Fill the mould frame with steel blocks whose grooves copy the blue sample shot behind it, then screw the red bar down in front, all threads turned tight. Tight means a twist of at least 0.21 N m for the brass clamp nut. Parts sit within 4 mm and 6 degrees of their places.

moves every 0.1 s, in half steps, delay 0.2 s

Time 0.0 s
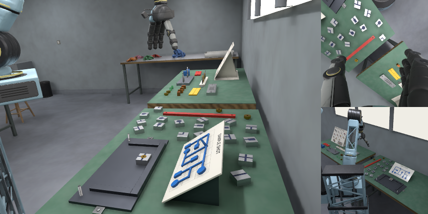C518 R504512531500600500452500587153t500408676i530590678m500590678r470590678e413392481

hold
B503500506
B511500520
R500500503 B519501536
R501502507 B524501545
B522501540
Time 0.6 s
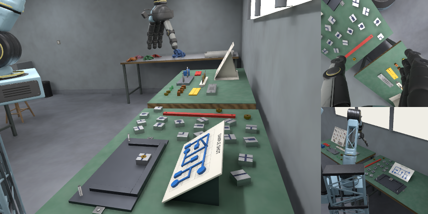C518 R503512542500600500447500585153t500408676i530590678m500590678r470590678e415391487

B514500525
hold
R499498493
hold
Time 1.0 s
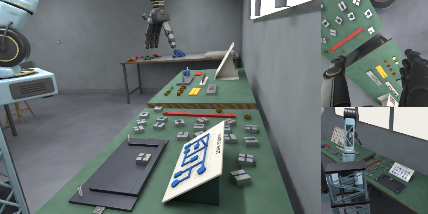C518 R501512559500600500440500580153t500408676i530590678m500590678r470590678e418392496

hold
hold
hold
hold
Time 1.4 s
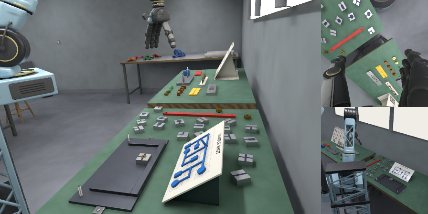C518 R501512558500600500440500580153t500408676i530590678m500590678r470590678e418392496

Ri500506497r500506497
Ri500517492r500517492
Ri500524487r500524487
Ri500526483r500526483
Ri500518486r500518486
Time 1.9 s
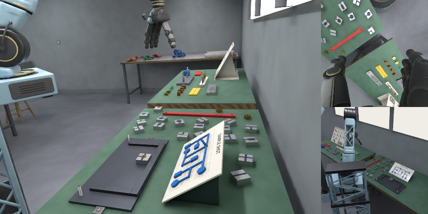C518 R501512558500600500440500580153t500408676i530597675m500590678r470597675e418392496

Ri500511491r500511491
hold
hold
R505498493t500502500m500499500
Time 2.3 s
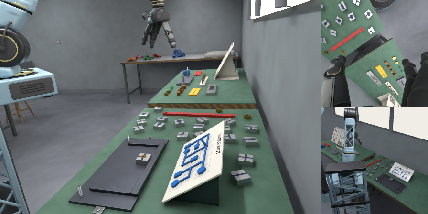C518 R501512558500600500440500580153t500407676i530623658m500590678r470623658e418392496

R513494484t500505500m500495500
R524494469t500508500m500492500
R531498459t500510500m500490500
R538500452501502502500t500510499m500490499
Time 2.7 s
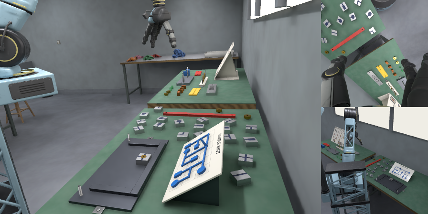C518 R504511555500600500440500580149t500413676i530625656m500585679r470625656e418392495

R540500451t500509499m500490499
R540500448500502500500t500507500m500490500
R539500450t500506500m500490500
R540500448500502500500t500506500m500489500
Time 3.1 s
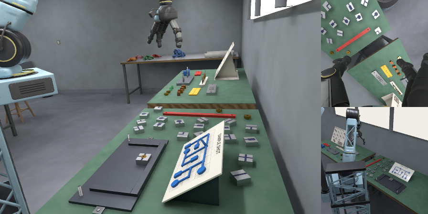C518 R511511546499600501441499581126t500423676i530625656m500573678r470625656e421393492

R541500450t500507500m500489500
R540500448t500508499m500489500
R540500451t500508499m500489500
R539500450500502500500t500509500m500489500
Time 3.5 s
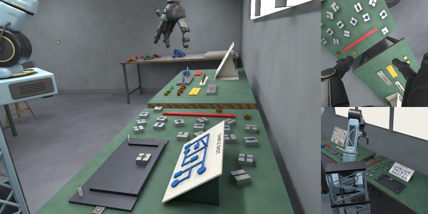C518 R519511535499600501442499581106t500430676i530625656m500560678r470625656e425394488

R539500450t500509500m500489500
R540500448502502499500t500509500m500489500
R539502450t500509500m500488500
R541510450500502500500t500509500m500495500
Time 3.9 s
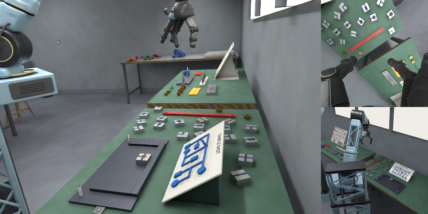C518 R528511525499600501443498582083t500440676i530625656m500546678r470625656e429397485

R540524451t500509500m500495500
R541548450500502500500t500510500m500496500
R539572450t500511500
R539586450t500503500m500499500
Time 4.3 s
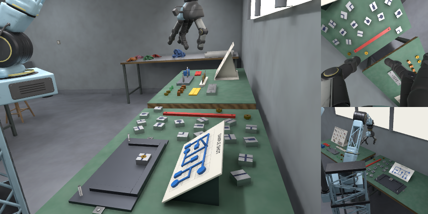C518 R537517513499600502444498583062t500452676i530625656m500537678r470625656e437402480

R541588450502502499500t500505499i500497503m500490498r500497503
R539588450t500501500i500499500m500499500r500499500
R539588450t500505500
R540590451500500500500m500504501
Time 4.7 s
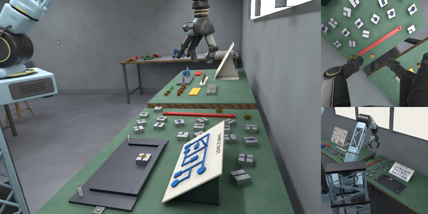C518 R545532504498600502445497583051t500457676i530624657m500531677r470624657e445409477

R540590451t500501500m500501500
R540590448502502499500t500506499i500503498m500490498r500503498
R540588448t500502500i500505496m500501500r500505496
R540588448
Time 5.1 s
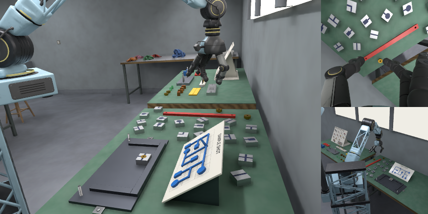C518 R553551493497600503445496583050t500461676i530619662m500533678r470619662e456421473

R539588450i500503497r500503497
R537588451500502500500
R535582455
R527566467i500503497r500503497
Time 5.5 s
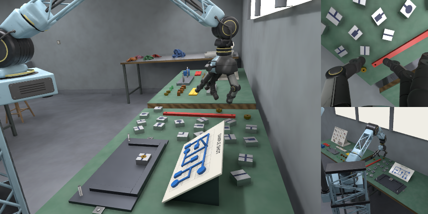C518 R561570483497600503445496584049t500462676i530623659m500534678r470623659e466436468

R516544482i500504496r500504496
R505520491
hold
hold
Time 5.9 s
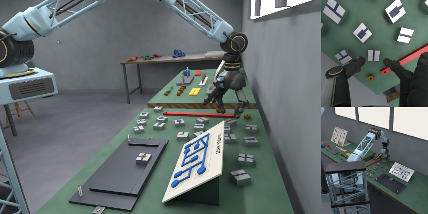C518 R567583477497600503446496584049t500462676i530622659m500534678r470622659e473449464

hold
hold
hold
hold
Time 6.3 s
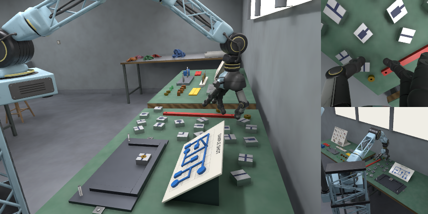C518 R567583476498600503446496584049t500462676i530622659m500534678r470622659e473449464

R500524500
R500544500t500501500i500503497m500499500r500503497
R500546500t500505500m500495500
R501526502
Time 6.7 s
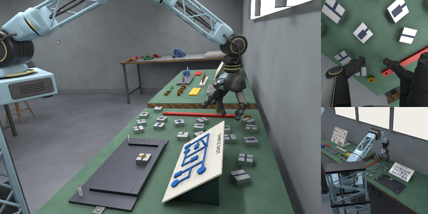C518 R566587476497600503446496584049t500463676i530622660m500534678r470622660e474452464

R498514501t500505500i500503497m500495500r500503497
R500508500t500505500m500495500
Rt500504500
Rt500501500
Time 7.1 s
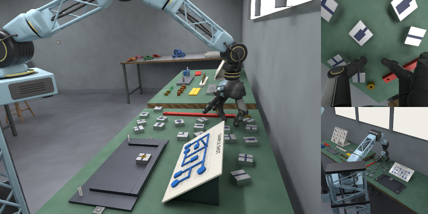C518 R567591477497600503446496584039t500467676i530621660m500529678r470621660e475455464

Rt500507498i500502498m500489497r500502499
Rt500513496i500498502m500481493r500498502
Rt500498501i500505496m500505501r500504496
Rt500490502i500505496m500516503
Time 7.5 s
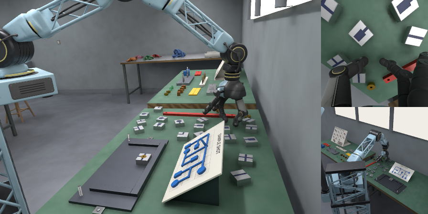C518 R567592476498600503446496584025t500473675i530620662m500521676r470621660e475455464

R500498500t500486502i500505496m500520504
R500496500
R500494500
R498484501i500502498
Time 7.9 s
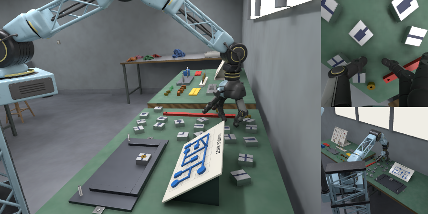C518 R567591476498600503446496584045t500465676i530623658m500533678r470625657e475455464

R498476501
R500470500
R499474498
R500484500
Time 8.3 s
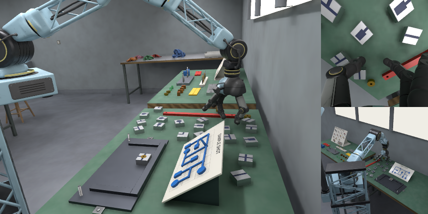C518 R567588476498600503446496584049t500463676i530623659m500535678r470625657e474453464

hold
hold
R500500500
R499500498
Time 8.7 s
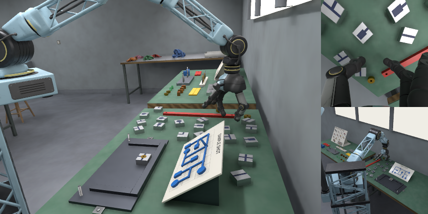C518 R567585476498600503446496584049t500463676i530623659m500535678r470625657e473451464

R499514498
R500528500t500502500i500502498m500498500
R500532500t500505500m500495500
R500524500m500495500
R498514501500502497500t500505500m500495500
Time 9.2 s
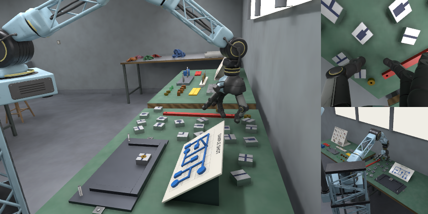C518 R567588476497600503446496584049t500463676i530623659m500535678r470625657e474452464

R500508500t500505500m500495500
R500502500500500500500t500501500m500499500
Rt500505499i500502498m500492498r500498502
Rt500511497i500498502m500483495r500493506
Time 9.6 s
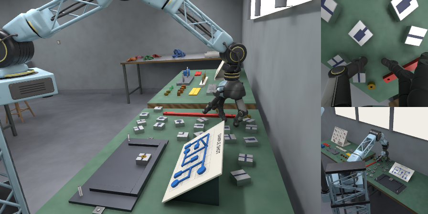C518 R567591476499600503447496585036t500469676i530622660m500528678r470625657e475454464

Rt500514496i500494505m500478493r500493506
Ri500494505m500485495r500494505
R498498501t500501499i500498501m500499499r500499501
Rt500489503i500505496m500517505r500504497
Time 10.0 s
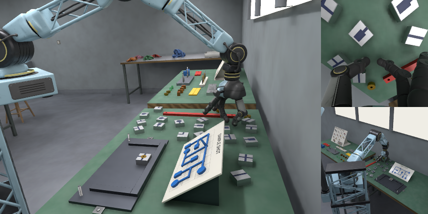C518 R567592476498600503447496584012t500478673i530619662m500513674r470620661e475455464

R500496500t500482504i500510492m500526506r500507494
R500494500t500484503m500522505
R500484500i500505496m500513502e496488508
R500476500i500504496
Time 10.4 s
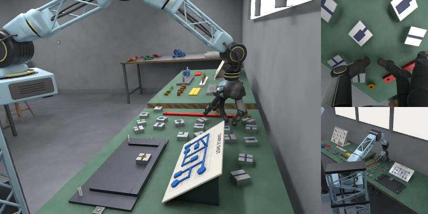C518 R566591476498600503447496584026t500473675i530619662m500522676r470622660e475454464

R500470500
R499474498i500502498
R500482500
hold
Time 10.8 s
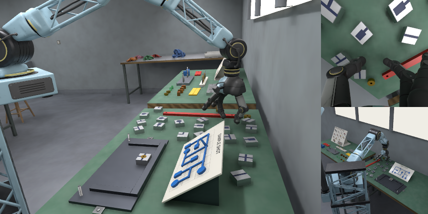C518 R566587476498600503447496584048t500464676i530624658m500535678r470625657e474451465

hold
hold
R516496497
R536494496
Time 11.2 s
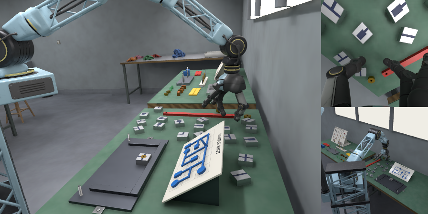C518 R567585476498600503447496584048t500463676i530625657m500535678r470625657e473450465

R561498496500502500500
R579500494
R573502494500502500500
R556506495
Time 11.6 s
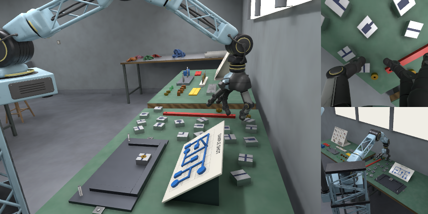C518 R574584476498600503447496585048t500463676i530625657m500535678r470625657e476456465

R531504497
hold
hold
hold
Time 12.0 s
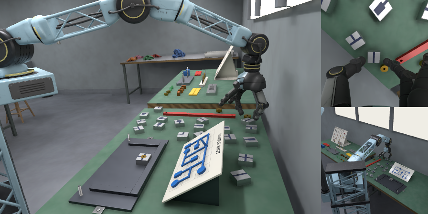C518 R586585475497600504448495585049t500463676i530625657m500535678r470625657e480473467

R499516498499502498500
R496530498t500502500m500498500
R496532498t500505500m500495500
R499520498m500495500
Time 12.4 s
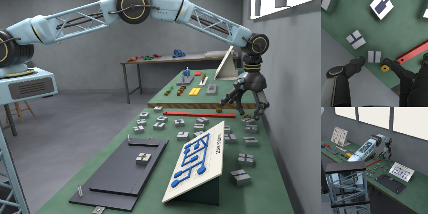C518 R586586474498600503448496585049t500463676i530625657m500535678r470625657e480473467

R500512500t500505500m500495500
R500508500t500505500m500495500
Rt500502499i500499501m500495498r500499501
R499502498t500509497i500494505m500484495r500494505
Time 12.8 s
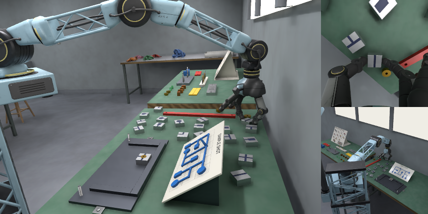C518 R586591474498600503449497586038t500469676i530625657m500530678r470625657e481476467

Rt500516494i500493506m500474490r500493506
Rt500517494i500492506m500473490r500492506
R500498500t500517495i500492506m500472490r500492506
R496482498500502500500i500492506r500492506
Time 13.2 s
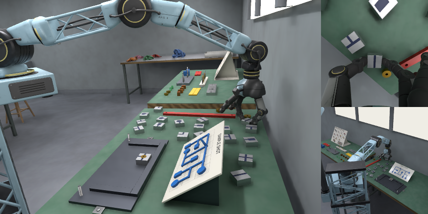C518 R585591474498600503449497586035t500470675i530620660m500528677r470620661e481476467

R489462493500506500500i500492505r500492505
R471438480500518500500i500492505m500474490r500492505e479422465
R450426469500530500500i500492505m500475491r500492505e467396439
R432420456500540500500t500516495i500492505r500492505e452382418
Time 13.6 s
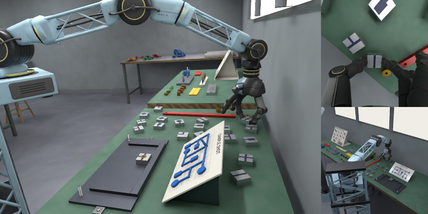C518 R585588474498600503450497587034t500470675i530611668m500527677r470610668e480472466

R418420449501548502500i500492505m500476491r500492505e440384407
R408422446501554502500i500493504m500476492r500494503e432388409
R407426445501556502500t500515495e428390435
R404432445501556502500i500498501
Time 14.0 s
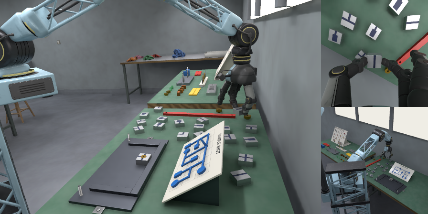C518 R572573465500600503475497597034t500470675i530601674m500527677r470601674e471449451

R399452441501558502500m500477492r500498501
R394472435501562502500
R390490430500564503500
R390496433500566503500
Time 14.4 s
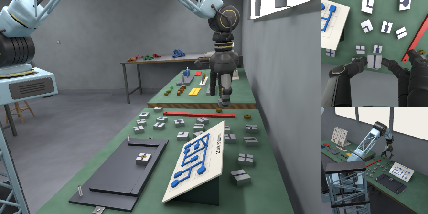C518 R552560454502600503516496599034t500470675i530597676m500528678r470597676e455425441

R390498433501566502500
R388496432501566502500t500514496m500478492r500499500
R388498432501564502500
R390498433500564503500
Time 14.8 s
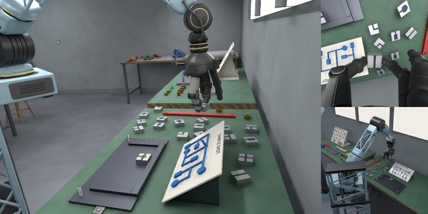C518 R526559438504600503565495576034t500470675i530597676m500528678r470595676e439408440

R390504433500564503500
R390512433498564501500
R388534432498566501500
R390558433501566502500
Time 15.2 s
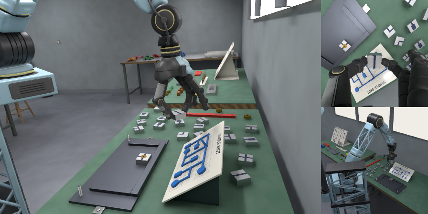C518 R505559425504600502590496543034t500470675i530597676m500528678r470594676e430401440

R394578435501562502500
R398584437498558501500
R419568453498546501500
R446546470498532501500
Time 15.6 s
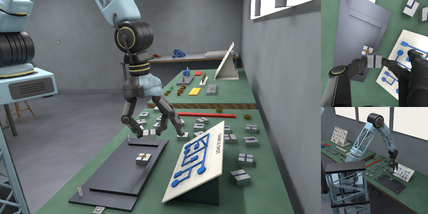C518 R482570411504600500600496497034t500470675i530597676m500528678r470594676e428401436

R472524485500516500500
hold
hold
hold
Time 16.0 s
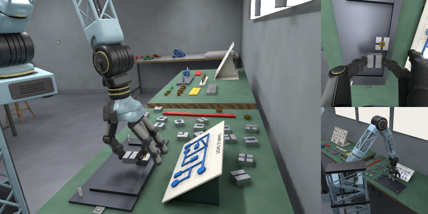C518 R469582403504600499596496472034t500470675i530597676m500528678r470594676e430405429

R501498502498500501500
hold
R500498500
R500496500
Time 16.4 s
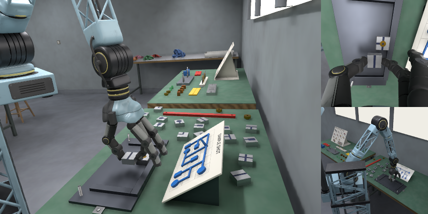C518 R469582403504600499596496472034t500470675i530597676m500528678r470594676e431405429

R500502500
R498518501
R497532503
R498532501
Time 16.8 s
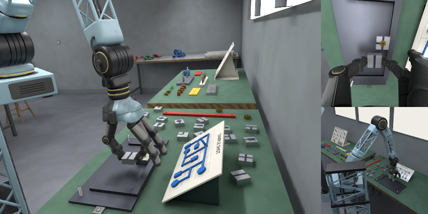C518 R469582403503600498596496471034t500470675i530597676m500528678r470594676e431405430

R498524501
R500514500
R500508500
hold
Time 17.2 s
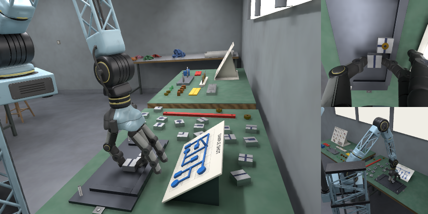C518 R469588403503600498596496472034t500470675i530597676m500528678r470594676e435410427

R498502501
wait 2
R496500508
R496502514t500511497m500483495
Rt500504499m500494499
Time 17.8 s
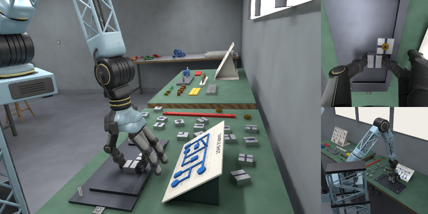C518 R469589404503600498596496472034t500470675i530597676m500528678r470594676e435410427

R501500504t500499500m500501500
R501498502501500494500
R500496500497500487500t500499500
R498490494493500480500t500499500m500500499
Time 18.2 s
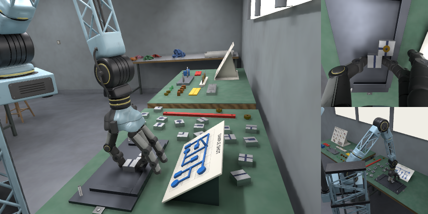C518 R469589405504600498596496472037t500469675i530597676m500529678r470594676e435410427

R499484490492500475500t500497500m500502500
R509486489495500481500t500494500i500509495m500505500r500510495
R519494492t500494500i500516490r500517491
R527500495i500516490r500517490
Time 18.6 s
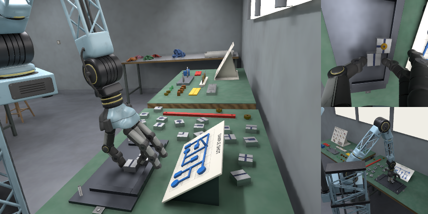C518 R469586404518598494594481472041t500467676i530597676m500531678r470595676e429408422

R528500493i500516489r500516489
R522500492i500513490r500514489
R520500496i500509493r500511492
R513500500i500505496
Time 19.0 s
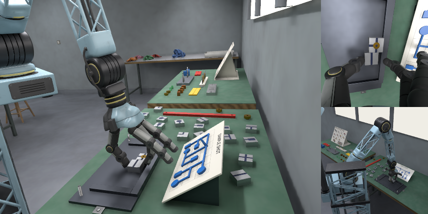C518 R475586402519598494594480472051t500461676i530619662m500535678r470618662e429408421

R507500499t500501500i500502498r500503498
Rt500502500
R502500499i500501499
Rt500502501i500504496
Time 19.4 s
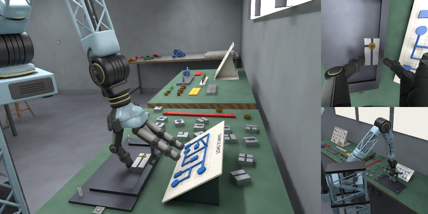C518 R477586402519598494594480472051t500461676i530622659m500535678r470625657e430409421

Rt500503501
hold
R497498500
R494492502t500504499i500503498
R496478501
R500460503
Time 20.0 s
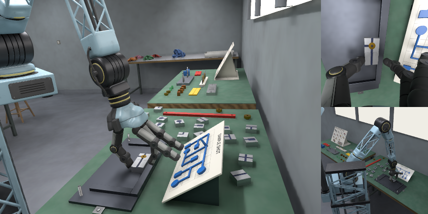C518 R476586402519598494594480472050t500461677i530622659m500535678r470624658e429409421

R515438508t500500499
R533420517501498502500t500499500
R565410531501496504500
R593414542501494507500e502474577
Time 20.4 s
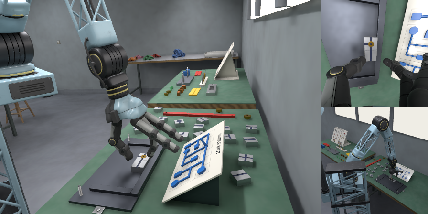C518 R477578402520598494594479472047t500464676i530624657m500535678r470624658e425403426

R613436554502492509500t500499500e523494564
R617460553502492509500e542514551
R620480553502492506500e559528542
R619494555502492506500e565538534
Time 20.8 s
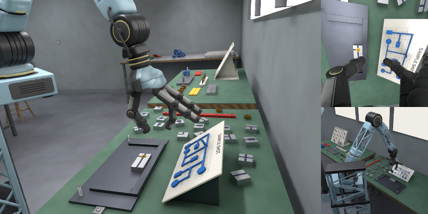C518 R494561411516599495596483476048t500464676i530625657m500535678r470624658e425397440

R617500556502492506500e567546530
R619504555499490506500e567552527
R619514555499490506500
R617528553501492504500
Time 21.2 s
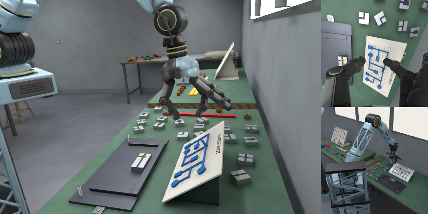C518 R522559423510600498598490482049t500463676i530625657m500535678r470624658e441408450

R612554550501492504500
R602572547501494504500
R579584538500494503500
R552584525500496500500
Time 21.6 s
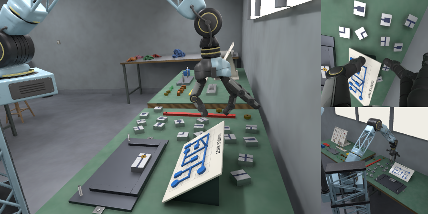C518 R543565433505600499599494487049t500463676i530625657m500535678r470624658e454420453

R525568511
R507548502
R499524498
hold
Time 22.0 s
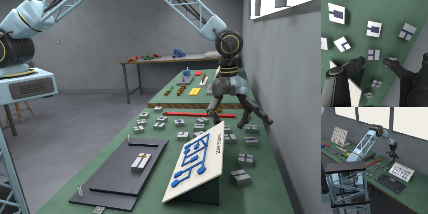C518 R556583439503600499599497490049t500463676i530625657m500535678r470624658e467439455

hold
hold
R497514500500502500500
R496528501500504500500t500501500m500499500
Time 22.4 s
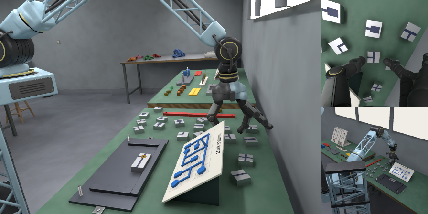C518 R556585439504600499599496490049t500463676i530625657m500535678r470624658e467439455

R496532501t500505500m500495500
R500522500
R499514498t500505500m500495500
R500508500t500505500m500495500
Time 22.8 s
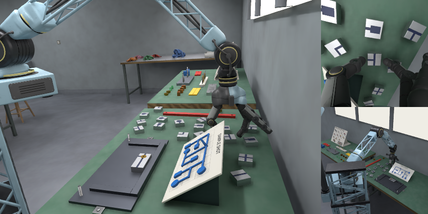C518 R555589439504600499599496488046t500464676i530625657m500533678r470624658e468442455

R500504500t500505500
Rt500506498i500497502m500489497r500499500
Rt500514495i500493506m500477492r500496503
Rt500518493i500492506m500471488r500493506
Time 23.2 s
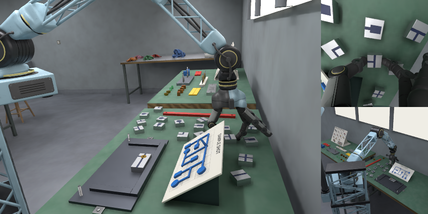C518 R555591439504600499599496488037t500469676i530625657m500529678r470624658e469443455

R500496500t500516494i500492506m500474490r500493505
R500482500t500517495i500492506m500473491r500494504
R500464500i500492505r500495504
R498438501i500492505r500492505
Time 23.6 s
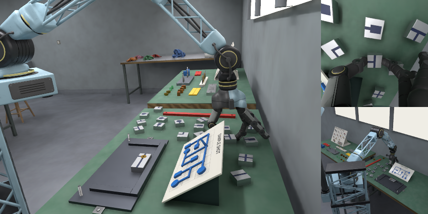C518 R555591439504600499599496488034t500470675i530616663m500528677r470614666e469443455

R497420500i500492505m500474491
R488410495t500516495i500492504m500476491
R473412486501502502500t500515496i500492504m500477492r500496502
R446412472501504502500t500514496i500493504m500478492r500495502
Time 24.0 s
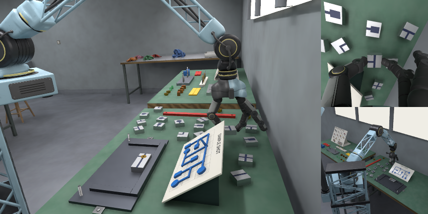C518 R555578439504600499599496488034t500470675i530605670m500527678r470605672e463433456

R421414459500506500500m500479493r500495502
R401424450500506500500t500513496i500496503r500495502
R393438446501506502500i500496502m500480493r500495502
R389466445500506503500
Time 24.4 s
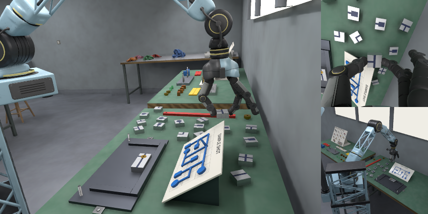C518 R545562434504600499599496486034t500470675i530598674m500527678r470600674e454420454

R389486445500506503500m500481493
R388498447500506503500
R390498443501506502500
R390500443501506502500
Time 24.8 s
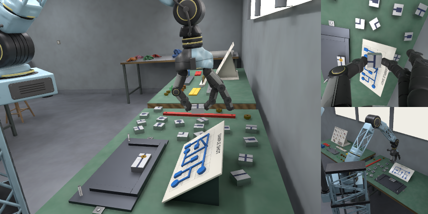C518 R522554422504600499598495482034t500470675i530594676m500527678r470595676e439405450

R389502445501506502500
R390514446500506503500
R389530445500506503500
R390556443498506501500
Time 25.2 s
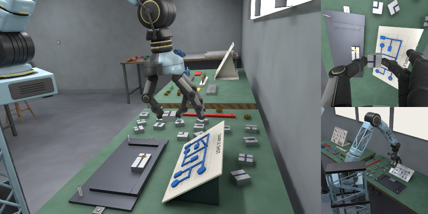C518 R499554411504600499597496477034t500470675i530594676m500528678r470595676e427398444

R394574445500506500500
R410582455501506502500
R429584465
R461582481498502501500
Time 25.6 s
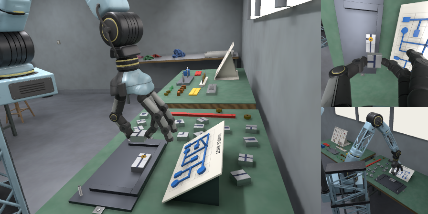C518 R476565399504600499596496473034t500470675i530594676m500528678r470595676e423398434

R482578491
R496560498
R498540501
R500520500
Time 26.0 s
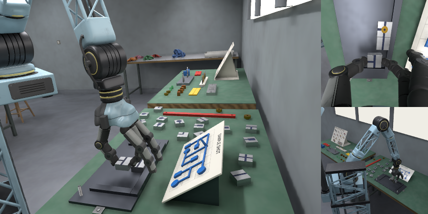C518 R466582394503600499596496471034t500470675i530594676m500528678r470595676e428407423

R500510500
hold
hold
Rm500479493
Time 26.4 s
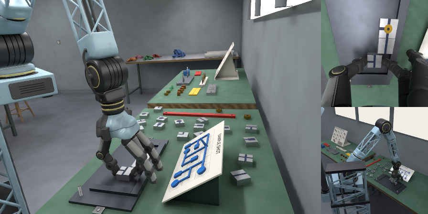C518 R466589394503600499596496471034t500470675i530594676m500528678r470595676e432411420

hold
R500498503
R501498507
R501500510t500510497m500484495
R501500507t500503499m500494499
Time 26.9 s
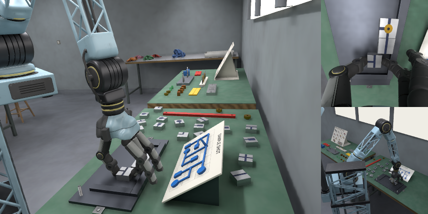C518 R466589394503600499596496471034t500470675i530594676m500527678r470595676e432411420

R503498503t500499500m500501500
R501498502499500496500
R500494500497500487500m500501500
R496488495495500478500t500499500
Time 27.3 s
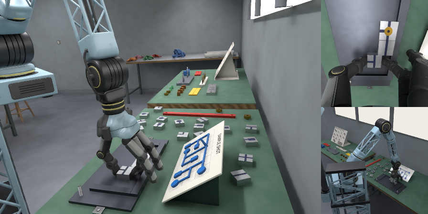C518 R466589395504600499596496471038t500468676i530594676m500529678r470595676e432411421

R495484491492500475500t500497500m500503500
R506488492495500481500t500494500i500510495m500505500r500510495
R519496495t500495500i500519489r500517491
R528500493t500497500i500520488r500517490
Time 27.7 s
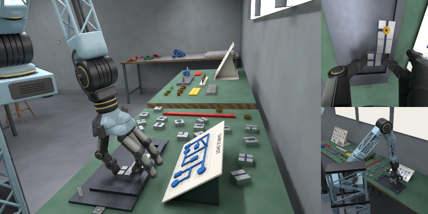C518 R466587394516599495594483472040t500467676i530594676m500530678r470595676e424408415

R528500493i500518488r500516489
R522500495i500513491r500513490
R519500495i500508494r500510492
R513500497t500501500i500504497
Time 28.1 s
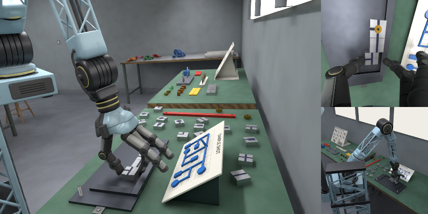C518 R471586393520598494594480472050t500462676i530616664m500534678r470614665e424409413

R507500499r500503498
Rr500502499
Rt500502500i500501499
Ri500502498
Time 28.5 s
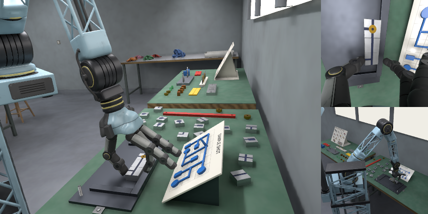C518 R474586392520598494594479472050t500462676i530623658m500534678r470624657e425409414

hold
Rt500503500
R498498501
R494492502
R495478507500502500500
R500466513500506500500
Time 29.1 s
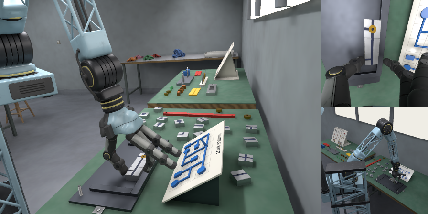C518 R474586392520598494594479472050t500462676i530623659m500534678r470624658e425409414

R507466536500516503500t500500499
R512474558500526503500t500499500e523476580
R516484572501532504500e531482587
R515492574503536503500e536490587
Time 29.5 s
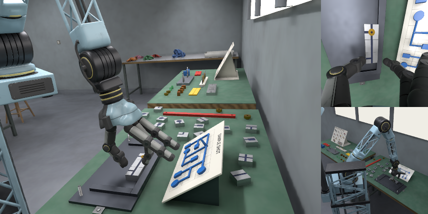C518 R473580395519598493592480467048t500464676i530623659m500534678r470624658e424405421

R516498572503536503500e539494587
R518500574501534504500e536498587
R517500577501534504500e532500588
R515500581501538502500e528500589
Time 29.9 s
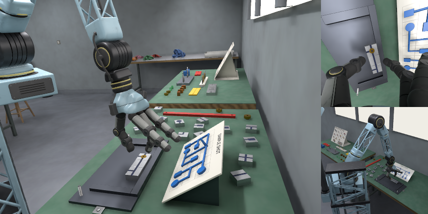C518 R477578410515598491581482445048t500463676i530623659m500534678r470624658e430402438

R517500585503540503500e524502584
R519500591503542503500e520502583
R521500597503546503500e515504581
R523500603504548502500e512504576
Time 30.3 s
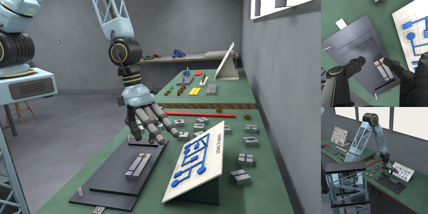C518 R480578427510599489564485425048t500463676i530623659m500534678r470624658e436402456

R523500606504550502500e509506576
R523500609504552502500e507508580
R524500616507554502500e505510587
R526498624508558501500e502512592
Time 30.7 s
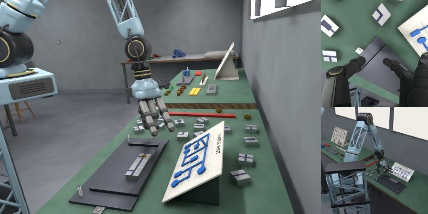C518 R485578451504599489530488405048t500463676i530623659m500534678r470624658e439404477

R527500629507560499500e499514592
R525502630506560501500e496516589
R524510626506558501500
R525520617506554498500
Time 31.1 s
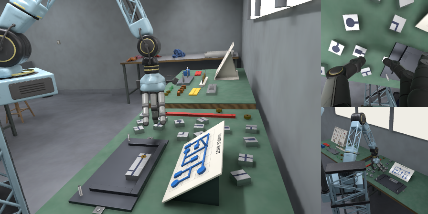C518 R489578473500600492493492401048t500463676i530623659m500535678r470624658e439406492

R518528590505542496500
R512530558503528497500
R506520526503514500500
hold
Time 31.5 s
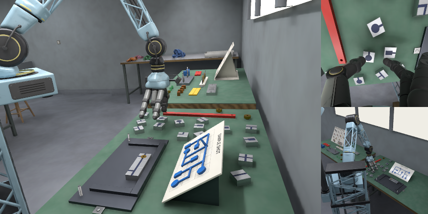C518 R494583498498600496454495411048t500463676i530623659m500534678r470624658e440413511

R500500500502500499500
hold
hold
R499514498500502500500
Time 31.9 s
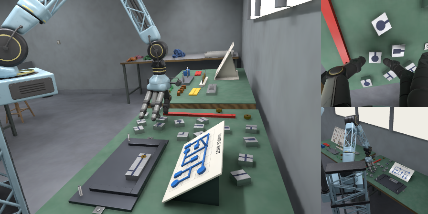C518 R494585501498600497450496413048t500463676i530623659m500535678r470624658e440414511

R497528497500504500500t500502500i500502498m500498500
R497532497t500505500m500495500
R499524498t500505500m500495500
R498514501t500505500m500495500
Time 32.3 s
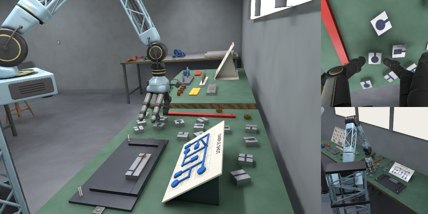C518 R494587500498600497449496414048t500463676i530623659m500534678r470624658e442416511

R498508501t500505500m500495500
Rt500502499m500495499
Rt500508498i500499500m500486496r500498502
Rt500514495i500496503m500477491r500494505
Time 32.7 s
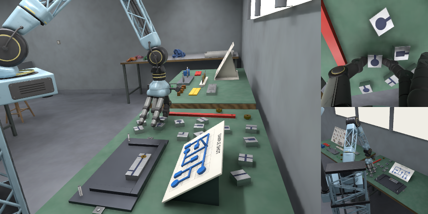C518 R494591500498600497449496414038t500469676i530622660m500530679r470624658e444418511

Rt500515495i500493505m500475491r500490508
R502496499t500516495i500494504
R499482496500498500500i500497502r500492506
R495462488500494500500i500499500r500492505
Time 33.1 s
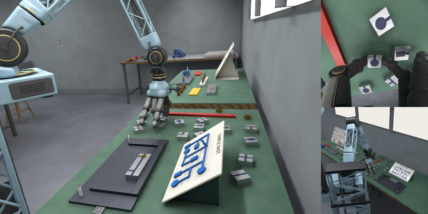C518 R494591500498600497449496414034t500470675i530613666m500528678r470618663e445418511

R488438463500484500500r500492505
R480422436500470500500r500492505
R473430405500458500500i500504497r500492505
R466450388500450500500
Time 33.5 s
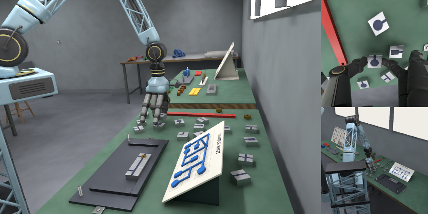C518 R493584497498600497454496411034t500470675i530604673m500528678r470608670e440413508

R465474386498450501500e486466399
R467490392498452501500
R468498399498454501500
R469500401498456501500
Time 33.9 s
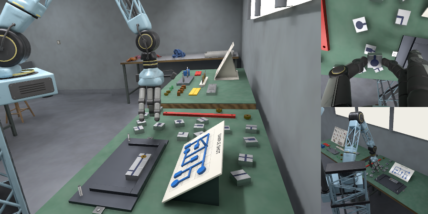C518 R486573473500600496490496401034t500470675i530602674m500528678r470600675e434400485

R470500402500456500500
R470500405501458502500
R471498407500460500500
R471496409498460501500e485496432
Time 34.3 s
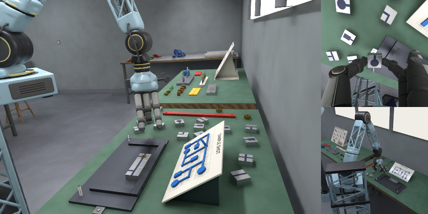C518 R479574452501600496523496403034t500470675i530602674m500528678r470600675e433399466

R470498408498458501500e485498442
R470498405500456500500e486500446
R470498402500456500500e486500446
R469498401500456500500e486502446
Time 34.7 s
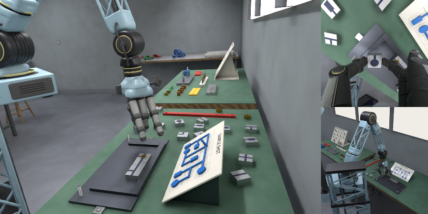C518 R474573436502600497548496412034t500470675i530602674m500528678r470600675e431398455

R469500404500456500500e488504448
R470498408500456500500e484504446
R471498409497458500500e477504438
R471504407497458500500e478510433
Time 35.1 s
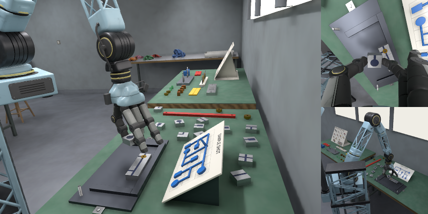C518 R468574415503600498573497432034t500470675i530602674m500528678r470600675e428398443

R469514401500456500500e486520431
R474536415500460500500e502532431
R481560440500472500500e516546429
R490562469500484500500e521546444
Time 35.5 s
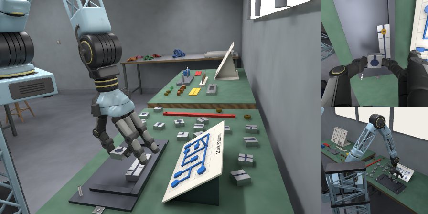C518 R462575395503600498591496458034t500470675i530602674m500528678r470600675e424401429

R495548488
R497528500497500500500
R500514503
R501506502
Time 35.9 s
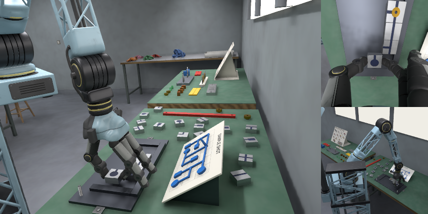C518 R460587387503600500596497471034t500470675i530602674m500528678r470600675e427409417

hold
hold
hold
hold
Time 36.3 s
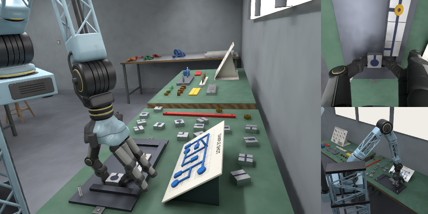C518 R460589387503600498596496471034t500470675i530602674m500528678r470600675e429411417

hold
R499498498
R501498494502498499500
R505498493
R510498494500500500500
R512498498
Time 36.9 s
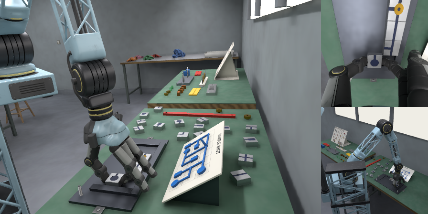C518 R460589386504600499596496471034t500470675i530602674m500528678r470600675e429411416

hold
hold
hold
hold
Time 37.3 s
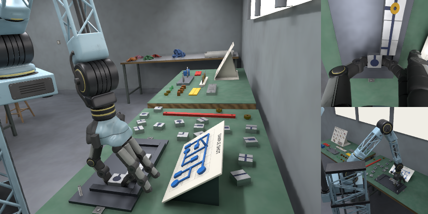C518 R461589386504600499596496471034t500470675i530602674m500528678r470600675e429412416

hold
R504498499
R510500497t500511497i500505497m500482495
R510500497t500504499i500502499m500494499
R506498498t500499500i500501500m500500499
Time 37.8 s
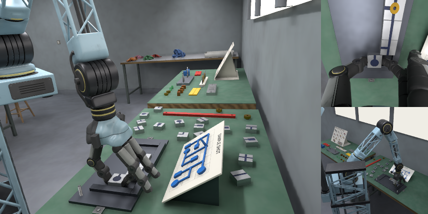C518 R462589386504600499596496471034t500470675i530602674m500528678r470600675e430412416

R502496499498500494500i500499500m500501500
R500494500497500487500t500499500
R498490501495500481500i500497502
R498486501495500478500t500497500i500501500m500503500r500505497
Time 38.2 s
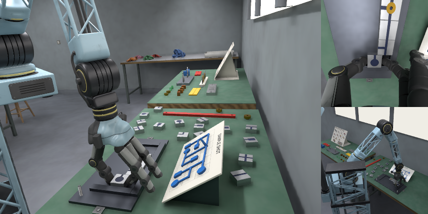C518 R463589385506600498596494471038t500469676i530602674m500530678r470600675e429412416

R506488501495500481500t500494500i500510494m500505500r500511493
R515492496i500511493r500514491
R523498494t500497500i500515489r500514490
R529500494t500499500i500509493r500513490
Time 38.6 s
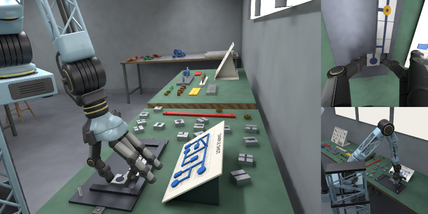C518 R464586385519598494594480472046t500465676i530607671m500533678r470607670e419409408

R525500492i500507494r500510492
R520500493i500508493
R515500496i500507494r500503497
R509500498r500502498
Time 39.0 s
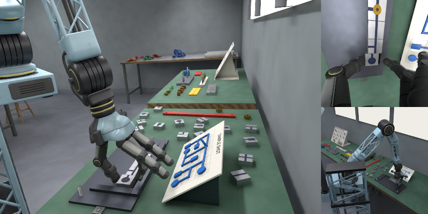C518 R470586384519598494594480472050t500462676i530618663m500535678r470622659e421410409

hold
R502500499t500501500i500501499
Ri500501499
Rt500502500
hold
R500498500
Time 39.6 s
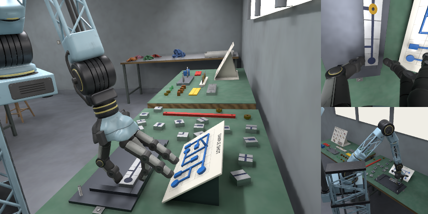C518 R471586383519598494594480472050t500461676i530624657m500535678r470624657e422410409

R496496501
R497486503t500503500
R501472502500502500500
R521452500500510500500t500501500
R548434501501520502500t500499500e515466571
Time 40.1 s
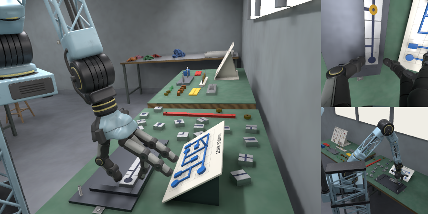C518 R471584383519598494594480472049t500463676i530625657m500535678r470624657e421409410

R572424502501528504500t500499500e524470582
R587428501502534506500e528482573
R591432497502538506500e533494564
R597444497502542506500e547508560
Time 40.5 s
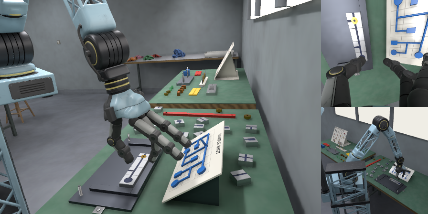C518 R482571383517598492588481457049t500463676i530625657m500535678r470624657e423403422

R608454498502544506500e563522557
R618470501505548506500e575542549
R624484498507550505500
R625498497505552503500
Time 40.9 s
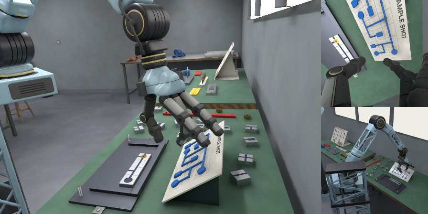C518 R503560383510599491571487431049t500463676i530625657m500535678r470624657e432404434

R628500497505552503500
R624500498505550503500
R615500498504548502500
R594508497504540499500
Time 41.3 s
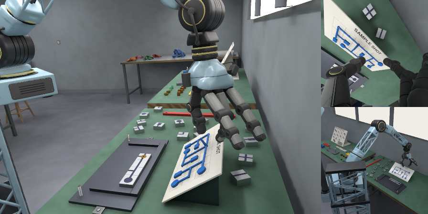C518 R529559382502600494541493409049t500463676i530625657m500535678r470624657e449419441

R564524499503526497500
R534544497502514499500
R513564500
R503580500
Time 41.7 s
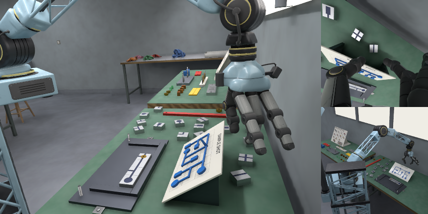C518 R546562382500600496516496401049t500463676i530625657m500535678r470624657e462435442

R499584498
R499574498
R500554500
R498532501
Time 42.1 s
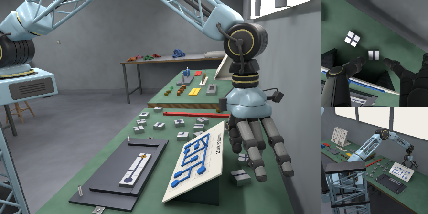C518 R547578382500600496515496401049t500463676i530625657m500535678r470624657e467445440

R498512501
hold
hold
hold
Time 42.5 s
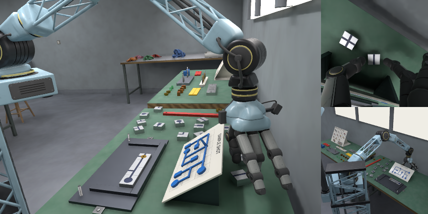C518 R547584382500600496515496401049t500463676i530625657m500535678r470624657e468450439

R498516501
R497530500500502500500t500502500m500498500
R497534500t500505500m500495500
R500522500t500505500m500495500
R498512501t500505500m500495500
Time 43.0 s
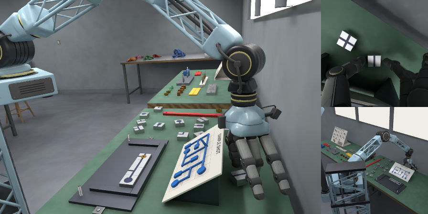C518 R547588382500600496515496401047t500464676i530625657m500534678r470624657e469451438

R500508500t500505500m500495500
Rt500505499i500499501m500493498r500499501
Rt500512496i500494505m500482494r500494505
Rt500519493i500493506m500472489r500493506
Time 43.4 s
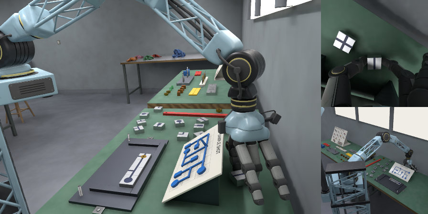C518 R547591382500600496515496401037t500469676i530625657m500529678r470624657e470453438

Rt500518494i500492506m500474490r500492506
R498496501i500492506m500474491r500492506
R498482501i500492506m500475491r500492506
R500462500i500492505r500492505
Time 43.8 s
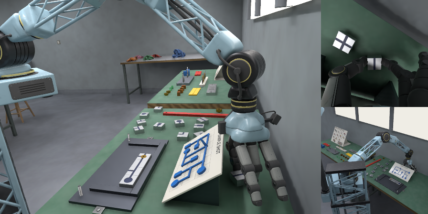C518 R547591382500600496515496401034t500470675i530617663m500527677r470616663e470454438

R500436500t500516495i500492505r500492505
R498416501i500492505r500492505
R500408500i500492505r500492505
R497408503500498500500i500492504m500476492r500492504
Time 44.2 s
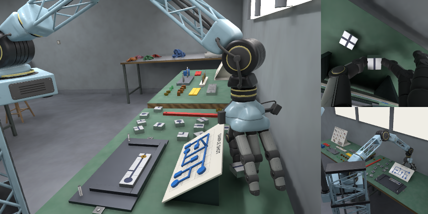C518 R547582382501600496515496401034t500470675i530607670m500527677r470607670e468449439

R488412507500494500500i500493503r500493503
R473418517500488500500i500495502r500495502
R444438533500476500500
R420464548501464502500
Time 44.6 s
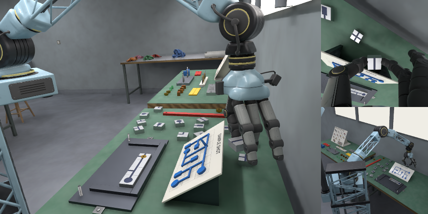C518 R544562383501600496519496402034t500470675i530597675m500527678r470597675e461433443

R402484561501456502500
R393494566500452503500t500515496i500498501m500477492r500499501
R390498568500452503500
R393498569501452502500
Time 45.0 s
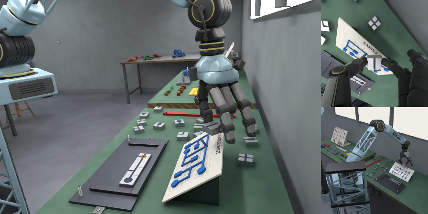C518 R528557393503600496543496410034t500470675i530596675m500527678r470596676e451419446

R393498566501452502500r500499500
R392500567501450502500
R393506569501450502500t500514496m500478493e435450500
R393514566500452503500e442458496
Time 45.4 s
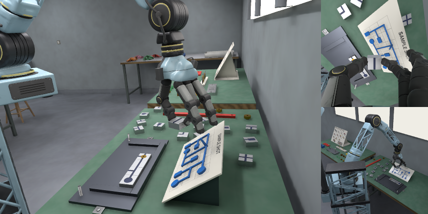C518 R506557407504600497572495431034t500470676i530594676m500527678r470594676e437404449

R398538562500454503500m500479493e464476491
R408562559501458502500
R432578544503470503500t500513496
R458584525501482502500m500480493
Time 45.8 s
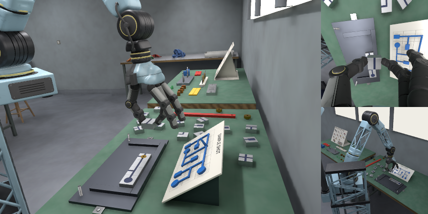C518 R481565423505600498593495464034t500470676i530594676m500528678r470594676e425395447

R481586511501492502500
R494582505
R500562500
R499540498
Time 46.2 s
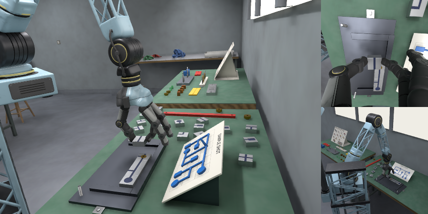C518 R476583426504600499596496472035t500470676i530594676m500528678r470594676e436405442

R499520498
R500510500
R502504499
hold
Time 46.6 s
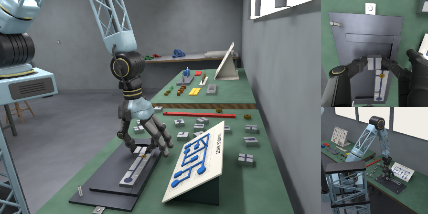C518 R476589426504600499596496471034t500470676i530594676m500528678r470594676e440409440

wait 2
R496500498500504500500
R495500497500506500500t500510497m500484495
R496500495t500503499m500494499
Rt500499500m500500501
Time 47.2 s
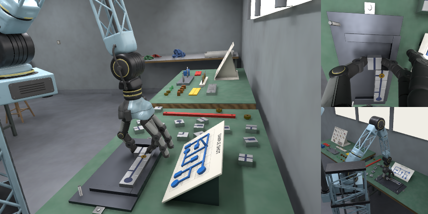C518 R476589426504600499595496470034t500470676i530594676m500528678r470594676e440409440

R499498498498500494500m500501500
R499496498495500488500t500499500
R499490498493498480500m500501499
R502484496492494475500t500497500m500502500
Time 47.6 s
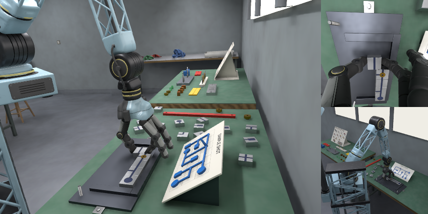C518 R475589425505600499595495469038t500468676i530594676m500529678r470594676e439409439

R508488494493496482500t500495500i500510495m500505500r500510495
R519494492t500494500i500519489r500517491
R528500493t500496500i500520488r500517490
R528500490i500518488r500516489
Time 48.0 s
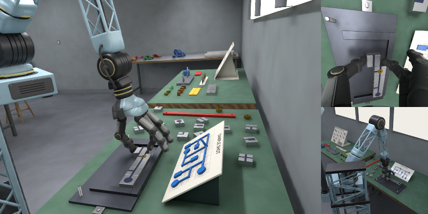C518 R476586424520598494594479472045t500464676i530600674m500533678r470600674e436406438

R522500492i500512491r500513491
R519500495i500508494r500509493
R512500495t500501500r500506495
R506500498i500502498
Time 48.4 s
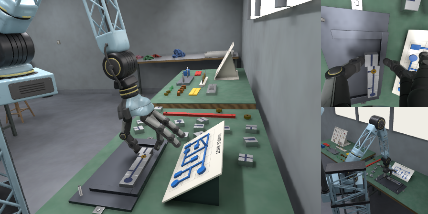C518 R481586423519598494594480472051t500461676i530620661m500534678r470618662e437407438

Rt500502500r500503497
Ri500501499
Rt500503500
Ri500505496r500503497
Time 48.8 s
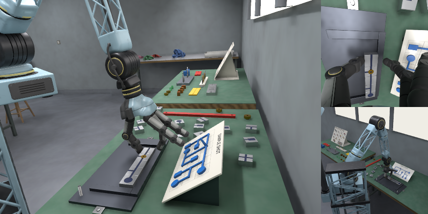C518 R483586422519598494594480472051t500461676i530622660m500534678r470620661e437408438

Rt500504499r500503497
R497498500i500501499r500503497
R496492501500498500500t500504499r500503497
R504478505500488500500t500504499r500503497
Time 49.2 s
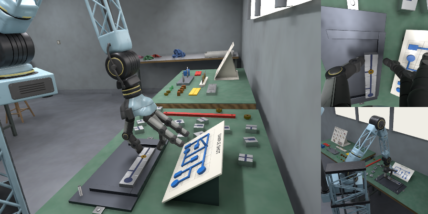C518 R483586422519598494594480472050t500461676i530625657m500534678r470618663e437407438

R516464510501476502500r500504496
R534454519501456504500t500500501
R549454527501436504500t500499501r500506495
R558470532499424506500
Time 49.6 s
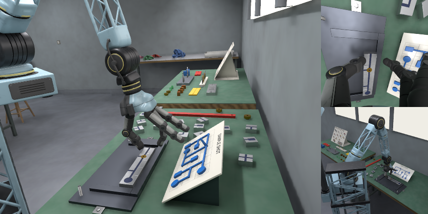C518 R484582423520598496596480480047t500464675i530624657m500534678r470615665e434405437

R563488531499420506500t500499500
R565500534501420507500r500505496
R564500533499420506500r500505496
R564500533497420505500r500505496
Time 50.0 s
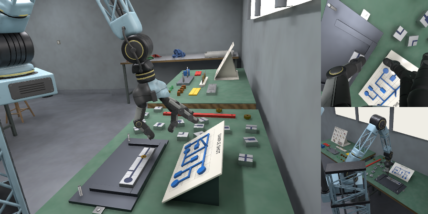C518 R495575430515599504594484530048t500463676i530624657m500534678r470618663e431405431

R564500536495420504500r500504496
R565500537495420504500
R564500536497420503500
R564500536496420501500
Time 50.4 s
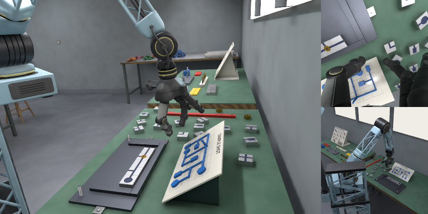C518 R508575437507599508561489578049t500463676i530624657m500534678r470623659e436413424

R562506537496420501500
R559522537494422499500
R555540532494430499500
R543544524496448498500
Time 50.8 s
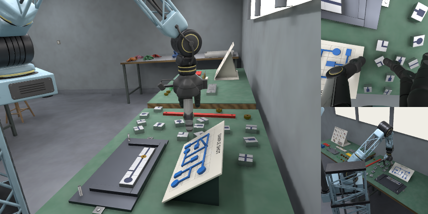C518 R523576446500600507500493600049t500463676i530624657m500534678r470624657e447426420

R527536517496466498500
R511518507499484498500
hold
hold
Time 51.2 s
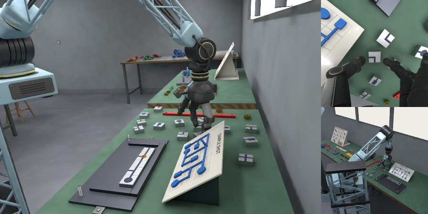C518 R531584450498600504467496594049t500463676i530624657m500534678r470624657e453434421

hold
hold
hold
R501516502500498500500e506514495
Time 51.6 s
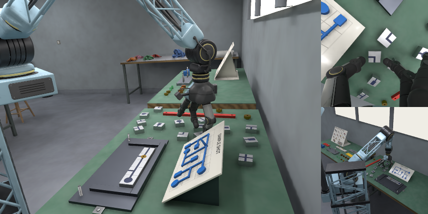C518 R531584450498600504465496594049t500463676i530624657m500534678r470624657e453435421

R503530503t500502500m500498500e512522495
R501532502500498500500t500505500m500495500e512522498
R500522500e508514501
R500512500t500505500m500495500e506508501
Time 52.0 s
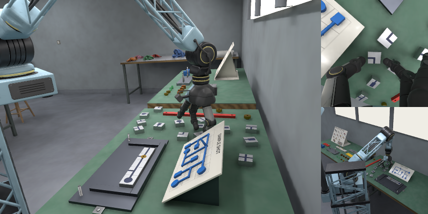C518 R531588450498600504465496593047t500464676i530624657m500534678r470624657e455439420

R503508500t500505500m500495500e503504500
Rt500502500m500497500e501502502
Rt500508497i500497503m500485495r500496504
Rt500516494i500493506m500474490r500493506
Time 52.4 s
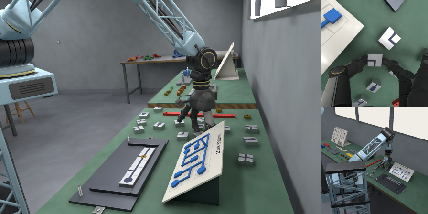C518 R532591450498600504464496593038t500469676i530624657m500530678r470624657e456440420

Rt500518494i500493506m500472489r500493506
R500496500i500492506r500492506
R498482501i500492506r500492506
R497464500500502500500i500492506m500473491r500492506
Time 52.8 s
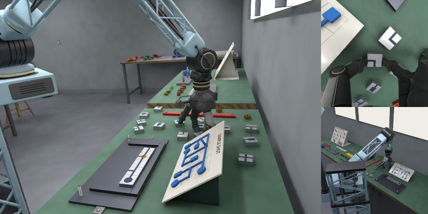C518 R532591450498600504464496593034t500470675i530619662m500528677r470619662e456440420

R490446498499508498500i500492505m500474491r500492505
R481438495500520500500t500516495i500493504r500492505
R464452491500540500500i500495503r500493504
R447476484500558500500i500494504m500475491r500493504
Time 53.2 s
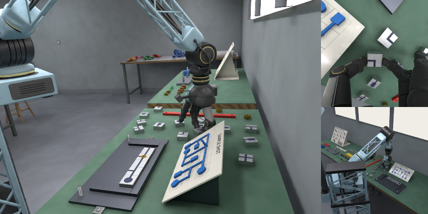C518 R531585450499600503466496594034t500470675i530609669m500528678r470609669e453435421

R434494480500570500500e470450517
R429496481500576500500t500515496i500497502m500476492r500495502
R428498479500578500500i500500499
R428498479501578502500r500497501
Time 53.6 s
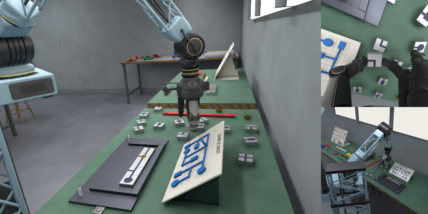C518 R521579447501600504504496600034t500470675i530602674m500528678r470601674e446423424

R428498479501578502500i500499500m500477492r500497501
R427498478500578500500t500514495i500495502m500478492
R428498482498578501500t500514496
R428498482498578501500t500513496i500495502m500479493
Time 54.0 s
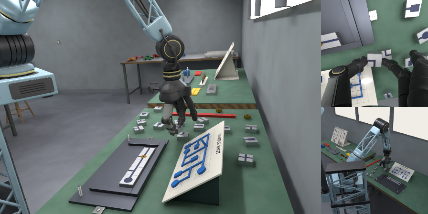C518 R504579442503600503564495577034t500470675i530601674m500528678r470596676e439411433

R428498479501578502500
R428498479501578502500
R428498479498576501500
R432498481498574501500
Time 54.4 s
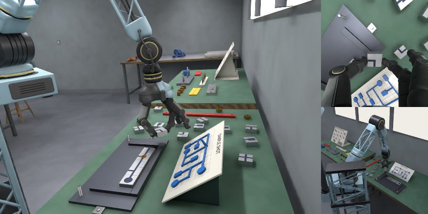C518 R489579438504600502595496530034t500470675i530595676m500528678r470595676e435405440

R443498485500562500500
R454504486500548500500
R474522493500528503500
R490538498500512503500
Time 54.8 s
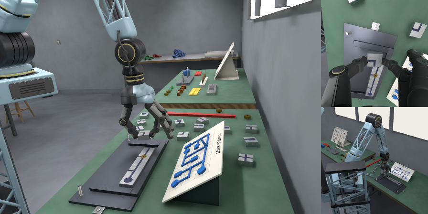C518 R476579434504600499598496480034t500470675i530595676m500528678r470595676e433402445

R499542498
R499534498
R498520501
R500510503
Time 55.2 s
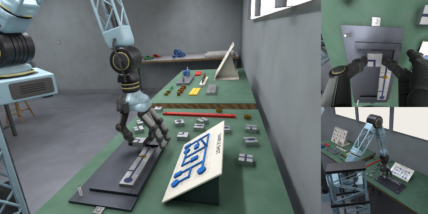C518 R473587433503600499596497471034t500470675i530595676m500528678r470595676e439407444

R500504500
hold
hold
hold
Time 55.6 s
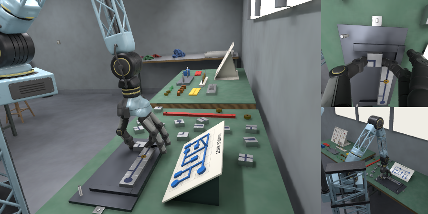C518 R473589433503600499596497471034t500470675i530595676m500528678r470595676e440408444

R501498504
R504498507
R509498505
R513498500
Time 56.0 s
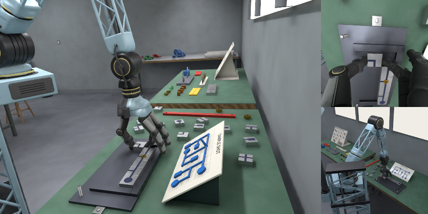C518 R474589434503600499596497472034t500470675i530595676m500528678r470595676e441408444

R513498500
hold
hold
hold
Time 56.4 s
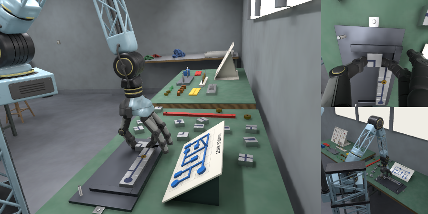C518 R475589433503600499596497471034t500470675i530595676m500528678r470595676e441409444

R508498501
R513500500t500510497m500485495
R513500500t500503499m500495499
R508498501500500497500t500499500m500501500
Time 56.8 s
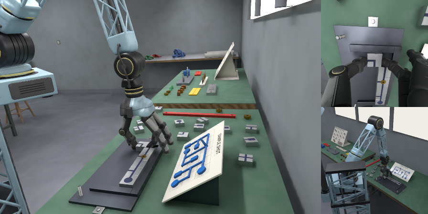C518 R476589433503600499596497471034t500470675i530595676m500528678r470595676e441409444

R504496502499500493500
R500492503497500487500m500501500
R498488504493500480500t500499500m500501500
R502484506492500475500t500497500m500502500
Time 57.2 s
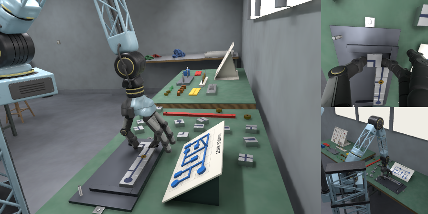C518 R478588433508600498596492472038t500468676i530595676m500530678r470595676e440408444

R511488501493500482500t500494500i500510495m500505500r500510495
R520496493t500495500i500519489r500517491
R526500491i500520488r500517490
R526500491i500518488r500516489
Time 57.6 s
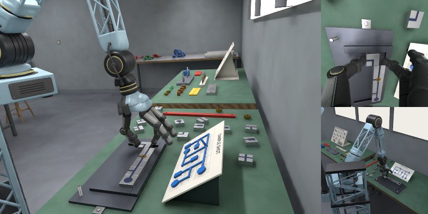C518 R479586433520598494594479472046t500464676i530600673m500533678r470600673e439406446

R523500494i500511492r500513490
R517500496i500507494r500510492
R513500497
R506500498i500505496r500503498
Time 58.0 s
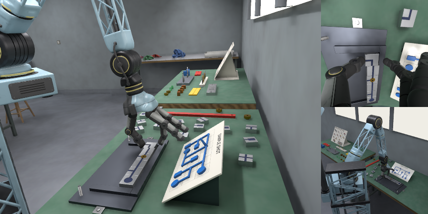C518 R484586432519598494594480472050t500462676i530622660m500535678r470620661e440407446

Ri500503497
Rt500502500i500503497
hold
Rt500503500
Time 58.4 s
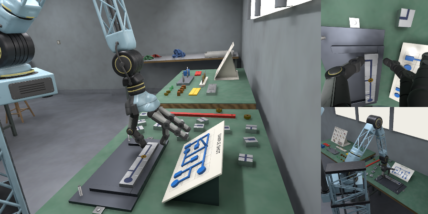C518 R485586431519598494594480472051t500461676i530623658m500535678r470625657e440407446

hold
R497498500
R494492502502502499500t500504500
R493476514502512499500
R492462522501524502500
R493460535500536503500t500500499
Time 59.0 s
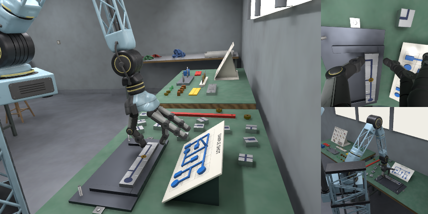C518 R485585432520598494594479472050t500462676i530624657m500535678r470624657e439407446

R493464542500544503500t500499500e485476585
R493468545503548503500e485478585
R488476551503558503500e491486589
R488488560503564503500e499496589
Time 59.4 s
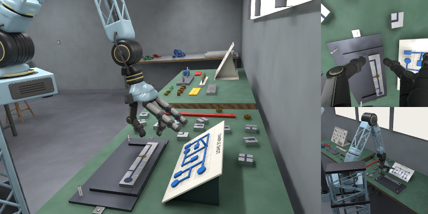C518 R483578437517598491585481451048t500464676i530624657m500535678r470624657e436401459

R489500561501568504500e505506590
R490500563503570503500e503508591
R487500566504572502500e501510588
R485500570505576503500
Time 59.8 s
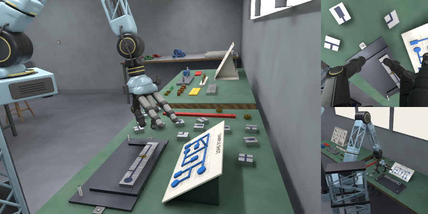C518 R481575448510599487556484419048t500463676i530624657m500535678r470624657e434400476

R485502572505580503500
R486500574506582501500
R485500572506582498500
R484500571506582498500
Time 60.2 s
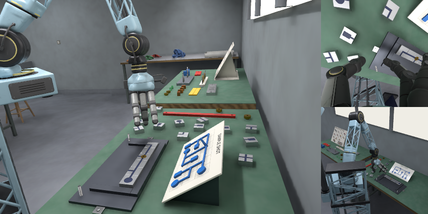C518 R477575462500599487504487401048t500463676i530624657m500535678r470624657e434402494

R484500571506582498500
R483500574506584498500
R482504572506582498500
R485522570505580496500
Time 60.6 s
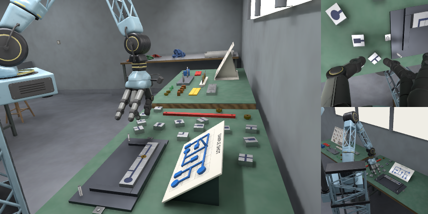C518 R474575477496600492446491416048t500463676i530624657m500535678r470624657e430403508

R486538564503574497500
R489542549503556497500
R493536532502534499500
R497520513502516499500
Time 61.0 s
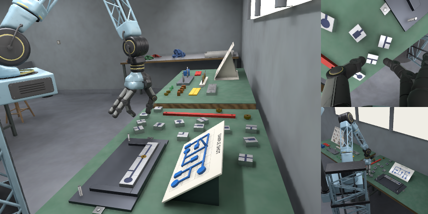C518 R470580494496600498406495465048t500463676i530624657m500535678r470624657e428408522

hold
hold
hold
R500516497
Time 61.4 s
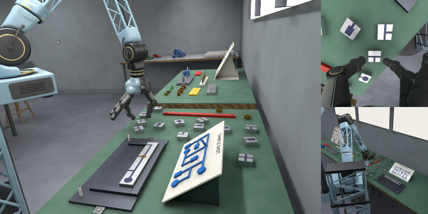C518 R470584496496600499403496476048t500463676i530624657m500535678r470624657e430410523

R501530494t500502500m500498500
R502532493t500505500m500495500
R502522499t500505500m500495500
R500514500t500505500m500495500
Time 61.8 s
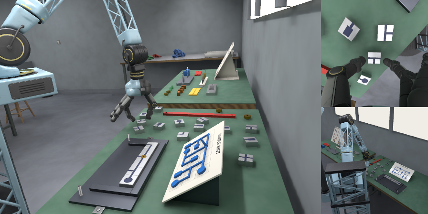C518 R469587496496600499403496475048t500463676i530624657m500534678r470624657e433412522

R500508500t500505500m500495500
Rt500505499i500499501m500492498r500499501
Rt500511496i500493506m500481493r500496503
R500500500t500517494m500472489r500492507
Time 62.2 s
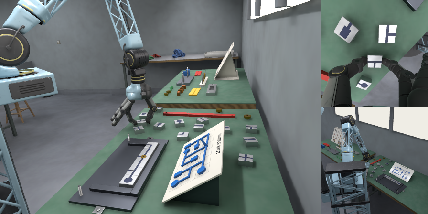C518 R470591495496600499403496475038t500469676i530624657m500530678r470624657e436414521

Rt500515495i500492506m500475491r500492506
R499496498500498500500t500516495i500492506r500492506
R499482490500488500500i500492506r500492506
R499462480498474501500t500515495i500492505r500492505
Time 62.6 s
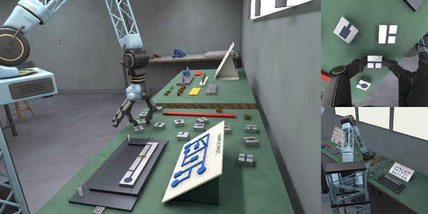C518 R470591495496600499403496475034t500471675i530616664m500528677r470616664e436414520

R499436462498454501500i500492505r500492505
R496424449500434503500i500492505m500476492r500493504
R496440436498422504500i500492505r500492504
R496468433495418504500i500493504e491470440
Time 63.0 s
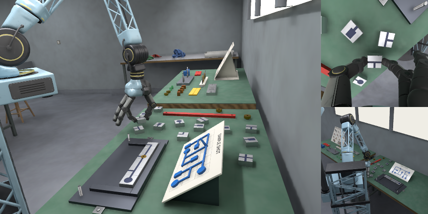C518 R470584491496600498410495457034t500471675i530607670m500528677r470607670e432409518

R497488434494418502500r500494503e506482435
R499496433496418501500r500494503e510486434
R495498431497418503500
R495500434496418501500
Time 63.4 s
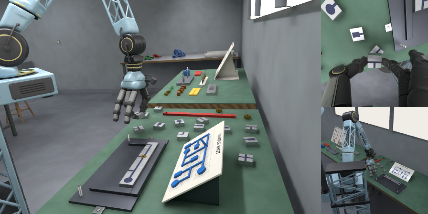C518 R469575478496600494449493415034t500471675i530599675m500528678r470599674e429401505

R496498433494418499500
R496498433494418499500
R496498436497422500500
R496498439497426500500
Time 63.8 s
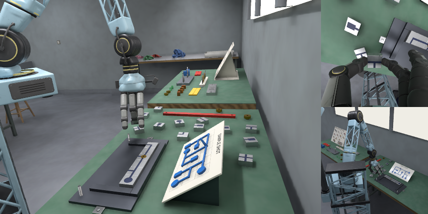C518 R469575462502599490514489402034t500471675i530598675m500528678r470595676e431398486

R495498441496430498500
R495500447496436498500
R495500450499440498500
R497500450499442498500
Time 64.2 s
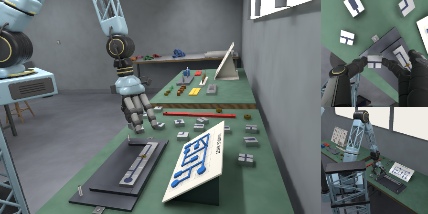C518 R468575451507599490558487420034t500471675i530598675m500528678r470595676e431397474

R496502451499444498500
R497514459499448498500
R496538467500460497500
R498552476500474497500
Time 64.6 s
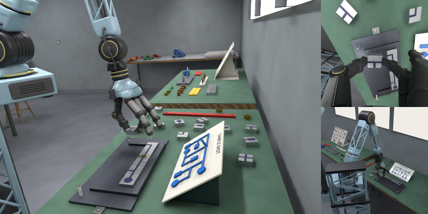C518 R468576441512599493587486452034t500471675i530598675m500528678r470595676e429396458

R498550488500488500500
R499534498
R498520501
R500510500
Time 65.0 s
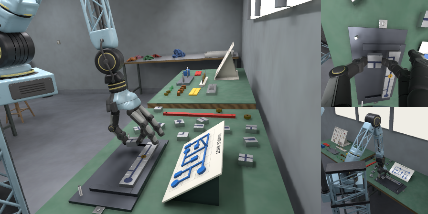C518 R467585436515599496595485472034t500471675i530598675m500528678r470595676e435403447

hold
hold
R499498506
R499500508t500511497i500499500m500482495
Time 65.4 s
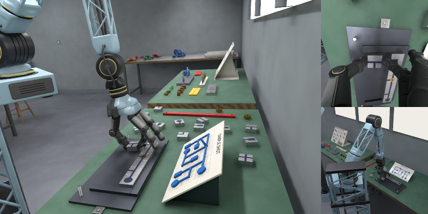C518 R467588436514599496595485472034t500471675i530598675m500528678r470595676e439406447

R501500507t500504499m500494499
Rt500499500i500501500m500500499
R501498502i500501500m500500499
R502494499t500499500m500500499
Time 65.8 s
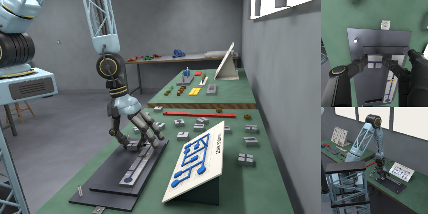C518 R467588437514599496595485472035t500471675i530597675m500529678r470595676e439406448

R502488493498500494500t500499500e488492495
R505486488497500490500t500497500m500502500e486490496
R511490488498500491500t500494500i500508495m500504500r500510495e493496498
R521496490t500493500i500515491m500504500r500517491e500500497
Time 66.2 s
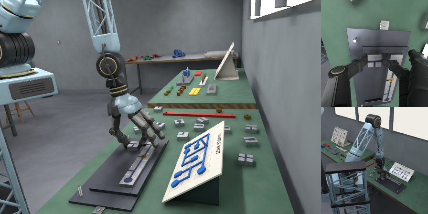C518 R468587437516599495594483472038t500469675i530599675m500530678r470595676e438405448

R528500493t500494500i500520487r500519489e505504496
R528500493t500496500i500515490r500515490e505506496
R522502495i500510492r500511492e505506496
R517500496i500505495r500508493e503504497
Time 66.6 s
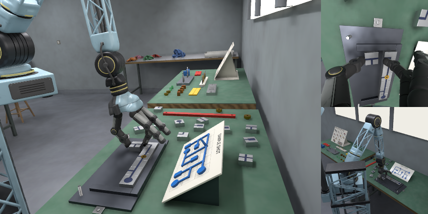C518 R472586434520598494594480472049t500461676i530613667m500534678r470610668e437404447

R513500497t500501500i500505496r500506495e504504499
R509500498t500502500i500505496m500501500r500505496e503502500
Rt500503500e502502499
Rt500504500i500503497
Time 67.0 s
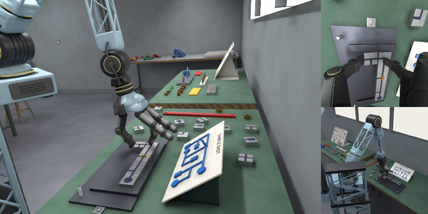C518 R475586433519598494594480472052t500459676i530620661m500534678r470620661e438405447

hold
Rt500504500
Rt500505500
R497498500
R496492501t500505500
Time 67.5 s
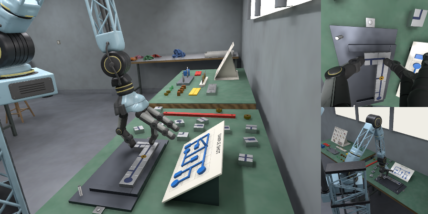C518 R476586433519598494594480472051t500460676i530625657m500535678r470624657e438405447

R498480501500498500500t500505500
R507470505500494500500
R530466511500482500500t500501500
R557470518500468503500t500498500
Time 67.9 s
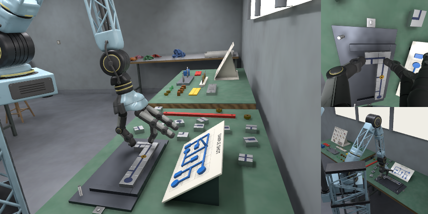C518 R475583434519598494594480473047t500465676i530625657m500535678r470625657e435402447

R587482526501452507500
R607494531501440507500
R616500533501436507500
R616500533499434506500
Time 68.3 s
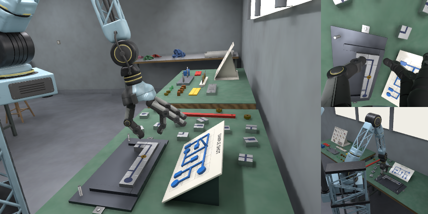C518 R489578438517598499598483499048t500464676i530625657m500535678r470625657e434404441

R616498536499434506500
R616500536499434506500
R616500536498436504500
R615500537497436503500
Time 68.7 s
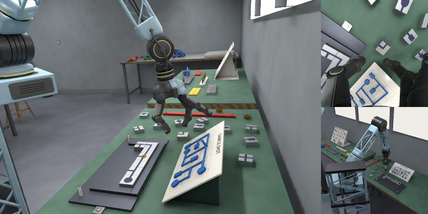C518 R510578445512599505591487540048t500464676i530625657m500535678r470625657e440412433

R614500540495436504500
R615502537495436504500
R610514535496438501500
R599524532496444501500
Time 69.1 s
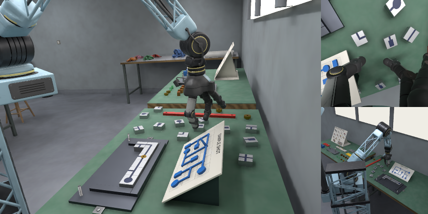C518 R537578454504600506558493581048t500463676i530625657m500535678r470625657e455432428

R573530525496458501500
R548528517496474498500
R520516509497488497500
R505504503500496497500
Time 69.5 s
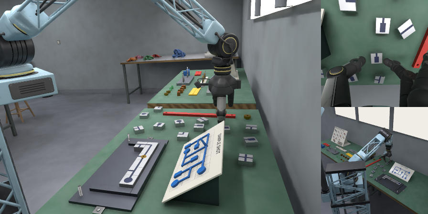C518 R555582459500600504527496596048t500463676i530625657m500535678r470625657e464446430

R500500500
hold
R498502501
R494514499
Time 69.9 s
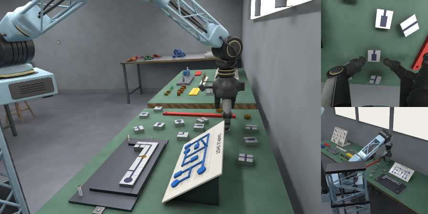C518 R558585460501600504521496598048t500463676i530625657m500535678r470625657e466449431

R492526496500502500500t500502500m500499501
R493530498t500506500m500496501
R497524500
R500516500t500506500m500494500
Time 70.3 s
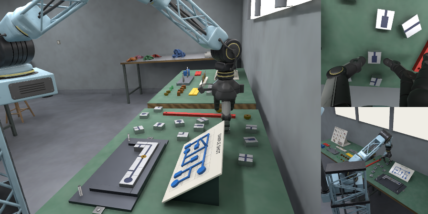C518 R557588460501600504522496597047t500464676i530625657m500535678r470625657e467451431

R500508500t500505500m500494500
Rt500504499i500499501m500493498
Rt500511496i500494505m500483494r500496503
Rt500517494i500493506m500475490r500493506
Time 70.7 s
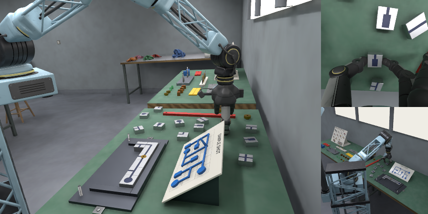C518 R557591460501600504522496597037t500470676i530625657m500530679r470625657e467452431

Rt500515495i500492506m500478492r500493506
R496496498500502500500i500492506m500478493r500492506
R484480493500508500500t500514496i500492506m500479493r500492506
R463460487502518499500i500492505r500492506e468452477
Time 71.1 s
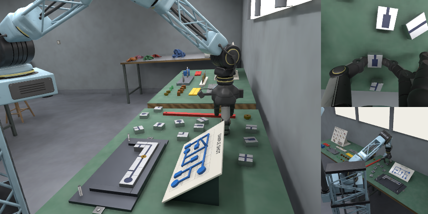C518 R557591460501600504522496597034t500471676i530618662m500528678r470619662e467452432

R433442476503534497500i500492505r500492505e446422464
R406436466503548497500t500513496i500492505m500480494r500492505e432400468
R390450459504556499500i500492505r500494504
R379474458504560499500i500492505r500494504
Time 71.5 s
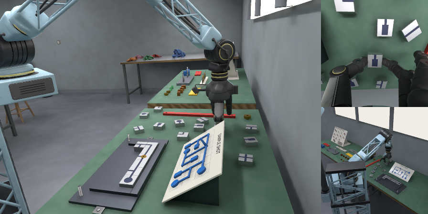C518 R546583456503600505540495592034t500471676i530607670m500528678r470607670e457437426

R375494453504562499500i500493503r500496502
R373498455503564497500r500499500
R373498455503564497500i500497501m500481494r500500499
R375496456503562497500t500512496i500498501r500498501
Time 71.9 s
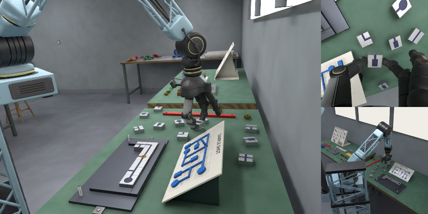C518 R525578448507600506571491570035t500471676i530598675m500529678r470601674e446422426

R373498455502562499500r500496502
R373498455502562499500
R375498456500562497500
R375500456500562497500r500498501
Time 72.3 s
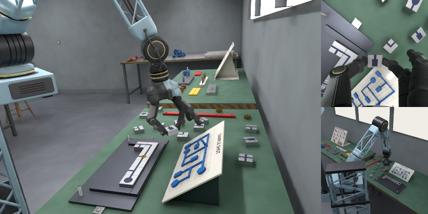C518 R495578437512599503596487525035t500471676i530595676m500529678r470599675e432405433

R388500463499556498500
R405500467499548498500
R438514479498532501500
R468534487498516501500
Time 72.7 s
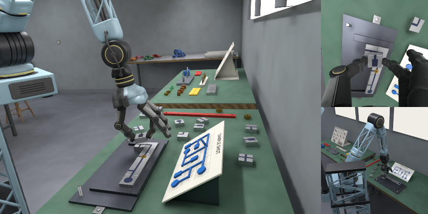C518 R471578428515599498597484482035t500471676i530595676m500529678r470597676e426399438

R492544496
R500540500
R500526500
R500514500
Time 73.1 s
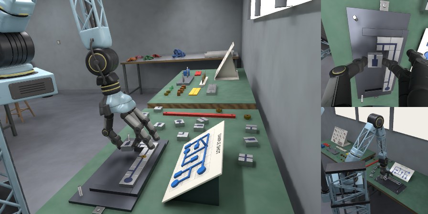C518 R464585426515599495595484471035t500471676i530595676m500529678r470597676e433404438

R500506500
hold
R498498501
hold
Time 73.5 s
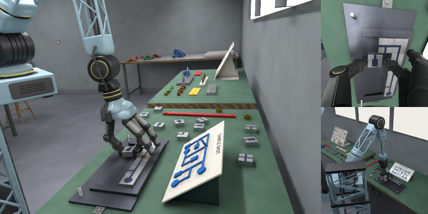C518 R464588426515599495595485472035t500471676i530595676m500529678r470597676e435406438

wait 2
R499498506
R498500510t500509498m500485496r500499500
R499500508t500503499m500495499
Rt500499500m500500499r500501500
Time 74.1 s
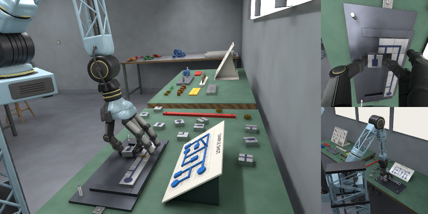C518 R464588426515599495595485472035t500471676i530595676m500529678r470597676e436406438

R501498502m500500499r500501500
R503494500t500499500m500500499
R503490495498500494500t500499500
R507486489497500490500t500497500m500503500
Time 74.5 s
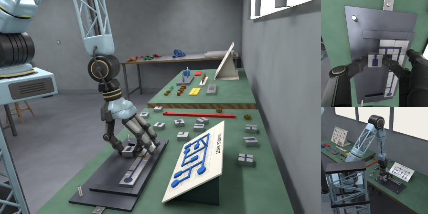C518 R464588427515599495595485472038t500470676i530595676m500531678r470597676e436405439

R515490490498500491500t500493500i500510495m500505501r500509495
R522496492t500493500i500517491r500516491
R528500493t500494500i500517490m500502500r500520487
R528500493t500496500i500516489r500517488
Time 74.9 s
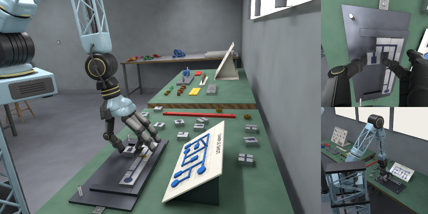C518 R466586426519598494594480472044t500466676i530597675m500533678r470598675e434404440

R522500495i500514490
R517502496i500510492r500507494
R512502495t500501500i500506495
R506500498r500503497
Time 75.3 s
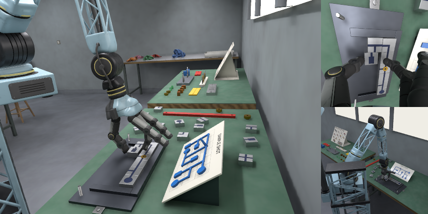C518 R471586424520598494594480472052t500460676i530618662m500535678r470620661e435405439

Rt500502500
Rt500502500
Rt500503500
R502500499t500503500
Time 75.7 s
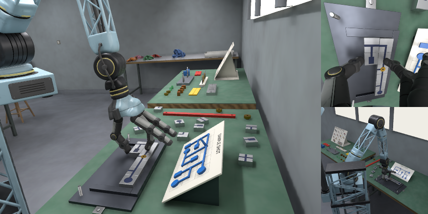C518 R473586424520598494594479472052t500460676i530624657m500535678r470624657e435405439

Rt500504500
R497496500
R494492502
R498478504500502500500t500504499
R506468510500504500500
R526464528501510502500t500501500
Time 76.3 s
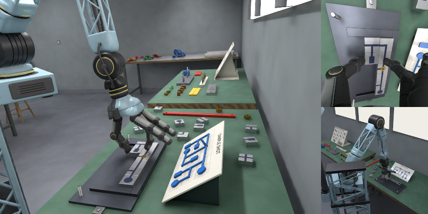C518 R472585424520598494594479472049t500462676i530624657m500535678r470625657e434405439

R548470548503518503500t500499500
R569482564501524504500
R579494572502528506500e535512580
R587500579502530506500e539520574
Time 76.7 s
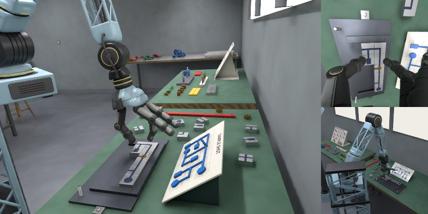C518 R477579429518598493592480465047t500464676i530624657m500535678r470625657e432401446

R592500582502532506500
R594500588504532505500
R594498591504532505500
R592498585504532505500
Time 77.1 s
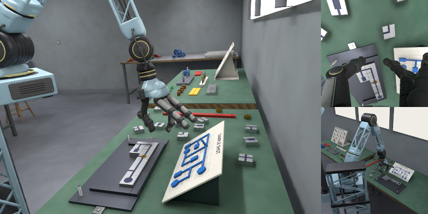C518 R495578445512599492582485445048t500463676i530624657m500535678r470625657e440404462

R593498586505534503500
R593500586504534502500
R593500586504532502500
R589508585505532503500e540552545
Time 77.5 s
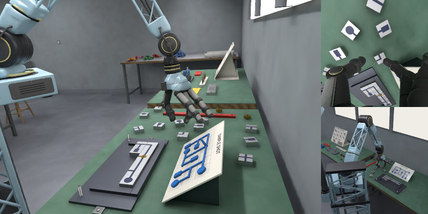C518 R516578466505600493564491424048t500463676i530624657m500535678r470625657e449414481

R585520580507530502500
R568528560506524501500
R546530542503516500500
R524520522502508499500
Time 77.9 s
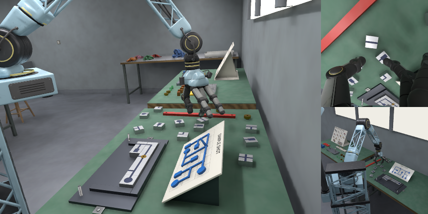C518 R535581483501600495546495411048t500463676i530624657m500535678r470625657e458426490

R508508506
hold
hold
R500516497
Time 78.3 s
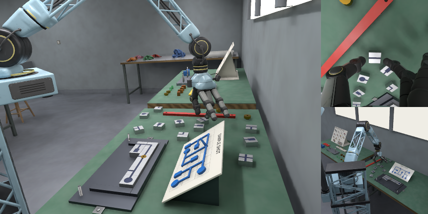C518 R539584487501600496541496409048t500463676i530624657m500535678r470625657e460430492

R499530496t500501500m500498500
R499532496t500505500m500495500
R499522498
R498514501t500505500m500495500
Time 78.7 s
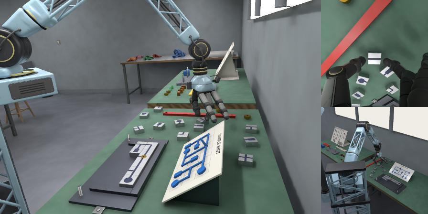C518 R539588487501600496541496409047t500464676i530624657m500534678r470625657e462432491

R500508500t500504500m500495500
R500504500t500501500m500499500
Rt500507498i500497502m500488496r500497503
Rt500515495i500493506m500477491r500493506
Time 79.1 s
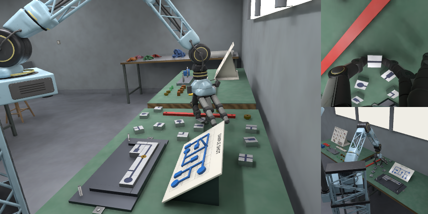C518 R539591486501600496541496409038t500469676i530624657m500529678r470625657e463434492

Rt500520493i500492506m500469488r500493506
R500496500i500492506m500471489r500492506
R497480497t500519494i500492506m500470489r500492506
R489460491499498498500i500492505m500471489r500492506
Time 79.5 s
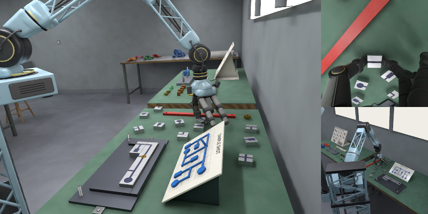C518 R539591486501600496541496409034t500470675i530617663m500527677r470618662e463434491

R468434472499490498500i500492505r500492505
R442424449499482498500t500518494i500492505m500472489r500492505
R421438428497476500500i500492505m500473490r500492505
R407466416497472500500i500492505r500492505
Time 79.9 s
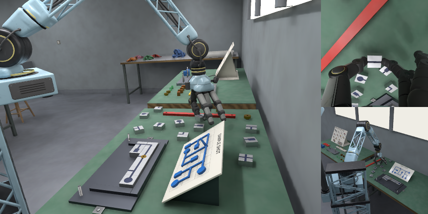C518 R536584484502600496544495410034t500470675i530608669m500527677r470610669e459427490

R401490413496468498500i500492504
R400496412496468498500r500497501
R400498412496470498500t500517495i500496502r500499500e462460430
R400500412497470500500r500499500
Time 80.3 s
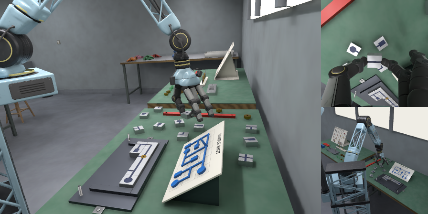C518 R518576468505600495560492421034t500470675i530599675m500527677r470600674e448412479

R402500410497470500500m500474491r500497501
R403498412497470500500
R405498418496470498500i500499500r500497501
R409500419499472498500
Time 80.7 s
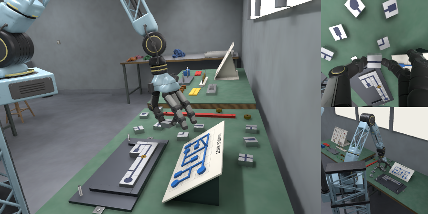C518 R498576449509599494577489437034t500470675i530595676m500527677r470598675e440404464

R415500423499474498500t500516495m500475491
R416498424499476498500m500476491e455484433
R420500429499476498500t500515495e456488438
R428502435499478498500
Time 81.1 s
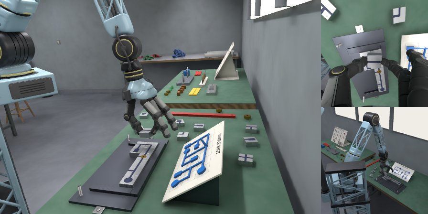C518 R479576432512599494588487454034t500470675i530594677m500527677r470595676e430399448

R440514443499482498500
R462536467500490500500
R483552486498496501500
R497552497
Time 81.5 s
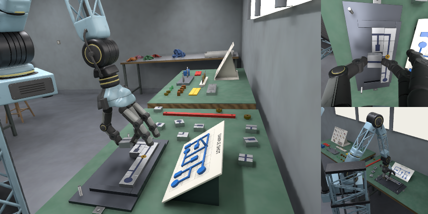C518 R464577418515599496594485469034t500470675i530594676m500527677r470595676e422398434

R500538500
R498520501500500500500
R500510500
hold
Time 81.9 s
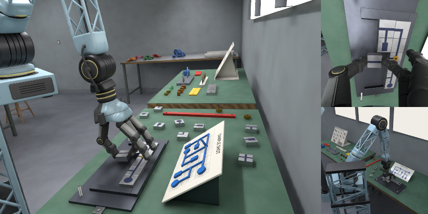C518 R462587417514599495595485471034t500470675i530594676m500527677r470595676e430405429

hold
hold
R498500507
R499500511t500512497m500481494
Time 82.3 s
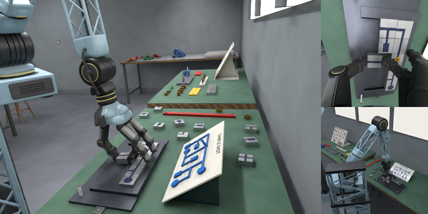C518 R462588416514599496595485471034t500470675i530594676m500528677r470595676e431406428

R501500510t500504499m500493498
Rt500499500m500501500
R501498502
R503496500500500497500t500499500
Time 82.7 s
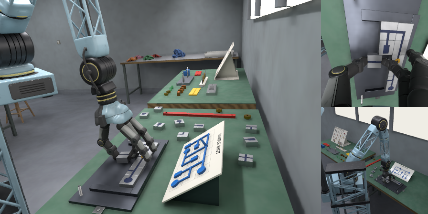C518 R462588418514599495595485471036t500470675i530594676m500529678r470595676e432406430

R503490495499500493500t500499500m500499500
R505486488497500490500t500497500m500502500
R511490488496500493500t500494500i500510495m500505500r500510495
R520496493t500494500i500519489r500519489
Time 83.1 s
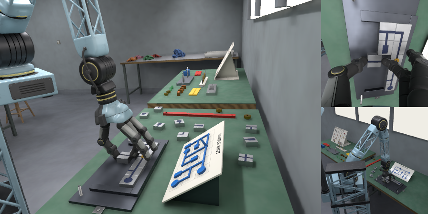C518 R462587417517598495594482471038t500468675i530594676m500529678r470595676e429405429

R528500493t500495500i500520488r500520488
R528500493t500496500i500518488r500518488
R523500494i500513491m500501500
R517500496t500499501i500508494r500507494
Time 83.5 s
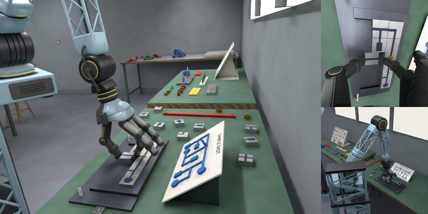C518 R466586416519598494594480471049t500462675i530610667m500534678r470611667e430405429

R513500497t500501501i500504496r500504496
R509502498t500502501
R504502499t500504500i500501498
Ri500505496
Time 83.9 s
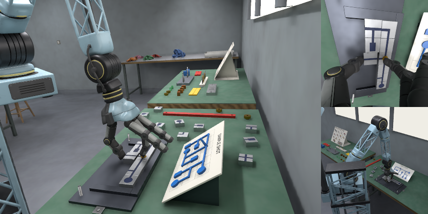C518 R470586414519598494594480471053t500458676i530624658m500535678r470623659e431406429

Rt500504500i500505496
Ri500505496
R500498500t500504499
R497496500t500505499
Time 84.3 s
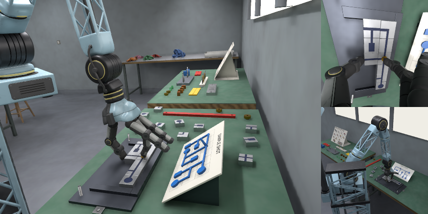C518 R470586414519598494594480471052t500460676i530623658m500535678r470624657e431406429

R496492501
R500478503
R511460504500498500500
R540436508501496502500t500501500
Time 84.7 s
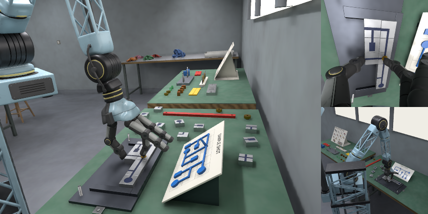C518 R470585414520598494594479471049t500462676i530623658m500535678r470624657e430405429

R571418511503496503500t500499500
R602410516502494506500
R620414519502492506500
R630436522502492506500t500499500
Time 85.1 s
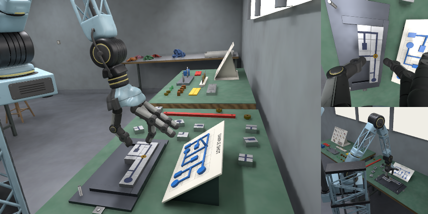C518 R477573416519598495594480473047t500464676i530623658m500535678r470624657e423398434

R632460520501492504500
R630482519501492504500
R629494520501492504500
R629500520501492504500
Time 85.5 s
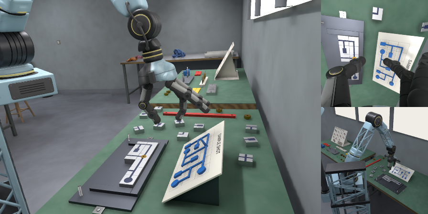C518 R507559421514599497597486479048t500463676i530623658m500535678r470624657e429401440

R629500520501490504500
R629500520501490504500
R629502520501492504500
R626514520501492504500
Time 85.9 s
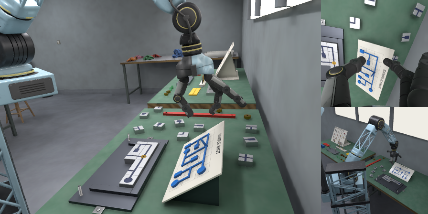C518 R531559424510599499598490485049t500463676i530623658m500535678r470624657e441410441

R623526520500492503500
R608550517500494503500
R590570514498494501500
R560584510500496500500
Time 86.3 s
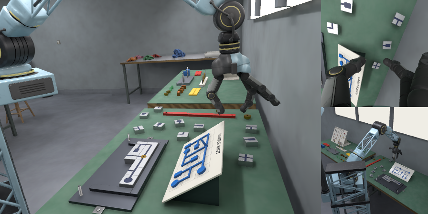C518 R557561428505600500599495490049t500463676i530623658m500535678r470624657e458429442

R529586504
R507570499
R502550499
R500526500
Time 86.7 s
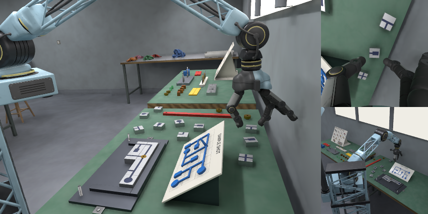C518 R571579431503600500600497493049t500463676i530623658m500535678r470624657e470452443

hold
hold
hold
R499516498
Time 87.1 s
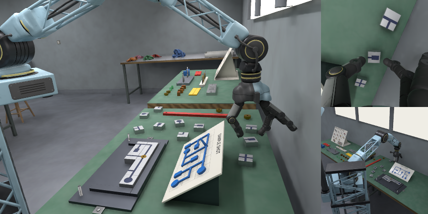C518 R571584431504600500600496493049t500463676i530623658m500535678r470624657e471453443

R499530498500502500500t500501500m500499500
R498532501t500505500m500495500
R501522502
R500512500t500505500m500495500
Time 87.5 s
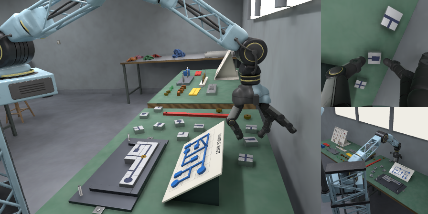C518 R571588431504600500600496492048t500463676i530623658m500535678r470624657e472455443

R499508498t500505500m500495500
R500504500t500501500m500499500
Rt500507498i500499500m500489497r500497503
Rt500515495i500496503m500476491r500495504
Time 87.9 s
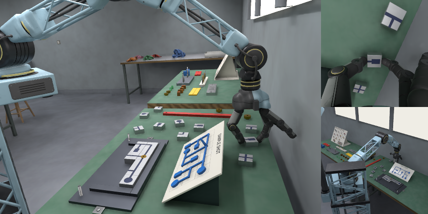C518 R571591431504600500600496492038t500468676i530623658m500529678r470624657e473457443

Rt500520493i500493506m500470488r500492506
R498496501t500518494i500494505m500472489r500492506
R498482501t500519494i500495504m500472489r500492506
R500464500i500495503m500472490r500492505
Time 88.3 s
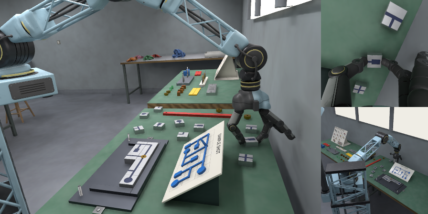C518 R571591431504600500600496492034t500470675i530616665m500527677r470619661e473457443

R500438500t500518494i500496503r500492505
R497418500i500497502r500492505
R487408497500502500500i500495503m500473490r500493504
R471410493t500517495i500498501r500493504
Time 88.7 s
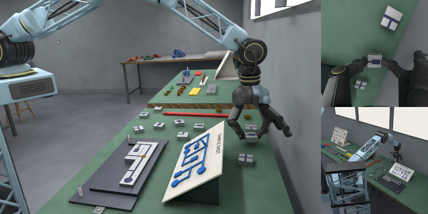C518 R571585431504600500600496492034t500471675i530610669m500528677r470609668e471453444

R443416488499504498500i500498501m500474491r500494504e447408487
R418418483499504498500t500516495i500497502r500495503
R395432478500506497500i500496502m500475491r500494503
R384452477500506497500
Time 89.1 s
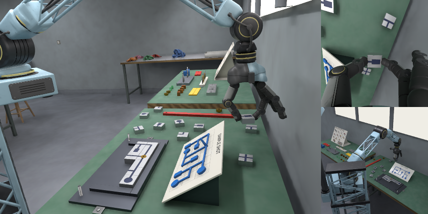C518 R562565429505600499599494490034t500470675i530606671m500528677r470600673e459431442

R377476475499506498500t500515495m500476491
R377490475500506500500i500497501r500498501
R377498475502508499500i500496502
R377500475502508499500
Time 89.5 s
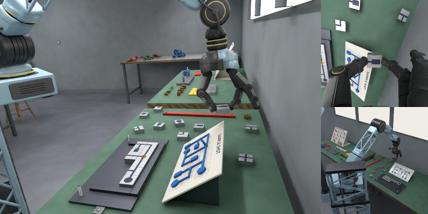C518 R538556424508600498599491486034t500470675i530602673m500528677r470596676e443412441

R376498473499506498500i500496502
R377498475499506498500
R377498475499506498500
R377500475500506500500
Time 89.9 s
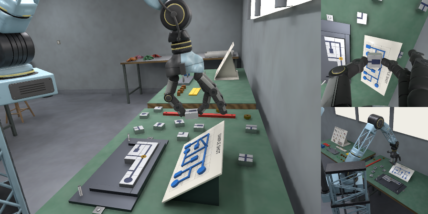C518 R516556419510599498598489482034t500470675i530598675m500528677r470594676e432403440

R377504475502506499500e436466483
R379514476500506497500e441472479
R379536474499508498500e458486475
R380560475499508498500
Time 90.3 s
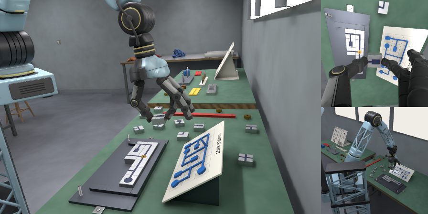C518 R487557413513599497596487477034t500470675i530596676m500528677r470594676e415392436

R395576478
R415582482500504500500
R447584490
R475582495
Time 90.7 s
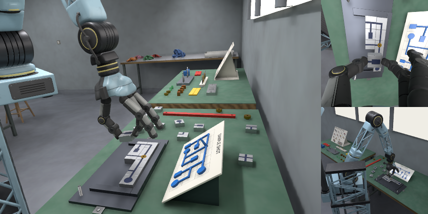C518 R466568409515599496595485473034t500470675i530596676m500528677r470594676e412394430

R493566498
R500544500
R498522501
R498512501
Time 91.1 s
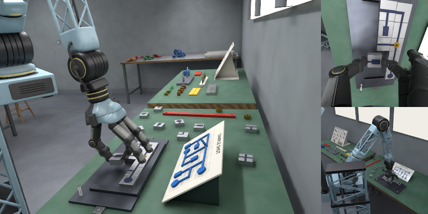C518 R459586407514599496595485472034t500470675i530596676m500528677r470594676e424405420

hold
hold
R499500506
R501500510499500498500t500511497i500499500m500481494
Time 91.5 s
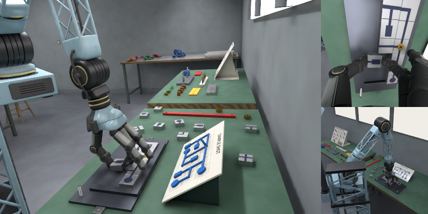C518 R459588407514599496595485472034t500471675i530596676m500528677r470594676e426407420

Rt500504499m500493498
R503500503t500499500i500501500m500501500
R501498502i500501500
R500496500t500499500
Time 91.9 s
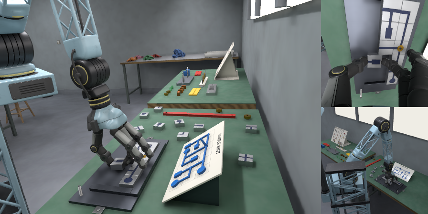C518 R459588408515599495595484472035t500470675i530595676m500528678r470594676e426406421

R502490496498500494500t500499500m500500499
R505486491497500490500t500497500m500502500
R512490490498500491500t500494500i500509495m500505500r500510495
R521498490t500493500i500516491r500519489
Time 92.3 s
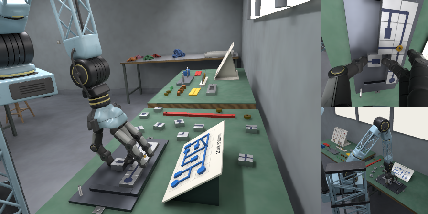C518 R459587408516599495594483472038t500469675i530596676m500530678r470594676e426406421

R528500493t500494500i500520487r500520488
R528500493i500515490r500518488
R522500495t500498501i500512490r500512491
R519500495t500500501i500508493r500508494
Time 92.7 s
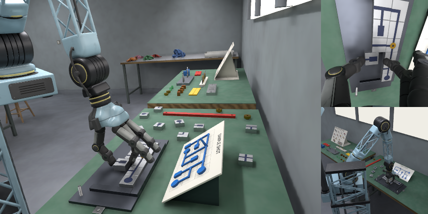C518 R463586406520598494594479472050t500461675i530611668m500534678r470611667e424405420

R513500497t500501501i500504496
R509500498t500503500i500503497r500502498
hold
Rt500504500i500503497r500501499
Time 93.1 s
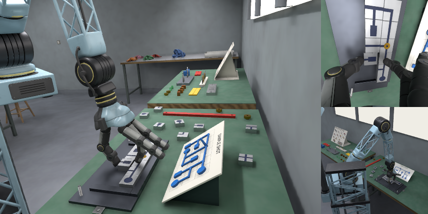C518 R467586405520598494594479472053t500459676i530619662m500535678r470624658e426406420

Ri500506494r500503497
Rt500504500i500507494
R500500500t500504499r500504496
R496498501i500505496
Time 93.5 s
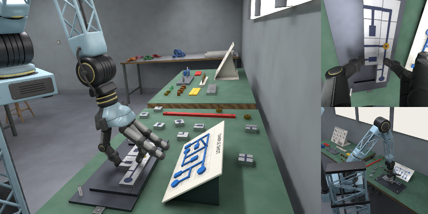C518 R467586405520598494594479472051t500461676i530618663m500535678r470622660e426406420

R494492502t500504499i500503497r500503497
R495480504500502500500
R498470510500504500500
R500466534501512502500t500499500r500503497
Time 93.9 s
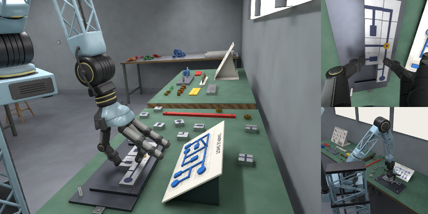C518 R467585405520598494594479472049t500463676i530624658m500535678r470621660e425406420

R502468556501522504500
R505480569501526504500r500503497
R504492570501528504500r500503497
R502498568502528506500r500503497
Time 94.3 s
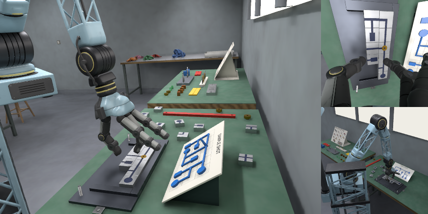C518 R467578413518598492590481462048t500464676i530625657m500535678r470619662e425399435

R505500571504528505500r500506494
R504500577504528505500
R502500577504530505500e520498580
R504500586504534505500e515498581
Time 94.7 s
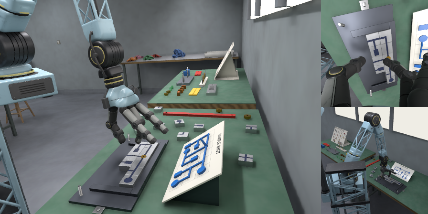C518 R467578426514599491582484446048t500463676i530625657m500535678r470618663e429398447

R503500597504538505500e513500581
R504500601504540505500e508500582
R503500607507542505500
R503504610507544505500
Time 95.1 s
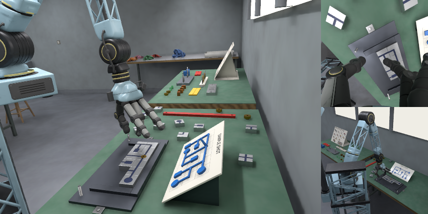C518 R467578443508599491567488426048t500463676i530625657m500535678r470619662e432398464

R505516608507542505500
R504528598507536502500
R504530567506526501500
R501524538504516502500
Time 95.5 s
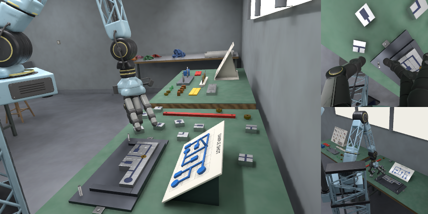C518 R468579466503600493541493409048t500463676i530625657m500535678r470619662e434399482

R500512518503508500500
hold
hold
hold
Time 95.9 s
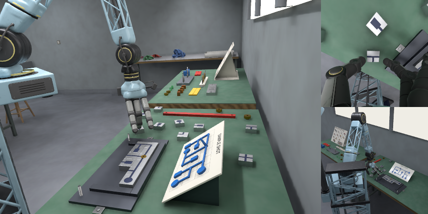C518 R468584476501600496527495404048t500463676i530625657m500535678r470619662e437403488

R501516502
R503530503t500501500m500499500
R503532503t500504500m500496500
R501524502
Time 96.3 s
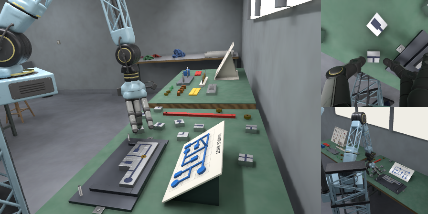C518 R468585476501600496528496404048t500463676i530625657m500535678r470619662e438404487

R500514500t500504500m500496500
R499508498t500504500m500496500
Rt500504500m500496500
R500500500t500499500m500496500
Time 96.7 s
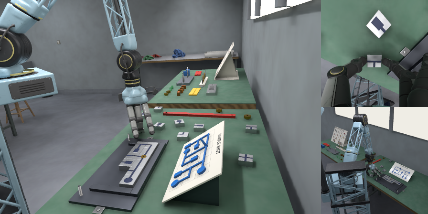C518 R468590477501600496528496404041t500467676i530625657m500531678r470619662e443408487

Rt500507498i500497503m500490497r500504496
Rt500515495i500493506m500478492r500501499
R500498500t500522493i500493506m500470488r500497503
R499482496t500520493i500492506r500495504
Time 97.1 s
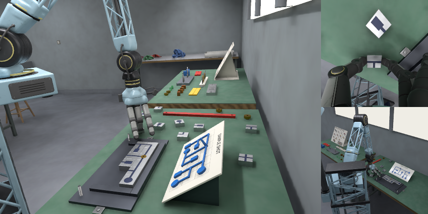C518 R468591477501600496528496404036t500468675i530624658m500527677r470618663e443409486

R497460487500496500500t500521493i500492506r500494504
R494436461500486500500t500520494i500492506r500494504
R489420431497476500500t500519494i500492505m500472490r500495503
R483430405496466498500t500518494i500492505m500473490r500494504
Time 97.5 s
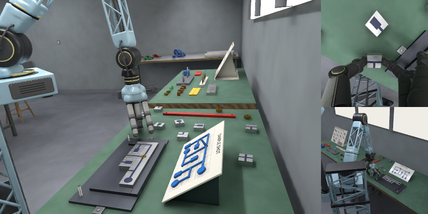C518 R468586475501600496530496405034t500470675i530613666m500527677r470611668e440406486

R481450390496460498500i500492505m500474490r500493504
R479474385496460498500t500517495i500492505
R482490385496460498500m500474491e485492426
R481498393496462498500m500475491r500496502e492500434
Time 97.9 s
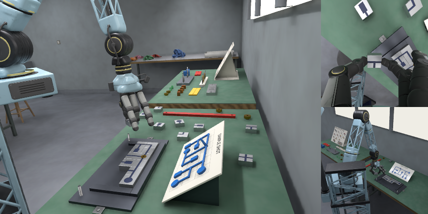C518 R465573455504600495553493416034t500470675i530604672m500527677r470604672e428395473

R483500399496462498500e492502434
R483498402496464498500t500516495r500496502e485502429
R484498406495468497500m500476491e482502429
R484498412496470495500r500498501e478502430
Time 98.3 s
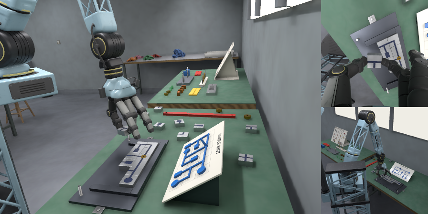C518 R461573433507600494574491433034t500470675i530599675m500527677r470600674e425394457

R485498416497470497500r500498501e475504430
R486504418497470497500e475508427
R487510422497472497500e478514424
R487514425497474497500e478518424
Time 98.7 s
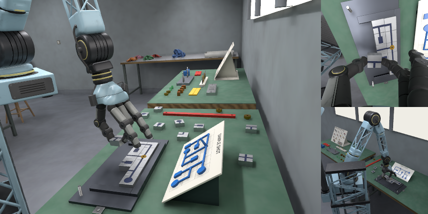C518 R459573414511599494587487452034t500470675i530599675m500527677r470597676e421394442

R487532435497478497500e489530415
R490556448499482498500e504548408
R494562471500488500500e514550423
R498548488e517540452
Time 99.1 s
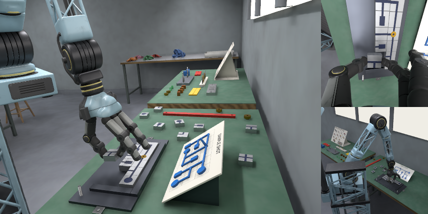C518 R456578400514599495594485468034t500470675i530599675m500527677r470597676e417398425

R498528501e514524476
R500514503e508514488
R500506500e502506496
Re502502499
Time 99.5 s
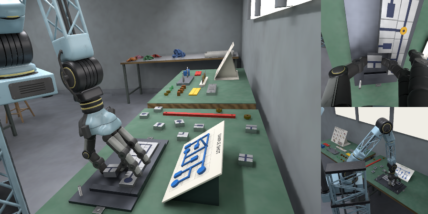C518 R456588398514599496595485472034t500470675i530599675m500527677r470597676e421407413

hold
hold
hold
hold
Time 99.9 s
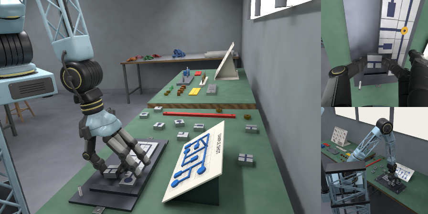C518 R456588398514599496595485472034t500470675i530599675m500527677r470597676e421407413

hold
R499498498
hold
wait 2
R501498507
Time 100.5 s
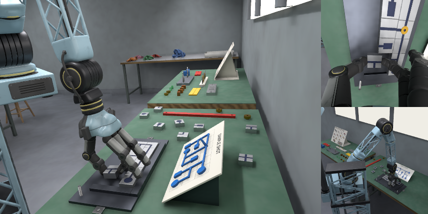C518 R456588397514599496595485472034t500470675i530599675m500527677r470597676e421407413

R500500513t500512497m500482495
R501500510t500504499m500494498
R501498504t500499500m500500499
R501496502502500499500m500500499
R501494502t500499500m500500499
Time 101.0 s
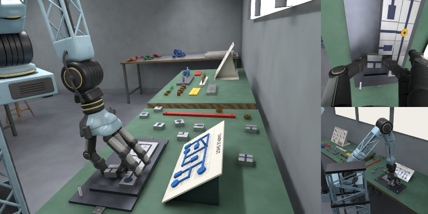C518 R456588399514599496595485472035t500470675i530599675m500528678r470597676e422407414

R501490494498500494500t500499500m500501500
R504488489497500490500t500497500m500503501
R514490488498500491500t500495500i500508495m500505501r500509495
R522496489t500494500i500514491r500516490
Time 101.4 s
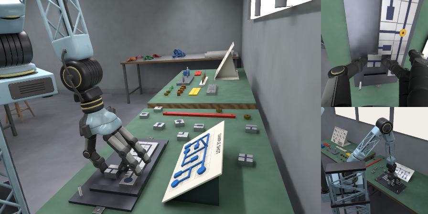C518 R457587398517598495594482472039t500468676i530599675m500529677r470597676e420406413

R528500493t500495500i500519487m500503500r500516490
R526500494i500515489r500516489
R523500494i500511491r500513491
R519500495i500507495m500501500r500509492
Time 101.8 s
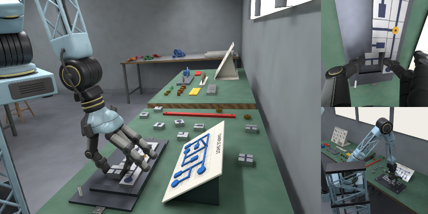C518 R460586397520598495594480472049t500461676i530612667m500534678r470610668e419406412

R512502498t500501500r500505495
R506500498t500502500i500502498
hold
R502500499t500503500i500501499
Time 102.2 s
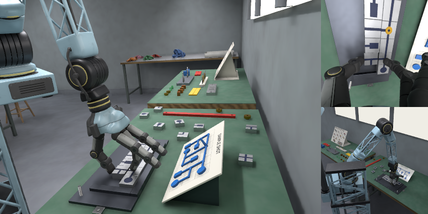C518 R464586396520598495594480472052t500460676i530623658m500535678r470622658e421407412

Rr500501500
Rt500503500
Rt500503500
R498496501t500504500
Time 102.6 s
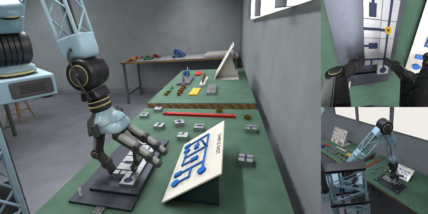C518 R465586395520598495594480472051t500461676i530625657m500535678r470626656e421407412

R494492502
R497478505
R507460512
R528434534500500503500t500500499
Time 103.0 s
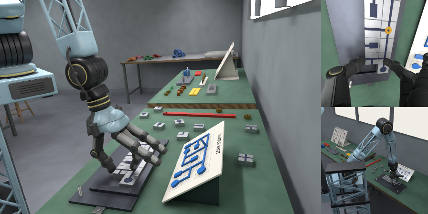C518 R464585396520598495594479472049t500463676i530625657m500535678r470625657e420407412

R549422558502500506500t500499500
R571430579504498507500
R584450591504498507500
R588476596502500509500
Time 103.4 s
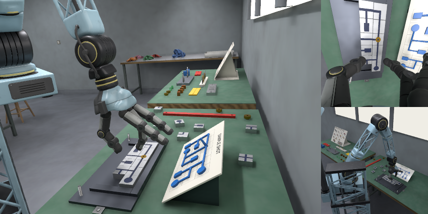C518 R471571404518598495594482472048t500464676i530625657m500535678r470625657e415398421

R586492597502500509500
R586500597504498507500
R588502596502498506500
R588514599502500506500e565534547
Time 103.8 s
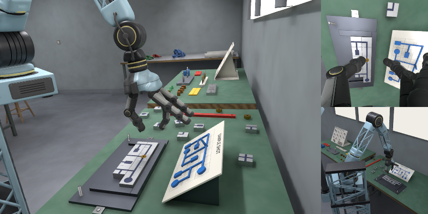C518 R489567424511599497595488472049t500463676i530625657m500535678r470625657e423397437

R588532599502500506500e573546541
R577558586502498506500
R565574571502498506500
R540566545
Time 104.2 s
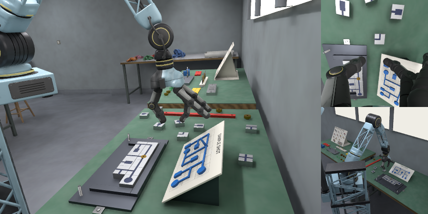C518 R507571444506600499596494472049t500463676i530625657m500535678r470625657e437404447

R519546520
R504522505
R500508500
hold
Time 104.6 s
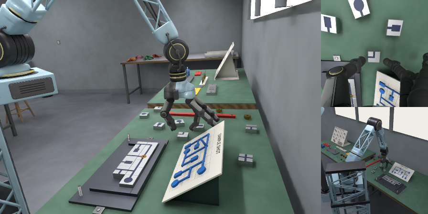C518 R514584453503600499596496473049t500463676i530625657m500535678r470625657e450416452

hold
R497514500
R496530498t500502500m500499500
R496532498t500505500m500496500
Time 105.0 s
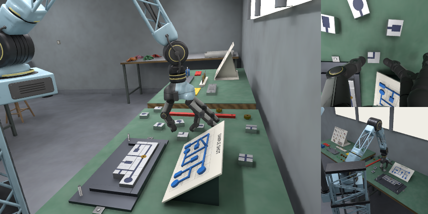C518 R514585453504600499596496473049t500463676i530625657m500535678r470625657e451417452

R499522498t500505500
R500514500500502500500t500505500m500496500
R501508502t500505500m500496500
Rm500496500
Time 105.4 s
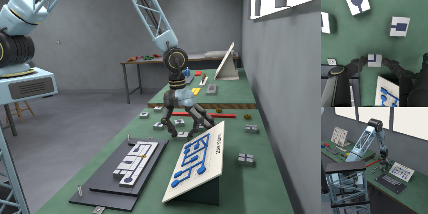C518 R513590452504600499596496472040t500468676i530625657m500531678r470625657e454420452

R500500500t500501500m500500501
Rt500508498i500497503m500488497r500498502
Rt500515495i500494505m500477492r500494505
Rt500519493i500493506m500472489r500491508
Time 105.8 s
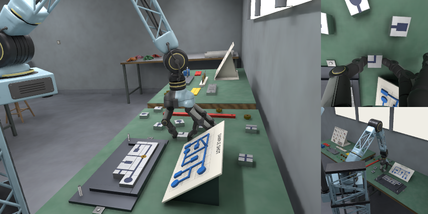C518 R513591452504600499596496472038t500469676i530625657m500530678r470625657e454421452

Rt500517494i500492506m500476491r500492506
Rt500516495i500492506m500476492r500492506
R501498502i500492506m500477492r500492506
Ri500492505r500492505
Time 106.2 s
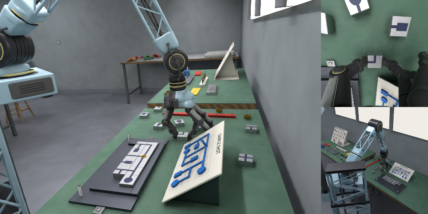C518 R514591452504600499596496472034t500471675i530616664m500528678r470615665e454421452

Rt500515496i500492505m500478493r500492505
Ri500492505
R500498500i500492505r500494503
R500490500t500514496i500491504m500479493
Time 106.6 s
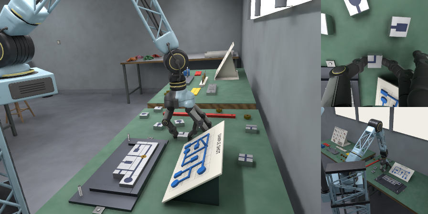C518 R514591453504600499596496472034t500471676i530606670m500528678r470606671e454421452

R500474500t500513496i500494503m500480494r500495502
R499450498i500495502m500481494r500495502
R496428498t500512496r500495502
R484418484m500482494r500496502
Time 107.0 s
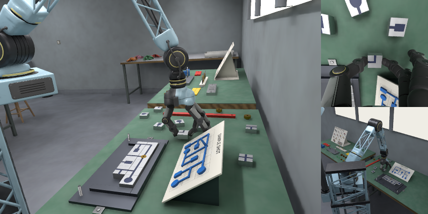C518 R514586452504600499596496472035t500471676i530597675m500529678r470598675e452417452

R466424466
R447444443
R429470424
R418490415e450474443
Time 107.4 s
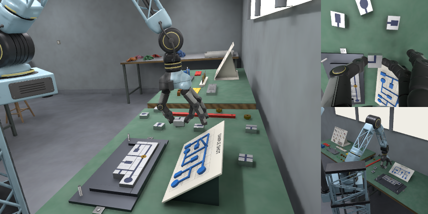C518 R508571446505600499596495472035t500471676i530595676m500529678r470595676e440406449

R414498410
R415498407
R416498409
R414498410
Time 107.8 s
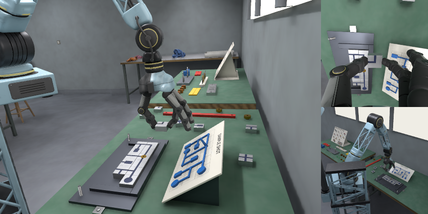C518 R490570427505600499596495472035t500471676i530595676m500529678r470595676e429401437

R414498410
R413500408500502503500
R415500407
R418504412e447498443
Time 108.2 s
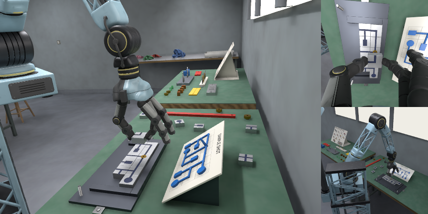C518 R475570411504600500596496472035t500471676i530595676m500529678r470595676e421399429

R421514418
R435534432
R457558452
R478564477
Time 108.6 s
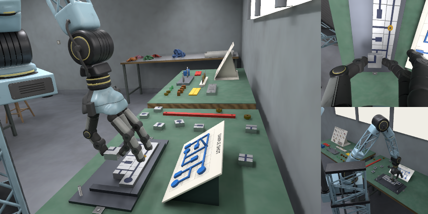C518 R458572392504600500596496471035t500471676i530595676m500529678r470595676e411399417

R492550491
R499528498
R500514500
R498506501
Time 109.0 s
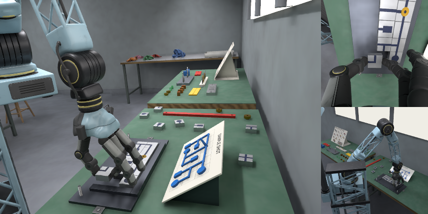C518 R454584388504600500596497471035t500471676i530595676m500529678r470594676e414406408

R500502503
hold
hold
hold
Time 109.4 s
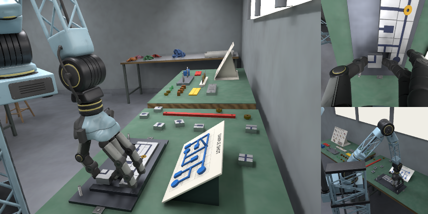C518 R454585388503600499596497471035t500471676i530595676m500529678r470594676e416408407

R501498504
R501500510499500498500
R499504508499500496500
R498508504498500491500
R494512502496500485500
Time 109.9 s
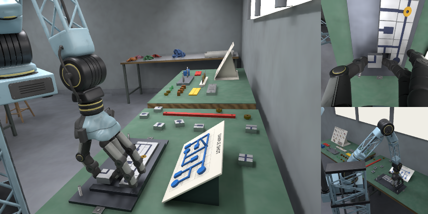C518 R454586389504600499596496471035t500471676i530595676m500529678r470594676e417407408

R490512503494500484500
R493506504495500488500
hold
hold
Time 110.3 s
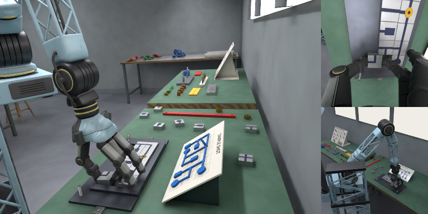C518 R453588389514599496595486471035t500471676i530595676m500529678r470594676e416408406

hold
R500500500t500509498m500486496
R502500499t500503499m500495499
R502498499t500499500m500501500
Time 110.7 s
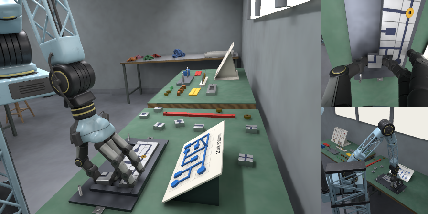C518 R453588389515599496595485471035t500471676i530595676m500529678r470594676e416408406

R502496499
R503490497498500494500t500499500
R507484496497500490500t500499500m500500499
R515488493498500491500t500497500m500503500
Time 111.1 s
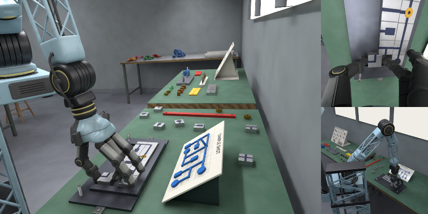C518 R454587389516599495594483472038t500469676i530595676m500530678r470594676e415407406

R522496492t500493500i500510495m500505500r500510495
R528502493t500493499i500519489r500519490
R528500493t500494499i500520488r500522486
R523500494i500518488r500517488
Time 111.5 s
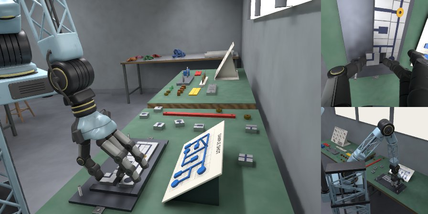C518 R457586388519598494594480472046t500464676i530600673m500533678r470600674e414407406

R518500493t500499500i500511492r500510492
R510500497i500507494r500507494
R507500496t500502500r500504496
R504500499i500505496
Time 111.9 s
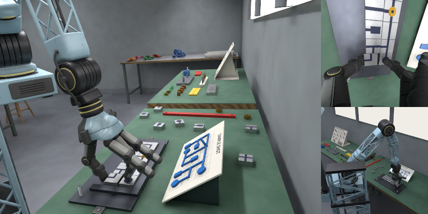C518 R461586386519598494594480472053t500459675i530622660m500535678r470621660e415408406

Rt500503500
Rt500503501i500504497r500501499
Rt500503501
Rt500503500
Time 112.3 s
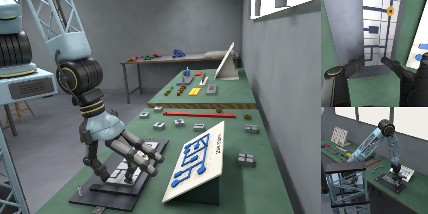C518 R462586386519598494594480472052t500460676i530624657m500535678r470624657e416408406

R496498501t500504500
R494494502
R497480505
R502468512500504500500
R510464534500516500500t500499500
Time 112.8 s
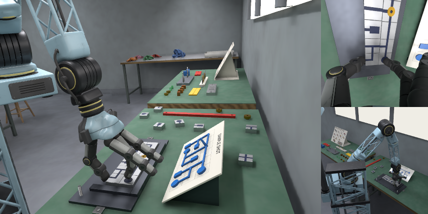C518 R461585386520598494594480472048t500464676i530624658m500535678r470624657e414407407

R518468556501528502500
R521480566501534504500e541478583
R523492564501534504500
R521498566503534503500
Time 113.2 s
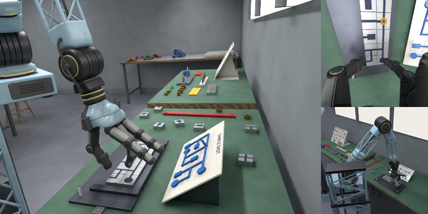C518 R463579393519598493590480462048t500464676i530624658m500535678r470624657e416402416

R524500569503534503500e546496577
R523500572501534504500e543498576
R526500575501538504500e537500576
R527500582503542503500e534500575
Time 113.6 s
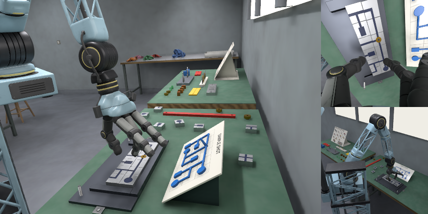C518 R468578408514599490577483438049t500463676i530624658m500535678r470624657e427400435

R529500591504546502500e530500574
R531500594504548502500e529502575
R535500601504552502500e525504580
R536500608505554503500
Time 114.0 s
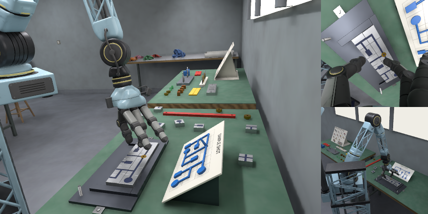C518 R472578423509599489558486420049t500463676i530624658m500535678r470624657e432400447

R534498612507556502500
R537498615506558501500
R537500615506558501500
R538502617507558499500
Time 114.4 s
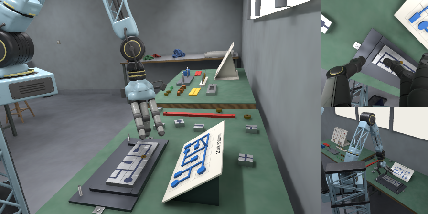C518 R479578445503599490522490403049t500463676i530624658m500535678r470624657e436401464

R536512608507556499500
R532522601507552499500
R525528580504540499500
R517528551503526497500e520524527
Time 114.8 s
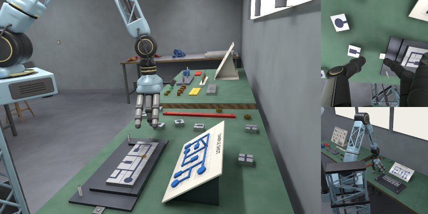C518 R487579468499600494480494402049t500463676i530624658m500535678r470624657e440404482

R508518525502514499500e515514506
Re507504496
hold
hold
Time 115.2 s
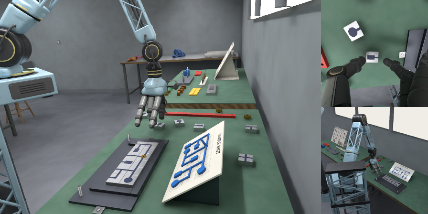C518 R490584481498600496459495409049t500463676i530624658m500535678r470624657e444409490

R500516503
R501532507t500503499m500498500
R501534507t500506499m500495500
R501522504t500506500
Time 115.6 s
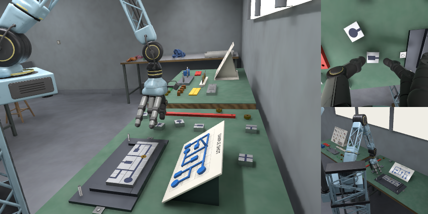C518 R490585481499600496458496409049t500463676i530624658m500535678r470624657e445410489

R498512501t500505500m500495500
R500508500t500505500m500495500
R500504500t500501500m500499500
Rt500508498i500499501m500487496r500497503
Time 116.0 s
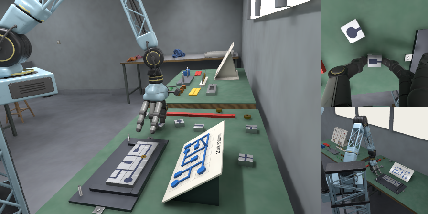C518 R491590482498600496459496409039t500468676i530624658m500530678r470624657e448414490

Rt500515495i500495504m500476491r500495505
Rt500519493i500491507m500471489r500492506
R499496498500498500500t500517494i500492506m500474490r500492506
R491480489500488500500i500492506m500474491r500492506
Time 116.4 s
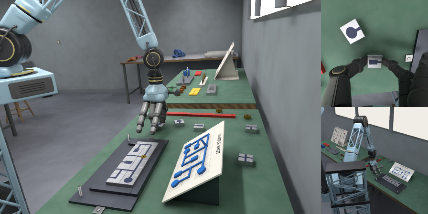C518 R491591482499600496458496409035t500470676i530622660m500528677r470622659e449414490

R481460477500474500500i500492505r500492505
R467438457497452500500i500492505r500492505
R454426439496434501500i500492505m500475491r500492505
R447440430494422502500t500516495i500492505r500492505
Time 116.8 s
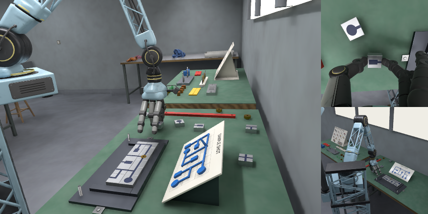C518 R488586479499600496471496404034t500471675i530609669m500528677r470610668e443408485

R443466425493418501500i500492505r500492505
R443490425493416501500i500494503r500491504
R442496424494416499500
R442498424494416499500r500495502
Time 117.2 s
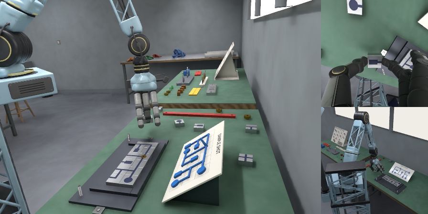C518 R479576466502600492520492402034t500471675i530601674m500528677r470602673e434399477

R442500424495418497500i500497501
R444504427495420497500
R448508431496426498500
R458530447497444497500
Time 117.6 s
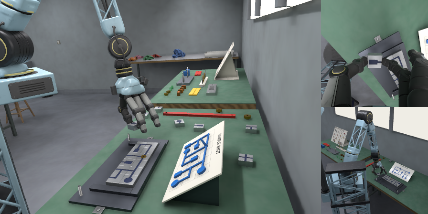C518 R465576449510599492577487438034t500471675i530596676m500528677r470595676e428395461

R473552465499464498500
R488554486498482501500e562548518
R499540496e552540527
R498522501e531526521
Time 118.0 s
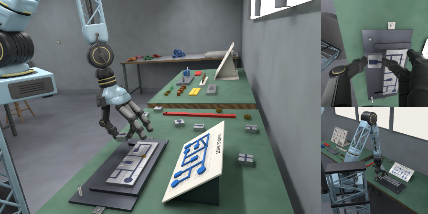C518 R458582439514599496594485469034t500471675i530595676m500528677r470594676e433399455

R498512501499502498500
hold
R500500500
hold
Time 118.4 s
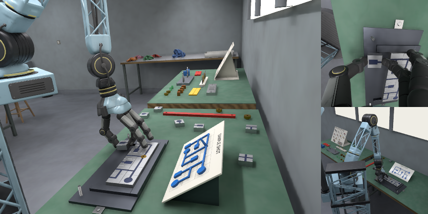C518 R458588439514599496595485471034t500471675i530595676m500528677r470594676e441405460

hold
R499498506
R498500510500498500500t500512496m500481494
R499500508t500504499m500494499
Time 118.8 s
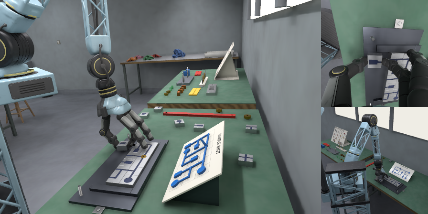C518 R458588439514599495595485471034t500471675i530595676m500528677r470594676e441406460

Rt500499500m500500501
R501498502m500500499
R503496500t500499500m500500499
R502490493499500493500t500499500m500500499
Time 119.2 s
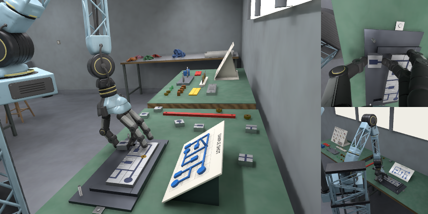C518 R458588440514599496595485472037t500470675i530595676m500530678r470594676e441406461

R505486488498500488500t500497500m500502500
R512490490498500491500t500494500i500510495m500504500r500510495
R522496492t500494500i500519490m500504500r500517491
R526500491t500495500i500519488r500517490
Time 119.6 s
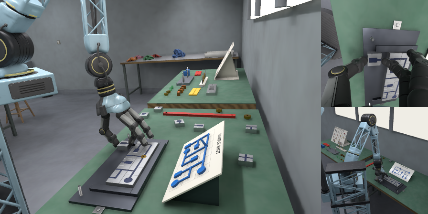C518 R459586439519598495594480472041t500467676i530595676m500531678r470595676e440405463

R528500493t500497500i500514490r500516490
R523500494t500498500i500510492r500513491
R519500495i500512490r500510492
R513500497t500501500i500510492
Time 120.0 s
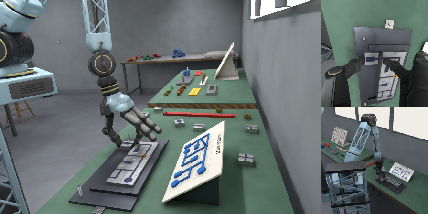C518 R464586437519598495594480472051t500460676i530614666m500534678r470617664e440405460

R506500498r500503497
Rt500502500r500502498
Rt500503500
Rt500504500
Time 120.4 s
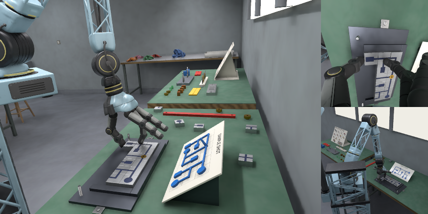C518 R466586436520598495594480472052t500460676i530624658m500534678r470623658e440405459

hold
Rt500504500
R498498501t500505500
R496492501
R498478504
R508466509500498500500t500504500
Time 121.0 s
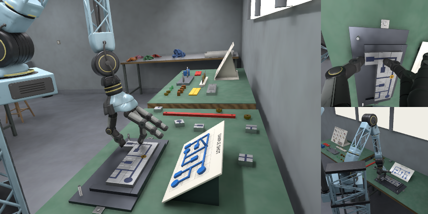C518 R466585437520598495594480472049t500462676i530625657m500534678r470624657e439404460

R528464531500494503500t500501500
R551470551501490507500t500499500
R574484573502484509500t500498500
R587494586502482509500
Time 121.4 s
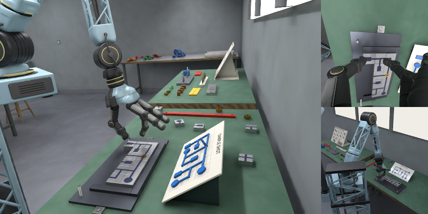C518 R471579443518598495595482476046t500465676i530625657m500534678r470624657e432399457

R592500595502480509500
R594500596502480509500t500499500e534534466
R591498593504480507500e540540469
R591502591504480507500
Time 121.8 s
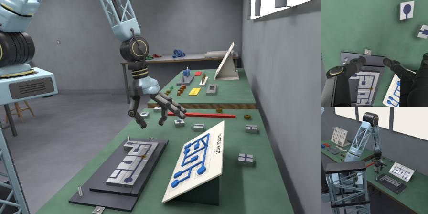C518 R487578459512599497598487488048t500464676i530625657m500534678r470624657e435401453

R590512592502480509500
R582522585502482509500
R561528564502486506500
R541530539501492502500
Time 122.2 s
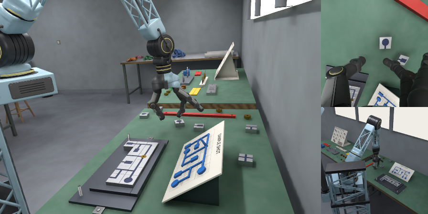C518 R506579478506600500600494502048t500463676i530625657m500534678r470624657e445411450

R518518519
R505506506
hold
R499500498
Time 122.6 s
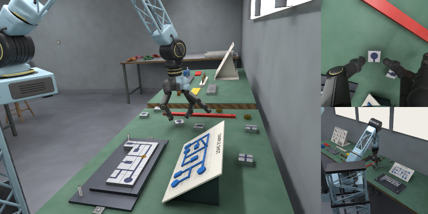C518 R513584486503600500600497507048t500463676i530625657m500534678r470624657e454420453

R500504500
R498516501
R498528504t500502500m500499501e515520503
R498530504t500505500m500496501
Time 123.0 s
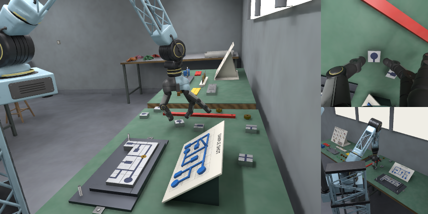C518 R513585486504600501600496507048t500463676i530625657m500534678r470624657e454420453

R498524501t500505500m500495500
R500514500t500505500m500494500
R500508500t500505500m500494500
Rt500505499i500498501m500492498r500499501
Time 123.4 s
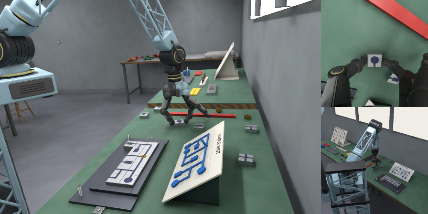C518 R513591486504600501600496507039t500468676i530625657m500530678r470624657e457424454

Rt500511496i500494505m500482494r500494505
Rt500516494i500493506m500474490r500493506
Rt500514495i500492506m500477491r500492506
R500496500t500515496i500492506m500477492r500492506
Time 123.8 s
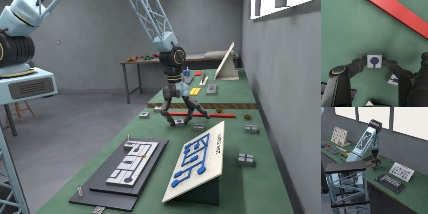C518 R513591486504600501600496507034t500470675i530620661m500528678r470620661e457424454

R496482498i500492506r500492506
R491464492500502500500i500492505r500492505
R474444475499504498500i500492505r500492505
R454436455500508497500i500492505m500478493r500492505
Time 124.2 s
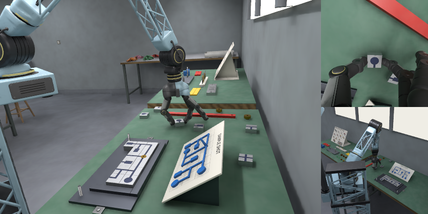C518 R512589486504600501600496507034t500470676i530611667m500528678r470612667e456423454

R432452434500512497500t500514496i500492505r500492505
R418476420500514497500i500492504m500479493r500492504e441448473
R413494414499516496500t500513496r500493503e450458477
R411498413499516496500i500496502m500480493r500495502e453462484
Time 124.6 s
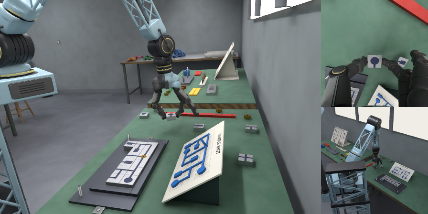C518 R501579475506600500600494500034t500470676i530601673m500528678r470602673e446411451

R410498414499516496500t500512496i500497501r500497502
R411498413499516496500
R413498414499516496500
R410500414499516496500
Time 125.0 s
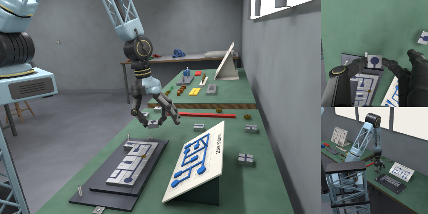C518 R483578457510599499599490489034t500470676i530595676m500528678r470596676e435403447

R411500415497516497500
R414500418497514497500
R428500430497512497500
R444504445499510498500
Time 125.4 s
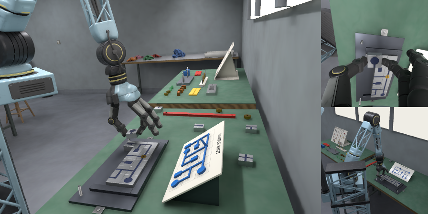C518 R465578439514599497596486477035t500470676i530595676m500528678r470595677e429398447

R469520469
R486538486498502501500
R497542497
R500534500
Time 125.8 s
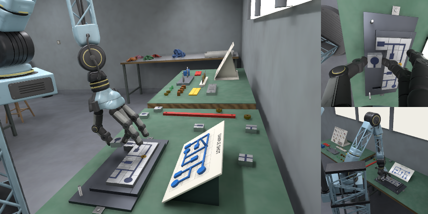C518 R455581429515599497595484472035t500470676i530595676m500528678r470595677e428398445

R500520500
R500512500
hold
hold
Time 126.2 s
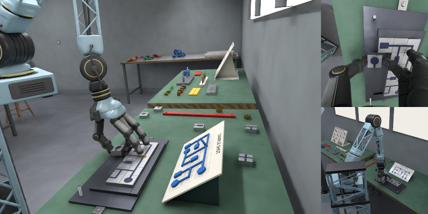C518 R455588429515599496595485472035t500470676i530595676m500528678r470595677e438405448

hold
hold
R499498506
R498500510t500510497m500484495
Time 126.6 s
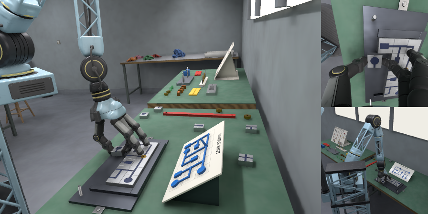C518 R455588429515599496595485472034t500470675i530595676m500528678r470595677e439406449

R499500508t500503499m500494499
R501500502t500499500m500501500
R503498500
R501494502t500499500
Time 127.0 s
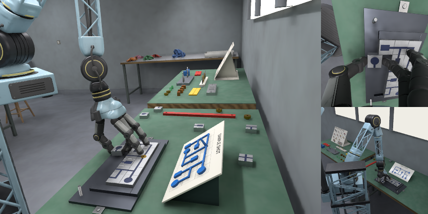C518 R455588430515599496595485472036t500470675i530595676m500529678r470595677e439406450

R502490496498500494500t500499500m500500499e499496524
R505486491497500490500t500497500m500502500e505498537
R515490493498500491500t500494500i500510495m500505500r500510495e504498523
R522496492t500493500i500517491r500517491e501500502
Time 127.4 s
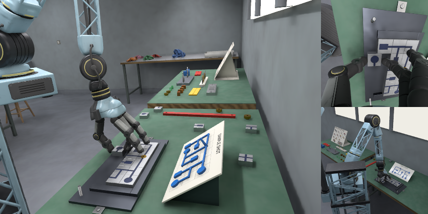C518 R455587430517598495594482472039t500468676i530595676m500530678r470595677e439405452

R526500491t500494500i500517490r500517490e499502490
R528500493i500516489r500513491e498500488
R523500494i500513490e499500490
R519500495i500510493r500507494e499502493
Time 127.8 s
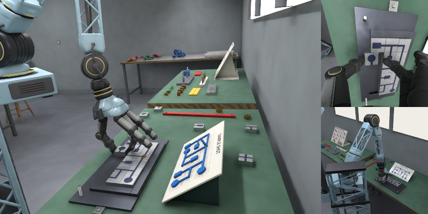C518 R460586428520598495594480472051t500460676i530611667m500534678r470612667e439405453

R512500498t500501500i500506495e501500494
R507500499t500502500r500506495e499500496
Rt500503500r500506495e502500499
Rt500503500i500501499
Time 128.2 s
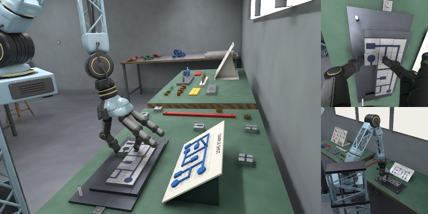C518 R463586427520598495594480472052t500459676i530623658m500535678r470614666e439405451

Rt500504500
Rr500505496
Rt500504500
R498496501t500504500r500505496
R496492501r500505496
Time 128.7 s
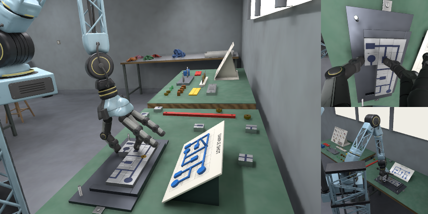C518 R463586427520598495594480472051t500461676i530624657m500535678r470616665e439405451

R498478501500502500500t500504500r500505496
R508464504500504500500r500505495
R533444509500514500500t500501500
R557430515500524503500t500499500
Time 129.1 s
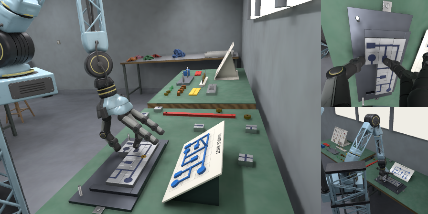C518 R463584427520598494594480471048t500463676i530624657m500535678r470621660e437403451

R586430522501534504500
R607444525504542505500
R622468531505548503500
R625488534505550503500
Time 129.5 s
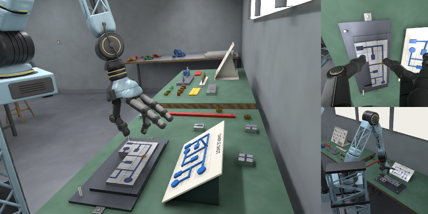C518 R474571430517598491588481457048t500464676i530624657m500535678r470624657e424395446

R623498532503548503500
R624500530503548503500
R624500530503548500500
R621500529503548500500
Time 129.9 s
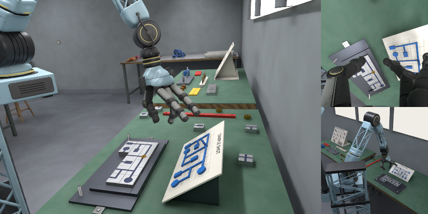C518 R499567436510599489568485428048t500464676i530624657m500535678r470625657e432400448

R621498529503548500500
R622500531504548499500
R622500528504548499500e562568521
R621500529504548499500e562574518
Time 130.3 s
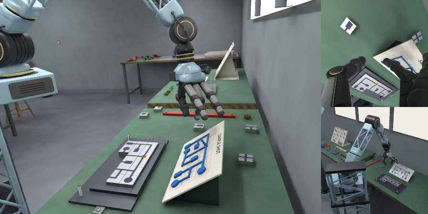C518 R528567443503599489534489407048t500463676i530624657m500535678r470625657e450414457

R621500529504548499500
R621502529504548499500
R615514529505546496500
R609528524505542496500
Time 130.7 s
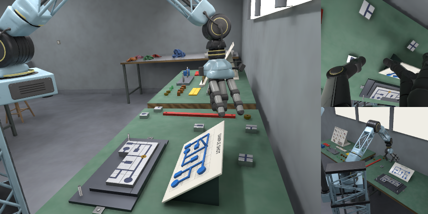C518 R553567450499600492499492400048t500463676i530624657m500535678r470625657e463432462

R596544521503538497500
R584560519502532496500
R565566516502526496500
R539554506502516496500
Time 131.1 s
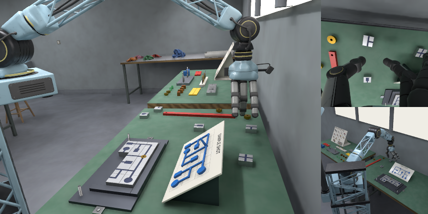C518 R573572454497600495472495404048t500463676i530624657m500535678r470625657e473449465

R518536500
R506516501
hold
hold
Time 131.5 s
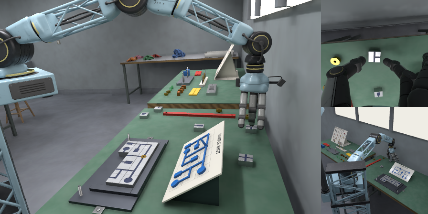C518 R583584456498600496459496409048t500463676i530624657m500535678r470625657e479467466

hold
R496514498
R493530498500502500500t500502500m500498500
R496534498t500506500m500495500
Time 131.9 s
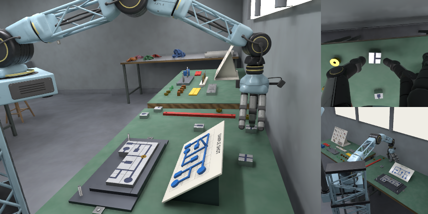C518 R583584457499600496460496409048t500463676i530624657m500535678r470625657e479467466

R500524500
R500512500t500506500m500495500
R500506500t500505500m500495500
Rt500504499i500500501m500494499r500499501
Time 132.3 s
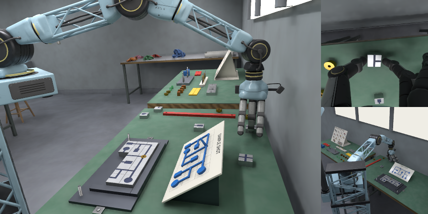C518 R582590456498600497459496409040t500468676i530624657m500531678r470625657e479470466

Rt500511496i500496504m500483494r500495504
Rt500517494i500493506m500474490r500493506
Rt500515495i500493506m500477492r500492506
R500498500t500515495i500492506r500492506
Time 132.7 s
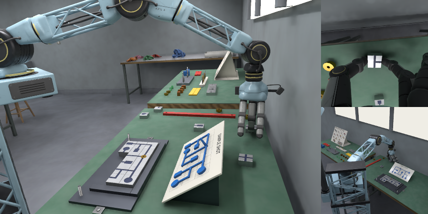C518 R582591456499600497459496409035t500470676i530624658m500528678r470623658e480470466

R500484500i500492506r500492506e496488493
R497464500i500492506r500492505
R496436498500498500500i500492505r500492505
R490418498500496500500i500492505m500478493r500492505
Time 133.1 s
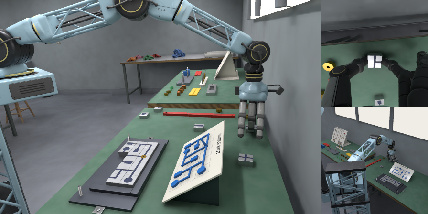C518 R582589456498600497459496409034t500471676i530613667m500528677r470612666e479468465

R471412493498488501500i500494504r500492504
R446416485498480501500i500494503r500492504
R425428479498474501500i500496502r500493504
R411440475498468501500
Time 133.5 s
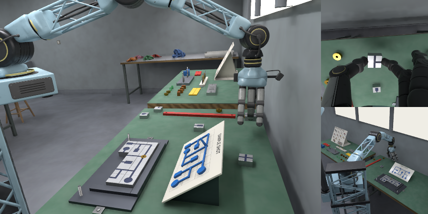C518 R579576456499600496463496407034t500471676i530605672m500528678r470603672e476457466

R402454473497464503500t500514496i500497501r500496502e437394474
R391472469497460503500
R381490467497456503500i500497501r500498501
R378498466497456503500i500496501m500479493
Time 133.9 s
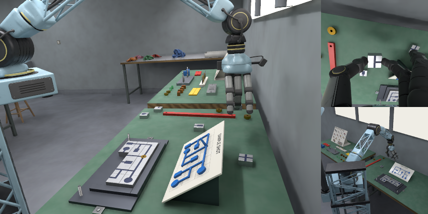C518 R562563451500600494484494401034t500471676i530600674m500528678r470597675e464432462

R379498468497456503500
R380498465497456503500e435434466
R380498465497454500500e434438464
R378498466497456500500e432442466
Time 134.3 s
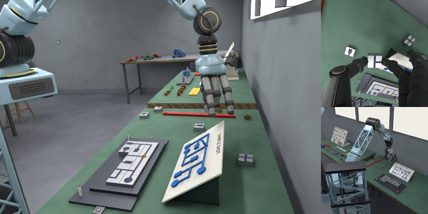C518 R534562443502600492521491403034t500471676i530594676m500528678r470595676e446412454

R378498469498456501500
R379498468498456501500
R380498465497456500500
R378498466497456500500
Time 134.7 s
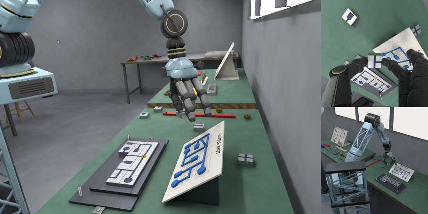C518 R511562437506599491548489413034t500471676i530594676m500528678r470595676e436402449

R378498466497456500500
R380500465497456500500e427468462
R380506465498456501500
R378522464498456501500
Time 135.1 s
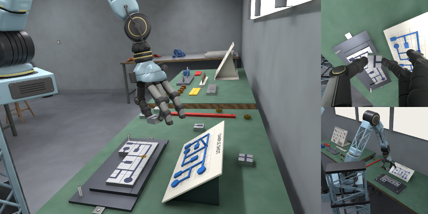C518 R486562430510599492573487433034t500471676i530594676m500528678r470595676e421393444

R387542467499460498500
R406564475500466500500
R432578481500476500500
R464584488498486501500
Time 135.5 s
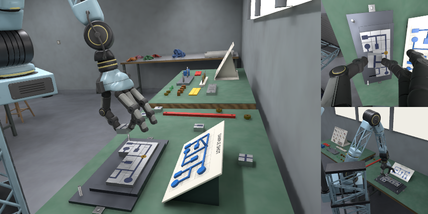C518 R461566422514599494590485460034t500471676i530594676m500528678r470595676e410390436

R486574496
R497554500
R499534498
R500518500
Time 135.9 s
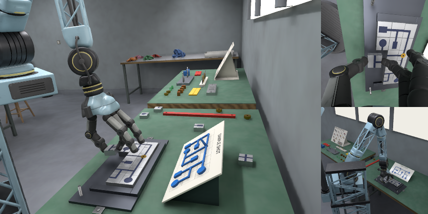C518 R452583420515599496595485472034t500471676i530594676m500528678r470595676e427400435

R500508500500500500500
R501502502
hold
hold
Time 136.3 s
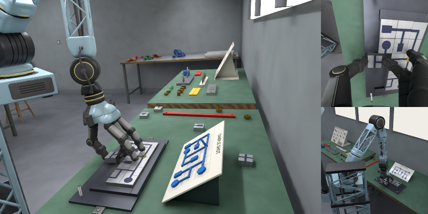C518 R452588420515599496595485471034t500471676i530594676m500528678r470595676e433405436

R499500506
R501502510t500510497m500484495
R503502510t500503499m500494499
Rt500499500m500500501
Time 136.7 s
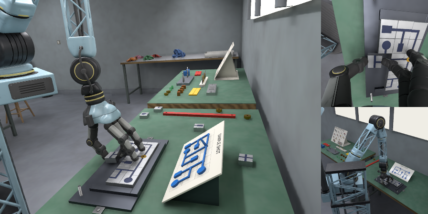C518 R452588420514599496595485471034t500471676i530594676m500528678r470595676e434405437

R503498500m500500499
R502496499499500498500t500499500m500500499
R502492493498500494500t500499500m500500499
R505488488497500490500t500496500i500504498m500503500r500504498
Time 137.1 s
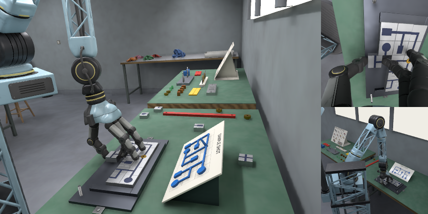C518 R452588421514599496595485471038t500470676i530594676m500531679r470595676e434405438

R513490487498500491500t500493500i500512494m500505500r500512494
R521496490t500493500i500516491r500517491
R525498492t500494500i500520488r500516490
R528500493i500514491r500516489
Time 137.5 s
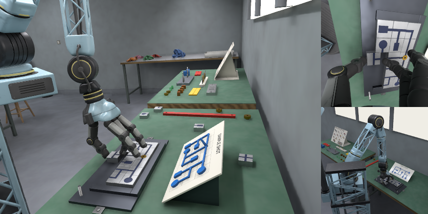C518 R454586419519598494594480472044t500465676i530599674m500533678r470599674e434404439

R523500494t500499500i500510493r500513490
R517500496i500508494
R513500497t500502500i500506495r500503497
R507500499r500504496
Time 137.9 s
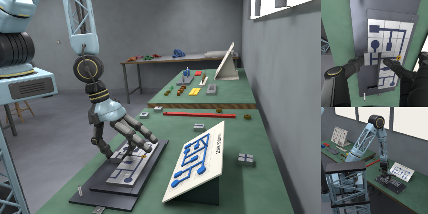C518 R459586418519598494594480472053t500459676i530618662m500535678r470621660e433404437

Rt500503500
R502500499t500503500i500501499
Rt500504500
hold
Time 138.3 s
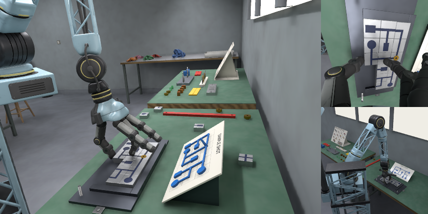C518 R460586418520598494594480472052t500460676i530624657m500535678r470621660e433404437

R500500500t500505500
R497496500
R494492502
R497480505t500505499
R502466512
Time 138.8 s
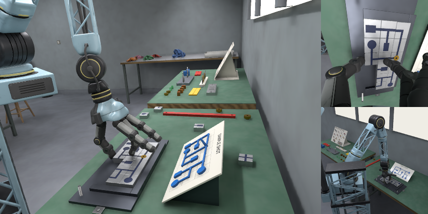C518 R460586418520598494594480472050t500462676i530624657m500535678r470621660e432404437

R507454533t500500499
R513452559500500503500t500498500
R521468584501500504500
R525488596
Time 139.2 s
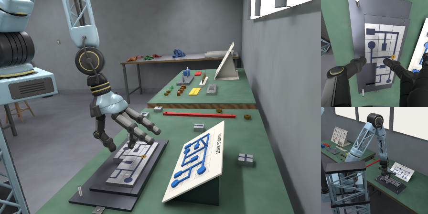C518 R460579421520598494594479472046t500466675i530624657m500535678r470621660e427399439

R527500600503500503500
R526500606501500504500
R527498610502500506500
R529500616
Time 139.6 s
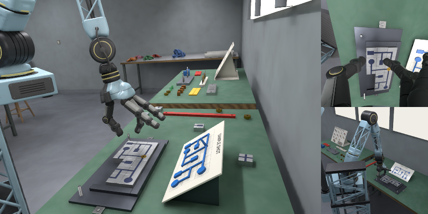C518 R465575439517598495594482471048t500464676i530624657m500535678r470621660e426395453

R531500618503498503500t500499500
R530500621501498504500
R530500621502500506500
R529500619
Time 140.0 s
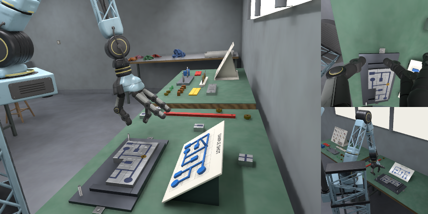C518 R471575463514599496595485472048t500464676i530624657m500535678r470621660e429396470

R529500619503500503500
R528498620503498503500
R529500619504498505500
R531500618504500505500
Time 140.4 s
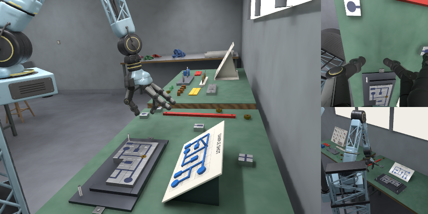C518 R477575491510599496595489471049t500463676i530624657m500535678r470621660e431398488

R531500618504500505500
R529502619
R529512616503500503500
R527530610501498504500
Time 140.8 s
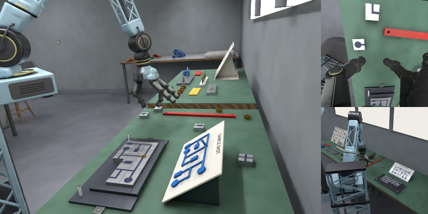C518 R483575516507600498596493471049t500463676i530624657m500535678r470621660e433402499

R524542594501498504500
R517540567
R510526536
R503512513
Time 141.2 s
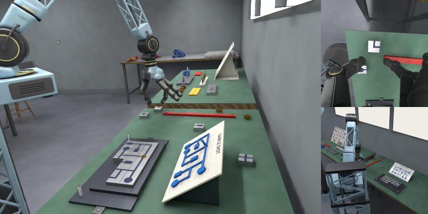C518 R488581536504600498596496472049t500463676i530624657m500535678r470621660e438410509

hold
hold
hold
R499514498500504500500
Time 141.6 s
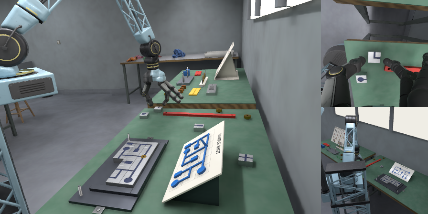C518 R489584541504600498596496472049t500463676i530624657m500535678r470621660e440413512

R499528498500506500500t500501500m500499500r500504496
R500532500501506502500t500504500m500496500
R500522500
R499514498t500504500m500496500r500504496
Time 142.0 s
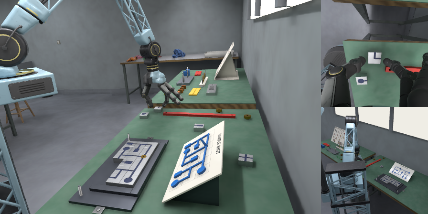C518 R489587541504600498595496470049t500463676i530624657m500535678r470621660e441415514

R500508500t500504500m500496500
Rt500504500m500496500
Rt500504500m500501500
Rt500504499i500499501m500492498r500504497
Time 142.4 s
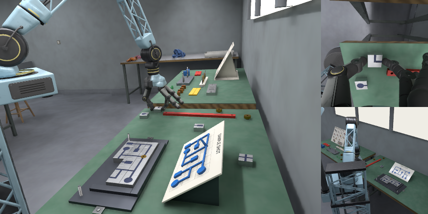C518 R489591541503600499595497469040t500468676i530624657m500531678r470620661e443418514

Rt500512496i500495504m500479493r500501499
R500496497t500520493i500493506m500468488r500496503
R494480484i500492506r500492506
R488462463500500497500t500520493i500492506r500492506
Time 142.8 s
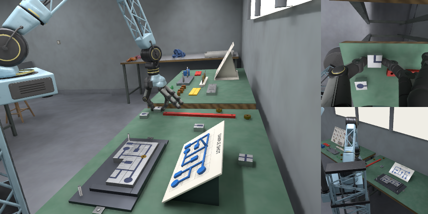C518 R489591541503600499595497469035t500470675i530621659m500528677r470621660e443418514

R478442427t500519494i500492506m500472490r500492506
R468434399499500498500t500518494i500492505m500473490r500492505
R464452382499498498500i500492505m500474491r500492505
R463478377499498498500t500517495i500492505m500475491r500492505
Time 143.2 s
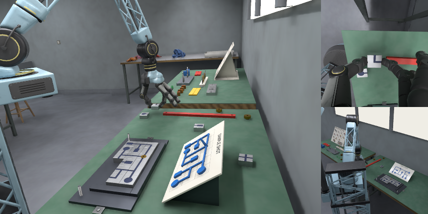C518 R486582530505600499595495469034t500470675i530612667m500527677r470611668e439411509

R460496374499500498500t500516495i500492505r500492505
R462498373497500497500i500492504m500476492r500494503
R460500374i500492504
R461500376
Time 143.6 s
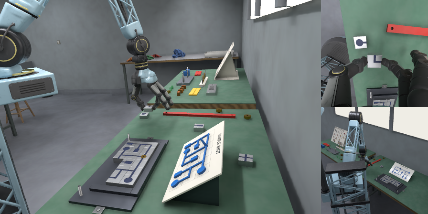C518 R477578501507600499595492470034t500470675i530600674m500528677r470600674e433400491

R460500374499500498500t500515495m500477492r500497501
R460498374497500497500
R459498376r500496501
R461498376496500498500i500499500
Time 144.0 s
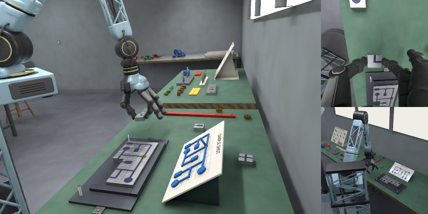C518 R470578478509600498595491470034t500470675i530595676m500528678r470597675e433398479

R462500380497500497500
R463498387
R466498393499500498500
R468498394497500497500
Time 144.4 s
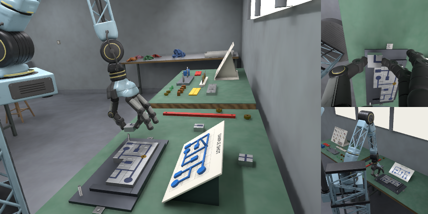C518 R461578450511599497595488471034t500470675i530594676m500528678r470594676e429396458

R468498396
R466498400
R468498402499500498500e469504432
R470500408497500497500e469504435
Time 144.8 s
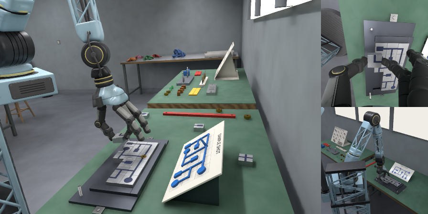C518 R456578431513599496595487471034t500470675i530594676m500528678r470594676e425396444

R469500404e464504429
R473514421e490514448
R489532462499500498500e538528492
R499542496e565536521
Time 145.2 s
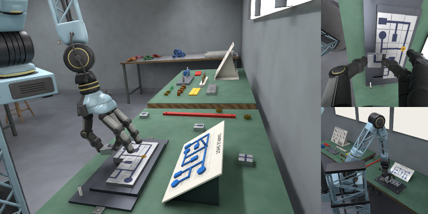C518 R450578412514599496594485471034t500470675i530594676m500528678r470594676e418397429

R501536502e564534530
R500524500e548526523
R501514502e528516515
R501506502e515508508
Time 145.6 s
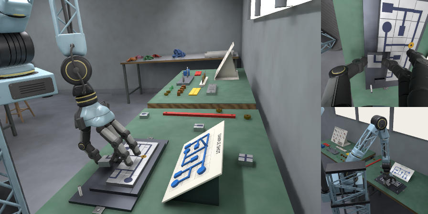C518 R449587410515599496594485471034t500470675i530594676m500528678r470594676e428403429

Re505504506
hold
hold
R498498507
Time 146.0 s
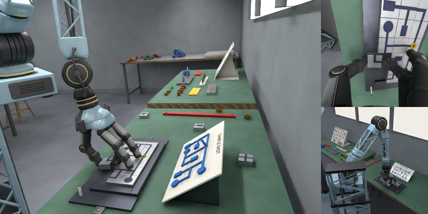C518 R449588410515599495594485471034t500470675i530594676m500528678r470594676e432405431

R499500511t500511497m500483495
R501500510t500504499m500494499
Rt500499500m500501500
R501496502
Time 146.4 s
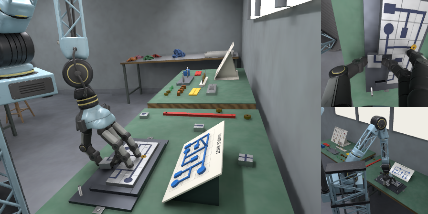C518 R449588411515599495594485471035t500470675i530594676m500528678r470594676e433406433

R503494500t500499500
R503490495501500494500t500499500m500500499
R504488489498500488500t500497500i500504498m500503500r500504498
R512492490t500494500i500513494m500505500r500512494
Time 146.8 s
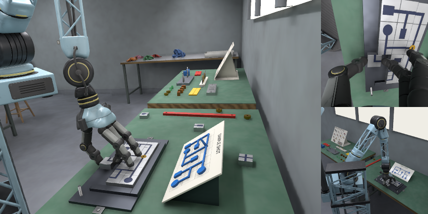C518 R450587411516599495594483471038t500468676i530594676m500529678r470594676e431405432

R522496492t500494500i500520489r500516491
R528500493t500495500i500519488m500503500r500520488
R526500491t500497500i500515489
R525500495i500511492r500510493
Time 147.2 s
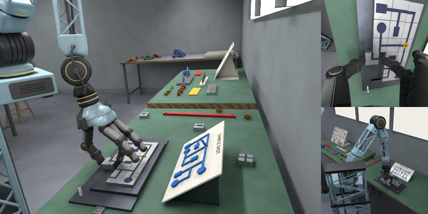C518 R453586409520598495594480471049t500461676i530613666m500534678r470610667e431404433

R519500495r500508494
R513500497t500501500i500504497r500506495
Rt500502500
R503500500t500503500
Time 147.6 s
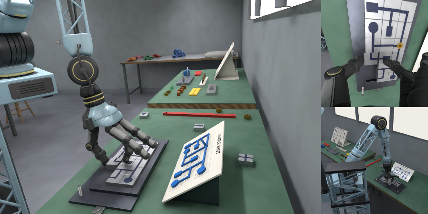C518 R457586408519598495594480471052t500459676i530624658m500535678r470623659e431405431

Rt500503500r500501499
Rt500503500
Rt500504500
hold
R497498500t500504500
R496492501t500504500
R497480503499498498500t500504500
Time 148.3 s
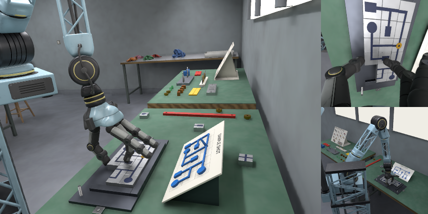C518 R458586408520598495594480471051t500461676i530624657m500535678r470624657e430405430

R502468506500494500500
R511470509500488500500t500501500e458476488
R513480510501482502500t500499500e466486479
R517488514500480503500t500498500e465492464
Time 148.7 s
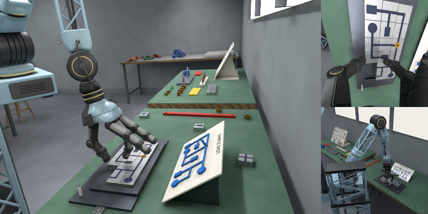C518 R457582409520598495594479473047t500464676i530624657m500535678r470624657e426401430

R517488511500478503500
R518490516501474502500
R526494522501468502500
R532500526501464502500
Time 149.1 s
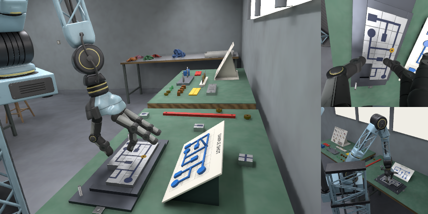C518 R461579411519598497597481487048t500463676i530624657m500535678r470624657e418399424

R533500524501462502500
R538500530501454502500
R550500541501440502500
R560502547501430504500
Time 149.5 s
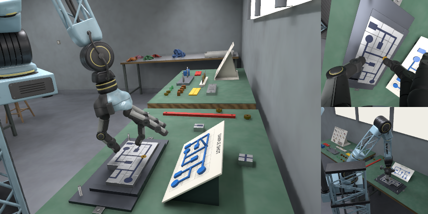C518 R467578416518598502598482512049t500463676i530624657m500535678r470624657e412402411

R565502550501426504500
R568502553500422503500
R567500556497420503500
R567500556497422503500e542572463
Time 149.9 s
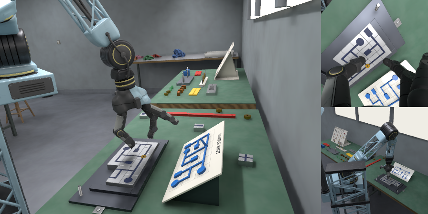C518 R480578427512599510577485562049t500463676i530624657m500535678r470624657e411417392

R567500556497422503500
R568502553498422501500
R567500556498420501500e560566494
R567500556497422500500e562564503
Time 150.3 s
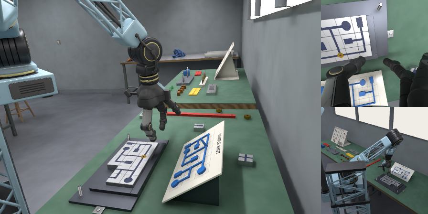C518 R492578437504599511538488592049t500463676i530624657m500535678r470624657e419429386

R567500556496422498500e566558513
R566500557496422498500e566552523
R565500555496422498500e566552529
R566500554496422498500e564550533
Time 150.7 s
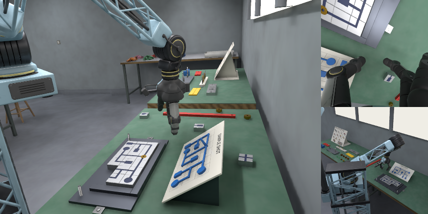C518 R506578448498599510481490598049t500463676i530624657m500535678r470624657e432442387

R567500556497420497500e562548537
R565506555496422495500e560546541
R562518552496426495500e556548542
R553526544499436496500e549548537
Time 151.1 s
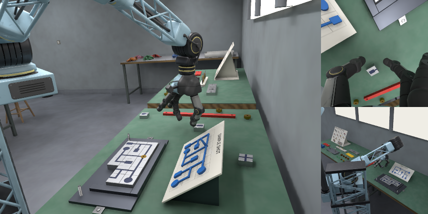C518 R522578461494600505425493566049t500463676i530624657m500535678r470624657e448456396

R537530532500454497500e536540527
R523524518499474496500e521526516
R509512508499490498500
R503502503499498498500
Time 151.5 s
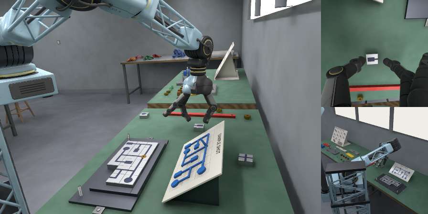C518 R531582469495600502406495533049t500463676i530624657m500535678r470624657e455463401

hold
hold
R501514502
R503530503500498500500t500502500m500499501
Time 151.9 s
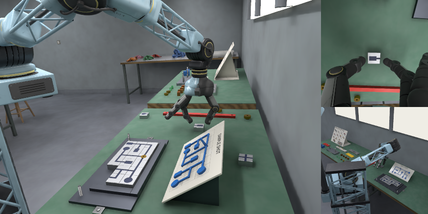C518 R533584470496600501404496528049t500463676i530624657m500535678r470624657e457465402

R503532503t500506500m500496501
R501524502502500499500m500495500
R500514500t500506500m500494500
R499508498t500505500m500494500
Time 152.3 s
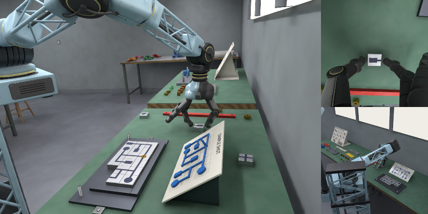C518 R533589471496600500404496528046t500465676i530624657m500534679r470624657e458467403

Rt500506498i500499500m500490497r500499501
Rt500513496i500496503m500479493r500494505
R500502500t500517494i500492506m500473490r500493506
Rt500515495i500493506m500476491r500492506
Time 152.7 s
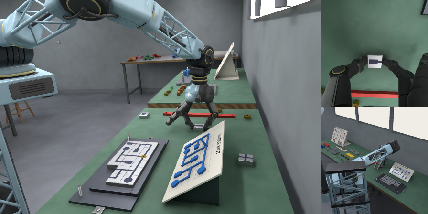C518 R533591471497600501404496528036t500470676i530623658m500529679r470624657e458468403

R497498500500502500500i500495504m500477492r500492506
R489484493500510500500t500514496i500497502m500478493r500492506
R477466482501522502500i500497502m500479493r500492505e478472480
R459444467501542502500r500492505e458450465
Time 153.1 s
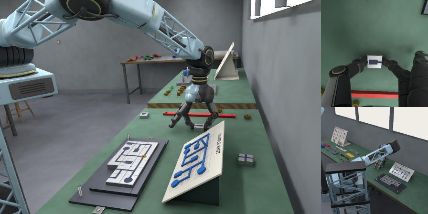C518 R533591471497600501404496529034t500471675i530611668m500528678r470614665e458467402

R442434452501562502500t500513496i500498501m500480493r500492505e438430458
R428448442501574502500i500497501r500492505e432430456
R423474439503578503500i500497502r500492504
R425492438503578503500i500495503r500494503
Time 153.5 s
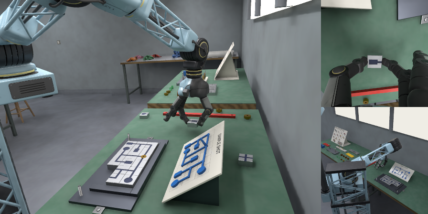C518 R525581464497600503416496555034t500471676i530608670m500528678r470605671e450458396

R425498438503580503500i500494503r500495502e432446468
R422496438503580503500i500497501r500496502e430448470
R422498438504580502500i500498501e429446474
R423498439503578500500i500496502e429440484
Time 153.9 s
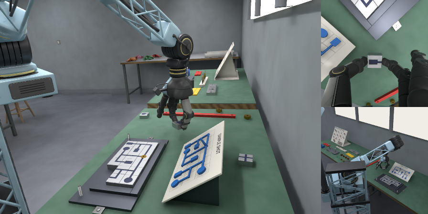C518 R507578450498600506466493594034t500470676i530601674m500528678r470596676e432442387

R422500438503578500500e431440492
R422498438503578500500e432438500
R422496438503580500500e434436508
R422496440502580499500e440436519
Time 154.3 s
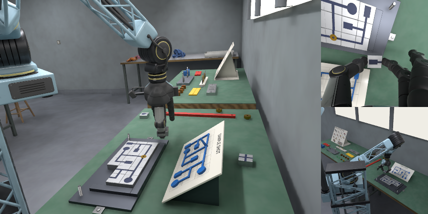C518 R493578439502600509516491598034t500470676i530598675m500528678r470594677e421432385

R422498440502578499500i500498500
R423498439502578499500
R423498439502578499500
R423498439500578497500
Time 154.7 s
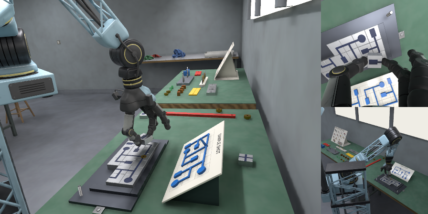C518 R477578426508599508567489573034t500470676i530596676m500528678r470594677e408419388

R423498442500578497500e488446557
R427498444500576497500e499452561
R431498446499572498500e514458567
R439498452499564498500
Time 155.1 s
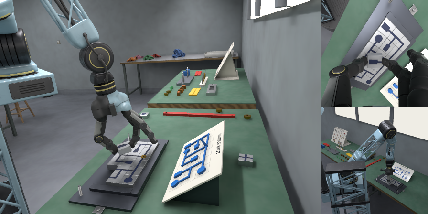C518 R461578413513599504596486524034t500470676i530595676m500528678r470594677e402406399

R451500463499552498500
R468512477498532501500
R487524490498514501500
R497530497498504501500e573522541
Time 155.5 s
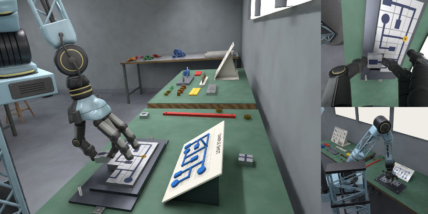C518 R448578402516599497596484478034t500470676i530595676m500528678r470594677e406399412

R500530500e567524533
R499530498e560526525
R499524498498500501500e548522520
R501514502e530514514
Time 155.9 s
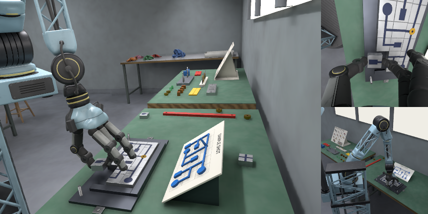C518 R447584401515599496595484471034t500470676i530595676m500528678r470594677e420402419

R500506503e515506508
hold
hold
hold
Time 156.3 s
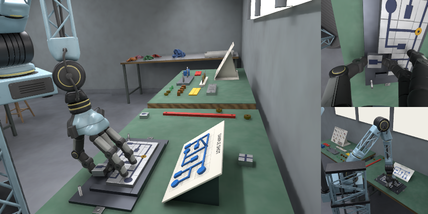C518 R446588401515599496595485471034t500470676i530595676m500528678r470594677e427406422

R501498504
R501500507t500510497i500499501m500485495
R501500507t500503499i500499500m500495499
R501498504t500499500i500500499m500501500
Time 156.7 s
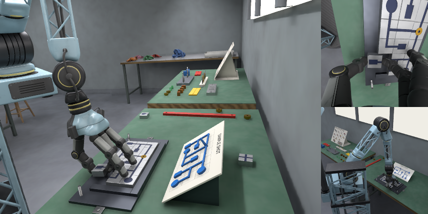C518 R446588401515599496595485471034t500470676i530595676m500528678r470594677e427406422

R501496502i500501500
R500494500t500499500i500501500
R502490496498500494500m500500499
R505488491497500490500t500497500m500503500
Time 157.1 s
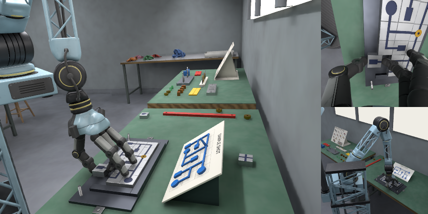C518 R447588402515599496595485471038t500469676i530595675m500530678r470594677e428406423

R514490491498500491500t500494500i500509495m500505500r500510495
R521496490t500494500i500519489r500517491
R525500489t500495500i500520488m500503500r500517490
R528500493i500517489r500516489
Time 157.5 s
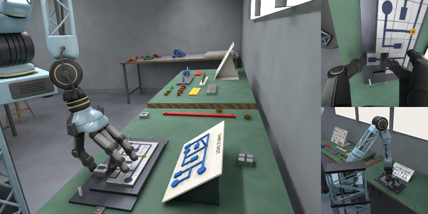C518 R448586401519598494594480471044t500465676i530597675m500532678r470596676e428405426

R523500494i500511492r500514489
R519500495i500507494r500511492
R512500498t500501500i500504496
R509500498r500503497
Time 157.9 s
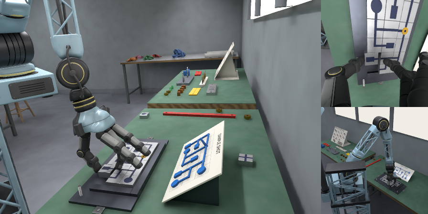C518 R453586399520598494594480471052t500460676i530620661m500535678r470618663e427405424

Rt500502500i500502499r500501499
Rt500503500
hold
hold
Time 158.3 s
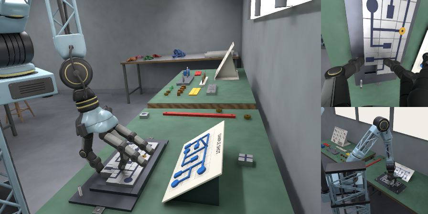C518 R455586399520598494594480471052t500460676i530625657m500535678r470624657e427405422

R497496500t500504499
R494492502
R495478507t500504499
R500466516t500503500
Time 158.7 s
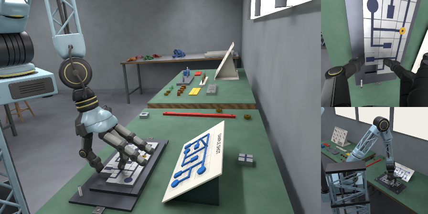C518 R455586399520598494594480471050t500461676i530625657m500535678r470625657e426405422

R505462540500500503500t500500501
R509470570
R514482592501498504500
R517494601t500499500e524488569
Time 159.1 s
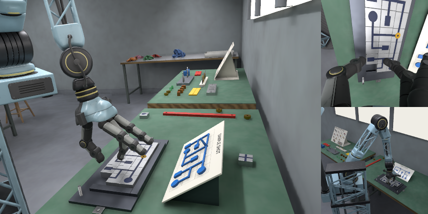C518 R455579407519598494594480471048t500464676i530625657m500535678r470625657e420398428

R515500602503498503500e528494568
R517502611503500503500e529496575
R517500614502498506500e526496578
R517500608e520498577
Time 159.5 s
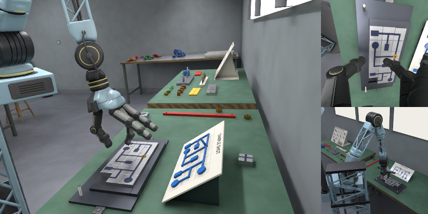C518 R458578425517598495595483472049t500463676i530625657m500535678r470625657e424397439

R516500607503498503500e519498578
R516500612501500504500
R518500615502498506500
R519500620
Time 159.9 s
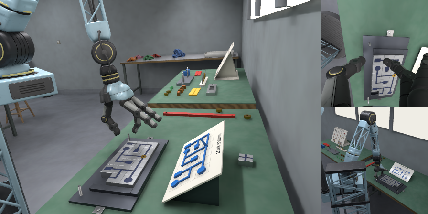C518 R461578447514599496595486473049t500463676i530625657m500535678r470625657e429396456

R519500622504498505500
R520500630504498505500
R520500630502498506500
R520500630
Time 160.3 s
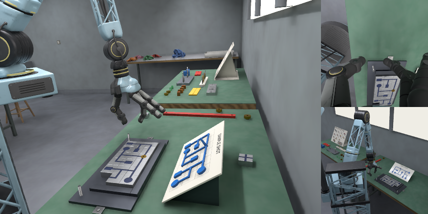C518 R464578472510599497596490474049t500463676i530625657m500535678r470625657e430396473

R518500631501498504500
R518504628504498505500
R519514622504498505500
R517524608503498503500
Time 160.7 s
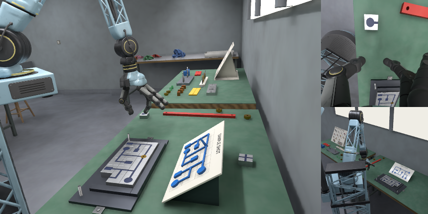C518 R468578500506600497596493475049t500463676i530625657m500535678r470625657e430398490

R511530579503498503500
R506526547
R503514516
R501504504
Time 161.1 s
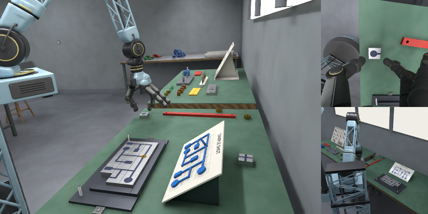C518 R471584520503600499597496476049t500463676i530625657m500535678r470625657e435405503

hold
R500500497500500500500
R502506499
R503520500
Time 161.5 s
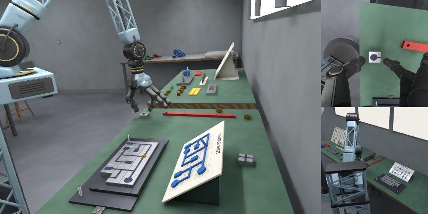C518 R471584521504600499597496476049t500463676i530625657m500535678r470625657e435406503

R502530499t500503500m500497500
R502528499t500505500m500495500
R502520499t500505500m500495500
R500512500t500505500m500495500
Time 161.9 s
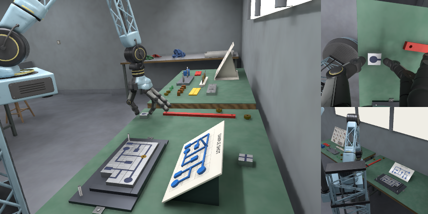C518 R472589521503600499597497476047t500464676i530625657m500534678r470625657e438408505

Rt500505500m500495500
R500502500t500504499m500494499r500499501
Rt500512496i500496503m500482494r500494505
Rt500519493i500492507m500472489r500493506
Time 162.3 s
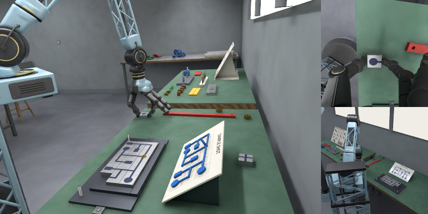C518 R472591521504600499597496476037t500469676i530625657m500529678r470624657e440411506

Rt500517494i500493506m500474490r500492506
R499494493t500517495i500492506m500475491r500492506
R496478480t500516495i500492506r500492506
R490460456i500492506r500492505
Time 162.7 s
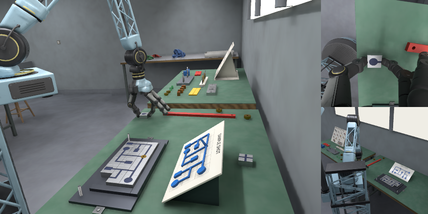C518 R472591520504600499597496476034t500470675i530616664m500527677r470615664e440411506

R482440426i500492505m500476491r500492505
R479438400500502500500m500476492r500492505
R476458384r500492505
R474482381i500495503r500492504
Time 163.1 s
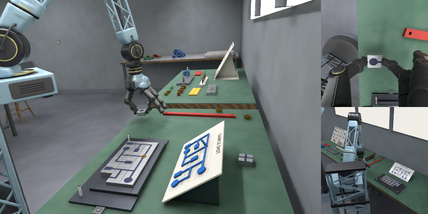C518 R469582509504600499597496476034t500470675i530607671m500528677r470607670e435404498

R474496378t500515496i500494503r500494503
R474498378498502501500r500495502
R474498381i500496502m500477492r500496502
R475498386i500496502m500478492
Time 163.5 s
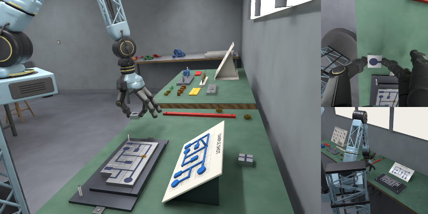C518 R464578484504600499597496475034t500470675i530601674m500527678r470598675e432398480

R475500386500502500500t500514496m500478493
R473498384m500479493e487498428
R473498384498502501500i500498500e483498433
R474498381t500513496e481500430
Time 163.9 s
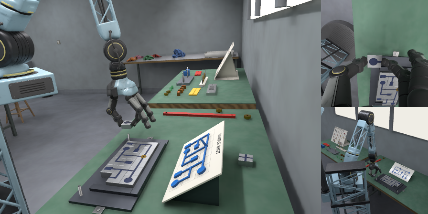C518 R459578460504600500596496474034t500470676i530597676m500528678r470595676e430396462

R474498378i500499500m500480493e478502427
R474498378500502500500e476502431
R474498381e476504434
R474498381499502498500e473506434
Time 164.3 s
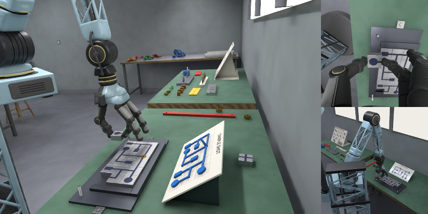C518 R454578435504600499596496473034t500470676i530595676m500528678r470595677e426396446

R472498380
R472498383498502501500
R474498388
R479502400
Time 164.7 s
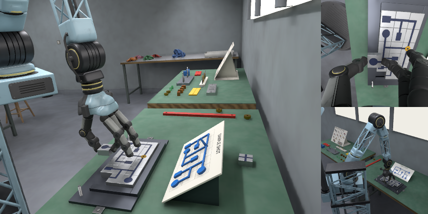C518 R448578410504600499596496471034t500470676i530595676m500528678r470595677e420397430

R484512428
R490522456
R497528484
R499526496
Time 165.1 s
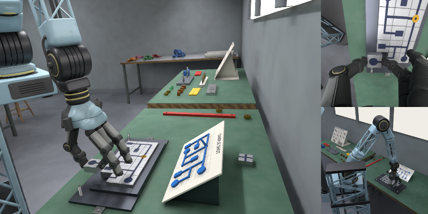C518 R444580392503600499596497471034t500470676i530595676m500528678r470595677e415400417

R498518501
R500510503
hold
R500500500
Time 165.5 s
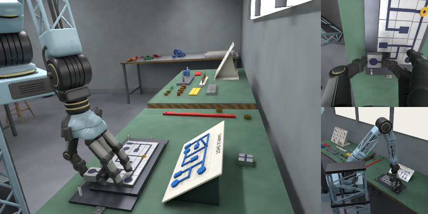C518 R444585390503600499596496471034t500470676i530595676m500528678r470595677e417404413

hold
hold
R499498506
R499500511
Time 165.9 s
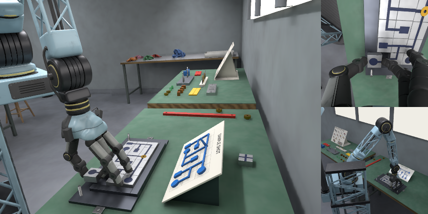C518 R444585390503600499596496471034t500470676i530595676m500528678r470595677e418405413

R498504510499500496500
R498508504498500491500
R494514505496500485500
R491514505496500483500
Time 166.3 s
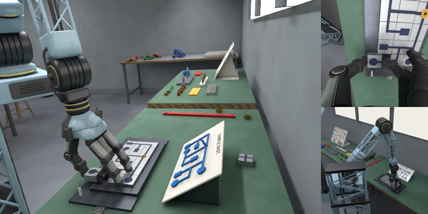C518 R444586392505600498595494471034t500470676i530595676m500528678r470595677e418405413

R493508504497500487500
hold
hold
hold
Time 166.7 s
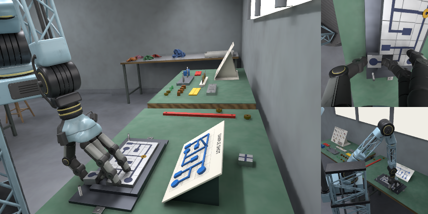C518 R443588392515599495594485471034t500470676i530595676m500528678r470594677e413406405

R501500502t500510497m500485495
Rt500503499m500495499
R503498503t500499500m500501500
R503496500
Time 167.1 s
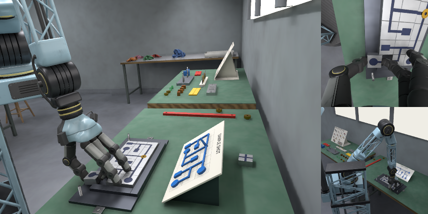C518 R443588392515599495594485471035t500470676i530595676m500528678r470594677e412406405

R504490499498500494500t500499500
R508486494497500490500t500499500m500500499
R514490491498500491500t500497500m500503500
R522496492t500494500i500510495m500505500r500510495
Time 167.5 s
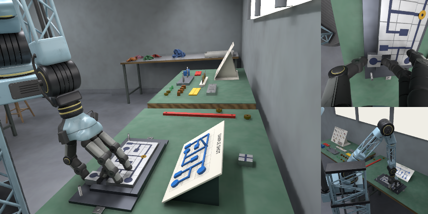C518 R444587392517598494594482471038t500468676i530595676m500529678r470594677e411406405

R528500493i500517491r500517491
R528500493t500496500i500517490r500519489
R523500494i500516489m500502500r500516489
R517500496i500513490r500512491
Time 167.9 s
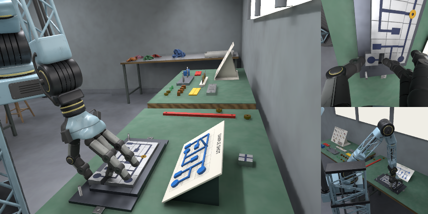C518 R449586390520598494594480471048t500462676i530607670m500534678r470607670e410406404

R512500495i500510493r500509492
R507500496i500506495r500506495
Rt500502499i500503498r500503497
Rr500505496
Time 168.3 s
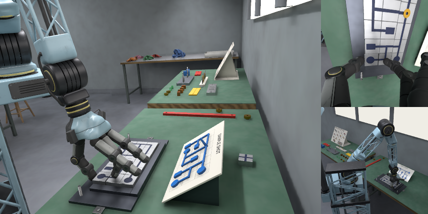C518 R452586389520598494594479471052t500460676i530623658m500535678r470621660e412406405

Rt500503499r500503497
Rt500503500r500502498
Rt500503500
R497496503t500504500
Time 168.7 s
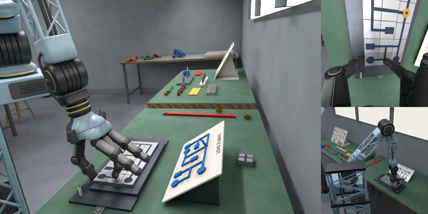C518 R452586389520598494594479471051t500461675i530625657m500535678r470624657e412406405

R494492502
R496480501502500509500
R500470500504500515500
R504468502506500516500t500499500
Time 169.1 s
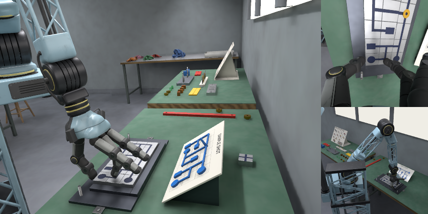C518 R451585389519598494594480471049t500463676i530624657m500535678r470625657e411406405

R502474499504500515500
R500484500
hold
R500500500
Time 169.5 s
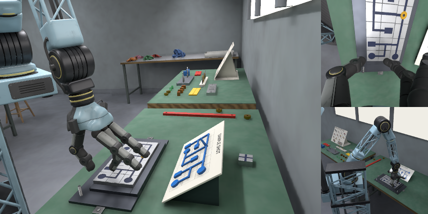C518 R451579389509600497595491471049t500463676i530624657m500535678r470625657e414402414

hold
hold
hold
Rt500497501m500503501
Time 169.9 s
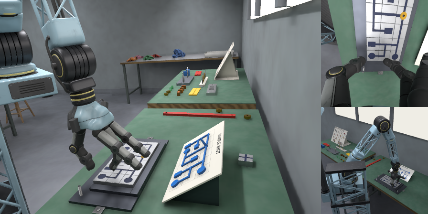C518 R452579389508600497595491471049t500463676i530624657m500535678r470625657e414401415

Rt500484505m500516504
Rt500464505m500535504
Rt500452500m500541501
Rt500460496m500537496
Rm500523496
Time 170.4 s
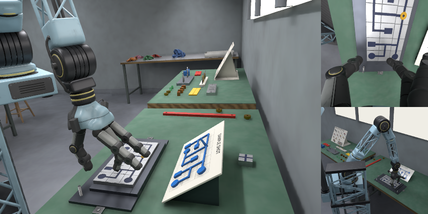C518 R452579389508600497595491471081t500448680i530624657m500552682r470625657e414401415

Rt500489496
Rt500494498m500504499
Rt500497499
R501498504t500502499m500497499
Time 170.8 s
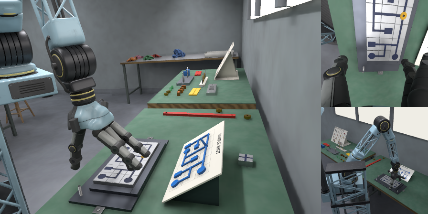C518 R452579389508600497595491471153t500410677i530624657m500590679r470625657e414401415

R506496513500496500500t500507500m500493500
R514494530500490500500t500509500m500491500
R524496545500484500500t500510500m500490500
R530498558501480502500t500509499m500490499
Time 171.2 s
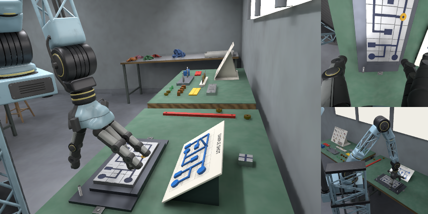C518 R452579391509600498596491473149t500413676i530624657m500585679r470625657e415401417

R534500566501478502500t500508499m500490499
R535500567500478500500t500507499m500490499
R535500567500478500500t500506500m500490500
R534500566500478500500t500507500m500490500
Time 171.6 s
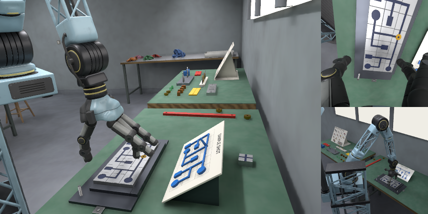C518 R458578401508600499599492485127t500423676i530624657m500573678r470625657e418400422

R534500566501478502500t500508500m500489501
R535500567501478502500t500508500m500489501
R535500567500478500500t500509500m500489500
R534500566500478500500t500509500m500489498
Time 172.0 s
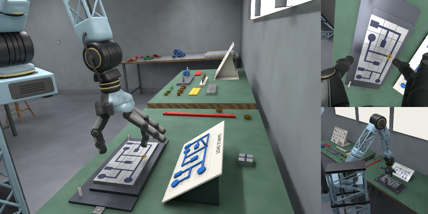C518 R466578417508600500600492503104t500432676i530624657m500558678r470625657e425400432

R532500567500478500500t500509500m500489493
R534500566500478500500t500509500m500489488
R535500567500476500500t500509500m500490485
R535500567500476500500t500509500m500490489
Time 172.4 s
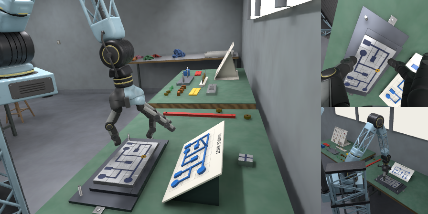C518 R472578429507600501598493517082t500440676i530624657m500545676r470625657e429401438

R534498566500478500500t500509495m500490494
R534498566501478502500t500510490m500496498
R535500567501478502500t500511485m500497499
R535500567500478500500t500510486m500497500
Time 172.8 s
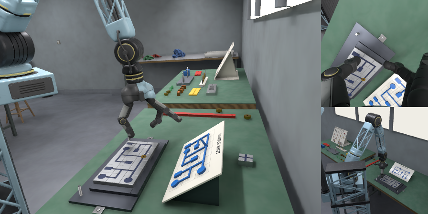C518 R480578445506600502593493536055t500452674i530624657m500530660r470625657e434402448

R534500566500478500500t500510491
R534500566500478500500t500508496
R534500566500478500500t500500503m500498499r500499500
R534500568500478500500t500499503i500498502m500491496r500495504
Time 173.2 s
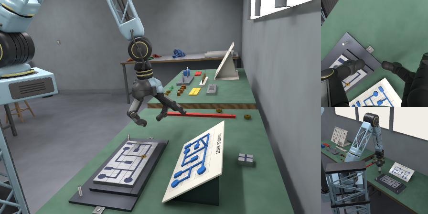C518 R487578459505600503586494550038t500466658i530624657m500527660r470625657e438403455

R535498567500478500500t500496500i500500499m500501500r500501500
R534500566500478500500t500501498m500503501
R534500566500478500500t500504498m500504502
R535500567500478500500t500509497i500501499m500493497r500497503
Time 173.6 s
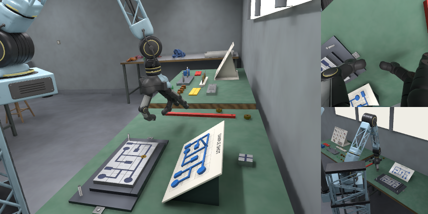C518 R493578471504600503578495562034t500466660i530623658m500523658r470622659e441405461

R535498567500476500500t500503500i500505496m500501501r500501500
R535500567500478500500t500501500i500503497m500502501
R534500566500478500500i500505496r500501499
R534500566500478500500i500505496
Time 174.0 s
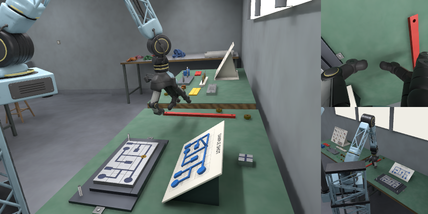C518 R501578485503600504567495574028t500471657i530620662m500523658r470624658e444408467

R534500566500478500500r500501499
R534500566500478500500i500503497r500502498
R535500567500478500500
R532512567500478500500
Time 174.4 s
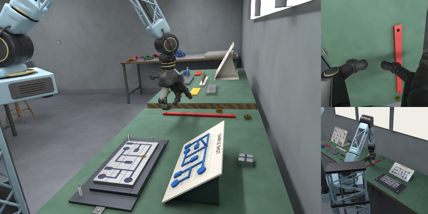C518 R508579499502600504554496584033t500471658i530624658m500526660r470623659e448412473

R531532562500478500500
R527544551499482498500
R520540536499488498500
R510526521502494499500
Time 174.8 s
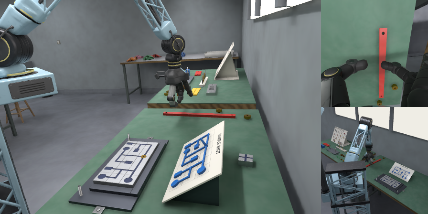C518 R515581513501600504540496592033t500471657i530625657m500526660r470623659e454419479

R504512507
hold
hold
hold
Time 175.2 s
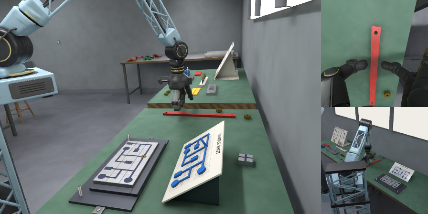C518 R517588518501600504534496594033t500471658i530625657m500527660r470623659e458424482

R522502489
R546506480
R566512473500502500500
R572516474
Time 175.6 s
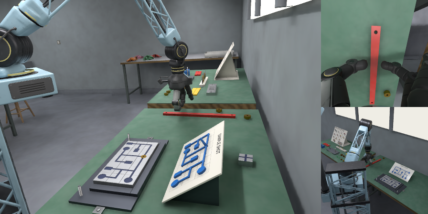C518 R520588517501600504534496594033t500471658i530625657m500527660r470623659e460427480

R566520476
R551524480
R529526488
R512524495t500502500m500498500r500502498
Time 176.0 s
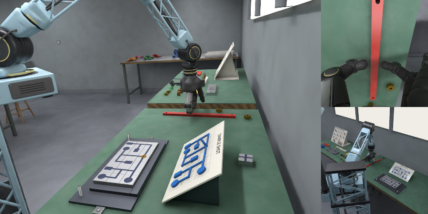C518 R533591512501600504535496594033t500471658i530625657m500527660r470623659e465434477

R502516499t500505500m500495500
R500512500
Rt500504500m500495500
R500504500t500503500m500501500
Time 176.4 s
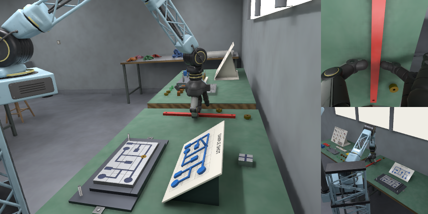C518 R537596511501600504535496594029t500472657i530625657m500525660r470622659e468439477

R499502498t500503500
R499504498t500503500
Rt500503500
Rt500503501
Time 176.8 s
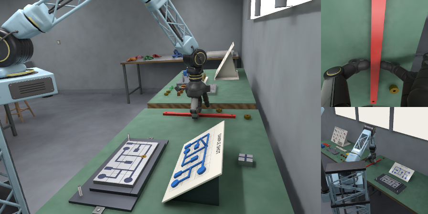C518 R537597511501600504535496594025t500477657i530625657m500524660r470622660e468439477

Rt500499501
Rt500500499i500498502m500494498r500502498
Rt500505497i500493506m500486494r500499501
Rt500510494i500493506m500479489r500495504
Rt500511495i500492506r500492506
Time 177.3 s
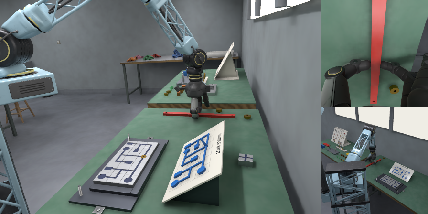C518 R537597511501600504535496594022t500479657i530624658m500523660r470621660e468439477

Rt500512495i500492506m500481491r500492506
Ri500492506m500481491r500492506
Ri500492505r500492505
Ri500492505r500492505
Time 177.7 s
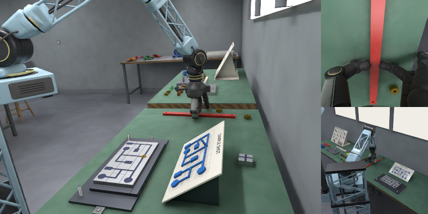C518 R537597511501600504535496594018t500480656i530614666m500521659r470615665e468439477

Ri500492505m500482490r500493505
Rt500511495i500492505m500482491r500492505
R496500495i500492505m500483491r500492505
R486484483498506501500t500510495i500492505r500494504
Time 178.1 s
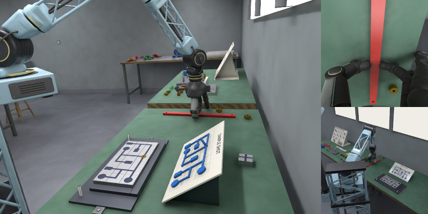C518 R537597511502600505535495594018t500480657i530610668m500521659r470612667e468439477

R472464466498512501500i500492505r500492505
R450438443500524500500i500492505m500484492r500493504
R430420426500534500500i500494503
R417430410500540500500t500509495r500496502
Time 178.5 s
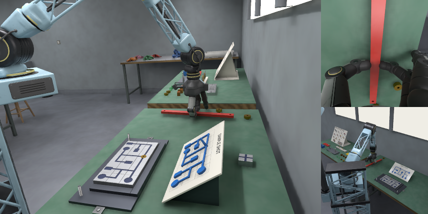C518 R533592507502600505541495591018t500480657i530603673m500521659r470605672e466435475

R412454404502544499500i500497501r500496502
R412480404503544500500i500497501m500485492r500496502
R412492404503544500500i500497501r500497501
R411498405502544499500r500497501
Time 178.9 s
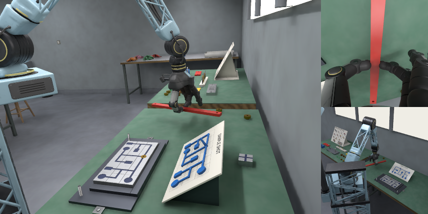C518 R516580488505600505566493575018t500480657i530598675m500521660r470600674e452416468

R411500405502544499500
R411498405500542500500r500497501
R412498404500542500500
R412498407502542499500
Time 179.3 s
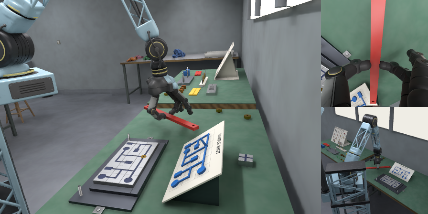C518 R498580468508600505586491550018t500480657i530595676m500521660r470596676e443407460

R411500405502544499500
R412498404499544498500
R411500405499542498500
R412498407499542498500
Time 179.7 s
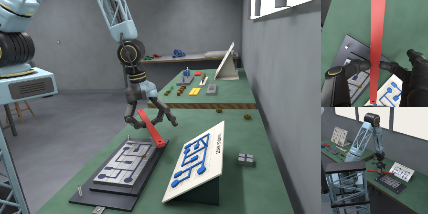C518 R477580445511599502598489517018t500480657i530595676m500521660r470594676e433401448

R411500405499542498500
R414504410499542498500
R421508418499538498500
R441514435500530500500
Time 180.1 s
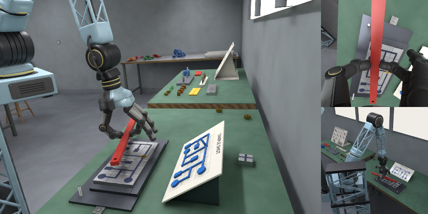C518 R461580428513599499599487490018t500480657i530595676m500521660r470594676e427399438

R461518460500520500500
R482518481
R493512495
R502506499
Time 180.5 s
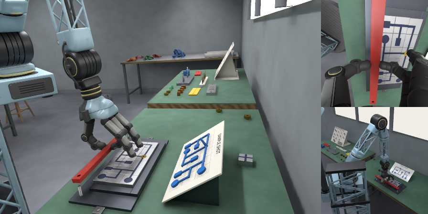C518 R450583416513599496595486471018t500480657i530595676m500521660r470594676e422400426

R501504502
hold
hold
hold
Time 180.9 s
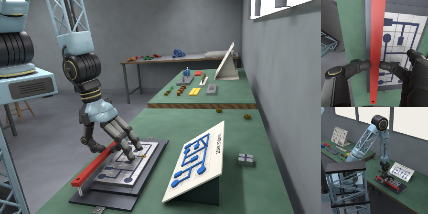C518 R450585416513599496595486471018t500480657i530595676m500521660r470594676e424402425

R498500501
R497502500
hold
hold
hold
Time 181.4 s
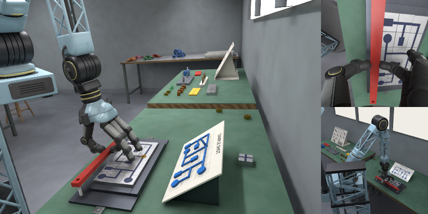C518 R450586416513599496595486471018t500480657i530595676m500521660r470594676e424403424

hold
R500500500
R500502500
R500504500
R500506500
R499508498
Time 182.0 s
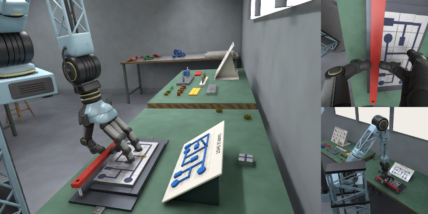C518 R449586416513599496595486471018t500480657i530595676m500521660r470594676e424403424

R499508498
R500504500
hold
hold
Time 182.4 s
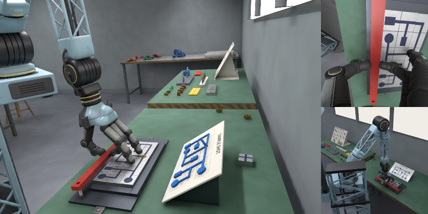C518 R449588416513599496595486471018t500480657i530595676m500521660r470594676e426405423

hold
R497504500496500493500
R496510501496500485500t500507497m500489495
R498508501497500487500t500502499m500496499
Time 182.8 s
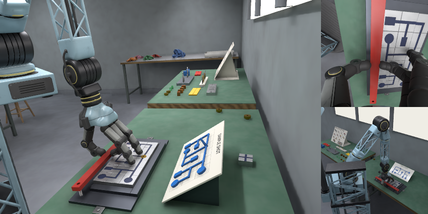C518 R450588416514599496595486471018t500480657i530595676m500521660r470594676e426405422

R497504500t500499500m500499500
R498500501m500500499
R498496501t500499500
Rt500498500m500500499
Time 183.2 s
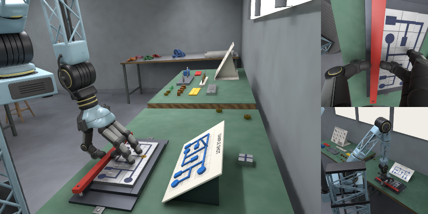C518 R449590416520598494594479472020t500479657i530595676m500523661r470594676e425407418

R500496500t500494500i500514492m500504500r500514493
Rt500493501i500517491m500505501r500520489
Rt500494501i500517490r500522486
Ri500514490m500502500r500516489
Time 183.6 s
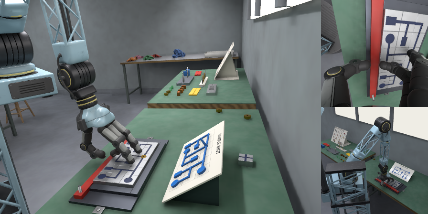C518 R449589416520598494593479472026t500476657i530602672m500524660r470602673e425406418

Ri500513490r500511492
R500498500r500506495
R500490500500500503500
R500480500501500507500i500502498
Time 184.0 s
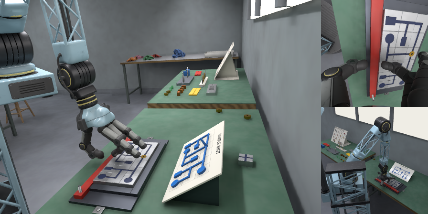C518 R449589416520598494593479472032t500472658i530619661m500527660r470622660e425406418

R503468500505500512500r500501499
R503462500506502513500
R502462499503502513500
R501470502502500512500
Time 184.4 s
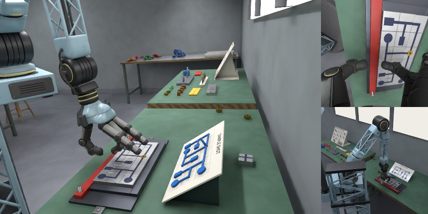C518 R449585416516599495594483472033t500471658i530624657m500527660r470624658e423402423

R501484502
R500494500503500503500
hold
hold
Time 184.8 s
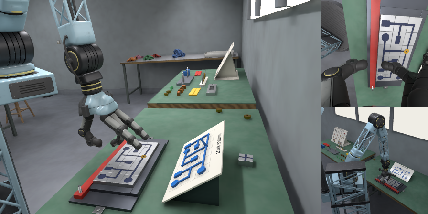C518 R449579416509600497595491471033t500471658i530624657m500527660r470625657e420398430

hold
Rt500493508m500507507
Rt500474519m500527518
Rt500454519m500548518
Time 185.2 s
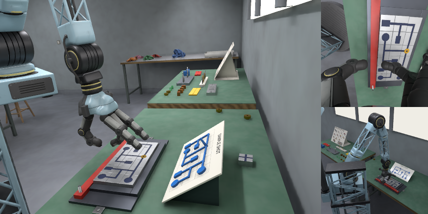C518 R449579416508600498595491471034t500471658i530624657m500527660r470625657e420398430

R500500500t500447510m500552509
Rt500465502
Rt500483498m500516498
Rt500492497
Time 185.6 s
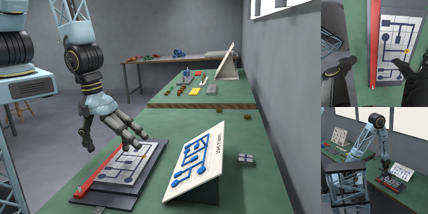C518 R449579416508600498595491471123t500428680i530624657m500574680r470625657e420398430

hold
R501500502t500497498m500499499
R509496505500498500500t500503499m500495500
R523494512500496500500t500507500m500492500
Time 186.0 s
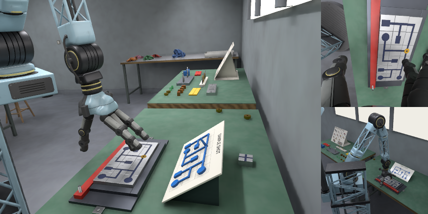C518 R449579416508600498595491471153t500410677i530624657m500590678r470625657e420398430

R545496522500492500500t500509500m500491500
R561498532498488501500t500510500m500490500
R570500538500488503500t500509499m500490499
R576498541501486502500t500507499m500490499
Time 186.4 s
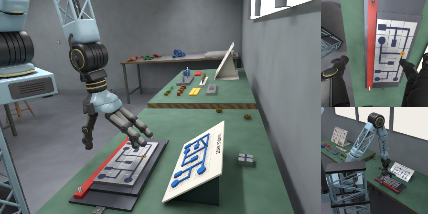C518 R454578418508600498596491474142t500416676i530624657m500581679r470625657e422398433

R577498540500486500500t500506500m500490500
R577500540500486500500t500506500m500490500
R577500542500486500500t500507500m500489500
R577500540500486500500t500508500m500489500
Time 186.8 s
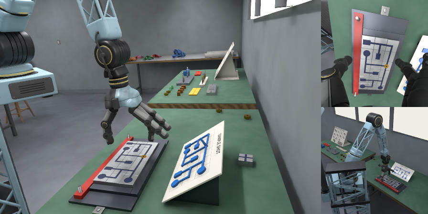C518 R470578426507600499598493483120t500426676i530624657m500568678r470625657e430400442

R577498540500486500500t500508500m500489500
R576500541500486500500t500509500m500489500
R577500540500488500500t500509500m500488500
R577500540500488500500t500509499m500488500
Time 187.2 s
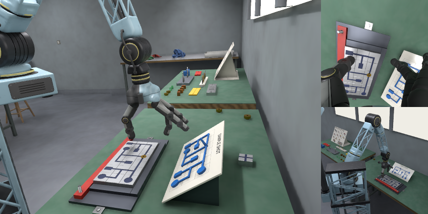C518 R486578435506600499600494493098t500434676i530624657m500555678r470625657e437403449

R577500540501486502500t500509499m500488500
R576498541501486502500t500509500m500489500
R575498539500486500500t500509500m500490500
R577498542500486500500t500510500m500495500
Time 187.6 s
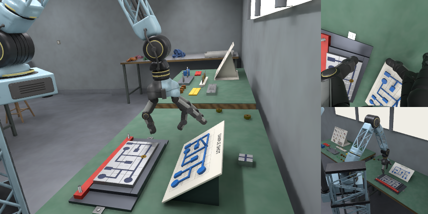C518 R504579444504600500600496504071t500445676i530624657m500539678r470625657e445410455

R576500541500486500500t500511500m500496500
R577500540500486500500t500512500
R576500538500486500500t500512500
R577500540500486500500t500502500m500496500
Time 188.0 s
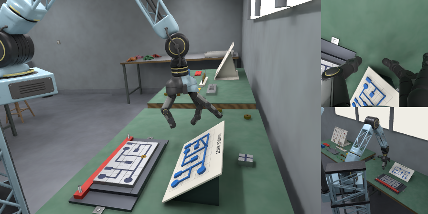C518 R520578453504600500599496514052t500456676i530624657m500531678r470625657e451416460

R577500540500488500500t500507498i500496504m500486496r500496504
R576500541500488500500t500502500i500501500m500501500r500500499
R576498541500486500500t500501500m500503501r500501499
R576500541499486498500t500503501m500507502
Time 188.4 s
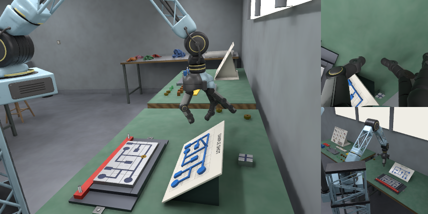C518 R536578461502600501597498524035t500464675i530623658m500523676r470623659e458424464

R577500540499486498500
R576500541500486500500
R576498541500486500500t500501500
R576500538500486500500
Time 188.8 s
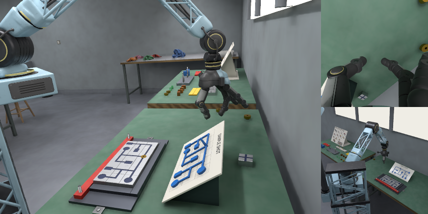C518 R550579469502600500595498532039t500467676i530623658m500529678r470625657e463431467

R576500541500486500500
R576500541500486500500
R576500541500488500500
R575502539499488498500
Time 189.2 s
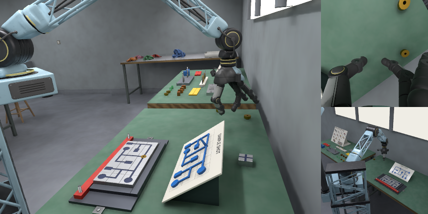C518 R566578477500600500591499542039t500468676i530623658m500530678r470625657e471444470

R572514539499486498500
R566524536499488498500
R550532526500492500500
R534530519502494499500
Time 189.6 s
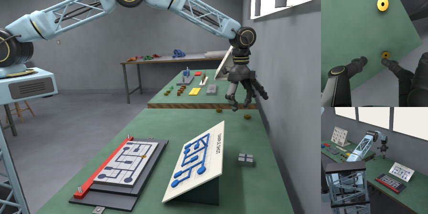C518 R582579486500600500586500550039t500468676i530623658m500530678r470625657e477462475

R516520507500496497500
hold
R500500500
hold
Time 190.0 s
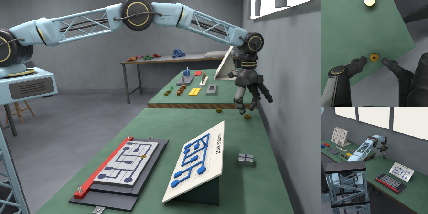C518 R590585490500600500584500555039t500468676i530623658m500530678r470625657e481479479

R500500500500502500500
R500508497500514500500
R500518497500526500500
R500524497500524500500
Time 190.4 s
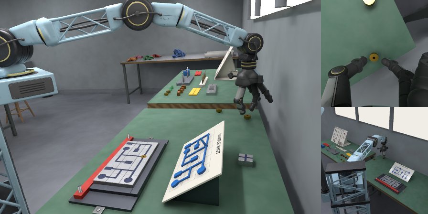C518 R590585490500600500584500554039t500468676i530623658m500530678r470625657e481479479

R500524500500516500500t500501500m500499500
R500518500t500505500m500495500
R500514500
R500510500t500505500m500495500
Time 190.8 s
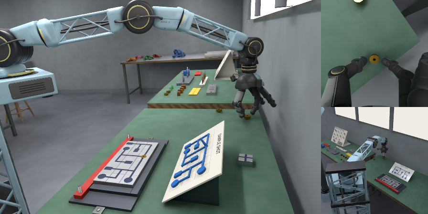C518 R590590489500600500591500541039t500468676i530623658m500529678r470625657e481482479

Rt500501500m500499500
R500502500t500505499i500500499m500492498r500498502
Rt500510497i500497503m500485495r500493506
Rt500513496i500493506m500480493r500493506
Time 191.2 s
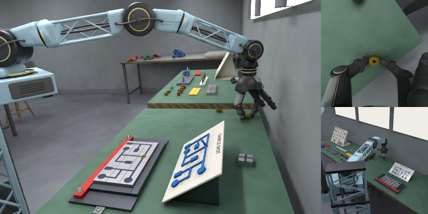C518 R590592489500600500592500540029t500473676i530623658m500524678r470625657e482484479

Rt500511496i500492506m500484494r500492506
R497498500t500510497i500491506m500486495r500492506
R488484492500498500500i500493505m500487496r500492506
R475468482500494500500t500508498i500492505m500488496r500492505
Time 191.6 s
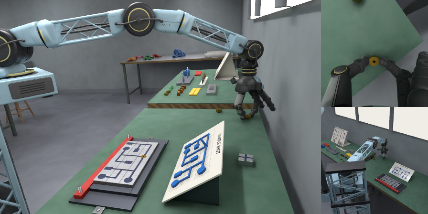C518 R590592489500600500592500540024t500474675i530616664m500521677r470618663e482484479

R457452468500488500500i500492505r500492505
R445446460500484500500t500507498m500489496r500492505e477388460
R439446455500482500500i500495503m500490497r500492505
R428456445501478502500t500506498i500496502m500491497r500493504
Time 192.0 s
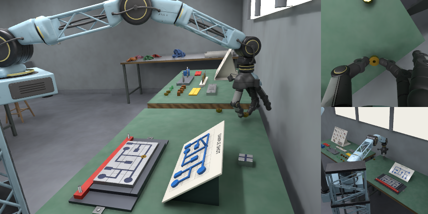C518 R585587486500600500590500544024t500474676i530606671m500522678r470607670e480471476

R413472437501474502500
R403486427500470503500i500498501
R399494426500470503500i500498501m500491497r500498501
R400498427500470503500i500498501m500492497
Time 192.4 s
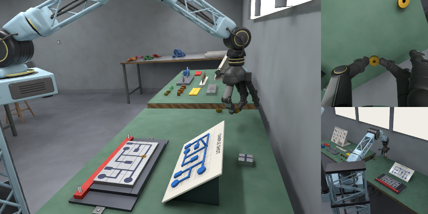C518 R570578475501600500581499558025t500474676i530600674m500522678r470599675e472447466

R400500427500470503500
R399500426500470503500
R400500424500470500500i500498500m500490497r500499500
R400500424500470500500
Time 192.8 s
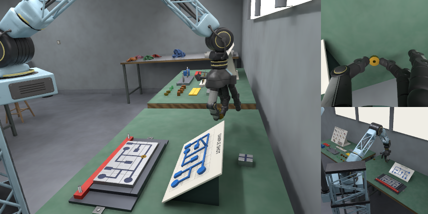C518 R549577460501600500566500575025t500475675i530598675m500522678r470598675e462431454

R400500427500470503500t500507498i500498501m500489496r500499500
R400500427500470503500i500498501r500498501e449462436
R400500427500470503500e446466436
R399498426500470503500
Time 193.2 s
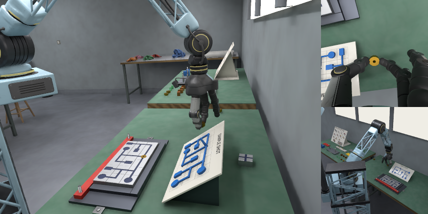C518 R528577444501600500548500588025t500475675i530596676m500522678r470596676e452421442

R400498427501470502500
R398500428501472502500
R399500426498472501500
R400500427498470501500
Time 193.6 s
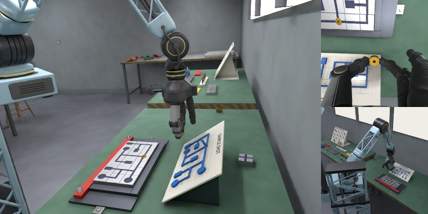C518 R507577429501600500527500596024t500475675i530594676m500522678r470595677e440414429

R399500426498470501500
R397500424501470502500
R399500426501470502500
R398500428501470502500
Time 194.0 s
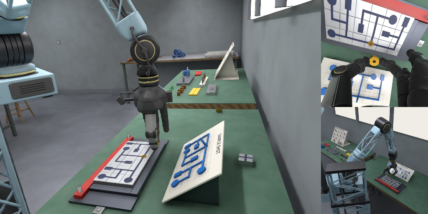C518 R486577413501600500505500600024t500475675i530594676m500522678r470595677e427408418

R398500428498470501500
R400498427498470501500
R398500428498470501500
R401504429501472502500
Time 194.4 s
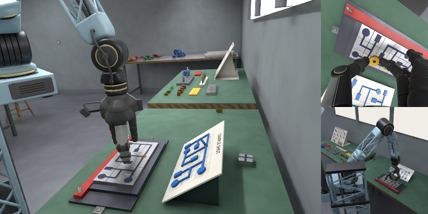C518 R465577398501600500483500599024t500475675i530594676m500522677r470595677e412405407

R408508434501474502500e437500462
R428514448500480500500e466502479
R452518467498486501500e490506488
R477514485e501506492
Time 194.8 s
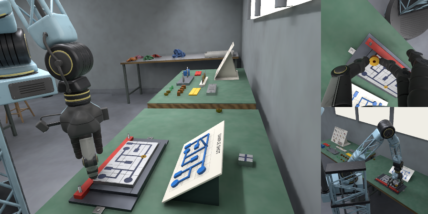C518 R445578383500600500463500593024t500475675i530594676m500522677r470595677e397405397

R493506495500498500500e504502499
Re505500503
hold
R500498500498500501500
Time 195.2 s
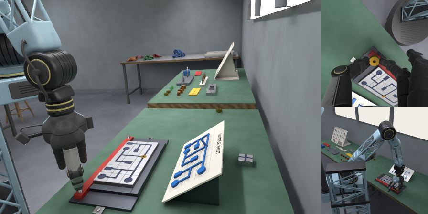C518 R438581378501600500456500590024t500475675i530594676m500522677r470595677e395405395

R502500499
R504500499
R503502497
R502504499
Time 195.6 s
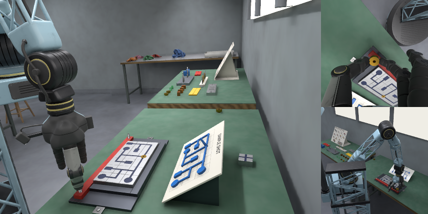C518 R438581378500600500456500590024t500475675i530594676m500522677r470595677e396405396

R500506500
R500508500
R500510500
R500512500
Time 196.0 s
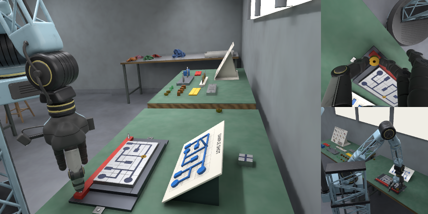C518 R439582378500600500456500590024t500475675i530594676m500522677r470595677e397406395

R500512500
R500510500
R498506501
hold
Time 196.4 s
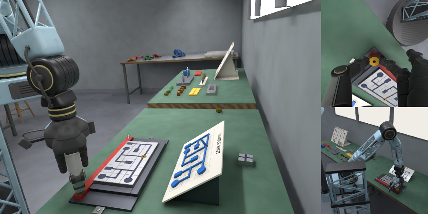C518 R439584378500600500456500590024t500475675i530594676m500522677r470595677e399408394

hold
R500504500506550501500
R500508500508598501500
R500508500508620501500
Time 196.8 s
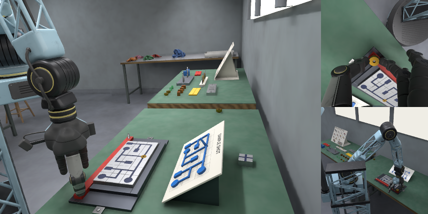C518 R439585378500600500456500590024t500474676i530594676m500522677r470595677e399408394

R500506500507622499500t500508498m500489497
R500504500504624499500m500488497
R501504502502622499500t500509497m500487496
R503504503500622500500
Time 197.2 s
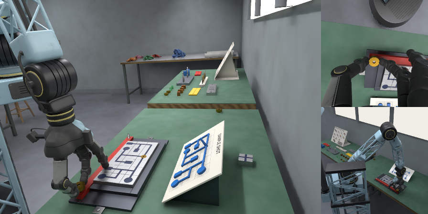C518 R439586378502600505532495595024t500474676i530594676m500521677r470595677e402409395

R501504502500622500500m500488496
R501504502500622500500
R501504502500622500500
R504504502500622500500
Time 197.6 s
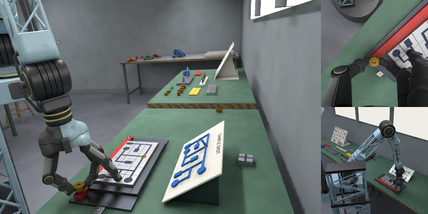C518 R439586377505600502594494535024t500474675i530594676m500521677r470595677e408407401

R504504502500622500500t500506498m500491497
R504504502500622500500t500502499m500497499
R504504502500614500500t500499500m500501500
R504504502498574501500e545508538
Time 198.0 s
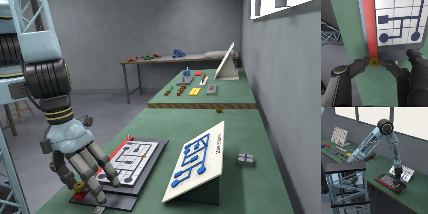C518 R439586377505600498586494449024t500474675i530594676m500521677r470595677e417407409

Rm500501500e525504521
Rt500499500m500501500
Rt500498500m500502500
R500500500499494498500t500498500m500502500
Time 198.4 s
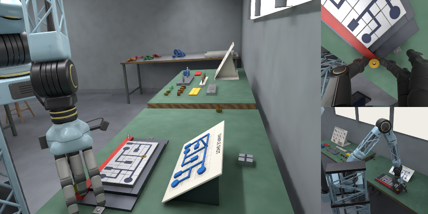C518 R439586377502600495547494412027t500473675i530594676m500523677r470595677e425408416

R497498500497468497500t500498500
R493494501495440494500t500499500
R493492501492424494500i500511494m500501500r500511494
R497494500496406495500i500519489m500502500r500517491
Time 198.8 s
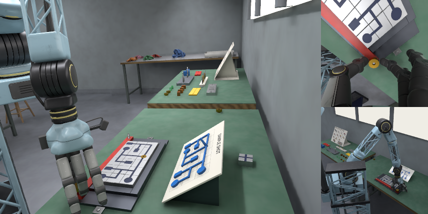C518 R439586377504600494555493417031t500471676i530594676m500525677r470595677e422407414

R499498498499390498500i500520488r500520487
R497500497500380500500i500518488r500516489
R497500497500380500500i500511492r500513490
R499500498503380500500i500507494r500509493e454512458
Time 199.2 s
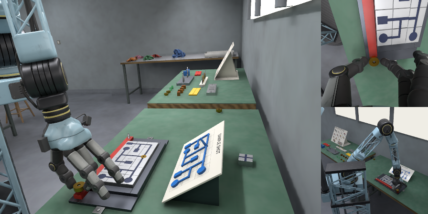C518 R439585378510599496594489469033t500470676i530611667m500527677r470610668e409405404

R500500497503380500500i500504496
R502500499500378500500m500501501r500502498
R500500500500378500500
R500502500501380502500
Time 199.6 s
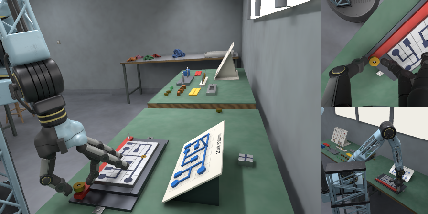C518 R439585377509599506584489554034t500470676i530623658m500527677r470624658e399408395

R500500497501382502500t500501500i500501500m500499500
R502500499500396500500t500504500m500495500
R503500500500410500500m500495500e497510487
R501500502500422500500t500504500m500495500e506506495
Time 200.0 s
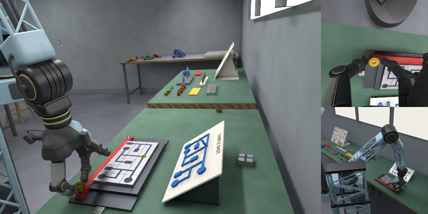C518 R439585377501599511511489599035t500470676i530625657m500528678r470622660e393411388

R501500502500450500500t500504499i500498501m500493498r500502498
Rt500508497i500495504m500487495r500499501
Rt500510497i500493506m500485494r500494505
Rt500510497i500492506r500492506
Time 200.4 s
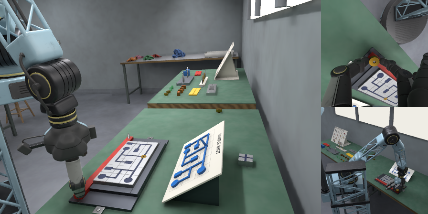C518 R439585377495599510457489590027t500473676i530624657m500523678r470621660e393413386

R500500500500506500500t500511497i500492506m500485495r500492506
R500500500500544500500i500492506r500494505
R501500502500590500500i500492505r500493505
R500500503500616500500t500509497i500492505m500486495r500496503
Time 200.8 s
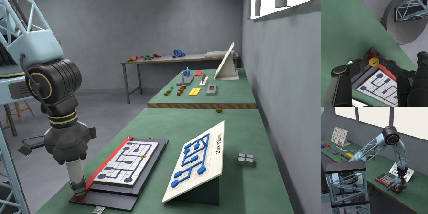C518 R439585377496599510458489590025t500474675i530615665m500522677r470613667e393413386

R498500501502622499500i500492505
R498500501502622499500i500492505m500487496
R500500500500622500500i500492504
R501500502500620500500i500494503
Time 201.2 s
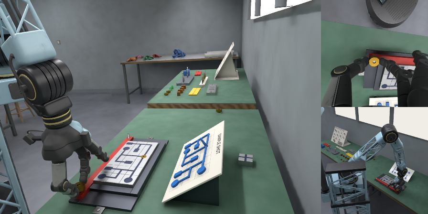C518 R439585377503599511531489595025t500474675i530606671m500522677r470608670e396410390

R501498502499620498500t500508498i500495502
R501500502499620498500
R501500502500620500500
R501500502500620500500i500498501m500489496
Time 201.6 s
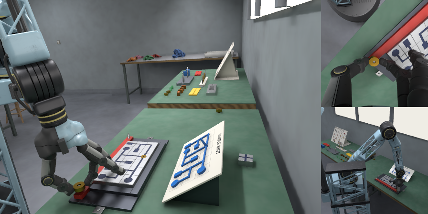C518 R439585377511599504593489536025t500474675i530597675m500522678r470608670e401407397

R501500502500620500500t500506498m500492497
R501500502500610500500t500502499i500499500m500497499
R503500503500600500500t500499500i500501499m500499500
R501500502500566500500m500501500e548502546
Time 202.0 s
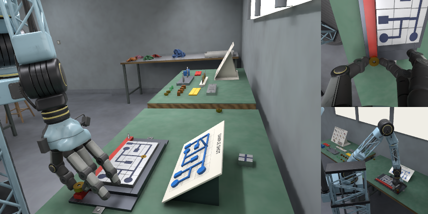C518 R439586377510599494586489451025t500474676i530595676m500522678r470608670e411405406

R501500502500494500500t500499500
R497500500498432501500t500499500m500501500
R495500497500400500500t500497500m500502500
R499500498500386500500t500497500m500503500
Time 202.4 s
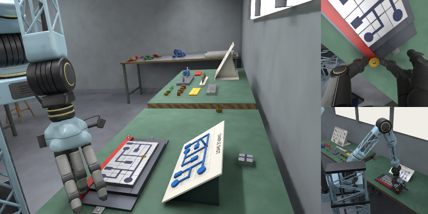C518 R439586378507599491559489420028t500473676i530595675m500524678r470608670e419406413

R500500500500378500500t500498500i500502500r500501499
R499500498500378500500i500513494m500502500r500508494
R499500498500378500500i500517491m500502500r500511492
R500500497500380500500i500516490r500510492
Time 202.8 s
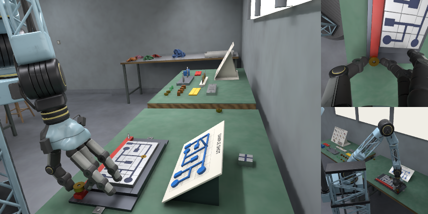C518 R439586377511599498598489486033t500470676i530596675m500526678r470608671e408406402

R500500497501380502500i500514490r500506495
R502500499501380502500i500512491r500508494e471516465
R500500500503380500500i500508493r500508493
R500500500502380499500i500504496m500499500r500507494
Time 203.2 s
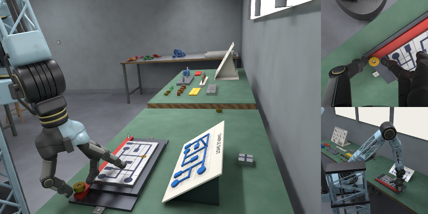C518 R439586377508599507573489568035t500470676i530616664m500528678r470616664e399408394

R500500500500380500500t500504500m500496500e485516476
R503500500500382500500t500505500m500495500
R503500500500416500500m500495500
R500500500500462500500m500496499r500499501
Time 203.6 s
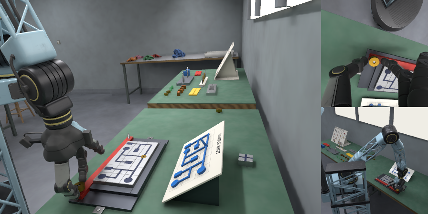C518 R439586377500599511493489599034t500470676i530620661m500527678r470624657e394412387

Rt500506498i500501499m500489496r500494505
Rt500510496i500497502m500483493r500493506
R500500500500504500500t500509497i500494505m500487495r500492506
R500498500500538500500t500510497i500494504m500486496r500492506
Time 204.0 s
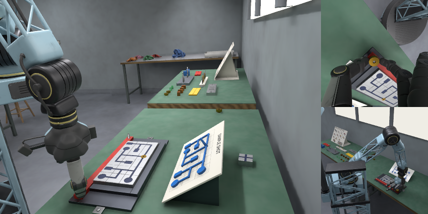C518 R439586377495599510456489589026t500473676i530619662m500523678r470623658e392413385

R500498500500584500500t500511497i500496503m500485495r500492506
R498498501500612500500i500497502r500492505
R498498501500620500500t500509497i500495503m500486495r500492505
R498498501500622500500i500497502m500487496r500492505
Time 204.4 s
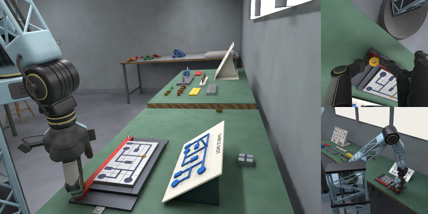C518 R439586377499599511493489599025t500474675i530611668m500522678r470612667e394411388

R498498501500622500500t500508497i500497502m500488496r500492505
R498498501500620500500i500496502r500492504
R498498501499620498500t500508498i500498501m500489497r500493503
R501498502499620498500i500498501m500489496r500495502
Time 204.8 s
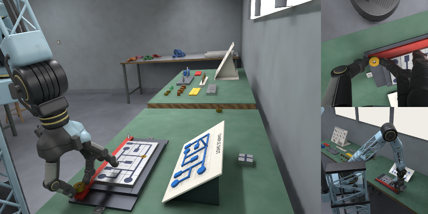C518 R439586377507599509565489575025t500474676i530607671m500522678r470603672e398409393

R501498502500620500500i500497502r500496502
R501500502500620500500t500507498
R501498502500620500500t500506498i500498501m500491497r500499501
R501498502500612500500t500503499i500500499m500496499r500501500
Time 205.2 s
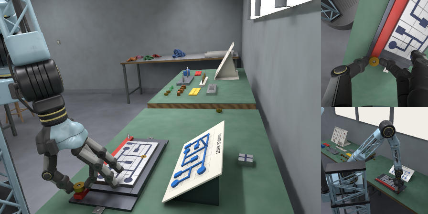C518 R439586377511599499598489486025t500474676i530603673m500522678r470595676e408406402

R501500502500602500500t500500499i500502499m500500501r500501499
R501498502500578500500t500499500m500501500e555502553
R501498502500510500500
R500500500498442501500t500499500m500501499
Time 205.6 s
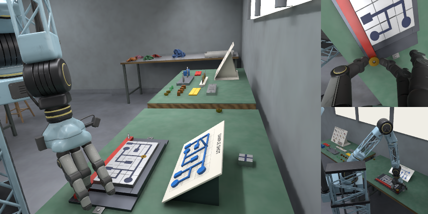C518 R438586377508599492565489425027t500473676i530602673m500523678r470595676e416406410

R495500497498404501500t500498500m500502500
R496500498500388500500t500497500m500503500
R500500500500380500500t500498500i500506496m500503500r500509496
R499500498500378500500t500499500i500513491r500518490
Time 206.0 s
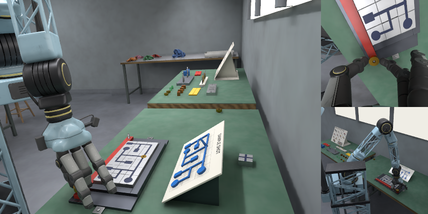C518 R438586377509599493581489442030t500471676i530604673m500524678r470596675e414405408

R499500498500378500500i500515489m500502500r500520488
R500500497502378499500i500513490r500517488
R500500497503380500500i500509493r500512491
R500500497501380502500i500505495e472516466
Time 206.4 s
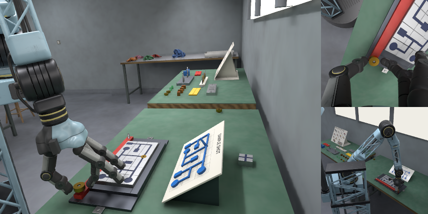C518 R439586378510599503593489536035t500470676i530617664m500527678r470614665e401407396

R500500500500380500500i500503497r500504497
R501500502500380500500i500503497
R500502500500380500500t500504500i500504496m500497500r500501499
R502502499501380502500t500505500m500495500
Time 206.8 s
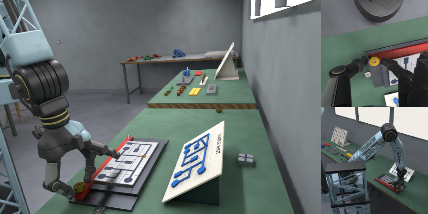C518 R439585377504599511530489595035t500470676i530621661m500528678r470624657e395411389

R503500500501408502500t500505500m500495500
R500498500500454500500t500503499i500504497m500496499r500501499
Rt500507497i500501499m500490496r500498501
Rt500510496i500496503m500484494r500494505
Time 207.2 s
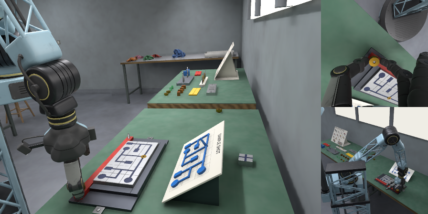C518 R439586377495599511461488591028t500473676i530620661m500524678r470623659e392414385

R500500500i500492506m500486495r500492506
R500498500500528500500t500510497i500492506m500485495r500494505
R500498500500574500500i500492506r500496503
R501498502500608500500t500512496i500492505m500483494r500498501
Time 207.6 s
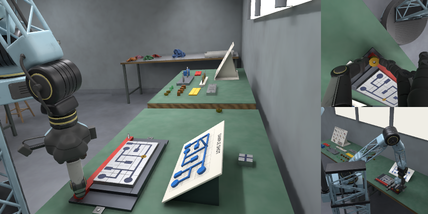C518 R439586377495599510458489590024t500475675i530616664m500522677r470612667e392413385

R501498502500620500500i500492505
R498498501499622498500t500511497i500492505m500484495r500499501
R498498501499622498500i500492505m500485495r500496503
R501498502500620500500
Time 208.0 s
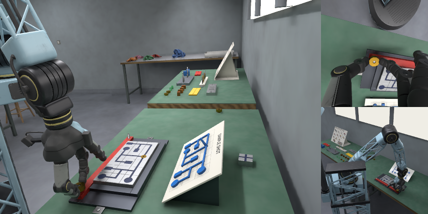C518 R439586377502599511522489597024t500475675i530607670m500522677r470609670e395411389

R501500502500620500500t500510497m500486495r500499500
R501500502500620500500t500509497m500488496
R501498502500620500500t500508497i500499500m500489496
R501500502500620500500m500490497
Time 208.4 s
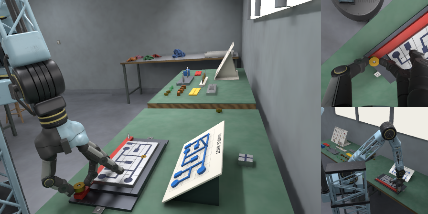C518 R439586378510599504594489534024t500475676i530600675m500522677r470604673e403407398

R501500502500620500500t500508498i500499500
R501498502499614498500t500504499m500495499r500503498
R501498502500604500500t500500501i500501500m500499500r500501500
R501500502500588500500t500499500i500501500m500501500e564502558
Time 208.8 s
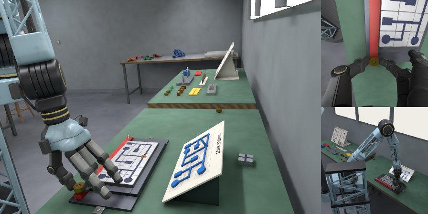C518 R439586377510599495585489449025t500474676i530598675m500522678r470601674e413406407

R501500502498524501500
R500500500498454501500t500499499m500501499
R496500498500410500500i500501499m500502499r500501499
R496500498500390500500t500497500i500504498m500504500r500504497
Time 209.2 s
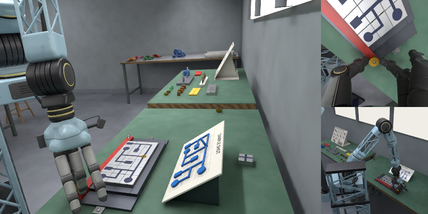C518 R439586378506599491556489418028t500472676i530599675m500523678r470602674e420406413

R500500500500380500500m500503500r500503498
R500500500500378500500t500499500i500509495r500509495
R497500497500378500500i500513491r500513491
R500500497500378500500i500513491m500501501r500514490
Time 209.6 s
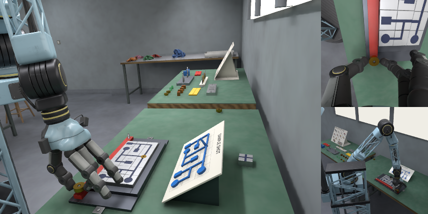C518 R439586378511599498599489488033t500470676i530603673m500527677r470605672e406406401

R502500499501380502500i500512491r500511491
R502500499501380502500i500510492r500508493
R499500498501380502500i500507494
R499500498502380499500r500503497
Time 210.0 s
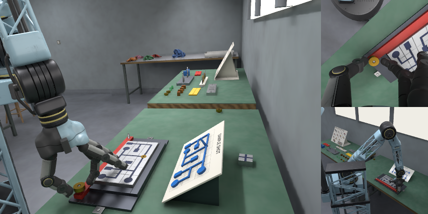C518 R439586377509599506578489561035t500470676i530617663m500528678r470620661e400408395

R500500500502382499500t500502500i500502498m500497500r500506495
R502500499500382500500t500505500m500495500
R503500500498398501500m500495500
R501500502500442500500t500502500m500496499r500503497
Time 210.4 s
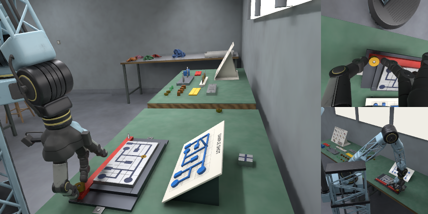C518 R439586377500599511491489599032t500471676i530624658m500526678r470620661e393413386

R501500502t500506498i500496503m500490496r500499501
Rt500511496i500493506m500483493r500495505
Ri500492506m500484494r500492507
R500500500500520500500t500511497i500492506r500492507
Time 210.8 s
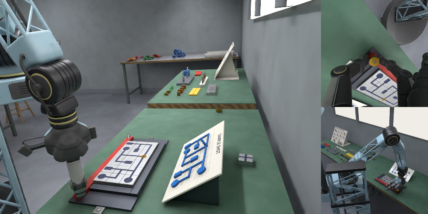C518 R439586377496599510456489589026t500474676i530622659m500523677r470622660e392414385

R498498501500564500500i500492506m500483495r500492506
R498498501500604500500t500511496i500492505r500493505
R498500501500620500500i500492505m500484494
R498500501500622500500t500510497i500492505m500486495
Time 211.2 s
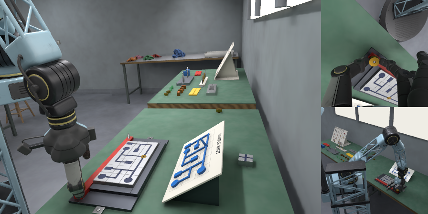C518 R439586377498599511474489596025t500474675i530613666m500522677r470613667e393413386

R498500501500620500500t500509497i500492505m500487495r500501499
R500500503500620500500t500508498i500492504m500488496
R500500503500620500500i500492504
R501498502500620500500i500494503
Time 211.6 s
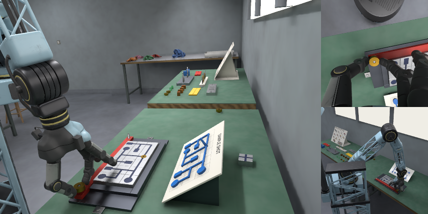C518 R439586377508599508567489574025t500474675i530602673m500522678r470605672e399409393

R501500502500620500500m500489496
R501500502500622500500i500498501
R501500502499622498500t500508498m500490497
R501500502499616498500t500505498m500494498r500503498
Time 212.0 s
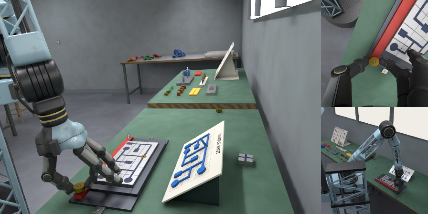C518 R439586377511599501599489506025t500474676i530596676m500522678r470603673e405407399

R501500502500604500500t500501500m500499500r500501500
R503500503500594500500t500499500i500501500m500501500
R501500502500538500500
R500500500498464501500t500499500r500500501
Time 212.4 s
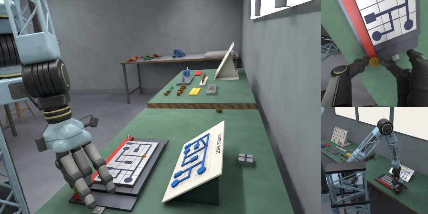C518 R438586377508599492570489430026t500474676i530595676m500523678r470603674e415406409

R496500498500416500500t500498500i500499500m500501500r500498501
R499500498500394500500t500497500i500503498m500503500r500502499
R499500498500382500500r500503498e447502453
R499500498500378500500t500499500i500514493r500511493
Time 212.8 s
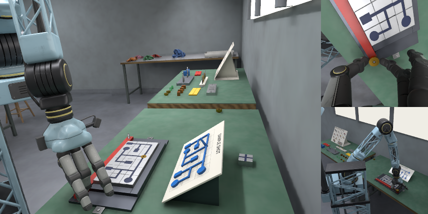C518 R438586377509599493582489444030t500471676i530595676m500524678r470602674e411406405

R499500498500374500500i500517490
R499498496500376500500i500516489m500501500r500514489
R502500499501380502500i500513490r500509493
R502500499501380502500i500511492
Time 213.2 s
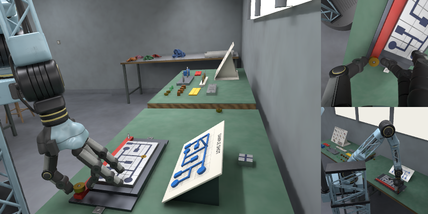C518 R439586377511599501598489517034t500470676i530608670m500527678r470609669e404407399

R500500500501380502500i500507494r500506496
R500500497502380499500i500504497r500505496
R500500500502380499500t500503500m500498500r500509492
R502500499500380500500t500505500m500495500
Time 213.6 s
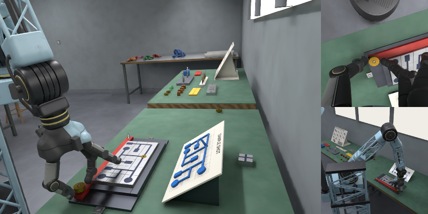C518 R439586377505599510549489587035t500470676i530623659m500528678r470616665e397410392

R501500502500390500500t500506498i500498501m500491497r500503497
R501500502500434500500t500501500i500499500m500499500r500502498
R500500500500478500500t500502500i500501499m500499500
Rt500506498i500498502m500492498r500498502
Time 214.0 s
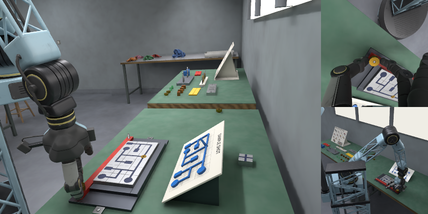C518 R439586377496599511459489591026t500473676i530623658m500523677r470623658e392414385

Rt500512496i500494505m500483494r500493506
R500500500500512500500t500513495i500493506m500481493
R498500501500554500500t500512496i500492506m500483494r500492506
R498500501500598500500t500511497i500492506m500484495r500492506
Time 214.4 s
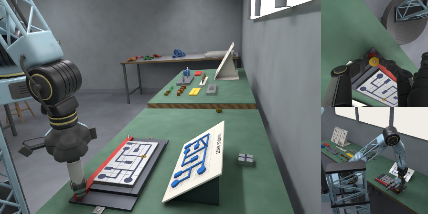C518 R439586377495599510456489589025t500474675i530621660m500522677r470622660e392414385

R498498501500620500500t500510497i500492506m500485495r500492506
R498500501500622500500i500492505m500486495r500492505
R500500503500620500500t500509497i500492505m500487495r500492505
R498500501500620500500i500492505m500488496r500492505
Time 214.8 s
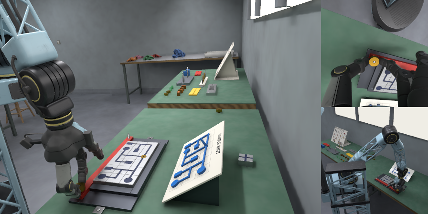C518 R439586377503599511525489596024t500475675i530611668m500522677r470611668e396411390

R500500503500620500500i500492505r500492505
R501498502500620500500t500508498i500493504
R501500502499620498500i500496502
R501500502499620498500
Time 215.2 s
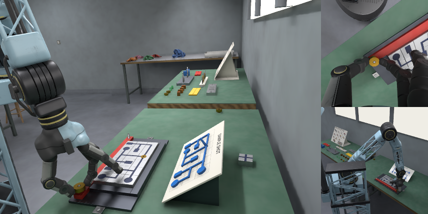C518 R439586377510599506585489552024t500475675i530602673m500522677r470602673e400408395

R500500503500620500500i500498500m500489496
R501500502500618500500t500506498i500499500m500492497
R503500503500608500500t500501499i500501500m500497499
R503500503500598500500t500499500m500501500
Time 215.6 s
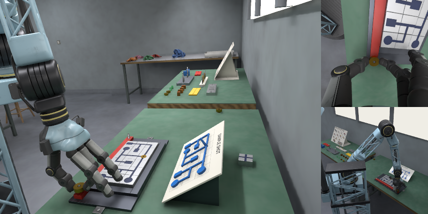C518 R438586377510599495590489457024t500475676i530597675m500522677r470599675e412406406

R501500502500552500500
R501500502498480501500t500499500
R497500500498424501500t500499500m500501500
R496500498500396500500t500497500m500502500
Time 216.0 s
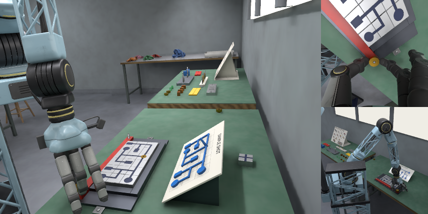C518 R439586378506599491554489417028t500473676i530599675m500523678r470599675e419406412

R499500498500384500500m500502500
R497498497500378500500i500503498m500502500r500503498e449506454
R499500498501378502500i500513492m500502500r500514491
R502500499501374502500i500519487m500502500r500519487
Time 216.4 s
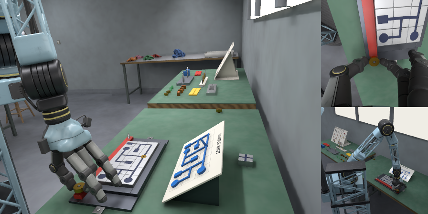C518 R439586378511599496594489469032t500471676i530599675m500525678r470599675e409406403

R499500496502376499500i500519487r500516489
R500500497502380499500i500513490r500513491
R499500498500380500500i500507494r500508494
R502500499500380500500i500503497r500505496
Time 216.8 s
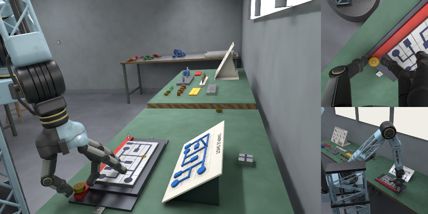C518 R439586378509599506583489554035t500470676i530616664m500527678r470616664e401408395

R501500502501380502500t500501500m500499500r500503498
R500500500501380502500t500505500m500496500
R503500500500386500500
R502500499500426500500t500501500m500499500
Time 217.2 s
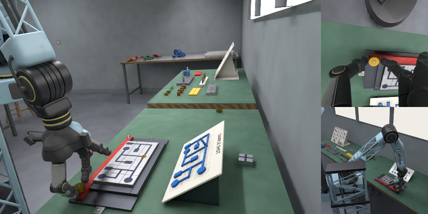C518 R439586377502599511511489599035t500470676i530620661m500528678r470624658e394412388

R500500500500470500500t500504499i500503498m500494498r500498501
Rt500509497i500499501m500486495r500493506
Rt500515495i500494504m500478492r500493506
R500500500500508500500i500492506m500480493r500492506
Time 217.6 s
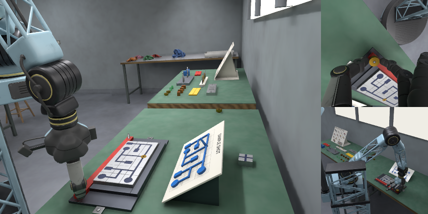C518 R439586377495599510456489589028t500473676i530622660m500524678r470624657e392414384

R500498500500546500500t500515495i500492506r500492506
R498498501500592500500t500514495i500492505m500481493r500492506
R500498503500616500500t500513496i500492505m500482494r500492505
R500498503500620500500t500512496i500492505m500483494r500492505
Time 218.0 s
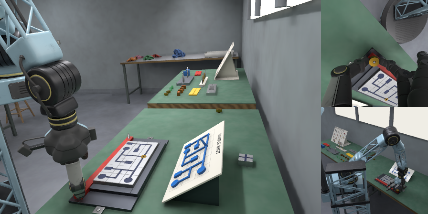C518 R439586377497599511477489597024t500475675i530613666m500522677r470613666e393413386

R500498503500620500500i500492505m500484494r500492505
R501498502499622498500t500511497i500492505m500485495r500492505
R501500502499622498500i500493504r500493504
R500498500500620500500m500486495
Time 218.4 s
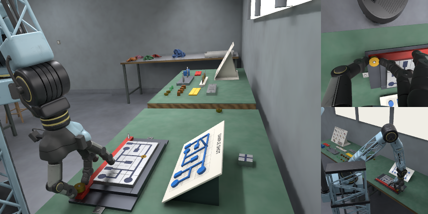C518 R439586377507599509560489579025t500474675i530603672m500522677r470604672e398409392

R501498502500620500500t500510497m500487496
R501500502500620500500i500498500m500487496r500498501
R501500502500620500500t500509497m500488496
R501500502500618500500t500507498i500499500m500491497r500499500
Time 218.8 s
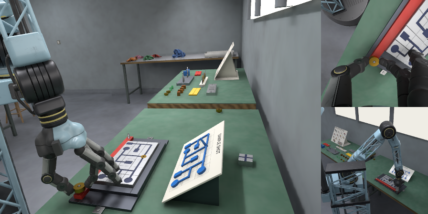C518 R439586378511599500599489503025t500474676i530598675m500522677r470598675e406407400

R501498502500610500500t500503499i500501500m500496499
R501498502500600500500t500499500m500500499r500501499
R501500502500564500500m500501500
R501500502498492501500t500499500r500501500
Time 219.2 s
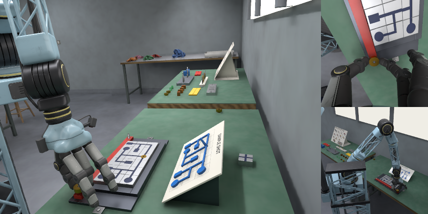C518 R438586377509599493575489435026t500474676i530597675m500523678r470597676e414406408

R497500500498430501500t500499500m500501500
R496500498500398500500t500497500m500502500
R497500497500384500500
R499500498500378500500i500508496m500502500r500507496e445506452
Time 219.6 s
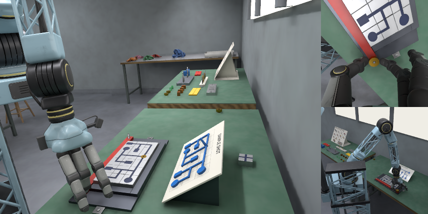C518 R439586378508599492572489431029t500472676i530597675m500524678r470598675e416406409

R499500498500378500500i500517490m500502500r500516491
R499500498502378499500i500519487r500520487
R500500497502378499500i500515490r500516488
R500500497500380500500i500511491r500509492
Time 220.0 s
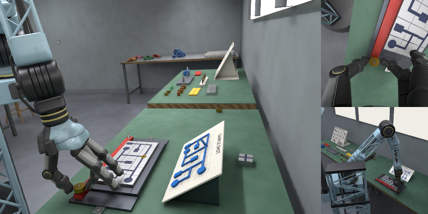C518 R439586378511599501599489510034t500470676i530605671m500526678r470606671e405407399

R502500499501380502500i500507494m500501500r500509492e474516469
R502500499501380502500i500505496r500509492
R500500500500382500500t500501500m500500501r500507494
R500500500500394500500t500505500m500496500
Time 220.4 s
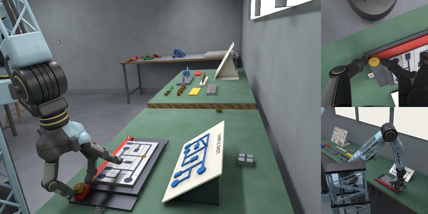C518 R439586377506599509554489584035t500470676i530622659m500527678r470618663e397410391

R501500502500408500500m500495500
R501500502501420502500t500502499m500497499e497510487
R501500502501448502500t500507498i500498502m500490497r500498502
R501500502500480500500t500512496i500494505m500482494r500494505
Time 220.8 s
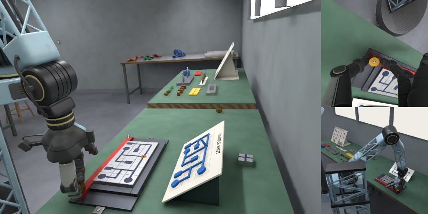C518 R439586377498599511479489597030t500472676i530625657m500525678r470624657e393413386

Rt500514496i500491508m500481493r500490508
Ri500492506m500482493
R500500500500504500500t500512496i500492506m500484494r500492506
R500498500500540500500t500511496i500492506m500485495r500492505
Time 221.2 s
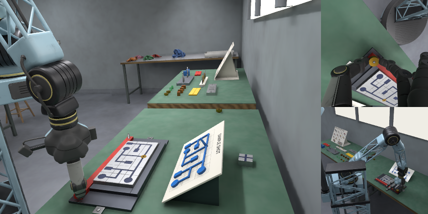C518 R439586377495599510457489589024t500474675i530618663m500521677r470617663e393414385

R500498500500586500500t500510497i500492505m500486496r500492505
R500498500500614500500i500492505m500487496r500492505
R498498501500622500500t500509497m500487496r500492505
R500500503499622498500t500508498i500494503m500488496r500492505
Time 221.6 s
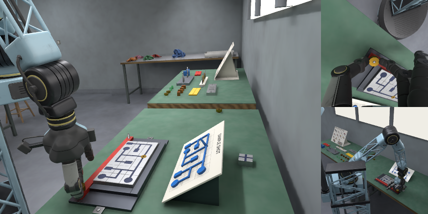C518 R439586377498599511485489598024t500475675i530609669m500522677r470608669e394413387

R501500502499620498500m500489497
R501498502500620500500t500507498i500495502m500490497
R500500500500620500500i500495502m500491497r500499500
R501500502500620500500t500507498i500495502m500492497
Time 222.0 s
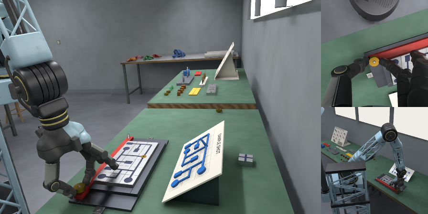C518 R439586378508599508567489574024t500474676i530601673m500521677r470600675e398409392

R501500502500620500500t500506498i500496502m500493497
R501500502500620500500m500493498r500498501
R501500502500620500500t500505498m500494498
R501498502500612500500t500502499i500501500m500497499r500499500
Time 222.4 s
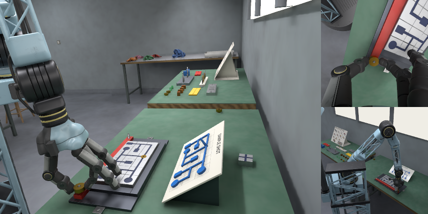C518 R439586377511599500599489495025t500474676i530596676m500522677r470598675e406407400

R503498503500600500500t500499500i500501499m500499500r500501499
R503500503498570501500m500501500e553502547
R501500502498502501500t500499500
R497500500500438500500t500499500m500501500
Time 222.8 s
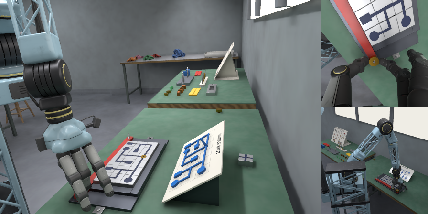C518 R439586377507599492564489424026t500473676i530596676m500522678r470597675e417406410

R495500497500402500500t500498500m500502500
R496500498500386500500t500497500m500503500e443502451
R500500500500378500500
R499500498500376500500t500499500i500512494m500502500r500511494
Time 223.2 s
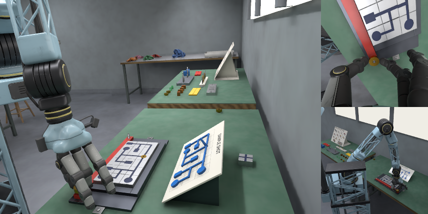C518 R438586377509599494582489443030t500472676i530596675m500524678r470598675e413406407

R499500496500378500500i500516491r500516491
R500500497502380499500i500520488m500501500r500516490
R500500500503380500500i500517488m500501500r500515489
R499500498500380500500r500511491e473514468
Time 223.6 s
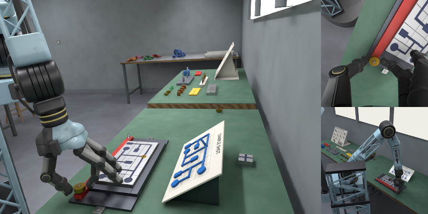C518 R439586377511599502595489528034t500469676i530605671m500527678r470607670e403407398

R502500499500380500500i500507494r500508494
R503500500500380500500i500504496r500504496
R502500499501380502500t500504500i500503498m500496500
R502500499501380502500t500505500m500495500r500501499
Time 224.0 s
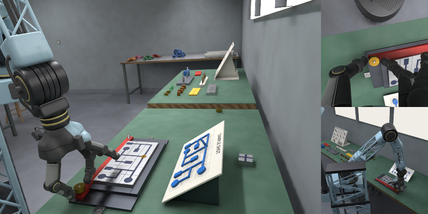C518 R439586378505599510538489592035t500469676i530622659m500528678r470623659e397410390

R501500502500412500500t500505500
R500500500500460500500t500504499i500498501m500495499r500499501
Rt500507497i500495504m500488496r500495505
R501500502500500500500t500511496i500492507m500483494r500493506
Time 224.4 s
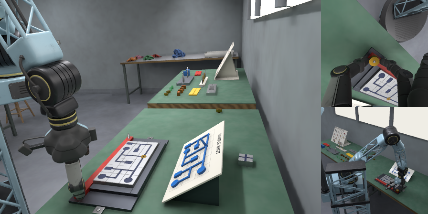C518 R439586377495599510457489590028t500473676i530625657m500524678r470625656e393414385

Rt500510497i500493506m500486495r500493506
Rt500510497i500494504m500485495r500492506
R500498500500530500500i500494504m500486495r500492506
R498498501500578500500i500495503r500492506
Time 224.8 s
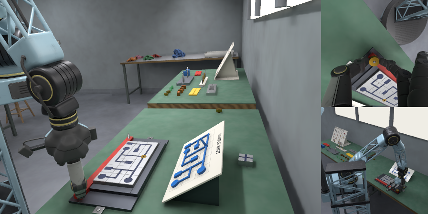C518 R439586377495599510456489589025t500474675i530614666m500522678r470618663e393414385

R498498501500610500500i500493504r500492505
R498498501500618500500i500493504r500492505
R498498501500618500500t500509497i500493504m500487495r500493504
R500498503499618498500i500493503m500487496r500493504
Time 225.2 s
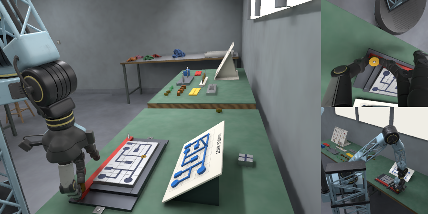C518 R439586377501599511512488599025t500474675i530606671m500522678r470607670e395411389

R500498503499618498500i500495503
R500498503500616500500i500495502r500496502
R500498500500616500500i500496502m500488496r500497501
R501498502500618500500t500508498m500489496
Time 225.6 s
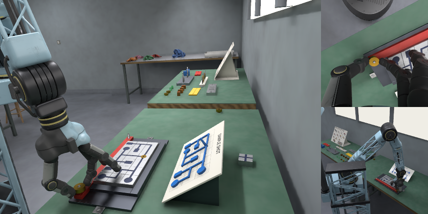C518 R439586378509599507577489563025t500474675i530599674m500522678r470601674e399409393

R501498502500618500500t500504499i500501500m500495498r500501500
R501498502500616500500t500500499i500503499m500501500r500502499
R501498502500560500500t500499500i500502499
R500500500500472500500
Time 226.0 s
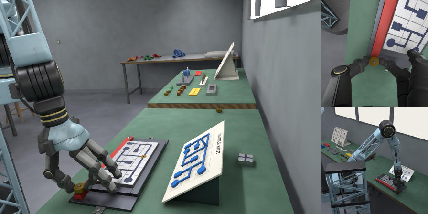C518 R439586377511599498598489482026t500474676i530596676m500522678r470598675e407406401

R497500500500410500500t500499500m500501500
R497500497500390500500t500499500m500502500e461506465
R499500498500388500500t500497500m500503500
R500500500500390500500t500499500i500502499r500502499
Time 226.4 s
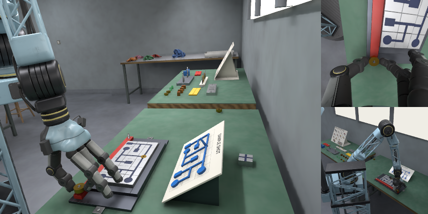C518 R439586377511599498598489484029t500472676i530598675m500524678r470600674e407406401

R499500498500392500500i500511494m500502500r500510494
R500500497500394500500i500516490m500502500r500516490
R502500499500420500500i500516489r500516489
R500500497500462500500i500515489r500513490
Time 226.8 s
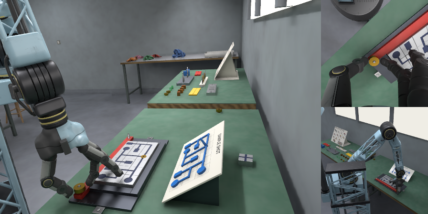C518 R439586378509599507579489560033t500470676i530601673m500527678r470603673e400408394

Rt500499500i500511492r500510493
Ri500507494
Rr500504497
R498500501500496500500i500501499
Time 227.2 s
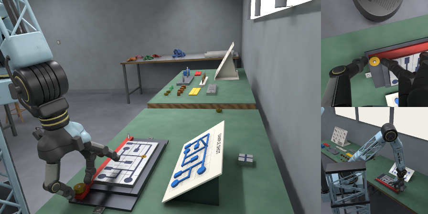C518 R439586377506599509552489585035t500470676i530621660m500528678r470621660e397410391

R498500501500486500500
R498502501500486500500t500504500m500496500
R500502500500492500500t500507500m500493500
Rt500510500m500490500
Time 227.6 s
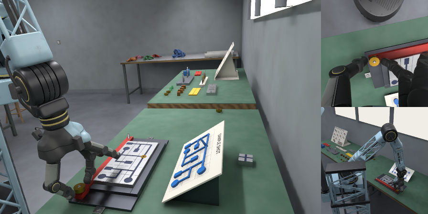C518 R439586377506599510548489587035t500469676i530621660m500528678r470625657e397410391

Rt500503499i500502498m500495499r500499501
Rt500510496i500499501m500484494r500496503
Rt500518492i500495504m500472487r500493506
Rt500521491i500492506m500469485r500493506
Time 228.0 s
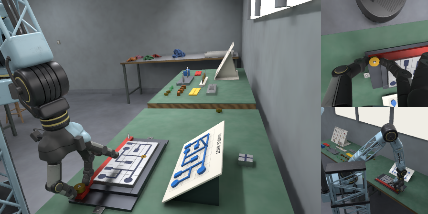C518 R439586377505599510545489588026t500474676i530623659m500523679r470625657e397410391

Rt500522491i500491507m500468485r500492506
Rt500521492i500492506r500492506
Ri500492505r500492506
Ri500494504r500492505
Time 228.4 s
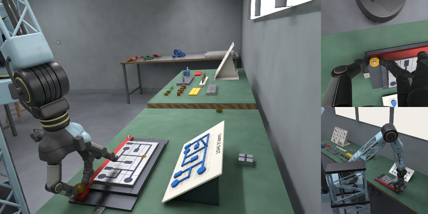C518 R439587377505599510545489588023t500476675i530615665m500522678r470616664e397410391

Ri500494503r500493505
Ri500494504r500495503
R500498500500510500500
R500498500500526500500i500495502r500500499
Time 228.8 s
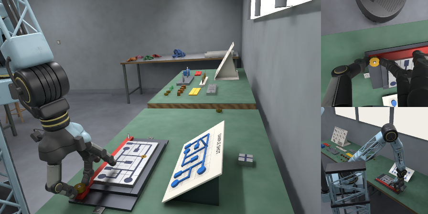C518 R439587377505599510545489588023t500476675i530606671m500522678r470607671e397410391

R498498501500536500500i500499500r500499501
R498498501500540500500i500499500r500496502
R500498500500540500500i500497501r500496502
R500498500500540500500r500501499
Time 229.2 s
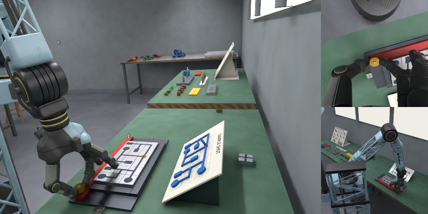C518 R439587377507599509561489578023t500476675i530600674m500522678r470605672e399410392

R500498500500540500500i500496502r500499500
R500498500500538500500
R500498500500534500500i500498501r500496502
R500498500499530498500r500496502
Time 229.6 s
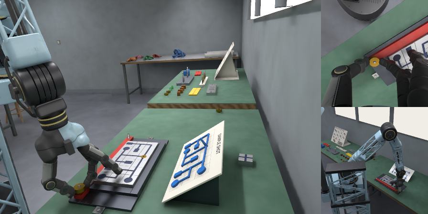C518 R438587377509599507579489560023t500476675i530597675m500522678r470602673e400409394

R500498500500526500500
R500498500500524500500
R500498500500522500500
R500498500500524500500
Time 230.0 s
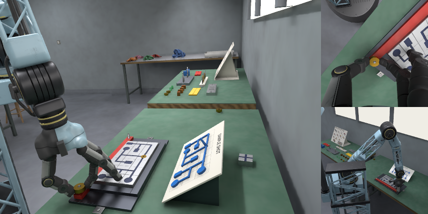C518 R438587377510599504591489540023t500476675i530595676m500522678r470597676e402408396

R500498500500524500500
R500498500500524500500
R500498500499524498500
R500498500499524498500
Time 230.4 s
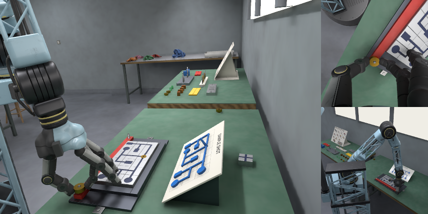C518 R438587377511599502597489522023t500476675i530595676m500522678r470597676e404408398

R500498500500522500500
R500498500500524500500
R500498500500524500500
R500498500500524500500
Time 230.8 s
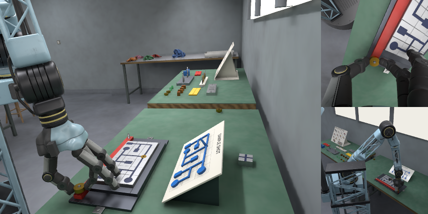C518 R438587377511599501599489507023t500476675i530595676m500522678r470597676e405407399

R500498500500524500500
R500498500500524500500
R500498500500524500500
R500498500500524500500
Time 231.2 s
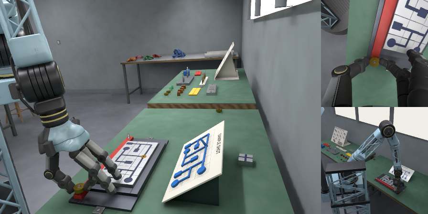C518 R438587377511599498599489488023t500476675i530595676m500522678r470597676e408407401

R500498500500520500500
R500498500500514500500
R500500500500500500500
hold
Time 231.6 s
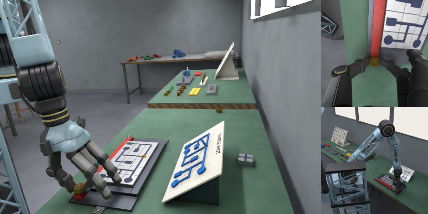C518 R438587377510599497596489473023t500476675i530595676m500522678r470597676e409407403

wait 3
Rt500520493m500469486r500499500
Rt500510497m500484495
Rt500499500m500499500r500501500
Rm500501500r500501500
hold
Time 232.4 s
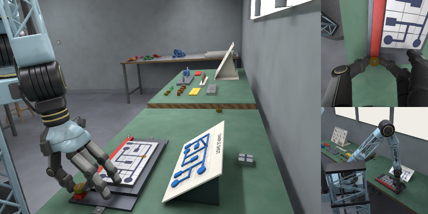C518 R438587377510599497596489475023t500475675i530595676m500522678r470596676e409407402

Rt500500499
Rt500499500m500501500
Rt500495500i500504498m500505500r500503498
Rt500493500i500516491m500507499r500515491
Ri500522487m500505500r500517490
Rt500498500i500519488m500502500r500518488
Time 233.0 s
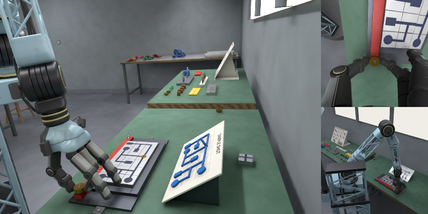C518 R438587377510599497596489474030t500472675i530596676m500526678r470597676e409407402

Ri500514490r500514490
Ri500508493r500510492
R500498500i500505495r500506495
Ri500503497
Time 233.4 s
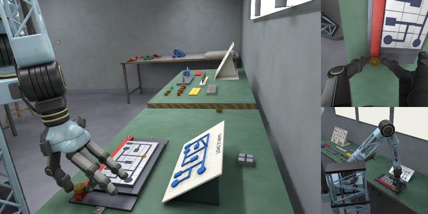C518 R438587377510599497596489474040t500468675i530620661m500530678r470620661e409407402

hold
R500498500r500501499
R500490500
R498480501
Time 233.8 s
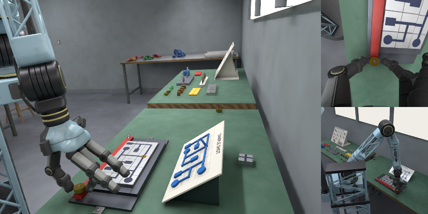C518 R438587377510599497596489474039t500468675i530624657m500530678r470624658e409407403

R501468504
R505462506
R519466520
R540474545501498502500
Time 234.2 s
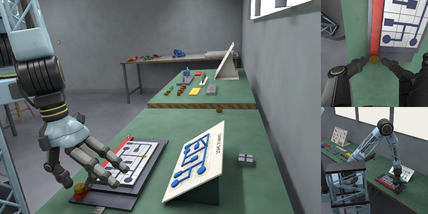C518 R439582378511599497596489474039t500468675i530624657m500530678r470625657e407402408

R562484568
R577494586500498503500e550496560
R585500596500498503500e552500556
R588500596501498502500e551504554
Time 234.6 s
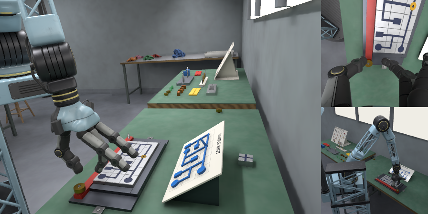C518 R446577386510599497596490475039t500468675i530624657m500530678r470625657e412399416

R588500596501498502500e546506552
R588500596501496502500e544508549
R588498596501496502500e546508555
R588498596501498502500e548510564
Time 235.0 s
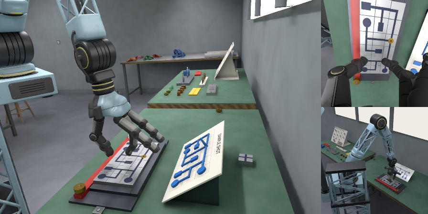C518 R466577408508600498597492477039t500468675i530624657m500530678r470625657e425400431

R589500597501498502500e548514570
R588500599501498502500e546516571
R586500597501496502500e545518569
R588500596e542520566
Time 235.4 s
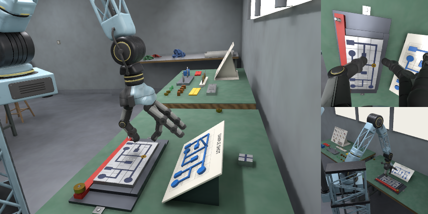C518 R482577426507600499597493478039t500468675i530624657m500530678r470625657e433402442

R588500596500498500500e538522564
R587500594500498500500
R588498596501496502500
R586498597
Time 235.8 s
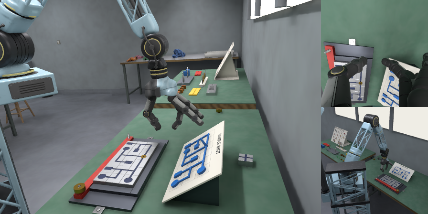C518 R500577446505600499598495480039t500468675i530624657m500530678r470625657e442407457

R588498596500498500500
R586500597500498500500
R586500597501496502500
R587500594
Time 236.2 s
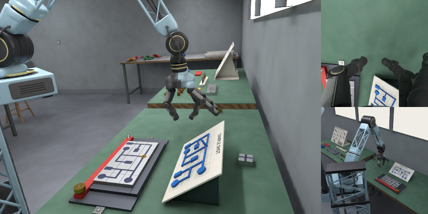C518 R519577466504600499598496482039t500468675i530624657m500530678r470625657e449413470

R587500594500496500500
R586500597
R586500597501498502500
R588500596501498502500
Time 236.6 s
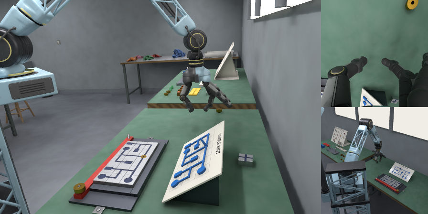C518 R537577487502600499599498484039t500468675i530624657m500530678r470625657e457423482

R585510593
R581526591502496499500
R564538574
R547538550502498499500
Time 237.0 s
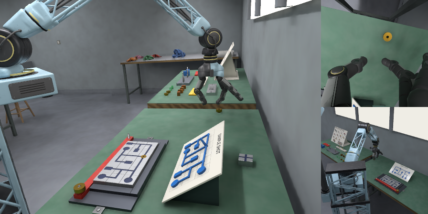C518 R557578509500600499599500486039t500468675i530624657m500530678r470625657e467442495

R525526526
hold
hold
hold
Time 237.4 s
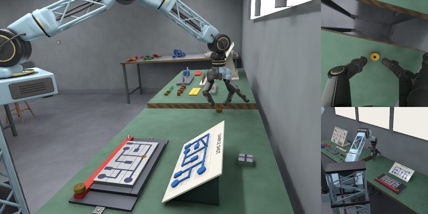C518 R565585519499600500599501487039t500468675i530624657m500530678r470625657e471453499

R500502500
R500510497500506500500
R499518496500512500500
R500524497500512500500
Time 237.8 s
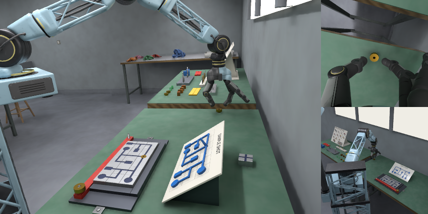C518 R566585519500600500599500487039t500468675i530624657m500530678r470625657e471452498

R500524500500508500500t500501500m500499500
R500518500t500504500m500495500
R500512500
R500508500t500504500m500495500
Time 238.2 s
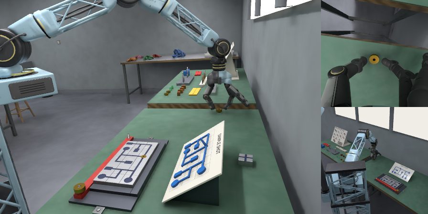C518 R566590518500600500598500480039t500468675i530624657m500530678r470625657e472455499

R500506500t500504500m500496500
Rt500504500
Rt500501500i500499501m500497499r500499501
Rt500506498i500495504m500488496r500496504
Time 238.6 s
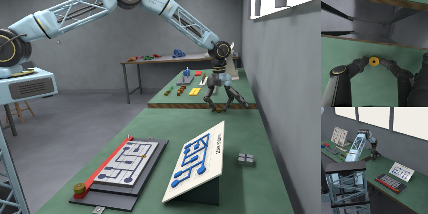C518 R566592518500600500598500479028t500473675i530624657m500524678r470625657e472457499

Rt500512496i500493506m500479492r500493506
R496498498i500492506r500491507
R485484492500498500500t500513496i500492506r500491507
R472466482500494500500t500512496i500492506m500483494r500494504
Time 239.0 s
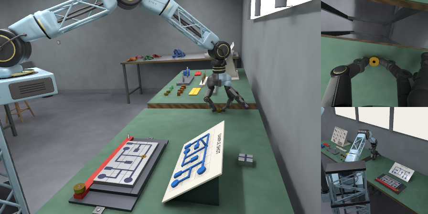C518 R566592518500600500598500479024t500474675i530620660m500521677r470621661e472457499

R446444467500490500500t500511497i500492505m500484495r500497502
R425432453500486500500t500510497i500492505m500486495
R409440444500482500500t500509497i500492505m500486495
R399462438500480503500t500508498i500492505m500487496e453406450
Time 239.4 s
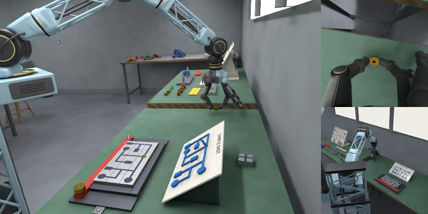C518 R560586515500600500599500483024t500474675i530610668m500521677r470606671e469447497

R394486435500480503500i500492504m500488496r500502498
R395496434500480503500t500507498i500492504m500489496
R394498435500480503500i500494503
R394498435498480501500t500506498m500490497
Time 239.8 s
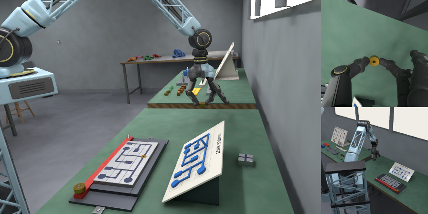C518 R540577502501600500600499497024t500474675i530601673m500522678r470605672e458426487

R394500435498480501500
R394500435500482503500m500491497
R395500437500482503500
R395500437500480503500
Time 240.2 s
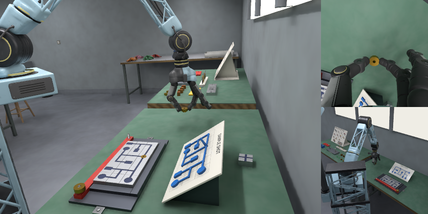C518 R517577488501600500599499512025t500474675i530595676m500522678r470602674e450414479

R394500435500480503500
R394500435500480503500
R394500435498480501500
R395500437500480500500
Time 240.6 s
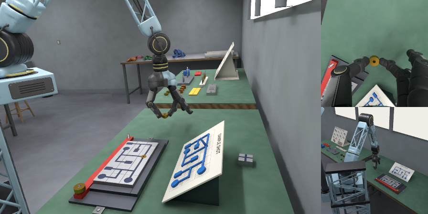C518 R495577475501600500597499526025t500474675i530595676m500522678r470602674e441405469

R399504438501482502500
R406508440500484503500
R426516455500486503500
R450518471498490501500
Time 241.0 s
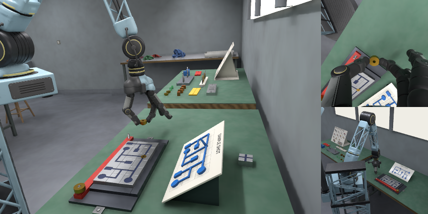C518 R473577462501600501592499540025t500474675i530595676m500522678r470601674e433399459

R476514484
R492506494
R500500500
hold
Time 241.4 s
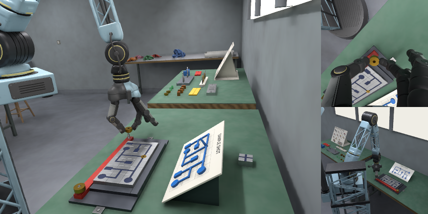C518 R461580454500600500589499547025t500474675i530595676m500522678r470601674e432399454

hold
R499500498
R496502498
R496504498
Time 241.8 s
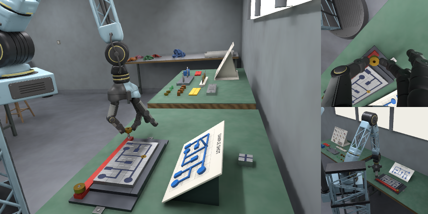C518 R461580454500600500589500546025t500474675i530595676m500522678r470601674e432399454

R498504501
R500506500
R500510500
R500512500
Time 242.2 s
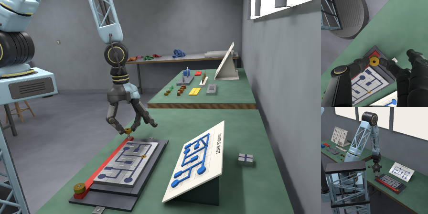C518 R461581454500600500589500546025t500474675i530595676m500522678r470601674e433399454

R500512500
R500510500
R500510500
hold
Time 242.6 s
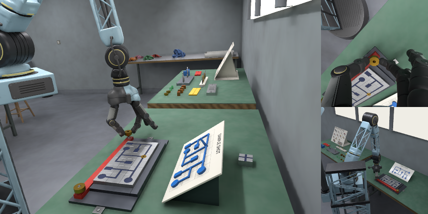C518 R461584454500600500589500546025t500474675i530595676m500522678r470601674e436402455

hold
hold
hold
R498506501502548496500
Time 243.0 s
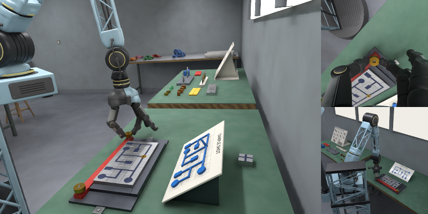C518 R461585454500600500589500546025t500474675i530595676m500522678r470601674e437402455

R497510500502598490500
R497508500501620492500
R498506501501622494500t500507498m500489497
R500504503499622496500t500508498m500487496
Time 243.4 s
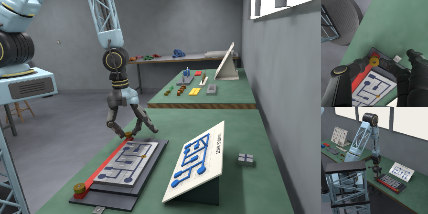C518 R461585454503600501599497515024t500475675i530595676m500522677r470601674e437403456

R498504504499622498500m500486496
R498504504500624500500
R500504503500624500500
R498504504500622500500
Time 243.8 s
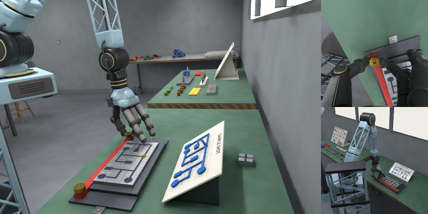C518 R461586454505600496574494433024t500476675i530595676m500523678r470601674e438403464

R499504506500620500500
R498504504501620502500t500505498m500487496
R499504506501618502500t500504499m500490497r500506497
R499504506500612500500t500502500m500496499r500502499
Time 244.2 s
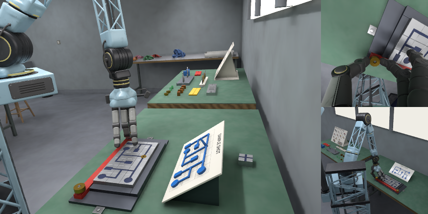C518 R461586454500600494495494400024t500476675i530595676m500523678r470601674e440404477

R499504506500608500500t500499500m500499500r500499500e511524563
R499504506500580500500m500499500r500497502
R500502503500538500500t500499500m500499500
Rt500498500m500500499r500497502
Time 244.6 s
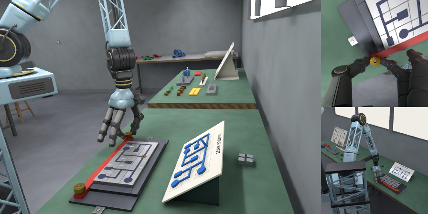C518 R460586454496600496423494436026t500476675i530595676m500525678r470603673e442409492

Rt500496500i500505497m500502499r500504498
Rm500503499
Rt500498500
R500498497497470503500t500499500i500510495m500501500r500509494
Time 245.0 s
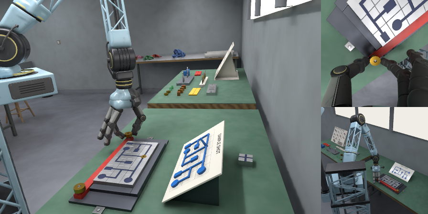C518 R460586454495600497414494450031t500473675i530597675m500527678r470602674e443410495

R502494493494422508500t500499501i500517490r500512492
R502494493492390506500t500498501i500518488r500515489
R500496497495382504500i500514490
R499500498498384501500i500510493r500506495
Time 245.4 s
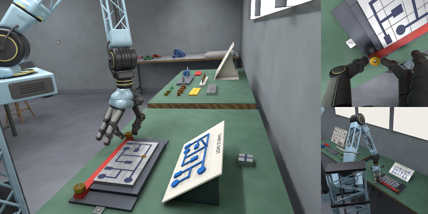C518 R461586454494600493429491430034t500472675i530608669m500528678r470609669e442410496

R498500501500386500500i500506495r500506495
R497500500500386500500
R499498498500382500500i500502498r500505496
R497500500500380500500i500503497r500503497
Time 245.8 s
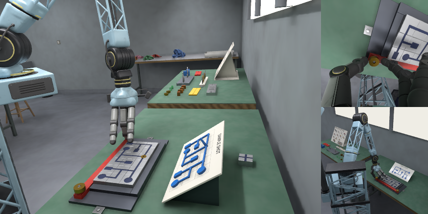C518 R461586453502599489517489402035t500470676i530622659m500528678r470621661e440404479

R498500501502380499500
R496500498502382499500i500505496
R497500497501380502500
R497500497501380502500t500503500i500503497m500498501
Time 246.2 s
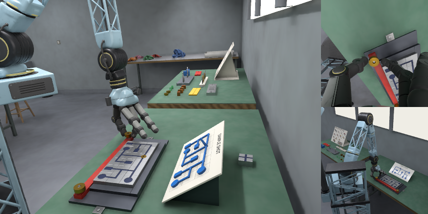C518 R461585454509599493580488442035t500470676i530620661m500528678r470624658e438402467

R497500497501380502500t500505500i500501499m500496501
R499500496500404500500m500495500
R500500497500450500500m500496499
R500502500501486502500t500506498i500496504m500491497r500496504
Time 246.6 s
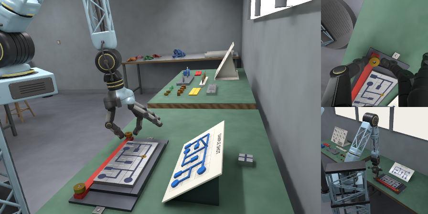C518 R461585454511599503596489525031t500472676i530624657m500527678r470624657e436402452

Rt500508497i500493506m500488496r500493506
R500500500i500493506r500493506
R498500501500524500500t500509497i500492506m500487496r500492506
R500500503500568500500i500492506r500492506
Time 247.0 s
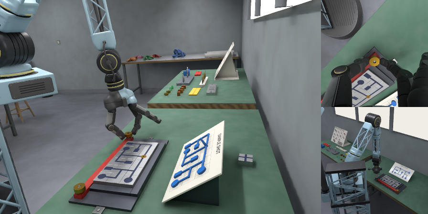C518 R461585454510599505588489547026t500475676i530622660m500523678r470621660e435402447

R500500503502606499500i500492506r500492506
R501498502499620498500i500492505r500492505
R501498502499622498500i500492505r500492505
R503500503500622500500i500493504m500488496r500493504
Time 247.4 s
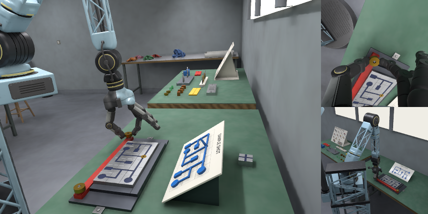C518 R461585454511599501599489506025t500475675i530612667m500523678r470612667e436402453

R503500500500622500500i500493504r500493504
R503500500500622500500
R504498502498620501500t500508498i500495502m500489497r500496502
R503498500498618501500
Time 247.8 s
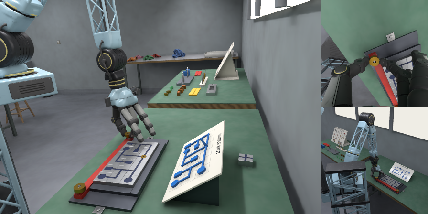C518 R461586453508599492567489426024t500475675i530603673m500522678r470603673e438403468

R504500499499616498500i500497501m500490497r500497501e511522598
R503500500499616498500t500508498i500496501m500491497e513526591
R503500497500614500500t500505499i500498501m500494498
R503500497500612503500t500501500i500501500m500498500r500501500
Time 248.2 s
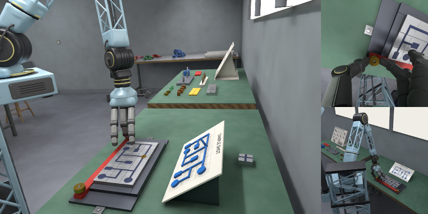C518 R461586453499599489487489401025t500475676i530598675m500523678r470598675e440406486

R502500499498594501500t500499500i500503499m500501500r500502499
R500500500498520501500
R497500500500440500500t500498500
R497500500500396500500m500500499
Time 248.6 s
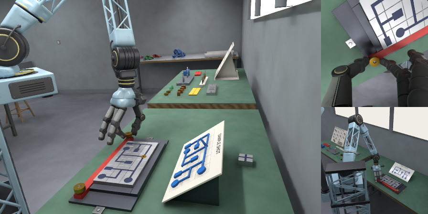C518 R461585453491599493421489440027t500474676i530597675m500524679r470598675e443413503

R497500500499388498500t500496500m500503500
R498500501499388498500m500503500
R499498498500386500500i500506497r500506497
R499498498500384500500i500516491r500515491
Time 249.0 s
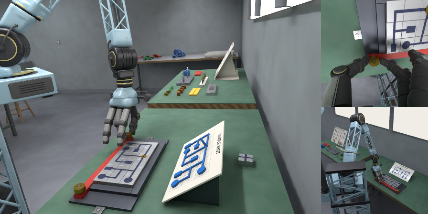C518 R461586453496599489467488406030t500472676i530598675m500525678r470599675e441408492

R498500501500382500500i500518489m500501500r500518489
R497500500500380500500i500515489r500516489
R499500498500380500500i500511491r500511491
R497500500501380502500i500508493
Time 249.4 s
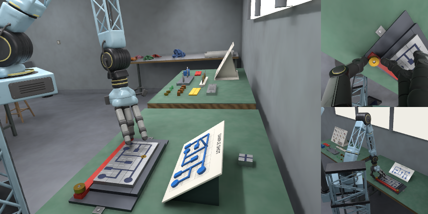C518 R461586453506599490549488414035t500470676i530612667m500527678r470612667e439403474

R497500500501380502500r500505496
R497500497501380502500t500504500i500503497m500496500
R497500497501380502500t500506500m500495500
R499500496501406502500m500495500
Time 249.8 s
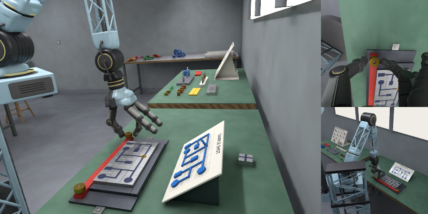C518 R461585454511599498598488484035t500470676i530623658m500528678r470620661e437402459

R499500496500454500500t500506499i500499501m500492498r500499501
Rt500508497i500496503m500487496r500494505
Rt500507497i500493506m500489496r500493506
Rt500505499i500492506m500492498r500492506
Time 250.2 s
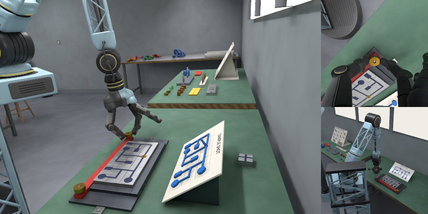C518 R461585454510599505588489547027t500474676i530624657m500524678r470624657e435402448

R500500500501528502500t500503499i500494505m500495499r500492506
R500500503502574499500i500495504r500493505
R500500503500608500500i500496503r500494504
R501500502500620500500t500504499i500495504m500494498
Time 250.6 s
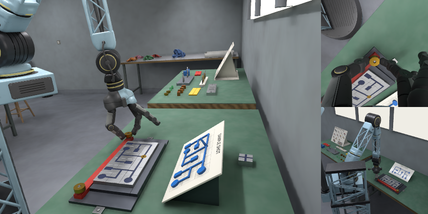C518 R461585454510599504593489534026t500474676i530615664m500524678r470614666e436402450

R501500502500622500500i500495504m500493498r500497502
R501500502499622498500t500505499i500494504m500493498r500496502
R503500503499622498500i500493504m500493498r500495503
R504500502500620500500t500506498i500494503m500492497r500494503
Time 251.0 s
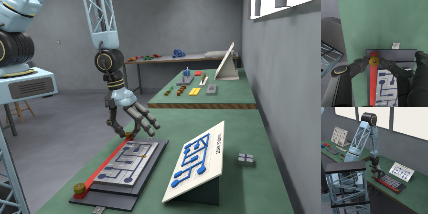C518 R460586453510599495586489450026t500474676i530610668m500523678r470609669e438402464

R503500500500618500500i500495503m500493498r500495503
R503500500498614501500t500505499m500494498
R506500501498610501500i500499501r500499501e511524600
R504500499500610500500i500499500
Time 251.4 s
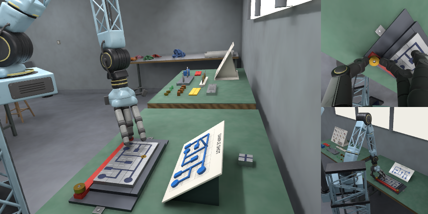C518 R460586453503599490527489404025t500474676i530603672m500522678r470603672e440404476

R503500497500610500500t500503499m500495499
R502500499498610501500t500501500m500498500
R502500499498600501500t500499500i500501500m500501500
R502500499498530501500
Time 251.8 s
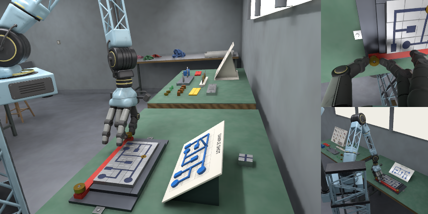C518 R461586453495599491449489415025t500474676i530601673m500523678r470602673e442409494

R499500498500448500500t500498500
R497500500500402500500m500500499
R497500500500390500500t500496500m500503500
R498500501500388500500
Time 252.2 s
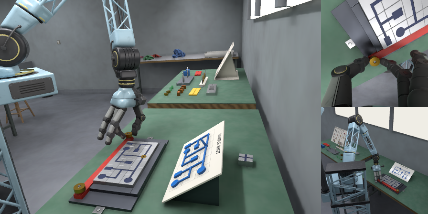C518 R461586453492599492430489429028t500473676i530603673m500525678r470602673e443411500

R498498501499390498500i500503498r500503498
R497500500500390500500i500512492r500512492
R498500501500388500500i500516489r500516489
R497500500500386500500i500514490r500515490
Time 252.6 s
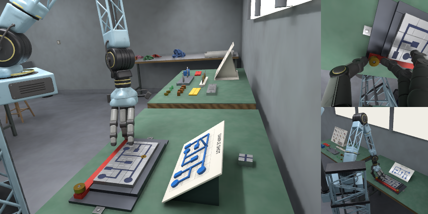C518 R461586453500599488503488401034t500470676i530603672m500527678r470603673e440405484

R499498498500384500500i500510493r500511492
R497498500501382502500i500507495r500506495
R497500500501380502500i500504497r500503497
R497502497501380502500t500503500i500502498m500498500r500502498
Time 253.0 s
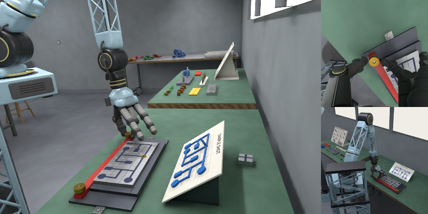C518 R461586454509599492576488436035t500469676i530620660m500527678r470621660e438403468

R499502496501380502500
R499500496501390502500t500507498i500499500m500490497r500502498
R499500496502434499500t500503500i500500499m500498500r500503497
R499500498502478499500t500503499i500501500m500498499
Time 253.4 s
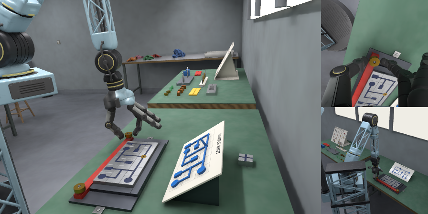C518 R461586454511599502598489519032t500471676i530624657m500526678r470622660e436402454

Rt500507498i500498502m500490497r500501499
Rt500512496i500495504m500481493r500497502
R500500500501512502500t500513496i500493506m500480493r500494505
R498500501501554502500i500492506r500493505
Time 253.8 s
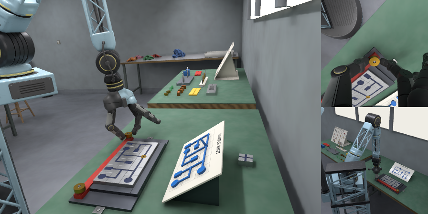C518 R461586454511599505588488547026t500474676i530623658m500523677r470620662e435403447

R500500503500598500500i500492506m500482494r500495503
R500498503499620498500t500511496i500492505m500483494r500496503
R501498502499622498500t500510497i500492505m500485495r500493504
R501500502500622500500t500509497i500492505
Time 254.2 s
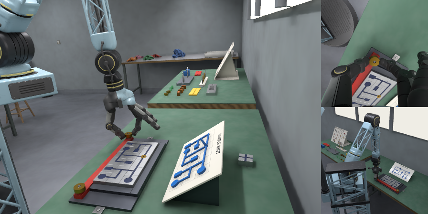C518 R461586454511599502599489512025t500475675i530615665m500523677r470611668e436402452

R503500500500622500500i500492505m500486495r500497502
R503498500500620500500i500492504r500495502
R503498500500616500500i500492504r500496502
R503500500498614501500i500493503
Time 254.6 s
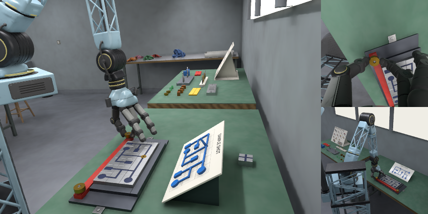C518 R461586454508599493572489431025t500475676i530605671m500523677r470605672e438403466

R503500500498610501500i500495503r500496502
R503498500497610500500
R503498497499610498500
R502500499500608500500t500505499m500494498r500501500
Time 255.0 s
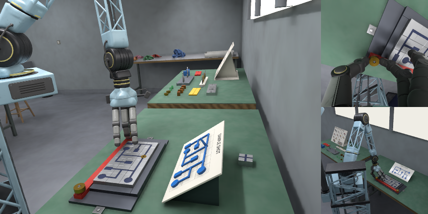C518 R461586453499599489497489401025t500474676i530596675m500522677r470600674e441406484

R502500499500606500500t500499500i500501499m500501500r500502499
R502500499498572501500r500502499
R500500500498494501500t500499500
R498500501498426501500t500498500m500500499
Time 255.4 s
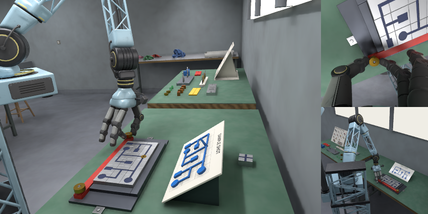C518 R461586453492599493427489433026t500474676i530595676m500524677r470599675e443412502

R497500500500394500500t500498500i500502499m500501500r500502499
R497500500500390500500t500497500m500502500
R500498500500392500500
R498498501500392500500i500512494r500511493
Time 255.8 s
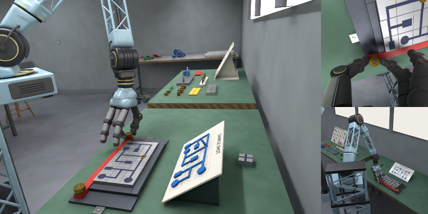C518 R461586453494599490453488413029t500472676i530596675m500525677r470600674e442410497

R496500501500392500500i500513493r500512492
R497500500502390499500i500515491m500501500r500515490
R499500498502386499500i500513491r500513491
R499498498500382500500i500511492m500501501r500510492
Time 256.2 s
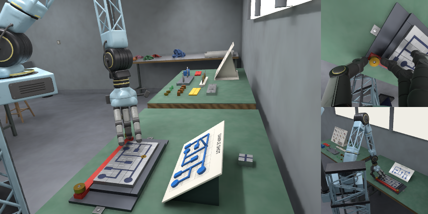C518 R461586453504599489539488409033t500470676i530608669m500527677r470611668e439404474

R497500500500380500500i500509493r500506495
R497500500501380502500i500506495r500504497
R499500496501380502500t500503500i500504497m500497500
R497500497501380502500t500505500m500494500
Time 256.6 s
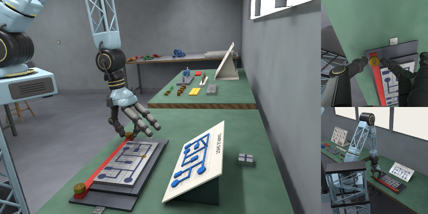C518 R461586454511599496595488471035t500470676i530622659m500528678r470623658e437402459

R499500498500402500500m500495500r500501499
R499500496500450500500t500505499i500499501m500492498r500501499
Rt500509497i500495505m500486495r500497502
R500502500501500502500t500509497i500491508m500485494r500493506
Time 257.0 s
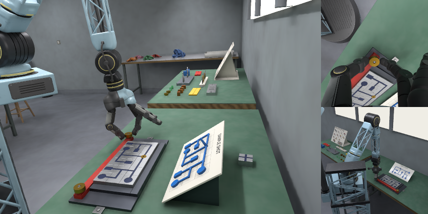C518 R461586454510599505588489546028t500473676i530625657m500524679r470623659e435403448

Rt500509497i500491507m500486495r500492507
Rt500508498i500492506m500487496r500494505
R498500501500524500500i500492506r500495504
R498498501502570499500i500492505m500488496r500496503
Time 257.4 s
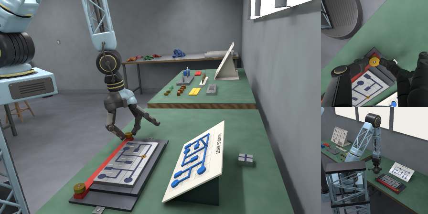C518 R461586454510599505588489547025t500475675i530617664m500523678r470615665e435403447

R500498503502606499500t500507498i500492505r500497502
R501500502500620500500m500489496
R501500502500622500500t500506498i500494504m500489497
R501498502499622498500i500494503r500499501
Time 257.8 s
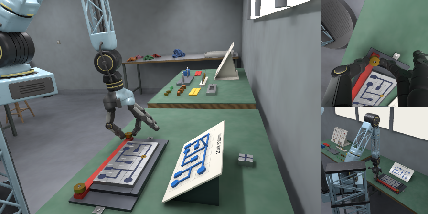C518 R461586454511599500599489495025t500475676i530606671m500523678r470609670e437402456

R503498500497620500500i500496502m500490497r500498501
R504500502498616501500r500499500
R503500500500614500500t500506498i500497501m500492497
R502500499500610500500
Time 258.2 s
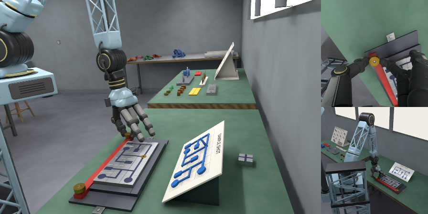C518 R461586453508599492567489426025t500474676i530600674m500523678r470607671e439403468

R503500500500606500500r500506496e511520598
R503500500498604501500i500498501m500491497e511526598
R502498499498604501500t500507498i500498501r500506497
R502500499498604501500t500503499i500499500m500496499r500502499
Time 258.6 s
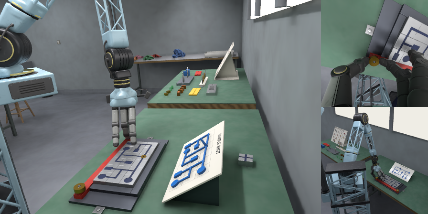C518 R461586453499599489492489401026t500474676i530597675m500523678r470602674e441406486

R502500499500604500500t500499500i500501499m500501500r500498501
R500498500500566500500
R498500501500486500500t500498500
R498500501497420500500m500500499
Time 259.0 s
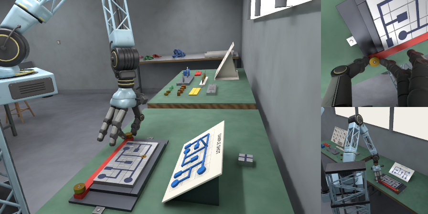C518 R461586453492599493425489434027t500474676i530596676m500524678r470605672e443413503

R499500498497396500500t500497500i500505498m500502499r500503499
R497500500500392500500m500503500
R498500501500394500500i500509495r500507495
R497498500500398500500i500515491r500512491
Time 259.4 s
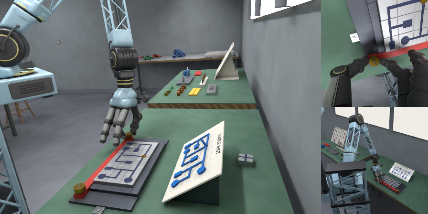C518 R461586453495599489454488412030t500472676i530598674m500525678r470604673e442410497

R498500501500398500500i500516489r500510493
R498500501500396500500i500514490r500517487
R499500498500392500500i500510492r500513490
R499498498501386502500
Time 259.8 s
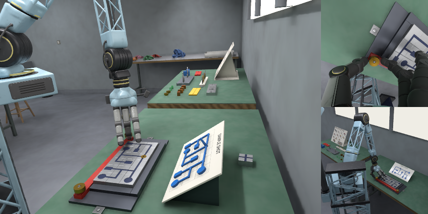C518 R461586454503599488528488405034t500470676i530614666m500527678r470610669e440404479

R496500498501382502500i500504497r500504496
R496500498501380502500
R499500498503380500500t500502500m500498500r500502498
R499500498501380502500t500504500m500495500
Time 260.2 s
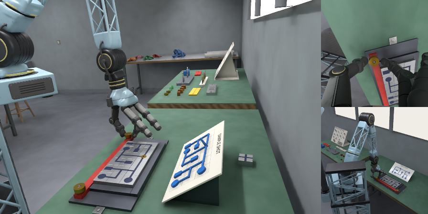C518 R461586454510599494589489456034t500470676i530624658m500527678r470623659e438403463

R499500496500394500500t500504500
R497502497500438500500t500501500m500498500
Rt500505498i500498502m500492497r500497503
Rt500510497i500494505m500485494r500493506
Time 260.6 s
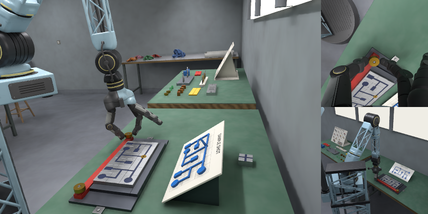C518 R461586454511599504592489539028t500473676i530625657m500524678r470624657e436403450

R500500500t500511496i500492507m500482493r500493506
R500498500500516500500t500512496i500492506m500481493r500492506
R501498502502560499500i500492506r500492506
R501498502502600499500t500511497i500492506r500492506
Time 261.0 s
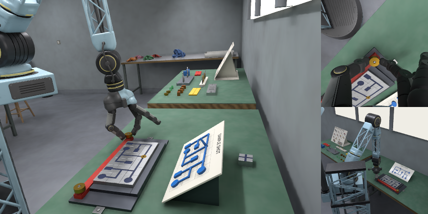C518 R461586454510599505588489546024t500475675i530619662m500522677r470618662e436403448

R501498502500618500500i500492505m500482494r500492505
R501498502500622500500i500492505m500483494r500492505
R501498502500622500500t500510497r500492505
R503500500500620500500t500509497i500493504m500485495r500492504
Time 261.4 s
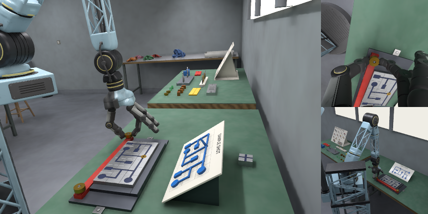C518 R461586454511599499599489488024t500475675i530610669m500522677r470610669e437403456

R503500500500614500500m500486495
R503498500497610500500t500508498m500487496r500496502
R503498500497606500500i500497501m500488496r500495502
R503500500500604500500m500489496
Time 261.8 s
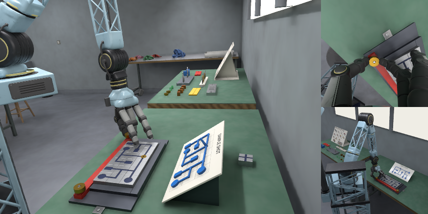C518 R461586454506599491554489416024t500475675i530602674m500522677r470599674e439403470

R503500500500602500500t500508497i500497501m500489496
R502500499500602500500t500506498i500496501m500490497
R503500500498604501500t500504499i500498501m500494498
R502498499498604501500t500501500i500502499m500499500
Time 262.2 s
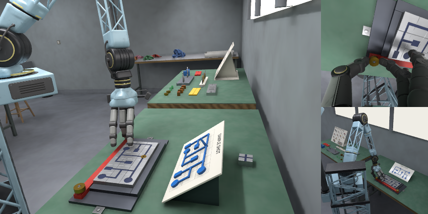C518 R461586453498599490481490402024t500474676i530598675m500522677r470595676e441407489

R502500499498590501500t500499500m500500499r500501500
R498500501498522501500m500500499
R497500500500446500500t500498500
R497500500500404500500t500498500m500499500
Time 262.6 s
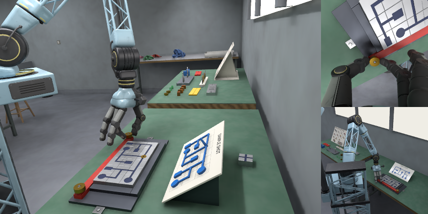C518 R461586453491599493421489440027t500475676i530597675m500525678r470595676e444414506

R497500500500394500500t500497500m500501500
R498500501500394500500m500502500
R500500500500400500500
R499498498500402500500i500507497r500506497
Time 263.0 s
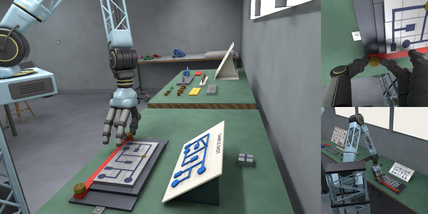C518 R461586453496599489463489408030t500472676i530598675m500525678r470596676e442409496

R498500501500400500500t500499500i500516491m500501500r500516491
R497500500500398500500i500518489r500517490
R497500500500394500500i500515490m500501500r500516489
R497498500502386499500i500511491r500514489
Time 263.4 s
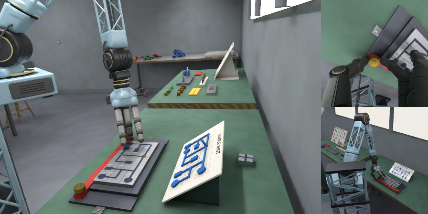C518 R461586453504599489535488407033t500471676i530606671m500527678r470602673e440404478

R496498498503382500500i500507494r500511492
R497500497501380502500
R499502498500380500500t500503500i500505496m500497500r500503497
R499502498500380500500t500505500m500496500r500501499
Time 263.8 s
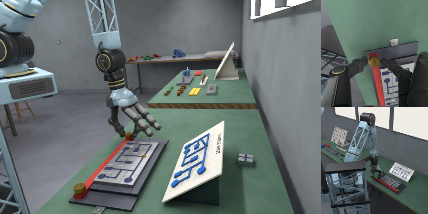C518 R461586454511599497596488473034t500470676i530621660m500528678r470623658e437402458

R496500495501406502500m500496500
R499500496501454502500t500502499m500497499
Rt500506498i500497503m500489497r500495504
Rt500512496i500493506m500481493r500493506
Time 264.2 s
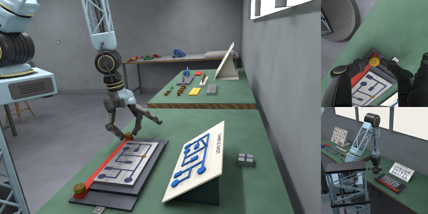C518 R461586454510599505588489546028t500474676i530625657m500525678r470625657e435403447

Rt500513495i500493506m500480492r500493506
R500500500500528500500t500514495i500492506m500480492r500492506
R498498501500574500500t500513496i500492506m500481493r500492506
R500498503500608500500i500492506r500492505
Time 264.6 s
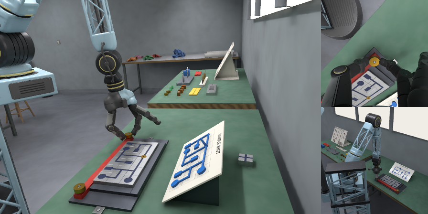C518 R461586454510599505588489546025t500475675i530619662m500522677r470619662e435403447

R501498502500620500500i500492505r500492505
R501498502499622498500t500512496i500492505r500492505
R501498502499622498500t500511496i500494504m500483494r500492505
R503498500500618500500i500493504r500492505
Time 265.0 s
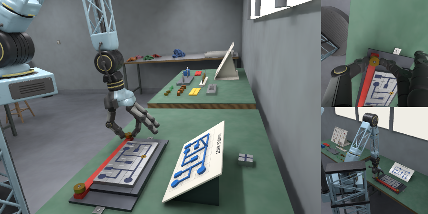C518 R461586454511599499598489481024t500475675i530609669m500522677r470609669e437403457

R503498500500610500500t500511497i500496502r500492504
R503498500500604500500t500510497m500484495
R503498500497600500500i500498501m500485495
R503500500498598501500i500497501m500486495r500497501
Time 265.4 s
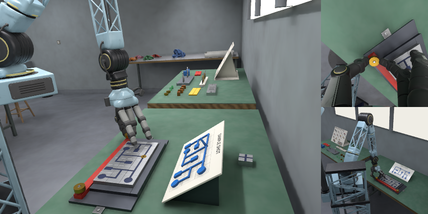C518 R461586453505599490541489409024t500474675i530601674m500522677r470598675e440404476

R503500500500600500500t500510497m500487496
R503498500500600500500t500509497i500497501m500488496
R500500500498598501500t500505499i500499500m500492498
R500500500498600501500t500501500i500501500m500498500r500501500
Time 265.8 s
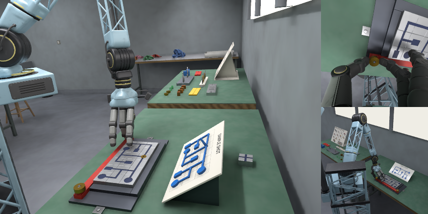C518 R461586453498599490479489403024t500475675i530598675m500522678r470595676e441407491

R500500500498592501500t500499500m500500499
R499500498500526500500t500498500m500499499
R500500500500450500500t500498500m500500499
R499500498500406500500t500498500
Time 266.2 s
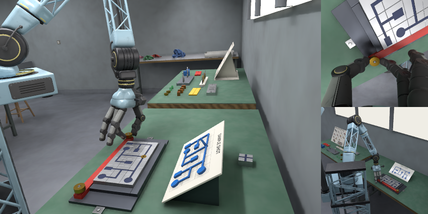C518 R461586453491599493418489444027t500474676i530599675m500524678r470596676e444415508

R497500500498398501500t500497500m500501500
R498500501499398498500m500502500
R498498501499402498500i500505497r500505497
R497498500500404500500i500510494m500502500r500511494
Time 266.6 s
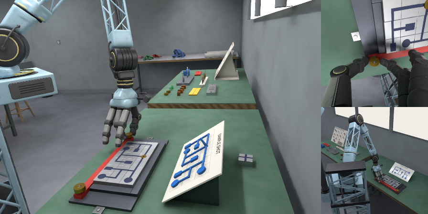C518 R461586453495599489460488409030t500472676i530599675m500525678r470596676e442410498

R498500501500406500500i500515491r500517490
R498500501500404500500i500516489r500519488
R497500497501400502500i500514490r500516489
R499500498501390502500i500510492r500511492
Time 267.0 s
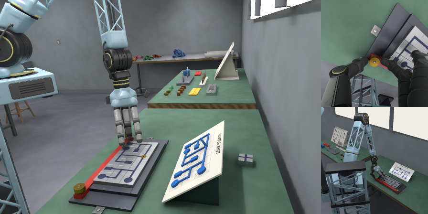C518 R461586454505599489537488408034t500470676i530611668m500527678r470609669e440404475

R497500500501384502500i500506495r500506495
R496500498502380499500r500503497
R497500497502380499500t500502500i500503497m500499500r500502498
R497500497501380502500t500505500m500496500
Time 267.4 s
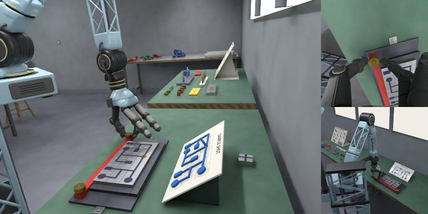C518 R461586454510599494588489455034t500470676i530622659m500527678r470623659e438403463

R499500498501392502500
R499500498501434502500t500501500m500499500
Rt500505499i500501499m500493498r500498502
Rt500510497i500498502m500485495r500493506
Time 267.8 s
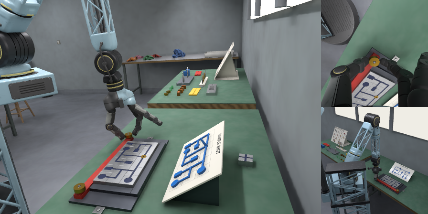C518 R460586454510599505589488543028t500473676i530622660m500524678r470625657e435403447

R500500500500502500500t500511496i500494505m500484494
R499500498500512500500t500504498i500491507m500495498r500492506
R500500500500554500500i500492506r500492506
R500500500500598500500t500503499r500492506
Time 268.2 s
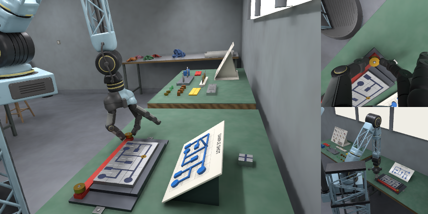C518 R461586454510599506588489547025t500475676i530619662m500523677r470619662e435403447

R501498502500620500500t500505499i500498501m500491498r500492505
R503498500499622498500t500508498m500487496r500492505
R503500500499620498500t500510497i500501499m500485495r500492505
R501500502500618500500t500512496m500485494r500492505
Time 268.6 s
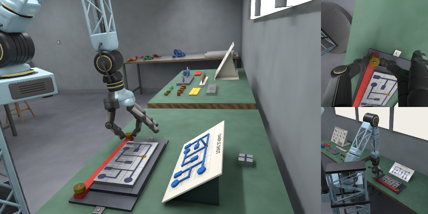C518 R461586454511599500599489490026t500474675i530608670m500523677r470610669e437403455

R502500499500612500500t500514496i500504498m500483494
R502500499500604500500t500513496
R502498499498598501500t500512496m500485495
R502498499498592501500i500501499
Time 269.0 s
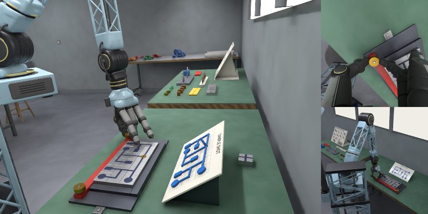C518 R461586453507599491557489418025t500474676i530605673m500522677r470601674e439403469

R502500499497592500500t500511497i500498501m500487496
R502500499499592498500i500497502
R502500499500594500500t500510497i500496502m500488496
R500500500500596500500t500505499i500499501m500493498
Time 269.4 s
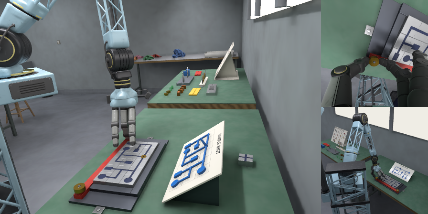C518 R461586453499599489491489401025t500474676i530607671m500522677r470599675e441407488

R500500500498598501500t500499500i500502499m500499500
R500500497498580501500m500500499
R500500500500512500500t500499500i500501499
R498500501500442500500t500499500i500503498m500500499
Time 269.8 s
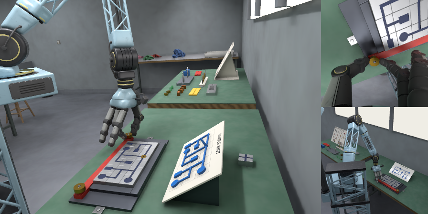C518 R461586453492599492428489431026t500474676i530606672m500523678r470599675e443414506

R497498500500408500500t500498500i500505497
R498500501498402501500t500497500m500502500
R498500501500402500500i500502499m500502500
R498500501500406500500i500498501
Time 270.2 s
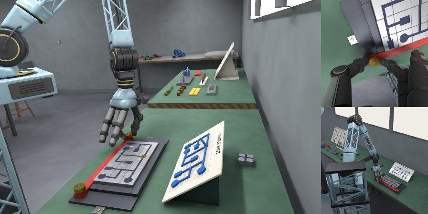C518 R461586453494599490445489417029t500472676i530607671m500524677r470599675e443412502

R499500498500410500500i500505496m500501501r500512492
R500500500500410500500i500512491m500502501r500515491
R497498500500408500500i500512491r500516490
R496498498502404499500i500509493r500513490
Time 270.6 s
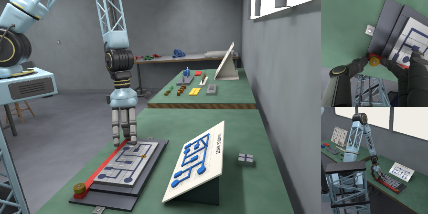C518 R461586453501599488511488401033t500470676i530606672m500526677r470602673e441406485

R497500500502394499500r500507494
R499500498501386502500i500505496r500508493
R497500500501382502500i500505496r500508493
R497500500500380500500t500502500i500510492m500499500r500506494
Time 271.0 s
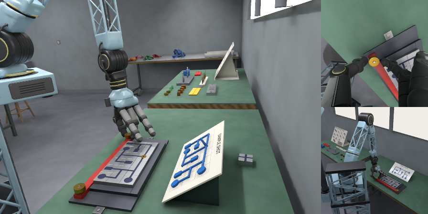C518 R461586453509599492574488433035t500470676i530615666m500528678r470617663e439403466

R497500497500380500500t500505500m500495500
R497500497501386502500t500505500
R499500498501424502500t500505498i500501499m500493498r500503497
R500500497t500510497i500495504m500485495r500501500
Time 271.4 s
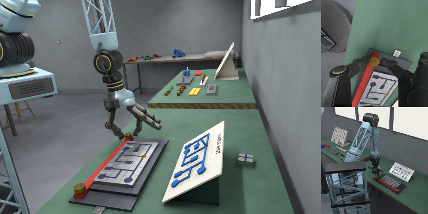C518 R461586454511599502596489525029t500473676i530623658m500525678r470620661e436403449

R500500500500496500500t500510497i500493506m500485495r500496503
Ri500492506m500485495r500493506
R500500500500506500500i500492506m500487496r500492506
R498500501502546499500t500508498i500492506r500492506
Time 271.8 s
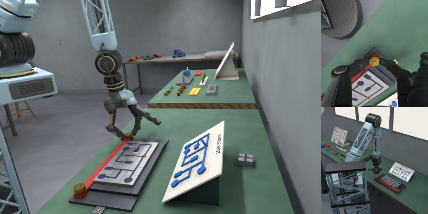C518 R461586454510599505588489547024t500475675i530620661m500523678r470619662e436403447

R500500503502592499500t500507498i500492505m500488496r500492505
R500500503500616500500i500492505m500489496
R503500503500622500500t500506498i500492505r500496502
R504500502500622500500i500492505m500490497r500495503
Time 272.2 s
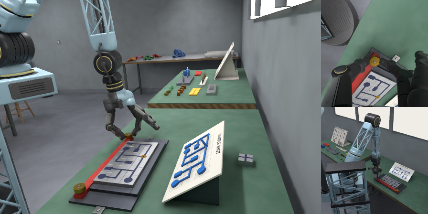C518 R460586454512599502598488516024t500476675i530610668m500523678r470609670e436403451

R503500500500620500500t500506498i500492504r500494503
R503500500500614500500i500495502
R503500500500604500500i500497501
R503500500500596500500i500496501m500490497r500496501
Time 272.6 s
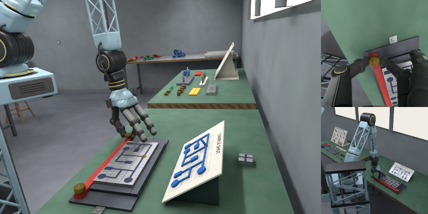C518 R460586453509599493575489435025t500475675i530600674m500523678r470602673e439403464

R503500500497590500500
R503500500497588500500t500507498i500498501r500496501
R503500500498588501500
R503500497500590500500
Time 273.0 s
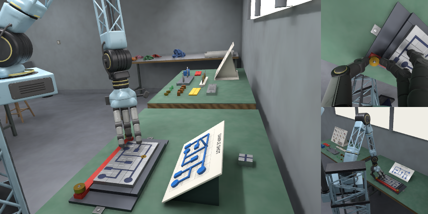C518 R461586453501599489505489401025t500475676i530594676m500522678r470596675e441406486

R502500499500592500500t500505499m500493498
R502500499498594501500t500502499m500497499
R502500499498594501500t500499500m500501500
R502500499r500501500
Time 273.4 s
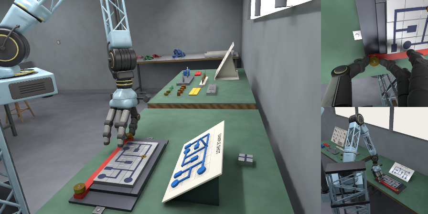C518 R460587453495599491449489414025t500475676i530594676m500523678r470594676e443411501

R499500498500480500500t500499500
R499500498500424500500t500498500m500500499
R498500501500404500500t500496500i500502499m500503500r500502499
R498500501500404500500
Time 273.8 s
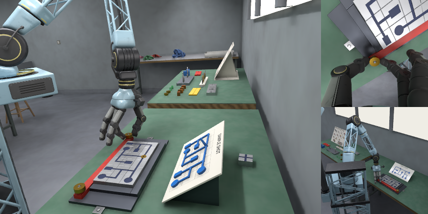C518 R461587453492599492430489430028t500473676i530594676m500525678r470595676e443414505

R498498501500408500500i500505497r500505498
R497498500500412500500i500516491r500515492
R497500500500414500500i500517490r500520488
R500500500500414500500i500516490r500518488
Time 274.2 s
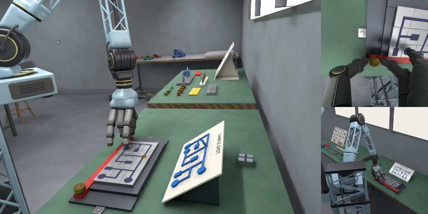C518 R461587453498599489483489402034t500470676i530597675m500527678r470598675e442408493

R500500500500414500500i500512492r500513490
R497500500500408500500i500509493r500508493
R497500500502398499500i500507494r500505496
R497498500502412499500i500505496r500503498
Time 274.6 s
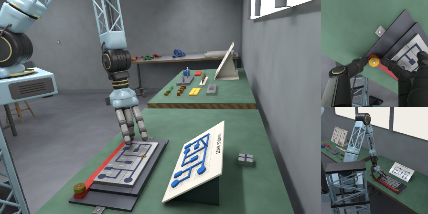C518 R461587453505599489544488411035t500470676i530617663m500527678r470619662e440404475

R499498498502452499500
R498500501501486502500
hold
hold
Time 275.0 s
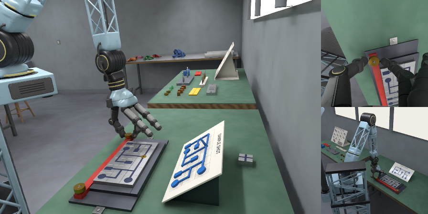C518 R461586454511599494586488450035t500470676i530625657m500527678r470625657e438403462

R499500498500474500500
R500500500500450500500t500501500m500498500
R500502500500462500500t500505500m500495500
R499502498500486500500t500508500m500492500
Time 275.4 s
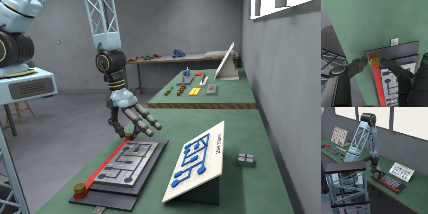C518 R461587454510599495589489457035t500470676i530625657m500527678r470624657e438403460

R498500501t500510500m500495500
Rt500500499m500499500
Rt500506497i500498501m500486495r500498501
Rt500514494i500495505m500474489r500495504
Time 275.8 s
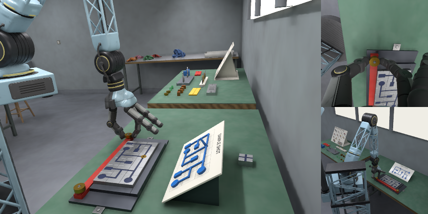C518 R460587454511599497596489473026t500475676i530625657m500523679r470624657e438403458

Rt500521492i500493506m500467484r500493506
Ri500492506r500492506
Rt500521492i500492506m500468485r500492506
Ri500492506r500492506
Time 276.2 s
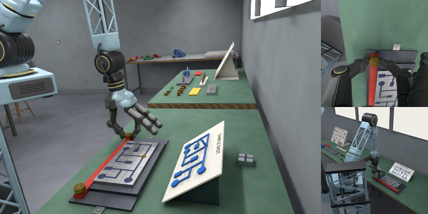C518 R461587454511599497596489473023t500475675i530620661m500521678r470620661e438403458

Ri500492505r500492505
Ri500492505m500467485r500492505
R498498501500502500500i500492505r500492505
R498498501500516500500i500492505r500492505
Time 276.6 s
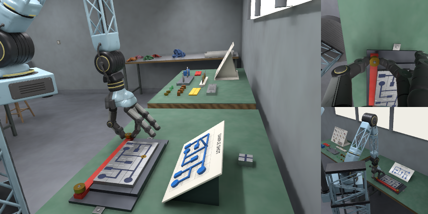C518 R461587454511599497596489473023t500476675i530608670m500522678r470608670e438403458

R500498500500530500500
R501498502500538500500
R501498502500540500500
R501498502499540498500
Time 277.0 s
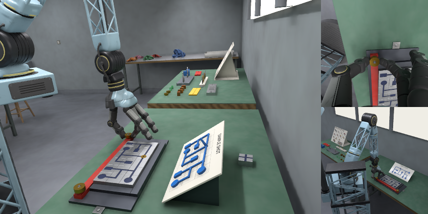C518 R461587454510599496591489459023t500476675i530600675m500522678r470600675e439403461

R500498500499540498500
R500498500500540500500
R501498502500540500500
R501498502500540500500
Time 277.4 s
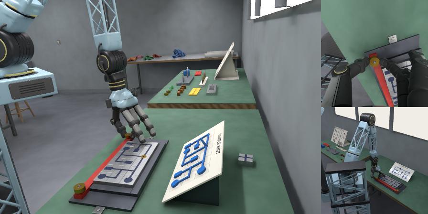C518 R461587454509599493577489438023t500476675i530599675m500522678r470599675e439403464

R501498502500538500500
R500498500500532500500
R500498500499526498500
R500498500499524498500
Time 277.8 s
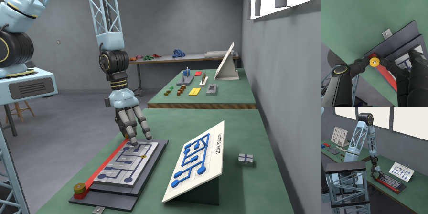C518 R461587454506599491556489418023t500476675i530599675m500522678r470599675e440404470

R501498502500524500500
R501498502500524500500
R501498502500524500500
R500498500500524500500
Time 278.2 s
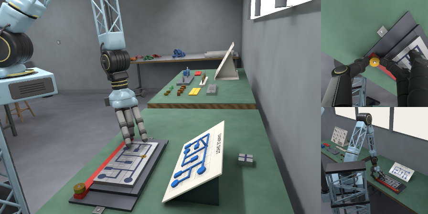C518 R461587453505599490540489409023t500476675i530599675m500522678r470599675e440404474

R500498500500524500500
R500498500500524500500
R500498500500524500500
R500498500500518500500
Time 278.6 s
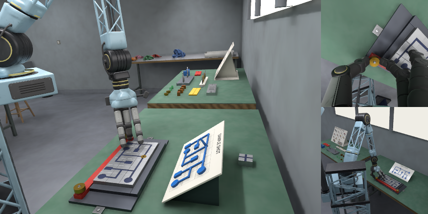C518 R461587453503599489524489404023t500476675i530599675m500522678r470599675e441405479

R500498500499512498500
R500498500499510498500
R500498500500510500500
R500498500500508500500
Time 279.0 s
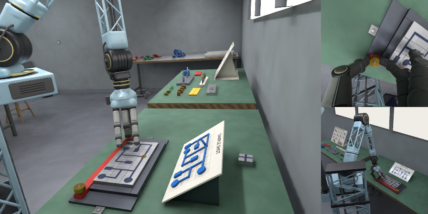C518 R461587453502599489511489401023t500476675i530599675m500522678r470599675e441406482

R500498500500508500500
R500498500500516500500
R500498500500520500500
R501498502500518500500
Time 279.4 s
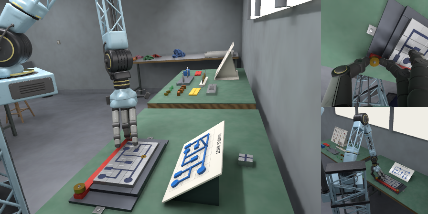C518 R461587453501599489505489401023t500476675i530599675m500522678r470599675e441406484

R500498500500512500500
R500498500498510501500
R500498500498510501500
R500498500500510500500
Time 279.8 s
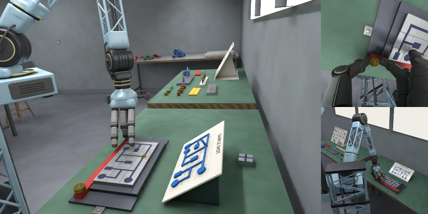C518 R461587453500599489494489401023t500476675i530599675m500522678r470599675e442407488

R500498500500510500500
R500498500500508500500
R500498500499508498500
R500498500499510498500
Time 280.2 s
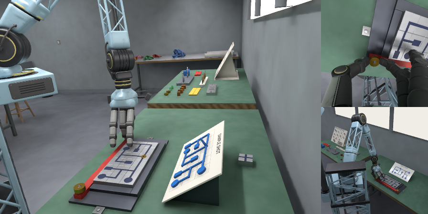C518 R461587453498599489488489401023t500476675i530599675m500522678r470599675e442408491

R500498500500510500500
R500498500500510500500
R500498500500510500500
R500500500500496500500
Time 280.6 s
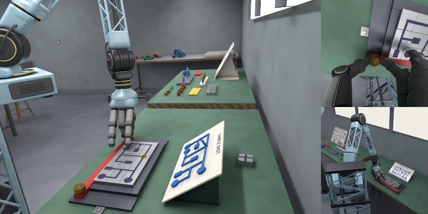C518 R461587453498599489483489402023t500476675i530599675m500522678r470599675e442408493

hold
R500500500500498500500
R500500500
hold
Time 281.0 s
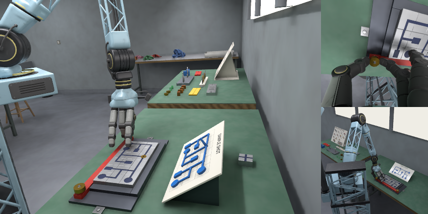C518 R461587453498599489484489402023t500476675i530599675m500522678r470599675e442408492

Rt500510496m500482493
Rt500501500m500499500
Rt500499500m500501500
hold
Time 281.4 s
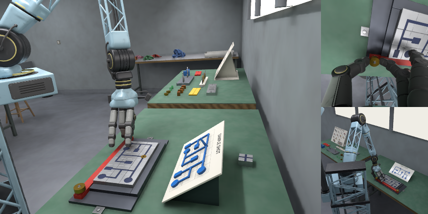C518 R461587453498599489483489402024t500475675i530599675m500522678r470599675e442408492

Rt500499500
Rm500500499
Rt500495500i500502499m500504500r500502499
Rt500492500i500513492m500508500r500513492
Ri500515491m500506500r500519488
Rt500497500i500514491m500503500r500517488
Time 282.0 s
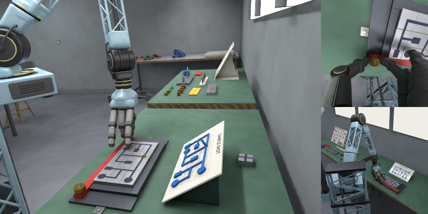C518 R461587453498599489483489402029t500473676i530599675m500525678r470599675e442408493

Ri500511492r500511491
Rt500501500r500508493
R500498500i500505496r500506495
Ri500505496
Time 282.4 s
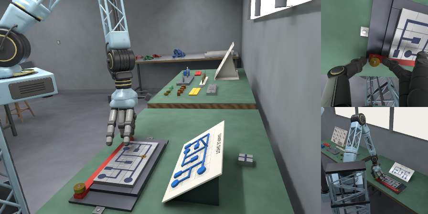C518 R461587453498599489483489402041t500467676i530617664m500531678r470618662e442408493

Ri500505496
Ri500504496
hold
R500498500
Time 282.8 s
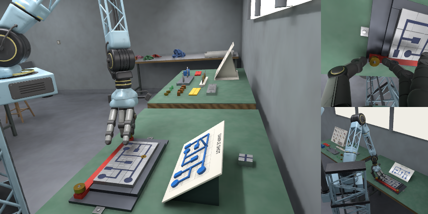C518 R461587453498599489483489402040t500467676i530623659m500531678r470624657e442408493

R500492500
R498480501
R499470498500498500500
R497464497500496500500
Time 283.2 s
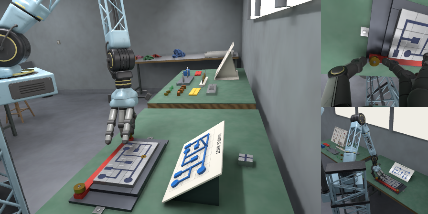C518 R461586453498599489483489402040t500467676i530625657m500531678r470624657e440407494

R494466484500484500500
R489474465500464500500
R485484450500452500500
R486492449500450500500e491480424
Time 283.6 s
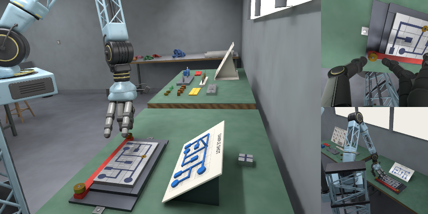C518 R460579451499599489491489401040t500467676i530625657m500531678r470624657e434402492

R487498453500452500500e495488431
R485500458498454501500e494490427
R486500455499456498500e489490421
R487500456499458498500e485490419
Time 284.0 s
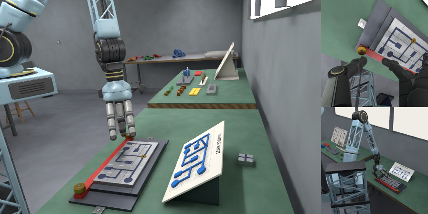C518 R457577441503599489527489404040t500467676i530625657m500531678r470624657e433398476

R487500459500456500500e482492416
R487500456500456500500e479492416
R488500458500458500500e477494420
R487500459500458500500e474496422
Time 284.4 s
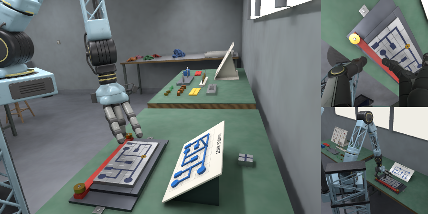C518 R455577434506599490552488415040t500467676i530625657m500531678r470624657e430397463

R487498459500458500500e472496427
R487498456500458500500e474498431
R486500452500452500500e471500431
R484500446500446500500e469502432
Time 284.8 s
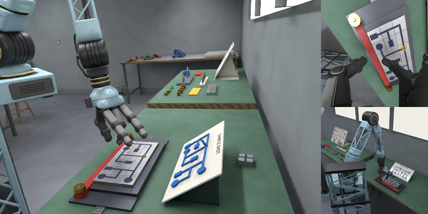C518 R452577425509599492575488435040t500467676i530625657m500531678r470624657e426396447

R481500440500442500500e466502434
R480498436500434500500e464504431
R478500430500428500500e462506430
R477500423500422500500e461508431
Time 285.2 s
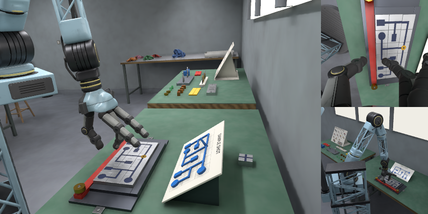C518 R449577414511599496594489468040t500467676i530625657m500531678r470624657e420396433

R475500420500420500500e462512436
R476500418500418500500e463514437
R476500418500418500500e466516440
R475504420500420500500e468518443
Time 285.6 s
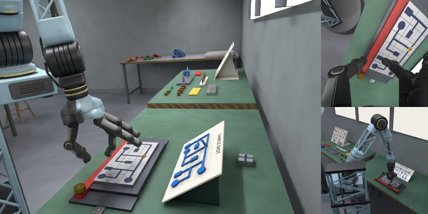C518 R445577399511599503597489524040t500467676i530625657m500531678r470624657e412398419

R477508426500426500500e472522445
R482514444500442500500e483524452
R490518464498462501500e493522464
R494514484498482501500e502514480
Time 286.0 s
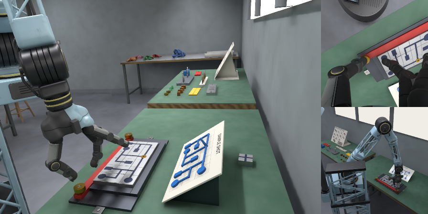C518 R440578382508599509567488573040t500467676i530625657m500531678r470624657e405402407

R498506494e502506493
Re501500502
hold
hold
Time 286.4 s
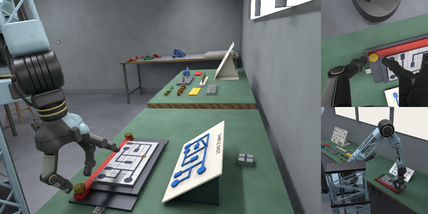C518 R439581377506599510553489584040t500467676i530625657m500531678r470624657e404405401

R498508501500504500500
R497518500500508500500
R497524500500508500500
R499522498t500501500m500498500
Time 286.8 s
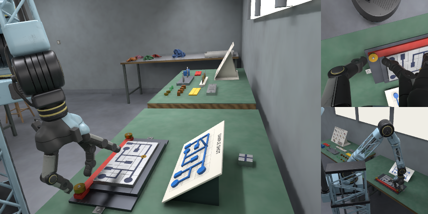C518 R439581377506599510554489583040t500467676i530625657m500531678r470624657e404405401

R500516500t500505500m500495500
R500510500t500508500m500491500
R500506500t500510500m500490500
Rt500501500m500497499
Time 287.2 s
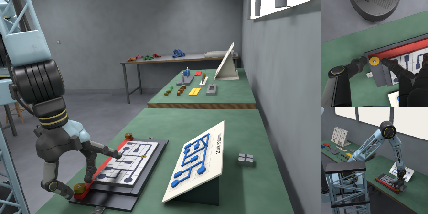C518 R438586377506599510557489581037t500469676i530625657m500529678r470624657e406408398

Rt500507497i500496504m500488495r500497503
Rt500515494i500493506m500476489r500493506
Rt500521492i500493506m500468485r500493506
R500498500500508500500i500492506m500469486r500492506
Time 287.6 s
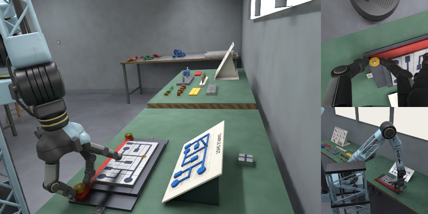C518 R438587377506599509557489581026t500474676i530624657m500523678r470624658e406409398

R500498500500518500500i500492506m500469486r500492506
R500498500500522500500i500492506r500492506
R498498501500524500500i500492505r500492505
R498498501502524499500i500492505r500493504
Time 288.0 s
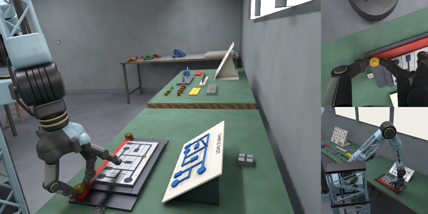C518 R438587377507599509562489578023t500476675i530614665m500522677r470614666e406409398

R500498500502524499500i500492505r500495503
R500498500500520500500i500492504r500493504
R500500500500496500500
hold
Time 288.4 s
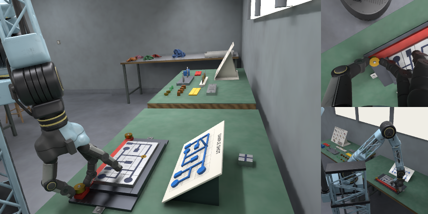C518 R438587377508599508573488567023t500476675i530605672m500522677r470605671e406408398

Rt500520492i500495502r500497501
hold
Rr500498501
Rt500515495m500476491r500498501
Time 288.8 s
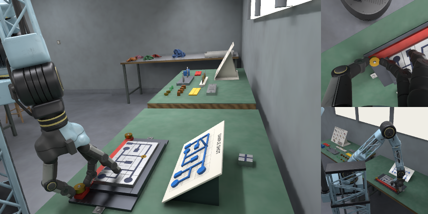C518 R438587377508599508572489569023t500476675i530597675m500522677r470598675e406408398

Rt500505499i500501500m500491498r500499500
Rt500499500m500499500r500501500
Ri500501499m500500499r500502499
Rt500499499m500500499
Rt500499500m500500499
Rt500497500m500502500
Rt500493500i500510495m500507500r500509495
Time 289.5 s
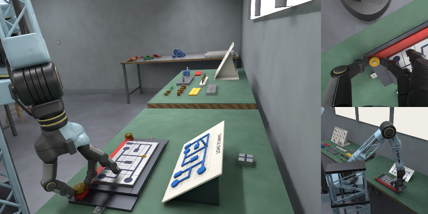C518 R438587377508599508572488568028t500473675i530596675m500524677r470598675e406408398

Rt500489500i500518490m500512500r500516490
Rt500488500i500517490m500512500r500518489
Rt500488501i500514491m500512501r500515489
Rt500488501i500511492m500511501r500510492
Rt500491500i500509493m500509500
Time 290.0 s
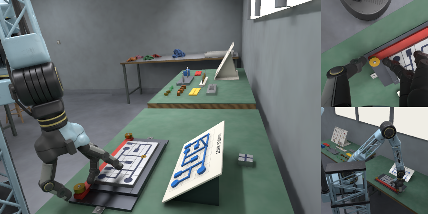C518 R438587377508599508572488568048t500464675i530611667m500535677r470613666e406409398

Rt500494500m500509500r500503497
Ri500503497m500509500r500503497
R500500503m500509501
Ri500501499m500509501r500504497
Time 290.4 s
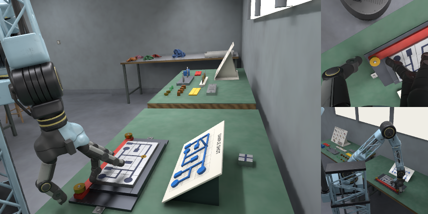C518 R438587377508599508572488568067t500452676i530623658m500542677r470618663e406408398

Rm500509501
Rm500510501r500505496
Rr500505496
Rm500511501r500505496
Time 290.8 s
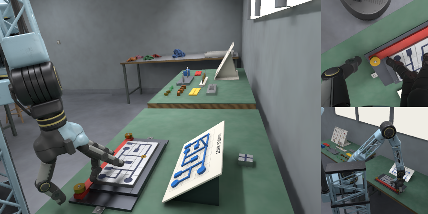C518 R438586377508599508572488568069t500452676i530625657m500543678r470619662e405408398

Rm500511501
Rm500512501
R501500504
R501498504m500513501
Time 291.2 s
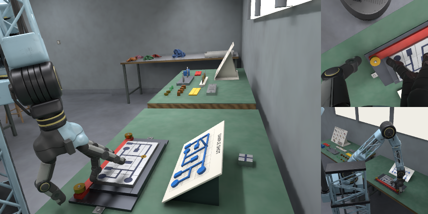C518 R438586377508599508573488568069t500452676i530625657m500544678r470623658e405408398

R501488504
R502474506
R500454503495500504500m500498500
R495436504492500506500m500492499
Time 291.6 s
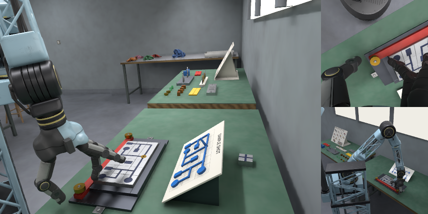C518 R438585377508599508572488568078t500452676i530625657m500552679r470625657e405407399

R490424506492500509500
R484422508492500509500m500495500
R482432507494500508500
R482446507495500507500m500499500
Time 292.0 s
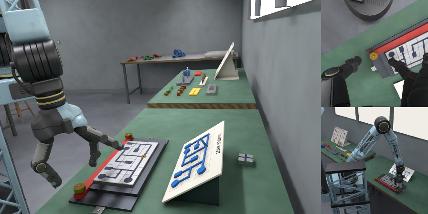C518 R437571378504600503573495568074t500452676i530625657m500548678r470625657e404395417

R487470503497500505500
hold
hold
hold
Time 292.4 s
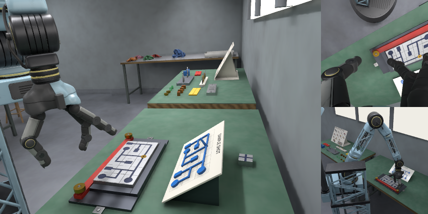C518 R434562379501600500573499569072t500452676i530625657m500547678r470625657e402391424

hold
hold
hold
hold
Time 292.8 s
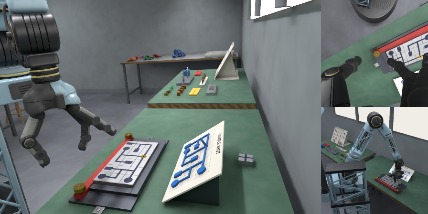C518 R433562379500600500573500568072t500452676i530625657m500547678r470625657e402391425

hold
hold
hold
hold
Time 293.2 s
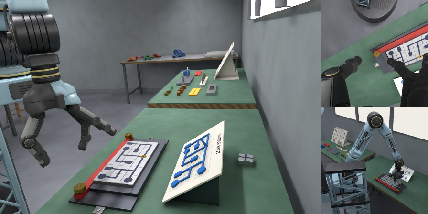C518 R433562379500600500573500568072t500452676i530625657m500547678r470625657e402391425

hold
hold
hold
hold
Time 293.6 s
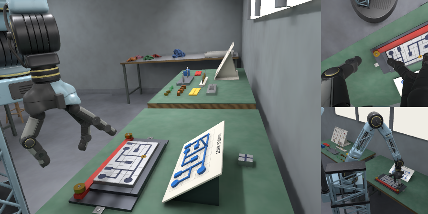C518 R433562379500600500573500568072t500452676i530625657m500547678r470625657e402391425

done
